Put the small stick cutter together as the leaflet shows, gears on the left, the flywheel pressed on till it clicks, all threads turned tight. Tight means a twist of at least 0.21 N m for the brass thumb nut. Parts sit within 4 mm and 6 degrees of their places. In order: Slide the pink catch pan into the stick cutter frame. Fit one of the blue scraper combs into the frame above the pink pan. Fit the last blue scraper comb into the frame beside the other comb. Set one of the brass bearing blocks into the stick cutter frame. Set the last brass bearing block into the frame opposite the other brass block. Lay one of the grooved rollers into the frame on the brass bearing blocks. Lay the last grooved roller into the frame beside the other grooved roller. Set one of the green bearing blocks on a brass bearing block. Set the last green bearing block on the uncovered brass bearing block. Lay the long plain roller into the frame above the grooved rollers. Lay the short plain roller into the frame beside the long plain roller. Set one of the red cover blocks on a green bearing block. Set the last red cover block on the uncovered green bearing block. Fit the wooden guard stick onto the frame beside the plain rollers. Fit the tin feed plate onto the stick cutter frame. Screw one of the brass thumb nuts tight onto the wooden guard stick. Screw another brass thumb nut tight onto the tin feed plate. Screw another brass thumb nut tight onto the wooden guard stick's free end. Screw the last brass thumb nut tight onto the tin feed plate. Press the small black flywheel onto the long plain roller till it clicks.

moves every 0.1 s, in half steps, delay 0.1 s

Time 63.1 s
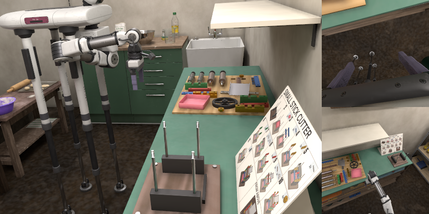C522 R465607586499600500482500402110e377561601

hold
R500502500
Re498496499
Re497490498
Re498484496
Re498482496
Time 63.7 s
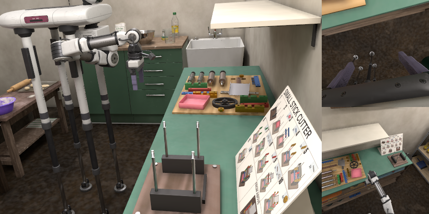C522 R465607586499600500482500402110e377560600

Re498480496
Re498480496
Re498480496
Re498482496
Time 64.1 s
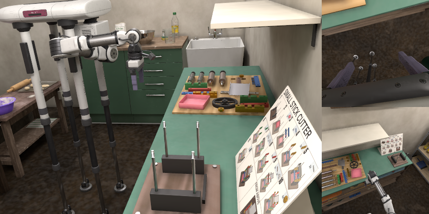C522 R465607586499600500482500402110e377556599

R500500500e498486496
R500498500e500492497
Re500494500
hold
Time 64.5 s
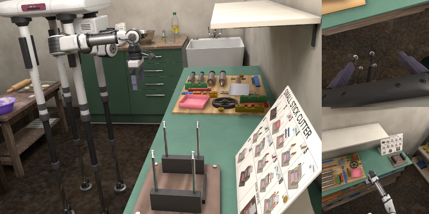C522 R465607586499600500482500402110e376553599

hold
hold
R514504505500490500460
R532510513500478500460
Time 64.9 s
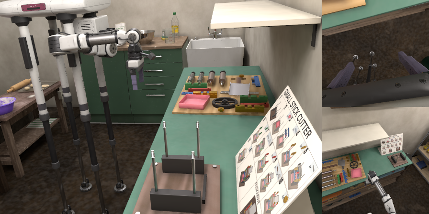C522 R465607586499600500482500402110e376553599

R554518523500460500460
R574522534500446500500e569514470
R592528542500434500500e589518467
R604532546501424498460e602522469
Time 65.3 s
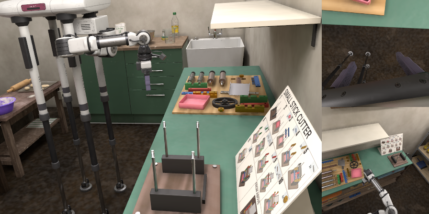C522 R478611592499600500514500401092e386555594

R609534549501420498460e610524475
R609534549498420499460e610526482
R602532546498426499460e609526491
R592528542501432498460e599522498
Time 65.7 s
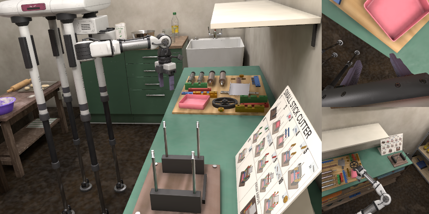C522 R501618602499600500566500425062e409560588

R578522535501444498462
R561518528500454497500
R542514520500468497500
R528508512500480500500
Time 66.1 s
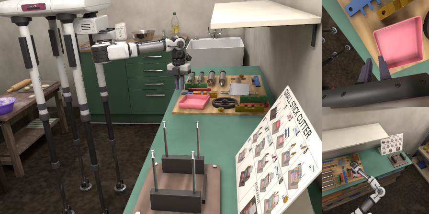C522 R517623609500600500590500456017e427565588

R514504505500490500500
hold
hold
hold
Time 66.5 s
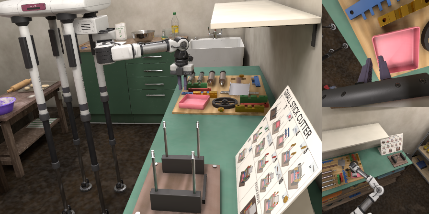C522 R519624610500600500593500463017e431566589

R504518501500502500500
R506538502e507514500
R506554502e507520500
R503556500
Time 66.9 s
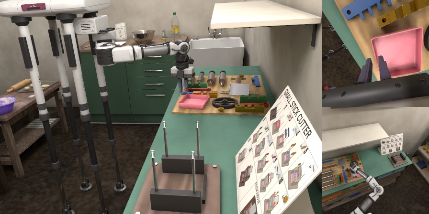C522 R520629610500600500592500462017e432568589

R500546500
R500530500
R500514500
R500504500
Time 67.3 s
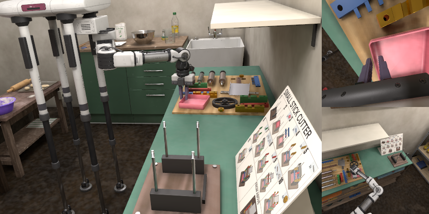C522 R520637610500600500592500462017e433572589

R500500500
R500500500500500500494
hold
R500500500500500500494
R500500500500500500495
R500500500500500500497
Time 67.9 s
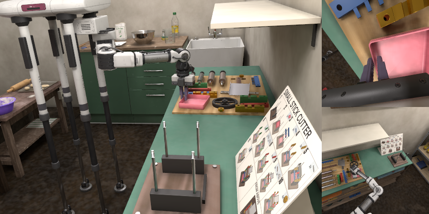C522 R520638610500600500592500462011e433573589

R500500500500500500497
R500500500500500500497
hold
hold
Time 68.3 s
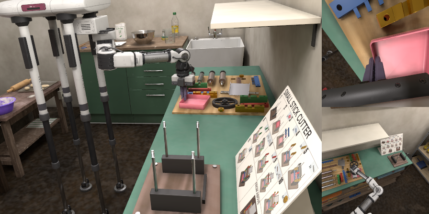C522 R520638610500600500592500462003e433573589

hold
R500500500500500500504
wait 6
R500482500
R498462499
R495444494e493468500
R486438485500498500500e486462500
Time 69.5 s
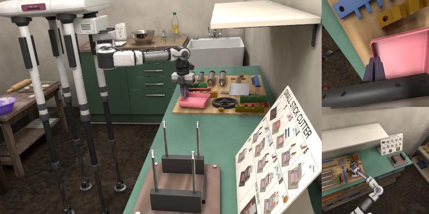C522 R520634610500600500592500462002e432571589

R467436463500496500500
R445440439500494500500
R425446419500494500500e414480494
R415452409500494500500e406480498
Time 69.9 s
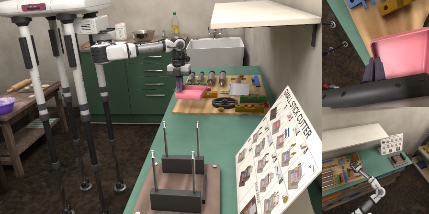C522 R513621602500600500593500464002e424565588

R413456405500494500500e410480503
R412458402500494500500e417484508
R412460402500494500500e423492509
R412460402498492499500e430490512
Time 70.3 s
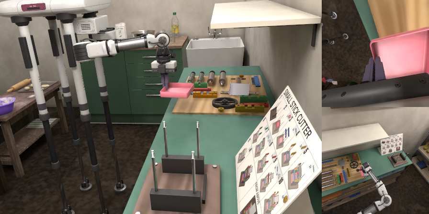C522 R497613585500600501595500468002e405561589

R412460402498492499500e439488514
R411462401500494500500e449490513
R412460402500494500500e456488514
R412460402498494499500e464484514
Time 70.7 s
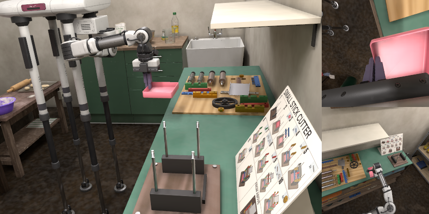C522 R476603562500600501596500473002e392559591

R412460402498494499500e476484510
R414462403500494500500e488486506
R419464410499494502500e497484505
R425468419497494500500e504482501
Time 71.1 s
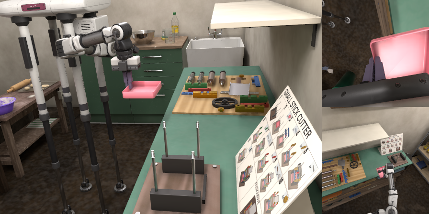C522 R457595542501600502597500478002e387556594

R439472433497494500500
R453478445498496499500
R469484461
R478490475500498500500
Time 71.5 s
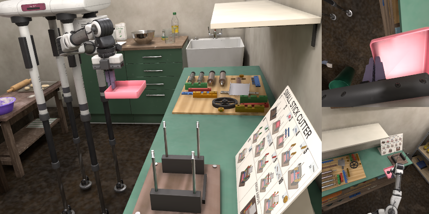C522 R443589527501600502598500481002e388553594

R491494489
hold
hold
hold
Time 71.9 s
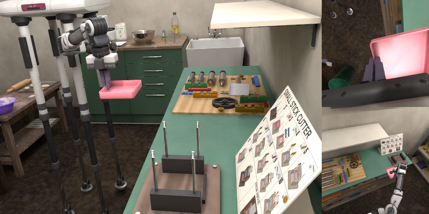C522 R440587524500600502598500482002e390553593

B501499500
B505495500
B511489500
B517483500
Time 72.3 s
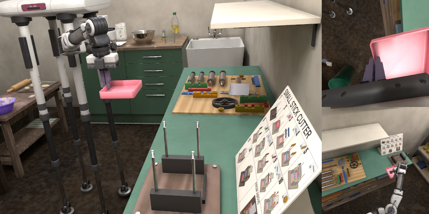C522 R441587523500600501598500482002e390553593

B522477500
B527472500
B531468501
B535464501
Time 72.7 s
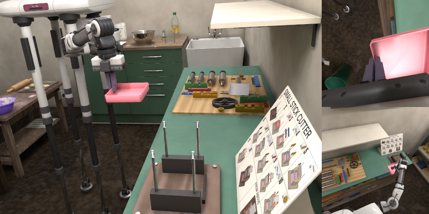C522 R449587511500600502598500482002e397553582

B538461501
B540459500
B541457500
B542457500
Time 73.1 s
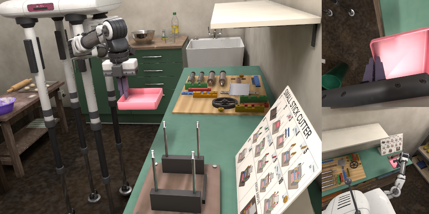C522 R463587491500600502598500482002e410553564

B542457501
B540458501
B538460500
R497500500498500499500 B536463500
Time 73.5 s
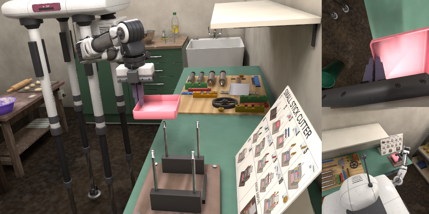C522 R475588473500600502598500483002e424553542

B533467500
R502498501 B529471501
B524475500
B519480500
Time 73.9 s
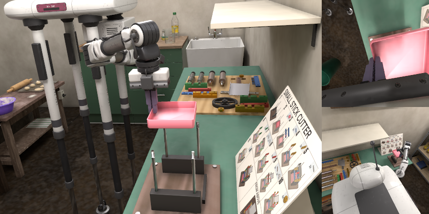C522 R488588455500600501599500483002e435553526

B513486500
B507492500
hold
hold
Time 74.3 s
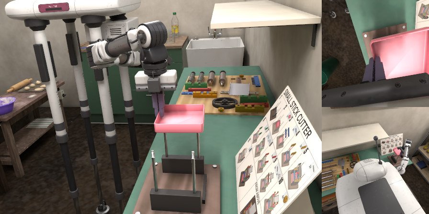C522 R492588448500600501598500483002e440553518

hold
R500500500
hold
hold
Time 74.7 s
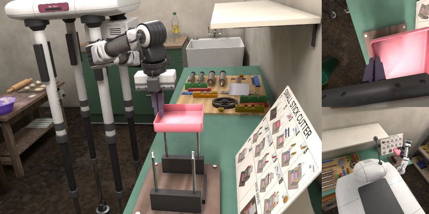C522 R491588449501600501598500483002e440553518

hold
R497496483
R492492465
R489492446
R488498440
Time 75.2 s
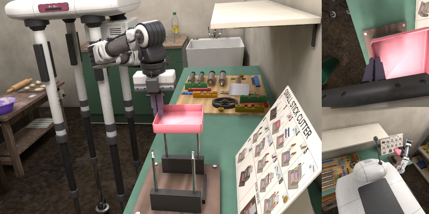C522 R490587445501600501598500483002e443553517

R490514454
R494532474
R496552488
R501566496500502500500e483530496
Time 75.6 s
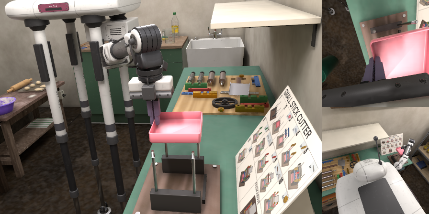C522 R488589436500600501598500483002e453554515

R501574498e477534498
R500576500e477536498
R500572500
R500566500
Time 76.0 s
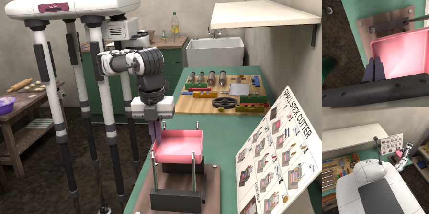C522 R488604435500600501598500482002e449561515

R500550500
R500534500
R500516500
hold
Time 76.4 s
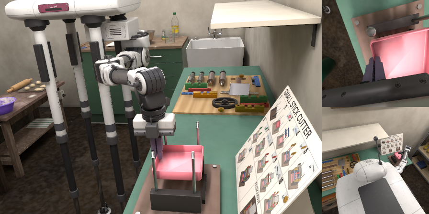C522 R488616435500600502598500482002e447567514

hold
hold
R498510503
R497524505498502499500
R498538503
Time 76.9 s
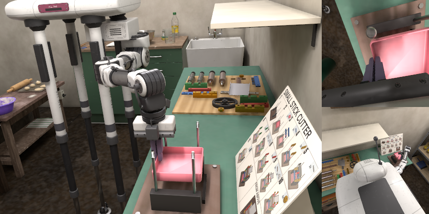C522 R488617436500600501598500482002e446568514

R499544502
R500548500e493518503
R500548500
R498542499
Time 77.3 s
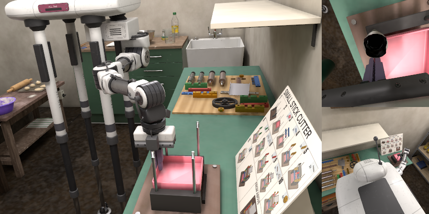C522 R488626436501600501598499481002e444573515

R500538500
R500526500
R500518500
hold
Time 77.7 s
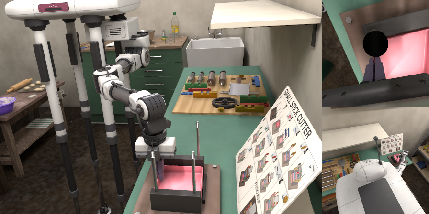C522 R488634436501600501598499481002e443576515

hold
hold
R500502500500500500512
hold
hold
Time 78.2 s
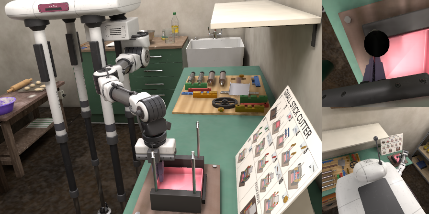C522 R488635436501600501598499481002e443577515

hold
hold
hold
R500488500
R500466500
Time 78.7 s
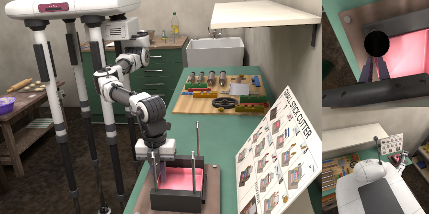C522 R488635436501600501598499481014e443577515

R500438500
R498414499e506452499
R498398499e510442500
R497392500e510442502
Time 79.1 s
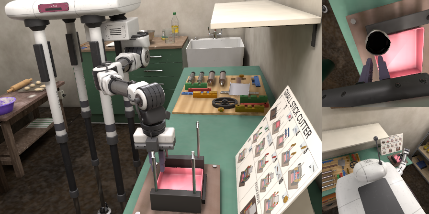C522 R488624436501600501598499481014e444571515

R500390500
R500392500
R500402503500500500540
R503418507500498500540
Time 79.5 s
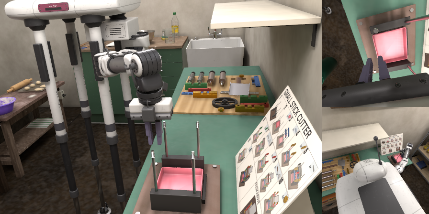C522 R487601436501600501598499481014e447559515

R512442525500500500540e494468508
R530466558500500500540e459480513
R546490591502500501540e437498517
R562508617500500500540e432492521
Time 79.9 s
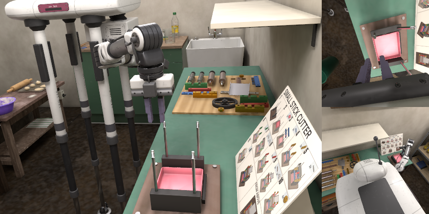C522 R490587442501600500598499481030e446553517

R572526628500502500527e445488520
R575538633502502501500e461498514
R575546633e479510505
R575550633e490514500
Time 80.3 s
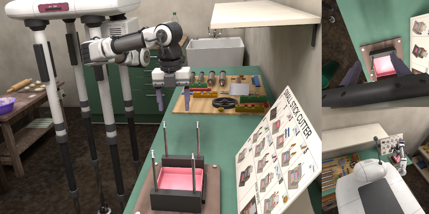C522 R503590464500600499598499481071e434551521

R573550634e501516496
R572550635e513512492
R573546636e531508487
R577540634503502500500e549506483
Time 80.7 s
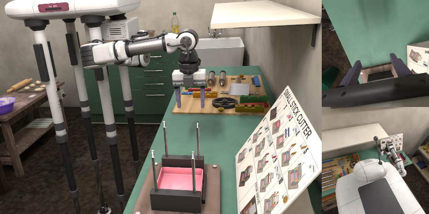C522 R520602495500600500598500481071e434554520

R580534634e565504480
R584530634e584496481
R585524633e599494484
R587520631e615508485
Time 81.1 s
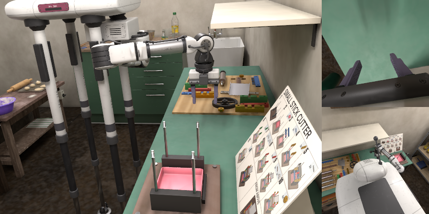C522 R537609523500600500598500480071e447554516

R587518631
R587518631
R587518631500502500500e641500515
R587518631e641494528
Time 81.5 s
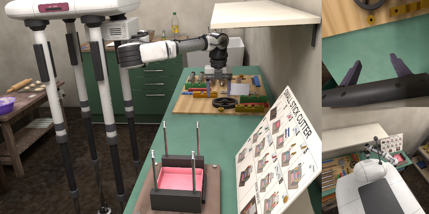C522 R556613550500600500598500480071e472555514

R587518631e641494542
R586518628e639504553
R586518628e635508565
R587516631503500500500e630508579
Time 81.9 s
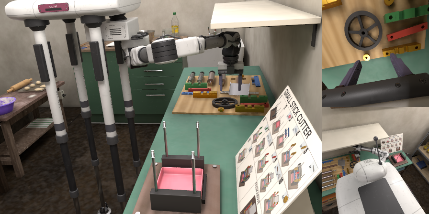C522 R574617578500600500598500479071e503554522

R587516631e622514587
R587516631500502500500e614514599
R585514630e604514609
R584508632e593514618
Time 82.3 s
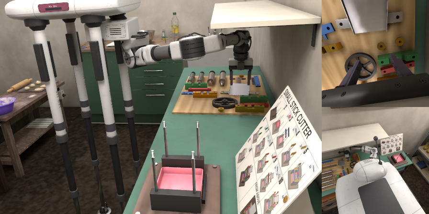C522 R593621605499600500598501478071e530556541

R583504633501500498500e583516629
R580504636e572518638
R577510634e559522643
R572514628501502498500e547524650
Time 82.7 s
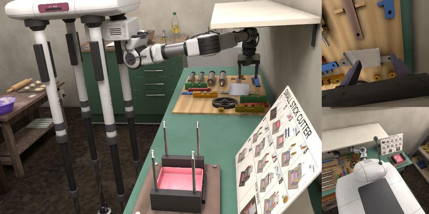C522 R608622630499600500598501478071e548560568

R564516615e532522647
R553514595501500498500e516520631
R542512569
R530510545
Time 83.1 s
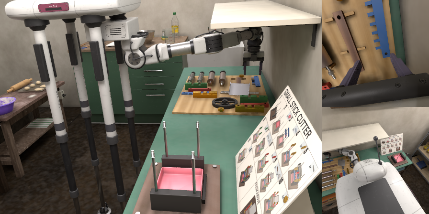C522 R623625658499600500597501477071e556564599

R518506523
R509502509
hold
hold
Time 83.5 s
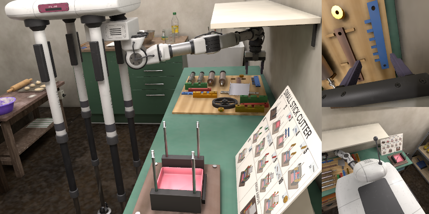C522 R627626665500600500597500477071e555567610

hold
R504510508
R509520516
R510538521500502500500
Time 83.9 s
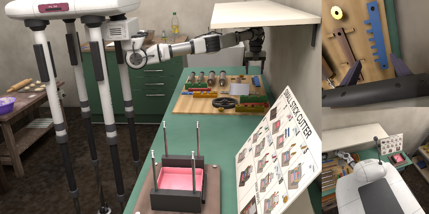C522 R628627665500600500597500477071e555567611

R511548520498502499500
R505550513
R501542506
R501530498
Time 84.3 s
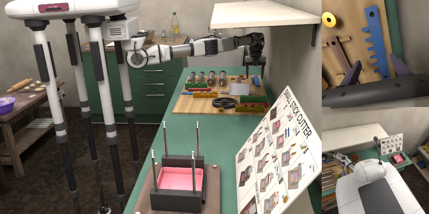C522 R630636669500600499597500477071e555573619

R503520500
hold
R499504502
hold
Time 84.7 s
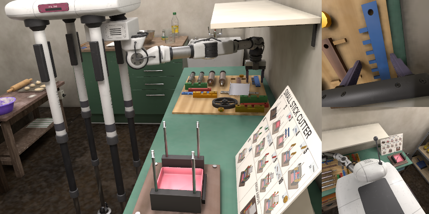C522 R630641669500600500597500477071e554576620

R500500500500500500460
R500500500500500500460
R500500500500500500460
R500500500500500500460
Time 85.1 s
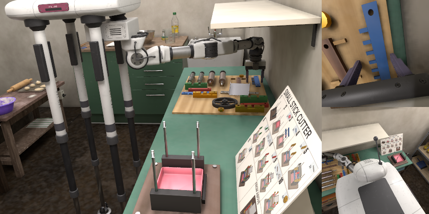C522 R630641669500600500597499477067e554576620

R500500500500500500460
R499500502500500500490
R499500502500500500490
R499500502500500500490
hold
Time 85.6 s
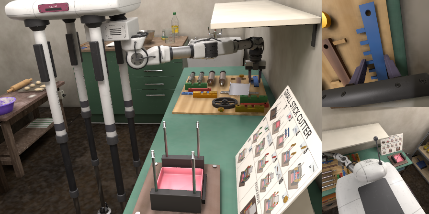C522 R630641669501600499597499476043e554576619

R500500500
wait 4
R500484500
R498466499
R497446491e504464481
R493436478
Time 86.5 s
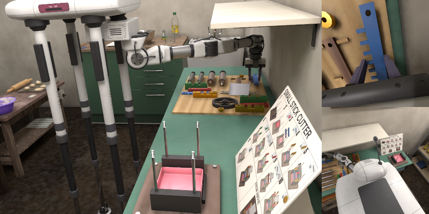C522 R629636669500600499597499477043e555574619

R483434451
R469444425502498501500
R460458397e496464356
R455470383e482468351
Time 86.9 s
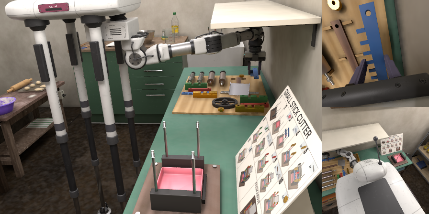C522 R625625658501600500597499477043e556566603

R452482376499498502500e470476357
R450490375e464484370
R452496374e453486375
R452496374502498501500e446488382
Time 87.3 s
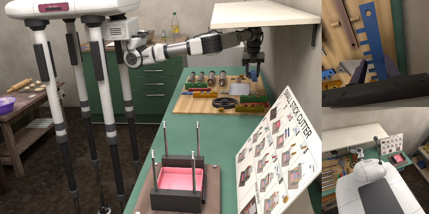C522 R614622632500600499598500478043e550560573

R450494375e439490389
R449492377e433490397
R449488377e427488405
R448484379500498500500e419490410
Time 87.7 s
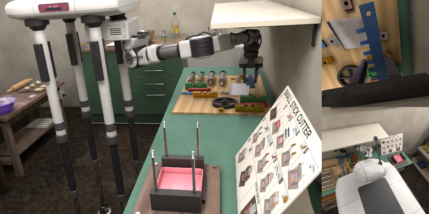C522 R603621606500600500598500479043e537558549

R448482379e418488421
R447480377e414488428
R448480376500498500500e412494434
R448480379e407492440
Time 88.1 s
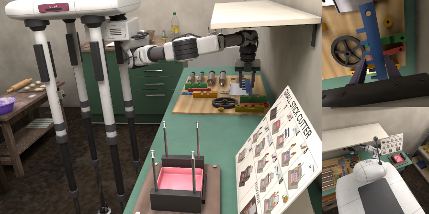C522 R592617581500600500598500480043e519556532

R448484379e411494450
R448482379499498502500e412494458
R448482379e413498464
R450482380e414500469
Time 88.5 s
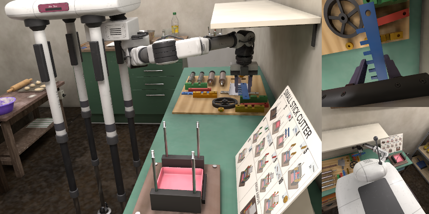C522 R581614555499600500598501482043e500555521

R450482380500498500500e420500476
R450482380e423500481
R453484389e434502486
R457486401500500500500e445500491
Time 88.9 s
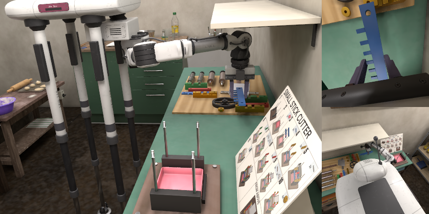C522 R570610530499600500598501483043e483555516

R466488420e457498495
R474490436e471500497
R482492456e480502498
R486494471e488500499
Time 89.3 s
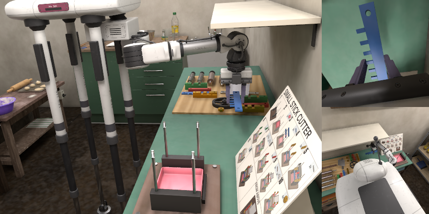C522 R563608514499600501599501483043e474555514

R493496485e493498500
Re497498500
hold
hold
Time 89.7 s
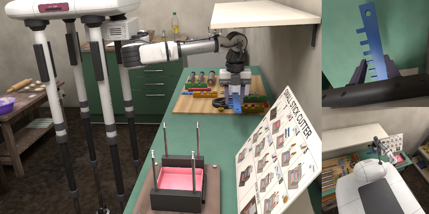C522 R561608511499600500598501483043e472555514

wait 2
B499499500
B497494500
B494486500
B491478499
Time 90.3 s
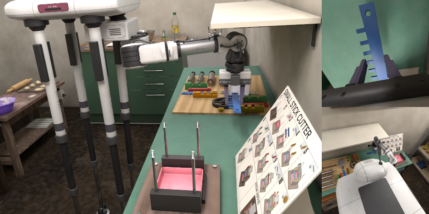C522 R560608510499600500598501483043e471555513

R500498497501498498500 B488471499
B485466499
B484463499
B483461499
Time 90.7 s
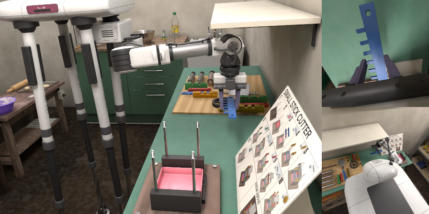C522 R553608498499600500599501483043e464555503

B483460499
B483460499
B484462499
B485466499
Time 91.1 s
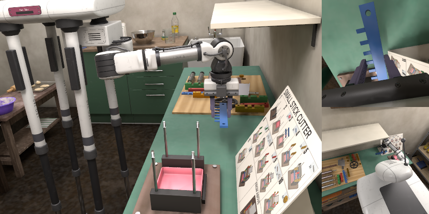C522 R542608482499600501599501483043e454555488

B487471499
B490477499
B493484500
B496492500
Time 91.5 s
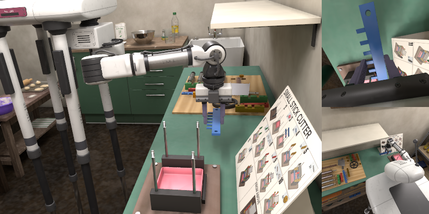C522 R535608471499600501599501483043e445555476

hold
hold
hold
hold
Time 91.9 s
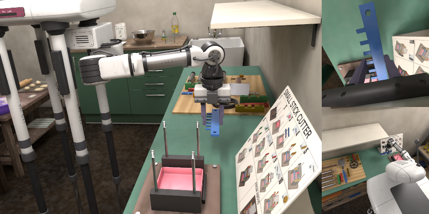C522 R534608470499600500599501483043e444555474

hold
hold
R507488490
R517476475
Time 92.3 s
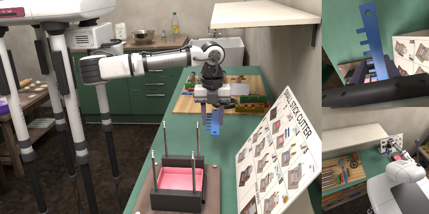C522 R534608470499600501599501483043e444555474

R521458456
R520446436
R505438416e528474509
R487438400e515472510
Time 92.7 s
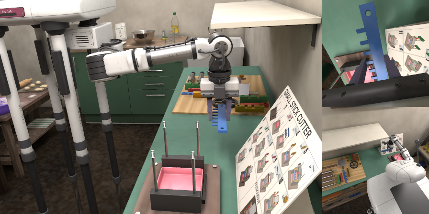C522 R538599459499600501599501483043e450553475

R458448395e497478505
R434464398e476492500
R420482408e462498495
R423494422e459504496
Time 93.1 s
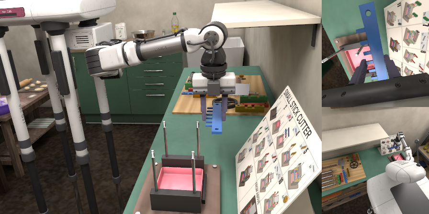C522 R528590438499600501598501483043e450549476

R433502439e466504496
R446504452e472506498
R462502466e484502499
R476500478e490500500
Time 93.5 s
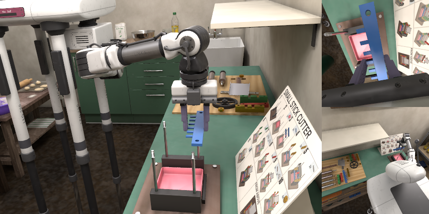C522 R514590425499600501598501483043e442550475

R490500490
hold
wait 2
R500500500
R500504500
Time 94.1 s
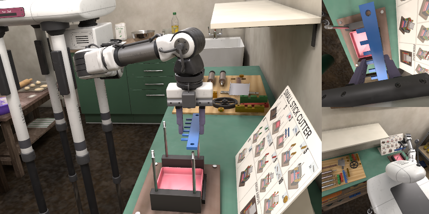C522 R512591424499600501598501483043e441550475

R501508498
R501510498498500499500
R500510500
R499510502
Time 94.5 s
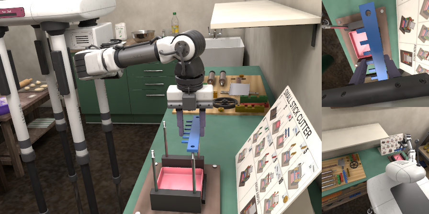C522 R512593423499600500598501483043e441551475

R499508502
R499508502
R499508502
R499510502
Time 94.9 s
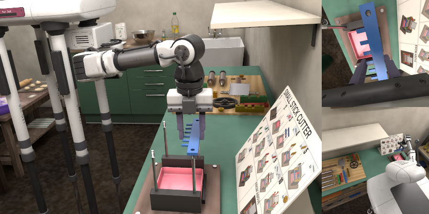C522 R512595423499600500598501483043e440553474

R498510503
R498510503
R498510503
R498510503
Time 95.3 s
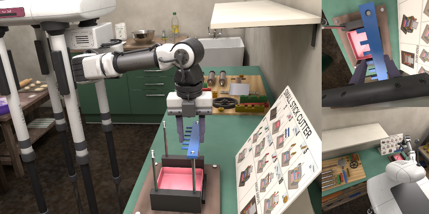C522 R512597423500600499598500483043e439554474

R500508500
R501504498
R503504495
R505504493
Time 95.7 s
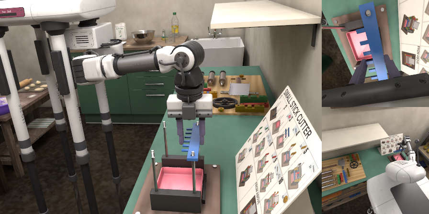C522 R512598423499600500598500483043e439555474

R501502498
R499498502
R498498503
R500498503
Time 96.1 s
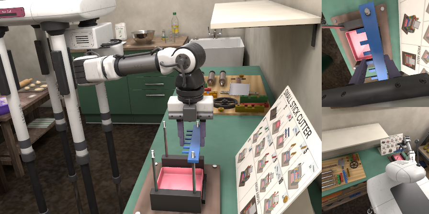C522 R512600423499600500598501483043e439555474

hold
R500498500
R500502500
R500516500e498502499
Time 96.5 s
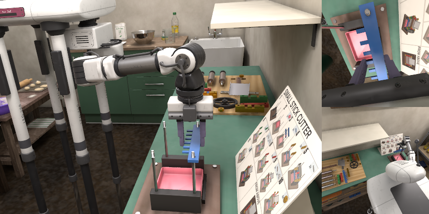C522 R512600423499600500599501483043e439555474

R500534500e494510498
R499552502e491520496
R499562502
R500564500
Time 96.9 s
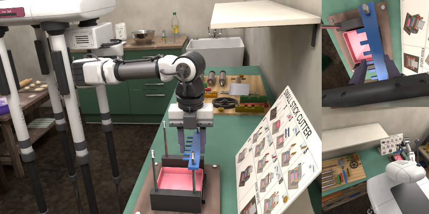C522 R512607423499600500599501483043e438558473

R498560499500502500500
R500552500
R500540500
R500528500
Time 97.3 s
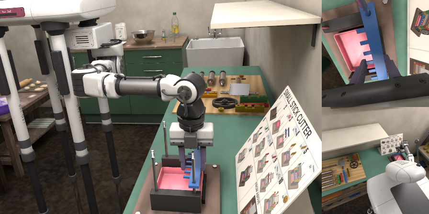C522 R512620423499600500598501482043e437565472

R500518500e501506498
Re500498500
hold
R499498502
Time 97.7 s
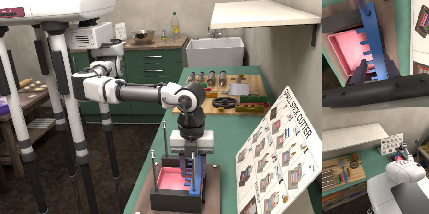C522 R512624423499600500598501482043e437567472

hold
hold
R500500500500500500510
hold
hold
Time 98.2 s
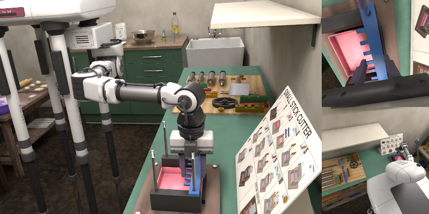C522 R512625423499600500598501482043e436567472

hold
hold
hold
R500496500
R500482500
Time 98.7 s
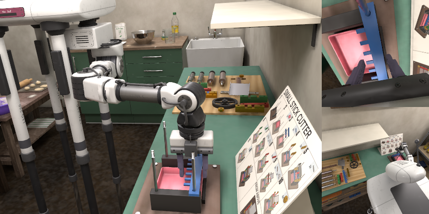C522 R512624423499600500598501482053e436567472

R500462500
R500438500
R500422500e509458504
R500412500e513448506
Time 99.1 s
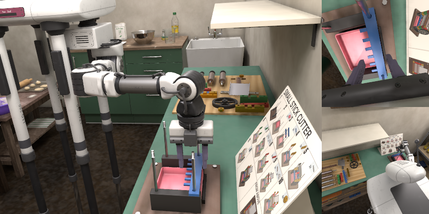C522 R512615423499600500598501482053e437564472

R500408500
R500410500
R499418504502500501497
R500434514500504500500
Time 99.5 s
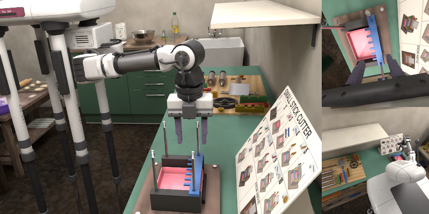C522 R512596423499600500598501482053e439554474

R500452532500510500500e490470508
R499472560500518500500e468474507
R500486590500522500500e454480507
R502500613502526501500e449488506
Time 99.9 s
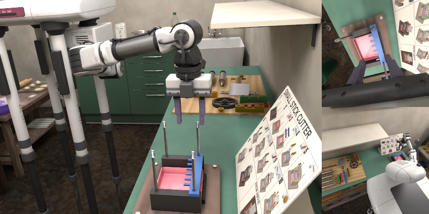C522 R513587433499600499596500473050e437548476

R501510628502526501500e451490507
R502518633502526501500e458490507
R502522633501526498500e467488509
R505524633501526498500e478490507
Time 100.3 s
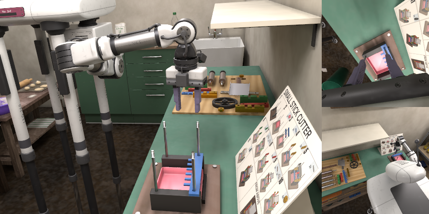C522 R513589459499600499589500455050e427545477

R505528633503526500500e491490506
R507528634503526500500e504486505
R508528632502526501500e518506495
R509528633502526501500e532516488
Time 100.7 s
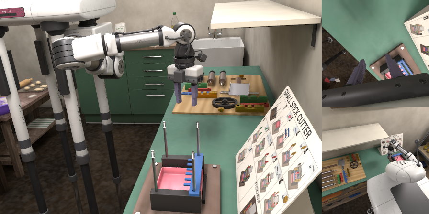C522 R514594487500600499579500439050e424542479

R512530633503526500500e543504494
R513528631501526498500e555502494
R512528633501526498500e569514492
R515528632503526500500e583502500
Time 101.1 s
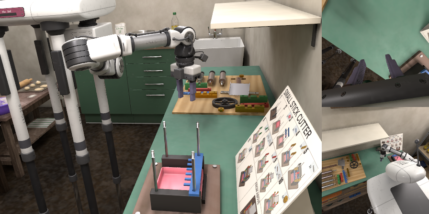C522 R517600514500600499566499425050e433543478

R513528631502526501500e598508503
R513528631500526500500e611512509
R513528631501526498500e613500523
R513528631503526500500e624510533
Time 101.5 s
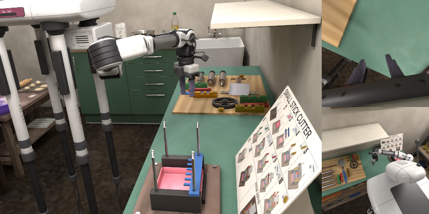C522 R520606542500600499551499414050e453545478

R512528633503526500500e630512544
R513528631503526500500
R513528631500526500500e625496573
R513526631500528500500e629520585
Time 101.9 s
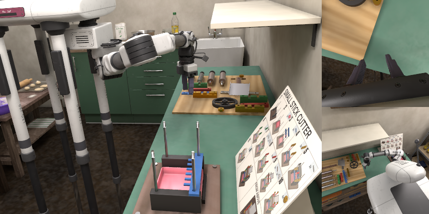C522 R523612570500600499534499406050e480545487

R512526633501528498500
R512528630503526500500
R512528630503526500500
R513526631501526498500e580504619
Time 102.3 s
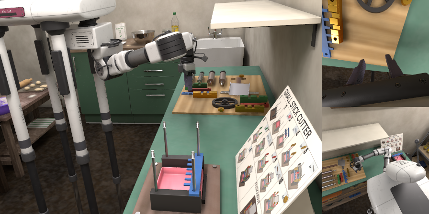C522 R526618597500600499515499401050e505548507

R512526630500526500500e568504626
R511524620500524500500e554508615
R512522606503522500500e538512602
R511518586503518500500e526510582
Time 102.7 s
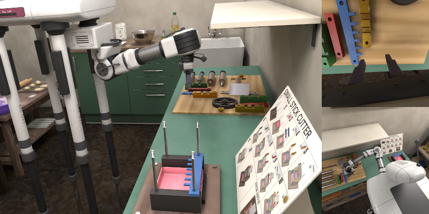C522 R528624624500600499497499400050e521549533

R509514567501514498500
R506508548501510498500
R504506529
R502502514502502501500
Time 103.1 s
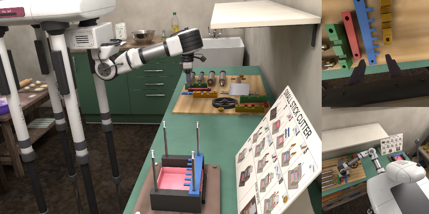C522 R530626637501600499488499401050e525551548

R500500503500502500500
R500500500
hold
R504500501500500500497
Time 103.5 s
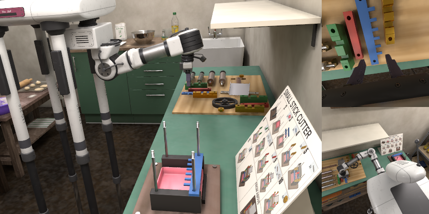C522 R530627638501600499487499401050e526552549

R517500497
R533502494
R550506491500502500500
R560510491500504500500e501506496
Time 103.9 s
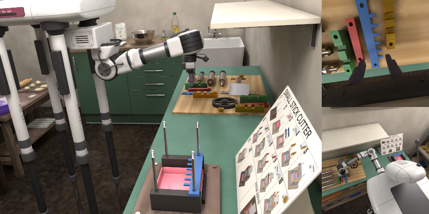C522 R535627637500600499487499401047e526553549

R557512491500506500500
R547516492
R529526496501504498500
R516534499
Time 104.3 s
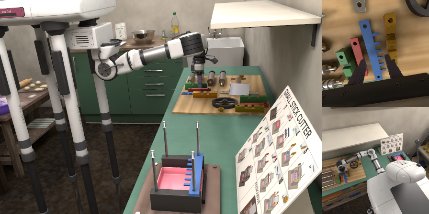C522 R545630635500600499484499401047e526555549

R504540501
R500542500
R500534500
R500522500e501502506
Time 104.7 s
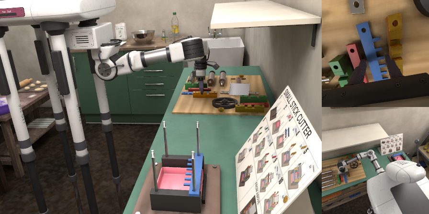C522 R546638635501600499483500402047e527560549

R500510500e500500503
Re500500503
hold
R500500500500500500460
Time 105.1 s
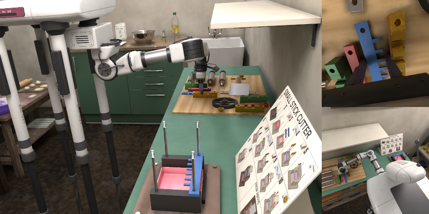C522 R546640635501600499483500401047e527561549

R500500500500500500460
R500500500500500500460
R500500500500500500460
R500500500500500500490
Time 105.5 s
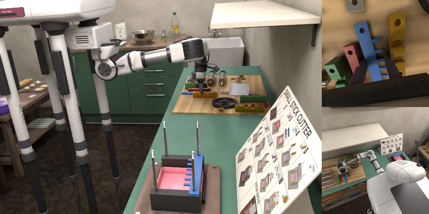C522 R546640635501600499483499401043e527561549

R500500500500500500490
R500500500500500500490
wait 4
R500482500
R498464499
R500442497500498500500
R497428493500496500500e491462491
R491430474500490500500e486460471
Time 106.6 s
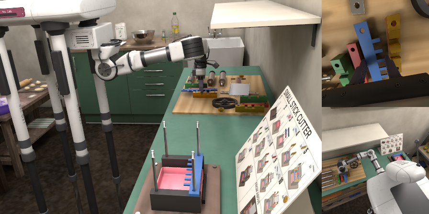C522 R546634635501600499483499401043e527558549

R485440448500482500500e482466446
R479450415499478502500e472472415
R473456391499474502500e459472394
R468464378499472502500e448478383
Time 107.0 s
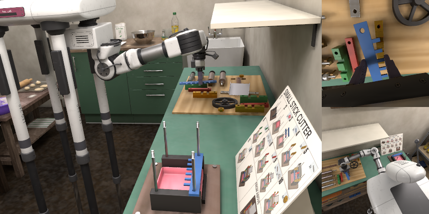C522 R544621624501600499494499400043e523550538

R466466374499472502500e438486379
R466468371499474502500e427490381
R467470372500474500500e416494386
R467470372499472502500e409498393
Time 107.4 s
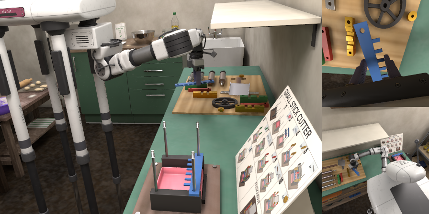C522 R536614599501600499515499401043e510547513

R466470371499472502500e400506399
R466470371500474503500e391512405
R466470371500474503500e384516414
R468470371499472502500e382522425
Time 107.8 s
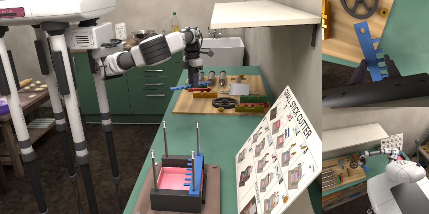C522 R530608575501600499532499405043e488548491

R468472371500472500500e380526438
R467472372500474500500e378530447
R467470372499474502500e383532458
R467470372499472502500e381504475
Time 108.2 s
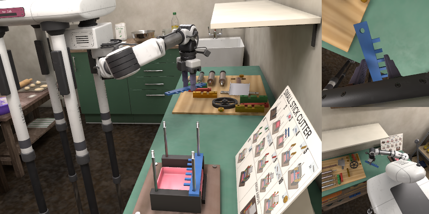C522 R522602545500600500552500415043e463553478

R468470371499472502500e377484487
R467470369500474500500e380470501
R467470372500474500500e396482506
R468470371499474502500e409478512
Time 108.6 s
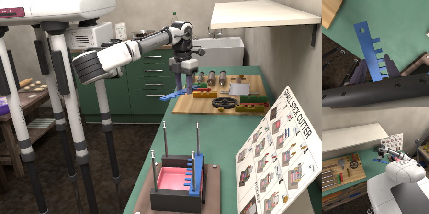C522 R515596518500600500568500427043e437552475

R468472371499472502500e426490512
R468474371500472500500e434480517
R470476372500474500500e448486515
R469482369498474499500e463502508
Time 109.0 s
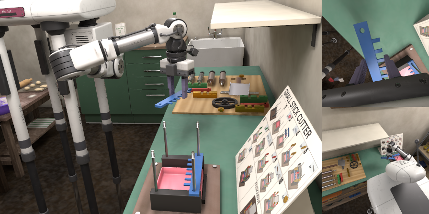C522 R507590491499600500582501442043e420549477

R469490369498472499500e473498508
R471498367500472500500e483490507
R471502370499474502500e494502501
R473506378497476500500e503512495
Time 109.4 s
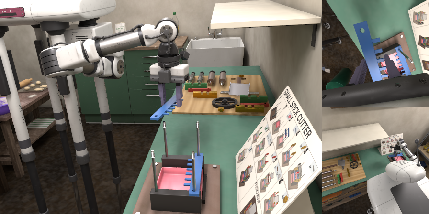C522 R501588467499600500590501457043e414548479

R476508391498478499500e510516492
R481508409498482499500e512512494
R486506429498486499500e515510493
R491504450499490502500e512506496
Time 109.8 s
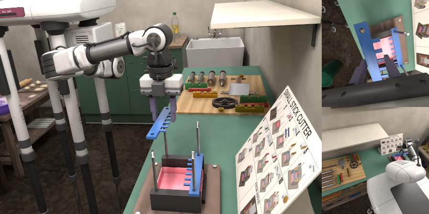C522 R495590441499600500597501475043e415551478

R496502468499494502500
R499500484
hold
hold
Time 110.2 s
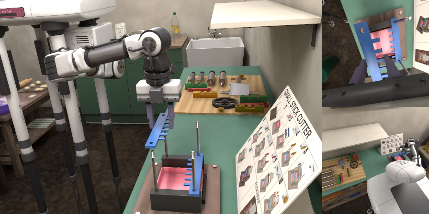C522 R493590433499600500598501480043e417552477

hold
hold
hold
R502498501
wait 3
R500500500
R500504500
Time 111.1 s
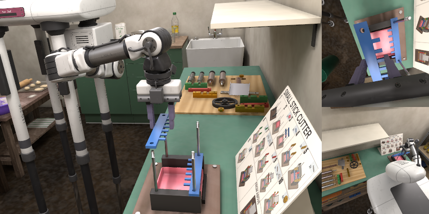C522 R493590433499600500598501480043e417552477

R500508500
R500510500
R500510500
R500510500
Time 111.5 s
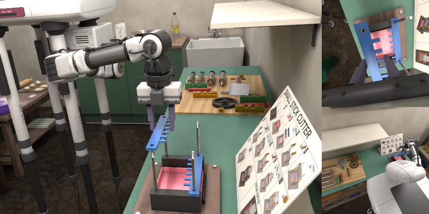C522 R493592433499600500598501480043e417553477

R500510500
R499510502
R498508503
R498508503
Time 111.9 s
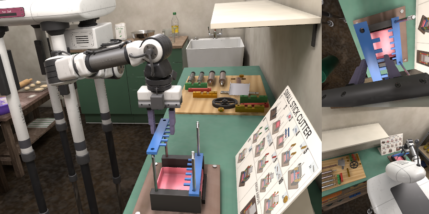C522 R493595433499600500598501480043e417555477

R498510503
R498510503
R498510503
R498510503
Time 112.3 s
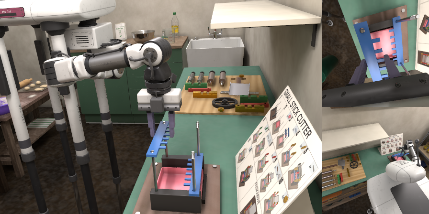C522 R493597434499600499598501480043e416556477

R500508500e500500500
R501506498e503498500
R503504495e506500499
R505504493e506502499
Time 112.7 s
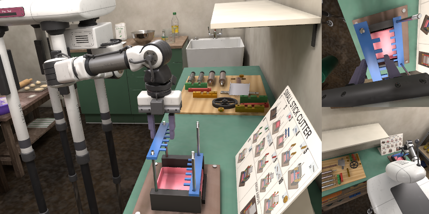C522 R493598434499600500598501480043e416556477

R502506497e500502500
R500500503
R499500502
hold
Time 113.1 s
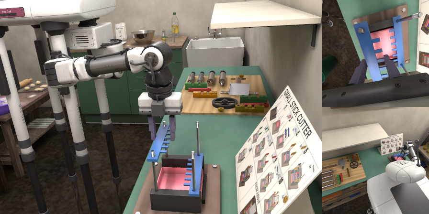C522 R493599433499600500598501480043e416556477

R500498500
hold
R500500500
R500514500
R500532500
R500548500
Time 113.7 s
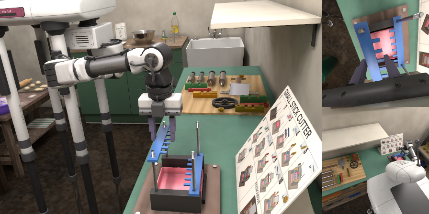C522 R493601433499600500598501480043e416557476

R500560500e491526499
R499564502e491528499
R499562502e491530499
R500552500e493524500
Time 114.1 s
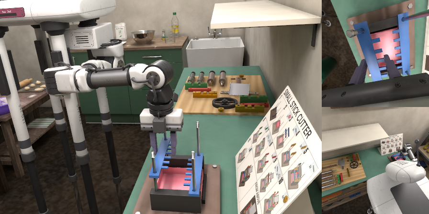C522 R493613433499600500598501480043e414563476

R500544500
R500530500
R500520500
R500510500
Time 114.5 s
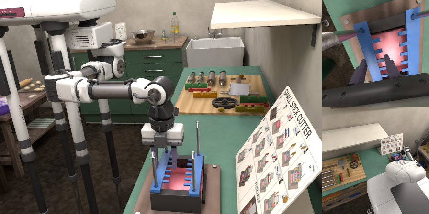C522 R493623434499600500598501480043e414568476

hold
hold
R500502500500500500510
hold
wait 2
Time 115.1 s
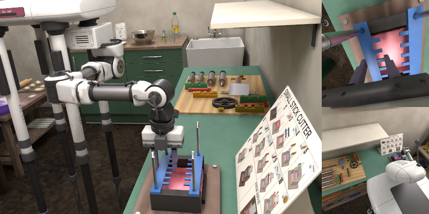C522 R493624433499600499598501480043e414569476

hold
hold
R500490500
R500474500
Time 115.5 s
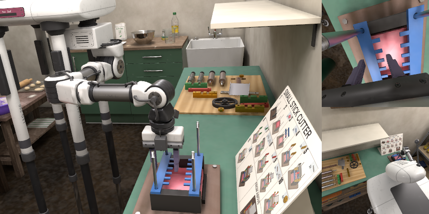C522 R493624434499600499598501480053e414569476

R500452500
R499432502e499462504
R499416502e504452505
R499408502e505452506
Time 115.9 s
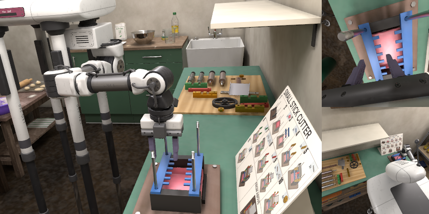C522 R493613434499600499598501480053e414564476

R502408501e511456505
R502410501e510458507
R504424508500504500481e510462507
R508442520500510500500e508468506
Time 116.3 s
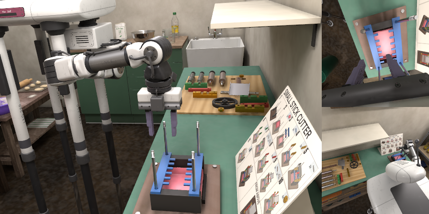C522 R493594434499600499598501480053e416555477

R517462541500520500500e504476505
R531480571500528500500e501482506
R543500596500532500500e502486504
R550514613501534498500e506490502
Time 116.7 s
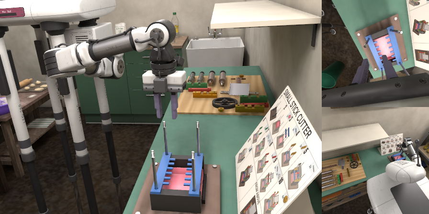C522 R498587445499600499593500464034e417549478

R554526618501536498500e513492499
R554540618501538498500e525496496
R556552615500538500500e535498492
R556558612503536500500e545500492
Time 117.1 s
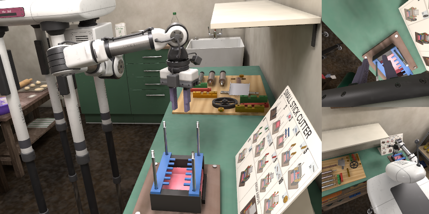C522 R508592466500600498583499444034e420547478

R560556610503536500500e557500491
R564552608501536498500e572498494
R572546606501536498500e587494497
R578538605501536498500e601494502
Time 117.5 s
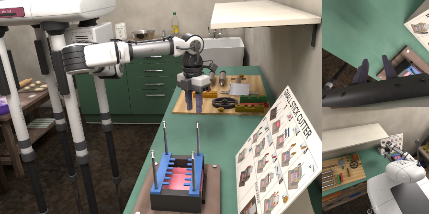C522 R523605492500600498563499422034e432546476

R583530604501538498500e611494509
R586528604501538498500e617496518
R587524602501536498500e620498527
R587522602501536498500e619498536
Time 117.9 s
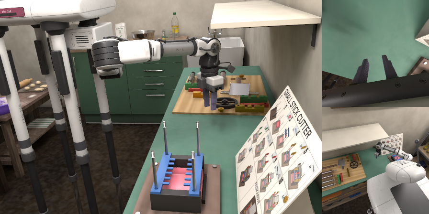C522 R539611512500600499543499410034e455545478

R586522604501536498500e617502545
R586522604501536498500e616506554
R587522602501536498500e611510561
R587522602501536498500e607512570
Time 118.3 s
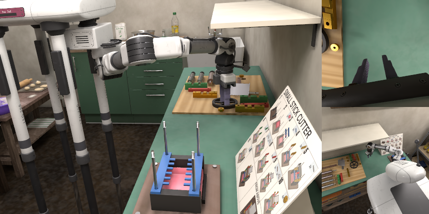C522 R559616536500600499515499401034e480545487

R584522600501534498500e599518574
R577520593501532498500e588518576
R566518580500528500500
R555514565501524498500
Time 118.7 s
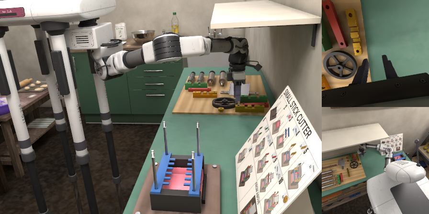C522 R575620554500600499493499400034e502549503

R542510549501518498500
R529506532501512498500
R516504519500506500500
R507502507
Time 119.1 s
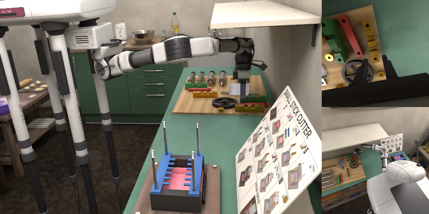C522 R585623566500600499479499402034e512552513

hold
hold
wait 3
R500500497
hold
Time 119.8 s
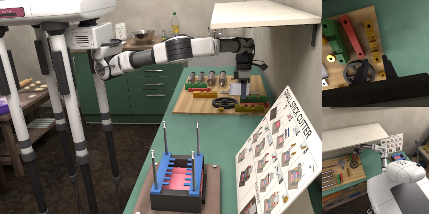C522 R585623566500600499478499402034e512553514

R500500500
hold
R502500501
R509506497500502500500
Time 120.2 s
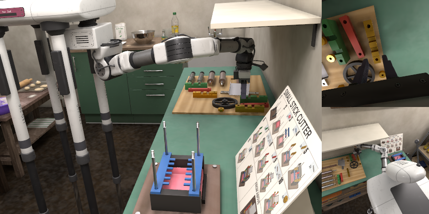C522 R585623566500600499478499402034e512553514

R518516495
R522532496e514516515
R521546498499500502500e514524515
R514548498e512526511
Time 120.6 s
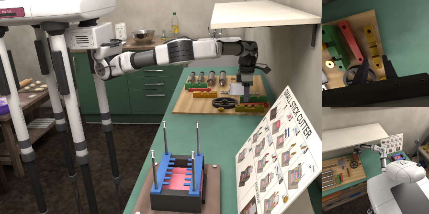C522 R589628565500600499477499403034e514555516

R507544497e507520505
R503532500
R500520500
hold
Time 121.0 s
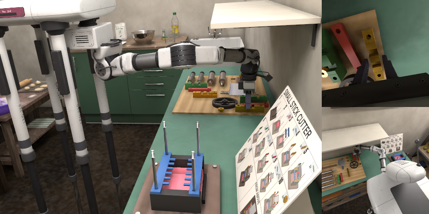C522 R590636565500600498478498403034e516559517

R500504500
R500500500
R500500500500500500466
hold
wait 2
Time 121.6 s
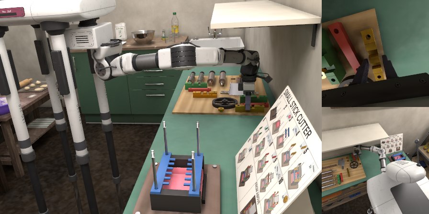C522 R590637565500600498478498403034e516560517

hold
hold
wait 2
R500484500
R500466500
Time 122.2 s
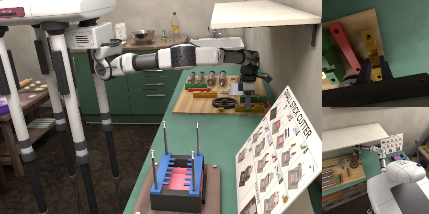C522 R590637565500600498478498403022e516560517

R498444499
R492430494
R476434476e474458474
R458448456e457458453
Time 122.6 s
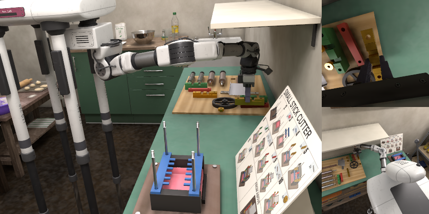C522 R589628564499600498477498403022e515556516

R438460432e439466430
R423464417500498500500e422468419
R413472408e409468417
R410476405e402486417
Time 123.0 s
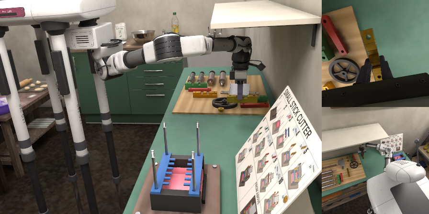C522 R575618549500600499478499402022e503549503

R410478405e398504419
R411478404e394504428
R411478404e389494439
R411480404502498501500e383488450
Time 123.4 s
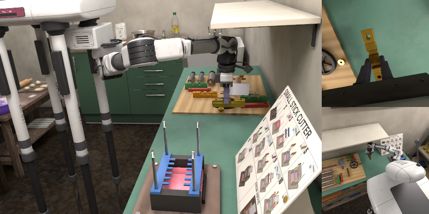C522 R556614530500600499478499402022e481547487

R411478404e382490459
R411478404e381492468
R411476404e381494478
R414474403e383496486
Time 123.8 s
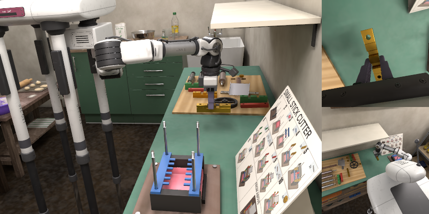C522 R537610510499600500479500402022e457545478

R419466402e390496494
R423458400500498500500e400496501
R433448397e415492507
R443442397e432490511
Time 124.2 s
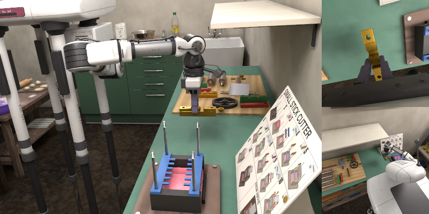C522 R520603489499600500480500402022e433545477

R453436396e450488512
R461436395498500499500e467492509
R468444399e481492506
R471456409e489494505
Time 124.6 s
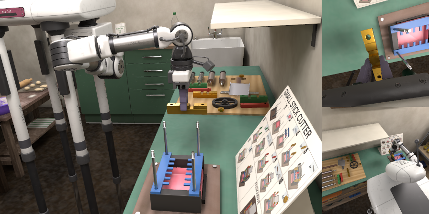C522 R510591468499600500480500402022e422543479

R476474422500498500500e496498502
R481486436e498504499
R488496455e498504499
R492498473e500500500
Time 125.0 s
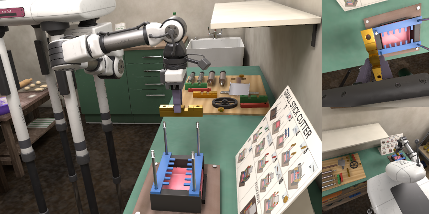C522 R505586452499600500481500402022e421543479

R496498488
hold
R500496500498500499500
hold
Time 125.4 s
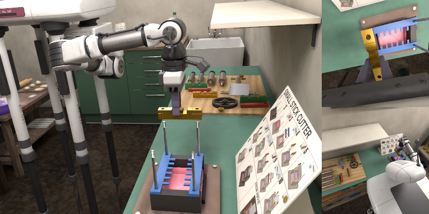C522 R504587449499600500481500402022e421543479

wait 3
R500498500
R500502500
R500506500
R500508500498500499500
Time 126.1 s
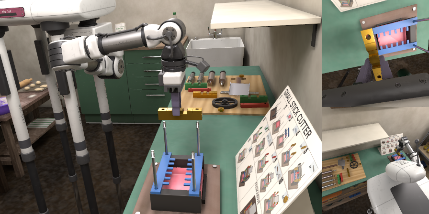C522 R505587449499600500481500402022e421544479

R500508500
R499508502
R499508502
R499508502
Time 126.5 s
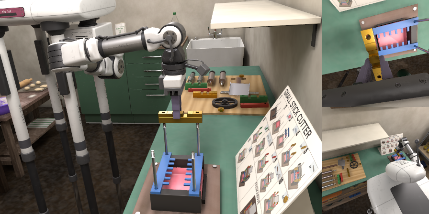C522 R505590449500600499481499402022e420545479

R499506502
R498506503
R498506503
R498508503
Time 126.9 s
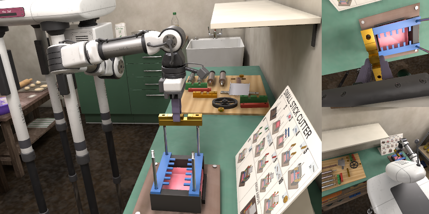C522 R504592450500600499481499402022e420546478

R498508503
R499506502
R500502500
R502502497
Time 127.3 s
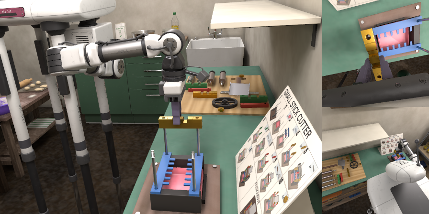C522 R504594450500600498481498402022e419547478

R505502493
hold
R500498500
R499500502
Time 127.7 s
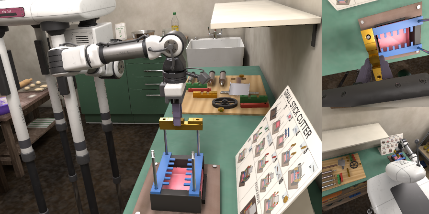C522 R505595449499600500481500402022e420548478

hold
R499496502
hold
hold
hold
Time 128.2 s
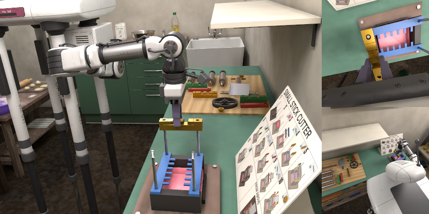C522 R505596449500600499481499402022e419548478

R500510500e497500500
R499528502e497508498
R499546502e493520495
R500554500e495528494
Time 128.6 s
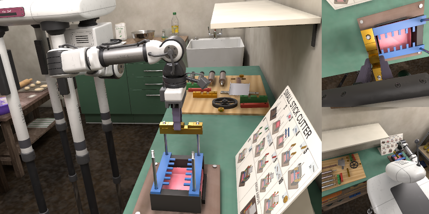C522 R505600450500600499481499402022e419549478

R500556500e493526495
R499554502e496526495
R499546502e495522497
R499536502e498520496
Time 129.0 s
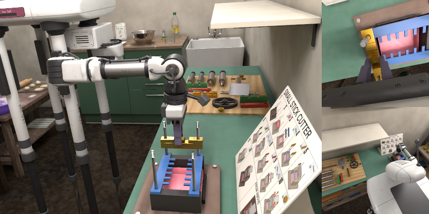C522 R505613450500600499481499402022e418555476

R500524500e500514497
R500514500e498506499
R500506500e497502500
Re500500500
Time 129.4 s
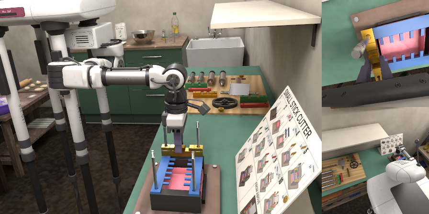C522 R505618450500600499481499402022e418558476

hold
hold
R500500500500500500510
R500500500500500500509
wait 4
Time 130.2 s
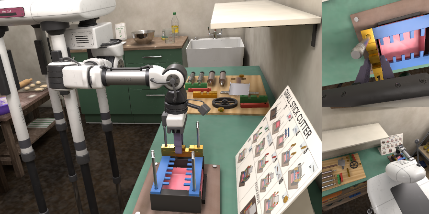C522 R505618450500600499481499402031e418558476

R500492500
R499476502
R499452502
R499432502e503466507
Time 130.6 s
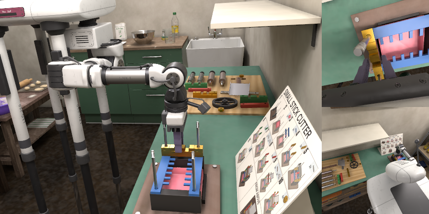C522 R505616450500600499481499402031e418558476

R500418500e503456509
R500412500e505456511
R500416503500500500503e505460511
R499428504e505466511
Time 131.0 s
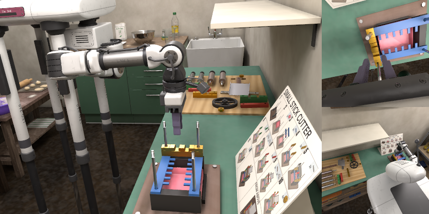C522 R504600450500600499481499402031e419549478

R503446519e503472509
R509464543e499478509
R515484574500500500500e498482506
R521502600e498486506
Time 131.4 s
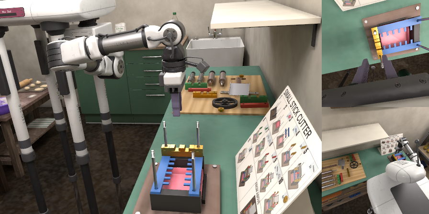C522 R505588454500600499481499402034e420543480

R525516615e505490503
R526524623e516490501
R527526626e525498496
R526528628502502501500e539524483
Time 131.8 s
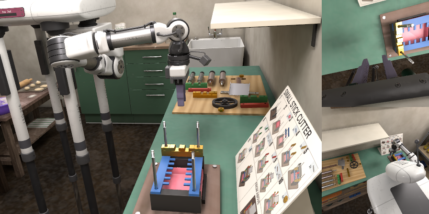C522 R510589474500600498481499402034e421540480

R526528628e550522484
R527530626e559502492
R527528626e568496496
R527528626e585518491
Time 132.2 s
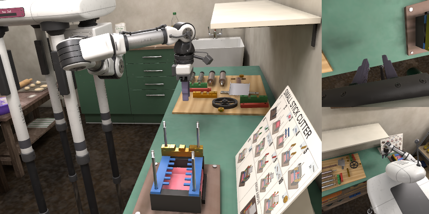C522 R516595501500600499480499402034e430542478

R527530626e596518496
R527530626e601500509
R527528626e608496519
R527528626500500500500e622520521
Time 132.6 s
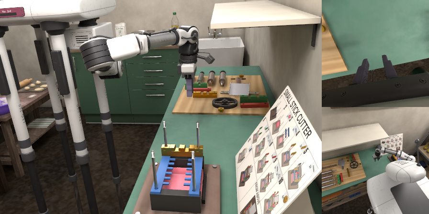C522 R522601527500600499480499402034e450544478

R527528626e626520532
R527528626e623506547
R527526626501502498500e617494562
R526528628e613496572
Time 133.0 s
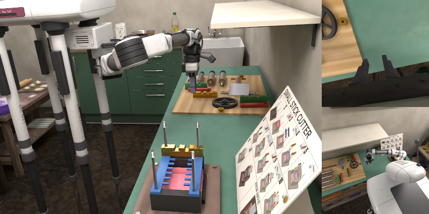C522 R528608557500600498480498402034e476546485

R527528626e610498584
R526528628502500501500e604502592
R526528628e597508599
R527528626e588512605
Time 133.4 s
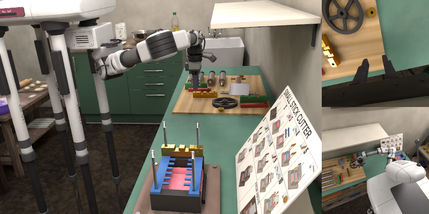C522 R534614584500600498479498402034e500545502

R526526620e574514603
R523524611e562520597
R520520594e547518584
R518516576501502498500e532514569
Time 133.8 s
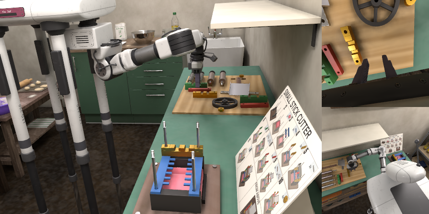C522 R539620610499600498479498402034e517548524

R513512555e522512552
R508508537e513508534
R505504521e507506517
R503502509e503502507
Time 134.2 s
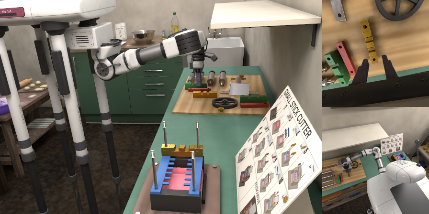C522 R542623622500600498478498402034e522550536

Re500498500
hold
hold
R509508497
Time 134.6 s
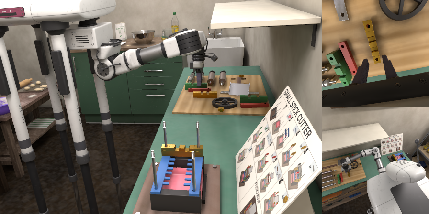C522 R542623624500600499478499402034e523551537

R521518495
R525534496
R522546496
R511548498
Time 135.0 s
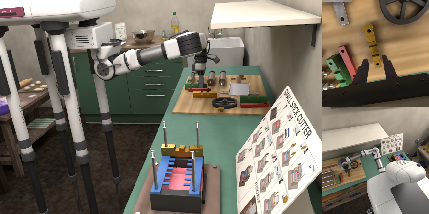C522 R546627623500600499478499402034e523553537

R503542500e503514502
R500530500
R500518500
R500510500
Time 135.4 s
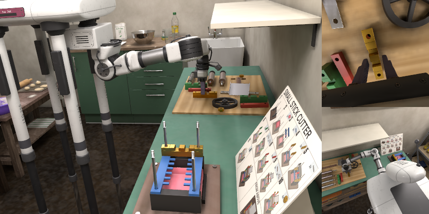C522 R547636622500600498478498402034e524557538

hold
hold
R500498500500500500466
hold
hold
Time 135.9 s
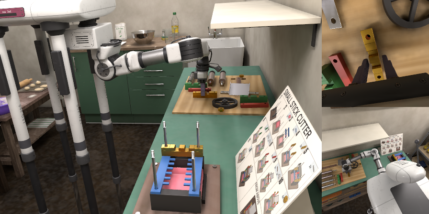C522 R547637622500600499478499402034e524558538

hold
hold
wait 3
R500484500
R500464500
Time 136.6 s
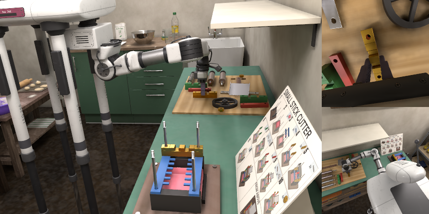C522 R547637622500600499478499402022e524558538

R500438500
R498422496501500498500e489460492
R495426479e483458476
R489438453e475464456
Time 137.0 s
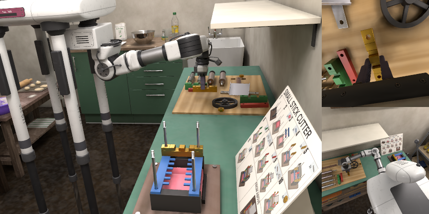C522 R547626622500600499478499402022e523553537

R482448421e463470428
R474454397e447472405
R471460380e435476394
R469466373e423482390
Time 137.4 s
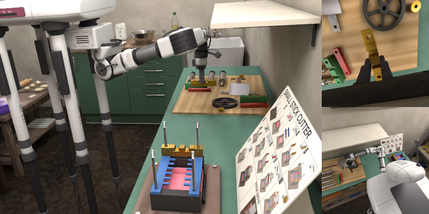C522 R544615607500600499478499402022e515546522

R470468372e414486396
R470470372e404492399
R469470369499498502500e399498407
R469472369e393502416
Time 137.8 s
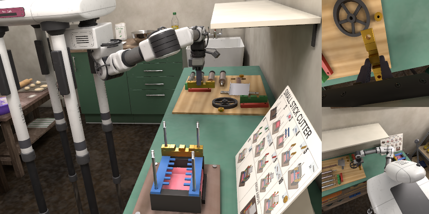C522 R538610584500600500478500402022e497544500

R470472372e386504423
R470470372e385510434
R471470370498500499500e382512445
R470470372e383512455
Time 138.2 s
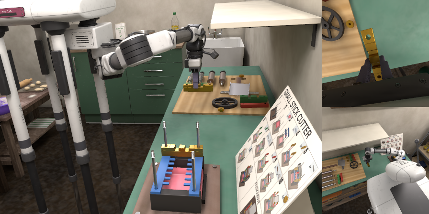C522 R530603554500600499479499402022e474545484

R468470371e388516465
R468468371e393516474
R471470370e401516482
R471470370e410516489
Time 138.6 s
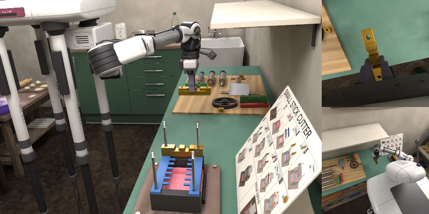C522 R523597527500600499479499402022e450549476

R471470370500498500500e421516494
R474470370e426492505
R474470370e433476512
R474468370e449484511
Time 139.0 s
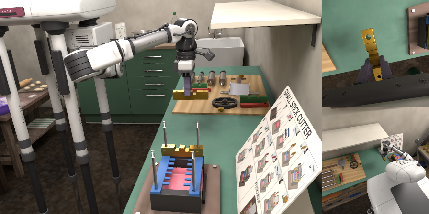C522 R518592504500600499480499402022e432550475

R475468368e462498505
R475472368e476504503
R475476368e487504501
R475482368e491486506
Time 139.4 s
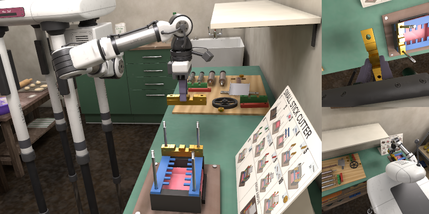C522 R511586473499600499480499402022e424549477

R473488367e497476508
R473494367498500499500e508488503
R473500367e519504497
R475504368498498499500e532512493
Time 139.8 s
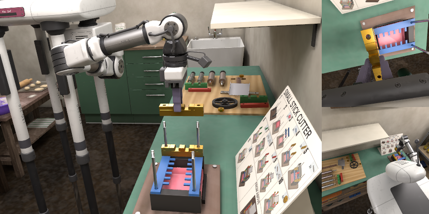C522 R505584445499600500480499402022e423546478

R476506376e542512493
R479508390e549510493
R482506410e551506494
R486504429e546504498
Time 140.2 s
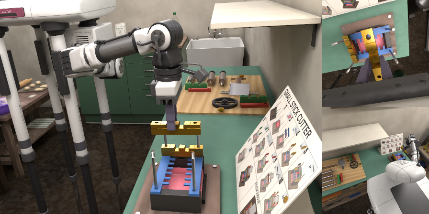C522 R499585420500600500481500402022e432549476

R491500450e537504499
R494500467e527502499
R497498483e514500500
Re504500501
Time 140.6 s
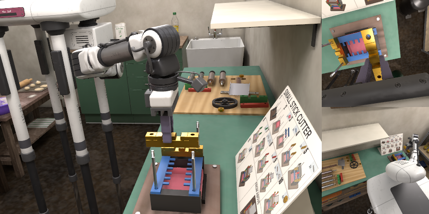C522 R497586408499600499481499402022e440550475

hold
hold
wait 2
R500500500
R500504500
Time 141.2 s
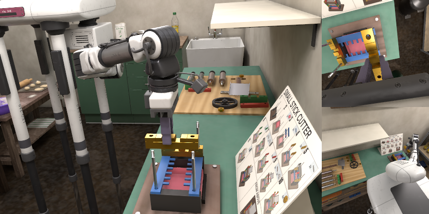C522 R497587408499600499481499402022e440550475

R499508502
R499508502
R500508500
R500506500
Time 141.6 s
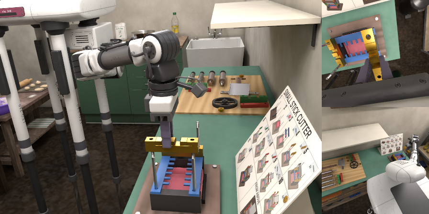C522 R496589408499600499481499402022e439551475

R499506502
R498506503
R498506503
R498506503
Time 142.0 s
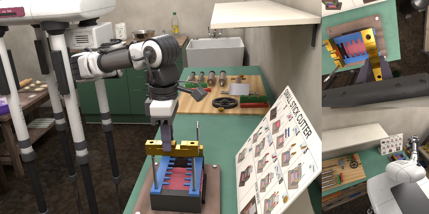C522 R496592408499600499481499402022e438553474

R498508503
R498508503
R498508503
R500504500
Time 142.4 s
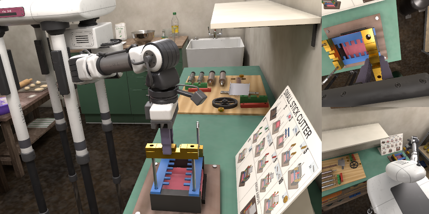C522 R496594408500600498481498402022e437554474

R501502498
R503502495
R505502493
R502502497
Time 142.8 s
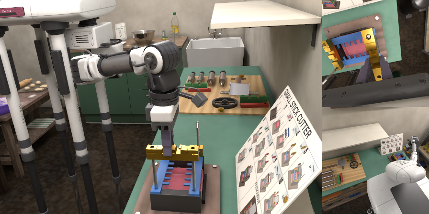C522 R497595408499600499481499402022e438554474

R499498502
hold
hold
hold
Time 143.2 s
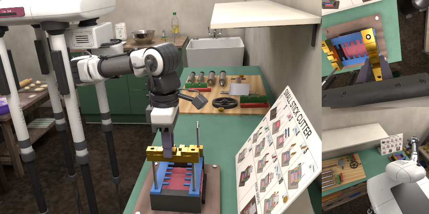C522 R497596408499600499481499402022e437555474

hold
hold
R499494502
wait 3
R499512502e496500499
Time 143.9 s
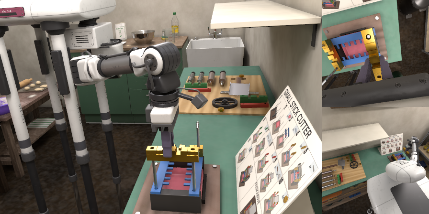C522 R497595408499600499481499402022e437555474

R499530502e488510499
R500546500e487520498
R500552500e489528495
R500556500e487530498
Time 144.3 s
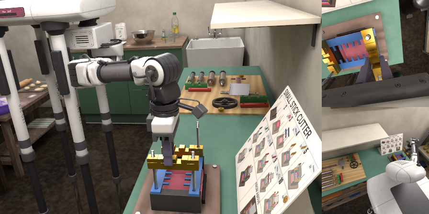C522 R497603408499600499481499402022e436557474

R500554500e490526498
R498546499e491526499
R500536500500500497500e488520499
R499524502e491510499
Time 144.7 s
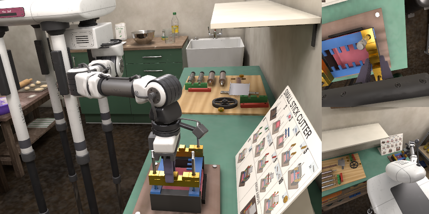C522 R496614408499600499481499402022e434563473

R497514500
R500504500
hold
hold
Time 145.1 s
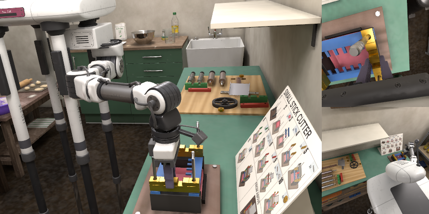C522 R496618408500600499481499402022e433565473

hold
R500500500500500500510
R500500500500500500509
hold
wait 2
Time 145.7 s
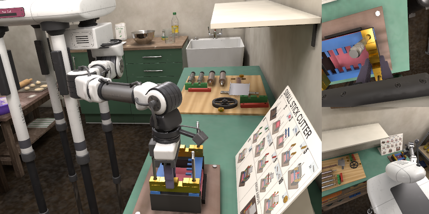C522 R496618408500600499481499402024e433565472

hold
R500498500
R500480500
R499456502
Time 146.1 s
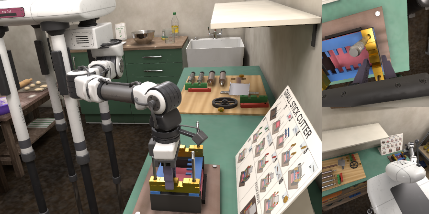C522 R496618408500600499481499402031e433565473

R499428502
R499408502
R500400500e520444509
R500404503500498500511
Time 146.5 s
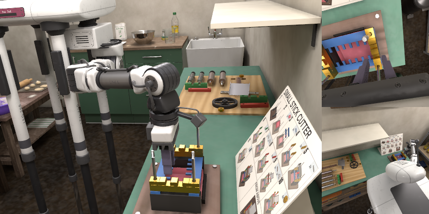C522 R496604408500600499481499402031e434559473

R500424517500494500500
R504448539500490500500
R509468575500486500500
R514484610500480500500e435486509
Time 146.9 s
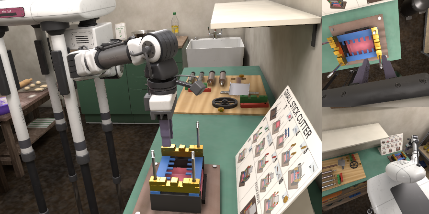C522 R497588412500600499485499401033e435551475

R518496635500478500500e432490511
R521504649502478501500e442496510
R522510654502476501500e455500508
R520514653502476501500e468500507
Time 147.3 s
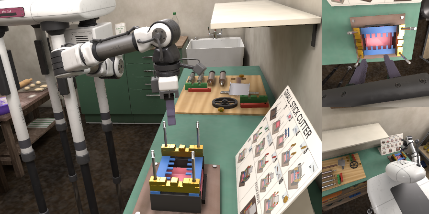C522 R501586438500600498500498400042e421549477

R520516653502476501500e482500505
R520518653503478500500e493498503
R522522654503478500500e508500499
R523522652502476501500e523500494
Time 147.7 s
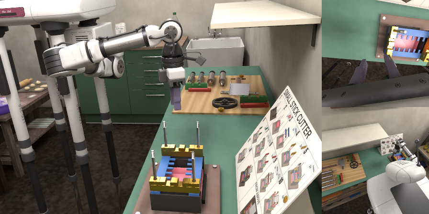C522 R505589470500600498517498401042e417548479

R523524652502476501500e539496493
R523524652503476500500e552494492
R522524654503476500500e563488493
R522522654502478501500e584484495
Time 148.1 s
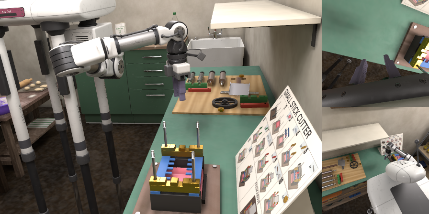C522 R509593498500600498531498405042e424547477

R522522654502478501500e601480502
R523524652503476500500e615480510
R523524652503476500500e638508511
R522524654501476498500e654514524
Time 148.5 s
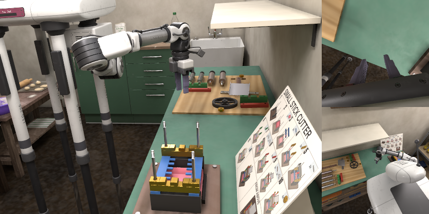C522 R515599533500600498549498413042e444542478

R522524654500476500500e658498547
R523522652502478501500e661506563
R522522654503478500500e660522578
R522524654503476500500e649516597
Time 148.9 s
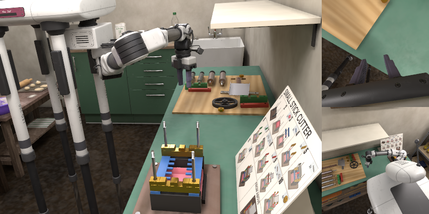C522 R519603561500600498561498421042e477544486

R522524654503476500500e632502614
R522522654501478498500e618500628
R520522653500478500500e603504635
R523522652502476501500e587510641
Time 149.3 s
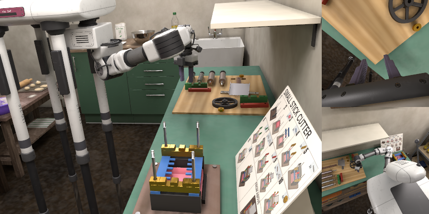C522 R524608597501600498575498434042e506545509

R523522652503476500500e571516642
R522522654503478500500e557520645
R522522654503478500500e544524650
R522524654503476500500e531530648
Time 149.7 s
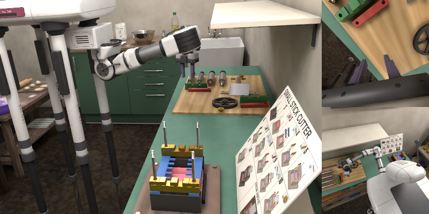C522 R529613628500600498585499447042e522548539

R522524654501476498500e516528652
R523522652501476498500e502532650
R522522647503478500500e490534644
R520522639503480500500e477532638
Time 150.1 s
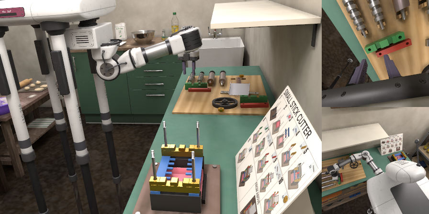C522 R533618660500600498593499463042e527554571

R516520616501482498500e471528619
R515514594501486498500e469522598
R513510565503490500500
R509506543503494500500
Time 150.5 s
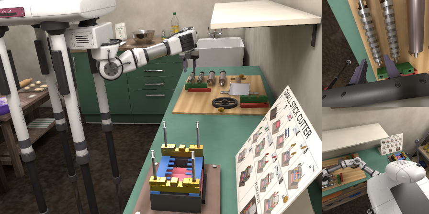C522 R536622683500600498597500474042e521560597

R508504520
hold
hold
hold
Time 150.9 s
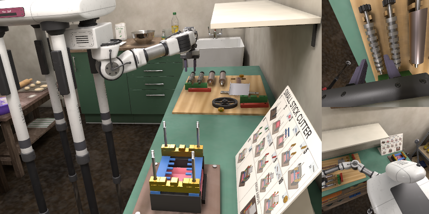C522 R538623691500600499597500478042e519562603

hold
hold
R502500501
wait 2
R500502500
hold
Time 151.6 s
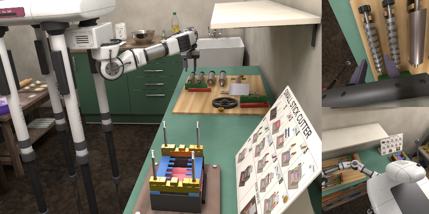C522 R538623691500600499597500477042e519562603

R500502503
R504506512
R505516521
R506532523
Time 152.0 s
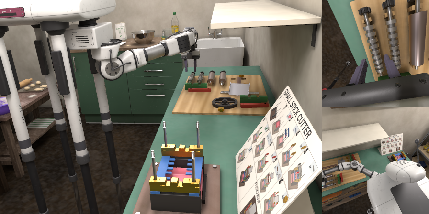C522 R538624692500600499597500477042e518563604

R506544519500500497500
R503548509
R500544503e499516502
R500534500
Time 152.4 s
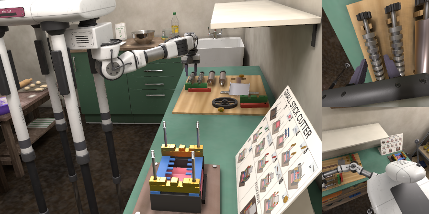C522 R539633695501600499597499477042e516568609

R502520501
hold
R500504500
R500500500500500500460
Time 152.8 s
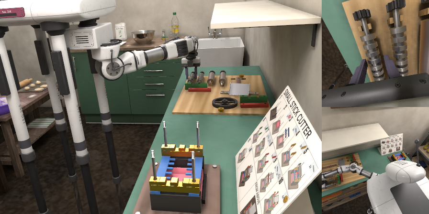C522 R539636696501600499597498478042e516570609

R500500500500500500460
R500500500500500500460
hold
R500500500500500500470
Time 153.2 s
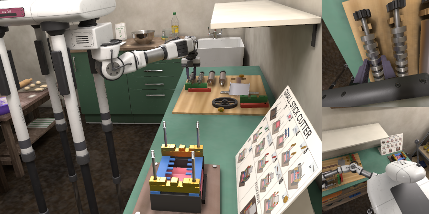C522 R539637696501600499597498478029e516570609

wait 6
R500482500
R500462497
R499436494
R497420483e508460479
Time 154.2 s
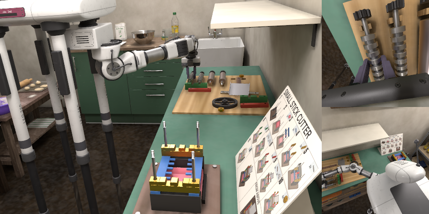C522 R539634696501600499597499478029e516569609

R493428454e523454446
R491444418e538458410
R488456387e543460379
R487462369e537462363
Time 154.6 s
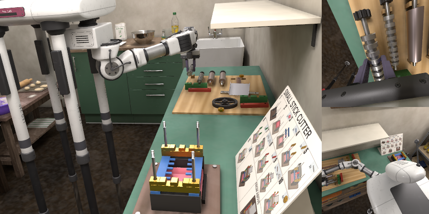C522 R538621686502600499597498477029e521560598

R484466359e526464357
R483470357499498502500e515470357
R483470357e502472357
R483472357e491476359
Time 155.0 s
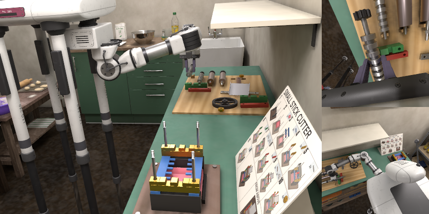C522 R535615658501600500598499478029e527553568

R483474357e478478360
R485474358e467482362
R485472358e457490363
R483472357e444492363
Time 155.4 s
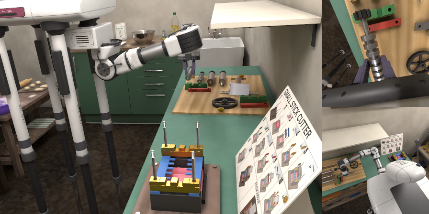C522 R531610628501600500598499478029e522549538

R483474357e432496367
R483474357499498502500e420500374
R485474358e408504377
R483474357e398510385
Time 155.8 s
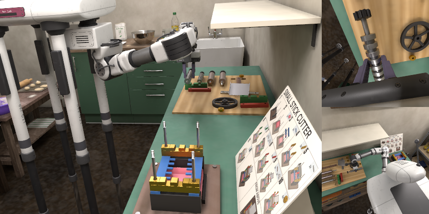C522 R528606602501600500598499478029e508549510

R483472357e387516392
R483472357e381520405
R485474358e378522420
R485474358e373516434
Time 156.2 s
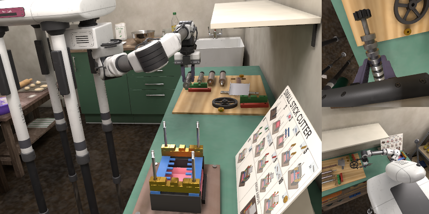C522 R524601569500600499598500479029e485552488

R485474358e363494448
R485472358e365488462
R485472358499500502500e370476477
R484472355e384486488
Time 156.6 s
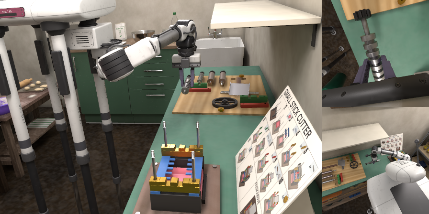C522 R520597539500600499598500479029e457553476

R484472355e393478499
R485472358e407480504
R485472358e427494503
R485472358e444502503
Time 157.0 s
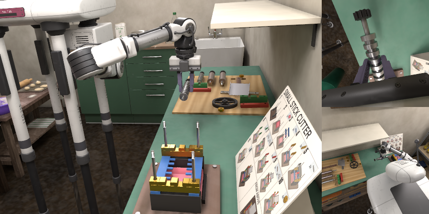C522 R516592509499600499598501479029e435549475

R486474356500498500500e453480511
R486474356e465476512
R486474356498500499500e482494505
R487478354e496504499
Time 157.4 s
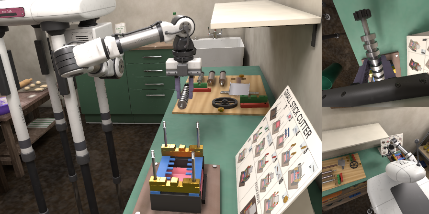C522 R513588483498600500598502480029e425547477

R485484353e509506497
R485486358498500499500e519504497
R487492372e525506496
R489500390e531506495
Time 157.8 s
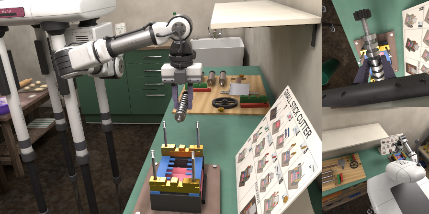C522 R509585449498600499598501480029e427549476

R492514417e522510496
R494530442e516516494
R497548469e502526494
R500564490e493534493
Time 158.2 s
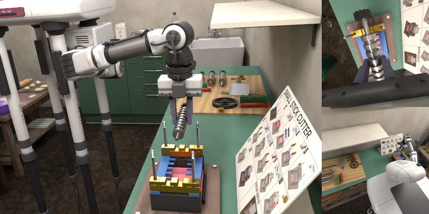C522 R507589431499600499598501480029e431551475

R501570498e487538494
R500564500e492532494
R500548500e492526497
R500528500e497518498
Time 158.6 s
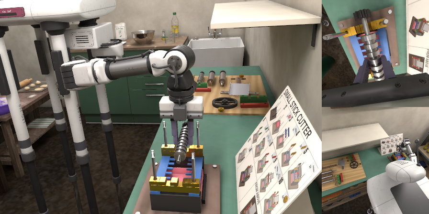C522 R507604430498600499598501480029e430559474

R499510502e494504501
Re500498500
hold
hold
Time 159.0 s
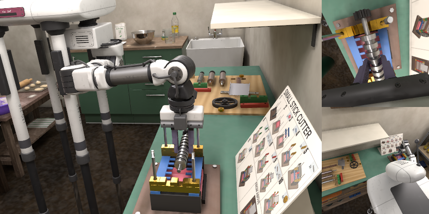C522 R507608430499600499598501481029e429561473

R500494500
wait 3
R497492500
hold
hold
R500494500
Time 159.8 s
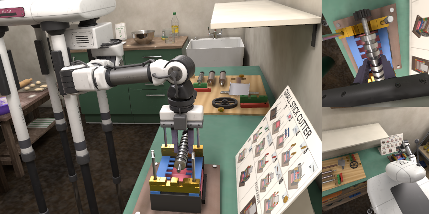C522 R507608430499600499598501480029e429561473

R500500500
R502512501501500498500
R500520503
R499522502e496508499
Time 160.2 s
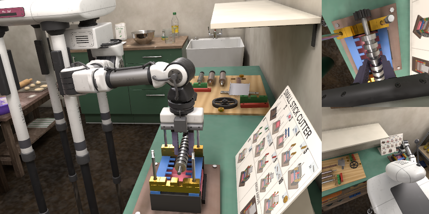C522 R507611430499600499598501481029e429562473

R500520500e497504500
R500518500e497506500
R500516500
R499512502
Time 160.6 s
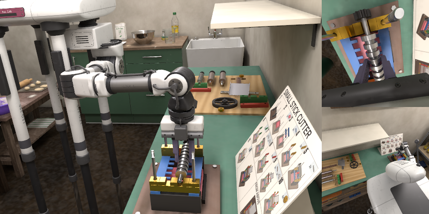C522 R507616430499600499598500481029e428565473

R499506502
hold
R500494500
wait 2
R499498502500500500510
hold
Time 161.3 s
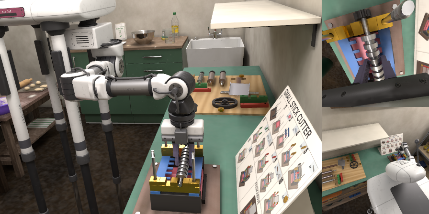C522 R507619430499600499598501481029e428566473

hold
hold
R500492500
R500476500
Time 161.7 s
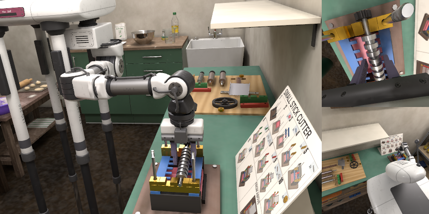C522 R507618430499600499598501481039e428566473

R500452500
R500432500e507460505
R500418500
R499410502
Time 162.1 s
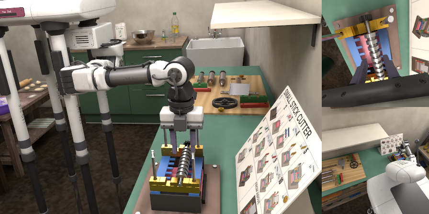C522 R507607430499600499598501480039e429562473

R499416504500498500503
R501426506e513462506
R503446524e500470507
R506464551e488478506
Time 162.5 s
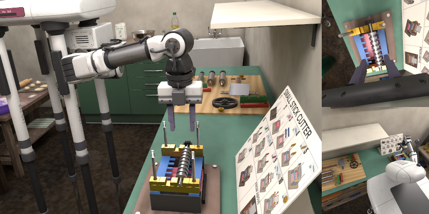C522 R507590431499600499598500481042e431553475

R510484580e477488506
R513500607500502500500e472494505
R515512622e472496505
R516518631e481498503
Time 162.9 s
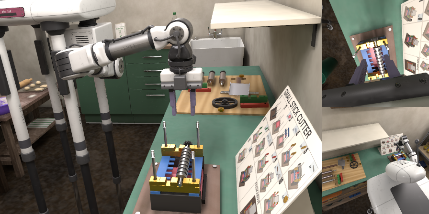C522 R510588449499600498598500480042e427550476

R517520634e490502500
R517524634e501504498
R518524632e511500498
R521524631e523494499
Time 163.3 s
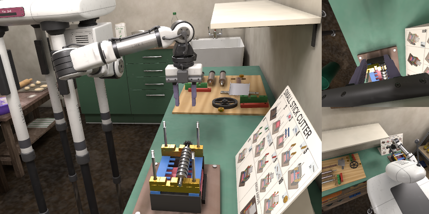C522 R513592477500600498598500480042e424550476

R522524633503502500500e536492498
R524524634e548492497
R524522634e560484501
R525522632e571484503
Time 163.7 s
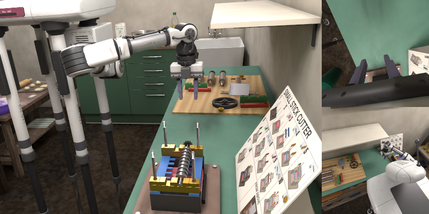C522 R518597505500600499598500479042e431548476

R525522632e585484508
R522522633e591482512
R523522631e606504513
R523522631501502498500e618520519
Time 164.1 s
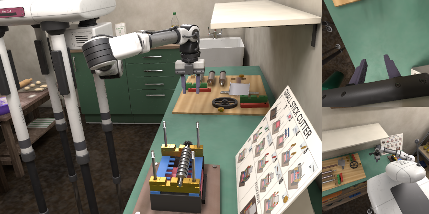C522 R523601532500600499598500479042e449543478

R525524632e621508533
R523522631e619492549
R523520631e617486562
R525520629e622516566
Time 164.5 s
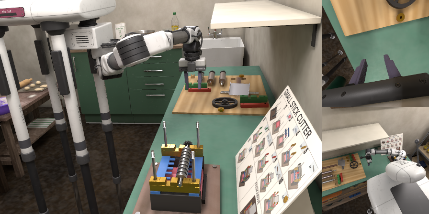C522 R528606560501600499598499479042e474544484

R525522629e621528575
R523524631e612520588
R523522631e598504600
R522520633501502498500e588504608
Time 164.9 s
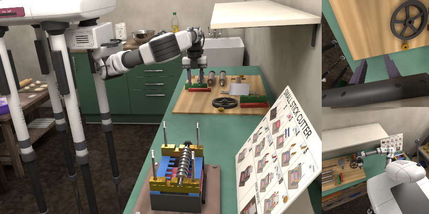C522 R534611587501600499598499479042e500547501

R523520631e579508611
R523522631e570512617
R523522631e559512619
R523522631e549518622
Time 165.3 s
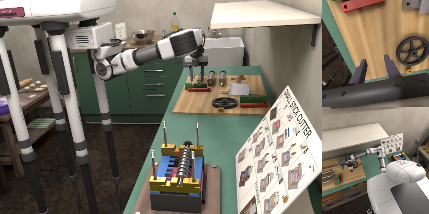C522 R539615615501600498597499478042e517549525

R524520624503500500500e537518618
R522520615e525516608
R519516599
R516512579
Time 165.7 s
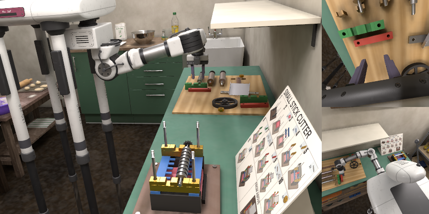C522 R543620641501600499597499478042e526552550

R513510558500502500500
R510506538
R505504521
R501502508
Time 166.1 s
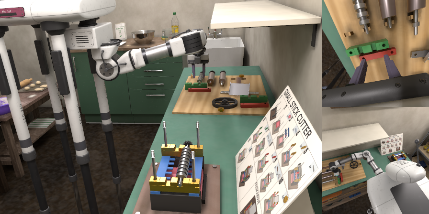C522 R546622652501600499597499477042e527556564

hold
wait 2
B500502500
B500508500
B500516500
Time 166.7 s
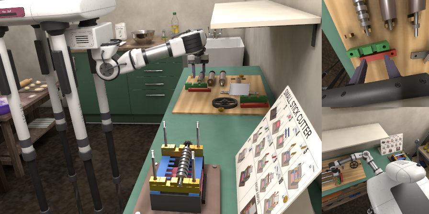C522 R546622653501600499597499477042e528556565

B500525501
B500532501
B500536501
B500538500
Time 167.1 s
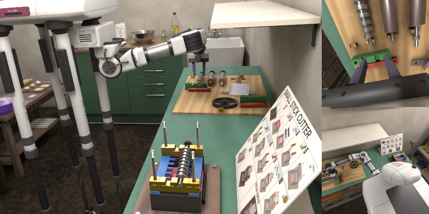C522 R547622662501600499597499477042e529556574

B499538501
B499535501
B500531501
B500525500
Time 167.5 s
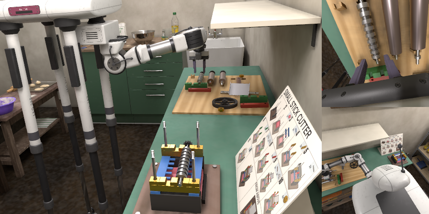C522 R550622678501600499597499477042e532556590

B500518500
B500509500
hold
hold
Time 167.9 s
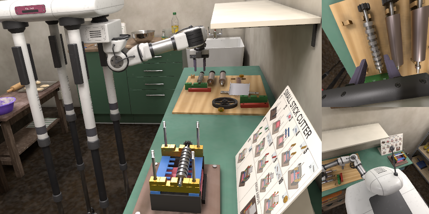C522 R552622686501600499597499477042e534556599

hold
hold
hold
hold
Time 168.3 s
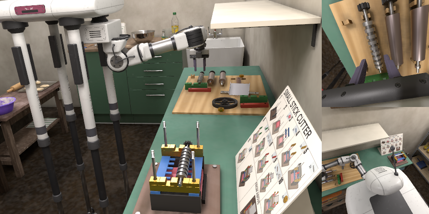C522 R551622686501600499597499477042e534556598

R500500503
R504506512
R506516523
R507532529
R508544527
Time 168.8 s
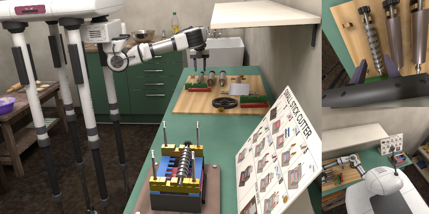C522 R552623689501600499597499477042e534557601

R505548518
R503544507e501518508
R500534500
R500522500
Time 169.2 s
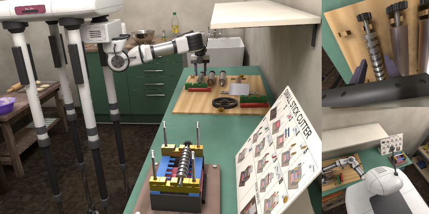C522 R553633692501600499597499477042e534563605

R500512500
hold
hold
R500500497500500500460
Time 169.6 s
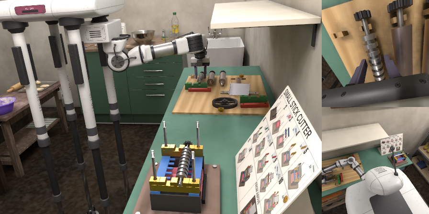C522 R553636693501600499597499477042e534564606

R498500499500500500460
R500500500500500500460
hold
R500500500500500500471
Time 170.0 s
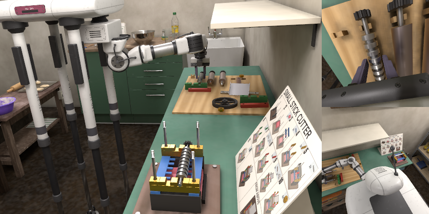C522 R553636692501600499597499477029e534564605

hold
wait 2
R500480500
R500460500
R499438494e497468491
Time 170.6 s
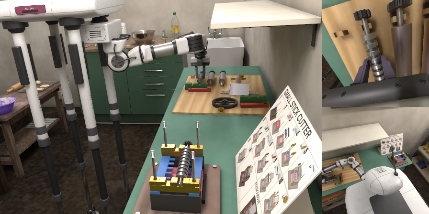C522 R553635692501600499597499477029e534564605

R497424483500498497500e495456479
R492428453499498494500e495452451
R489442422499500492500e493452419
R485458389500500490500e488456392
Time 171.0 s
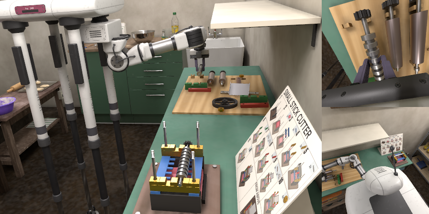C522 R552621686504600499597496478029e534556600

R481464370498500489500e479460373
R479466359497500491500e468464368
R479468359497500491500e455464366
R477472357497500491500e447484366
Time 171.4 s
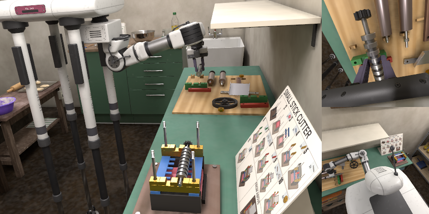C522 R548614659511599498597488478029e529548575

R477474357497500491500e441508364
R479474356497500491500e427510366
R480474357498500489500e408500373
R479472359498500489500e392496378
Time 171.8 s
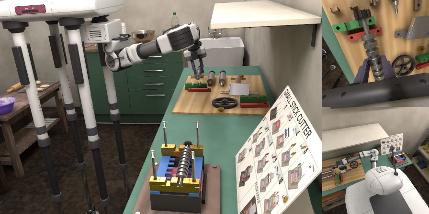C522 R543610629519598496596481479029e516547546

R479472359497500491500e381502388
R477472357497500491500e368510396
R477474357497500491500e357518405
R479472359498500489500e347526418
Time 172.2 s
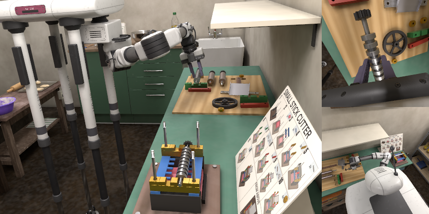C522 R538605600525597495594474480029e491548522

R479472359498500489500e343534435
R479472356496500488500e341538452
R477474357496500488500e345548467
R477472357498500489500e353550483
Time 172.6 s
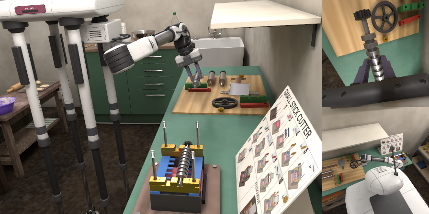C522 R533600570533594493592466481029e458555508

R477472357498500489500e367548498
R477472357498502489500e382542508
R477472357498502489500e396544513
R477472357498500489500e413540517
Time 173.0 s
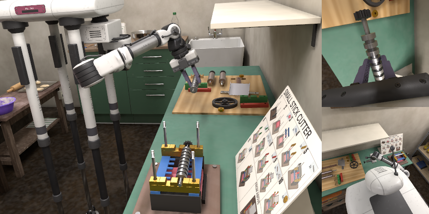C522 R529596541539592492590460481029e430566507

R476472356496500488500e429540518
R475472358496500488500e444530517
R476470359496500488500e455524515
R475470361498500489500e470520511
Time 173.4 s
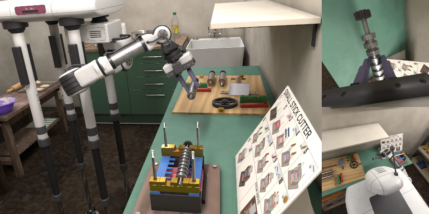C522 R523591511546588491587453483029e414574510

R472472358498502489500e480520508
R469474359496502488500e489518505
R465476361496500488500e496510502
R461476363496500488500e500504500
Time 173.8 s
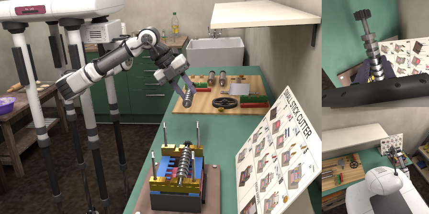C522 R517587481552585490583447483029e410578512

R458480364496500488500e507500497
R458484364496500488500e516500494
R459486367496500488500e523492492
R461494380496502488500e527494489
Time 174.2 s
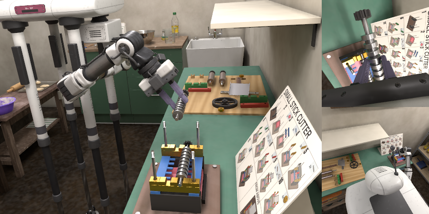C522 R508584453559580489579440485029e412579512

R467498397496502488500e530492489
R476512422497500491500e525500493
R483528447499500492500
R494550474
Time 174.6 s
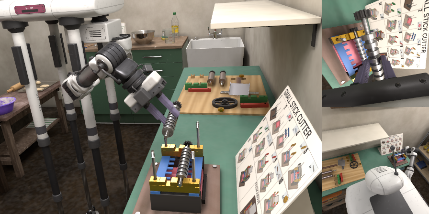C522 R501587433564576488575435486029e417578509

R499562492
R502568501498500499500
R499562502e489540509
R499546502e489526509
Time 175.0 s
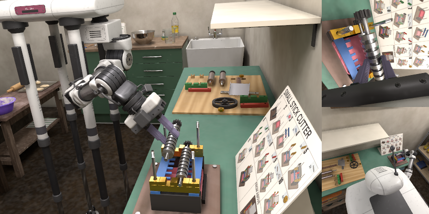C522 R501601431565575487574434486029e418586510

R499530502e493518507
R500510503e498510503
Re499504502
hold
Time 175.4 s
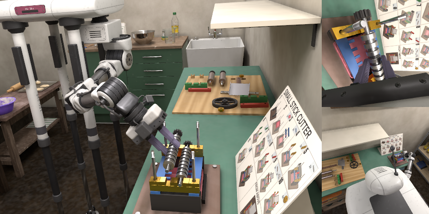C522 R501607431565575487574434486029e417591511

hold
R499506502
R498518503500500497500
R498524503
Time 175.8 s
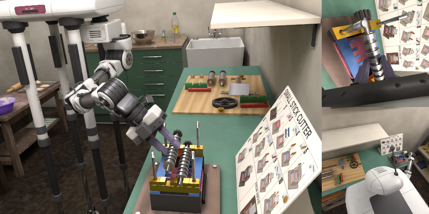C522 R501609431565575487574434486029e417591511

R496520502
R497518500
R497518500
R499516502e495506504
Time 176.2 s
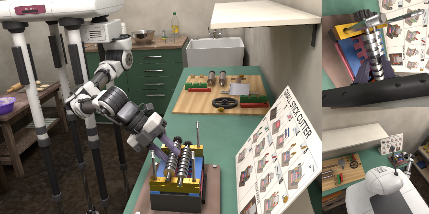C522 R501614431565575487573433486029e416595512

R499510502
R497500500
hold
hold
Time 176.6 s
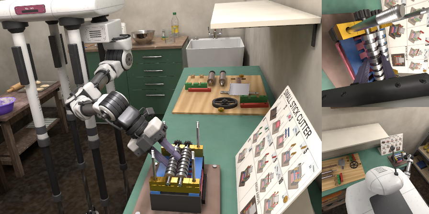C522 R501617431565575487573433486029e416596513

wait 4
R499492502
hold
hold
hold
R500498500500500500510
R500498500500500500507
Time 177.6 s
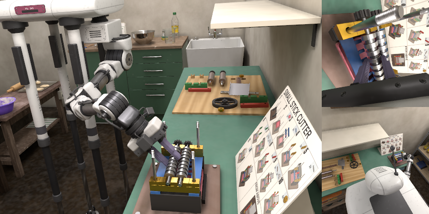C522 R501617431565575487573433486029e416596513

hold
hold
hold
hold
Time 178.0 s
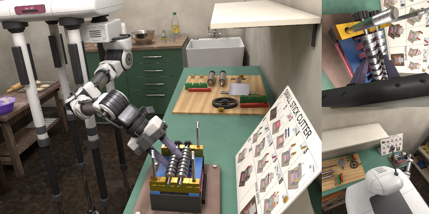C522 R501616431565575487573433486039e416596513

R494498501
R482484505
R465462508
R452446510
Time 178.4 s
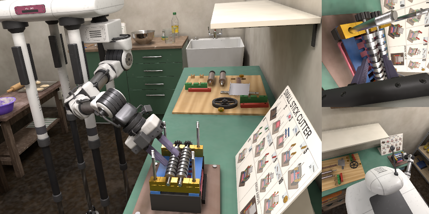C522 R498614432565575487573433486036e415596513

R442436510e462472510
R439432511500500500500e462468510
R443432512500500500497e468468507
R450442512502502501500e473472508
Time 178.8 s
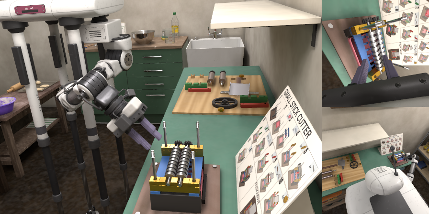C522 R486600434565574487573433486036e407590515

R473450518506506502500e481470503
R505452528511512505500
R541458546517516507500
R570464564520520509500
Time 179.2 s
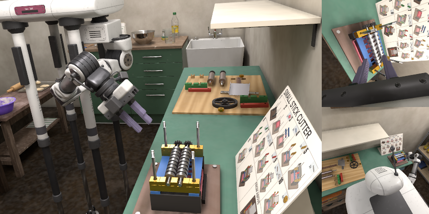C522 R483590439563577487574436477033e403584516

R587474578522524510500e517470490
R595486588522526510500e520472489
R593504597520526509500e522484489
R590520602520524509500e525488488
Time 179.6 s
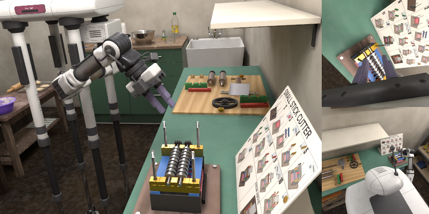C522 R501585456555583488572446455033e406578514

R583528604520526509500
R579530607519526511500
R578534608518526510500e540486484
R578534608518526510500
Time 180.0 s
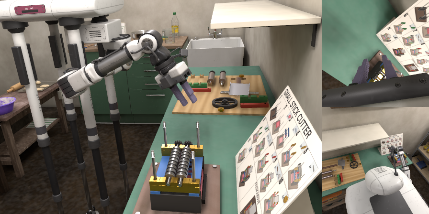C522 R519591478547588490565458436033e413576511

R575534609516528511500
R575534609516528511500e569482482
R575536609515528510500e579478484
R575534609515528510500
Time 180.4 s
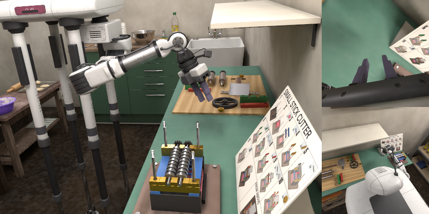C522 R536598501538592492553471420033e425573507

R575534609515530510500
R577530610514530512500e612482497
R577530610512530511500e616480505
R577528610512530511500e622486514
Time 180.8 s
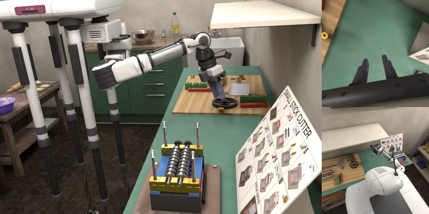C522 R552605524529596494536483408033e446569505

R577528610512530511500e625494524
R577526610511530512500e625492534
R577526610509530511500
R577524610509530511500
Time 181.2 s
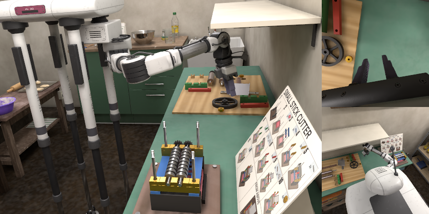C522 R566611544521598495519492402033e473566510

R576524611508530513500e622504566
R577524610506530512500e617500577
R575522606505528511500e605500583
R568522599505526511500e594510585
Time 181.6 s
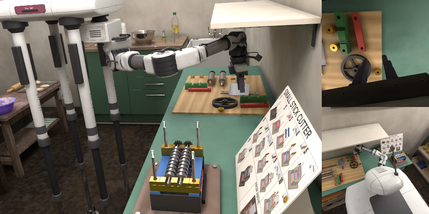C522 R585617570510600497494498400033e499567523

R560518586506524509500e578506581
R548516570503520507500
R535512551501514506500
R525504534500508503500
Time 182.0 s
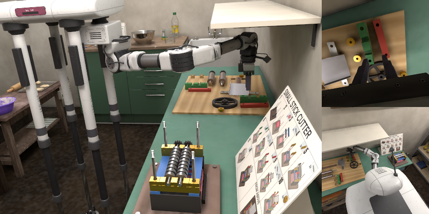C522 R597620587502600499478499402033e516568540

R513504519502506501500
hold
hold
hold
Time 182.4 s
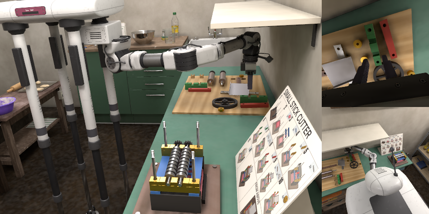C522 R599621590501600499475500403033e520569546

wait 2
R501502498
hold
R501502498
hold
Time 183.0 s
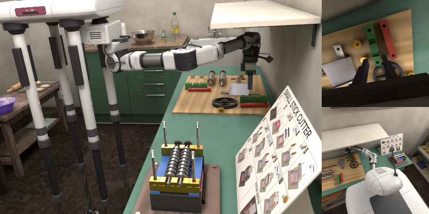C522 R600621590501600499475500403033e520569546

hold
R509508497
R519518497499500502500
R522534496
R519546497499500502500
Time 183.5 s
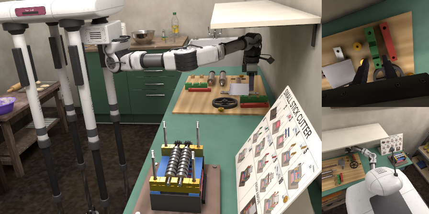C522 R602623589501600499475499403033e521570547

R512548496
R504542501
R500530500
R500520500
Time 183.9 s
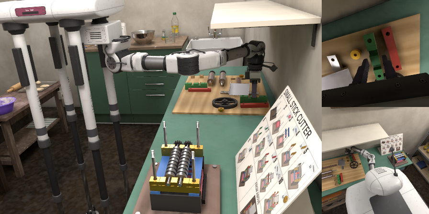C522 R604632589500600499475499403033e523575550

hold
hold
R500500500500500500467
hold
hold
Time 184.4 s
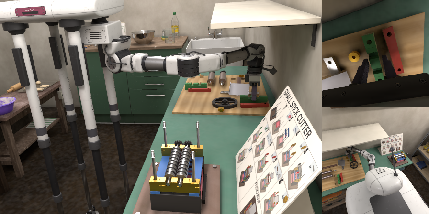C522 R604635589500600499475499403033e523577550

hold
hold
hold
hold
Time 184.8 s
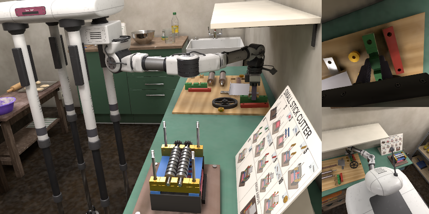C522 R604635589500600499475499403022e523577550

hold
R500482500
R498462499e500474500
R497440498e497460498
R490428490e494462491
R470434469e476470464
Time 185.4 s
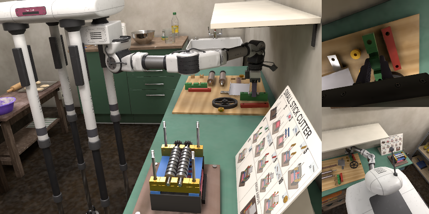C522 R604629589500600499475499403022e523572550

R451446444500498500500e457474439
R430466419e435486415
R417470406e419488407
R410476398502498501500e407494406
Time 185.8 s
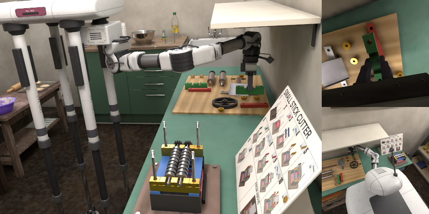C522 R595619578500600498476499403022e514568538

R407480396e400496413
R407484396e394498421
R407484396500498500500e392496432
R407484396e392498442
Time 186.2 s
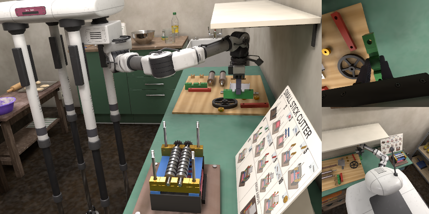C522 R575615557500600499476499403022e494567520

R408482394e391500451
R408482394e389500459
R407484396500498500500e392498469
R408482397e392502476
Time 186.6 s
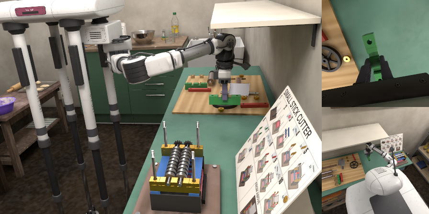C522 R556612535500600500477500403022e470567509

R410480395e397500484
R410478395500498500500e398486492
R412474395e404462501
R416468393e415464507
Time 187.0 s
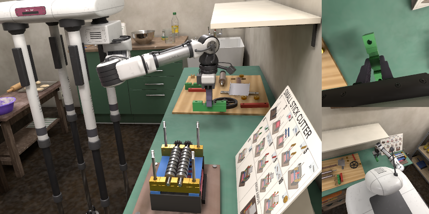C522 R539610516500600500478500402022e448566506

R423458393e434476508
R432450392500498500500e452468510
R443440390e471446514
R454432388e495452511
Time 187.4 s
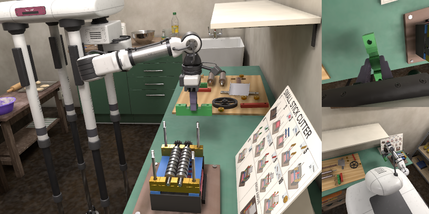C522 R520602491500600500480500402022e432560507

R465430386e514464508
R473440391500498500500e532472503
R479450397e542480503
R483468413e543488501
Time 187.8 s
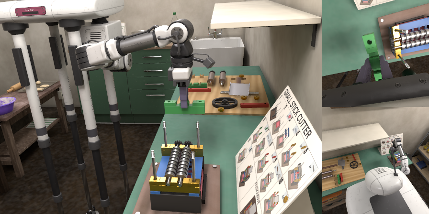C522 R511589467500600501480501402022e434551509

R486484429497500500500e536496501
R492494448e529500501
R496498468e522500500
R499498484e512498501
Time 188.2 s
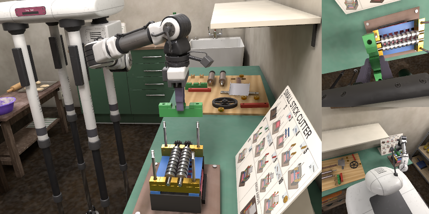C522 R507585451500600500481500402022e442550509

Re503498502
hold
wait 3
R500498500
R498502499
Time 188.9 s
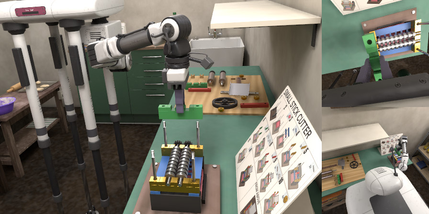C522 R507585449500600500481500402022e443550509

R498506499
R497506500499500502500
R497506500
R500506500
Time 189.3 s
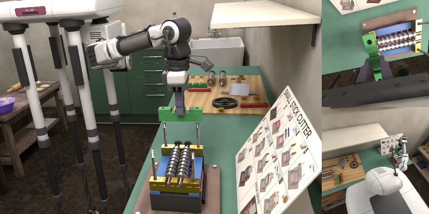C522 R507587449499600500481499402022e443551508

R500508500
R499508502
R496506502
R497504505
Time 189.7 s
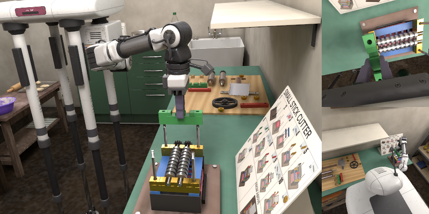C522 R507590449499600499481499402022e442553508

R497506505
R498506503
R498508503
R499506502
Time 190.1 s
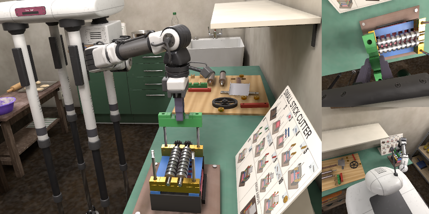C522 R507592449499600499481499402022e441554508

R500504500
R501500498
R503502495
R505502493
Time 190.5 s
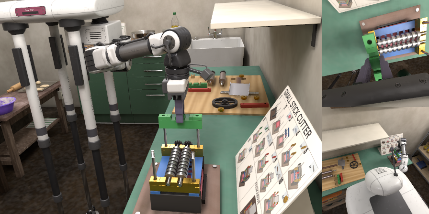C522 R507593449499600499481499402022e441555508

R501500498
R499498502
hold
hold
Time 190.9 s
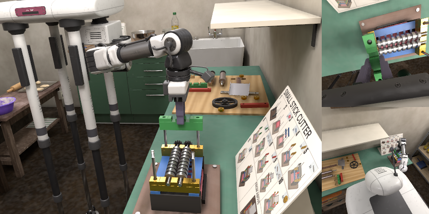C522 R507594449499600499481499402022e441555507

hold
hold
R499494502
R498492503
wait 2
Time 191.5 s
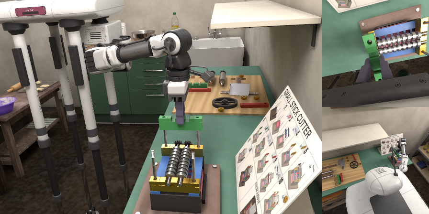C522 R507594449499600499481499402022e441555507

R500496500
hold
R500498500
R499510502e494500501
R499526502e491510499
R499540502e491520496
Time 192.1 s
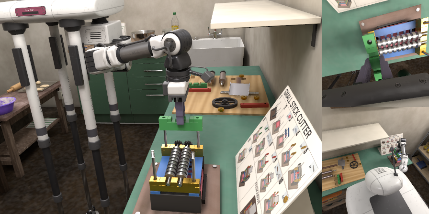C522 R507595449499600499481499402022e441555507

R500546500e487526498
R499542502e490520498
R499534502e491518499
R499522502e493514500
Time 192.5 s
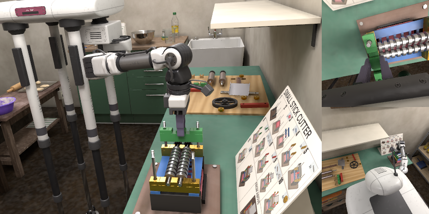C522 R507605449499600499481499402022e438560507

R500514500e497506500
R500504500e499500502
Re503498500
hold
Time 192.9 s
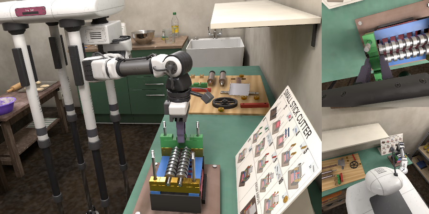C522 R507609449499600499481499402022e438562506

hold
R499500502500500500510
R499500502500500500509
hold
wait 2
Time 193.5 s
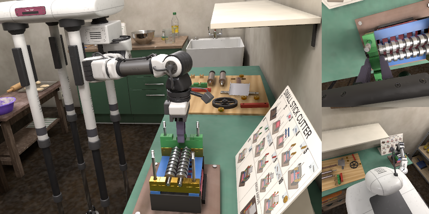C522 R507609449499600499481499402022e438562506

R500500500
R500498500
R500482500
R500464500
R500440500
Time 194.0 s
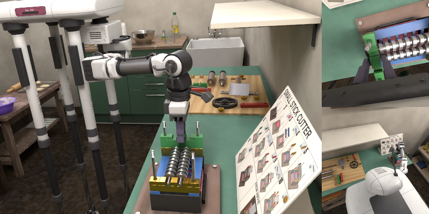C522 R507608449499600499481499402031e438562506

R502424501500500500503e513458509
R500422503e512456511
R500434510e509464509
R503454534
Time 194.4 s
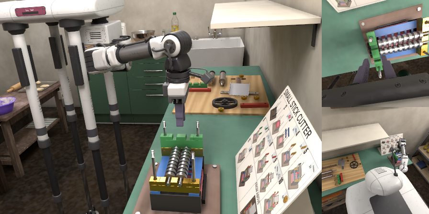C522 R507593450499600499481499402031e441554508

R509472560
R512490591e454492507
R514504612500502500500e445496508
R516514628e452502506
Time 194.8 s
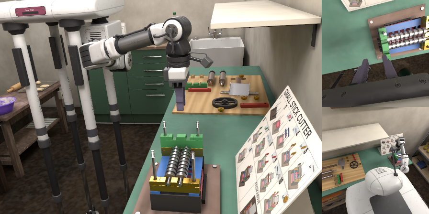C522 R509587461499600499481499402034e435551509

R518520632e462502505
R519524633e475502504
R518524635e486502502
R517524634e494500501
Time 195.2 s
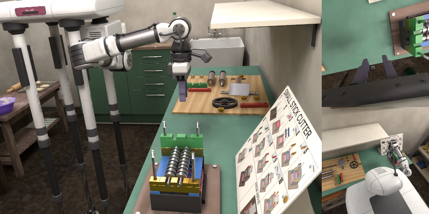C522 R512591489499600498480498402034e427550510

R517524634e504496501
R519524633503502500500e516496499
R519524633e527494497
R519524633e539492496
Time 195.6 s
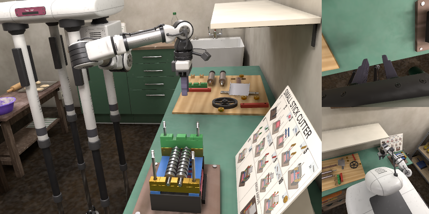C522 R516595516499600498480498402034e428550511

R518524635500500500500e551486497
R519526633e563482500
R519526633e574480503
R519524633503502500500
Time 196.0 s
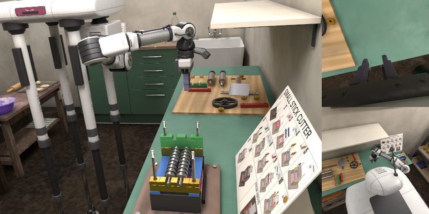C522 R520600541499600498479498402034e438546510

R518524635e607512501
R518524635e619518507
R519524633e624498525
R518524632e627496538
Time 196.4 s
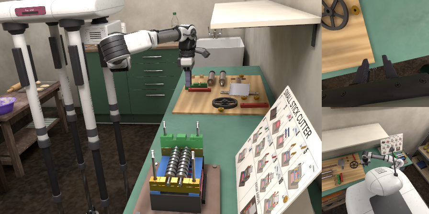C522 R524605569499600498478498402034e459546511

R517524634e636518546
R519524633e636516561
R519524633500502500500
R517522634
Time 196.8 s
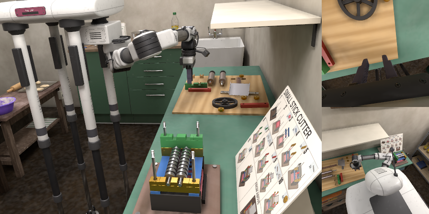C522 R529611600500600499478498402034e487547521

R517522634
R518522632503502500500e597496606
R517522629e586500611
R516520621e573508609
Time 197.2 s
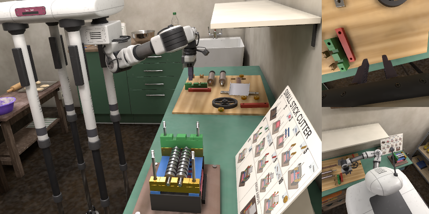C522 R532616628499600498477498403034e512546542

R515518611e558510602
R513516590e541510585
R511512571e529508567
R507508549
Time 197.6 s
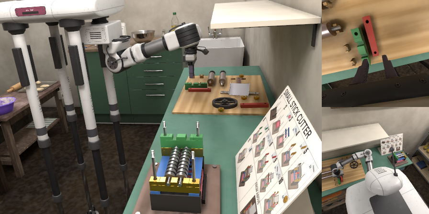C522 R535620651499600498477498403034e525548564

R504506532
R504504515
hold
hold
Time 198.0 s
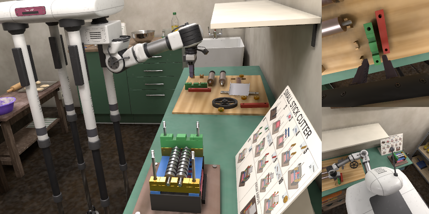C522 R537621659500600499477498403034e528549571

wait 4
R501500498
hold
hold
hold
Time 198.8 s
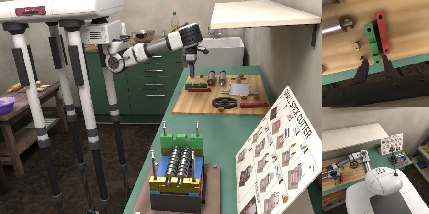C522 R537621659500600499477499403034e528549571

R511508498
R521518495
R523536494501500498500
R521548495
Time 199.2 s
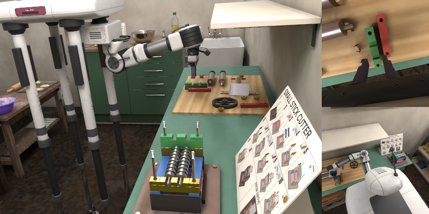C522 R540624658500600499477499403034e528550570

R512548496e506522502
R506542499e505516503
R500530500e504510505
R500520500
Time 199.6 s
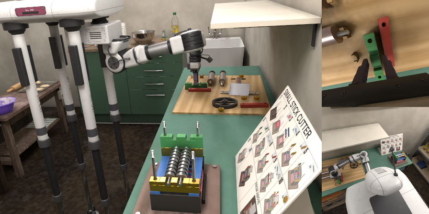C522 R542633657500600499477499403034e529555570

R500510500
R500504500
hold
R500500500500502500466
hold
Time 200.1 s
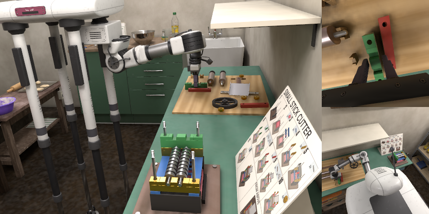C522 R542635658501600499477499403034e530556571

R500500500500500500500
hold
hold
hold
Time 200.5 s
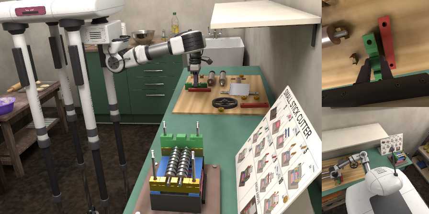C522 R542635657501600499476499403022e530556571

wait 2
R500482500
R498464499
R497446493
R493434478
R488436448e471462448
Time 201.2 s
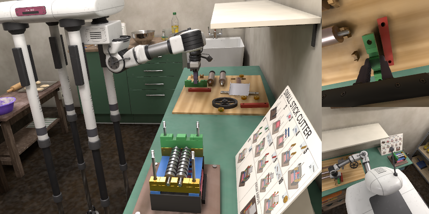C522 R542630657500600499476499403022e529554569

R484446418e457464421
R477458394e443474400
R473462378500498500500e429480389
R472468373e416486386
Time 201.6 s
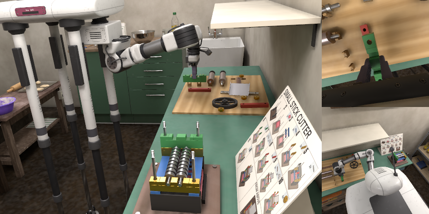C522 R538619642501600499476500403022e520547554

R471470370e405490392
R471472370e394496397
R471472370499500502500e387504404
R471472370e378510413
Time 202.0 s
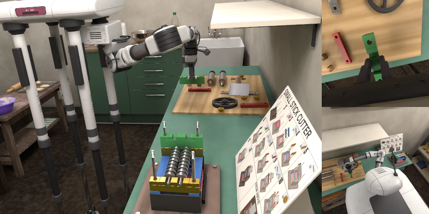C522 R532613615501600500477500403022e500545530

R472472368e371514422
R471472370e368518435
R471470370500498500500e367520449
R471472370e371524461
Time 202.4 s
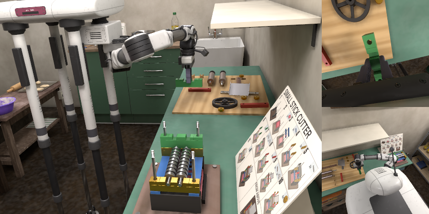C522 R525607588500600500477500403022e473548514

R472472368e377526473
R472472368e385526483
R472470368e395524493
R471470370e400506503
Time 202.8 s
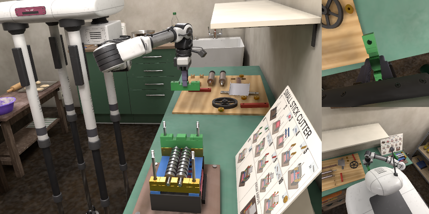C522 R519602560500600500478500402022e447554508

R471472370499498502500e408482514
R472470368e424484515
R474470370e434480517
R474472370e445474520
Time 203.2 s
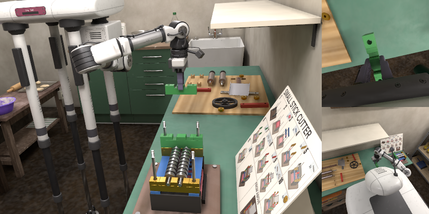C522 R513597533499600499479499402022e427554510

R472472368498500499500e460482516
R472470368e475498507
R472472368e489504502
R474472370e500502500
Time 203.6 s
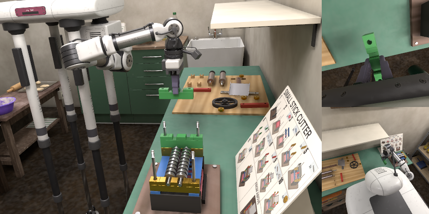C522 R506591506499600499479499402022e418551513

R475472368e508498499
R475472368498498499500e518498495
R473476367e529494493
R473482367e540496491
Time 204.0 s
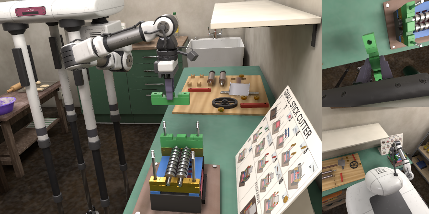C522 R500586479499600499480499402022e420551512

R475486368e551496489
R476494376e558500490
R479500390e566500490
R485504409e566504492
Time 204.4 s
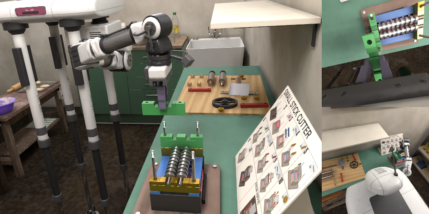C522 R494584452499600500480499402022e430551510

R489502429e562500495
R492502448e552498499
R494500467e540496499
R499498484500498500500
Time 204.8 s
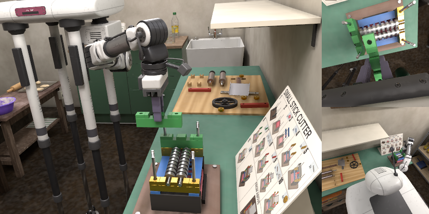C522 R491585436499600499480499402022e442551508

R501496496
hold
hold
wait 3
R499494502
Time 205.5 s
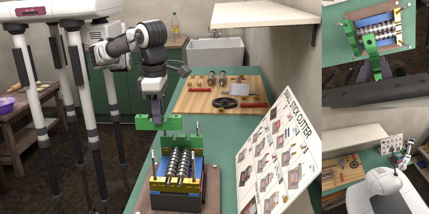C522 R491585434499600499481499402022e445551508

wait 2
B501497500
B505491500
B509482500
B514473500
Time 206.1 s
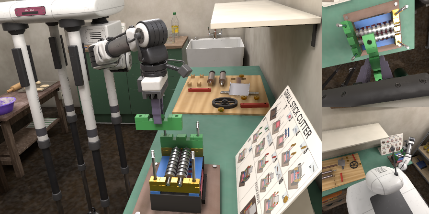C522 R491585432499600499481499402022e445551507

B517467500
B519464500
B518465500
B516469500
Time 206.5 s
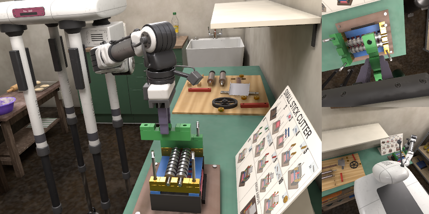C522 R496585417499600499481499402022e449551493

B512476500
B508485500
hold
hold
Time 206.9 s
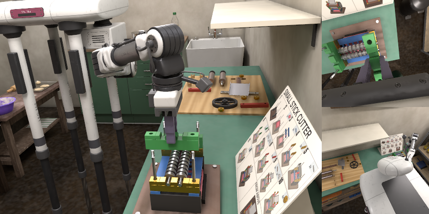C522 R499586407499600500481499402022e453551481

hold
hold
hold
hold
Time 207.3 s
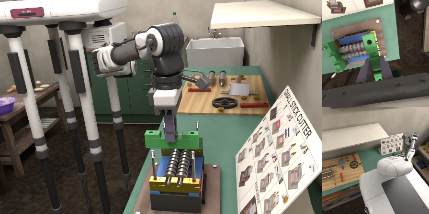C522 R499585407499600499481499402022e453551482

hold
R499496502
R500500500
R498504499
R498506499
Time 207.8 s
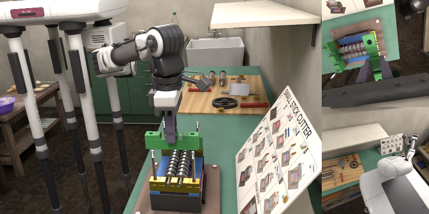C522 R499586407499600499481499402022e453551481

R497508500
R499508502
R499506502
R500506503
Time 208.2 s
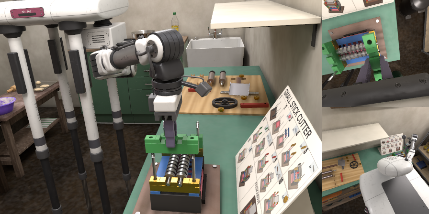C522 R499589407499600499481499402022e452553481

R498506503
R498506503
R498506503
R498506503
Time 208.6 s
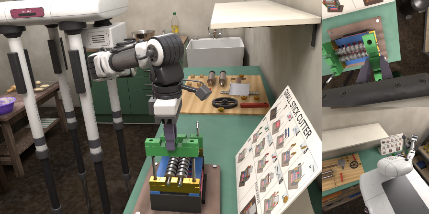C522 R499591408499600499481499402022e450554481

R498506503
R499506502
R500504500
R502500497
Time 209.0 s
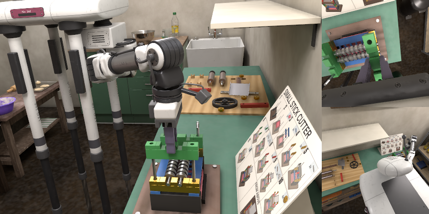C522 R499593408499600499481499402022e449556480

R503500495
R503500495
R500498500
R499498502
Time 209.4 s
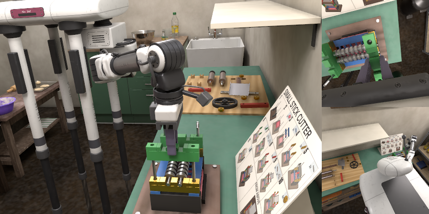C522 R499594407499600500481500402022e451556480

R498496503
hold
hold
hold
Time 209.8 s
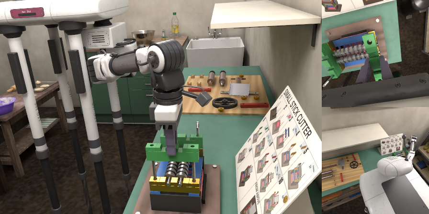C522 R499594407499600499481499402022e449556480

R500510500
R500528500
R498542499
R498546499e488520496
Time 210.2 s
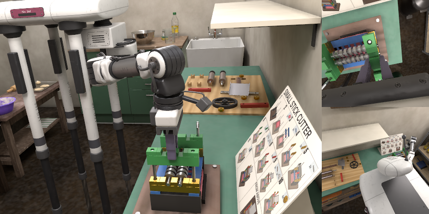C522 R499598407499600499481499402022e448558480

R500542500e490518498
R500534500e491518499
R498524499e497514498
R500514500e498506499
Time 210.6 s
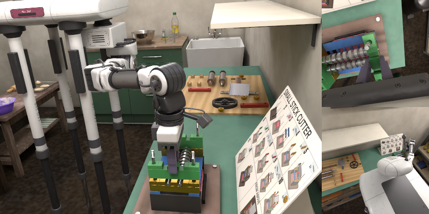C522 R499608407499600499481499402022e446563479

Re496500502
hold
hold
R498500499500500500510
R498500499500500500509
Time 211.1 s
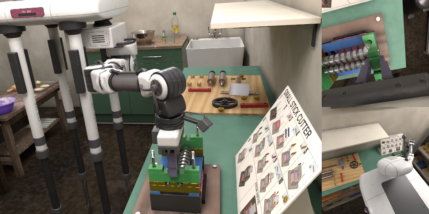C522 R499609407499600499481499402022e446564479

hold
hold
hold
hold
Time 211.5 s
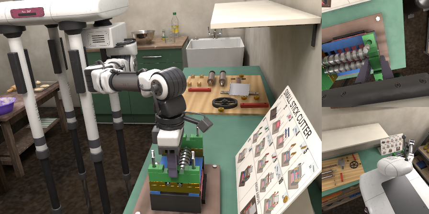C522 R499609407499600499481499402031e446564479

R502490501
R502470501
R499444502
R499422502
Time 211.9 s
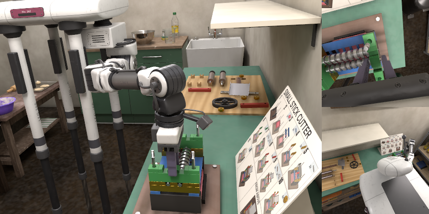C522 R499607407499600499481499402031e446562479

R501416506500498500519
R504428512500496500500e510458510
R508448535500492500500
R512464567500486500500
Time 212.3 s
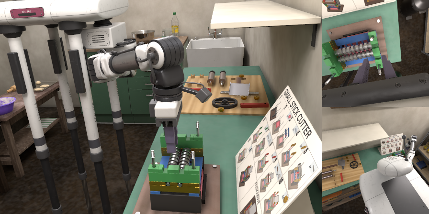C522 R499591408499600499483499402038e449554481

R518480600500482500500
R522494625500478500500e418488516
R525504642502478501500e425472523
R526508648502478501500e441476522
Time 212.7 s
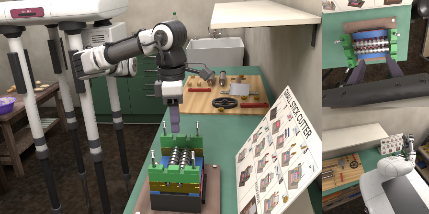C522 R503586427500600498495498400050e436552483

R528512649502478501500e455492515
R529518647503478500500e470502508
R527524646503478500500e479504505
R529530644503478500500e493506500
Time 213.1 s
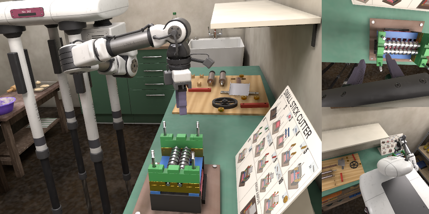C522 R509588458499600498511498401050e426548487

R530534643503478500500e506510495
R533538642503478500500e523506492
R535540642503478500500e537502489
R541538641500478500500e556496486
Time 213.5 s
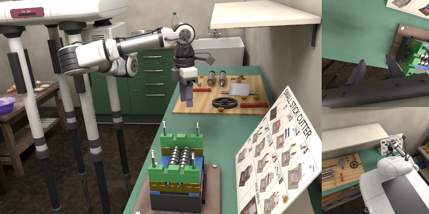C522 R515595488499600499527499404050e426549486

R545536639500478500500e578508479
R549536639503476500500e598516478
R552534639503476500500e615508485
R553532637503478500500e628494499
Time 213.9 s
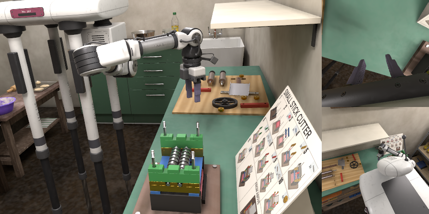C522 R525602517500600498542499409050e442550483

R556530637501478498500e638490511
R556530637501478498500e647492524
R556530637503478500500e650498536
R556530637503478500500e651502552
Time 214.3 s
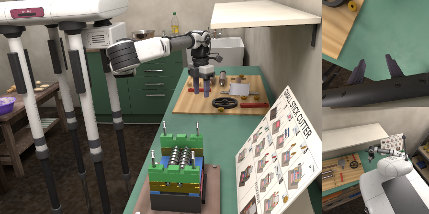C522 R536609545500600498556499417050e470548484

R558530638501478498500e648504567
R556530637500478500500e642506580
R556530637501478498500e632512590
R556530637501476498500e621516599
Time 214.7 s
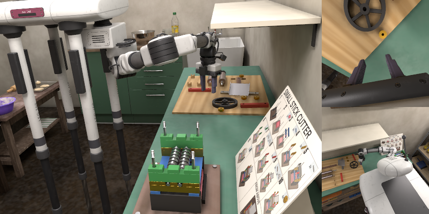C522 R548615573500600498569499427050e502549497

R556530637501476498500e610520608
R555526638503478500500e599524617
R554520640503478500500e587524624
R553512641501478498500e573522629
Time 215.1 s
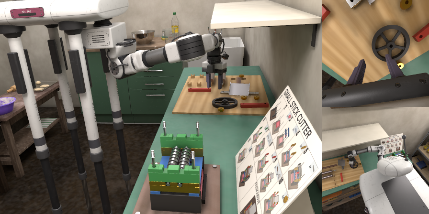C522 R559621602500600499580499440050e525552519

R550504642501478498500e562522636
R547498642500478500500e548520638
R546496644500478500500e534516643
R543498645501478498500e522518647
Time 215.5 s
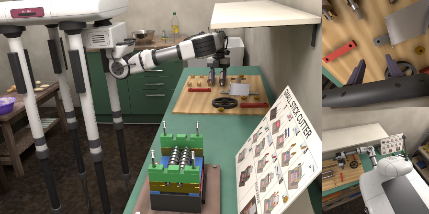C522 R570623631500600498589499454050e539557548

R541500641503478500500e511524649
R538502634503478500500e497526644
R533504618501482498500e486520636
R527504597501484498500e478516619
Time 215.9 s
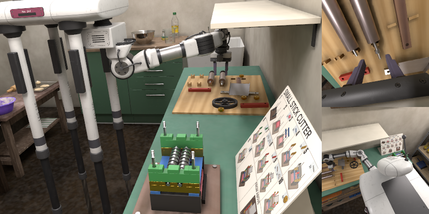C522 R578623661499600499595500468050e542561579

R523504572501488498500
R517504549501492498500
R511502527
hold
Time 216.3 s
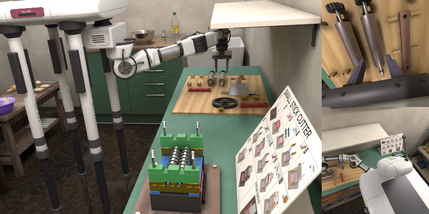C522 R583623677500600499597500477050e537565599

hold
R503500500
hold
hold
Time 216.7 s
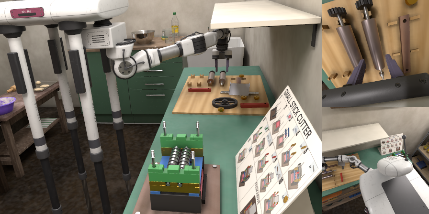C522 R583623678500600499597499477050e537565601

R504506512
R508516523
R509530526
R507542517
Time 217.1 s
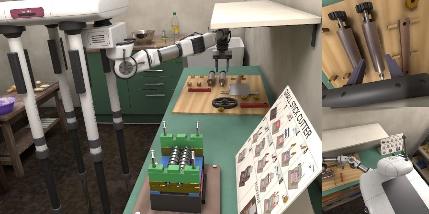C522 R584625680500600499597500477050e535566605

R503546509
R500544503
R502532501500500497500
R500522500
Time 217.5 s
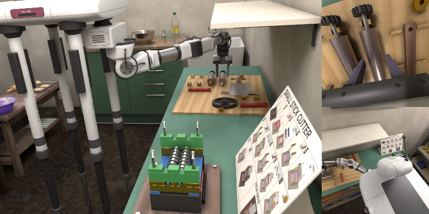C522 R585633683500600499597499477050e534572609

R500510500
hold
hold
R500500500500500500460
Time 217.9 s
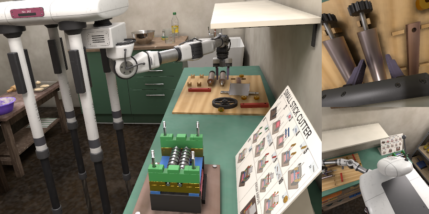C522 R585636683501600499597498478050e534573609

R500500500500500500460
R500500500500500500460
hold
R500500500500500500460
R500500500500500500490
R500500500500500500490
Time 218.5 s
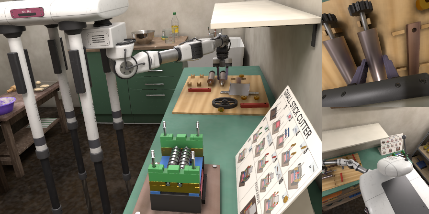C522 R585636683501600499597498478037e534573609

R500500500500500500490
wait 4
R500482500
R500462500
R500436497e500462497
R496422492e503456485
R486424468e521458446
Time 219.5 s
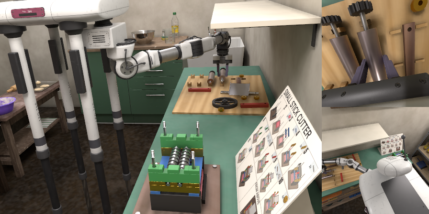C522 R585632683501600498597499478037e534570609

R474444443e532460405
R461466409e539464371
R450482387e532470352
R446490372e520472346
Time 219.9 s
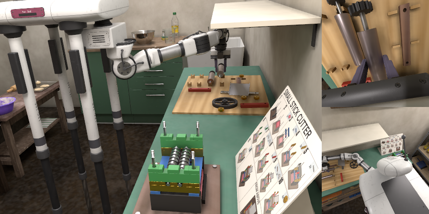C522 R579622669502600499597498477037e540562591

R445492369e506478351
R446496367499498502500e493480359
R448498369e483486364
R451498368e472488366
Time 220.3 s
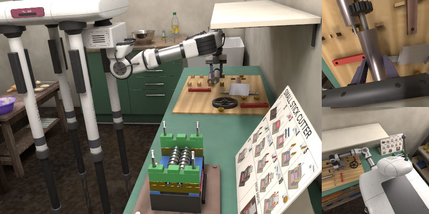C522 R569622645501600499598498478037e541558559

R453496368e459484367
R453490368e448484371
R452484366e436482375
R452474369e425482380
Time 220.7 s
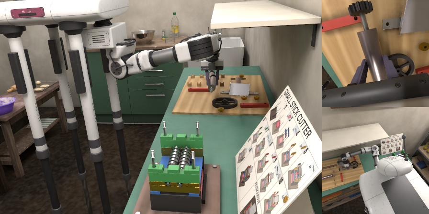C522 R557623614501600499598499478037e533556532

R452466369499500502500e415484384
R451460371e403486391
R451458371e391488397
R453458372e379490404
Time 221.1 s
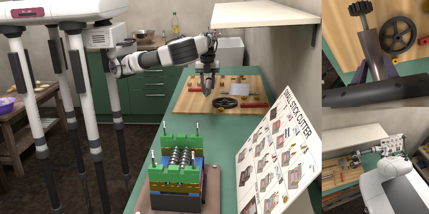C522 R548618590500600498598500478037e515553507

R452458374e371496412
R452456374e365500425
R453456372502498501500e358504438
R451456371e356510451
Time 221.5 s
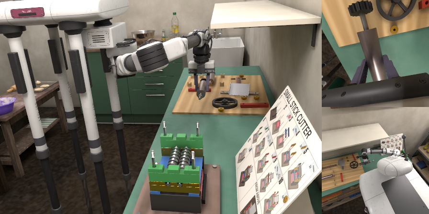C522 R537609560500600498598500479037e489552489

R453456372500500500500e358516462
R453456372e366522475
R456456371500500500500e370514487
R458454371e375484505
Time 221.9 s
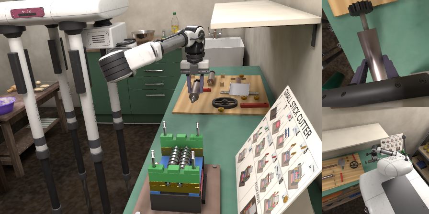C522 R528603537499600498598501479037e459555481

R459454369e388480514
R462452369e404468523
R468452368500500500500e421470523
R473452367e444484517
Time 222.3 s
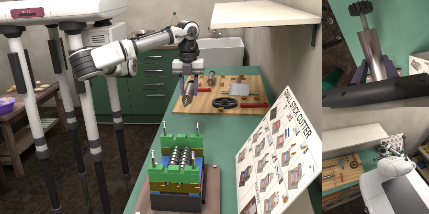C522 R518594506498600499598501480037e435552483

R476454366e459480517
R480458364e473470518
R481462363498500499500e490478510
R485468360e506496499
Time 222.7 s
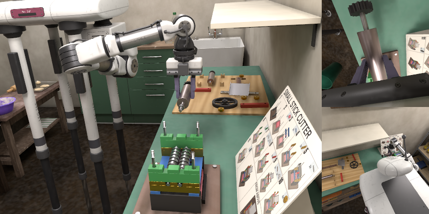C522 R513587478498600499598502480037e426548487

R486474359e519504494
R488480360e527504492
R487484364e538502490
R490492378498500499500e542506488
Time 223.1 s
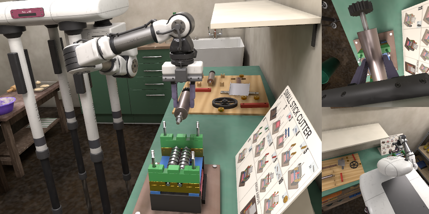C522 R510584449498600498598502480037e430548486

R490502395e542510488
R493514422e530516492
R495526448e519514494
R498542474e501524496
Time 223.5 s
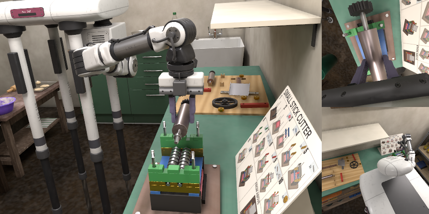C522 R507587429498600498598502480037e438550483

R499550492e491528496
R500542500e490522498
R502524501e493516500
R502506501e500504500
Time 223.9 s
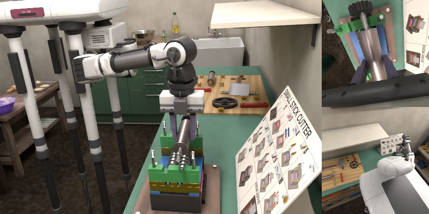C522 R507597427498600498598501480037e437556482

Re502498501
R499490502
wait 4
R498488503
hold
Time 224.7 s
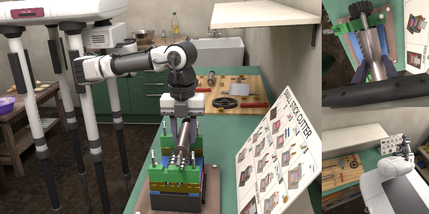C522 R507599427498600498598501480037e437557482

hold
hold
R502504501501498498500
R502516501504498498500
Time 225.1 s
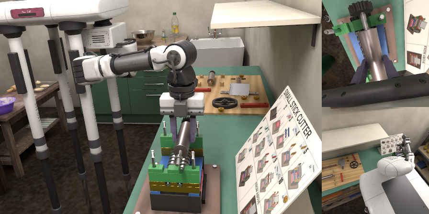C522 R507599427498600498598501480037e437557482

R500522503e496514499
R499518502e496510499
R499514502e498506499
R499514502e494508501
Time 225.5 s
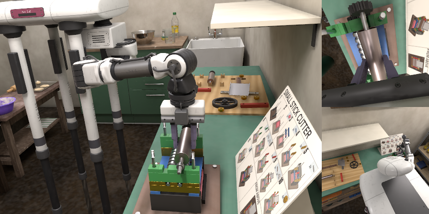C522 R508604427499600499598501481037e436560481

R499512502e494508501
R497508500e497504500
Re499498502
R499492502500502500500
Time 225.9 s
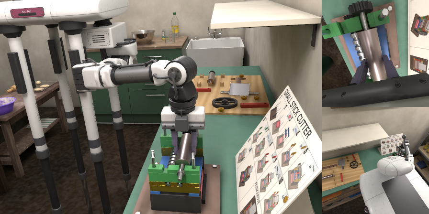C522 R508609427499600499598501482037e436562481

hold
hold
R497498500500500500510
hold
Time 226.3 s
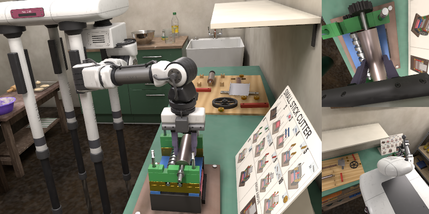C522 R508609428499600499598501481037e436562481

hold
hold
hold
hold
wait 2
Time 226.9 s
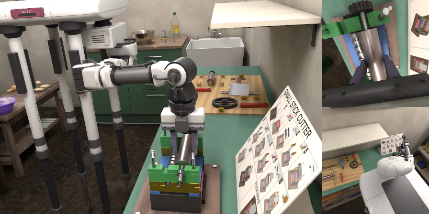C522 R507609427499600499598501481047e436562481

R502500501
R502484501
R500462500
R500438500e508464506
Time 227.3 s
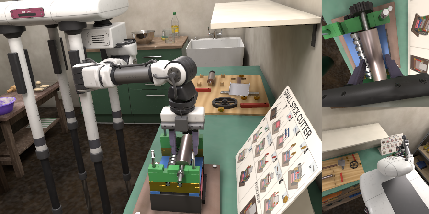C522 R508608428499600499598501481047e436562481

R500422503500500500503
R501422506
R501434513
R504456537e489476509
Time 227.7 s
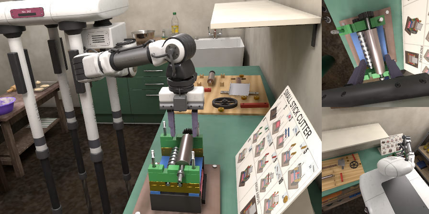C522 R508593428499600499598500481050e438554482

R508476566e470482511
R509496599e459492510
R513508618e453500511
R513518631e459502510
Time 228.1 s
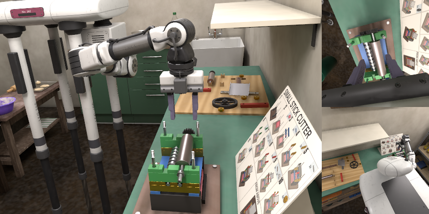C522 R509587441499600499598500481050e433550484

R516524635e467502509
R514530637e478500507
R517534636501502498500e488502504
R523534635e504504498
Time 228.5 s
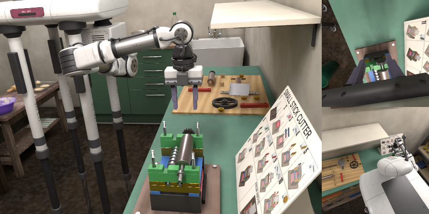C522 R512591469499600498598500481050e426550486

R528534634e523498494
R531532634e537492492
R534532633e554492489
R537532633e568486489
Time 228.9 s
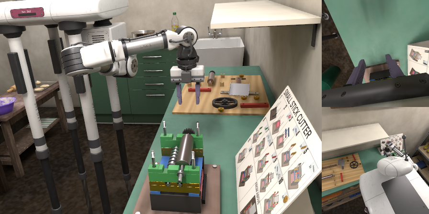C522 R518598497500600498598499480050e429549485

R537532633e582482491
R537532633503502500500e597480497
R538532634e612490497
R538532634e629518497
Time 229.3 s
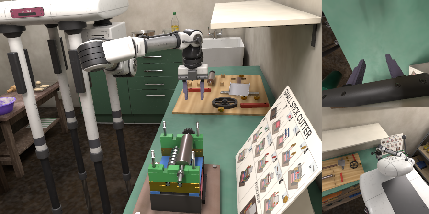C522 R526605524500600498598499480050e446546484

R537530633e638518508
R537530633e641498528
R537530633
R537530633
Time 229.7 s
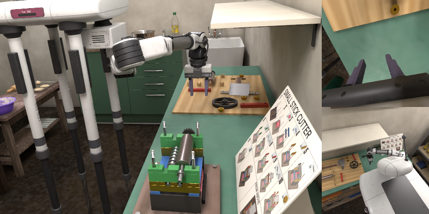C522 R534611552500600499598499479050e474546486

R539530630e645526565
R538528631501502498500e640534576
R538530631e628524592
R537528633e613512603
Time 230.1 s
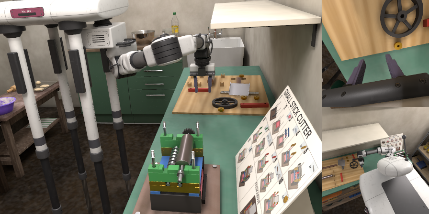C522 R541617576500600499598499479050e505550499

R537526633e602514613
R537524633e590514616
R537522633e578516623
R535514634e566518626
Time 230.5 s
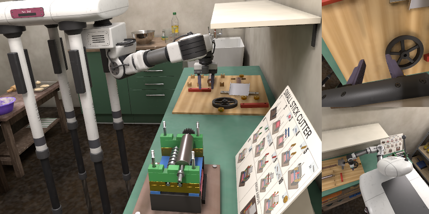C522 R550624608501600498598499478050e527552522

R535506634e551512626
R533498635e540512628
R533492635e529512630
R533488635e518512632
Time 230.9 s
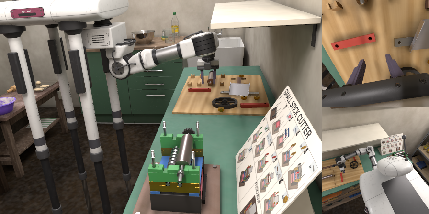C522 R557626636501600498598499478050e539556549

R531488634502502501500e507510634
R530488625e497512627
R528488614e488512618
R524490595e483512601
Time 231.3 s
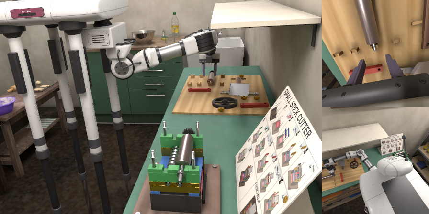C522 R563623664500600498597500478050e541558578

R521490575e481510580
R516494550
R512496532
R507498515
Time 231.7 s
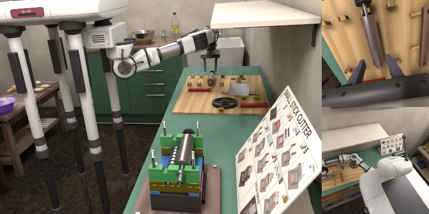C522 R567622681500600498597499477050e538561596

R504498505
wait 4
R501500498
hold
R503500500
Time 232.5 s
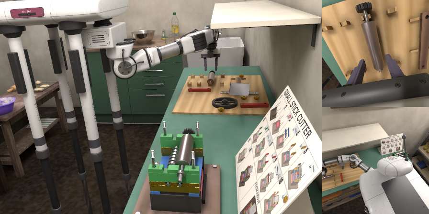C522 R568622683501600499597499478050e537561598

hold
hold
hold
R502508511
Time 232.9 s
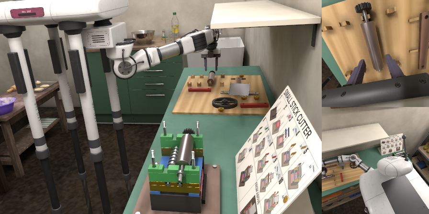C522 R568622683501600499597499478050e537561598

R504518522
R503534527
R503546519
R500548510
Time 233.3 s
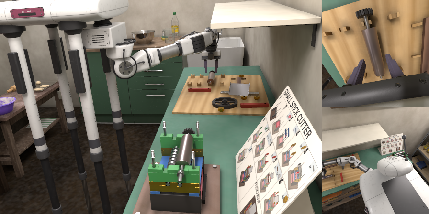C522 R569627687501600499597499478050e536564603

R500544503501500498500e502516501
R500532500
R500522500
hold
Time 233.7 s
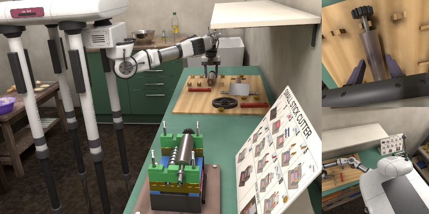C522 R569634688501600499597498478050e536568604

R500504500
hold
R500500500500500500460
R500500500500500500460
R500500500500500500460
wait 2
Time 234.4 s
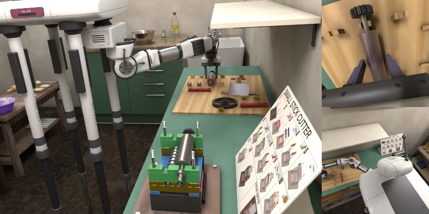C522 R569636688501600499597498478050e536569604

R500500500500500500463
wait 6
R500482500
R500462500
R501438498
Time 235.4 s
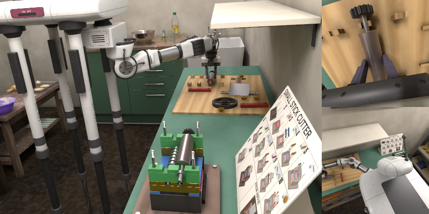C522 R569636687501600499597499478037e536569604

R505424493501500498500e497460493
R518424474501500496500e504458476
R535442449500500493500e514466456
R555460421499500492500e520474433
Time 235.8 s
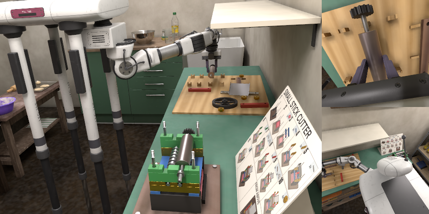C522 R570624685502600499597497478037e536563602

R569472402499500492500e520478419
R577478390500500490500e519478411
R577484386498500489500e514484410
R576486385498500489500e510488412
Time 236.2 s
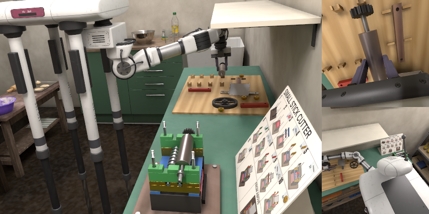C522 R582619669507600498597492478037e540558585

R574488386499500492500e506492419
R574492383499500492500e501490422
R572492382498500489500e498492423
R567494379498500489500e494494421
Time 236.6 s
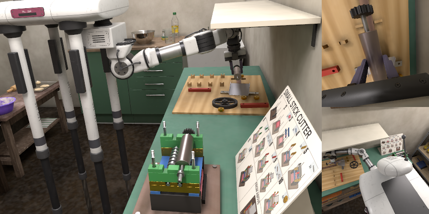C522 R600618641515599497596485479037e542557568

R559492377498500489500e492494421
R546492371498500489500e484492411
R534488368498500489500e478488406
R512488364498500489500e467482397
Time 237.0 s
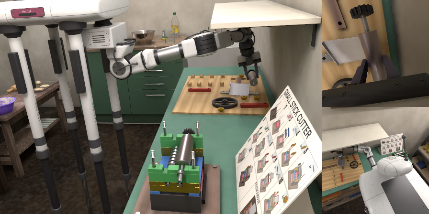C522 R612619619521598495595478479037e540556550

R489488366498500489500e454478388
R464486370498500489500e440474383
R448478376498500489500e426468385
R437470381498500489500e416464393
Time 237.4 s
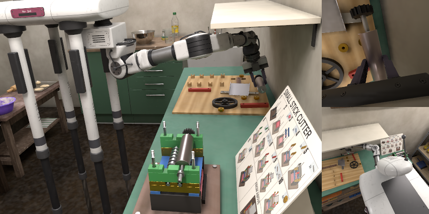C522 R611618587530595494593470480037e530553527

R431466382498500489500
R430466383498500489500e401500397
R430466383498500489500e394508404
R432464384496500488500e385498417
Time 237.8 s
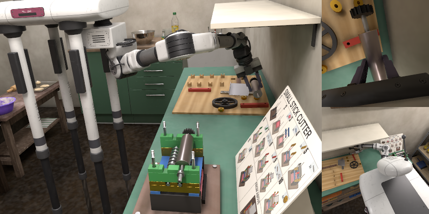C522 R599614565536593493591463481037e510548504

R432462384496500488500e377490429
R430462383498500489500e370490441
R433462383498500489500e365498449
R433462383496500488500e367508461
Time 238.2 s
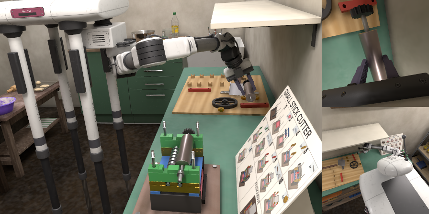C522 R583607537544589491587455482037e484548488

R432462384498500489500e362510470
R433460383499500487500e364516481
R435458384498500486500e369520492
R436454385498500486500e378524500
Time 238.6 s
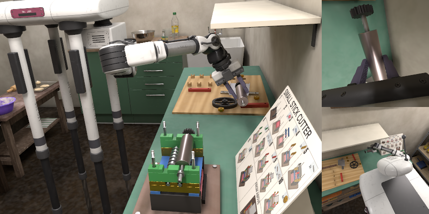C522 R570602516550586490584449484037e455550482

R435448387498500489500e388524507
R435444387498502489500e400522513
R439442389496502488500e414526515
R443442397496500488500e428526516
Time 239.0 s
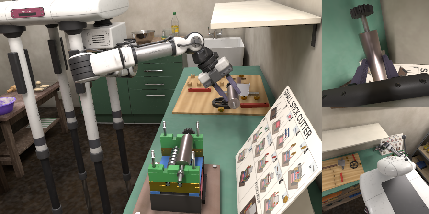C522 R554592489558581489580441485037e432555483

R448446407498500489500e444522514
R456454423500500490500e460518511
R465464439499500492500e473518508
R475472458e482514505
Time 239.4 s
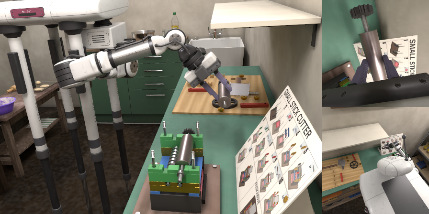C522 R543583469563577488575436486037e419560486

R484480474e488506504
R492484490501500496500e493500503
Re496498502
hold
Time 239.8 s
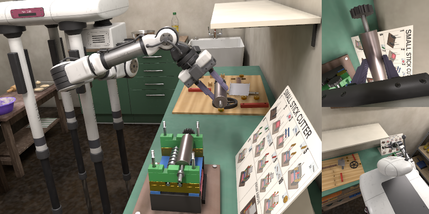C522 R540580462565575487574434486037e417562487

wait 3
R496492502
hold
R496490502500500497500
hold
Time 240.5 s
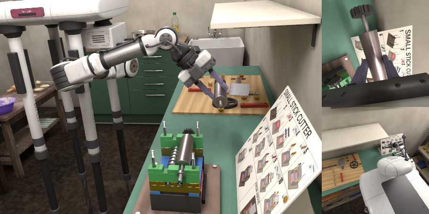C522 R540579462565575488574434486037e417562487

hold
B499500500
B493495500
B483487500
B471477499
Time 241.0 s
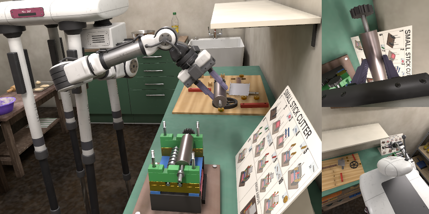C522 R539579462565575487574434487037e416562487

B461470499
B455465499
R496492502 B453464499
B456467499
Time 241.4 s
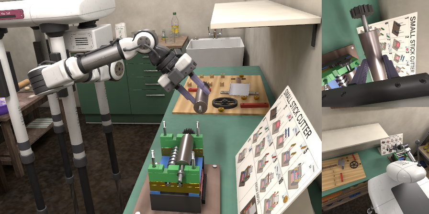C522 R522579453565575487574434486037e399562478

B463472500
B473479500
B486489500
hold
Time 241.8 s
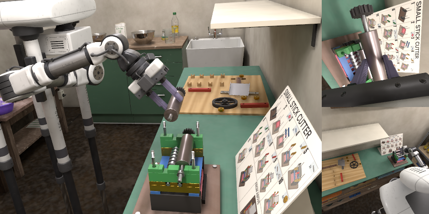C522 R503579444565575487573434486037e380562469

hold
hold
hold
hold
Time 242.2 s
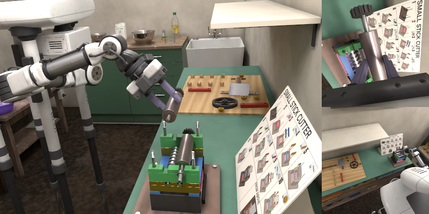C522 R503580444565575487574434486037e380562468

hold
hold
R493496485
R487502469
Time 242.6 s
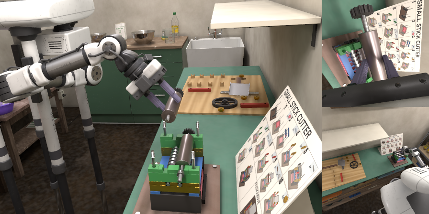C522 R502579444565575487574434486037e379562468

R483512451
R481518443e496522499
R484528453e496524499
R489536470e498524499
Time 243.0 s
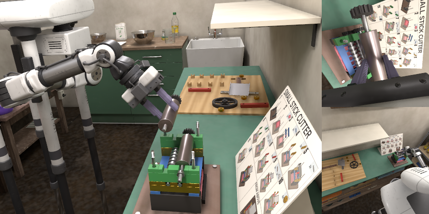C522 R500583434565575487574434486037e379566468

R494544488e492530501
R497548498e491524503
R498538503
R496522502
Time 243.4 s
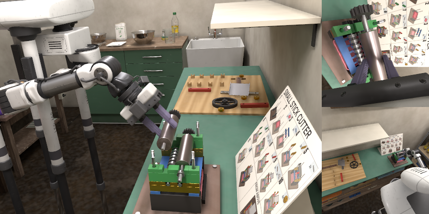C522 R499594430565575487574434486037e378572468

R497504500
hold
hold
hold
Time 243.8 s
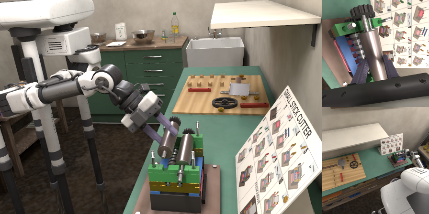C522 R498598430565575487574434486037e378574468

R499502504500502497500
R502514504
R500522503
R499518502
R496518502
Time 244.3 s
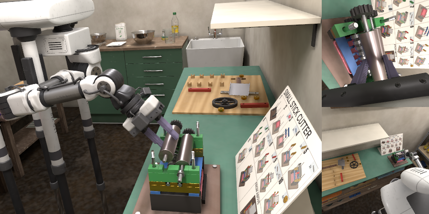C522 R499602430565575487573433486037e377577468

R496516502
R497514500e499508502
R497508500e496502502
hold
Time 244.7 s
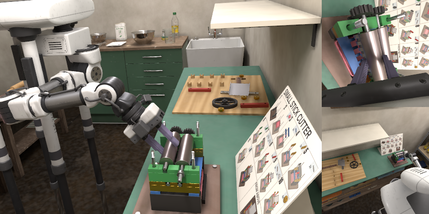C522 R499607430565575487573433486037e377579468

hold
hold
R500498500500500500510
R500498500500500500507
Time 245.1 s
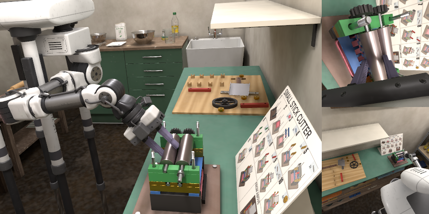C522 R499608430565575487573434486037e377579468

hold
hold
hold
hold
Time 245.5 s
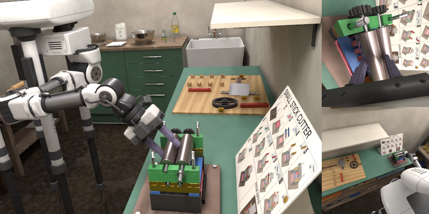C522 R499607430565575487573433486044e377579468

R499502502
R489490502
R477474506
R461456507
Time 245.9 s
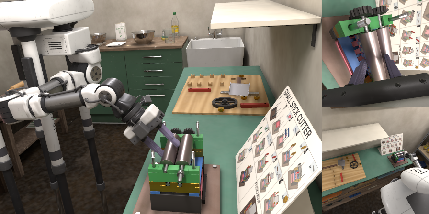C522 R498607431565575487573434486044e376579469

R452444510500500500490e463474518
R452446513502502501500
R462452520504504501500e474494513
R481464541509508504500e493506503
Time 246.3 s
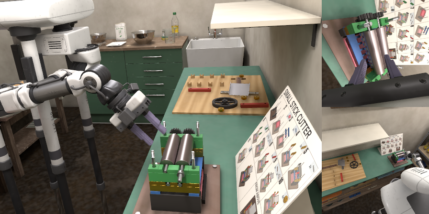C522 R489596433565575486573434485044e369575472

R500474563513512506500e500488500
R518486590515516506500e509466497
R527494612519520508500e513452495
R534504623519520508500e524452490
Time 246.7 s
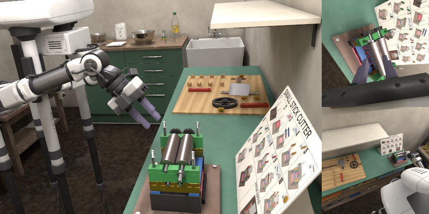C522 R488590445561578487574438474034e369572473

R536512627518520510500e535452485
R536516627518522510500e546446483
R534520626518522510500e557446481
R534522626517522507500e571448482
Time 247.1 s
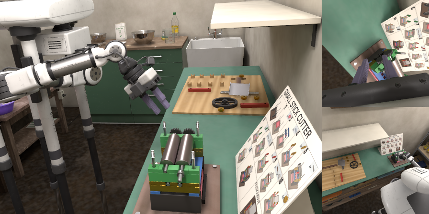C522 R496592472554583488572447455034e376561470

R534524626516522509500e587446480
R534524626516524509500e602444483
R533524628516524509500e615444490
R531522627516524509500e633474488
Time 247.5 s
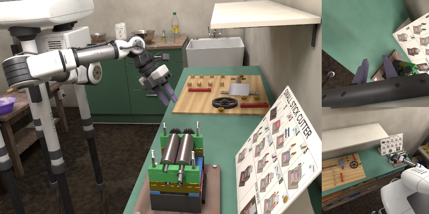C522 R503597498547587489566457438034e394549466

R532522625516524509500e648490494
R534524626515524510500e664508500
R533524628513524509500e667504519
R533522628513526509500e665506537
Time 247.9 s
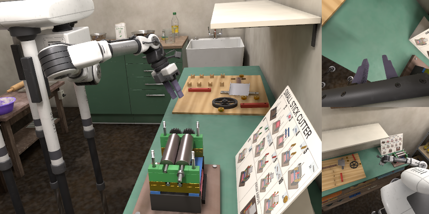C522 R509601521541591491557467425034e424545465

R531522627513526509500e661518552
R530522628513526509500
R530522628512524511500
R530522628510524510500
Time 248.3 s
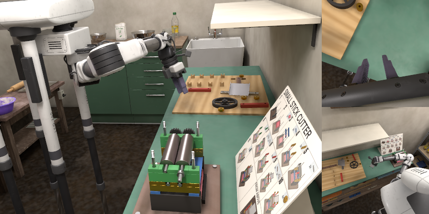C522 R517607552532595493542479412034e459548475

R530522628510526510500e613500601
R530522628510526510500e599502606
R532522629510526510500e589510611
R530522628509526511500e579520614
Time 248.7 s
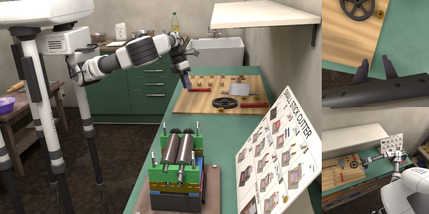C522 R524612578523597494526488404034e483547496

R530522628508526510500e568522616
R530522628508526510500e557526618
R530522628508526510500e547530621
R530522628508526510500e536530623
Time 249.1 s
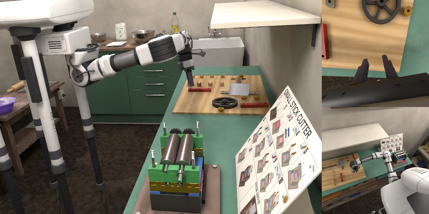C522 R531616605515599495507494400034e499552521

R530522625508524510500e526530623
R526522616506522509500e517532619
R524518605504522508500e507528609
R523516586504518508500e499524592
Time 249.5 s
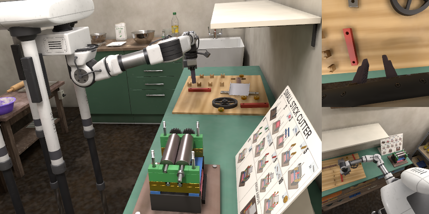C522 R537621631506600497489498401034e505558547

R519512567504514505500
R514508546503510502500
R508506530502506501500
hold
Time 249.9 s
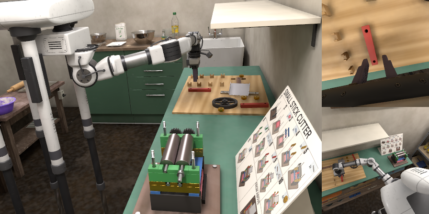C522 R540624646502600498479499402034e505563564

R502500504
hold
hold
hold
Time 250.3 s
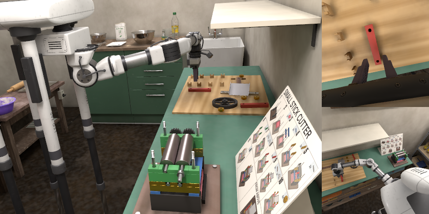C522 R541624648502600499477499403034e504564566

hold
R501500498
R502502497
hold
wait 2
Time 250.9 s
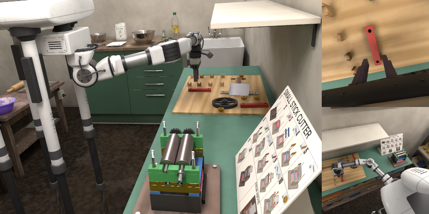C522 R541625648502600499477499403034e504564566

R508508499
R517520497
R519536497
R518546495499500502500
R512546496
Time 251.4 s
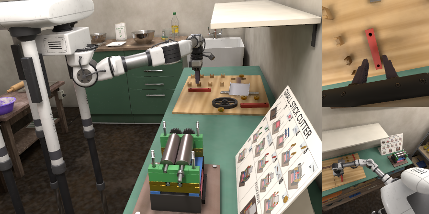C522 R544628648501600499477499403034e505566567

R506540499e500518503
R502528501e500508503
R500518500
R500510500
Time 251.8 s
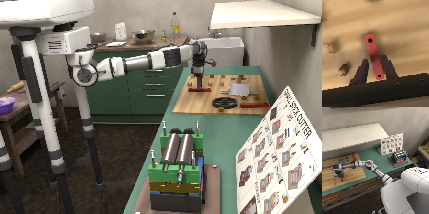C522 R546636647501600498477498403034e505570568

hold
hold
R500500500500500500466
hold
R500500500
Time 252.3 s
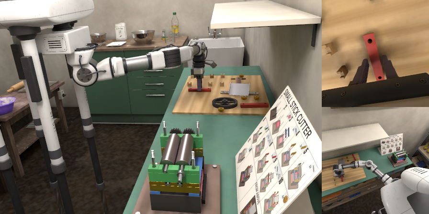C522 R546638647501600498477498403034e505571568

hold
hold
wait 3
R500482500
R498464499
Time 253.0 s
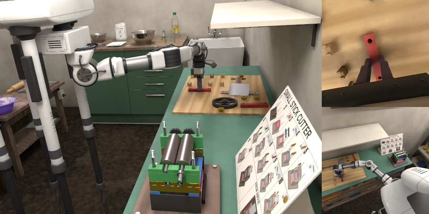C522 R546638647501600498477498403022e505571568

R497446491
R494438477
R492440448e503460439
R486448419e504460410
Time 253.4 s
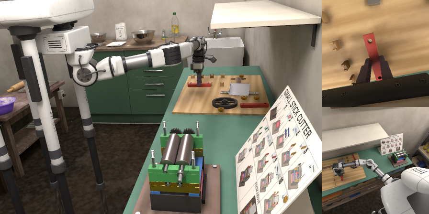C522 R545629645501600498477499403022e505567565

R482456393e501466384
R478460377502498501500e494472372
R477466369e483472366
R475470368e473474371
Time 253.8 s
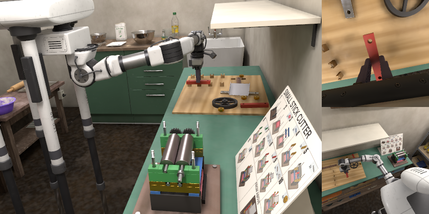C522 R541620624501600499477499403022e505559542

R475470368e464478377
R477470369e456482381
R477472369e448486386
R475472368e439486389
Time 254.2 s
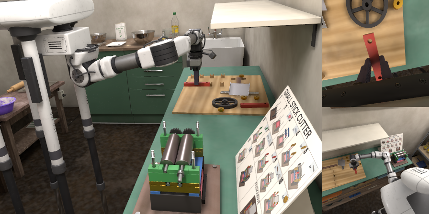C522 R536613597501600499478500402022e497555515

R475472368e431488396
R475470368e425490401
R477470369499498502500e420494408
R477472369e415494416
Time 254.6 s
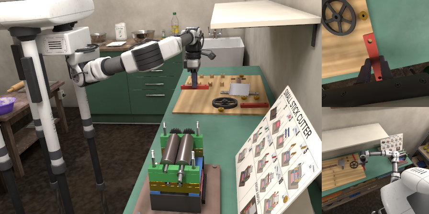C522 R531609573500600499478500402022e483552493

R477472369e412498424
R475470368502500501500e407500430
R475470368e407504438
R477472369e410506447
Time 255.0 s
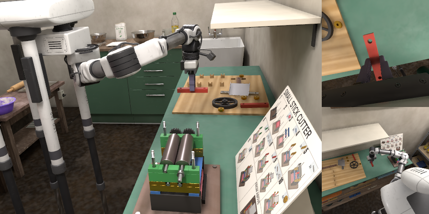C522 R525602542500600500479500402022e464552477

R477472369e413506457
R477472369e418504464
R477472369499498502500e423506471
R475470371e423486481
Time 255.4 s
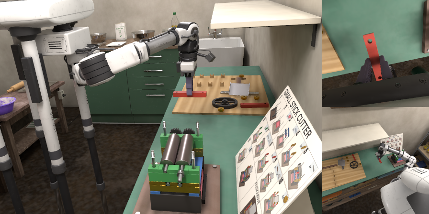C522 R521597518500600500479500402022e445553467

R477472372e426470490
R478470370500500500500e434476493
R477472369e444494493
R477474369e456502494
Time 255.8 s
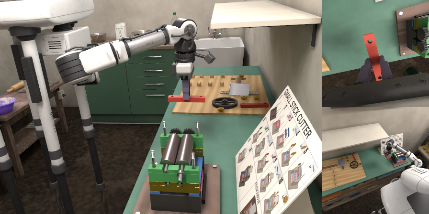C522 R515591487499600500480500402022e430550464

R477476369e469504495
R478478370e480502498
R479488369498498499500e487502498
R478496367e494504498
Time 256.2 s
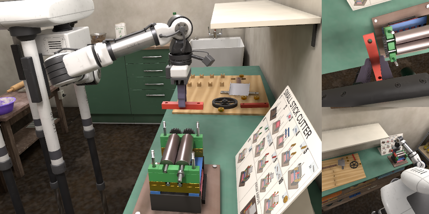C522 R509586460498600501480500402022e423551463

R476502366e503504500
R478506370e517508500
R481508380e526506501
R483510391e532506503
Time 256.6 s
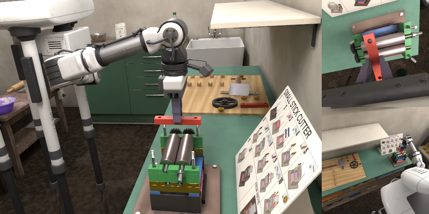C522 R504586435499600501481500402022e423552463

R487506410e537502504
R489504429e535502505
R495502451e529500508
R497502469
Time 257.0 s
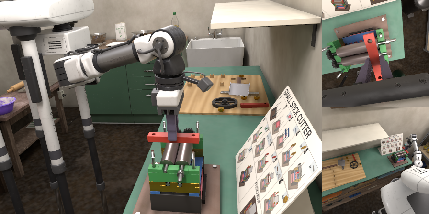C522 R500588412499600501481500402022e430553463

R500500486
hold
hold
hold
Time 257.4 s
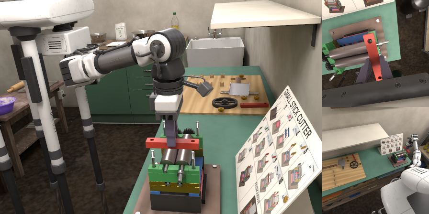C522 R499588407498600500481500402022e433553464

hold
R500502500
R498506499500498500500
R498508496
R498508496
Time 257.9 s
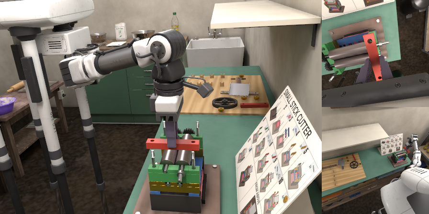C522 R499589407498600500481500402022e433553464

R500508500
R500510500
R499510502
R499510502
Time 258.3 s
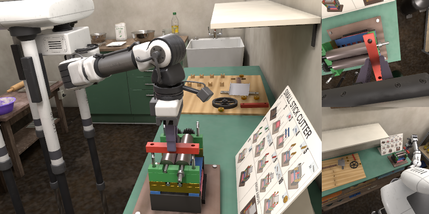C522 R499591407498600500481500402022e433555463

R498508503
R498508503
R498508503
R498508503
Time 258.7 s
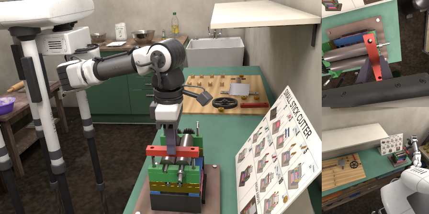C522 R499594407499600500481499402022e431556463

R499508502
R500506500
R502504497
R505502493
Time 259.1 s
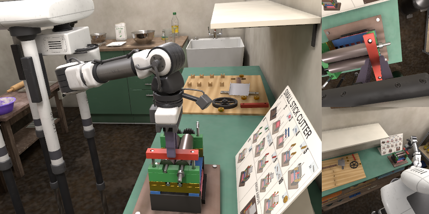C522 R499596407499600500481499402022e430557462

R505502493
R502500497
R500502500
hold
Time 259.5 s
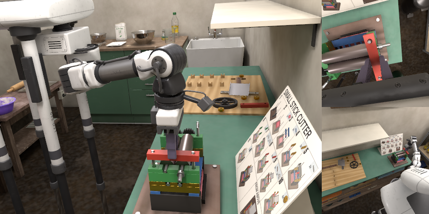C522 R499596407498600501481500402022e432557463

hold
hold
R500512500
R500524500499500502500
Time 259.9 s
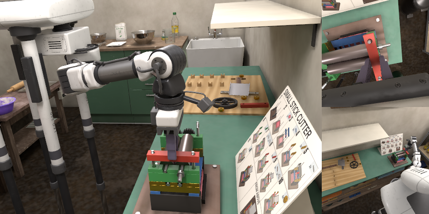C522 R499597407498600500481500402022e431558462

R500528500
R500520500
hold
R500502500
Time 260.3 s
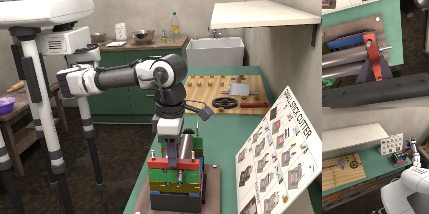C522 R499603407497600500481499402022e430561462

hold
hold
R500500500500500500510
hold
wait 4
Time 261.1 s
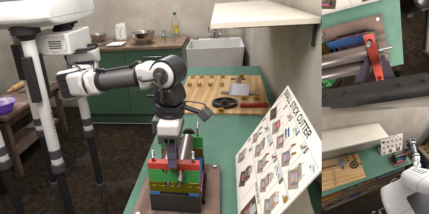C522 R499603407498600500481499402032e430561461

R500492500e503488502
R502474501
R502454501
R502436501
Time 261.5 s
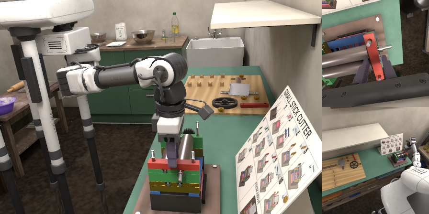C522 R499600407498600500481499402032e431559462

R501436508500500500503
R504446525
R509464553e477476501
R516478582500498500500
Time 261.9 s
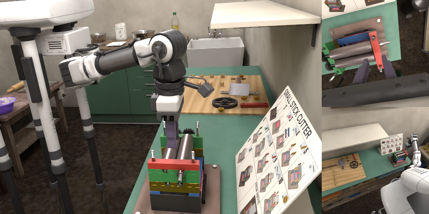C522 R500588409498600500481499402032e433553464

R521490607
R524500624e465500495
R526508630500498500500e471492499
R527512633e479476505
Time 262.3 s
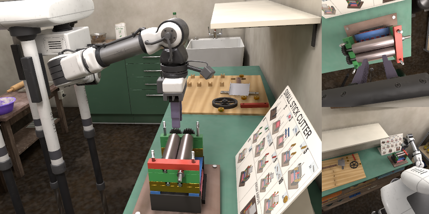C522 R504585430498600499482499402035e425551463

R527520633e491480506
R525526632e500492503
R527538629501498498500e513506499
R529548623e523512499
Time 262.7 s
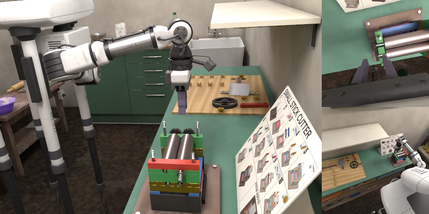C522 R510589458498600498483498401035e423548464

R534558619e537518499
R542560615e552518502
R552556611503498500500e568516508
R563550609501498498500
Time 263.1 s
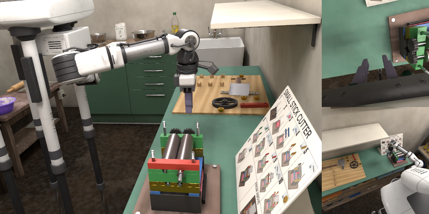C522 R517600483499600498484498401035e430550464

R571544608e596528520
R575540606
R576536604501498498500
R576534604e601518548
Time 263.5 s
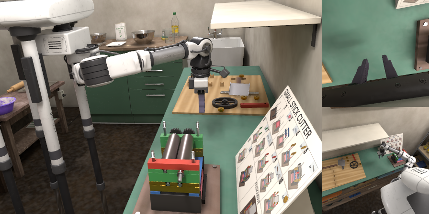C522 R532610505500600498485498401035e450555468

R576534604e599516557
R576534604e596518565
R574532600501498498500e588518569
R568530591e579514572
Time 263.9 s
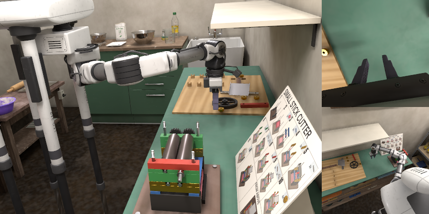C522 R546616525500600498486498401035e472559480

R558524577
R549520563
R536516547
R524512532
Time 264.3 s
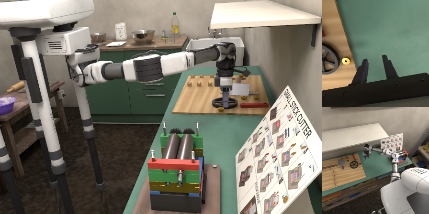C522 R561623544500600498487499401035e486563494

R515504518
hold
R500500500
hold
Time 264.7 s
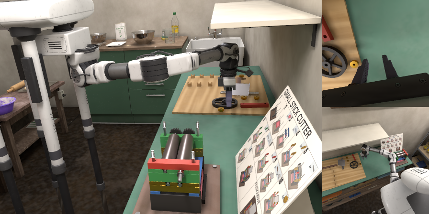C522 R565624549501600498487499401035e490564499

hold
hold
B501501500
B504505500
B510512500
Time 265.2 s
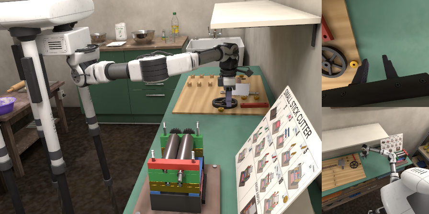C522 R565624549501600499487499401035e490564498

B517520500
B523528500
B527534500
B529537501
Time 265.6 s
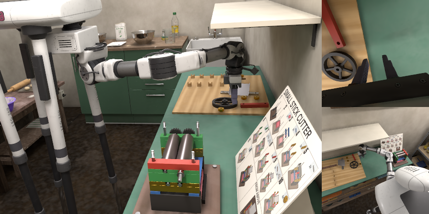C522 R572624555501600499487499401035e497564505

B530538501
B530537500
B527534500
B523528500
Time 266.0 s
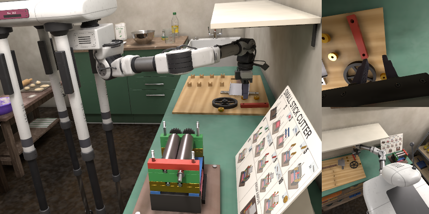C522 R590624570501600499487499401035e513564518

B517521500
B510513500
hold
hold
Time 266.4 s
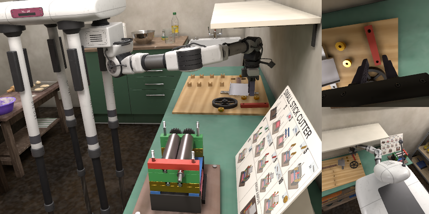C522 R597625577501600498487499401035e522564526

hold
hold
hold
hold
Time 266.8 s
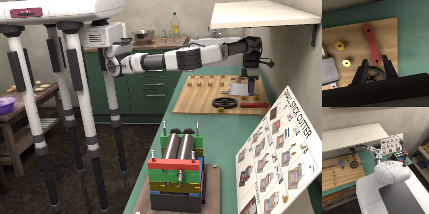C522 R597624577501600499487499401035e522564526

hold
R510508500
R517520500
R522536500
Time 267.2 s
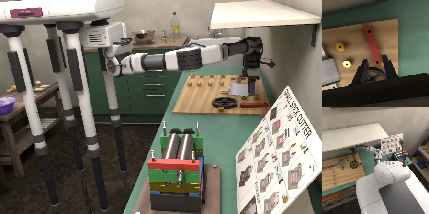C522 R598625577501600499487499401035e522564527

R520546499500498503500
R513546499
R506542499500500500500
R502530501
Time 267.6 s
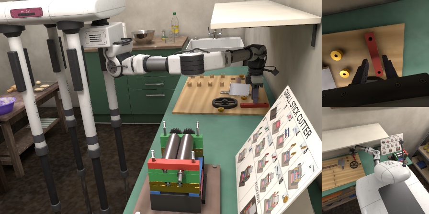C522 R601633577499600499488499401035e525570530

R500520500e500502500
hold
hold
R500500500
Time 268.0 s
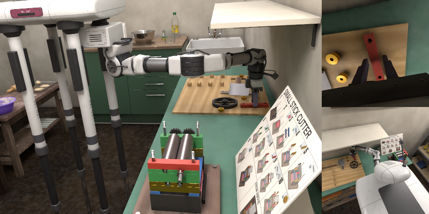C522 R601638577500600499488499401035e525571530

R500500500500500500465
hold
hold
hold
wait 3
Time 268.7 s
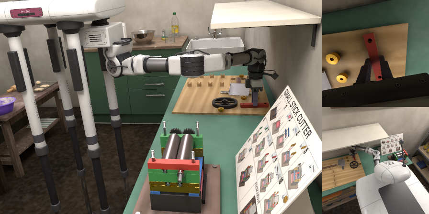C522 R601638577500600499488499401022e525571530

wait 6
R498502499
hold
hold
R500484500
R498466499
R497446498
R492436494
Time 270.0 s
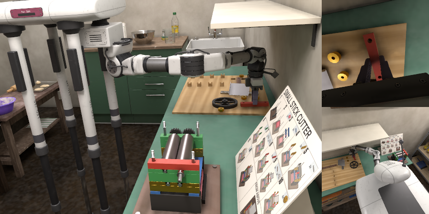C522 R601636577500600499488499401022e525570529

R477440477
R459450454e461468451
R437462429500502500500e440468429
R420468415e422474416
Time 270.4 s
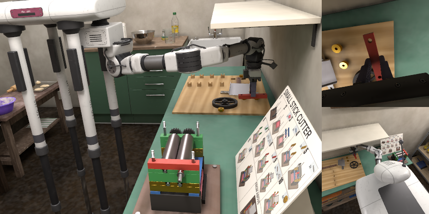C522 R597624572500600499488499401022e520564524

R413474405e411484414
R411478404500502503500e404484421
R411480404e399488427
R411482404e392488435
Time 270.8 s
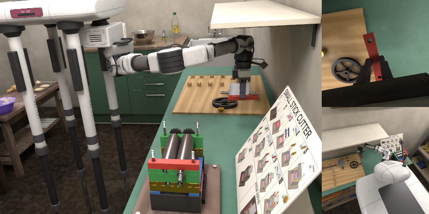C522 R581619555500600499487499401022e502560506

R409482403500502500500e389492442
R411482401e386498450
R412482402e387496460
R411482404e385496469
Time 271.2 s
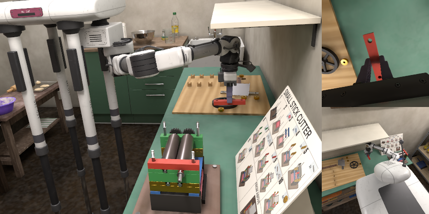C522 R560615533500600499485499401022e479558494

R411480404499502502500e387498477
R412480402e388498485
R412480402e390496494
R412476402500502500500e395500500
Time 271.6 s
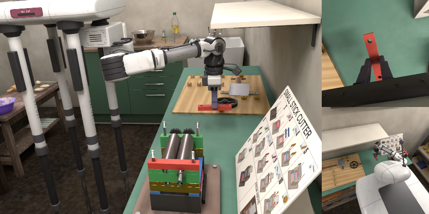C522 R541611513500600499484499401022e454558489

R418470401e406500505
R423464400e420496510
R432456399e435488513
R441446396500502500500e455484512
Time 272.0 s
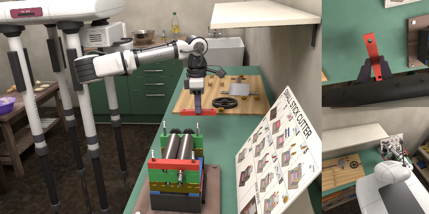C522 R523605492500600499483499401022e434558490

R454438395e476480510
R463438396e493478507
R470444399e504478505
R475456407497502500500e514484500
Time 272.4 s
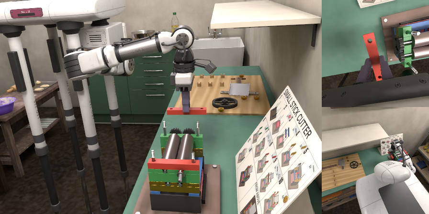C522 R512593470500600500483500402022e427554492

R482474421e516490499
R487490435500502500500e513496499
R492498453
R495500469
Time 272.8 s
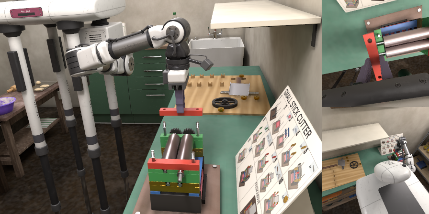C522 R507587453499600500481500402022e430552492

R498498486
R501498496
hold
hold
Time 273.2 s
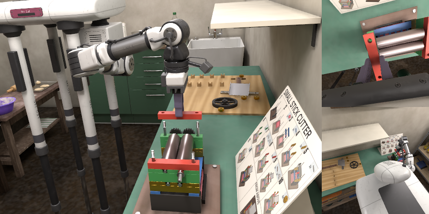C522 R506588449499600500481500402022e431553492

hold
R499502502
R500508503498500499500
R500510503
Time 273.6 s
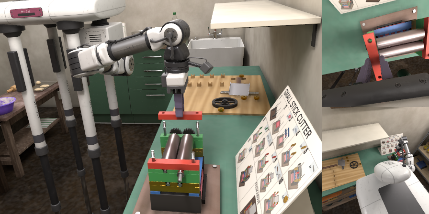C522 R507588449499600499481499402022e431553492

R500510503
R499510502
R500510500
R500508500
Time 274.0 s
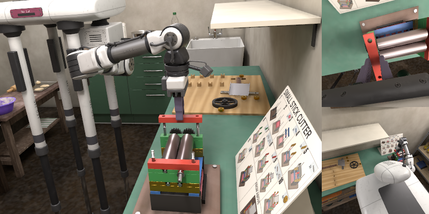C522 R507591449500600499481499402022e430554492

R499508502
R498510503
R498510503
R498508503
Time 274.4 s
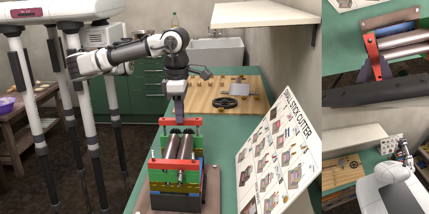C522 R507593449500600499481499402022e429556491

R498508503
R498510503e497500500
R497510500e497500500
R498506499
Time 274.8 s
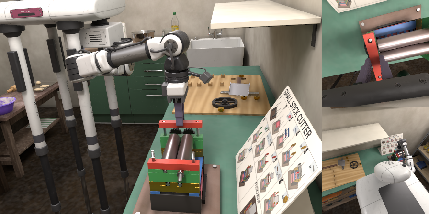C522 R507595449500600498481498402022e428557491

R502504497
R505504493
R505506493
R500502500
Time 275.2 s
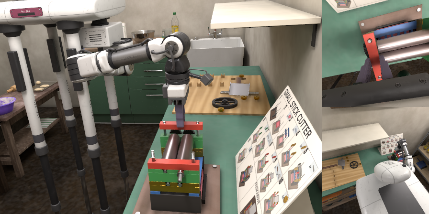C522 R507596449500600500481500402022e429557491

R499500502
R499500502
hold
hold
R497512500
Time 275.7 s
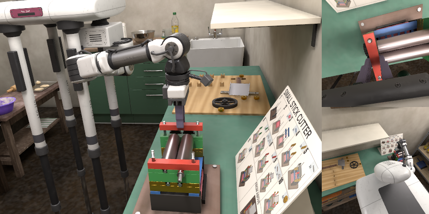C522 R507597449500600499481499402022e429557491

R497526500
R500528500500500497500
R500520500
hold
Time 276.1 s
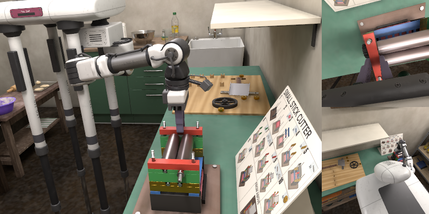C522 R507601449501600499481499402022e428560491

hold
hold
R500500500500500500510
hold
hold
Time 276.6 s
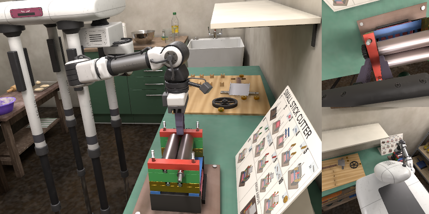C522 R507603449501600499481499402022e427561491

hold
R500492500
R500476500e503484502
R499458502e508472503
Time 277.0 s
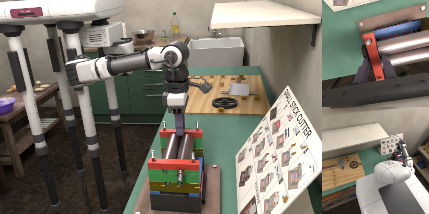C522 R507603449501600499481499402032e427561491

R499442502e508466506
R500442510500496500506e505468506
R504454525500490500500
R512478550500484500500
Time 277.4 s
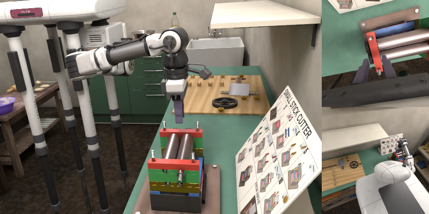C522 R507591450501600499482499402032e429555492

R519498574500480500500e487482508
R525518598500478500500e482474512
R528530614499476502500e488488506
R530538621500474500500e498504499
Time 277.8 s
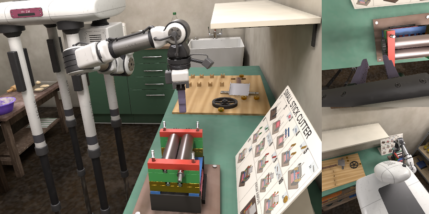C522 R510589461501600499494499400038e426551494

R533540621502474501500e509510494
R536540620502476501500e523510492
R539538622500476500500e537512489
R545536621500476500500e550506488
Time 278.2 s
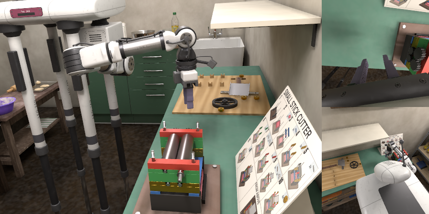C522 R516597487500600498512498401038e428552493

R549532619502476501500e564502489
R550530618502476501500e577500491
R554526618502476501500e588500493
R558522616501476498500e603514496
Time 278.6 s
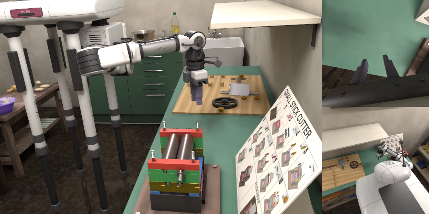C522 R527605515500600498531498405038e441552491

R560520617501476498500
R561518616500476500500
R561516616500476500500
R561514616500476500500e620498535
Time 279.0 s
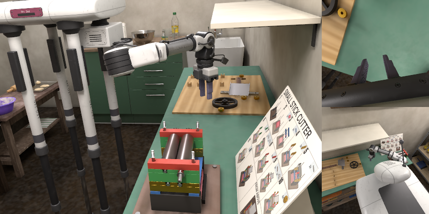C522 R540610540500600498548498412038e464554491

R561514616502476501500e619494546
R561512616502476501500e618500555
R562512617501476498500e613508562
R562514617501474498500e609510571
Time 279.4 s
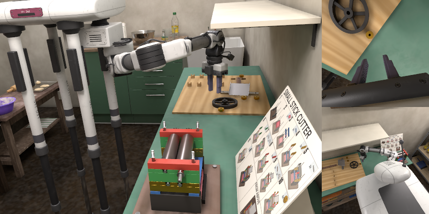C522 R552612561500600498561499421038e490554500

R561514616500474500500e602510578
R561514616500476500500e594510585
R561514616501476498500e587512592
R561514616501476498500e579514599
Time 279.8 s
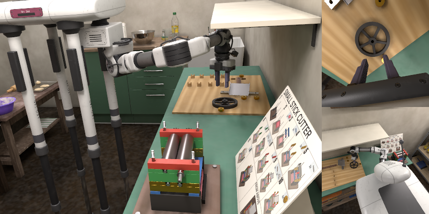C522 R565615585500600498574499433038e513556517

R561514616500476500500e572518604
R564514615500476500500e564518611
R564514615501476498500e557518618
R562516614503476500500e546518620
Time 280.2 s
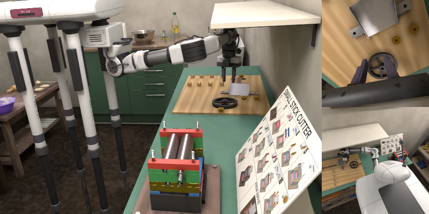C522 R580619613500600498586499449038e529559540

R562516614503476500500
R561518608501478498500
R555522599501478498500
R547520584501482498500
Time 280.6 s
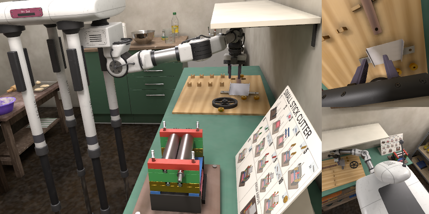C522 R593622637499600499594500465038e538564567

R537518565501486498500e500512598
R528514547501490498500
R523510530501492498500
R515508518
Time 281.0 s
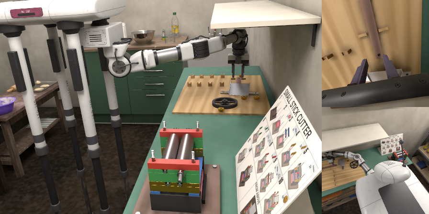C522 R601626652499600499597500476038e538568588

hold
hold
hold
hold
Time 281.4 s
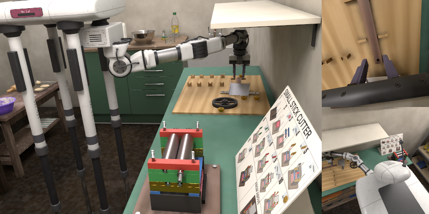C522 R603627654500600499597500477038e537569592

R503508509
R506520519
R507536522498500499500
R506546519
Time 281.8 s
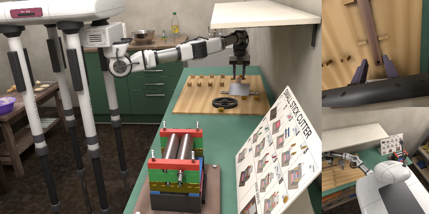C522 R603629656500600499597500477038e537570595

R504548512500500497500
R501540506
R503530500
R501520498
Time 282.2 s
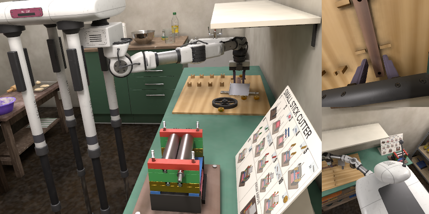C522 R604637659501600499597498478038e536575599

R500510500
hold
hold
R500500500500500500462
hold
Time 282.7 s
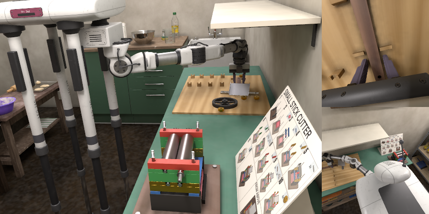C522 R604641659501600499597498477038e536577599

hold
hold
hold
hold
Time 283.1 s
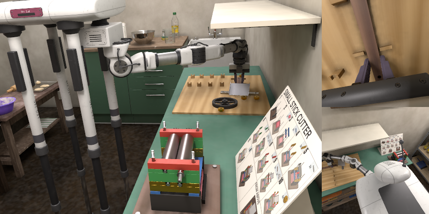C522 R604641659501600499597498478025e536577599

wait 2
R500482500
R500464500
R495438497e502462490
R490424490e505452479
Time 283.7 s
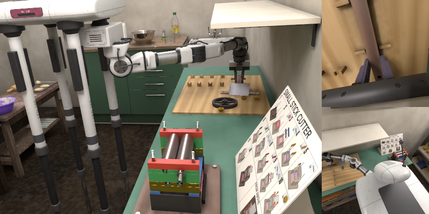C522 R604637659502600499597498477025e536575599

R481426472
R467440453
R454456422
R443468400500498503500e501472359
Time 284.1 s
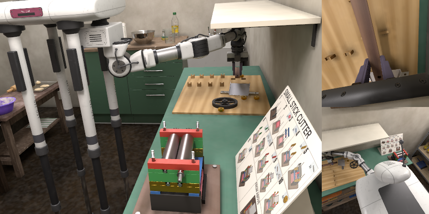C522 R600623653502600499597498477025e538566588

R437480388e486472352
R435486384
R434490381
R434490381e456486371
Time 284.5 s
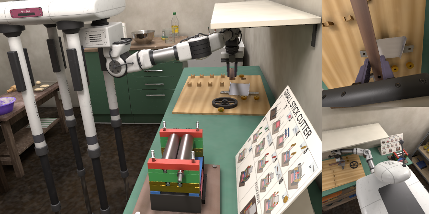C522 R586617628501600499598498478025e535560557

R434490381e445484376
R436488382e438488383
R436490382e430490390
R434490381e419494392
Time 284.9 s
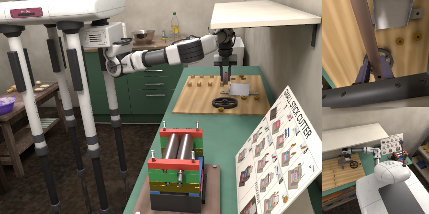C522 R572615604501600499598499478025e524558531

R434488381499498502500e412496399
R436486382e404498406
R436488382e397500414
R436488382e390502421
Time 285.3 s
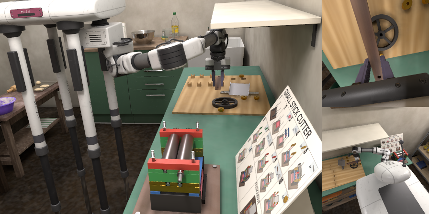C522 R558612579501600499598499479025e506557510

R434488381e383502430
R436486382e380506441
R436486382e376510450
R437486381e375514459
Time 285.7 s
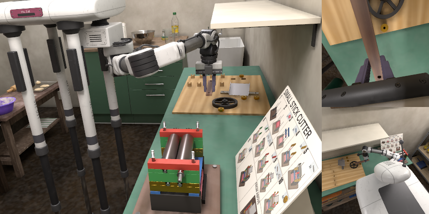C522 R544610555500600499598500479025e481557495

R439482382e377514470
R439478382499498502500e382512481
R440474383e385506490
R445470383e387474504
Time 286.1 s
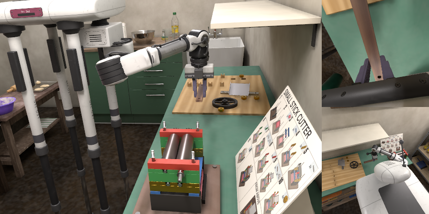C522 R530606530500600499598500480025e455560489

R449466381e402468512
R451462381e416476515
R456462381500500500500e427466520
R456462381e442466520
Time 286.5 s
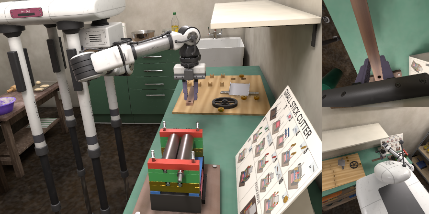C522 R519598505499600499598500480025e434556490

R457460380e458482515
R457462380e470500508
R458468378e481498506
R459476377500498500500e486474512
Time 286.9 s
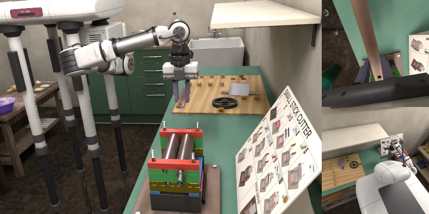C522 R510590480499600500598501480025e424552494

R458484375e495472511
R459494374e503492502
R459504374e515508493
R460510375497500500500e525512488
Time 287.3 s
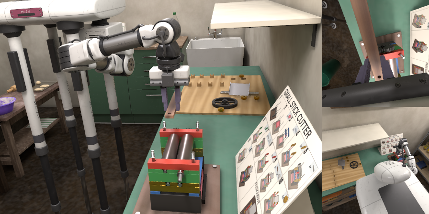C522 R500588453499600500598501481025e423549495

R464510384e534514487
R467510397e538512487
R475510414e538508490
R480508430e537506492
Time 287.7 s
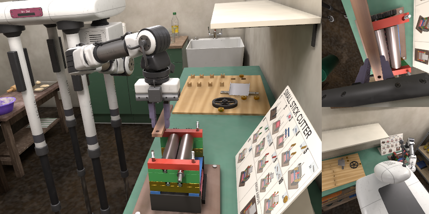C522 R491589430499600500598501481025e429551493

R489506453498498499500e529506493
R493504471
R498504486
hold
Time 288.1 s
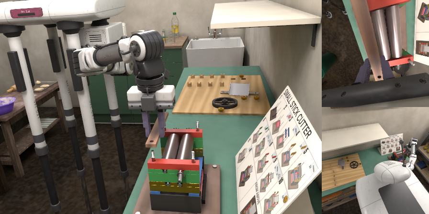C522 R488590421500600499598500481025e435552491

hold
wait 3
R501502498
R501506498
R500510500
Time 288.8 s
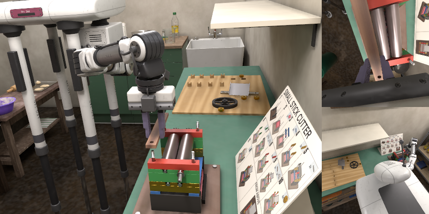C522 R489591421499600499598500481025e435553491

R500512500
R500512500
R500512500
R499510502
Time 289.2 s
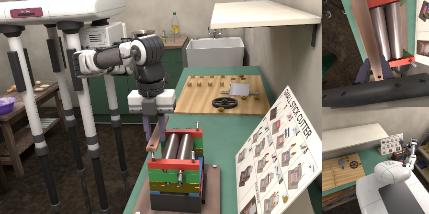C522 R489593421500600499598500481025e435554491

R499510502
R499510502
R499512502
R498512503
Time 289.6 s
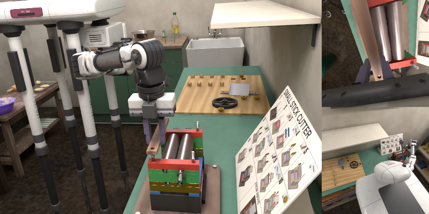C522 R489595421499600499598500481025e434555491

R498512503
R498510503
R499510502502500501500
R500508500
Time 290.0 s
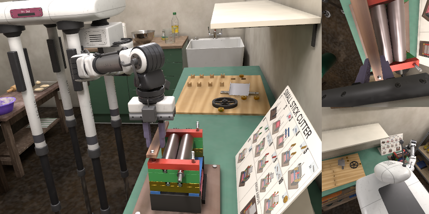C522 R488598421500600499598500481025e432557491

R502506497
R505502493
R505504493
R501502498
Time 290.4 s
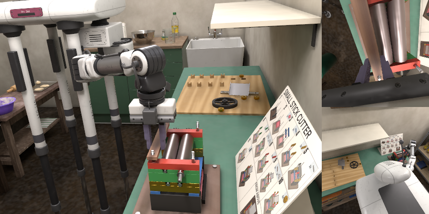C522 R489599421499600500598501481025e434557490

R499504502
hold
hold
hold
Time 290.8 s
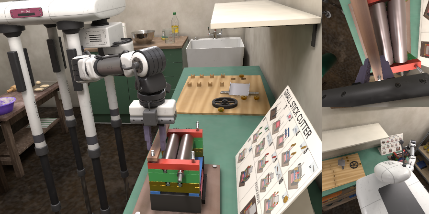C522 R489599421499600500598501481025e434558490

R500506500
R500510500499500502500
R500508500
hold
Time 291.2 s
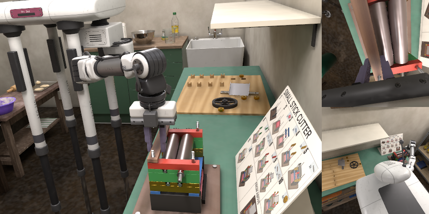C522 R489601421499600499598501481025e433558490

hold
R500500500500500500510
hold
hold
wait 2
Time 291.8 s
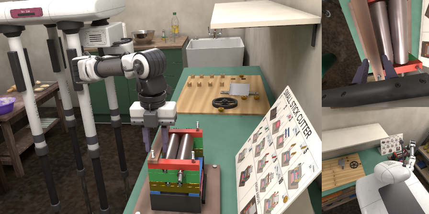C522 R489601421499600499598501481035e433558490

hold
R500498500
R499484502e499484504
R499466502500500500540
R499448502498500499540
R504440505500500500540
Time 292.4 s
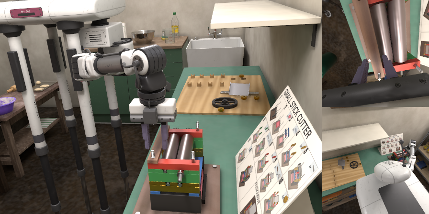C522 R488597421498600499598501481035e434556491

R511446522500500500540
R520462545500502500540
R528482575500502500540e463484511
R536494598500502500540e454486514
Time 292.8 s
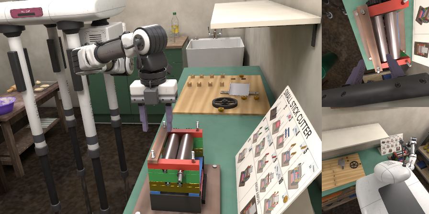C522 R491587426499600499598501481060e433551492

R543506613500502500536e458492512
R547514621501502498500e467498509
R549522622503502500500e477502506
R549526622503502500500e489504502
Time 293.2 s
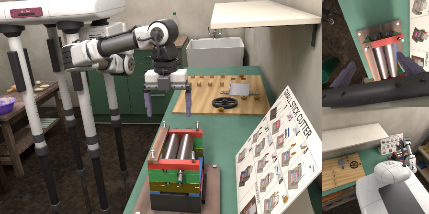C522 R500587448499600498598500479109e425549495

R549532622501504498500e496506499
R547538621e504506498
R549540619e516504494
R550540618503502500500e527502492
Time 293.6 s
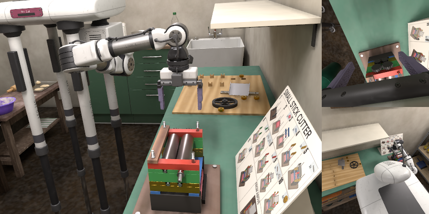C522 R510594473500600498597500477110e423549495

R550540618e538500490
R551540619501502498500e551500489
R554536618501502498500e561498489
R556532615e575496491
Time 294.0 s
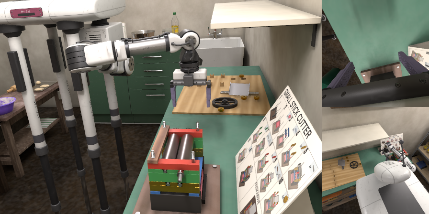C522 R519601495500600498597500476110e431549493

R559528614500502500500e588494493
R564524615500504500500e599492498
R566520615e606490506
R566518615501502498500e610492513
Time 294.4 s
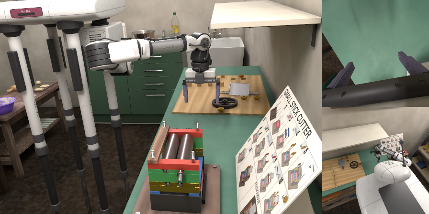C522 R533608522500600498597499474110e449548491

R566516615501502498500e614494521
R568514613e618496531
R568514613501502498500e618498541
R568514613e615500548
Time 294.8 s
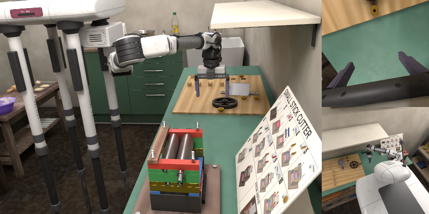C522 R548612546500600498596499473110e474546496

R568514613501502498500e612504556
R568514613501504498500e610506567
R568516613e604508575
R568514613500502500500e599512581
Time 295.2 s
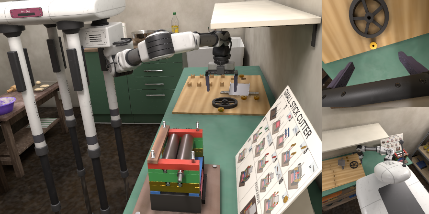C522 R562615570501600498596499470110e498547508

R566514615502502501500e592516588
R566514615e584520593
R568514613501502498500e577522600
R567514610e567522603
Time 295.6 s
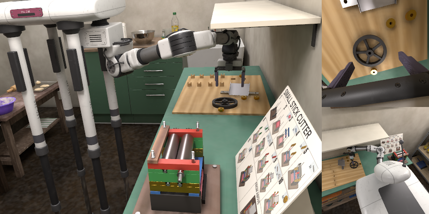C522 R577618594500600498595499469110e519550527

R560514603501502498500e557524600
R554512591e545526592
R546510574501502498500e533522579
R538510558e524514568
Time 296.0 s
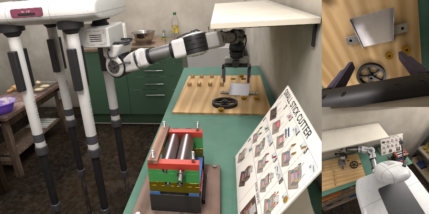C522 R590621616501600498595499468110e531555548

R526506540
R516502526
R509502511
hold
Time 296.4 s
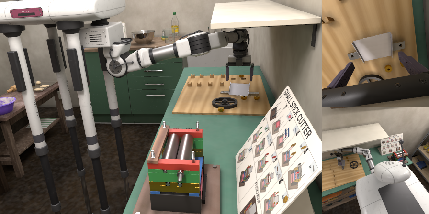C522 R596622625501600499594499467110e535557559

R500500500
hold
R500502500
R500512500
R500526500
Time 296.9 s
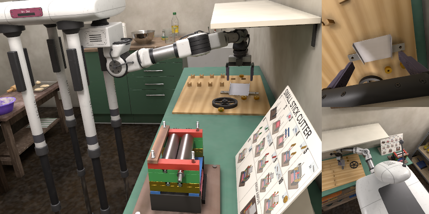C522 R596622626501600499594498467110e535558560

R500540500
R500550500
R500548500e505520503
R502540501
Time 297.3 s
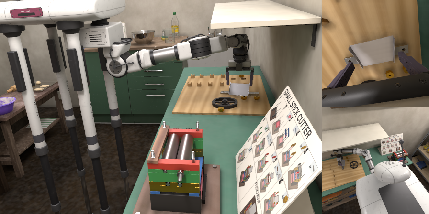C522 R596630626501600499594498467110e536562560

R502528501
R500520500
hold
hold
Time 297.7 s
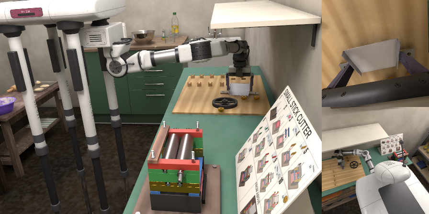C522 R596637626501600499594498467110e537565560

R500498500500502500460
R500500500499502502460
R500500500499500502460
hold
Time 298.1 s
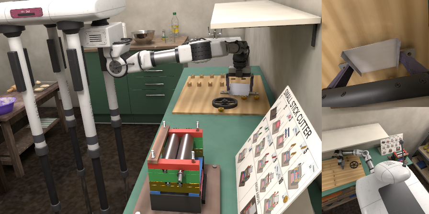C522 R596637626501600498594499466110e537565560

R500500500501500498460
R500500500501500498490
R500500500500500500490
R500500500500500500490
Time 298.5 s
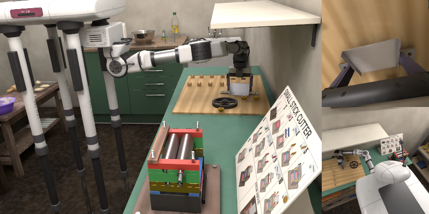C522 R596637626501600499594499466104e537565560

hold
hold
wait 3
R500482500
R500464500
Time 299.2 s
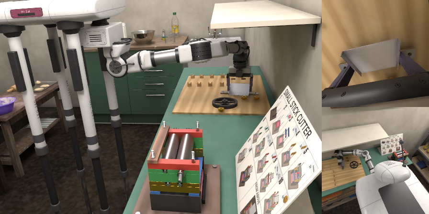C522 R596637626501600498594499466104e537565560

R497446491500504500500e492468490
R492438477500508500500e489462478
R483444447500514500500e481462447
R475456417500520500500e472466422
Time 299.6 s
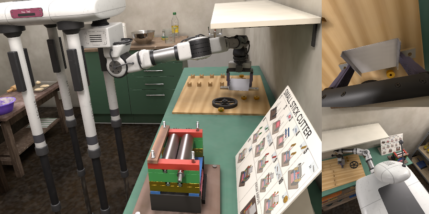C522 R596630625500600499594499465104e535560558

R467468387500524500500e457468397
R460476375500524500500e446472389
R458482368500524500500e439472394
R459484367500524503500e432478399
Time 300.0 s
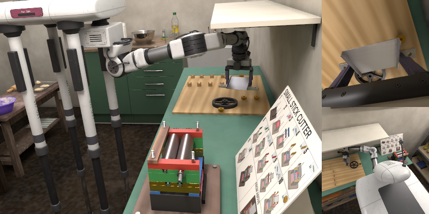C522 R589621603501600499586499449104e527554538

R459486367500526503500e426480407
R459486367499526502500e421482413
R461486368500524500500e418484421
R461486368500524500500e415486429
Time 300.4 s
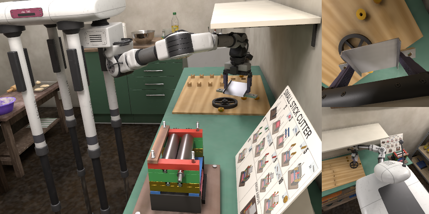C522 R580619575500600499576500434104e511549518

R458486368499524502500e414488438
R458486368499524502500e414490445
R459484369500524500500e417514444
R459486369500524500500
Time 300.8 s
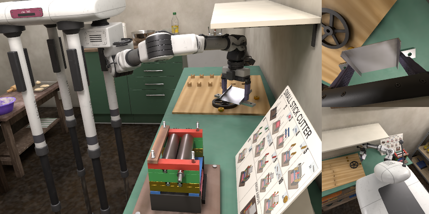C522 R571617547499600499563500422104e493547504

R461486368500524500500
R461486368499524502500e426504470
R459484369499524502500e428498477
R459484369500524500500e437496483
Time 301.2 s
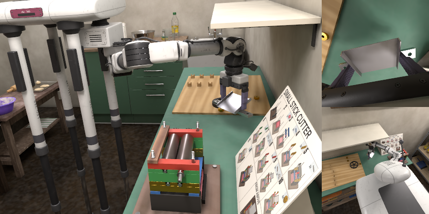C522 R562614520499600500548500412104e476551495

R459484369500524500500e444500486
R459484369500524500500e454500490
R459480369499524502500e463498494
R461474370499524502500e473498496
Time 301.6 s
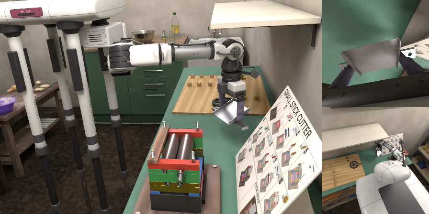C522 R553612492499600500532501405104e463551492

R462460376500524500500e480490501
R461448380498526499500e491484503
R462432386498526499500e501482506
R461422392497524500500e511480508
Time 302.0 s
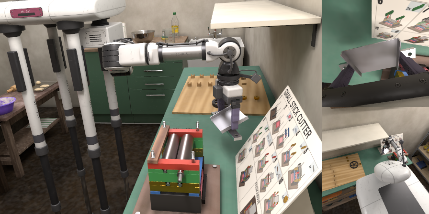C522 R546606468498600501517501401104e459549492

R453422396499524502500e514478512
R444430402500524500500e516482509
R432450409498522499500e502488504
R428472418497520500500e494498501
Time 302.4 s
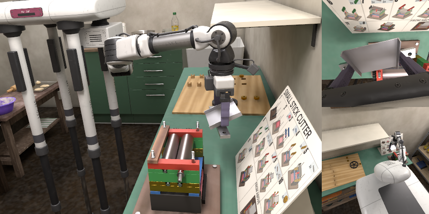C522 R534589443498600501496501400104e462546493

R432490433499518502500e494504498
R445498449500514500500e492506497
R461500465500510500500e493506500
R476500478499506502500e499502502
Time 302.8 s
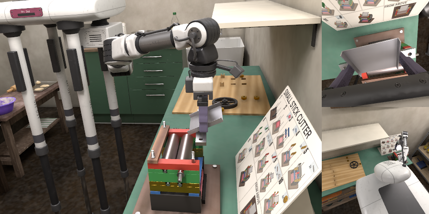C522 R520586429498600501483500401104e460546493

R490498490
hold
hold
hold
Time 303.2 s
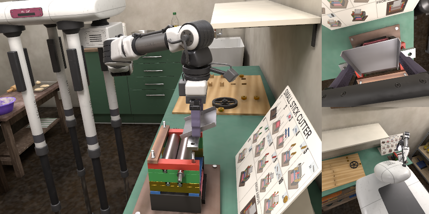C522 R517587426498600500481500402104e460547493

hold
R499498502
R499502502
R498504499
R498506499498500499500
R498508499
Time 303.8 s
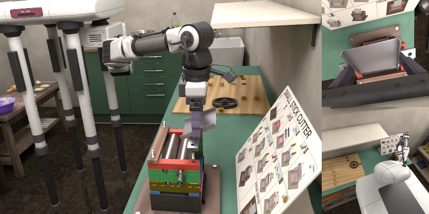C522 R517588426498600500481500402104e460547492

R499508502
R499508502
R499506502
R499506502
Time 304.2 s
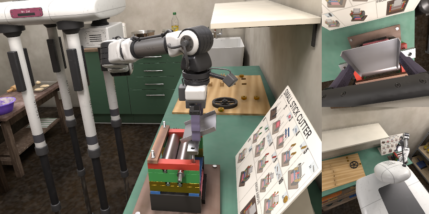C522 R516590426498600499481499402104e458548492

R498508503
R498508503
R497508505
R497508505
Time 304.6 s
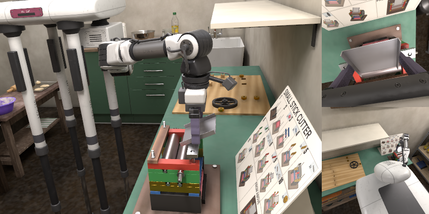C522 R516592426499600499480499402104e456549491

R498508503
R497508500
R501504498
R502502497
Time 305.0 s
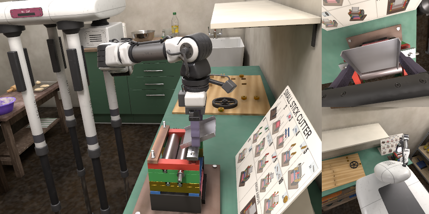C522 R516595426499600499481499402104e455550491

R505502493
R500498497
R499496502
R498498503
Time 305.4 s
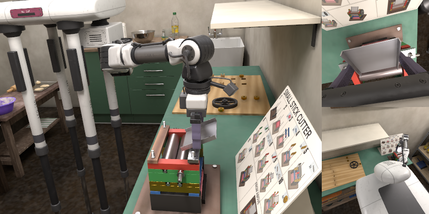C522 R517596425498600500481499402104e457551491

hold
hold
hold
R500502500
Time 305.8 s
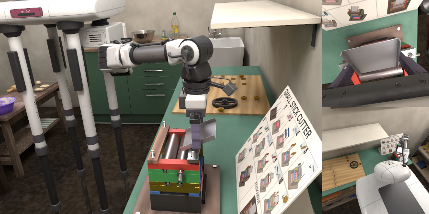C522 R516596426498600499481499402104e456551491

R500506500
R498504499
hold
R499496502
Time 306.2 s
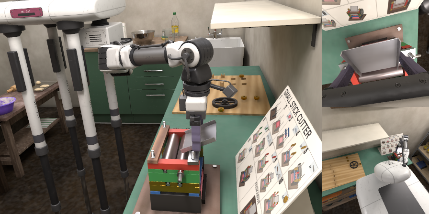C522 R516597425498600499481499402104e456551491

hold
hold
R500500500500500500510
hold
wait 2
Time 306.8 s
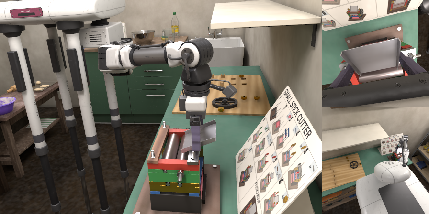C522 R516597425498600499481499402104e456551491

hold
hold
R500498500
R500484500
R500466500e509480509
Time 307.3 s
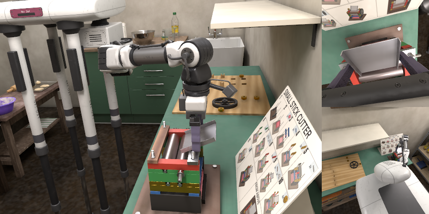C522 R516597426498600499481499402110e456551491

R499446502e518472510
R500434503500498500460e526468511
R514442512501492498460
R526458523500486500460
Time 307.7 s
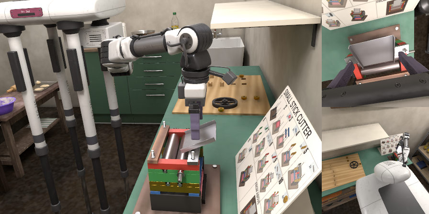C522 R516587426498600499481499402110e459546493

R549484542500480500500
R567504561500476500500
R577528578500472500460
R576546587500472500460e498508496
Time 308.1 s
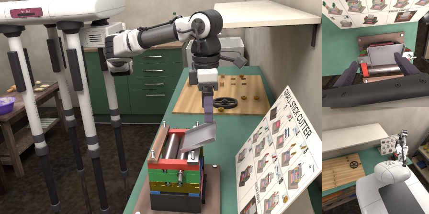C522 R526582434499600499495499400083e462544494

R565564592500472500470e490512493
R554576594501472498500e487518491
R546580598501472498500e487522491
R541576602501472498500
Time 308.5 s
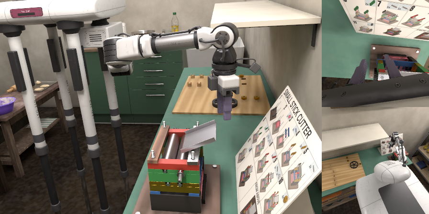C522 R540595453499600499516499401040e460547493

R541564609501472498500
R542550615500472500500e514516498
R543534620500472500500e525504503
R542524625500472500500e533500506
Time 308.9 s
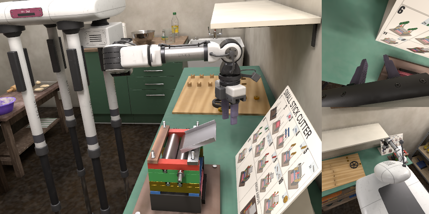C522 R549609476500600499536499407040e461551491

R540518625501474498500e537502506
R541516626503474500500e546500510
R541514626502472501500e556500514
R541514626500472500500e563504517
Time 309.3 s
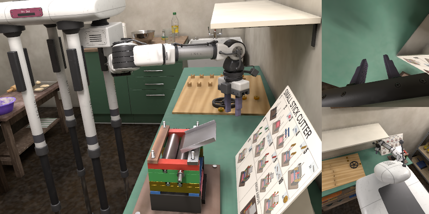C522 R558613502500600499553499415040e469551493

R541514626500472500500e566504521
R541514626500474500500e574508527
R544514626500474500500e581510534
R544514626500472500500e583510541
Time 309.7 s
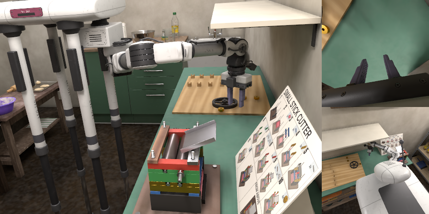C522 R568616529500600498569499428040e483552497

R545514624500472500500e583506548
R545514624501474498500e583506556
R547514625501474498500e585510564
R547514625500472500500e585516571
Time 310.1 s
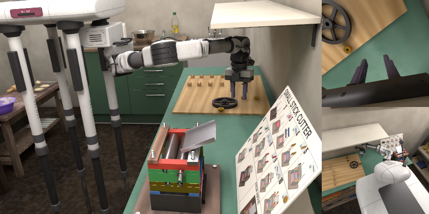C522 R577619555500600498582499443040e501553508

R548516624500472500500e581522576
R547516621501474498500e575520581
R543516613501476498500e565518582
R538514602500478500500e556518581
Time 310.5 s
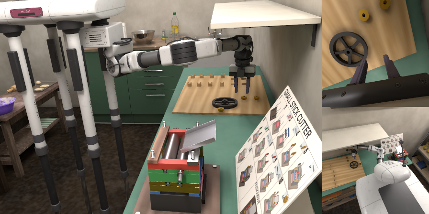C522 R588623581500600498592499461040e519557524

R532512583500480500500e542514569
R526508564500484500500e530510555
R517506546501490498500e520508538
R511504530501494498500
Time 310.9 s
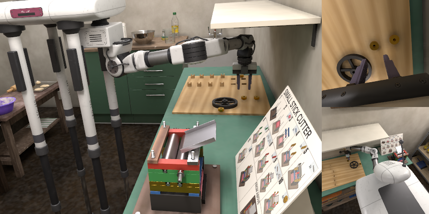C522 R595625599500600498597499475040e529560539

R505502513
hold
hold
R500518500
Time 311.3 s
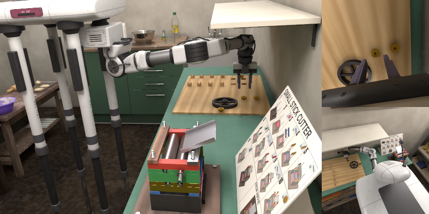C522 R597626603501600499597499477040e530561542

R498538499500498500500
R498552499
R500554500e503522500
R500544500
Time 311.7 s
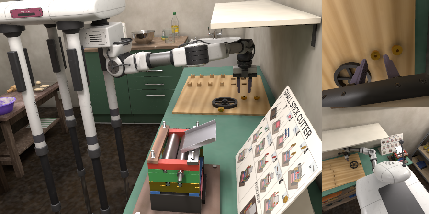C522 R596632603501600499598499478040e531565542

R500528500
R500514500
hold
hold
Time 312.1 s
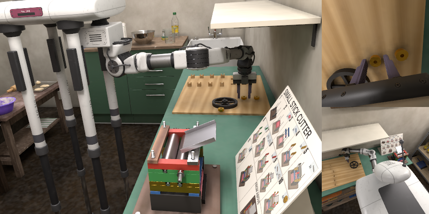C522 R596639603501600499598499478040e531568542

R500500500500500500460
hold
hold
hold
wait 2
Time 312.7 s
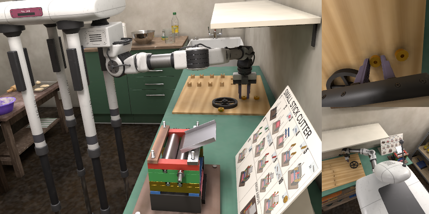C522 R596639603501600499598499478027e531568542

hold
hold
R500482500
R498466499
R493450493500498500500
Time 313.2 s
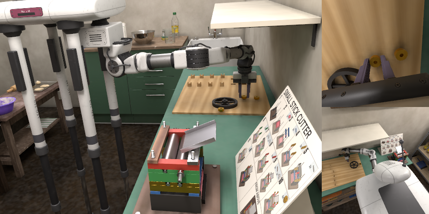C522 R596637603501600499598499478027e531567542

R487444484500494500500e487468481
R471448458500490500500e474462457
R454454434500486500500
R437462412500486500500
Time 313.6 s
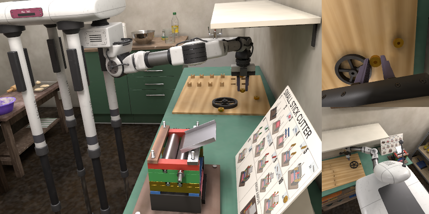C522 R593627599501600499598499482027e528561537

R428470401500484503500e428478404
R423476393500484503500e419476407
R422478392499484502500e411482411
R422478392499484502500e405488416
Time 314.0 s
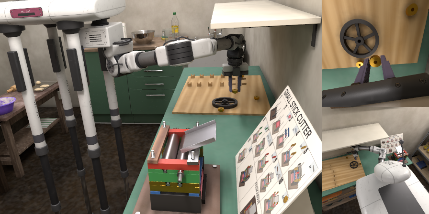C522 R577620577501600499600499494027e513556517

R423478393500484503500e399490425
R423480390500484503500e393492433
R423482390499484502500e389496439
R422480392499484502500e386498447
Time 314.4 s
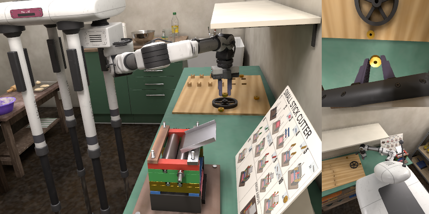C522 R560615554500600499600500506027e491554501

R423480393500484503500e383504455
R423480393502484501500e380504465
R423482393500484500500e381504475
R423480393499484502500e385506483
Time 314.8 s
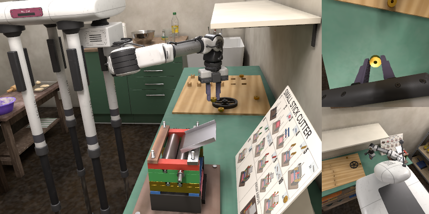C522 R543611532500600500598500518027e466554491

R425478391499484502500e391508492
R427474391499484502500e398504500
R429470392500484500500e406506505
R432464392500484500500e418504509
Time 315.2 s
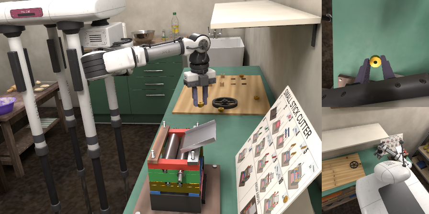C522 R527606509499600500596501530027e442556490

R435462391499484502500e429502511
R439458392499484502500e442496513
R441458393500484500500e449470521
R439458392500482500500e458462522
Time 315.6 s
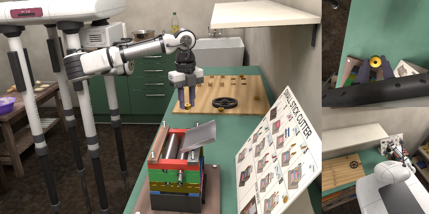C522 R513598486499600500591501540027e427556492

R439460392497484500500e467478516
R444468398498486499500e480496508
R452476408500486500500e488502504
R461486424500488500500e494504501
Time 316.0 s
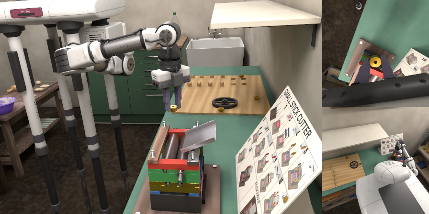C522 R502591467499600500587501549027e419551495

R467494438499490502500e497504500
R476500457e501504498
R485500473499496502500e500502500
R495500487
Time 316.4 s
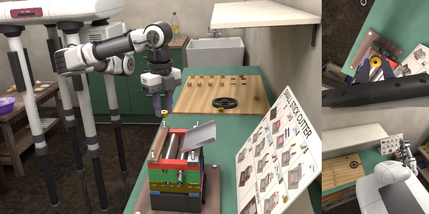C522 R494589453499600500583501555027e419552495

hold
hold
hold
R500502500
R502506501
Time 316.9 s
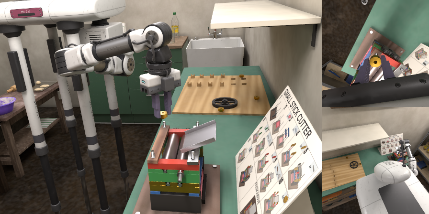C522 R494589451498600500583502556027e419552495

R502510501498500499500
R503512502
R502510501
R502510501
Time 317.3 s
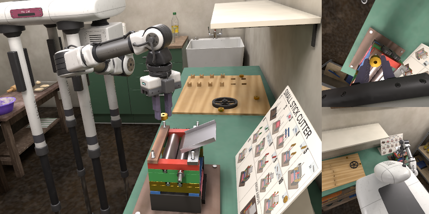C522 R494591452499600499583502556027e418553495

R500510500
R500510500
R500512500
R500512500
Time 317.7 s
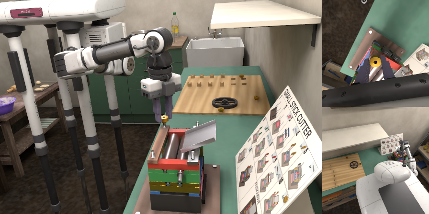C522 R494593452499600499583502556027e418555495

R500512500
R500510500
R500508500
R500508500
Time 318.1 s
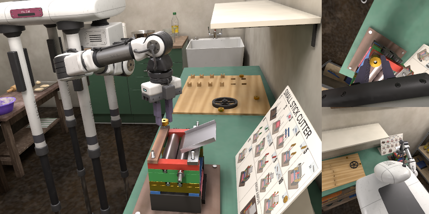C522 R495596452499600499583502556027e418556495

R499508502
R500500500
hold
hold
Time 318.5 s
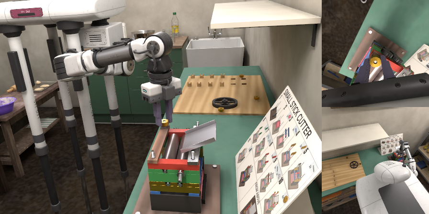C522 R494596452499600499583501556027e418557495

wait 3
R499500502500546500500
R499500502500594500500e498488503
R499502502500614500500e498480506
R499502502500616500500
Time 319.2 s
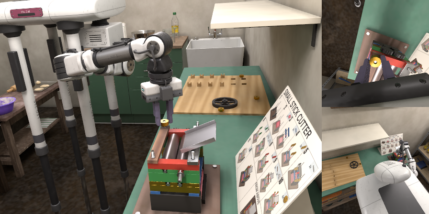C522 R494596452499600499596501527027e418556495

R500502500501616498500e498482506
R499502502501616498500
R499500502500616500500e497478508
R499500502500616500500
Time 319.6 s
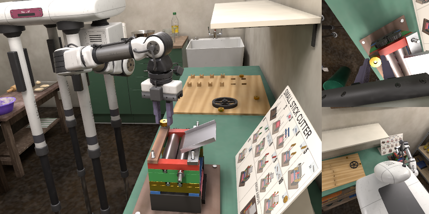C522 R494596452499600499584500446027e418552496

R499500502500616500500e500476507
R499500502500614500500
R499500502500614500500e500474510
R499500502500616500500
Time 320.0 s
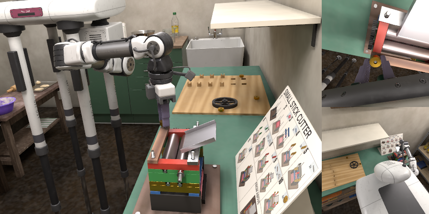C522 R494596452499600499517499401027e418547497

R499500502500616500500
R499500502500616500500e499496502
R500500503500616500500
R500500503500616500500e497508498
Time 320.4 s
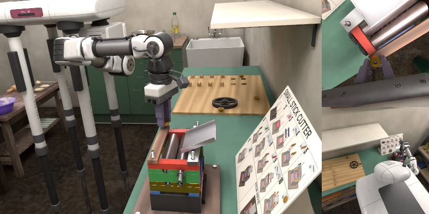C522 R494596451499600499438499422027e418544499

R500500503498614499500
R500500503500614500500
R500500503500616500500e500502500
R500500503500616500500
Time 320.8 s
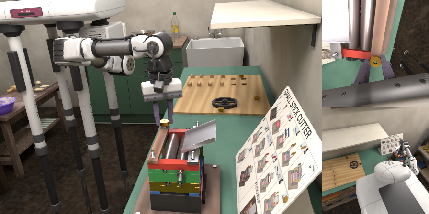C522 R494596451499600499400499494027e418544499

R500500503501614498500
R500500503501614498500e497510498
R500500503500616500500
R500500503500616500500
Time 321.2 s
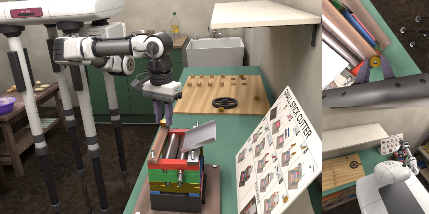C522 R494596451499600499429500570027e418545498

R500500503498616499500
R500502503498608499510e499498502
R500500503498568499507
R502500501500526500500
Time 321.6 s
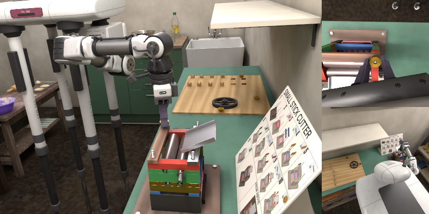C522 R494596451499600499494501600027e418543499

hold
hold
hold
hold
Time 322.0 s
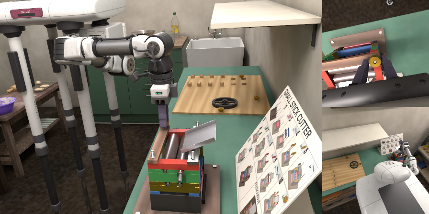C522 R494596452498600499515501599034e418544499

hold
R500500500500452500500
R500500500500406500500
R500502500500386500500e496526492
R500502500500384500500
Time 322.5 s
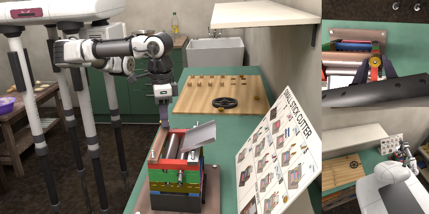C522 R494596452499600499482501598034e418547498

R499500502502384501500e500520493
R500500500502384501500
R500500500500384500500e499518494
R500500500500384500500
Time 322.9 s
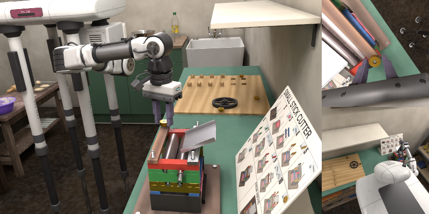C522 R494596452499600499415499552034e417551496

R500500500500384500500e501516496
R500500500500384500500
R498500499499384502500e500512497
R500500500499384502500e500488503
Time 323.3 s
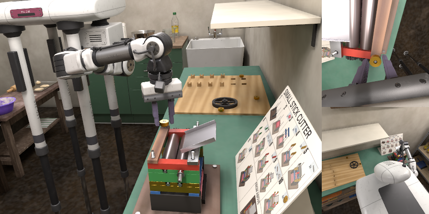C522 R494596452499600499404499471034e417555495

R500500500499384502500e500486503
R500500500502384501500e500502500
R500502500502384501500
R500500500500384500500e502508497
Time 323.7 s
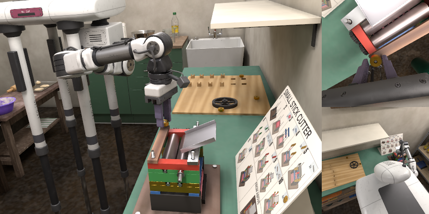C522 R494596452499600499459499409034e417555495

R500500500500384500500e497486505
R498500499499384502500e500488503
R500500500500384500500
R500500500500384500500e501514496
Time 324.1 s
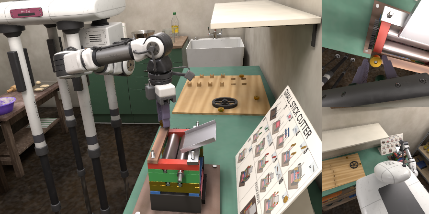C522 R494596452499600499541500409034e417555495

R500500500500384500500e500486503
R500500500499384502500e499482504
R500500500500384500500
R500500500500384500500e501516496
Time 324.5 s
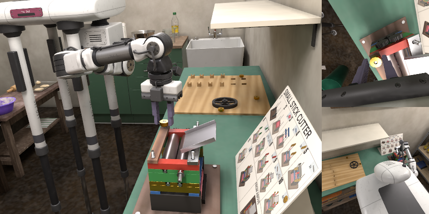C522 R494596452499600499595501470034e417554495

R500500500500384500500
R500498500499392502466e502510497
R500500500500430500500
hold
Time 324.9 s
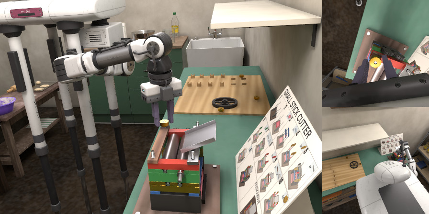C522 R494596452499600499587501550034e418558494

R500500500500496500500
R500500500
hold
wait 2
R500500500500546500500e500470507
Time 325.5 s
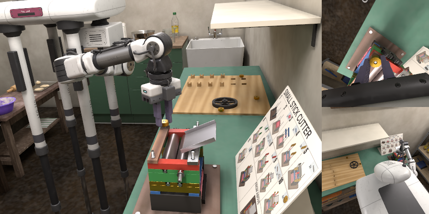C522 R494596452499600499580501560027e418558494

R500500500500594500500e498452513
R500500500500616500500
R500500500500616500500e500474507
R500500500500616500500
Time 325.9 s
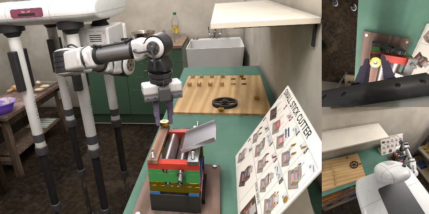C522 R494596452499600499599501510027e417552496

R500500500500616500500
R500500500500616500500
R500500500500616500500e500482507
R499500502498616499500
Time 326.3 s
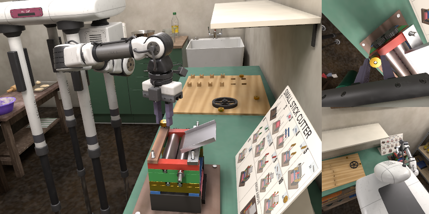C522 R495596452499600499574501432027e418549497

R499500502498616499500e500472510
R499500502500616500500
R499500502500616500500
R499500502500616500500e496508499
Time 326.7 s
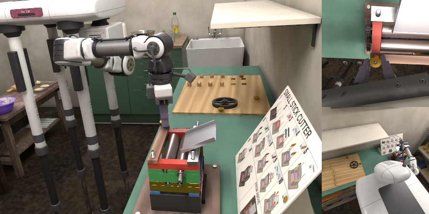C522 R495596451499600499498499400027e418544499

R499500502500616500500
R499500502500616500500
R498500503500616500500e498504499
R499500504500616500500
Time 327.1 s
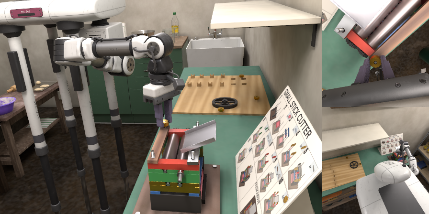C522 R494596451499600499431499427027e418544499

R499500504500616500500
R499500504500616500500e497508498
R500500503501616498500
R500500503501616498500
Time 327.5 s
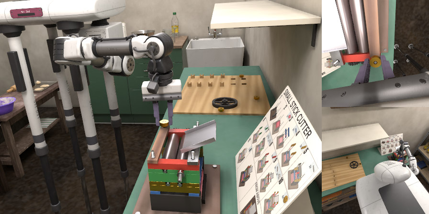C522 R494596451499600499401499514027e418544498

R500500503498616499500e499500502
R502500504498616499500
R502500504501616498500
R502500504501616498500e499496502
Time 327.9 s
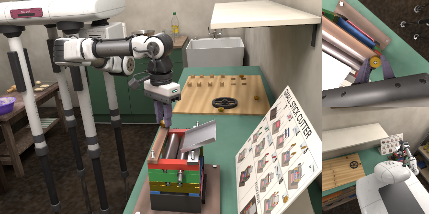C522 R494596451498600499445500583027e418544499

R500500503498608499510
R502500501498568499507
R502500501501526498500
hold
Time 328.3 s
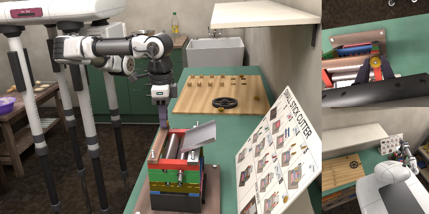C522 R494597451498600499512501599027e418543499

R502500501
hold
hold
hold
R500500500499452502500
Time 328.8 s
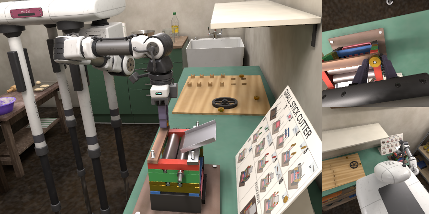C522 R494597452499600500514500599034e418543499

R500500500499406502500
R500500500500386500500
R500500500500384500500e499524492
R500500500500384500500
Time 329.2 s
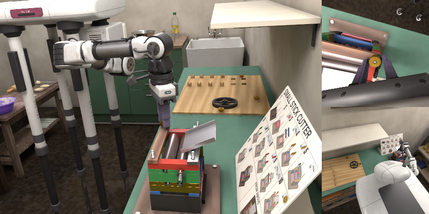C522 R494596452499600499462500592034e417548497

R500500500500384500500e499518494
R498502499502384501500
R498500499499384502500e502518494
R500500500499384502500
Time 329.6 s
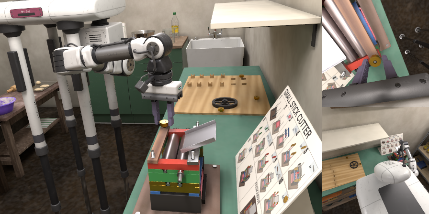C522 R494596452499600499409500542034e417552496

R500500500500384500500e501516496
R500500500502384501500
R500500500502384501500e500502500
R500500500500384500500e499484504
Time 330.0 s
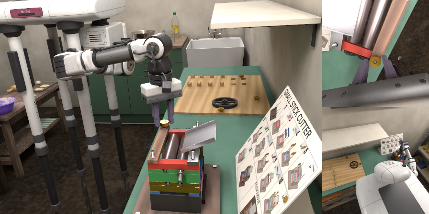C522 R494596452499600499413499451034e417556495

R498500499499384502500
R499500502499384502500e502508497
R502502501500384500500e500512497
R500500500500384500500e498488503
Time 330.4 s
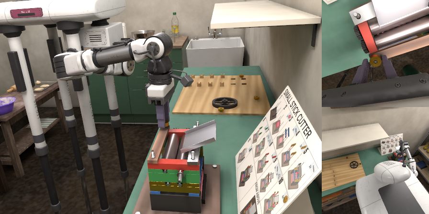C522 R494597452499600499479499402034e418556495

R498500499500384500500e500486503
R500498500500384500500
R500500500502384501500e502514497
R500500500499384502500e500498500
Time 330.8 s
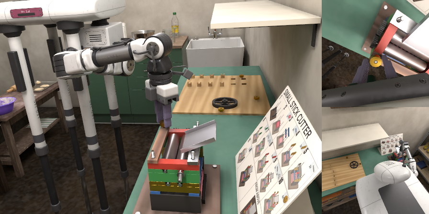C522 R494596452499600499559500420034e417556495

R500500500499384502500e499484504
R500500500500384500500e499494502
R500500500500384500500
R500500500500384500500e501516496
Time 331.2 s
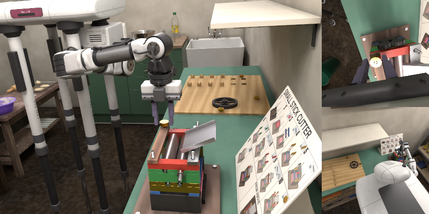C522 R494596452499600499600501491034e418555495

R500500500500392500466
R500500500500430500500
hold
R500500500500496500500
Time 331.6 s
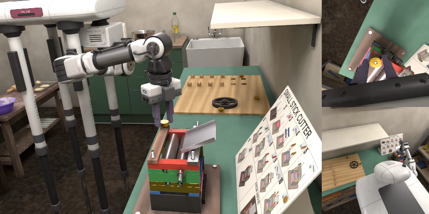C522 R494596452499600499581501559028e418559494

hold
hold
R500500500500548500500e500486503
R500500500500594500500
R500500500500614500500e499480504
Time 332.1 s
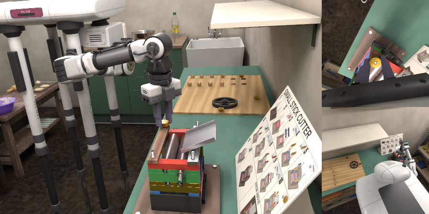C522 R494596452499600499587501550026e418558495

R500500500500616500500
R500500500500616500500e498480506
R500500500500616500500
R498500499500616500500e497478508
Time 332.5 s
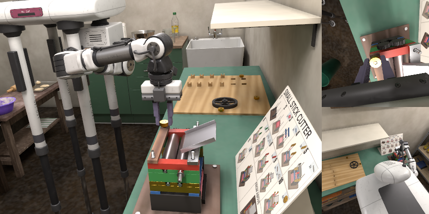C522 R495597452499600499595501469026e417554495

R498500499500616500500
R497500500500616500500e497480508
R497500500500616500500e499476509
R497500500500618500500
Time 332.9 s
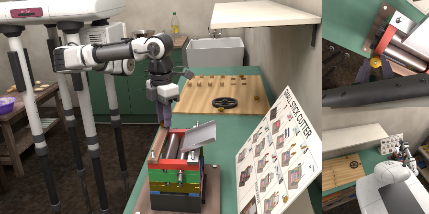C522 R495597452499600499550500413026e418550497

R499500502500618500500e500474510
R499500502500616500500
R498500503500616500500e499494502
R498500503500616500500
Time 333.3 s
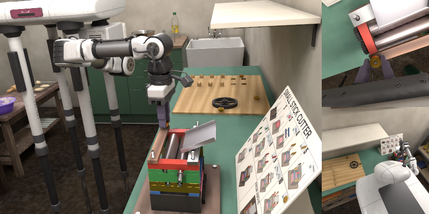C522 R495597451499600499467499406026e418545498

R498500503500616500500
R500500503500616500500e501506498
R502500501500616500500
R502500501500616500500
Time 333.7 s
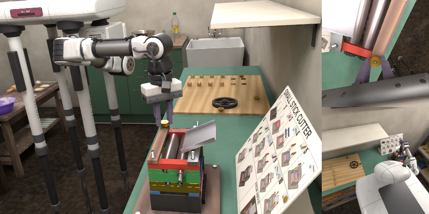C522 R494597452499600499404499472025e418545498

R500500503501616498500e501500498
R499500502501616498500
R499500502500616497500
R499500502498616499500e498504499
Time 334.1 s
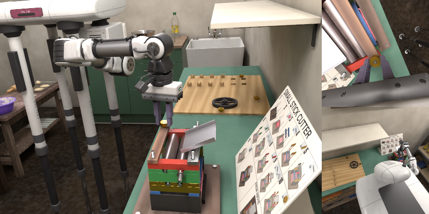C522 R494597452499600499415499553025e418545498

R499500502500616500500
R500500503500616500500
R500500503498608499510
R500500503498568499508e500484507
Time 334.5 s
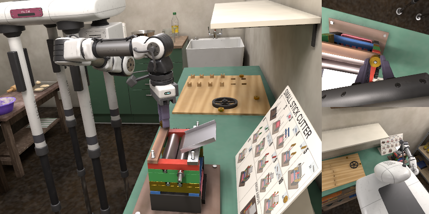C522 R494597451499600499473500596025e418544499

R499500502500526500500
hold
hold
hold
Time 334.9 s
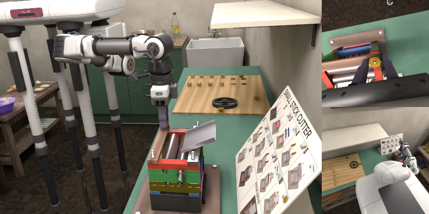C522 R494597452499600499514501599035e418542499

hold
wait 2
R500500500500454500500
R500500500500406500500e496522492
R500500500500386500500
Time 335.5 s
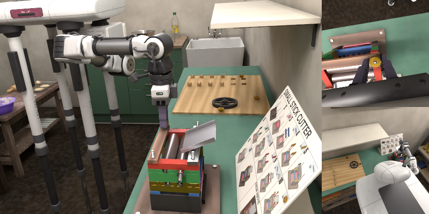C522 R494597452499600499502501600033e418543499

R500500500500384500500e499522492
R500502500502384501500
R500500500502384501500e500522493
R500500500500384500500
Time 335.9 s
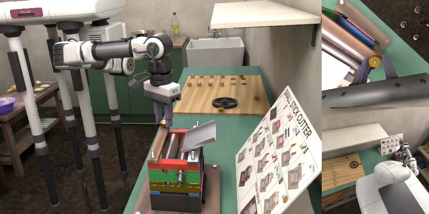C522 R494597452499600499427500568033e417548497

R500500500500384500500e499518494
R500500500500384500500
R500500500499384502500e502516494
R500502500499384502500
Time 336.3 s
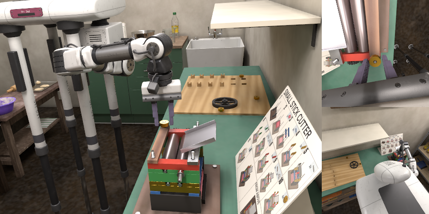C522 R494597452499600499400499491033e417553496

R500500500500384500500e505518493
R500500500502384501500e502514497
R500498500500384503500e502494501
R500500500499384502500e500486503
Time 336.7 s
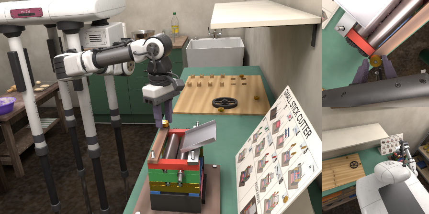C522 R494597452499600499441499419033e417557495

R500500500500384500500e499496502
R498500499500384500500
R500500500502384501500e501506498
R500500500500384500500e500484503
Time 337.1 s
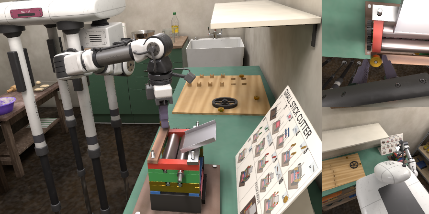C522 R494597452499600499511499401033e417556495

R500500500500384500500e498488503
R500500500500384500500
R500502500500384500500e501518496
R500500500500384500500e498492503
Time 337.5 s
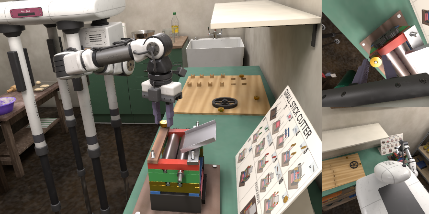C522 R494597452499600499587501451033e417556495

R500500500499384502500e499482504
R500498500499384502500
R500502500500392500467e500512497
R500502500500430500500
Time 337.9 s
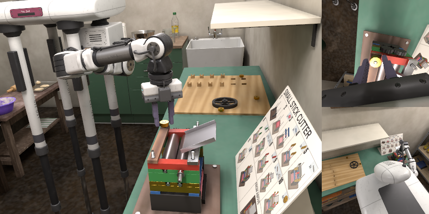C522 R494597452499600499594502533033e418555495

hold
R500498500500496500500
hold
hold
hold
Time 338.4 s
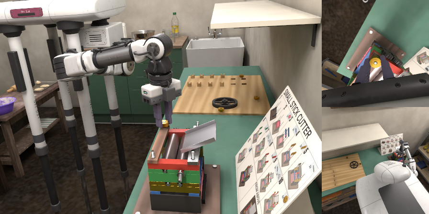C522 R494597452499600499580501560025e417557495

hold
hold
R500496500
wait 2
R500496500500546500500
R502496501500594500500e499486504
R500496500500616500500e501478506
R500496500500616500500e500476507
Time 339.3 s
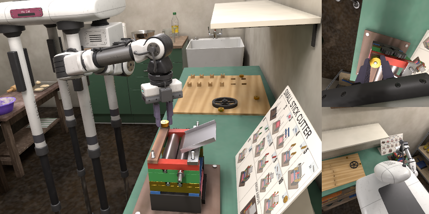C522 R494597452499600499598502521025e417556495

R500496500498616499500
R500496500498616499500e498480506
R500496500498616499500e500474507
R500496500498616499500
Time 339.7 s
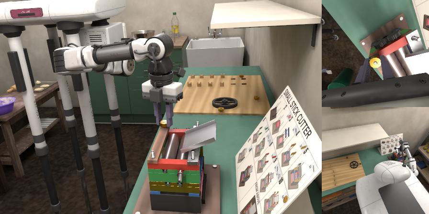C522 R495597452498600499581501441025e418551496

R500496500498616499500e499476509
R499496502498616499500
R499496502498616499500e499470512
R499496502498616499500e501486506
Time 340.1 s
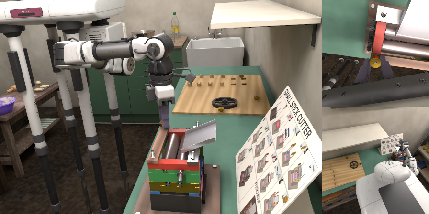C522 R495597452499600499509500400025e418547498

R499496502500616500500
R499496502500616500500
R498496503500616500500e498502499
R499496504500616500500
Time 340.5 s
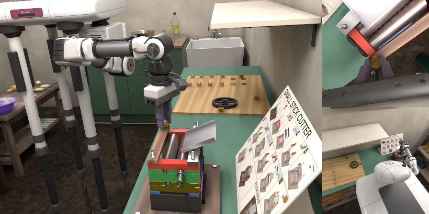C522 R495597451499600499432499427025e418544499

R499496504500616500500
R499496504498616499500e498504499
R499496504498616499500
R499496504501616498500
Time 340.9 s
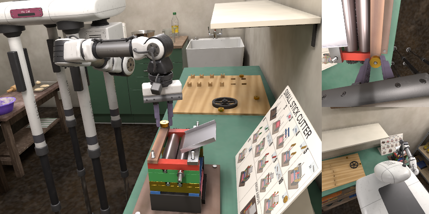C522 R494597451499600499400499503025e418545498

R502496504501616498500e498504499
R502496504501616498500
R502496504500616497500
R502496504498616499500e497504500
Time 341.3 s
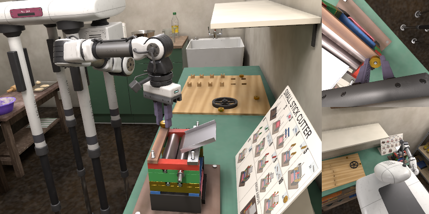C522 R494597451498600499436499577025e418545498

R502496504498616499500
R503496502500608497510
R503496502498570499508
hold
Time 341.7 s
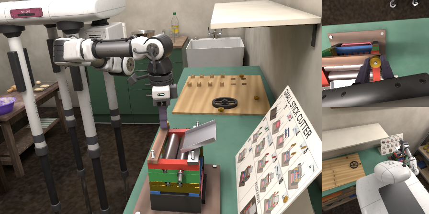C522 R494597452499600500510501600025e418545498

hold
hold
hold
hold
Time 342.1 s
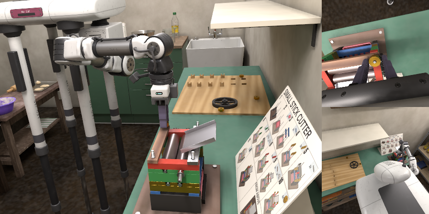C522 R495597452499600499514501599033e418544499

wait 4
R500502500
hold
R500502500
hold
hold
R500500500500454500500e498506499
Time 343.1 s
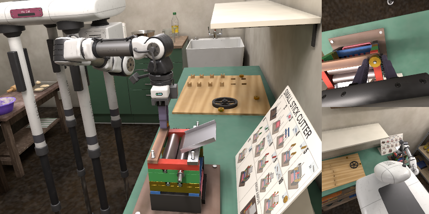C522 R494597452499600499514501599033e418544499

R500500500500406500500
R500500500502384501500e499524492
R498500499502382501500
R500500500500382500500e497522493
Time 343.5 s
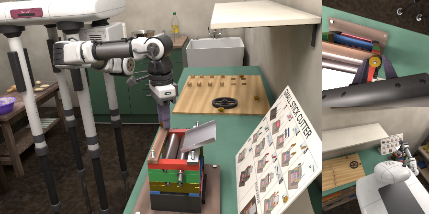C522 R494597452499600499461500592033e417547498

R500500500500382500500
R499500502502382501500e499520494
R500500500502382501500
R500500500500382500500e501516496
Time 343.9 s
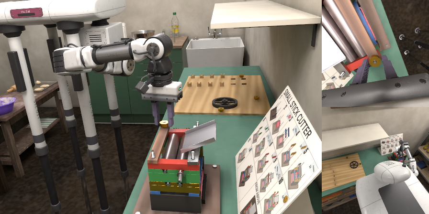C522 R494597452499600499409500541033e417552496

R500502500500384500500
R498500499499384502500e500512497
R500500500499382502500
R500500500500382500500e499494502
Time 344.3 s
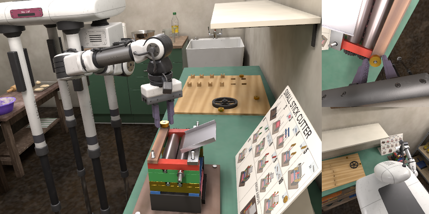C522 R494597452499600499414499449033e417556495

R500500500500382500500e500486503
R498498499500382500500
R500500500500382500500e503514495
R500502500500384500500e500498500
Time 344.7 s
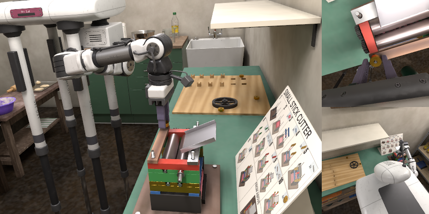C522 R494597452499600499483499401033e417556495

R500500500499384502500e499482504
R500500500499382502500e502492501
R500500500500382500500
R500500500502382501500e500516497
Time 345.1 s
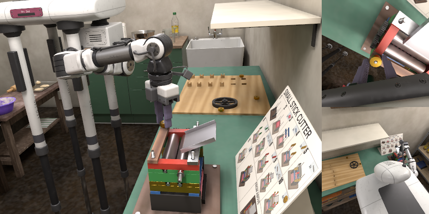C522 R494597452499600499554500416033e417555495

R500500500500390500467e500488503
R500500500500430500500e498476506
R500498500500474500500
R500500500500496500500
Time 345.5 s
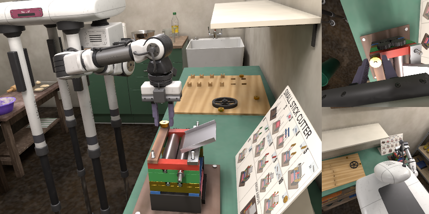C522 R494597452499600499598501481033e417554495

hold
hold
hold
hold
R500500500500546500500
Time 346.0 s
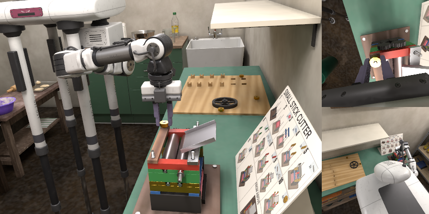C522 R494597452499600500599501486025e417554495

R500500500500594500500e499486504
R500500500500614500500e500476507
R500500500500616500500
R499500502500616500500e500478507
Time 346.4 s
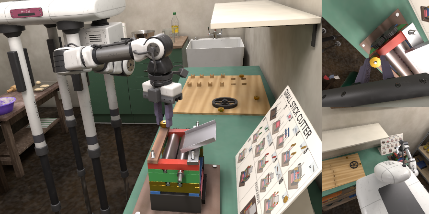C522 R495597452499600500571500429025e417552496

R499500502500616500500
R499500502500616500500e501474508
R499500502500616500500
R499500502500616500500
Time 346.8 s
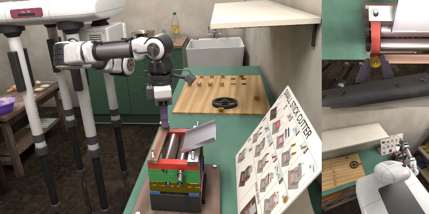C522 R495597451499600500494500400025e418547498

R499500502500616500500e498496503
R499500502498616499500
R499500502498614499500
R498500503500614500500e498504499
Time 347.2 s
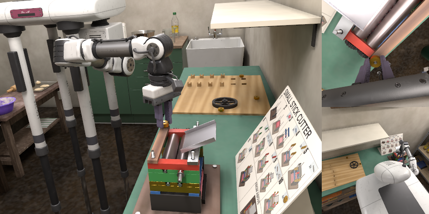C522 R494597451499600499428499430025e418545498

R499500504500610500500
R499500504500586500500
R500500503500556500500
R500500503500540500500
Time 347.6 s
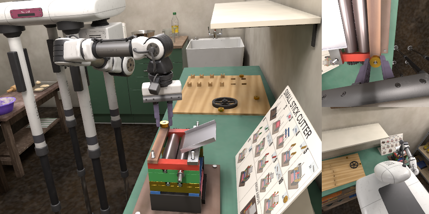C522 R494597451499600499400499498025e418544499

R500500503500538500500
R500500503500538500500e496514495
R500500503501538498500
R500500503501538498500
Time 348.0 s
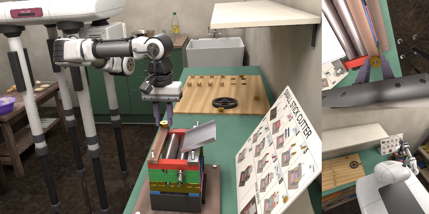C522 R494597451499600499405499530025e418545498

R500500503500538500500
R500500503500538500500
R500500503500536500500
R500500503500528500500
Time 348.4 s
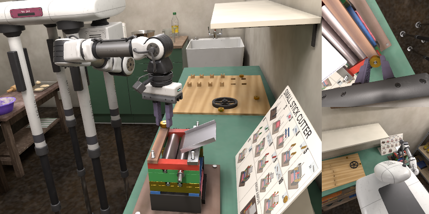C522 R494597451499600499417499555025e418545498

R500500500500498500500
hold
hold
hold
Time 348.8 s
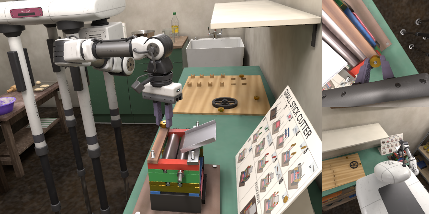C522 R494597451499600499418499558025e418545498

hold
R500500500500512500500
R500500500500526500500
R500500500500524500500
hold
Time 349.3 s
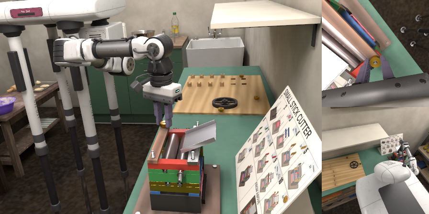C522 R494597451499600499425499566025e418545498

hold
R500500500500502500511
hold
hold
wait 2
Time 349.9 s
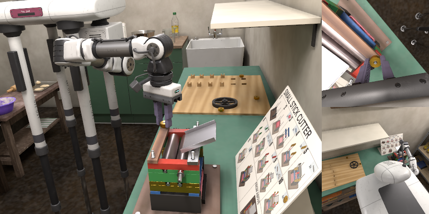C522 R494597451499600499426499567027e418545498

hold
R500496500
R500482500e501486506
R500466503500498500504e505478506
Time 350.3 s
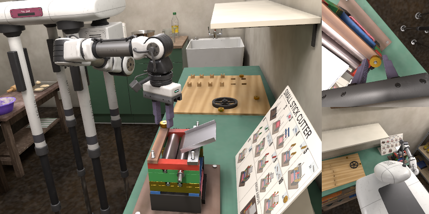C522 R494597451499600499426499568036e418545498

R504458508500490500500e505482506
R512462518500476500500e505504496
R526480540500458500500e505522489
R541502563500444500500
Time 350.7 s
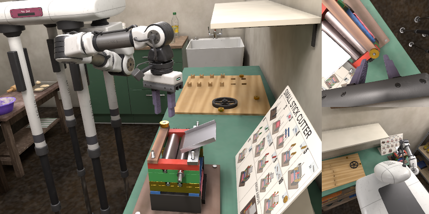C522 R495589453499600499421500561040e419542499

R554524587500434500500
R564538601500426500500e520524485
R569548607500426500500e530524482
R571550608502428501500e539528479
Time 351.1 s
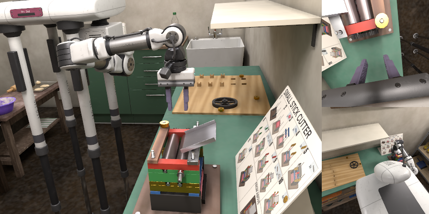C522 R508594473499600498401499512040e421547496

R571550608502428501500e553518481
R572550606500428500500e560510483
R575542606500428500500e572510484
R579536607503428500500e589520484
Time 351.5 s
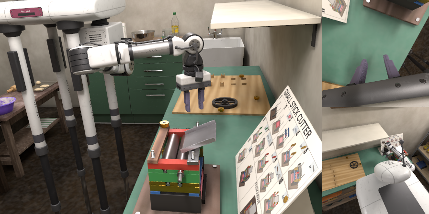C522 R524605495499600498408499460040e432551492

R583530604503428500500e600520489
R586524604500430500500e610516496
R588520605498430499500e614514504
R588520605500430500500e620516513
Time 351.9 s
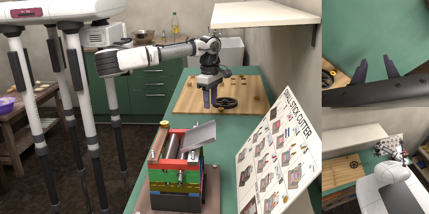C522 R542611517500600498441499419040e453554490

R587520602500428500500e619518522
R590518602501428498500e619518532
R589516603501430498500e617516542
R589518603500430500500e617518552
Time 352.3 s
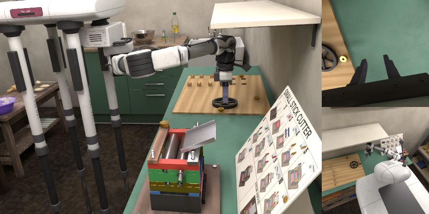C522 R558614536500600499484499401040e479558494

R589518603498428499500e615518563
R589518603498428499500e609518571
R589518603500430500500e602522578
R589518603501430498500e596522586
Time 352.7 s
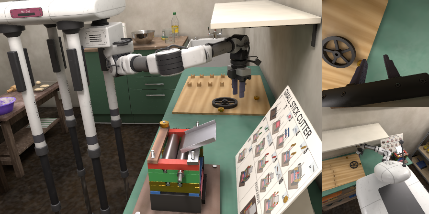C522 R580619561500600498541498409040e503561507

R589518603501430498500e589518596
R587518602500430500500e582516606
R583516594498434499500e573514609
R577514585500440497500e559512604
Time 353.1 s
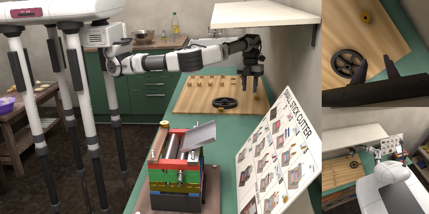C522 R598623583500600499581499441040e523566527

R563512571501450498500
R550510554501462498500
R535508537500474497500
R524504524500482497500
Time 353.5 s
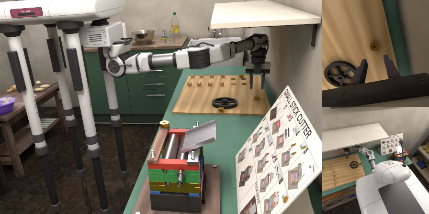C522 R611625597500600499596499472040e534568548

R512500511
hold
R501500498
hold
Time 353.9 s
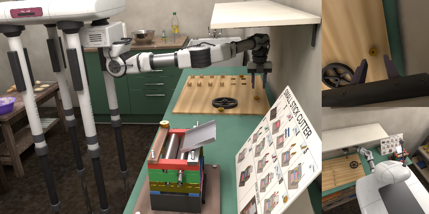C522 R613625599501600498597499477040e535569553

hold
hold
R495518504
R491536506500498500500
R494552505
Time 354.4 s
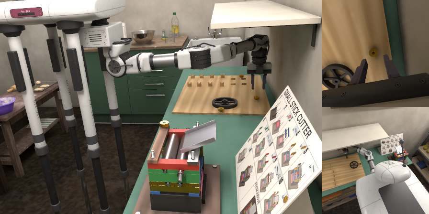C522 R613626599501600499597498477040e535570552

R498554503e500524497
R499546502e500518500
R497530500e501512498
R498514499e500508500
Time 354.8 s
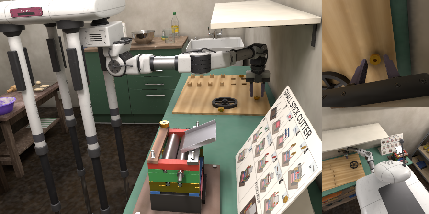C522 R612638600501600498598498478040e535575552

R500502500
hold
R500500500502500501460
hold
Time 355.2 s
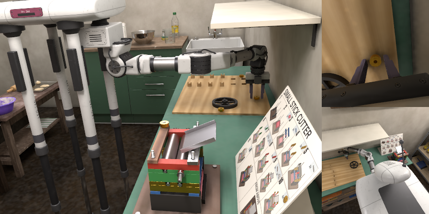C522 R611639600501600499598498478040e535576551

R500500500500500500500
hold
hold
hold
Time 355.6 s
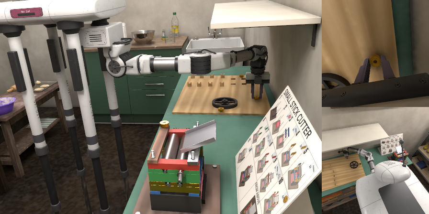C522 R611639600501600499598499478026e535576551

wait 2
R500484500
R500466500
R496450492500498500500
R489446480500494500500
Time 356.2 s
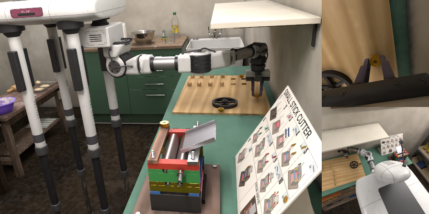C522 R612636600501600499598499478026e535574551

R476450454499490502500e479470449
R464460429499486502500e470470428
R451470402502486501500e457476404
R443478390502484501500
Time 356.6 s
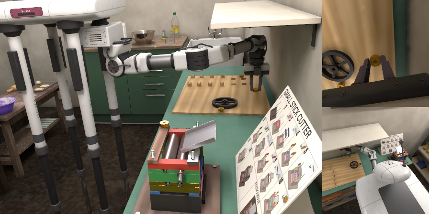C522 R606625589501600499599499486026e531568542

R441480381500484503500
R439484382499484502500e430490405
R439486382499484502500e424490410
R440486380500484503500e422496419
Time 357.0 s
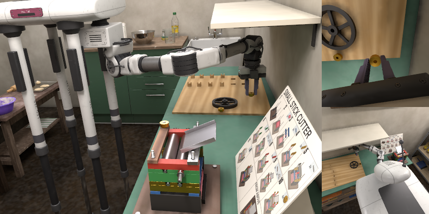C522 R594621567500600499600499496026e518566520

R441486381502484501500e419496427
R441488381500484500500e413496432
R440488380499484502500e416498442
R440486380499484502500e416498449
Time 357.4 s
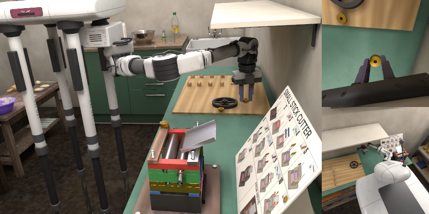C522 R581619542500600500600500508026e500565504

R441486381500486500500e414496455
R441486381500486500500e419496463
R440488383500484503500e421496470
R439488382500484503500e425498475
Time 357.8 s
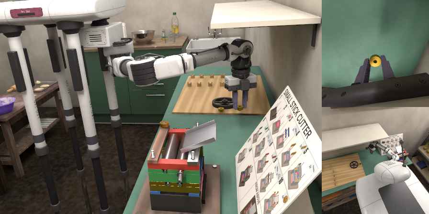C522 R567615514500600500598500520026e482565494

R440486380500484500500e427500479
R441484381500484500500e431500484
R440482383499484502500e442494489
R439478384499484502500e447492492
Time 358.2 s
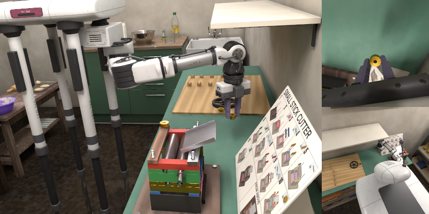C522 R554612489499600500595501532026e466565489

R439468389500484500500e453490494
R439454394500484500500e460482499
R439432409498484499500e464468502
R438418428498482499500e467454506
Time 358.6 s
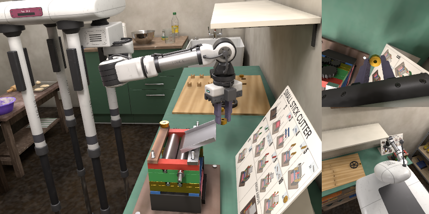C522 R540604466498600500591501543026e456562488

R436420438500484500500e466442510
R434440441499486502500e466452510
R439466448500488500500e467476506
R448488456500490500500e469494503
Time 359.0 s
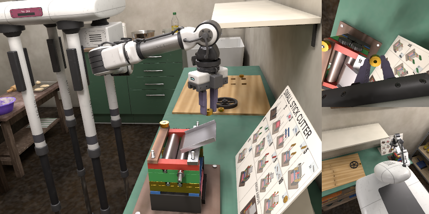C522 R527590453498600500585502552026e449552490

R461500468
R475502480499496502500
hold
R497500498500500500500
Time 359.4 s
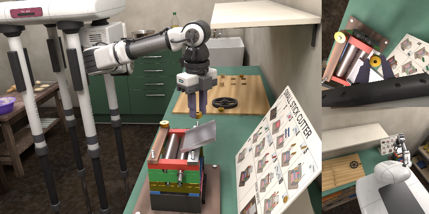C522 R519589447498600500583502556026e444552490

hold
hold
R502502501
R500508500
R500512500
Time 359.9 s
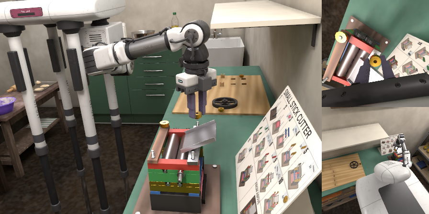C522 R519589447498600500583501556026e444552490

R500512500
R501510498
R501508498
R500510500
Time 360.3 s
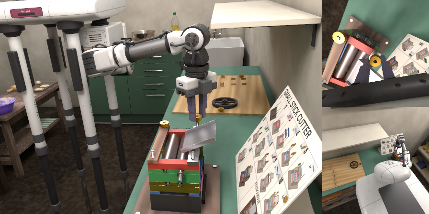C522 R519592447498600500583502556026e443553490

R500510500
R499512502
R500512500
R499512502
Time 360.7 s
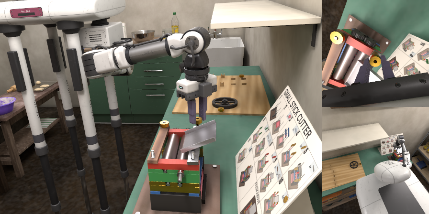C522 R519594447498600500583501556026e443555490

R499510502
R499510502
R499510502
R500500500
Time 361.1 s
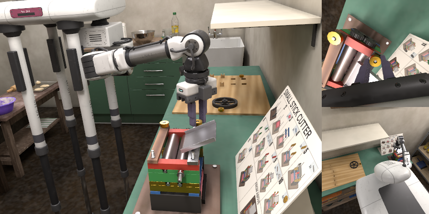C522 R519596447499600500583501556026e443556489

hold
hold
hold
hold
hold
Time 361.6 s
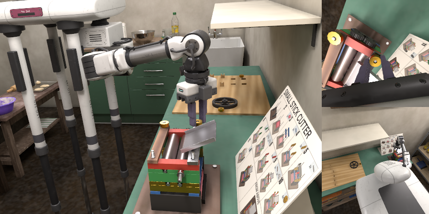C522 R519596447498600500583501556026e443556489

R499500502500546500500
R499500502500594500500e496492502
R500500500500614500500
R500500500499614502500e500488503
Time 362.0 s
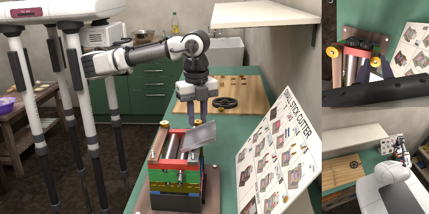C522 R519596447499600500596501526025e442555490

R500500500499614502500
R500500500499616502500e500486503
R500500500500616503500
R500500500500614503500e501484506
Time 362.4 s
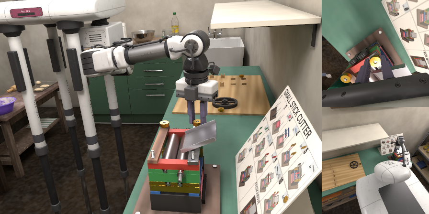C522 R519596447499600500578501438025e442553490

R500500500500614503500
R500500500500616503500e501484506
R500500500500616503500
R500500500500616503500e500482507
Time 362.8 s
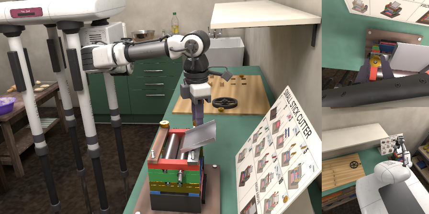C522 R519596447499600500506500400025e442550491

R502500501500614503500
R502500501500614503500e503484507
R502500501499616502500
R502500501499610502500e500480507
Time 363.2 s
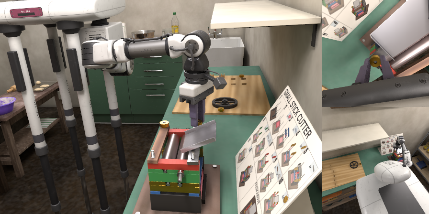C522 R519596447498600501430499429025e443547492

R502500501499584502500
R502500501499556502500
R502500501499542502500
R502500501499538502500
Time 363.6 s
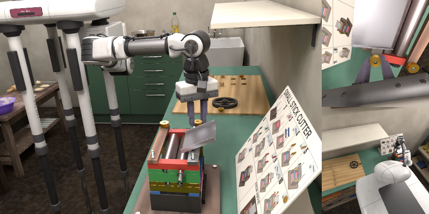C522 R519596447499600501403499477025e443544493

R502500501499536502500e501490506
R502500501500542503500
R502500501500568503500e501510498
R502500501499596502500
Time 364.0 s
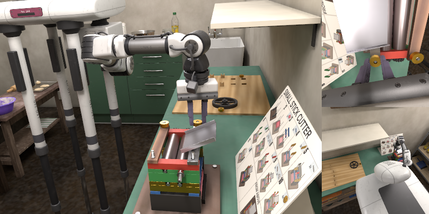C522 R519596447498600501400498502025e443543493

R502500501499612502500
R502500501499616502500
R502500501499616502500e500498500
R502500501499614502500
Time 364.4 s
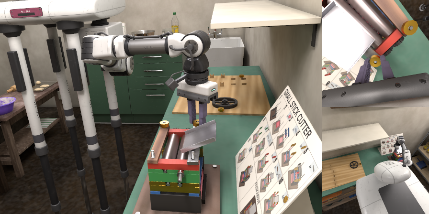C522 R519596447498600501437499578025e443544493

R503500502499614502500
R503500502499608502510
R502500501500570500508
hold
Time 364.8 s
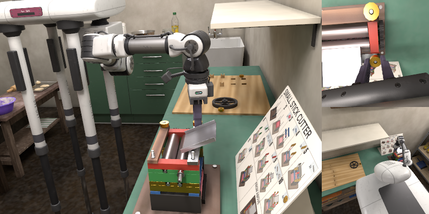C522 R519596447498600501510500600025e443542493

hold
hold
R500500500
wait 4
R500500500500454500500
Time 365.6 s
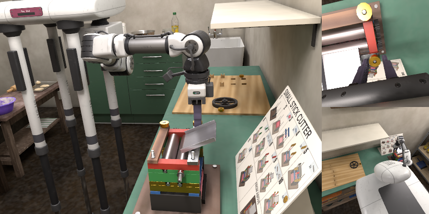C522 R519596447499600501514500599033e443542494

R500500500500406500500e499516494
R498502499500386500500
R498500499501384498500e499518494
R500500500501384498500
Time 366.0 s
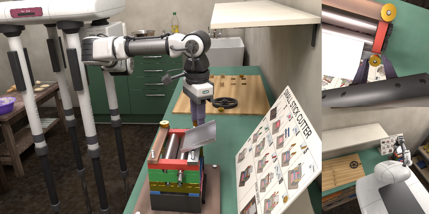C522 R519596447498600500472499596033e442545493

R500500500501384498500e498514496
R500500500500384500500
R500500500500384500500
R500502500501384498500e501514496
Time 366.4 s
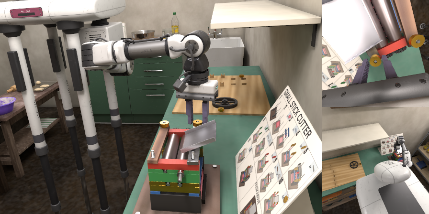C522 R519596447499600501409499542033e442549491

R500500500501384498500
R498500499500384500500e500510497
R500500500500384500500
R500500500501384498500e500512497
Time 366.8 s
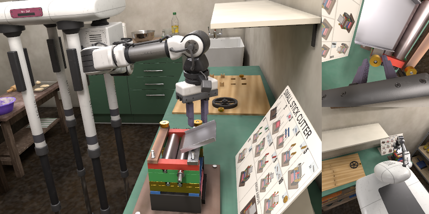C522 R519596447499600501413499451033e442552490

R500500500501384498500
R500500500500384500500e501508498
R500500500500384500500
R500500500501384498500e501508498
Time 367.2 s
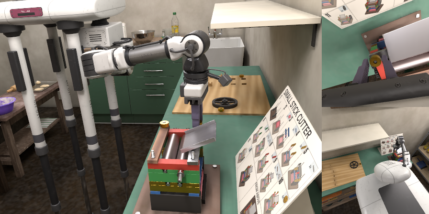C522 R519596447498600500479500402033e442554490

R500500500501384498500
R500500500500384500500e501508498
R500500500500384500500
R500500500501384498500e497504500
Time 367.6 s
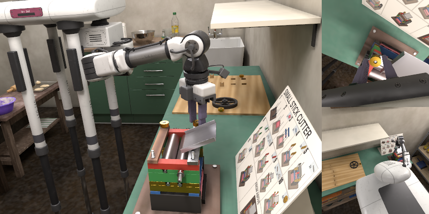C522 R519596447498600501559501419033e443557489

R500502500501384498500
R500500500501384498500e500502500
R502500501501384498500e498486503
R500500500500384497500e495482504
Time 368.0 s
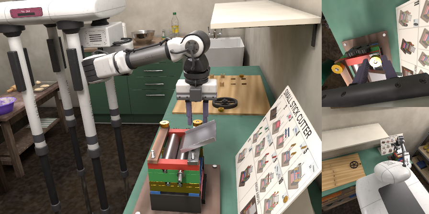C522 R519596447498600501600502491033e443558489

R500500500498392499467
R498500499500430500500
R500500500
hold
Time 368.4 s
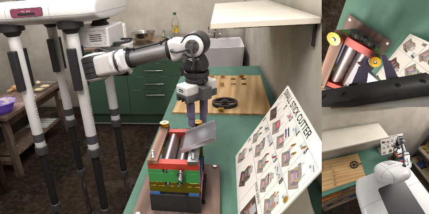C522 R519596447498600500581501558033e443557489

hold
hold
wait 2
R500500500500546500500e499494502
R500500500500594500500
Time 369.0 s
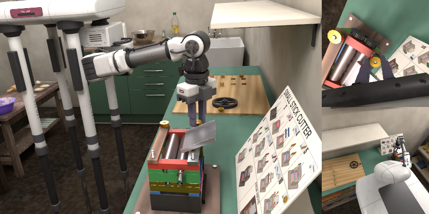C522 R519596447498600501580501559025e443557489

R500500500499614502500e498488503
R500500500499616502500
R500500500499616502500e498486503
R500500500499616502500
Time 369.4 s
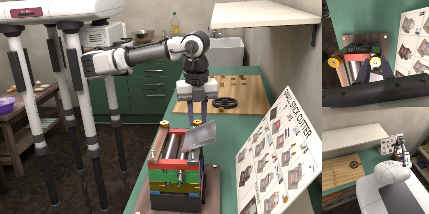C522 R519596447499600501599501489025e442555490

R500500500499616502500e503484502
R500500500500616503500
R500500500500616503500e502486504
R500500500500616503500
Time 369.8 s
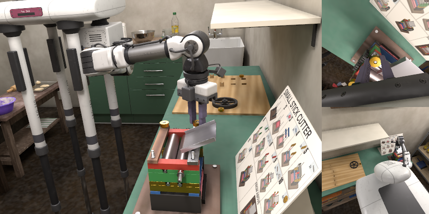C522 R519596447499600500566501425025e442552490

R500500500500616503500e501486506
R502500501500616503500
R502500501499616502500e501482506
R502500501499616502500
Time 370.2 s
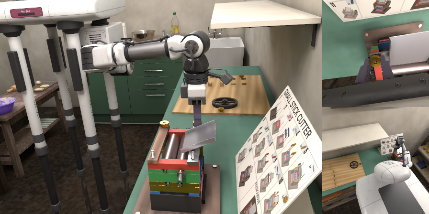C522 R519596447499600500478500403025e442550491

R502500501500616500500e501480506
R502500501499616502500
R502500501499616502500e504478508
R502500501499616502500
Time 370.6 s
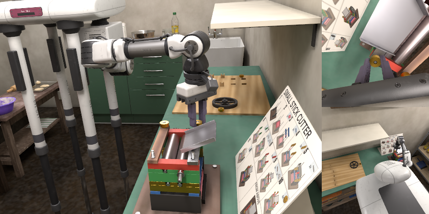C522 R519596447499600500412499452025e442546492

R502500501499616502500
R502498501499616502500e501502498
R502498501500616500500
R502498501500616500500
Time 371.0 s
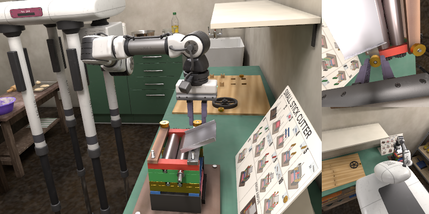C522 R519596447499600500406499534025e442544493

R502498501502616501500e502500501
R502500501502616501500
R502500501500616503500
R502500501500608503510e505484506
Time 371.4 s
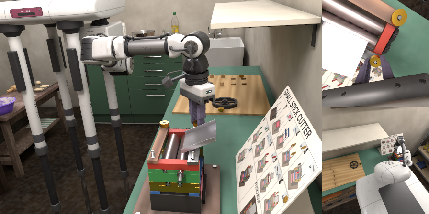C522 R519596447499600500463499593025e442544493

R502498501500570500508
R502498501500528500500
hold
R500500500
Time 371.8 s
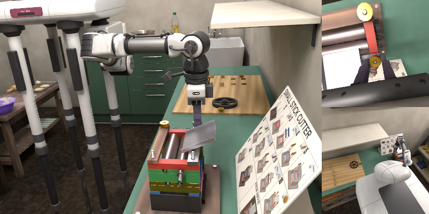C522 R519596447499600500514500599029e443542494

hold
hold
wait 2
R500500500500452500500
R500500500500406500500e499516494
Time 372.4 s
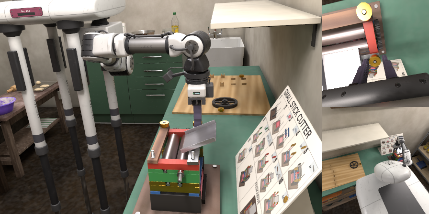C522 R519596447499600500515500599033e443542494

R500500500501386498500
R500500500501384498500e496518495
R498500499501384498500
R500500500500384500500e498514496
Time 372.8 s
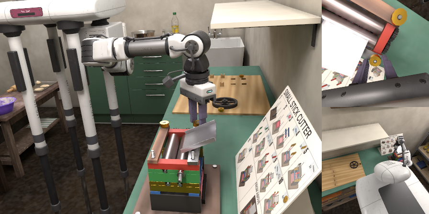C522 R519596447499600501452499588033e442546492

R500502500500384500500
R500500500501384498500e501514496
R500502500501384498500
R500500500500384500500e503512495
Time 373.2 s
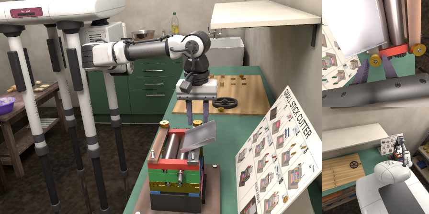C522 R519596447499600501401499512033e442549491

R500500500500384500500
R500500500501384498500e500510497
R500500500501384498500
R498500499500384500500e502510497
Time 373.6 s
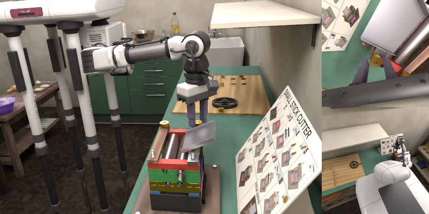C522 R519596447498600500419499442033e442552490

R500500500500384500500
R500500500501384498500e502510497
R500500500501384498500
R500500500501384498500e501508498
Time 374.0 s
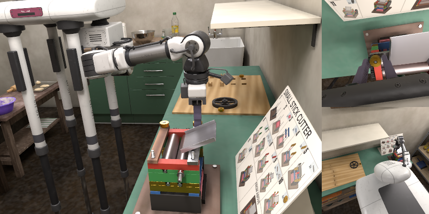C522 R519596447498600501500501400033e442555490

R500500500500384500500
R500500500498384499500e498506499
R500500500501384498500
R500500500501384498500e501506498
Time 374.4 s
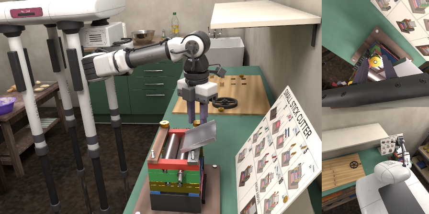C522 R519596447498600500567502426033e443557489

R500502500501384498500
R500500500500384500500e500504500
R500500500500384500500e497484505
R502498501500390497467e498480503
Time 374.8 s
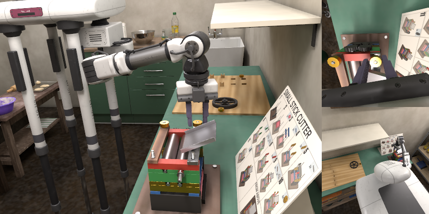C522 R519596447498600501599502512033e443558489

R500500500501430498500
R500500500500474500500
hold
hold
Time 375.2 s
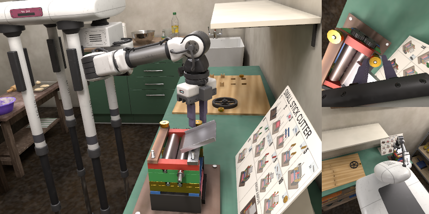C522 R519596447498600501580501560026e443556489

hold
hold
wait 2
R500500500500546500500
R500500500500594500500e499490502
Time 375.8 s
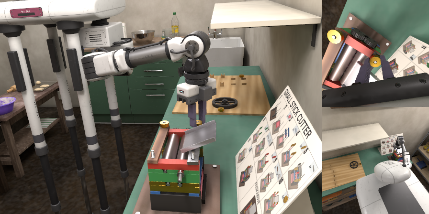C522 R519596447498600500582501557025e443556489

R500500500499614502500
R500500500499616502500e498486503
R500500500499616502500
R500500500499616502500e500486503
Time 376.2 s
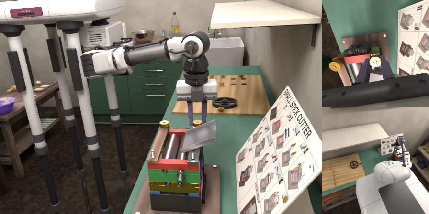C522 R519596447499600500598501479025e442554490

R500500500500616503500
R500500500500616503500e501484506
R502500501500616503500
R502500501500616503500e504484505
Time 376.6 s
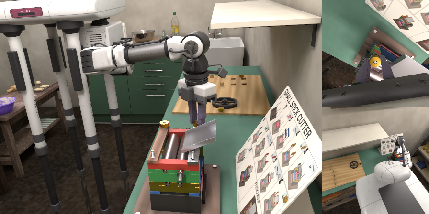C522 R519596447499600500549501413025e442552490

R502500501500616503500
R502500501499616502500e501482506
R502500501499616502500
R502500501500616500500e501482506
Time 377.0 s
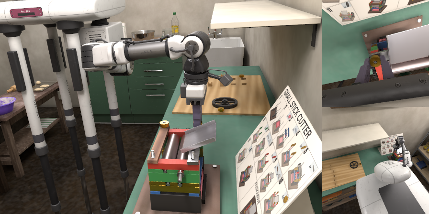C522 R519596447498600500478500402025e442549491

R502500501499616502500
R502500501499618502500e503480507
R502500501499616502500
R502500501499616502500
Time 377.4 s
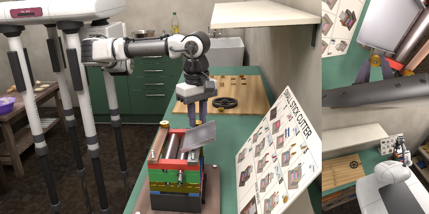C522 R519597447499600501408499462025e442545492

R502500501499616502500
R502500501499616502500
R502500501499616502500
R502500501500616503500e502510497
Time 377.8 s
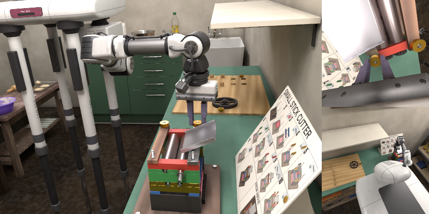C522 R519597447499600500410499544025e442543493

R502500501502616501500
R502500501500616500500
R502500501500616500500e503482507
R502500501499608502510
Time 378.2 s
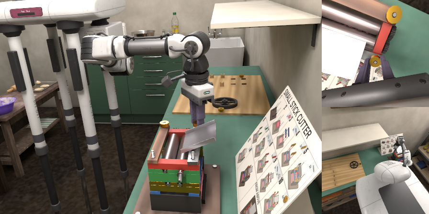C522 R519597447499600500473499596025e442544493

R502500501499570502508e504498501
hold
R500500500500504500500
hold
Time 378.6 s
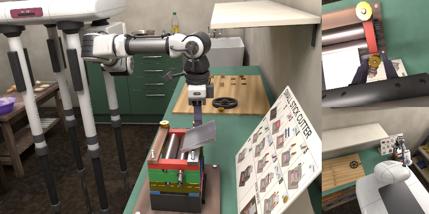C522 R519597447498600500514500599033e443542494

hold
hold
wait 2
R500500500500454500500
R500500500501406498500e497516493
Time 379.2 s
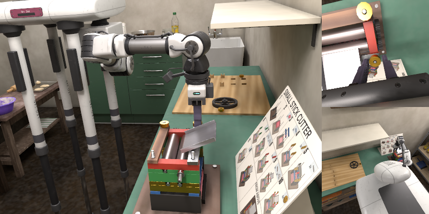C522 R519597447499600500514500599033e443542494

R500500500501386498500
R498500499500384500500e500518493
R500500500500384500500
R500500500501384498500e499516494
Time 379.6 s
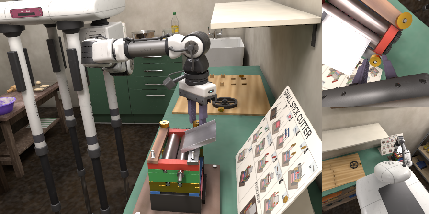C522 R519596447499600500435499576033e442546492

R500500500501384498500
R498500499500384500500e501514496
R500502500500384500500
R500500500500384500500e500512497
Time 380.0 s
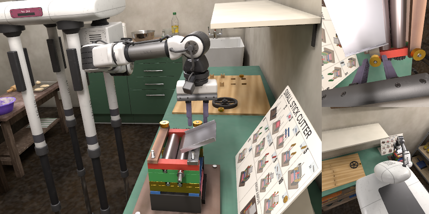C522 R519596447499600500401499512033e442550491

R500500500501384498500
R500498500501384498500e500510497
R500502500500384500500
R500502500500384500500e501508498
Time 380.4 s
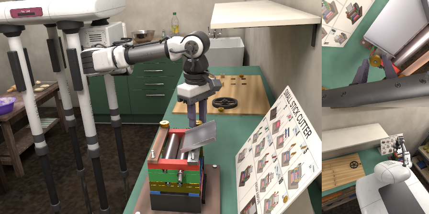C522 R519596447499600501433500426033e442553490

R500500500500384500500
R500498500500384500500e501508498
R500500500501384498500
R500502500501384498500e498508499
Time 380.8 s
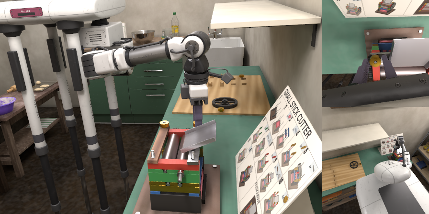C522 R519596447498600500511500401033e442555490

R500502500501384498500
R500498500500384500500e500506500
R500500500500384500500
R500500500501384498500e501508498
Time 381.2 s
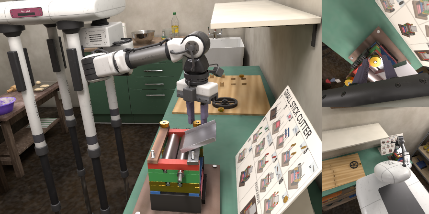C522 R519596447498600500581502442033e443557489

R500502500501384498500
R500500500501384498500e499494502
R502500501500384500500e495478507
R500498500498392499467
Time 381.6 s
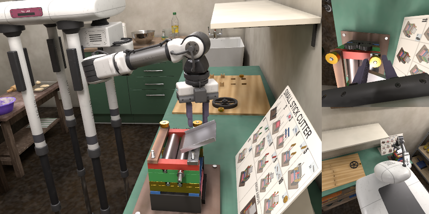C522 R519597447498600501597501522033e443558489

R500500500501430498500
R498500499501472498500
R500500500
hold
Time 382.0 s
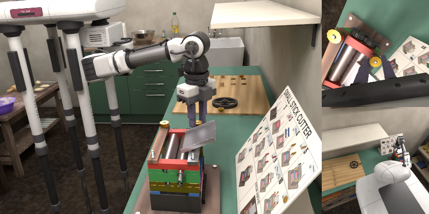C522 R519597447499600501580501560029e443557489

hold
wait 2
R500500500499548502500e500486503
R500500500499594502500
R500500500499614502500e500488503
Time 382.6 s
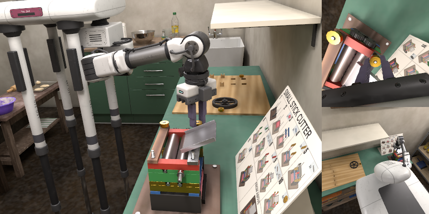C522 R519597447499600500587501550025e442556489

R500500500500616503500
R500500500500618503500e499486504
R500500500500616503500
R500500500500616503500e502484504
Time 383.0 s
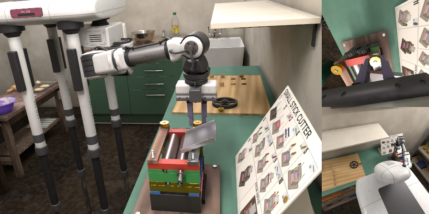C522 R519597447499600501595501469025e442554490

R502500501500616503500
R502500501500616503500e502486504
R502500501500616503500
R502500501500616503500e504484505
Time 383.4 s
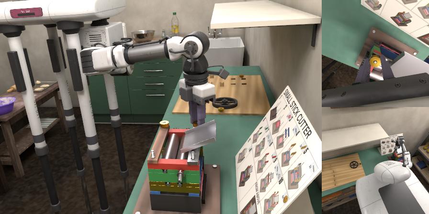C522 R519597447499600500540500408025e442552491

R502500501500616503500
R502500501500616503500e503482507
R502500501499616502500
R502500501499616502500e500480507
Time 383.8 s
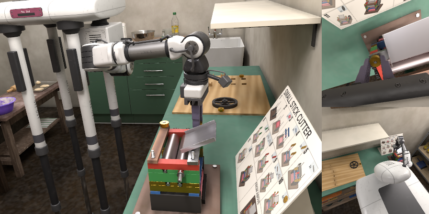C522 R519597447498600500458500409025e442549491

R502500501500618500500
R502500501499618502500e503480507
R502500501499616502500
R502500501499616502500e502498501
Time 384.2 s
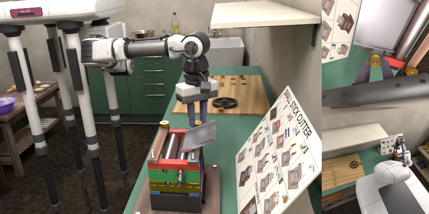C522 R519597447499600500404499472025e442545493

R502500501499616502500
R502500501499616502500
R502500501500616503500e503502500
R502500501502616501500
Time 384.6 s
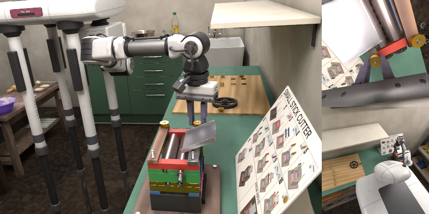C522 R519597447499600500415499553025e442544493

R502500501500616500500
R502500501499616502500
R502500501499608502510e504480508
R502500501500570500508
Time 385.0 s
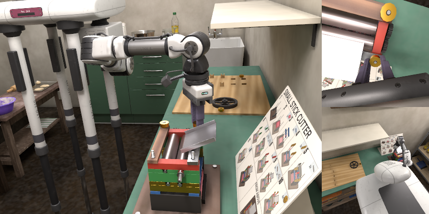C522 R519597447499600500473500596025e442543493

hold
hold
hold
hold
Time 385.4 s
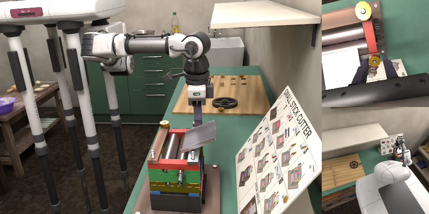C522 R519597447499600500515500599035e443541494

hold
hold
R500500500500454500500
R500500500500406500500e499516494
R500500500500384500500
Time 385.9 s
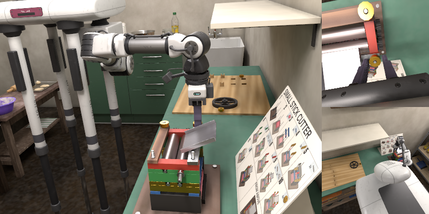C522 R519597447499600500502500600033e443542494

R500500500501382498500e497518493
R500500500503382500500
R498500499500382500500e499516494
R500502500500382500500
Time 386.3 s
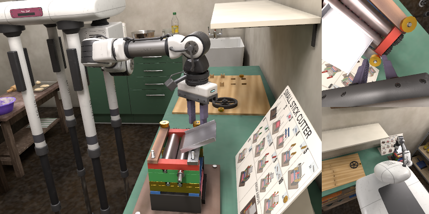C522 R519597447499600501426499568033e442546492

R500500500501382498500e498514496
R500500500501382498500
R500500500500384500500e500512497
R500500500500384500500
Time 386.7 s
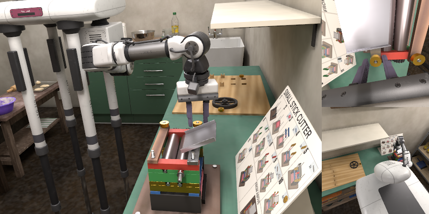C522 R519597447499600500401499488033e442550491

R500500500501382498500e503512495
R500500500501382498500
R500500500500382500500e498510499
R500502500500382500500
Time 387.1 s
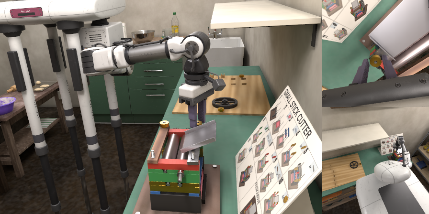C522 R519597447499600501435500424033e442553490

R500500500500382500500e501510498
R500500500501382498500
R500500500501382498500e498508499
R500500500501384498500
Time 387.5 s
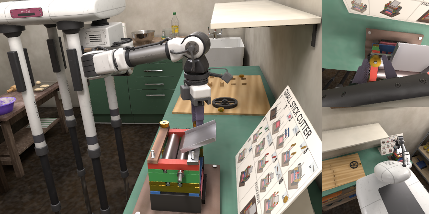C522 R519597447498600500515500401033e442556490

R498500499500384500500e501506498
R500500500500382500500
R500500500501390498467e497506500
R500500500501430498500
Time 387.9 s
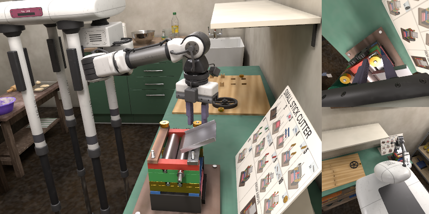C522 R519597447498600501590502456033e443557489

R500500500500472500500
hold
hold
hold
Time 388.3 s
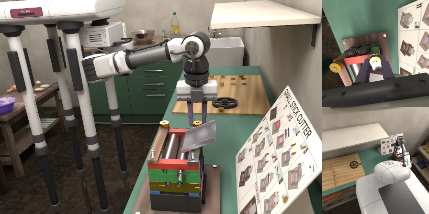C522 R519597447498600501599502486025e443558489

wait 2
R500502500500548500500
R500502500499596502500e499492502
R500502500499616502500
R500502500499616502500e499490502
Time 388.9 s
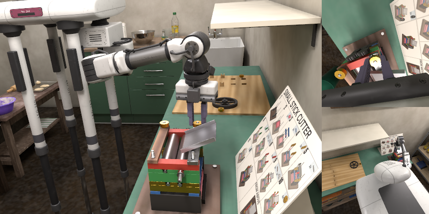C522 R519597447499600501589501454025e443557489

R500502500499616502500
R500502500499616502500e498488503
R500502500499616502500
R500502500500616503500e499486504
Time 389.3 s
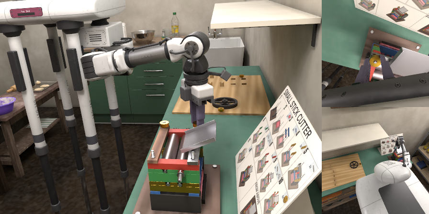C522 R519597447499600500525501403025e442555490

R500500500500616503500
R500500500499616502500e500486503
R502500501499618502500
R502500501499618502500e499486504
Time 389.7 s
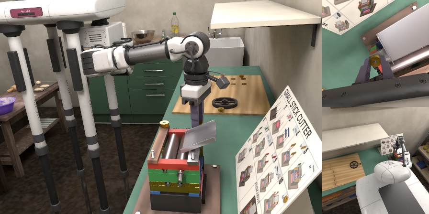C522 R519597447499600500444500417025e442553490

R502500501499616502500
R500500500499610502500e502484504
R500500500499584502500
R502500501499556502500
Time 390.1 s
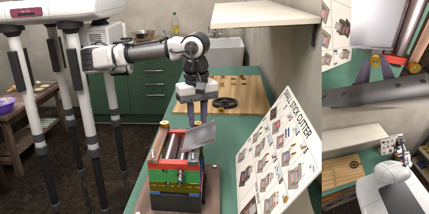C522 R519597447499600500401499486025e442550491

R502500501502542501500
R502500501502538501500e502490504
R502500501500538500500
R502500501499538502500
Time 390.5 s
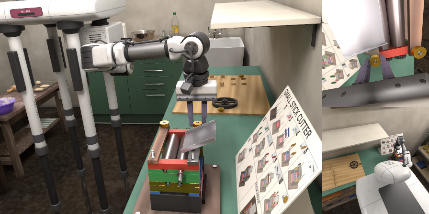C522 R519597447499600500402499522025e442549491

R502500501499538502500
R502500501500538500500
R502500501500530500500
R500500500500500500500
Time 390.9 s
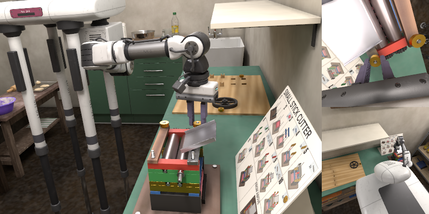C522 R519597447499600500412499547025e442548492

hold
hold
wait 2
R500500500500500500500
R500500500500514500500
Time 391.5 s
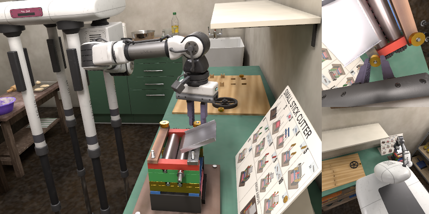C522 R519597447499600500412499548025e442548492

R500500500500526500500
R500500500500524500500
hold
hold
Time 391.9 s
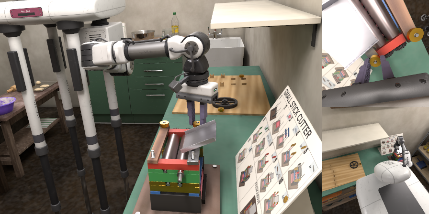C522 R519597447499600500418499558025e442548492

R500500500500502500511
hold
hold
hold
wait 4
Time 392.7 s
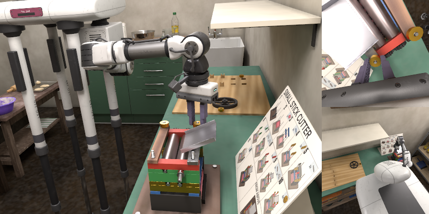C522 R519597447499600500419499559033e442548492

R500498500
R500484500
R502466501500500500504e505480506
R500454503500498500500e509474509
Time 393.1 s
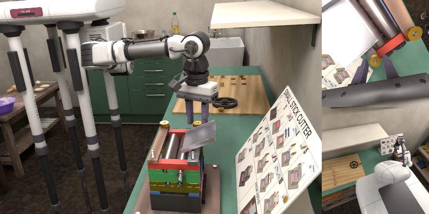C522 R519596447499600500419499559036e442548492

R501454506500496500500e509476509
R509472518500492500500
R518498537500486500500
R524532556500480500500
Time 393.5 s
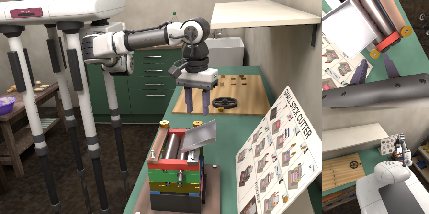C522 R520587448499600500418499557040e443543493

R531556568500478500500
R534576577500478500500e493522493
R535584586500476500500e499524492
R538572600500476500500e506522492
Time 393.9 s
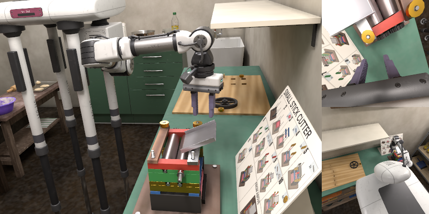C522 R526598462499600499410499544040e442547492

R542556612501476498500e517520493
R541538619501476498500e527508497
R542524622500478500500e536504498
R542514625500478500500e546498500
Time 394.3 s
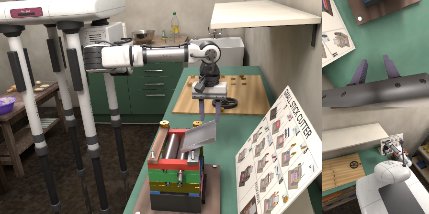C522 R535610485499600499404500527040e445550491

R544512626501476498500e557498503
R544512626501476498500e564496506
R544512626500478500500e572498509
R542510625500478500500e583500514
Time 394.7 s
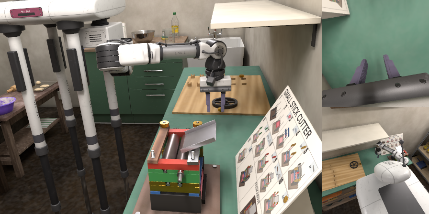C522 R543613508500600499401500512040e456549491

R542510625502478501500e585500518
R544510626501478498500e590500524
R544510626501478498500e595502532
R544508626500476500500e597502539
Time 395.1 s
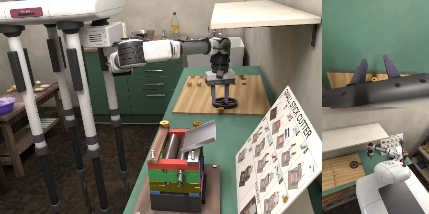C522 R552615534500600499400500496040e475549495

R542508625500476500500e599504547
R542508625500478500500e599504557
R542510625501478498500e594510561
R544510626501478498500e593512570
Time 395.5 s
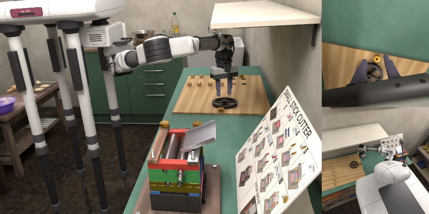C522 R563617564500600498403500477040e496550505

R544510626500476500500e592510581
R542510625500476500500e586512587
R541510626501478498500e578516591
R542510625501478498500e572516599
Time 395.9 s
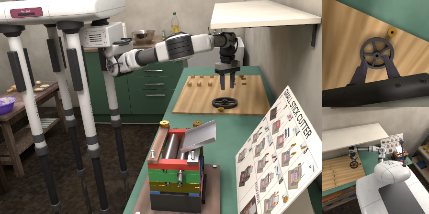C522 R573620590500600498408500461040e516552522

R542510625500478500500e564518603
R542510625500478500500e559520612
R544510626501478498500e551524616
R544510626501476498500e542524622
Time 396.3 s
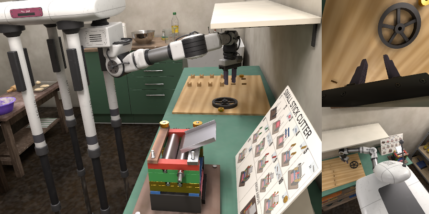C522 R582622617500600498415499447040e530556544

R542510622501478498500e532524625
R540510613501480498500e520522621
R537508601501482498500e513522618
R529506584501484498500e503518600
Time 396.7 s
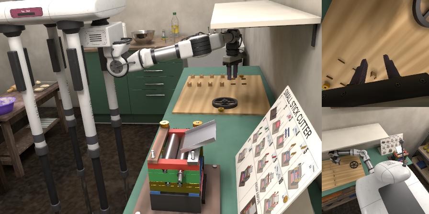C522 R590624640501600498424499435040e538561570

R525504566501488498500e498514584
R518504544500492500500
R512502528500494500500
R505502513
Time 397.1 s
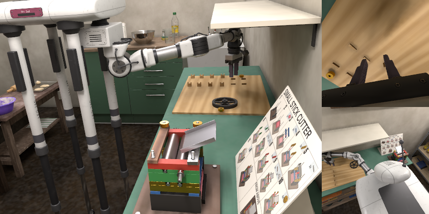C522 R596625657501600499431499427040e537565589

R502500504
hold
hold
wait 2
B500502500
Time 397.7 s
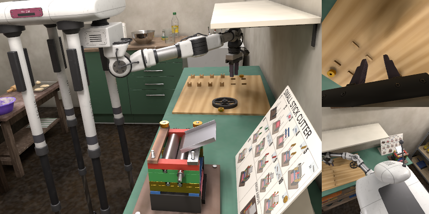C522 R597625659501600498433499426040e537565592

B502507500
B504514500
B506521500
B508528500
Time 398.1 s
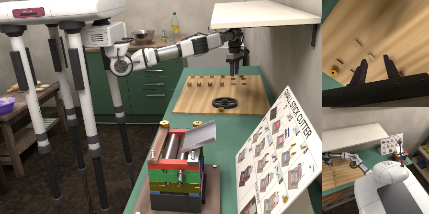C522 R599625663501600499433500426040e538565594

B510533500
B511537500
B511539501
B511541501
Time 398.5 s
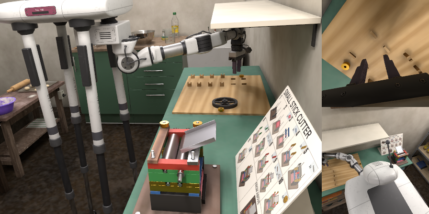C522 R604625674501600499433499426040e545565607

B511540500
B511538500
B510534500
B509530500
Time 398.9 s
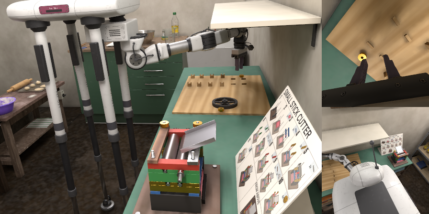C522 R613625692501600498433499426040e552565623

B507524500
B505518500
B503510500
hold
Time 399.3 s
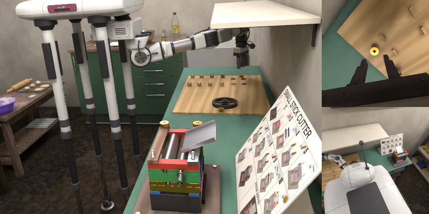C522 R617625701501600498433499426040e557565633

hold
R503518492 B500500500
R505538489500502500500
R506556492
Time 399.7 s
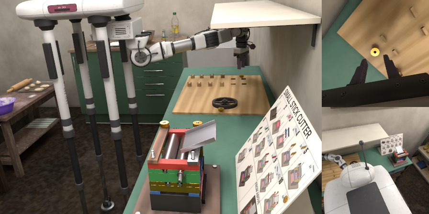C522 R618627700501600499433499426040e558566633

R503556495
R501546498
R500532500
R500516500
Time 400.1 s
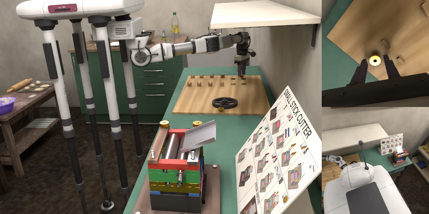C522 R618637699501600499432499426040e559572632

hold
hold
R500500500500500500460
hold
R500500500
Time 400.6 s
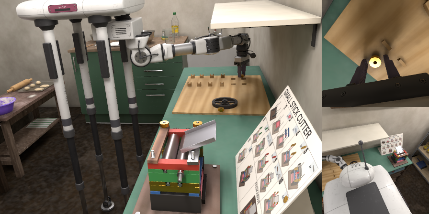C522 R618639699501600498432499426040e559573632

hold
hold
hold
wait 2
R500482500
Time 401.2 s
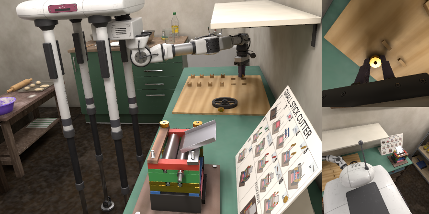C522 R618639699501600498432499426026e559573632

R498462499500498500500e500476497
R494448491500490500500e498466482
R487448476500478500500e502466465
R472458449502462501500e505470426
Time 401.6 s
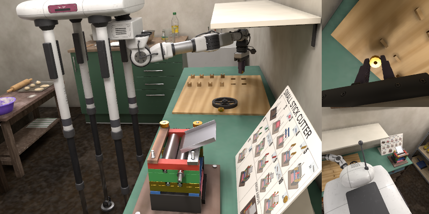C522 R618633699501600498435499424026e559569631

R457468421502448501500e502472389
R443482397499440502500e492478365
R435490384499438502500e480482357
R431498379499436502500e469486359
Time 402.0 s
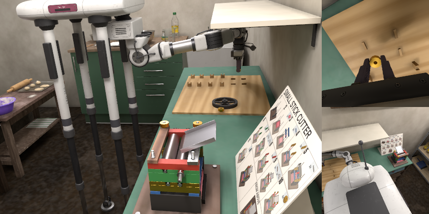C522 R610626684501600499464500407026e558563610

R432500377500436503500e458492364
R430498376499438502500e448496369
R430496376499438502500e439494377
R431490379499438502500e429494382
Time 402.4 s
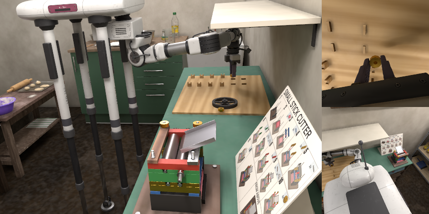C522 R593625655501600499514499401026e550561580

R430484380500438503500e420498388
R427480381500438503500e409500393
R427478381499438502500e401498401
R429476382499438502500e394498411
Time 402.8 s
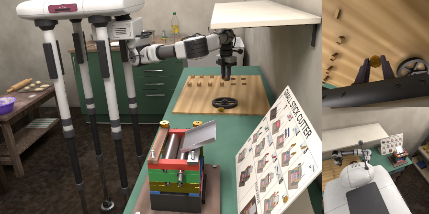C522 R578622630500600500556500417026e533560556

R429474382499436502500e383506416
R429472382502436501500e375512425
R429472382502438501500e368516435
R429472382499438502500e366516448
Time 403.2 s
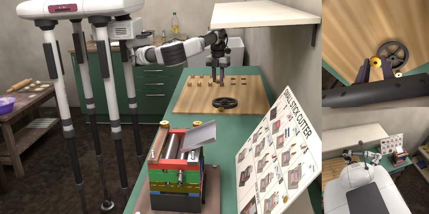C522 R564617609500600500584500446026e508561539

R429474382499438502500e363524458
R430472380500438500500e361524472
R430472380500438500500e358500487
R430472380500436500500e360480502
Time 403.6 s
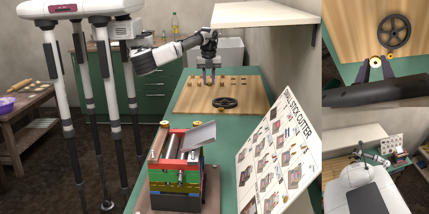C522 R547610582500600500600500493026e479565530

R431470382500436500500e362472513
R430468383500438500500e375468525
R432468384500438500500e389474530
R436470392500442500500e406470534
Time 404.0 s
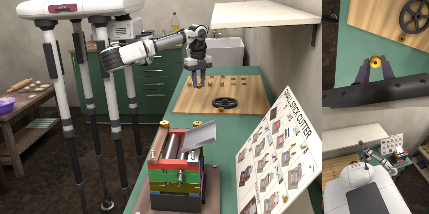C522 R532604557499600500592501538026e450560532

R444474402500448500500e426468533
R452478418497456500500e445468530
R463482435497464500500e465488519
R476486454500474500500e479502510
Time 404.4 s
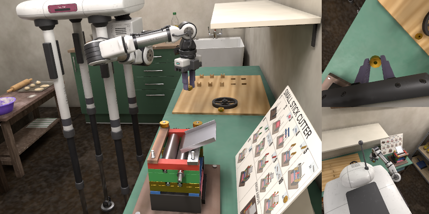C522 R522599539499600500576500565026e433554539

R485492470500484500500
R493496485500492500500
hold
hold
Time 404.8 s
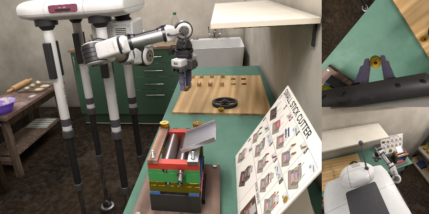C522 R518597532499600500566500575026e430555541

R500500500
hold
B499498500
B498494500
B497489500
B496485500
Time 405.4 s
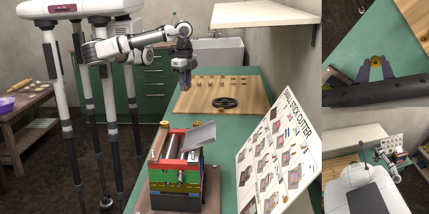C522 R517597532499600500566501575026e429555540

B494481500
B493477500
B492473500
B491469500
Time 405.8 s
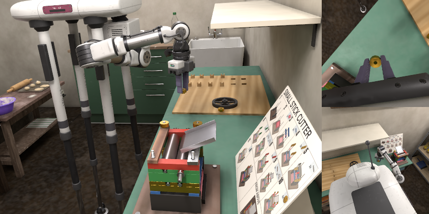C522 R513597524499600500566501575026e426555533

B490466500
B489463500
B488461500
B487459500
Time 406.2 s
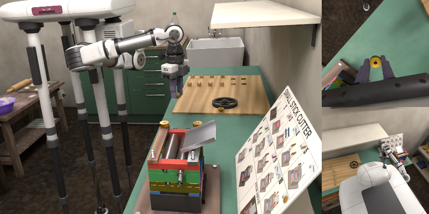C522 R507597511499600500566500575026e419555519

B487457500
B487456500
R500500500 B487455500
B486455500
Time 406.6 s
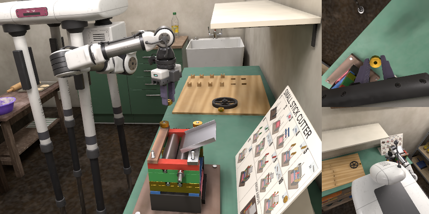C522 R498597494499600500566500575026e410555503

B486455500
B487456500
B487457500
B488458500
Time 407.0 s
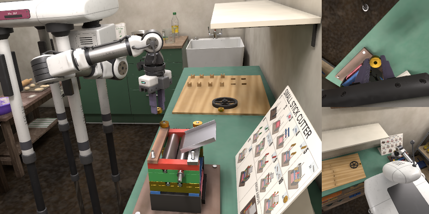C522 R489597477499600500566500575026e401555485

B488460500
B489462500
B489465500
B490468500
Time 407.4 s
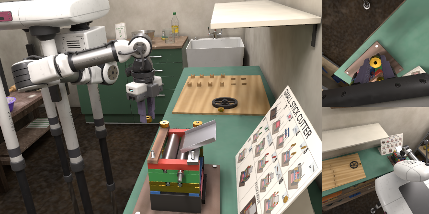C522 R481597461499600500566500575026e393555469

B491471500
B493475500
B494479500
B495483500
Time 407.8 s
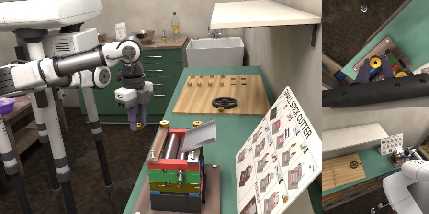C522 R475597449499600500566500575026e387555458

B496488500
B497492500
hold
hold
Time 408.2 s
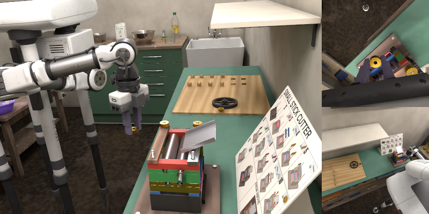C522 R472597444499600500566500575026e384555452

hold
R506494485
R512486465
R525476439
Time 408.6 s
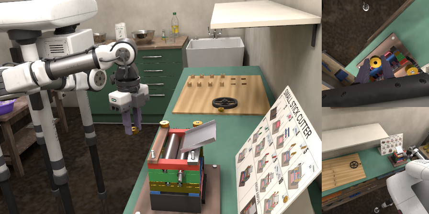C522 R472597444499600500566500575026e385555452

R533470421e547484484
R541470407e559482482
R543474403e563484483
R541486414
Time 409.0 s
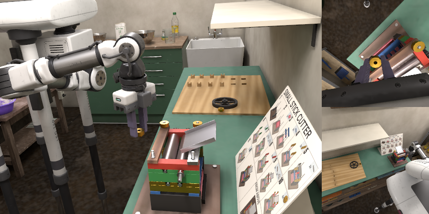C522 R478591427499600501566500575026e394553449

R535494429
R525500449
R516502467
R509502484
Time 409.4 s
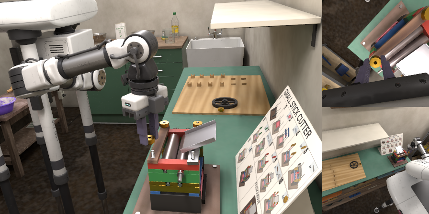C522 R486589412499600501566501575026e406553445

hold
hold
hold
R500502500
R500506500498498499500
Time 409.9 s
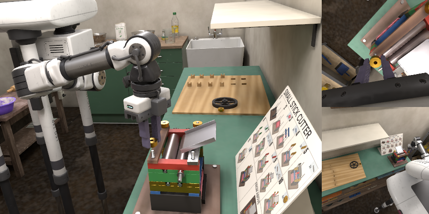C522 R487589410499600500566501575026e407553445

R500510500
R500510500
R500510500
R500510500e497500500
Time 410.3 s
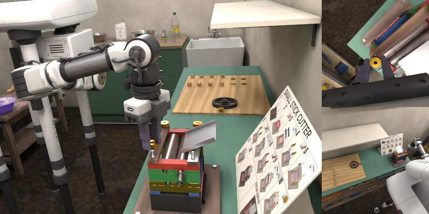C522 R487591410499600499565501576026e406554445

R500510500e497500500
R500510500e494504501
R499512502e496506499
R500514500e496508499
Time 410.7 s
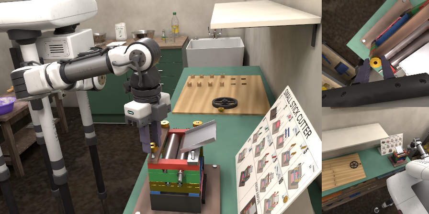C522 R487593410499600499565501576026e406554445

R500510500e497502500
R500510500
R500508500
R502508501
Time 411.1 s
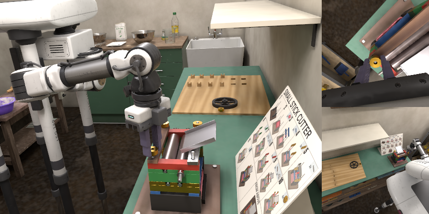C522 R486596410499600499565501576026e405555445

hold
R500500500
hold
hold
hold
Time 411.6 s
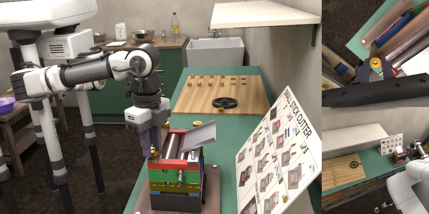C522 R486596410499600499565501576026e405556445

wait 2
R502500501501548498500
R502502501501596498500e498488503
R500502500501618498500
R500502500500618500500e498480506
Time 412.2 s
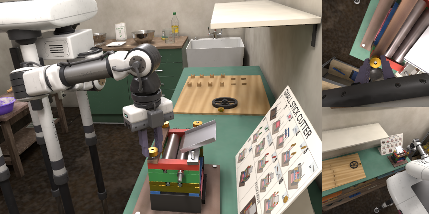C522 R486596410500600499591501540026e405555445

R500502500502618501500
R500502500500618500500e498480506
R500502500500620500500e500474507
R500500500500620500500
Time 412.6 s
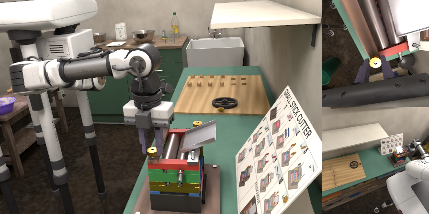C522 R487596410500600499590500457026e405551446

R500500500502618501500e499478509
R500500500503618500500
R499500502500618500500e500474510
R499500502502618501500e498494503
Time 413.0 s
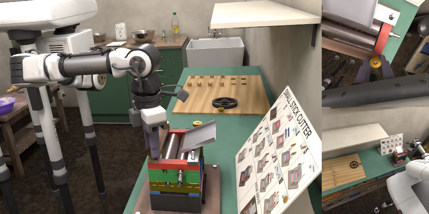C522 R487596410500600499526500403026e405546448

R499500502502620501500
R499500502502620501500
R499500502503618500500e498506499
R498500503503618500500
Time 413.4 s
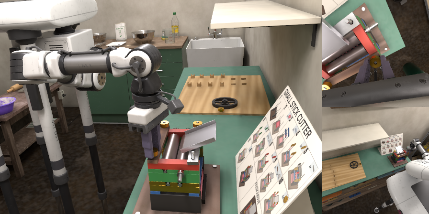C522 R487596409499600499443499418026e405544448

R499502504501618498500
R499502504500618500500e498504499
R500502503502618501500
R500502500503618500500e500506497
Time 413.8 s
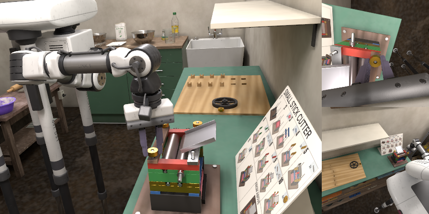C522 R486596410499600499401499489025e405544448

R500500500501620498500e500506497
R502500501501620498500
R502500501501618498500e498502499
R499500502501618498500
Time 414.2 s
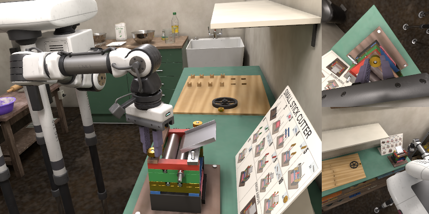C522 R487596410499600499428500569025e405545448

R499500502501618498500
R499502502500612500510
R499502502502572501508
hold
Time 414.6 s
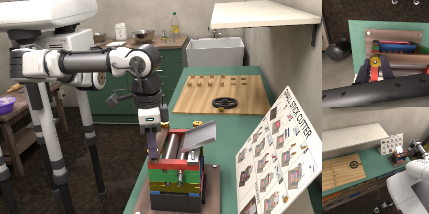C522 R487596410500600499492501600025e405543449

R499502502500504500500
hold
R500500500
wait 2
R500500500500452500500
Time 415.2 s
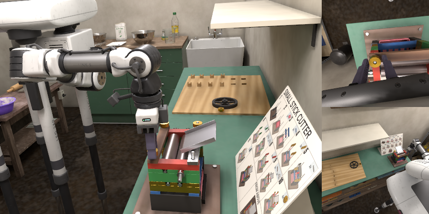C522 R487597410499600499505501600033e405543449

R500500500500406500500e500520493
R500500500500386500500
R500498500500384500500e500522493
R500500500500384500500
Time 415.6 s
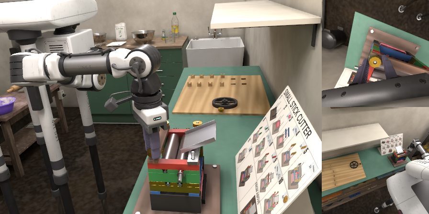C522 R487597410500600500453500588033e405546448

R500500500500384500500e500520493
R500502500500384500500
R500500500499384502500e501518496
R500502500500384500500
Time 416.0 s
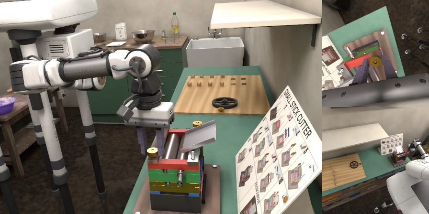C522 R487596410500600500403500523033e405551446

R500500500500384500500e501516496
R500500500500384500500
R500498500498384499500e500512497
R500502500500384500500
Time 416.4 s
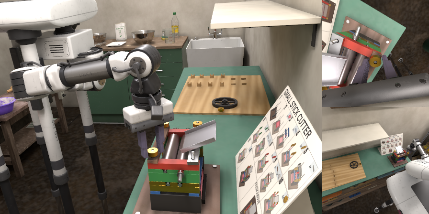C522 R487596410500600500418499443033e405555445

R498500499499384502500e504504498
R500500500500384500500e500486503
R500500500500384500500e498488503
R500500500498384499500
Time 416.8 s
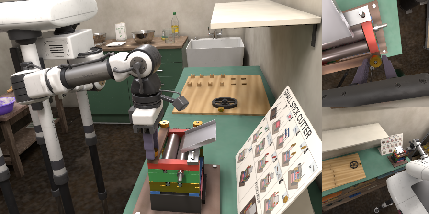C522 R487597410499600500489500401033e405556445

R500500500500384500500e502512497
R500500500500384500500e498490503
R500500500500384500500e497484505
R500500500498384499500
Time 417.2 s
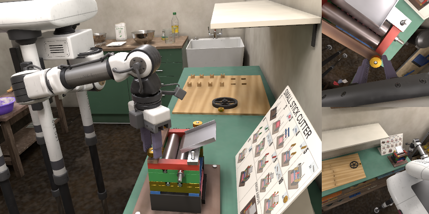C522 R487597410499600500567500426033e405556445

R500500500500384500500e500514497
R500500500500384500500e502512497
R500498500498384499500e498488503
R500500500498384499500e498486503
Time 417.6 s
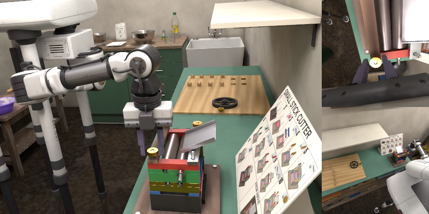C522 R487596410499600500600501501033e406557444

R500500500500392500467
R500502500500430500500e501506498
R501502498500472500500
hold
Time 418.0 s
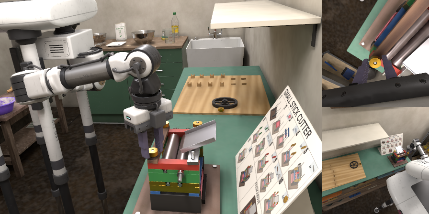C522 R487597410500600500575500566033e405556444

hold
hold
hold
hold
R500500500500548500500
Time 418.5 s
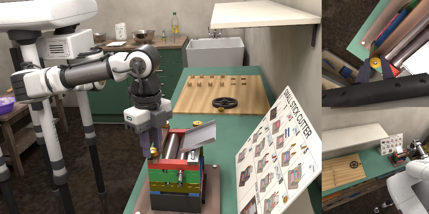C522 R487597410499600500574501568025e405556445

R500500500500594500500e498486503
R500500500500614500500
R500500500500616500500e498478506
R500500500500616500500
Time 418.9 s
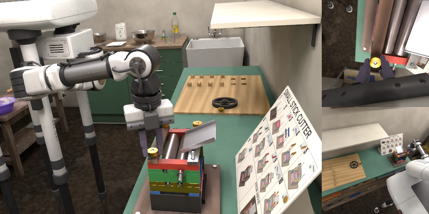C522 R487597410500600500599500510025e405554445

R500500500500616500500e501478506
R500500500500616500500
R500500500500616500500e500476507
R499500502502616501500
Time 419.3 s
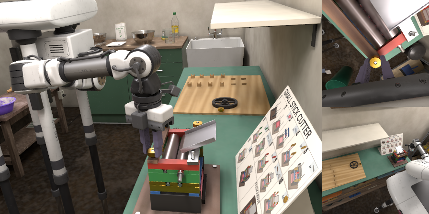C522 R487597410500600499580500440025e405550446

R499500502500618500500e501476508
R499500502500618500500e500474510
R499500502501616498500e500490503
R499500502501616498500
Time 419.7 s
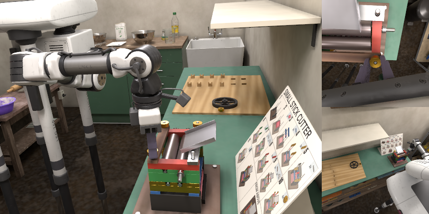C522 R487597410499600499497499400025e405545448

R499500502501616498500
R500500503501616498500e500506497
R500500503501616498500
R500500503501616498500
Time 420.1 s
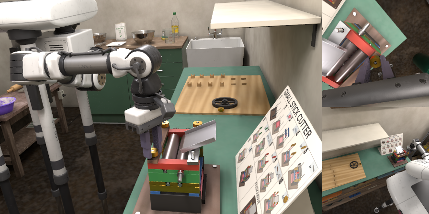C522 R487597410499600499431499428025e405544448

R500500503501616498500e498506499
R500500503501616498500
R500500503501616498500
R500500503501616498500e497508498
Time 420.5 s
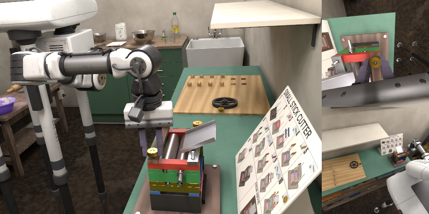C522 R486597410499600499401499514025e405545448

R500500503501616498500
R500500503501616498500
R500500503501616498500e497500500
R500500503501616498500
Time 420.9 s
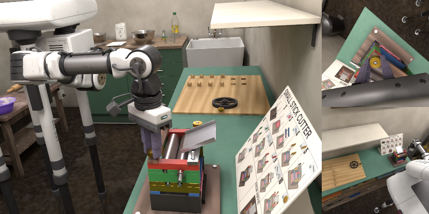C522 R486597410499600500445500584025e405544448

R500500503500608497510
R502500501498570499508
hold
R502500501500504500500
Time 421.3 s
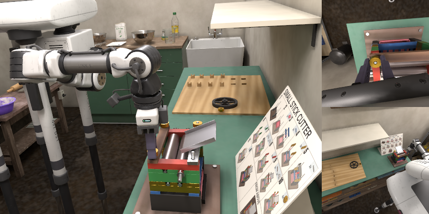C522 R486597410499600499505501600025e405543449

hold
hold
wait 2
R500500500500452500500
R500500500500406500500
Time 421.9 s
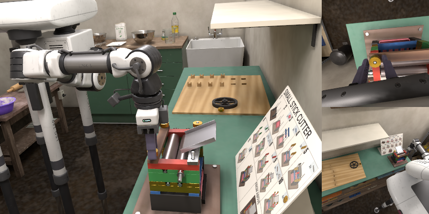C522 R487597410499600499505501600033e405543449

R500500500500386500500e499524492
R500500500500384500500
R500498500500384500500e499520494
R500500500500384500500
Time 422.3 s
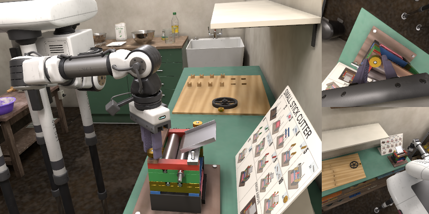C522 R487597410499600499435500576033e405548447

R500500500500384500500e499518494
R500502500500384500500
R500500500500384500500e501516496
R499502502500384500500
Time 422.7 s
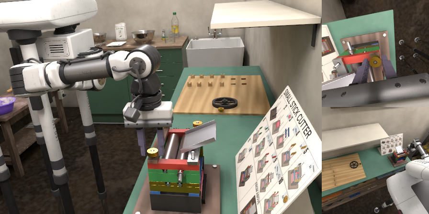C522 R487597410500600500400500502033e405553445

R500500500500384500500e502514497
R500500500500384500500
R500500500497384500500e502512497
R500500500498384499500e499490502
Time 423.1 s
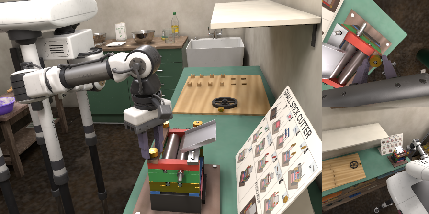C522 R487597410500600500432500427033e405557444

R500500500500384500500e497482505
R498498499500384500500
R500500500500384500500e502514497
R500502500500384500500e502512497
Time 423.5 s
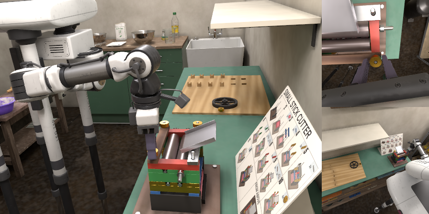C522 R486597410500600500510500400033e405556445

R500500500497384500500e498488503
R500500500498384499500e498486503
R500498500500384500500
R500500500500384500500e502512497
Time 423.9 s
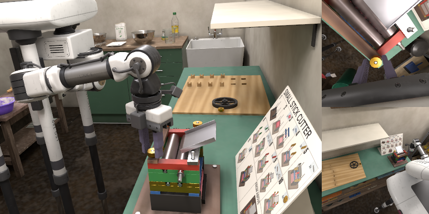C522 R487597410500600499581500441033e405555445

R501500498500384500500e499496502
R500500500498384499500e498486503
R500500500498384499500e499494502
R500500500500392500467
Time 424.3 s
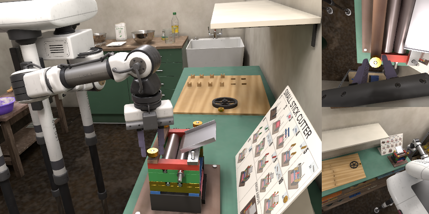C522 R487597410499600500599501511033e405555445

R500500500500430500500
hold
R500500500500496500500
hold
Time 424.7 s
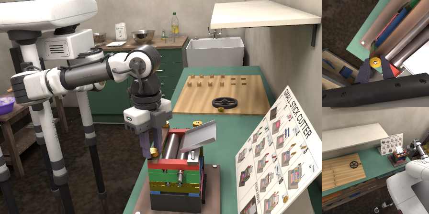C522 R487597410500600500574500567025e405557444

hold
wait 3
R500500500500546500500e498488503
R500500500500594500500
R500500500500614500500e497480505
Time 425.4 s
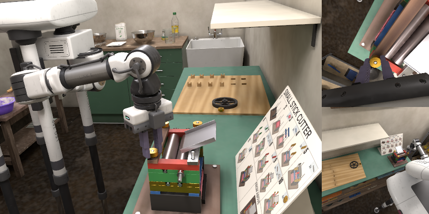C522 R487597410500600500587500550025e405556444

R500500500500616500500
R500500500500616500500e498480506
R500500500502616501500
R499500502502616501500e500478507
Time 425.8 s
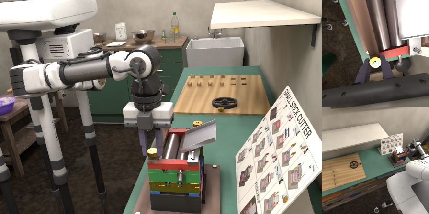C522 R487597410500600499595500468025e405553445

R499500502500616500500
R499500502500616500500e500476507
R499500502501616498500
R499500502501616498500e501474508
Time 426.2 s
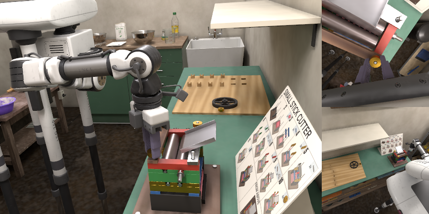C522 R487597410499600499539499408025e405548447

R500500503501616498500
R499500502502616501500e502496501
R499500502503616500500
R500500503501616498500
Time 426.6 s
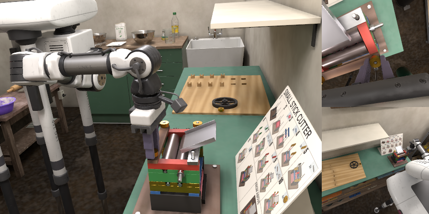C522 R487597410499600499467499406025e405545448

R500500503501616498500e500506497
R500500503503616500500
R500500503501616498500
R500500503501616498500e498504499
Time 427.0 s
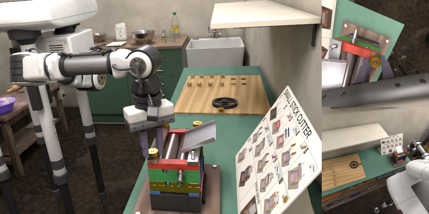C522 R487597410499600499408499462025e405545448

R500500503501616498500
R500500503501616498500
R500500503501616498500e498504499
R500500503501616498500
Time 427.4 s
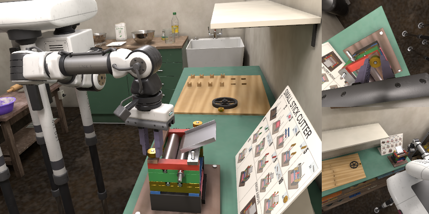C522 R486597410499600499410499544025e405544448

R500500503501616498500
R500500503501616498500e499478509
R500500503501608498510e499496502
R502500501501570498508
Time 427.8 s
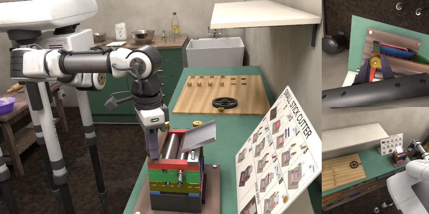C522 R486597410499600500483500599025e406543449

hold
R502500501498504499500
hold
R500500500500500500500
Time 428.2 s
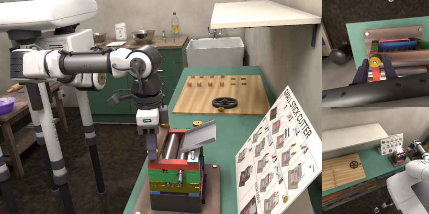C522 R487597410499600499504501600033e405543449

hold
hold
R500500500500452500500
R498500499500406500500
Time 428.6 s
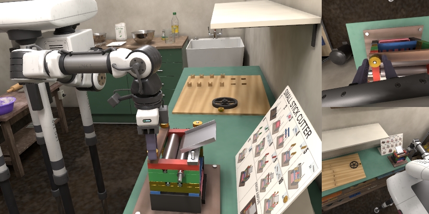C522 R487597410499600499501501600033e405543449

R498500499500386500500e497528491
R500500500500384500500
R500500500500384500500e500522493
R500502500500384500500
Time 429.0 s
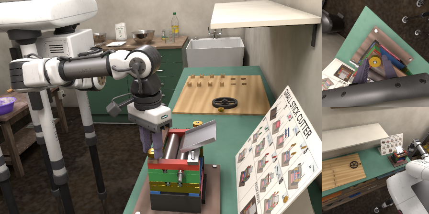C522 R487597410500600500427500568033e405549447

R500500500500384500500e501518496
R500500500500384500500
R500500500500384500500e500512497
R500502500500384500500
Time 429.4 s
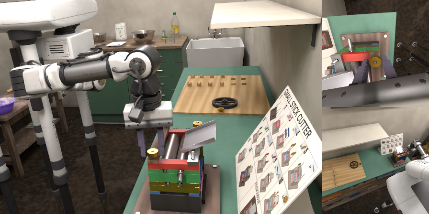C522 R487597410500600500400500491033e405554445

R500500500497384500500
R500500500498384499500e501516496
R500500500500384500500e501506498
R500500500500384500500e500488503
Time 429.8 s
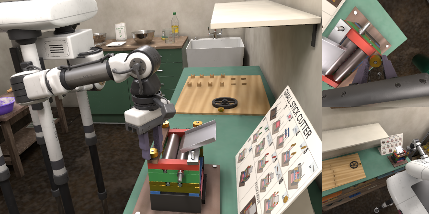C522 R487597410500600499433499426033e405557444

R500500500500384500500e500488503
R500498500500384500500
R500500500500384500500e502512497
R500502500498384499500e501504498
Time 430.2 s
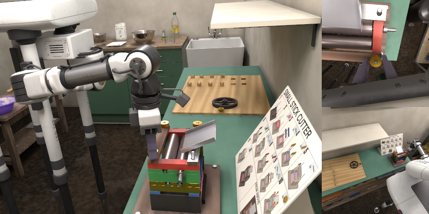C522 R487597410499600500510500401033e405556444

R500500500498384499500e498486503
R500500500498384499500e499492502
R500498500499384502500e503500500
R500500500499384502500
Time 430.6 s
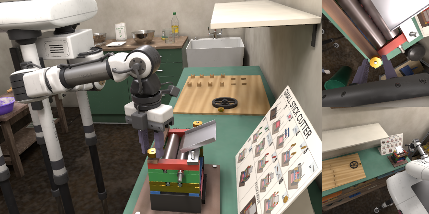C522 R487597410500600500587500451033e405556445

R500500500500384500500e500502500
R500502500500384500500e494486505
R498500499500384500500e495490504
R500498500500392500467
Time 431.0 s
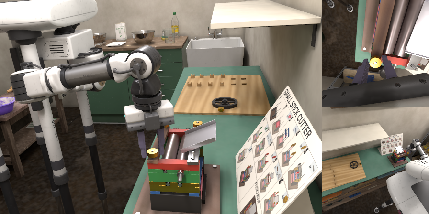C522 R487597410499600500597501522033e405556445

R500500500500430500500
hold
hold
hold
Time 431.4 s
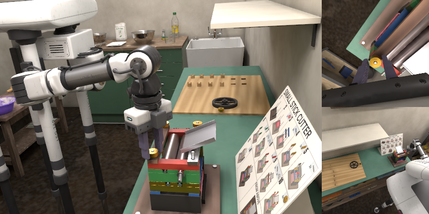C522 R487597410499600499573501568028e406557444

hold
hold
hold
R500500500500546500500e498490503
R500500500500594500500
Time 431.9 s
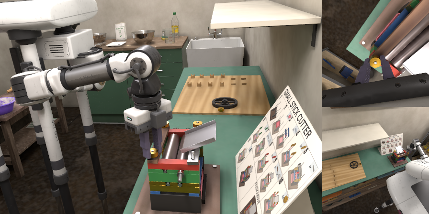C522 R487597410499600499576501565025e405557444

R500500500501614498500e497482505
R500500500501616498500
R500500500500616500500e499482504
R500500500500616500500e498478506
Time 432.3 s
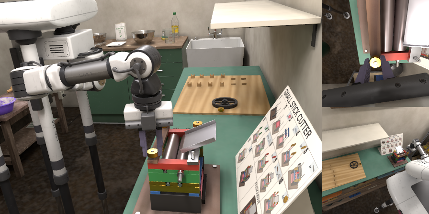C522 R487597410499600499599501489025e405554445

R500500500501616498500
R500500500501616498500e498480506
R500500500500616500500
R499500502500616500500e499476509
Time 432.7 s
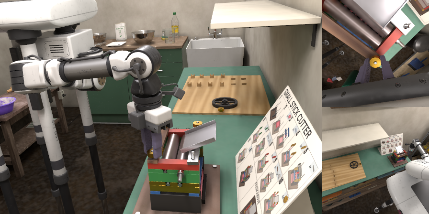C522 R487597410499600499566500425025e405550446

R499500502500616500500
R499500502500616500500e500474510
R499500502500616500500e498492503
R499500502501616498500
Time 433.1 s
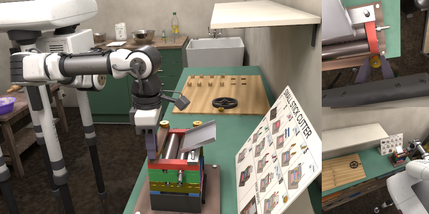C522 R487597410499600499478499403025e405545448

R499500502501616498500
R499500502500616500500e498504499
R500500503502616501500
R500500503503616500500
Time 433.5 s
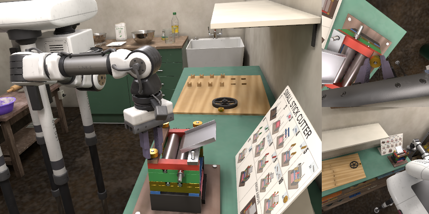C522 R487597409499600499412499452025e405545448

R500500503501616498500e498504499
R500500503501616498500
R500500503501616498500
R500500503501616498500e498504499
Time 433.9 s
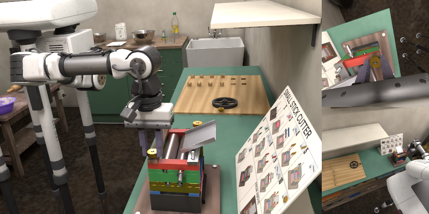C522 R486597409499600499403499524025e405545448

R500500503501616498500
R502500504501616498500
R502500504501616498500
R503500502501608498510
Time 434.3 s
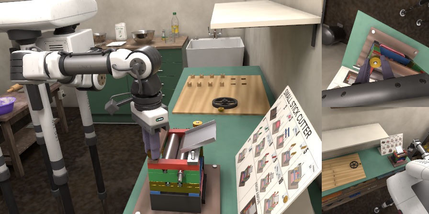C522 R486597410499600499463500593025e405544448

R503500502501568498508
R503500502500526497500
hold
R500500500500500500500
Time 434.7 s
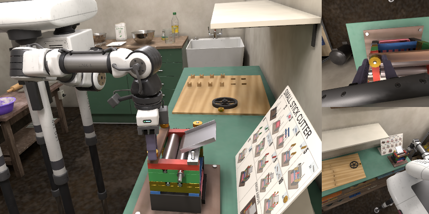C522 R487597410499600499504501600033e405542449

hold
hold
hold
R500500500500452500500
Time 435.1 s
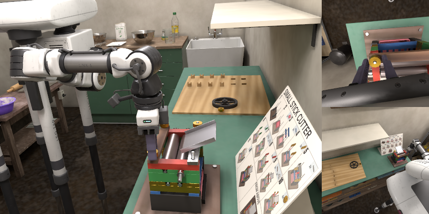C522 R487597410499600500504501600033e406542449

R500500500500404500500
R500500500500384500500e497528491
R500500500500384500500
R500500500500382500500e496520495
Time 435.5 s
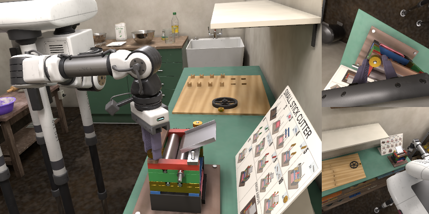C522 R487597410499600499442500582033e405547447

R500502500500382500500
R498500499500382500500e499520494
R500500500500382500500
R500500500500382500500e502520494
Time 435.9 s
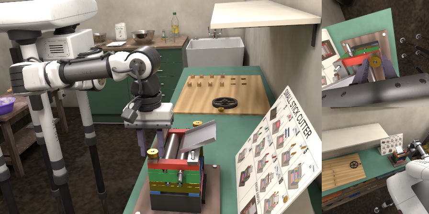C522 R487597410500600500402500520033e405551446

R502500501500382500500
R500500500499384502500e502514497
R500500500500384500500
R500500500500382500500e500514497
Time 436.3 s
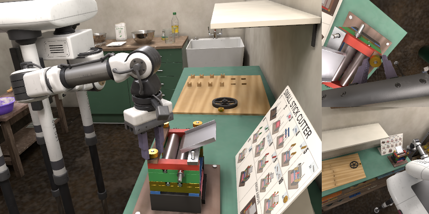C522 R487597410499600500427499431033e405556445

R500502500500382500500e498508499
R500500500498382499500e498486503
R500500500500382500500e500486503
R498498499500382500500
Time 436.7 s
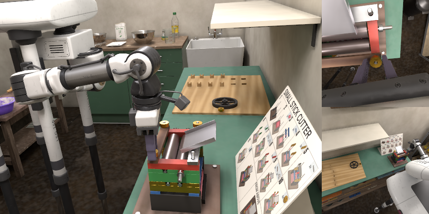C522 R487598410500600500494500400033e405557444

R500502500500382500500e500514497
R500502500498382499500e498506499
R500500500498382499500e498486503
R500498500500384500500e498488503
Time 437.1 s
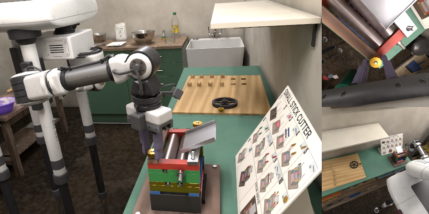C522 R487597410500600500579500438033e405557444

R500498500500392500467
R500500500500430500500
R500502500498472499500
hold
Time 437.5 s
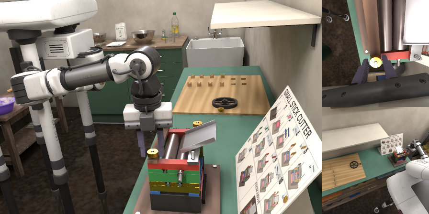C522 R487597410500600500600500496031e405557444

hold
hold
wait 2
R500500500502546501500e499484504
R500500500502590501500
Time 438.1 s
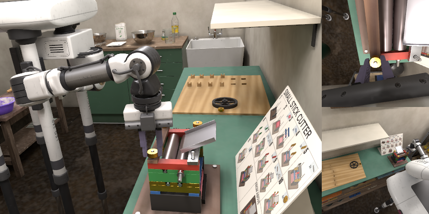C522 R487597410500600499600500497025e405558444

R500500500500608500500
R499500502500608500500e500486503
R499500502502608501500e498478506
R499500502502610501500
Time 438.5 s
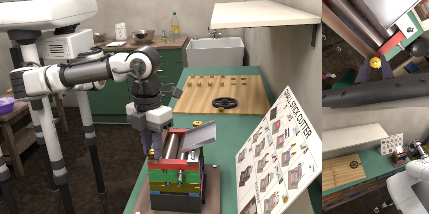C522 R487597410500600499567500426025e405554445

R499500502502610501500e498482506
R499500502502608501500
R499500502503608500500e500478507
R499500502503610500500
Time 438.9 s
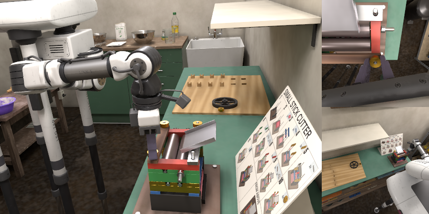C522 R487597410499600499494499400025e405550446

R499500502503610500500e500478507
R500500503502610501500
R500500503503608500500e501478508
R500500503501604498500e500500500
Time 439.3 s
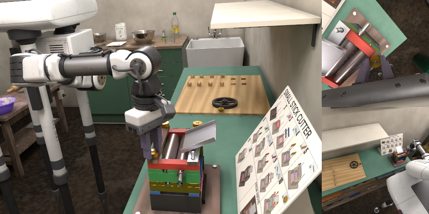C522 R487597410499600499424499435025e405546448

R500500503501580498500
R500500503501556498500
R500500503501542498500
R500500503501538498500
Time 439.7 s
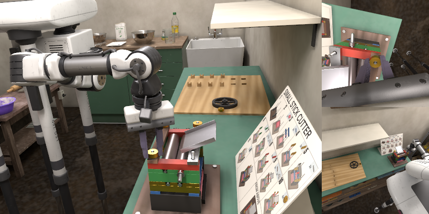C522 R486598410499600499402499482025e405545448

R500500500500486500500e500502500
hold
hold
hold
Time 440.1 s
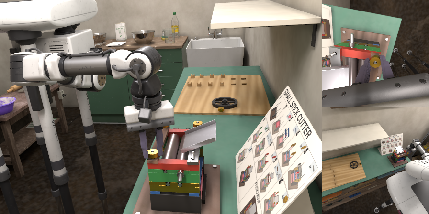C522 R486598410499600499402499480025e405545448

hold
R500500500500514500500
R500500500500526500500
R500500500500522500500
hold
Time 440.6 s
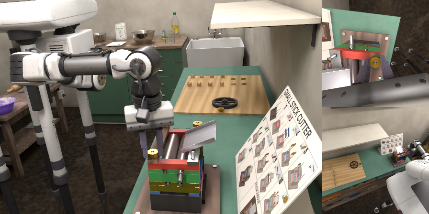C522 R486598410499600499401499488025e405545448

R500500500500504500500
hold
hold
R500500500500502500511
hold
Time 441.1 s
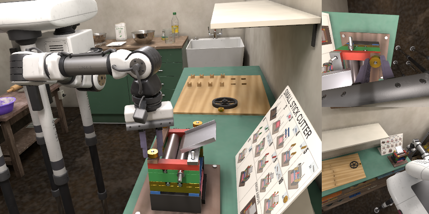C522 R486598410499600499400499492025e405545448

hold
hold
hold
hold
R500490500
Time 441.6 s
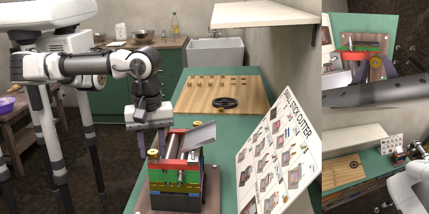C522 R486598410499600499400499492036e405545448

R502472501
R503458507500496500504
R505452518500488500500
R511458540500476500500e503498500
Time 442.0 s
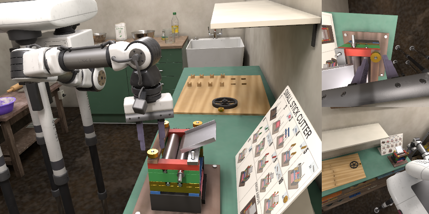C522 R487591410499600499400499490036e406543449

R522470569500464500500e502506497
R535484597500456500500e507502497
R543496617500452500500e513496499
R546504627500450500500e522498496
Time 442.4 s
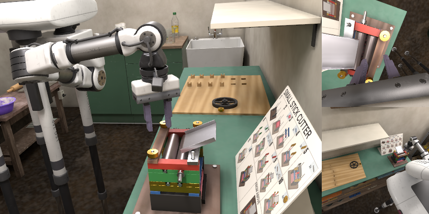C522 R493586426500600498407499464040e406543449

R548510631500450500500e533500494
R549514629502452501500e546500493
R549518629502452501500e556502493
R550524628500452500500e566506492
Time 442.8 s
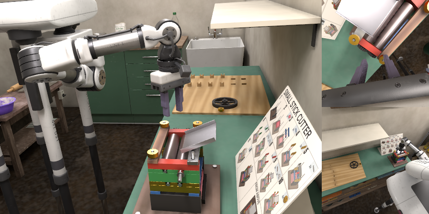C522 R503588454500600498425499433040e413542448

R550532625500452500500e575508494
R551538623500452500500e584510498
R549540622502452501500e594514502
R552542621502452501500e602518508
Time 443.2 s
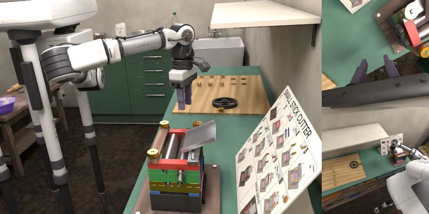C522 R514595480500600498454498411040e428543447

R553542620500452500500e608516517
R556540619501452498500e611516526
R557536620501452498500e616516537
R561534618500452500500e619518549
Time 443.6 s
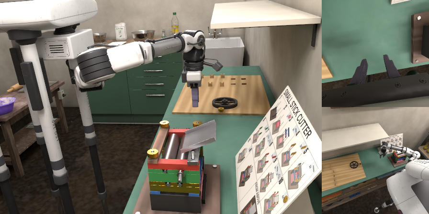C522 R526603505500600498487498401040e451546450

R567530617500452500500e619518561
R570528617500452500500e613520569
R570528617501452498500e607524577
R568534616501452498500e601530585
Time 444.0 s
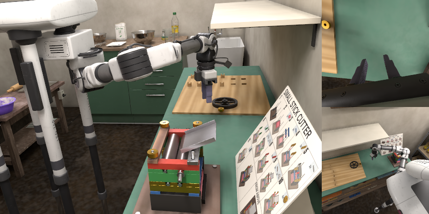C522 R540610530500600498523498403040e477550462

R568540613500452500500e590534587
R564544608500454500500e579534589
R561544598501458498500e568534589
R553538585501462498500e553530581
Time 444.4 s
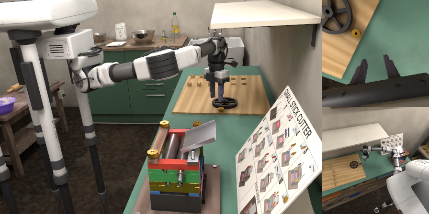C522 R554619554500600498555498416040e497557481

R542532569501470498500e540524569
R532524549501478498500
R522516532500486500500
R513508519500492500500
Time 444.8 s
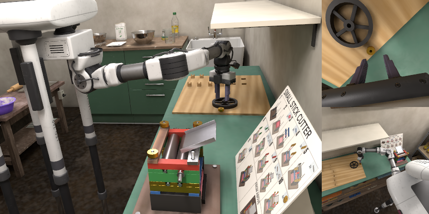C522 R562625567501600498571498429040e506562496

hold
hold
hold
hold
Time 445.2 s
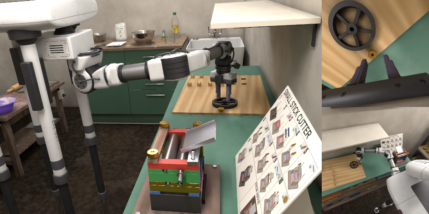C522 R563626569501600498572498431040e507564499

R492516504500498500500
R485534507
R487552505
R493556503502500501500e501524496
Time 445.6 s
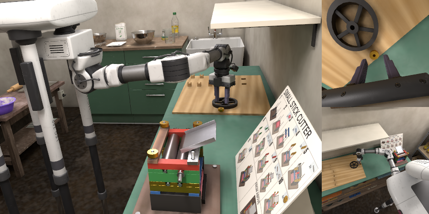C522 R562629570501600498573498432040e507565498

R499548502
R500530500
R499516502
hold
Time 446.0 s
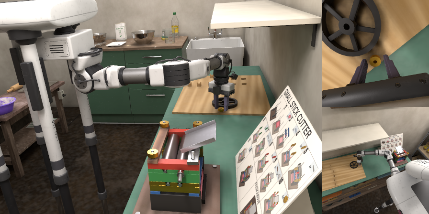C522 R561639570500600499573499432040e508570498

hold
R500498500500500500460
hold
hold
hold
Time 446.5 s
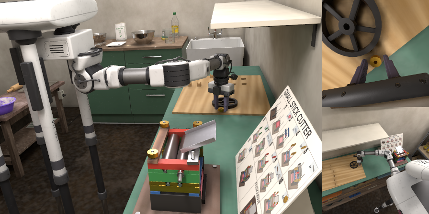C522 R561639570500600499573499432032e508570498

hold
hold
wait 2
R500484500
R500466497
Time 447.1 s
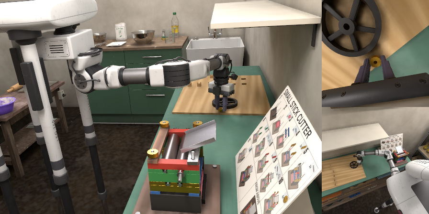C522 R561639570500600499573499432027e508570498

R500448490500494500500
R496440478500488500500e490466483
R491438450500480500500e476464457
R487440420500474500500e466466437
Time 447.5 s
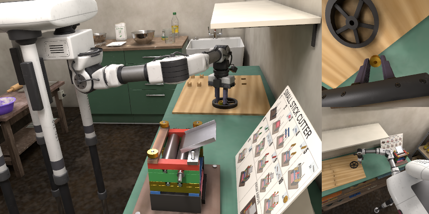C522 R560628567500600499577499436027e507566496

R486444395500470500500e454472422
R483450381499468502500e445480415
R480456374499468502500e437484415
R479462373500468500500e434486420
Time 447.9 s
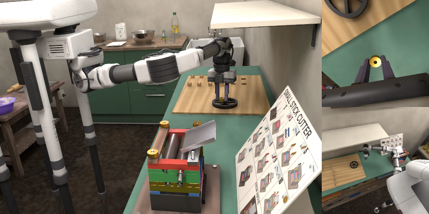C522 R557616544500600499589499455027e497560481

R477470372502470501500e432490426
R475476371499470502500e428502428
R474488370499468502500e426506434
R471496370500468500500e423506439
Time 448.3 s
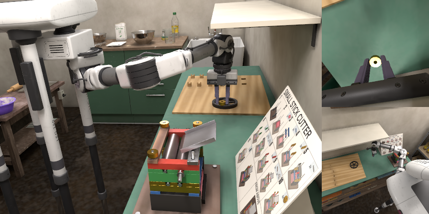C522 R551610517500600499597500476027e482558464

R471500370500470500500e424512445
R471498370500470500500e428514452
R471496370500468500500e428508460
R471492370500468500500e431502466
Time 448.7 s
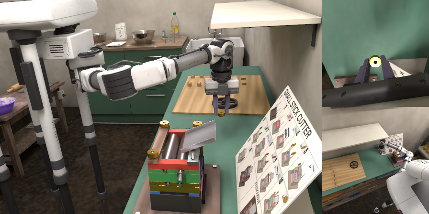C522 R545610490500600500600500498027e466560452

R472474376500468500500
R472452386499468502500
R472430397499468502500e460474491
R469414408500466500500e461446500
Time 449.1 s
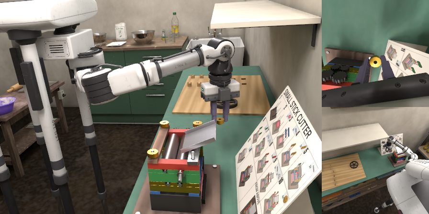C522 R539603464499600500598501522027e453560447

R466406413498468499500e461434504
R461410409498468499500e463448504
R455430400500468500500e466470500
R450454390500468500500e468488497
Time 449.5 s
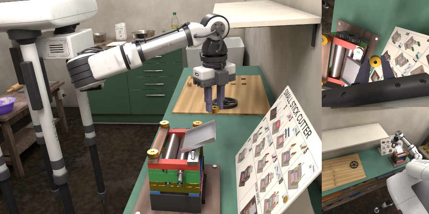C522 R531584445499600500590501544027e445549447

R449476381500470500500e470500494
R449494381498472499500e474506492
R452512391498472499500e477512491
R455524403500474500500e480516493
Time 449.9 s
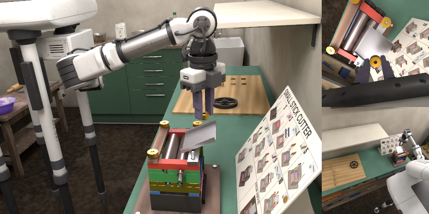C522 R520580421499600500578500562027e438549446

R464532426500478500500
R471536448497482500500
R480532469497486500500
R489524485500490500500
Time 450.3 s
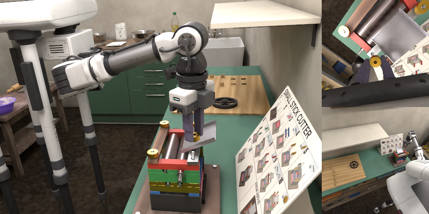C522 R512586407499600500569501572027e435553444

R496514495
hold
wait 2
R500502500
R498506499
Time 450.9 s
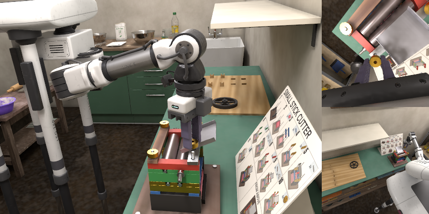C522 R511589405499600500566501575027e434555443

R498510499498500499500
R500510500
R500510500
R500510500
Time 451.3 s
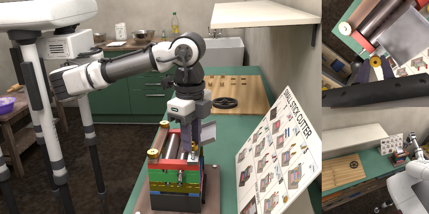C522 R511591405499600499566501575027e433556443

R500510500
R502510501
R500514500
R500512500
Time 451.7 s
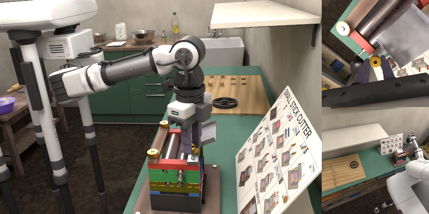C522 R511593405500600499566501575027e432557443

R500510500
R500508500
R500510500e494498501
R499508502
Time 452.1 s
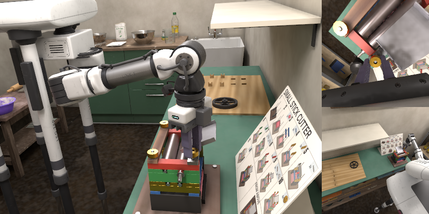C522 R511596405499600499566501575027e432558442

R500500500
hold
hold
hold
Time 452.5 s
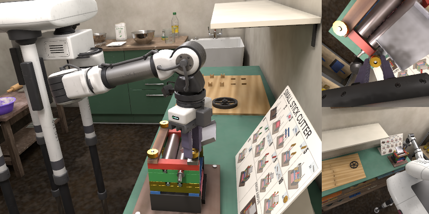C522 R511596405499600499566501576026e432558443

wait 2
R499500502500508500500
R499500502500548500500
R499500502502592501500
R497500500502616501500e499494502
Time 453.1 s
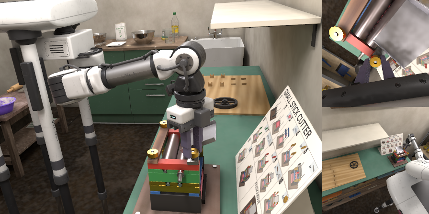C522 R511596405500600499581501559026e431558443

R498500499502620501500
R497502500502620501500
R497500500500622500500e497492500
R497500500500620503500
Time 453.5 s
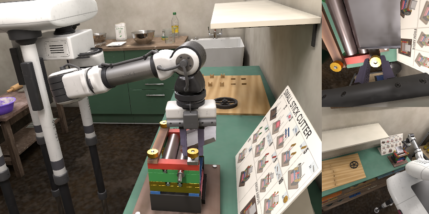C522 R511596405500600500597500477026e432557443

R497500500502620501500e499488502
R497500500502620501500
R497500500502620501500e499492502
R497500500500620503500
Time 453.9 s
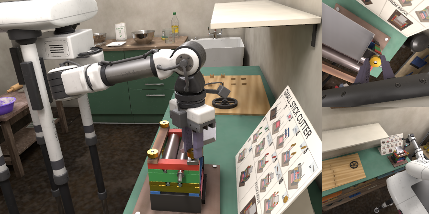C522 R511596405500600499545500411026e431555443

R496500502502620501500e498488503
R496500502502620501500
R496500502502620501500e498486503
R499500502502620501500
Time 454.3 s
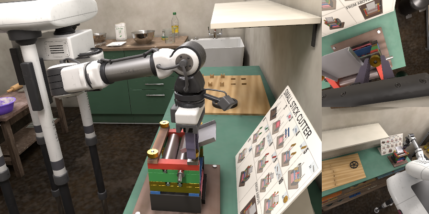C522 R511596405500600499461499408026e431553444

R499500502502620501500e499486504
R499500502502620501500
R499500502502620501500e499486504
R499500502502620501500
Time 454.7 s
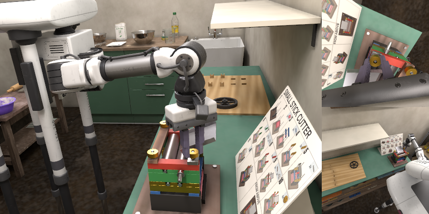C522 R511596405499600499408499461025e431551444

R499500502500620500500e499484504
R499500502500618500500
R499500502502618501500e501484506
R499500502502620501500
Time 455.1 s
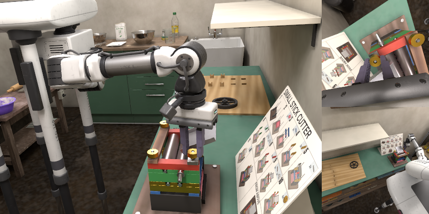C522 R511596405499600499411500545025e431548445

R499500502500620500500e500482507
R499500502500620500500
R499500502503612500510e500482507
R499500502500570500508
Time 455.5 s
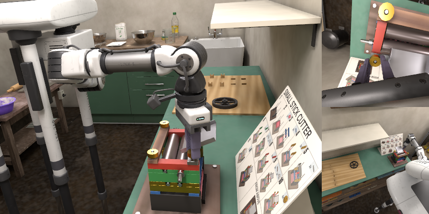C522 R511596405499600499487501599025e431545446

R498500503500526500500
hold
hold
hold
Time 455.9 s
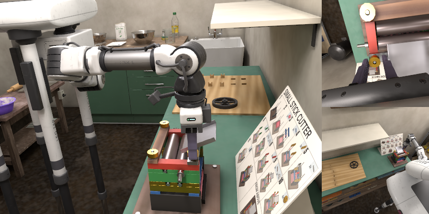C522 R511596405499600499508501600033e431543447

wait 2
R500500500500454500500
R500500500500406500500
R500502497500386500500e499516494
R500502497500386500500
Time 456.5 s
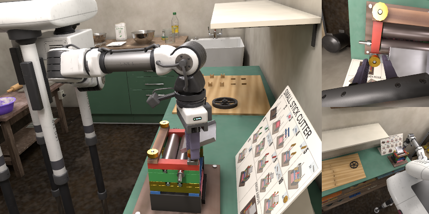C522 R511596405499600499475500597033e431545446

R500500500500384500500e501514496
R499500502500384500500
R500500500500384500500e500512497
R500500500500384500500
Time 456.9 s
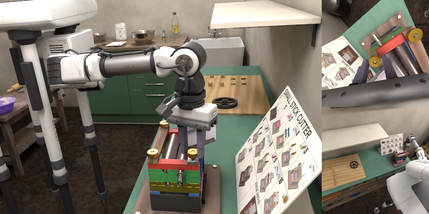C522 R511596405499600500411500546033e431548445

R500500500500384500500e500512497
R500500500500384500500
R500500500498384499500e501510496
R500500500500384500500
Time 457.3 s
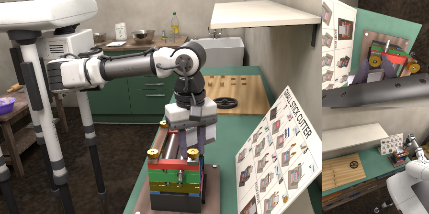C522 R511596405499600500407499464033e431551444

R498500499500384500500e501508498
R500500500500384500500
R500500500498384499500e500508497
R500502500500384500500
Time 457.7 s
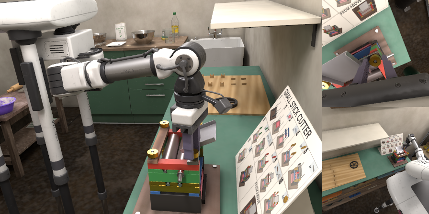C522 R511596405499600500465500406033e431553444

R500500500500384500500e501508498
R500500500500384500500
R500500500498384499500e498504499
R500502500500384500500
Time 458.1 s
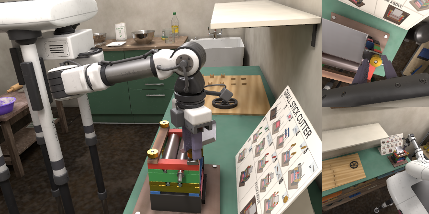C522 R511596405499600500547500411033e431555443

R500500500500384500500e500504500
R500500500500384500500
R500498500498384499500
R500500500498384499500e502506497
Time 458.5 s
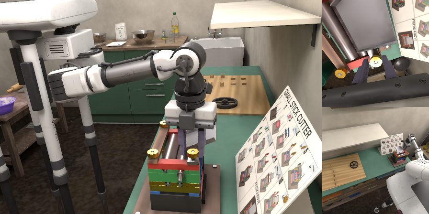C522 R511596405499600500597501476033e431557443

R500500500500384500500
R500500500500390500467e500502500
R500502500500430500500
R500500500500474500500
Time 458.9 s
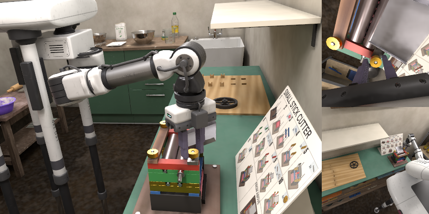C522 R511596405499600500583501556033e432558442

R500500500500496500500
hold
hold
hold
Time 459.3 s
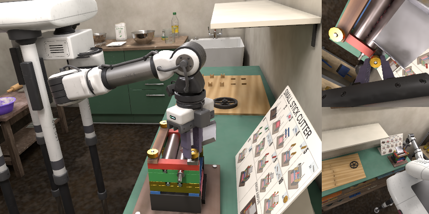C522 R511596405499600500576501565025e432558442

hold
R500500500500548500500
R500500500500594500500e500496500
R498500499500614500500
R498500499500616500500e496490502
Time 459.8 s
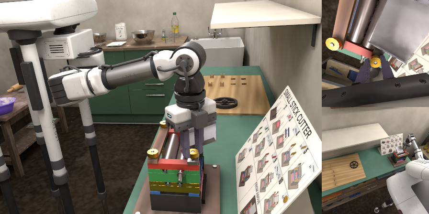C522 R511596405499600500593501537025e432558442

R498500499500616500500
R498500499502616501500e498490503
R498500499502616501500
R496500499500616500500e497490500
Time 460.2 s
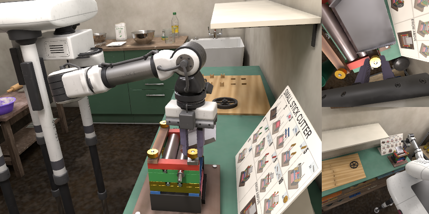C522 R511596405500600499594500465025e431557443

R496500499502616501500
R496500499502618501500e499490502
R496500499502618501500
R494500501502616501500e499490502
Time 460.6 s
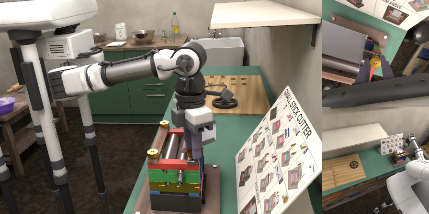C522 R512596405500600499526499403025e431555443

R494500501502616501500
R496500502502616501500e498488503
R496500502502616501500
R495500504502616501500e500486503
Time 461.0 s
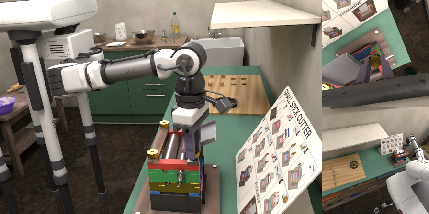C522 R511596405500600499445499416025e431553444

R495500504502616501500
R497500505503616500500e500486503
R497500505503616500500
R498500503503616500500e499486504
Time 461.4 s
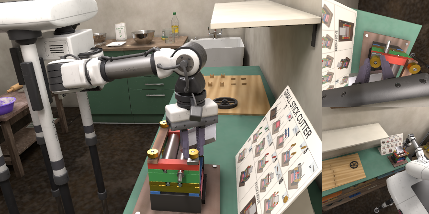C522 R511596405499600498403499475025e431550444

R499500504503616500500
R499500504503616500500e499484504
R499500504503616500500
R499500504501616498500e499484504
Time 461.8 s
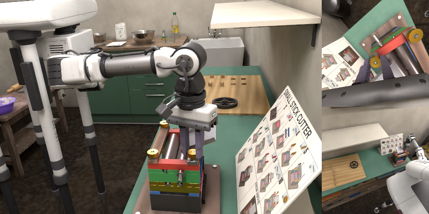C522 R511596405499600499424500565025e431547445

R502500504500616500500
R502500504501608498510e501484506
R502500504501570498508
hold
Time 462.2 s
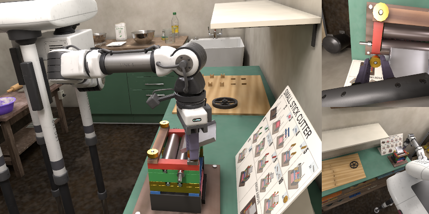C522 R511596405499600499496501600025e431544446

R500500500500504500500
hold
hold
hold
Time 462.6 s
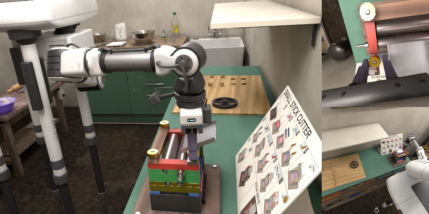C522 R511596405499600500508501600033e431544447

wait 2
R500500500500454500500
R500500500500406500500e501512496
R500502500500386500500
R500500500500384500500e501514496
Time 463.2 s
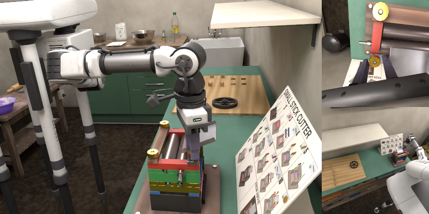C522 R511596405499600500475500597033e431545446

R500500500500384500500
R500500500500384500500e501512496
R500500500500384500500
R500500500500384500500e500512497
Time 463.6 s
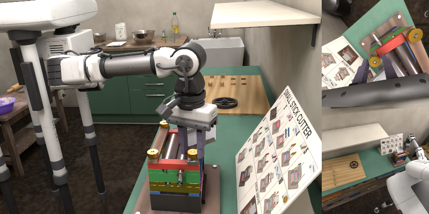C522 R511596405499600500411499546033e431548445

R500500500500384500500
R500500500500384500500e500510497
R500500500500384500500
R500500500500384500500e498510499
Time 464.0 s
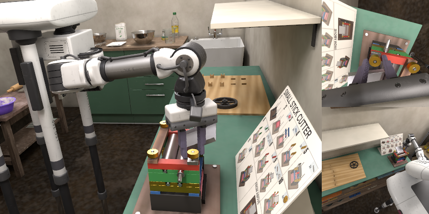C522 R511596405499600500407499464033e431551444

R500502500500384500500
R500500500498384499500e500510497
R500500500500384500500
R498500499500384500500e501506498
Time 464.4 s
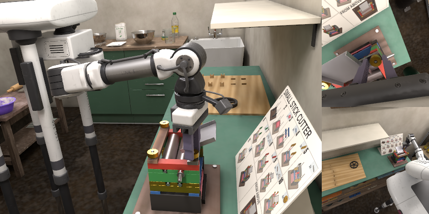C522 R511596405499600500465499406033e431554443

R500500500500384500500
R500500500498384499500e500506497
R500500500500384500500
R500500500500384500500e501506498
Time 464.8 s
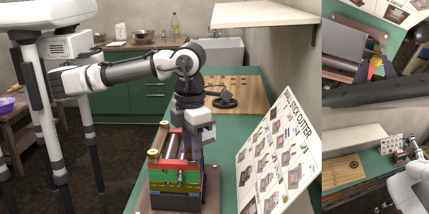C522 R511596405499600499547500412033e431556443

R500500500500384500500
R500500500500384500500e500504500
R500500500500384500500
R500500500498384499500e498504499
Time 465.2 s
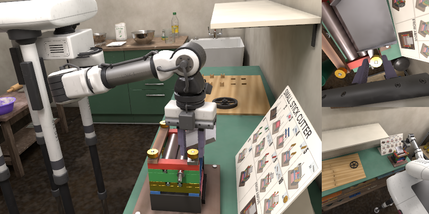C522 R511596405499600500597501476033e431557443

R500500500500384500500
R500500500500392500467e500504500
R500502500500430500500
R498500499500472500500
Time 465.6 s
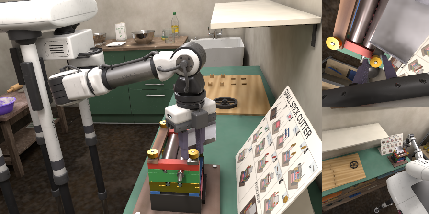C522 R511596405499600500583501555033e432558442

R500500500
hold
hold
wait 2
R500500500500548500500
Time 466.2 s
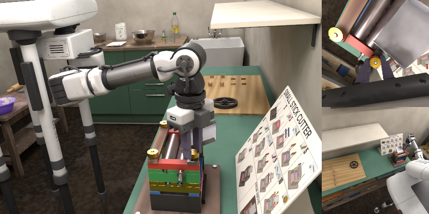C522 R511596405499600500576501565025e432559442

R500500500500594500500e496492502
R498500499500614500500
R498500499500616500500
R498500499500618500500e497496500
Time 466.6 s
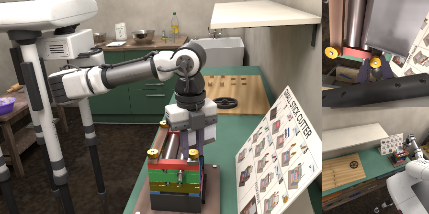C522 R511596405499600500596501528025e432558443

R498500499500616500500
R497500498500616500500e496488502
R496500499500616500500
R496500499500618500500e497492500
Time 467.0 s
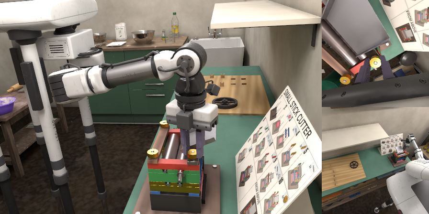C522 R511597405499600499578500438025e432557443

R496500499502618501500
R496500499502616501500e498488503
R494500501502616501500
R494500501502616501500e495488504
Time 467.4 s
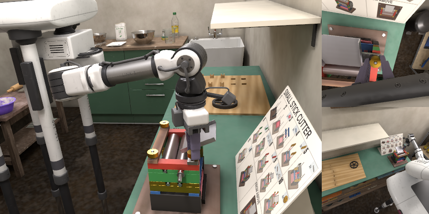C522 R512597405499600499516499401025e431555443

R494500501502616501500
R495500504502616501500e495488504
R495500504502618501500
R495500504502616501500e495488504
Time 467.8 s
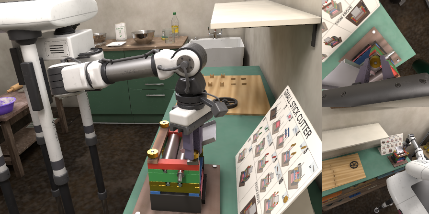C522 R511597405499600499429499430025e431552444

R497500505503616500500
R497500505503616500500e498486503
R498500506503616500500
R498500506503616500500
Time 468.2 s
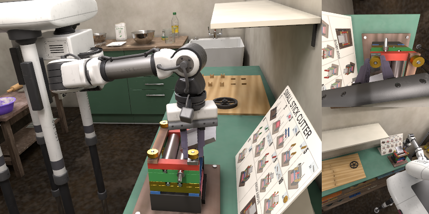C522 R511597404499600499400499497025e431550444

R499500504503616500500e499486504
R499500504501616498500
R501500506500616500500e500482507
R502500504500616500500
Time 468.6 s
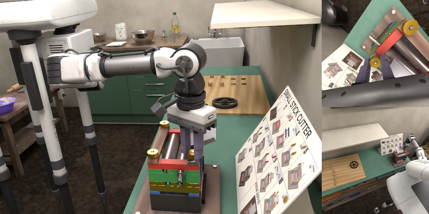C522 R511597405499600499439500579025e431547445

R502500504501608498510e501484506
R502500504501568498508
R503498502500526500500
hold
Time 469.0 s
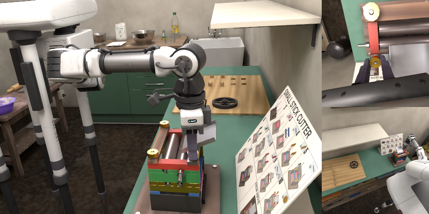C522 R511597405499600499506501600025e431544447

R500500500
hold
hold
hold
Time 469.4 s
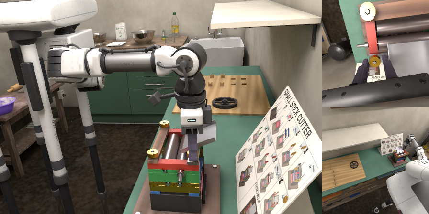C522 R511597405499600499508501600033e431544447

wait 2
R500500500500454500500
R500500500500406500500e499514494
R500500500500386500500
R498500499500384500500e499514494
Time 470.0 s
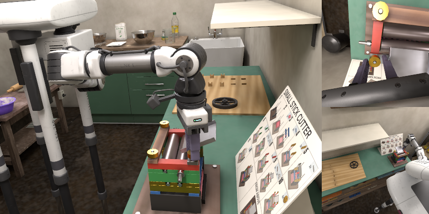C522 R511597405499600499475500597033e431546446

R500500500500384500500
R500500500500384500500e501512496
R500500500500384500500
R500500500500384500500e501514496
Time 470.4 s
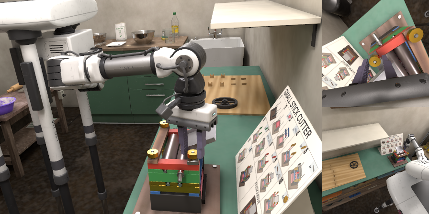C522 R511597405499600499417500555033e431549445

R500500500500384500500
R500500500500384500500e501508498
R500500500500384500500
R500500500500384500500e501508498
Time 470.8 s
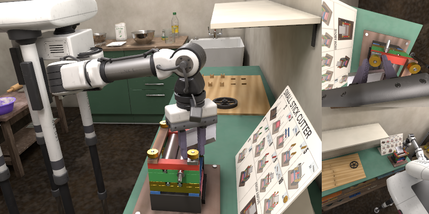C522 R511597405499600500407499464033e431552444

R500502500500384500500
R500500500500384500500e501508498
R500500500500384500500
R500500500498384499500e500506497
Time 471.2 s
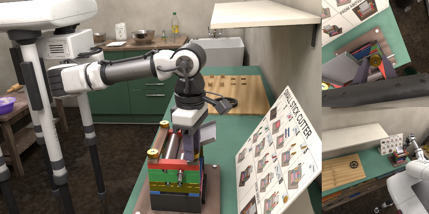C522 R511597405499600500455500411033e431554443

R500500500498384499500
R498500499500384500500e501508498
R500502500500384500500
R500500500500384500500e500504500
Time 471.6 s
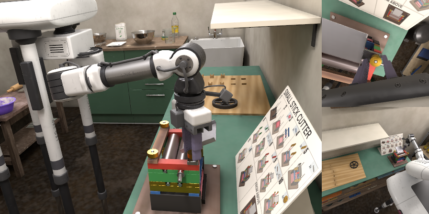C522 R511597405499600499537500407033e431556443

R500500500500384500500
R498498499498384499500e498504499
R500500500498384499500
R500500500500384500500e500504500
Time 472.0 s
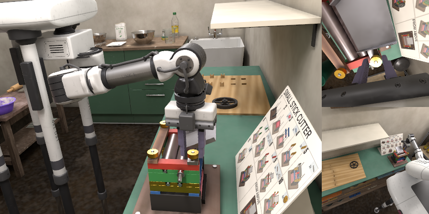C522 R511597405499600500597501476033e431557443

R502502501500384500500
R500500500500392500467e500504500
R500500500500430500500
hold
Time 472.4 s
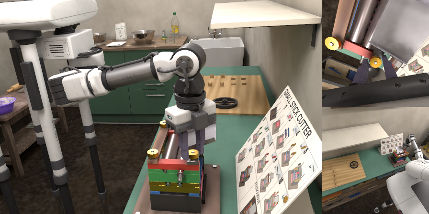C522 R511597405499600500583501555033e432559442

R500500500500496500500
hold
hold
hold
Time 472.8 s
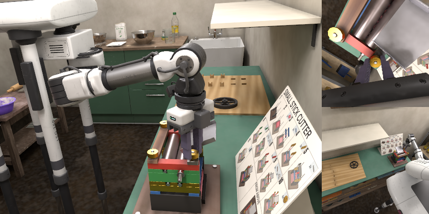C522 R511597405499600500576501565025e432559442

hold
R500500500500546500500
R500500500500594500500e496492502
R498500499500614500500
R498500499500616500500
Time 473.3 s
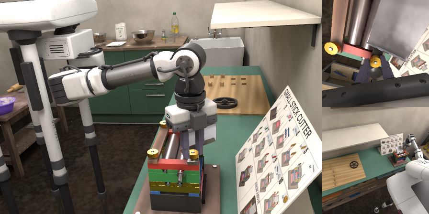C522 R511597405499600500596501527025e432558442

R498500499500616500500e497494500
R498500499500616500500
R497500500502616501500e499490502
R497500500502618501500
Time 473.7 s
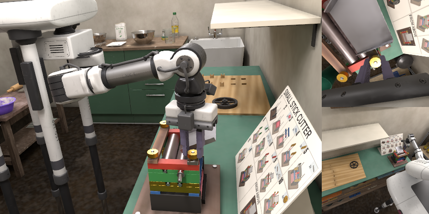C522 R511597405500600499585500447025e431557443

R496500499502618501500e499490502
R496500499502616501500
R496500499502616501500e498490503
R496500502502616501500
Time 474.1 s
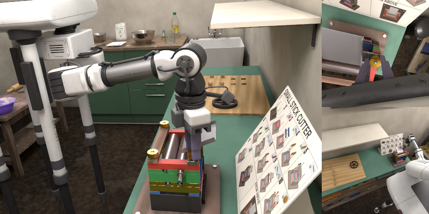C522 R511597405500600499526499403025e431555443

R496500502502616501500e498490503
R496500502502616501500
R496500502503616500500e496488502
R496500502503616500500
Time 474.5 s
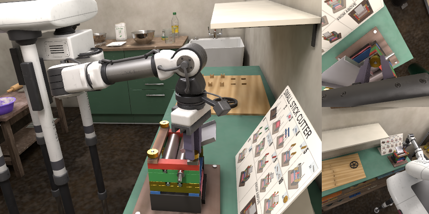C522 R511597405499600499445498416025e431554444

R496500502503616500500e498488503
R497500505503616500500
R497500505503618500500e498486503
R498500503503616500500
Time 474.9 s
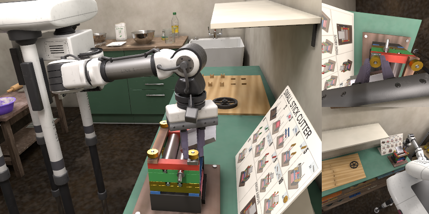C522 R511597405499600499400499496025e431551444

R499500504503616500500
R499500504502616501500e499488504
R499500504500616500500
R499500504501616498500e499482504
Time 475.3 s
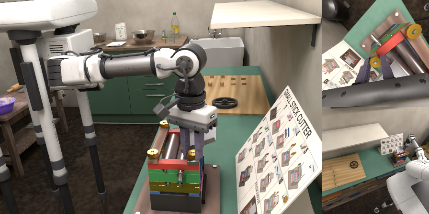C522 R511597405499600499424500565025e431549445

R500500503501616498500
R500500503500608500510e503482507
R500500503500570500508
hold
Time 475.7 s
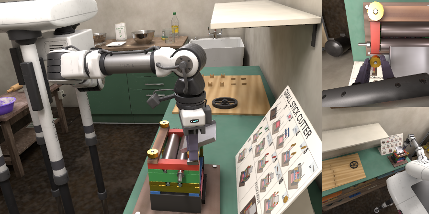C522 R511597405499600499503501600025e431545446

hold
R502500501
hold
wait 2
R500500500500452500500
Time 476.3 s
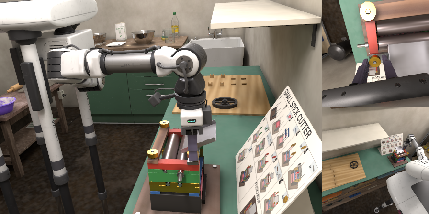C522 R511597405499600499507501600033e431545446

R500500500500406500500e499512494
R498500499500384500500
R500500500500382500500e499514494
R500502500500382500500
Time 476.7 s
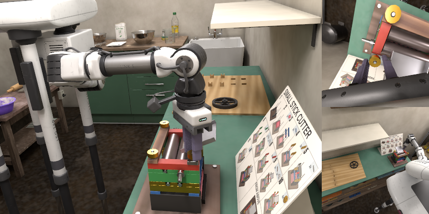C522 R511597405499600499455500589033e431547445

R500500500500382500500e502510497
R500500500500384500500
R500498500500384500500
R500500500500382500500e500512497
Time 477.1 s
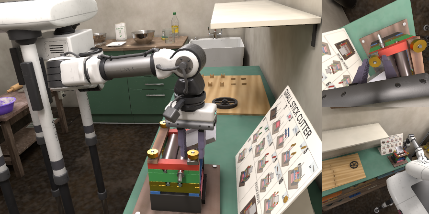C522 R511597405499600499403500524033e431550445

R500502500500382500500
R500500500500382500500e501508498
R500500500500382500500
R500500500500382500500e501508498
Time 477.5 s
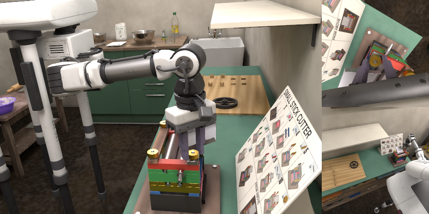C522 R511597405499600500418499443033e431553444

R500500500500382500500
R498500499498382499500e500508497
R500500500498384499500
R500500500500384500500e500504500
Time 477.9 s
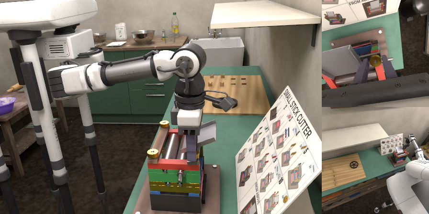C522 R511597405499600500480500402033e431555443

R500502500500382500500
R500500500500382500500
R500500500498382499500e502508497
R500500500498382499500
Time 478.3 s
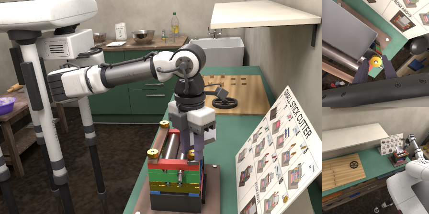C522 R511597405499600500568501427033e431557443

R498500499500390500467e500502500
R500500500500430500500
hold
R500500500500496500500
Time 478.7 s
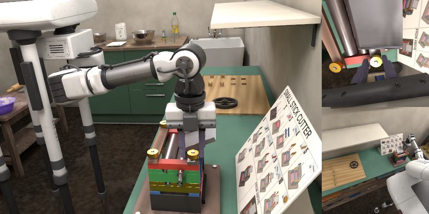C522 R511597405499600500600501491033e431558443

R497500500
hold
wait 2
R497500500499544502500
R497500500499588502500e499492502
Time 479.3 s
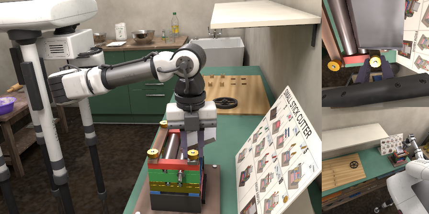C522 R511597405500600500600500493025e431558443

R497500500502608501500
R497500500502608501500
R497500500502608501500e499492502
R497500500502610501500
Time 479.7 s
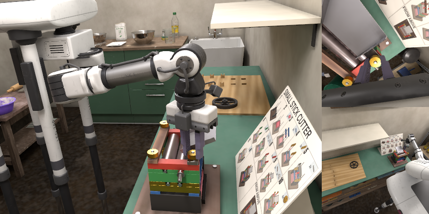C522 R511597405500600499573500431025e431557443

R497500500502610501500e498488503
R497500500502610501500
R496500502502610501500
R496500502502610501500e499492502
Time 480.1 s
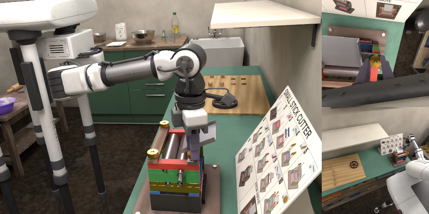C522 R511597405500600499503499400025e431555443

R496500502502610501500
R496500502503610500500e499488502
R498500503503610500500
R498500503503604500500
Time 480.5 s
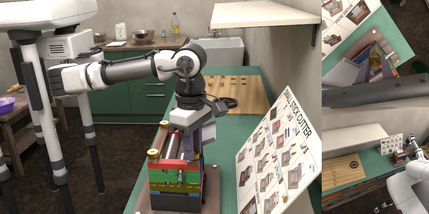C522 R511597405499600499431499427025e431553444

R498500503502582501500e500492503
R498500503503556500500
R498500503503544500500
R498500503502540501500
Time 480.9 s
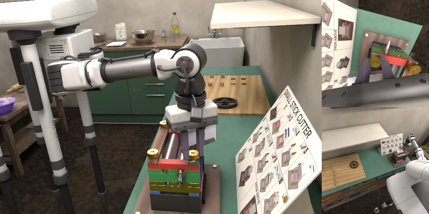C522 R511597405499600499403499477025e431552444

R500500500500496500500
hold
hold
hold
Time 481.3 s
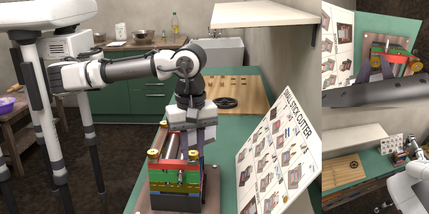C522 R511597405499600499401499483025e431552444

hold
R500500500500516500500
R500500500500528500500
R500500500500524500500e498490503
hold
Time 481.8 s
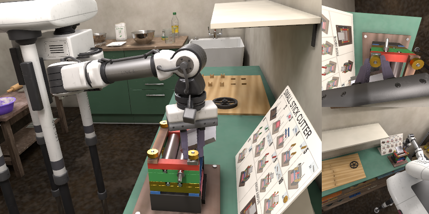C522 R511597405499600499400499492025e431552444

hold
R500500500500502500511
hold
hold
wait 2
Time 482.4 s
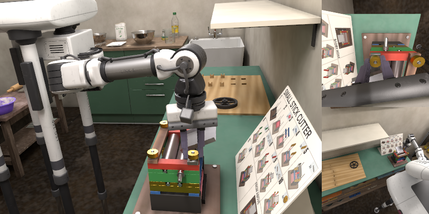C522 R511597405499600499400499496025e431551444

hold
R500496500
R500482500
R500466503500498500506
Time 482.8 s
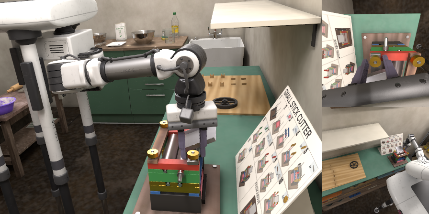C522 R511597405499600499400499497036e431551444

R503452509497488498500
R507444522493474495500
R515450549490456493500
R521464578487442491500e467478506
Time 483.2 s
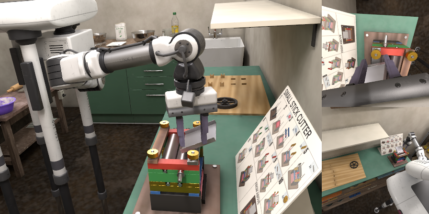C522 R512588407501600497401501488042e431547445

R529478605482432490500e465482505
R533488621481428492500e473488503
R536500627477426494500e487494501
R537508628476428496500e499496502
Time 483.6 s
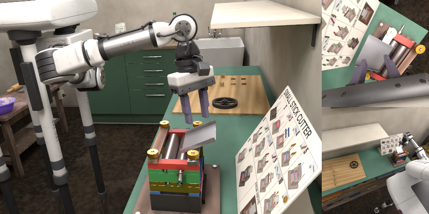C522 R518582427511599488417502444042e424544446

R536516627475430497500e513498502
R534524626474432499500e531518495
R535530624472432502500e547528492
R536534623471434504500e559514500
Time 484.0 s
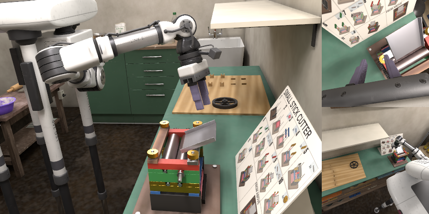C522 R526585454522595478457489411042e426544446

R536534623468434504500e566496510
R535534624465434505500e578490518
R535536624464436506500e597510519
R536536623464438509500e609510529
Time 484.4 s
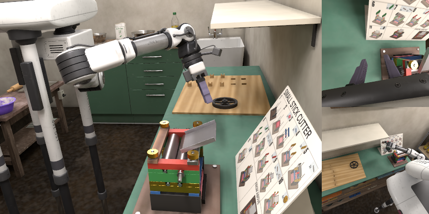C522 R534592480532589469504466406042e441545448

R536536623462440513500e610488545
R534534623458440512500e617490560
R534532623458442512500e623506571
R535536624458442515500
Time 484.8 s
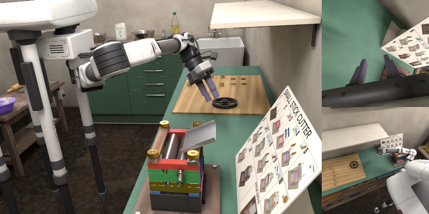C522 R541599506541582460545444431042e465545457

R536536623454444517500
R535534624451446517500
R534532626451448517500e595488632
R532534625452450520500e583494640
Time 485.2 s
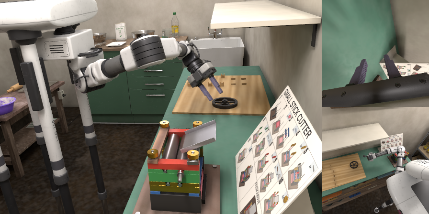C522 R549607532549573452573436477042e490544478

R532534625451452522500e570504644
R532534625448454522500e559516646
R534534626447454524500e547524650
R532534625446456526500e531524651
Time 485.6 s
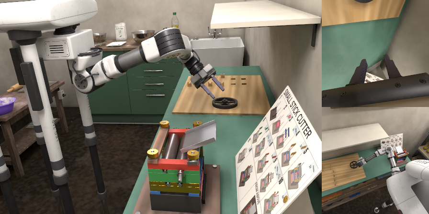C522 R557614558556562446582449527042e505545508

R528532617448462525500e516522645
R526528606455468522500e505526630
R523524586463474518500e500532602
R516520567470478515500e497530578
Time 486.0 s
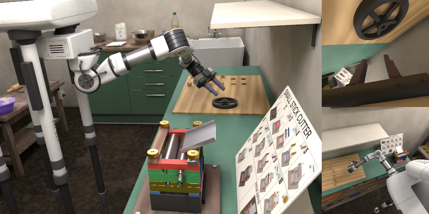C522 R563620583562551440576481562042e510550539

R511514547478484511500e494520557
R508510530487490508500
R504504515495496504500
hold
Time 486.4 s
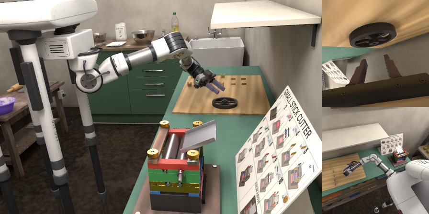C522 R566624594564546439569500573042e509555552

hold
hold
R510506492
R520512482
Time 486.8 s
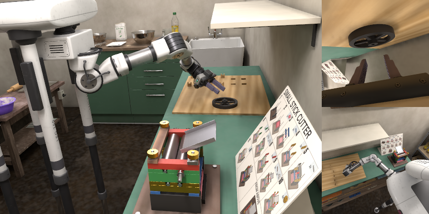C522 R566624594565546439568501573042e509555552

R526524477500498500500
R523534477
R516540484
R506538495
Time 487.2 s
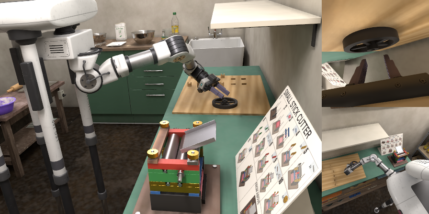C522 R571628590565546440568501574042e510558550

R502530501
R499520502
R500512500
hold
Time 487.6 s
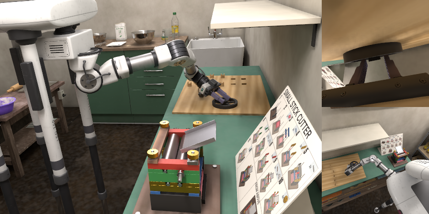C522 R572635590565546440568501574042e511563550

R500500500
R500500500501500498460
R500500500501500498460
R500500500500500500460
hold
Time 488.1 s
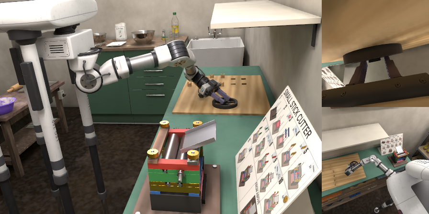C522 R572635590565546440568500574042e511563550

hold
hold
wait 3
R500500500500500500471
hold
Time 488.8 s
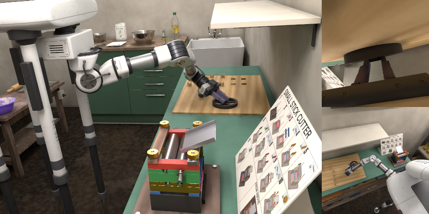C522 R572635590565546440568500574027e511563550

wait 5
R501484498e497484500
R500466497
R499444492504500498500
R493432483508500496500
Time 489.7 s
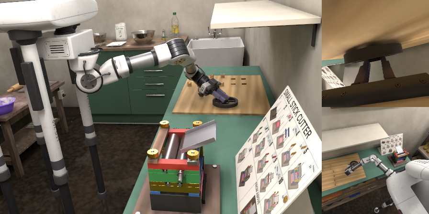C522 R572633589565546440568500574027e511560550

R485430455513500495500e494434432
R479434429517498493500e488424406
R471438405520498492500e487444372
R466440391520500492500e483470347
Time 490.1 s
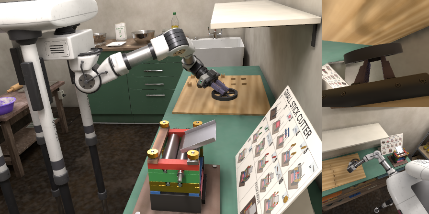C522 R569620581567550445567491574027e509547536

R466442384520500492500e470482340
R465446383520500492500e457494338
R465448383520500492500e442504338
R466448381520500492500e427514339
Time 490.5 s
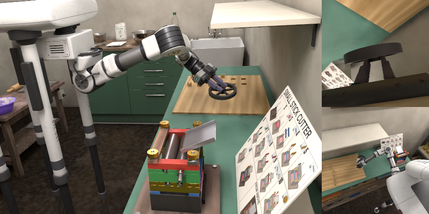C522 R561608558570554454565477572027e503543503

R466448381522500493500e407510350
R466450381522500493500e394528355
R469450381520500492500e380536365
R473452378520500492500e365532382
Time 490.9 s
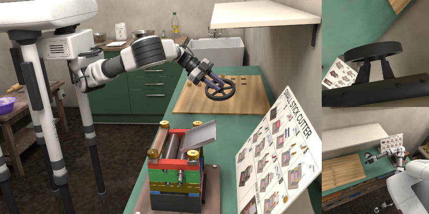C522 R554598533573558463563463568026e484546470

R475454378521500495500e353526400
R478458377521500495500e350534418
R479458376522500493500e351540438
R479458376522500493500e355544453
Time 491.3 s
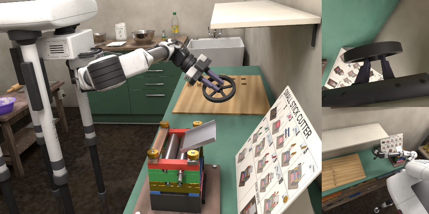C522 R549590511575560472562452562026e454553449

R479460376521500495500e366546468
R479460376519500494500e382548481
R479460376521500495500e399548491
R479460376522500493500e418542499
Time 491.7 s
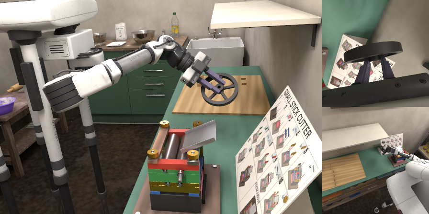C522 R544581482578561483559439553026e425563441

R479460376522502493500e433536502
R479462376521502495500e452534503
R481466377522500496500
R481468377522498496500
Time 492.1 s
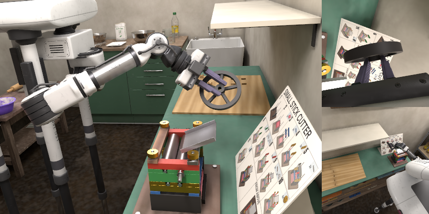C522 R539574455580560492557430542026e411571441

R478476375521500495500e490526500
R476482374521500495500e500520500
R473490374521500495500e510524500
R469500376522500496500e518522498
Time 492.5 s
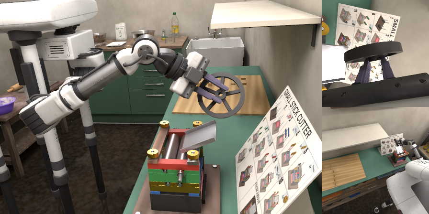C522 R536570432581559501555423533026e409578442

R460516379522500496500e516522499
R450530387522500496500e514520498
R443540397524500497500e509520501
R436556407524500497500e506522502
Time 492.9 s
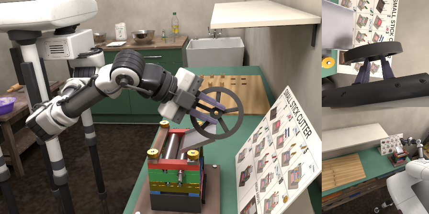C522 R527573403582555512553417518026e412583441

R433572421524500497500e505534503
R434584437524500497500e501538506
R441590462524498497500e494540508
R449586482521498498500e488542511
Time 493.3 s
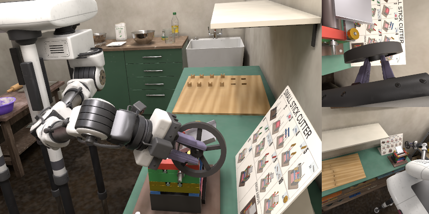C522 R514585387583552521552415506026e414589442

R459576496517498500500e488540511
R468560504514500500500e486536510
R478540507510500500500e490528508
R487524505507500497500e494520505
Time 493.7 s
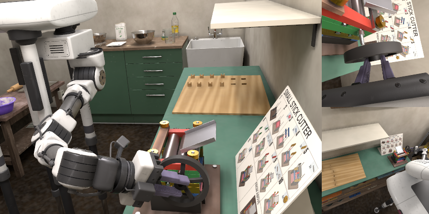C522 R504605384583547529551414493026e411597444

R493510503e496508502
R496502502503500500500
hold
hold
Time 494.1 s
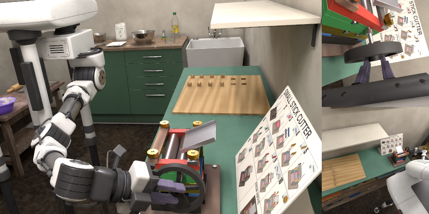C522 R502609385584546530550414491026e410600445

R500496500
hold
R500496503501498498500
R501496508504496498500
R502496511504496498500
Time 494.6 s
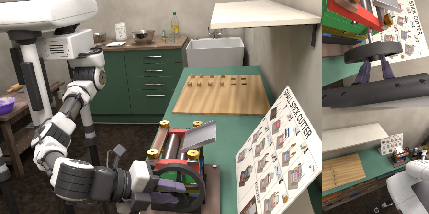C522 R502608385583546531550414491026e410600444

R502498514504496498500
R501498513502496497500
R502496511
R501496508
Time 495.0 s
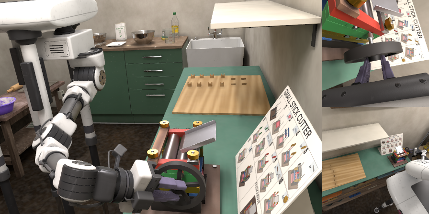C522 R503609388583544535550414490026e411601445

R501496508
R499496509502500501500
R500496510
R500496510
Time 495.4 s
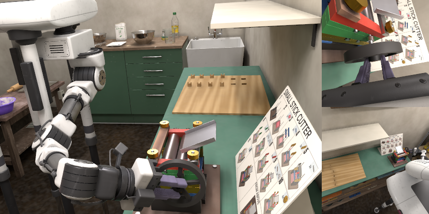C522 R503609389583544535550414491026e410602445

R502498511
R501496513
R501496513
R500496510
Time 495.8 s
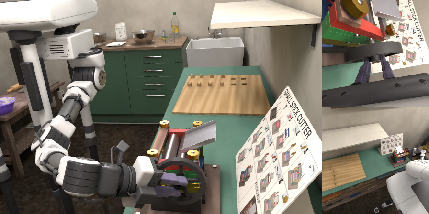C522 R504609392583544535550414491026e409603446

R500496510
R500496510
R500496510
R499496512
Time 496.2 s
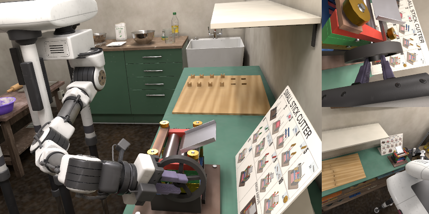C522 R504609394583544535550414491026e407605447

R499496512e491502503
R501496513e489500502
R501496513
R502496514
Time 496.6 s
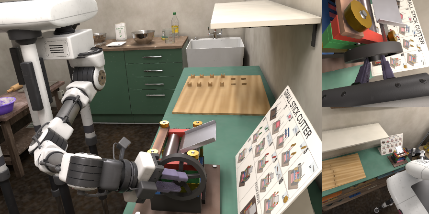C522 R504609396583544534550414490026e406605447

R500496517
R499496502
hold
hold
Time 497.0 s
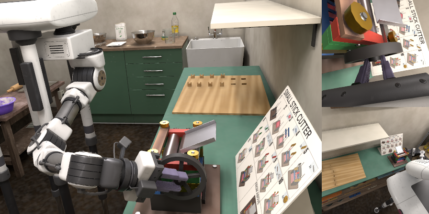C522 R504609396583545533550414490026e405606447

hold
hold
hold
R498496499
R498496496
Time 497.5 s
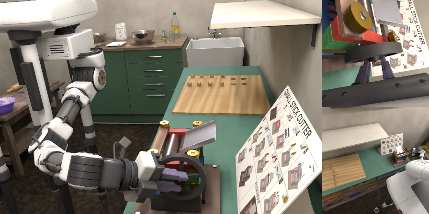C522 R504609396583545534550414491026e406606447

R497494493
R497494493
R497494493
R496494495501500498500
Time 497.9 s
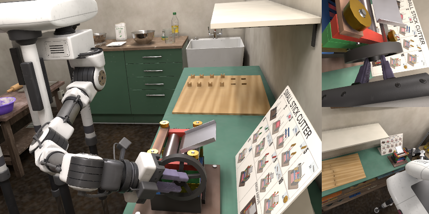C522 R504609395582545535550414491026e407605447

hold
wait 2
R497496500
hold
hold
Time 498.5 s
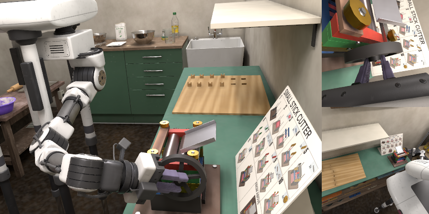C522 R504609395582544535550414491026e407605447

hold
R500498500500500500514
hold
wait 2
R500504500
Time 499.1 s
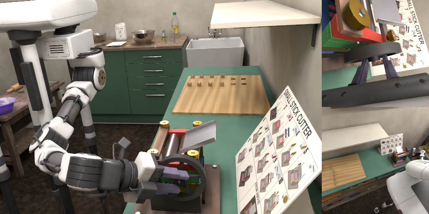C522 R504608395583544535550414491040e407605447

hold
R496500495
R485494480
R469488464497500505540
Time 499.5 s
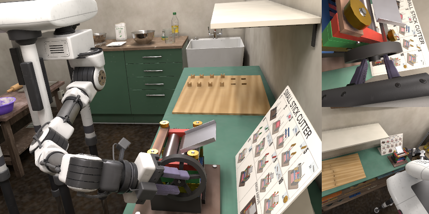C522 R504608394583544535550414491040e407605447

R448482452491500520500
R436480448486500534500
R433480453485500536500e499416484
R442484464487500530500
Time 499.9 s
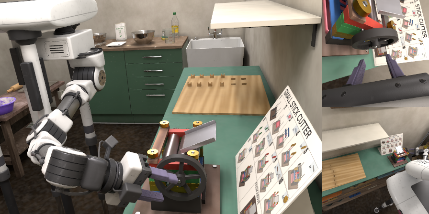C522 R494605385576556532561421495058e408594443

R457488475490500522500
R475492487492500514500
R489496495
hold
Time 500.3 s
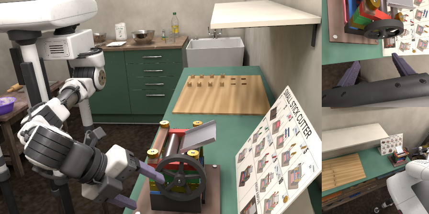C522 R485602380565571528573432501080e408584442

hold
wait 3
R503502500
hold
hold
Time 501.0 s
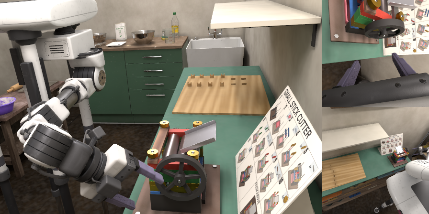C522 R484603379565571527574432501080e408583442

hold
hold
hold
hold
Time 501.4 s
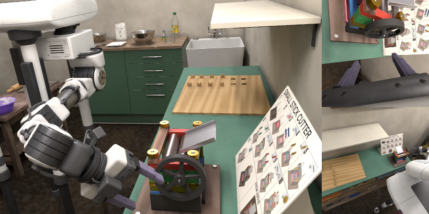C522 R484603379565571527574432501080e408583442

hold
hold
hold
hold
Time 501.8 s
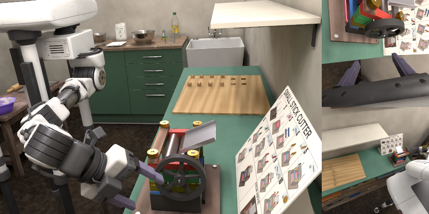C522 R484603379565571527574432501080e408583442

done
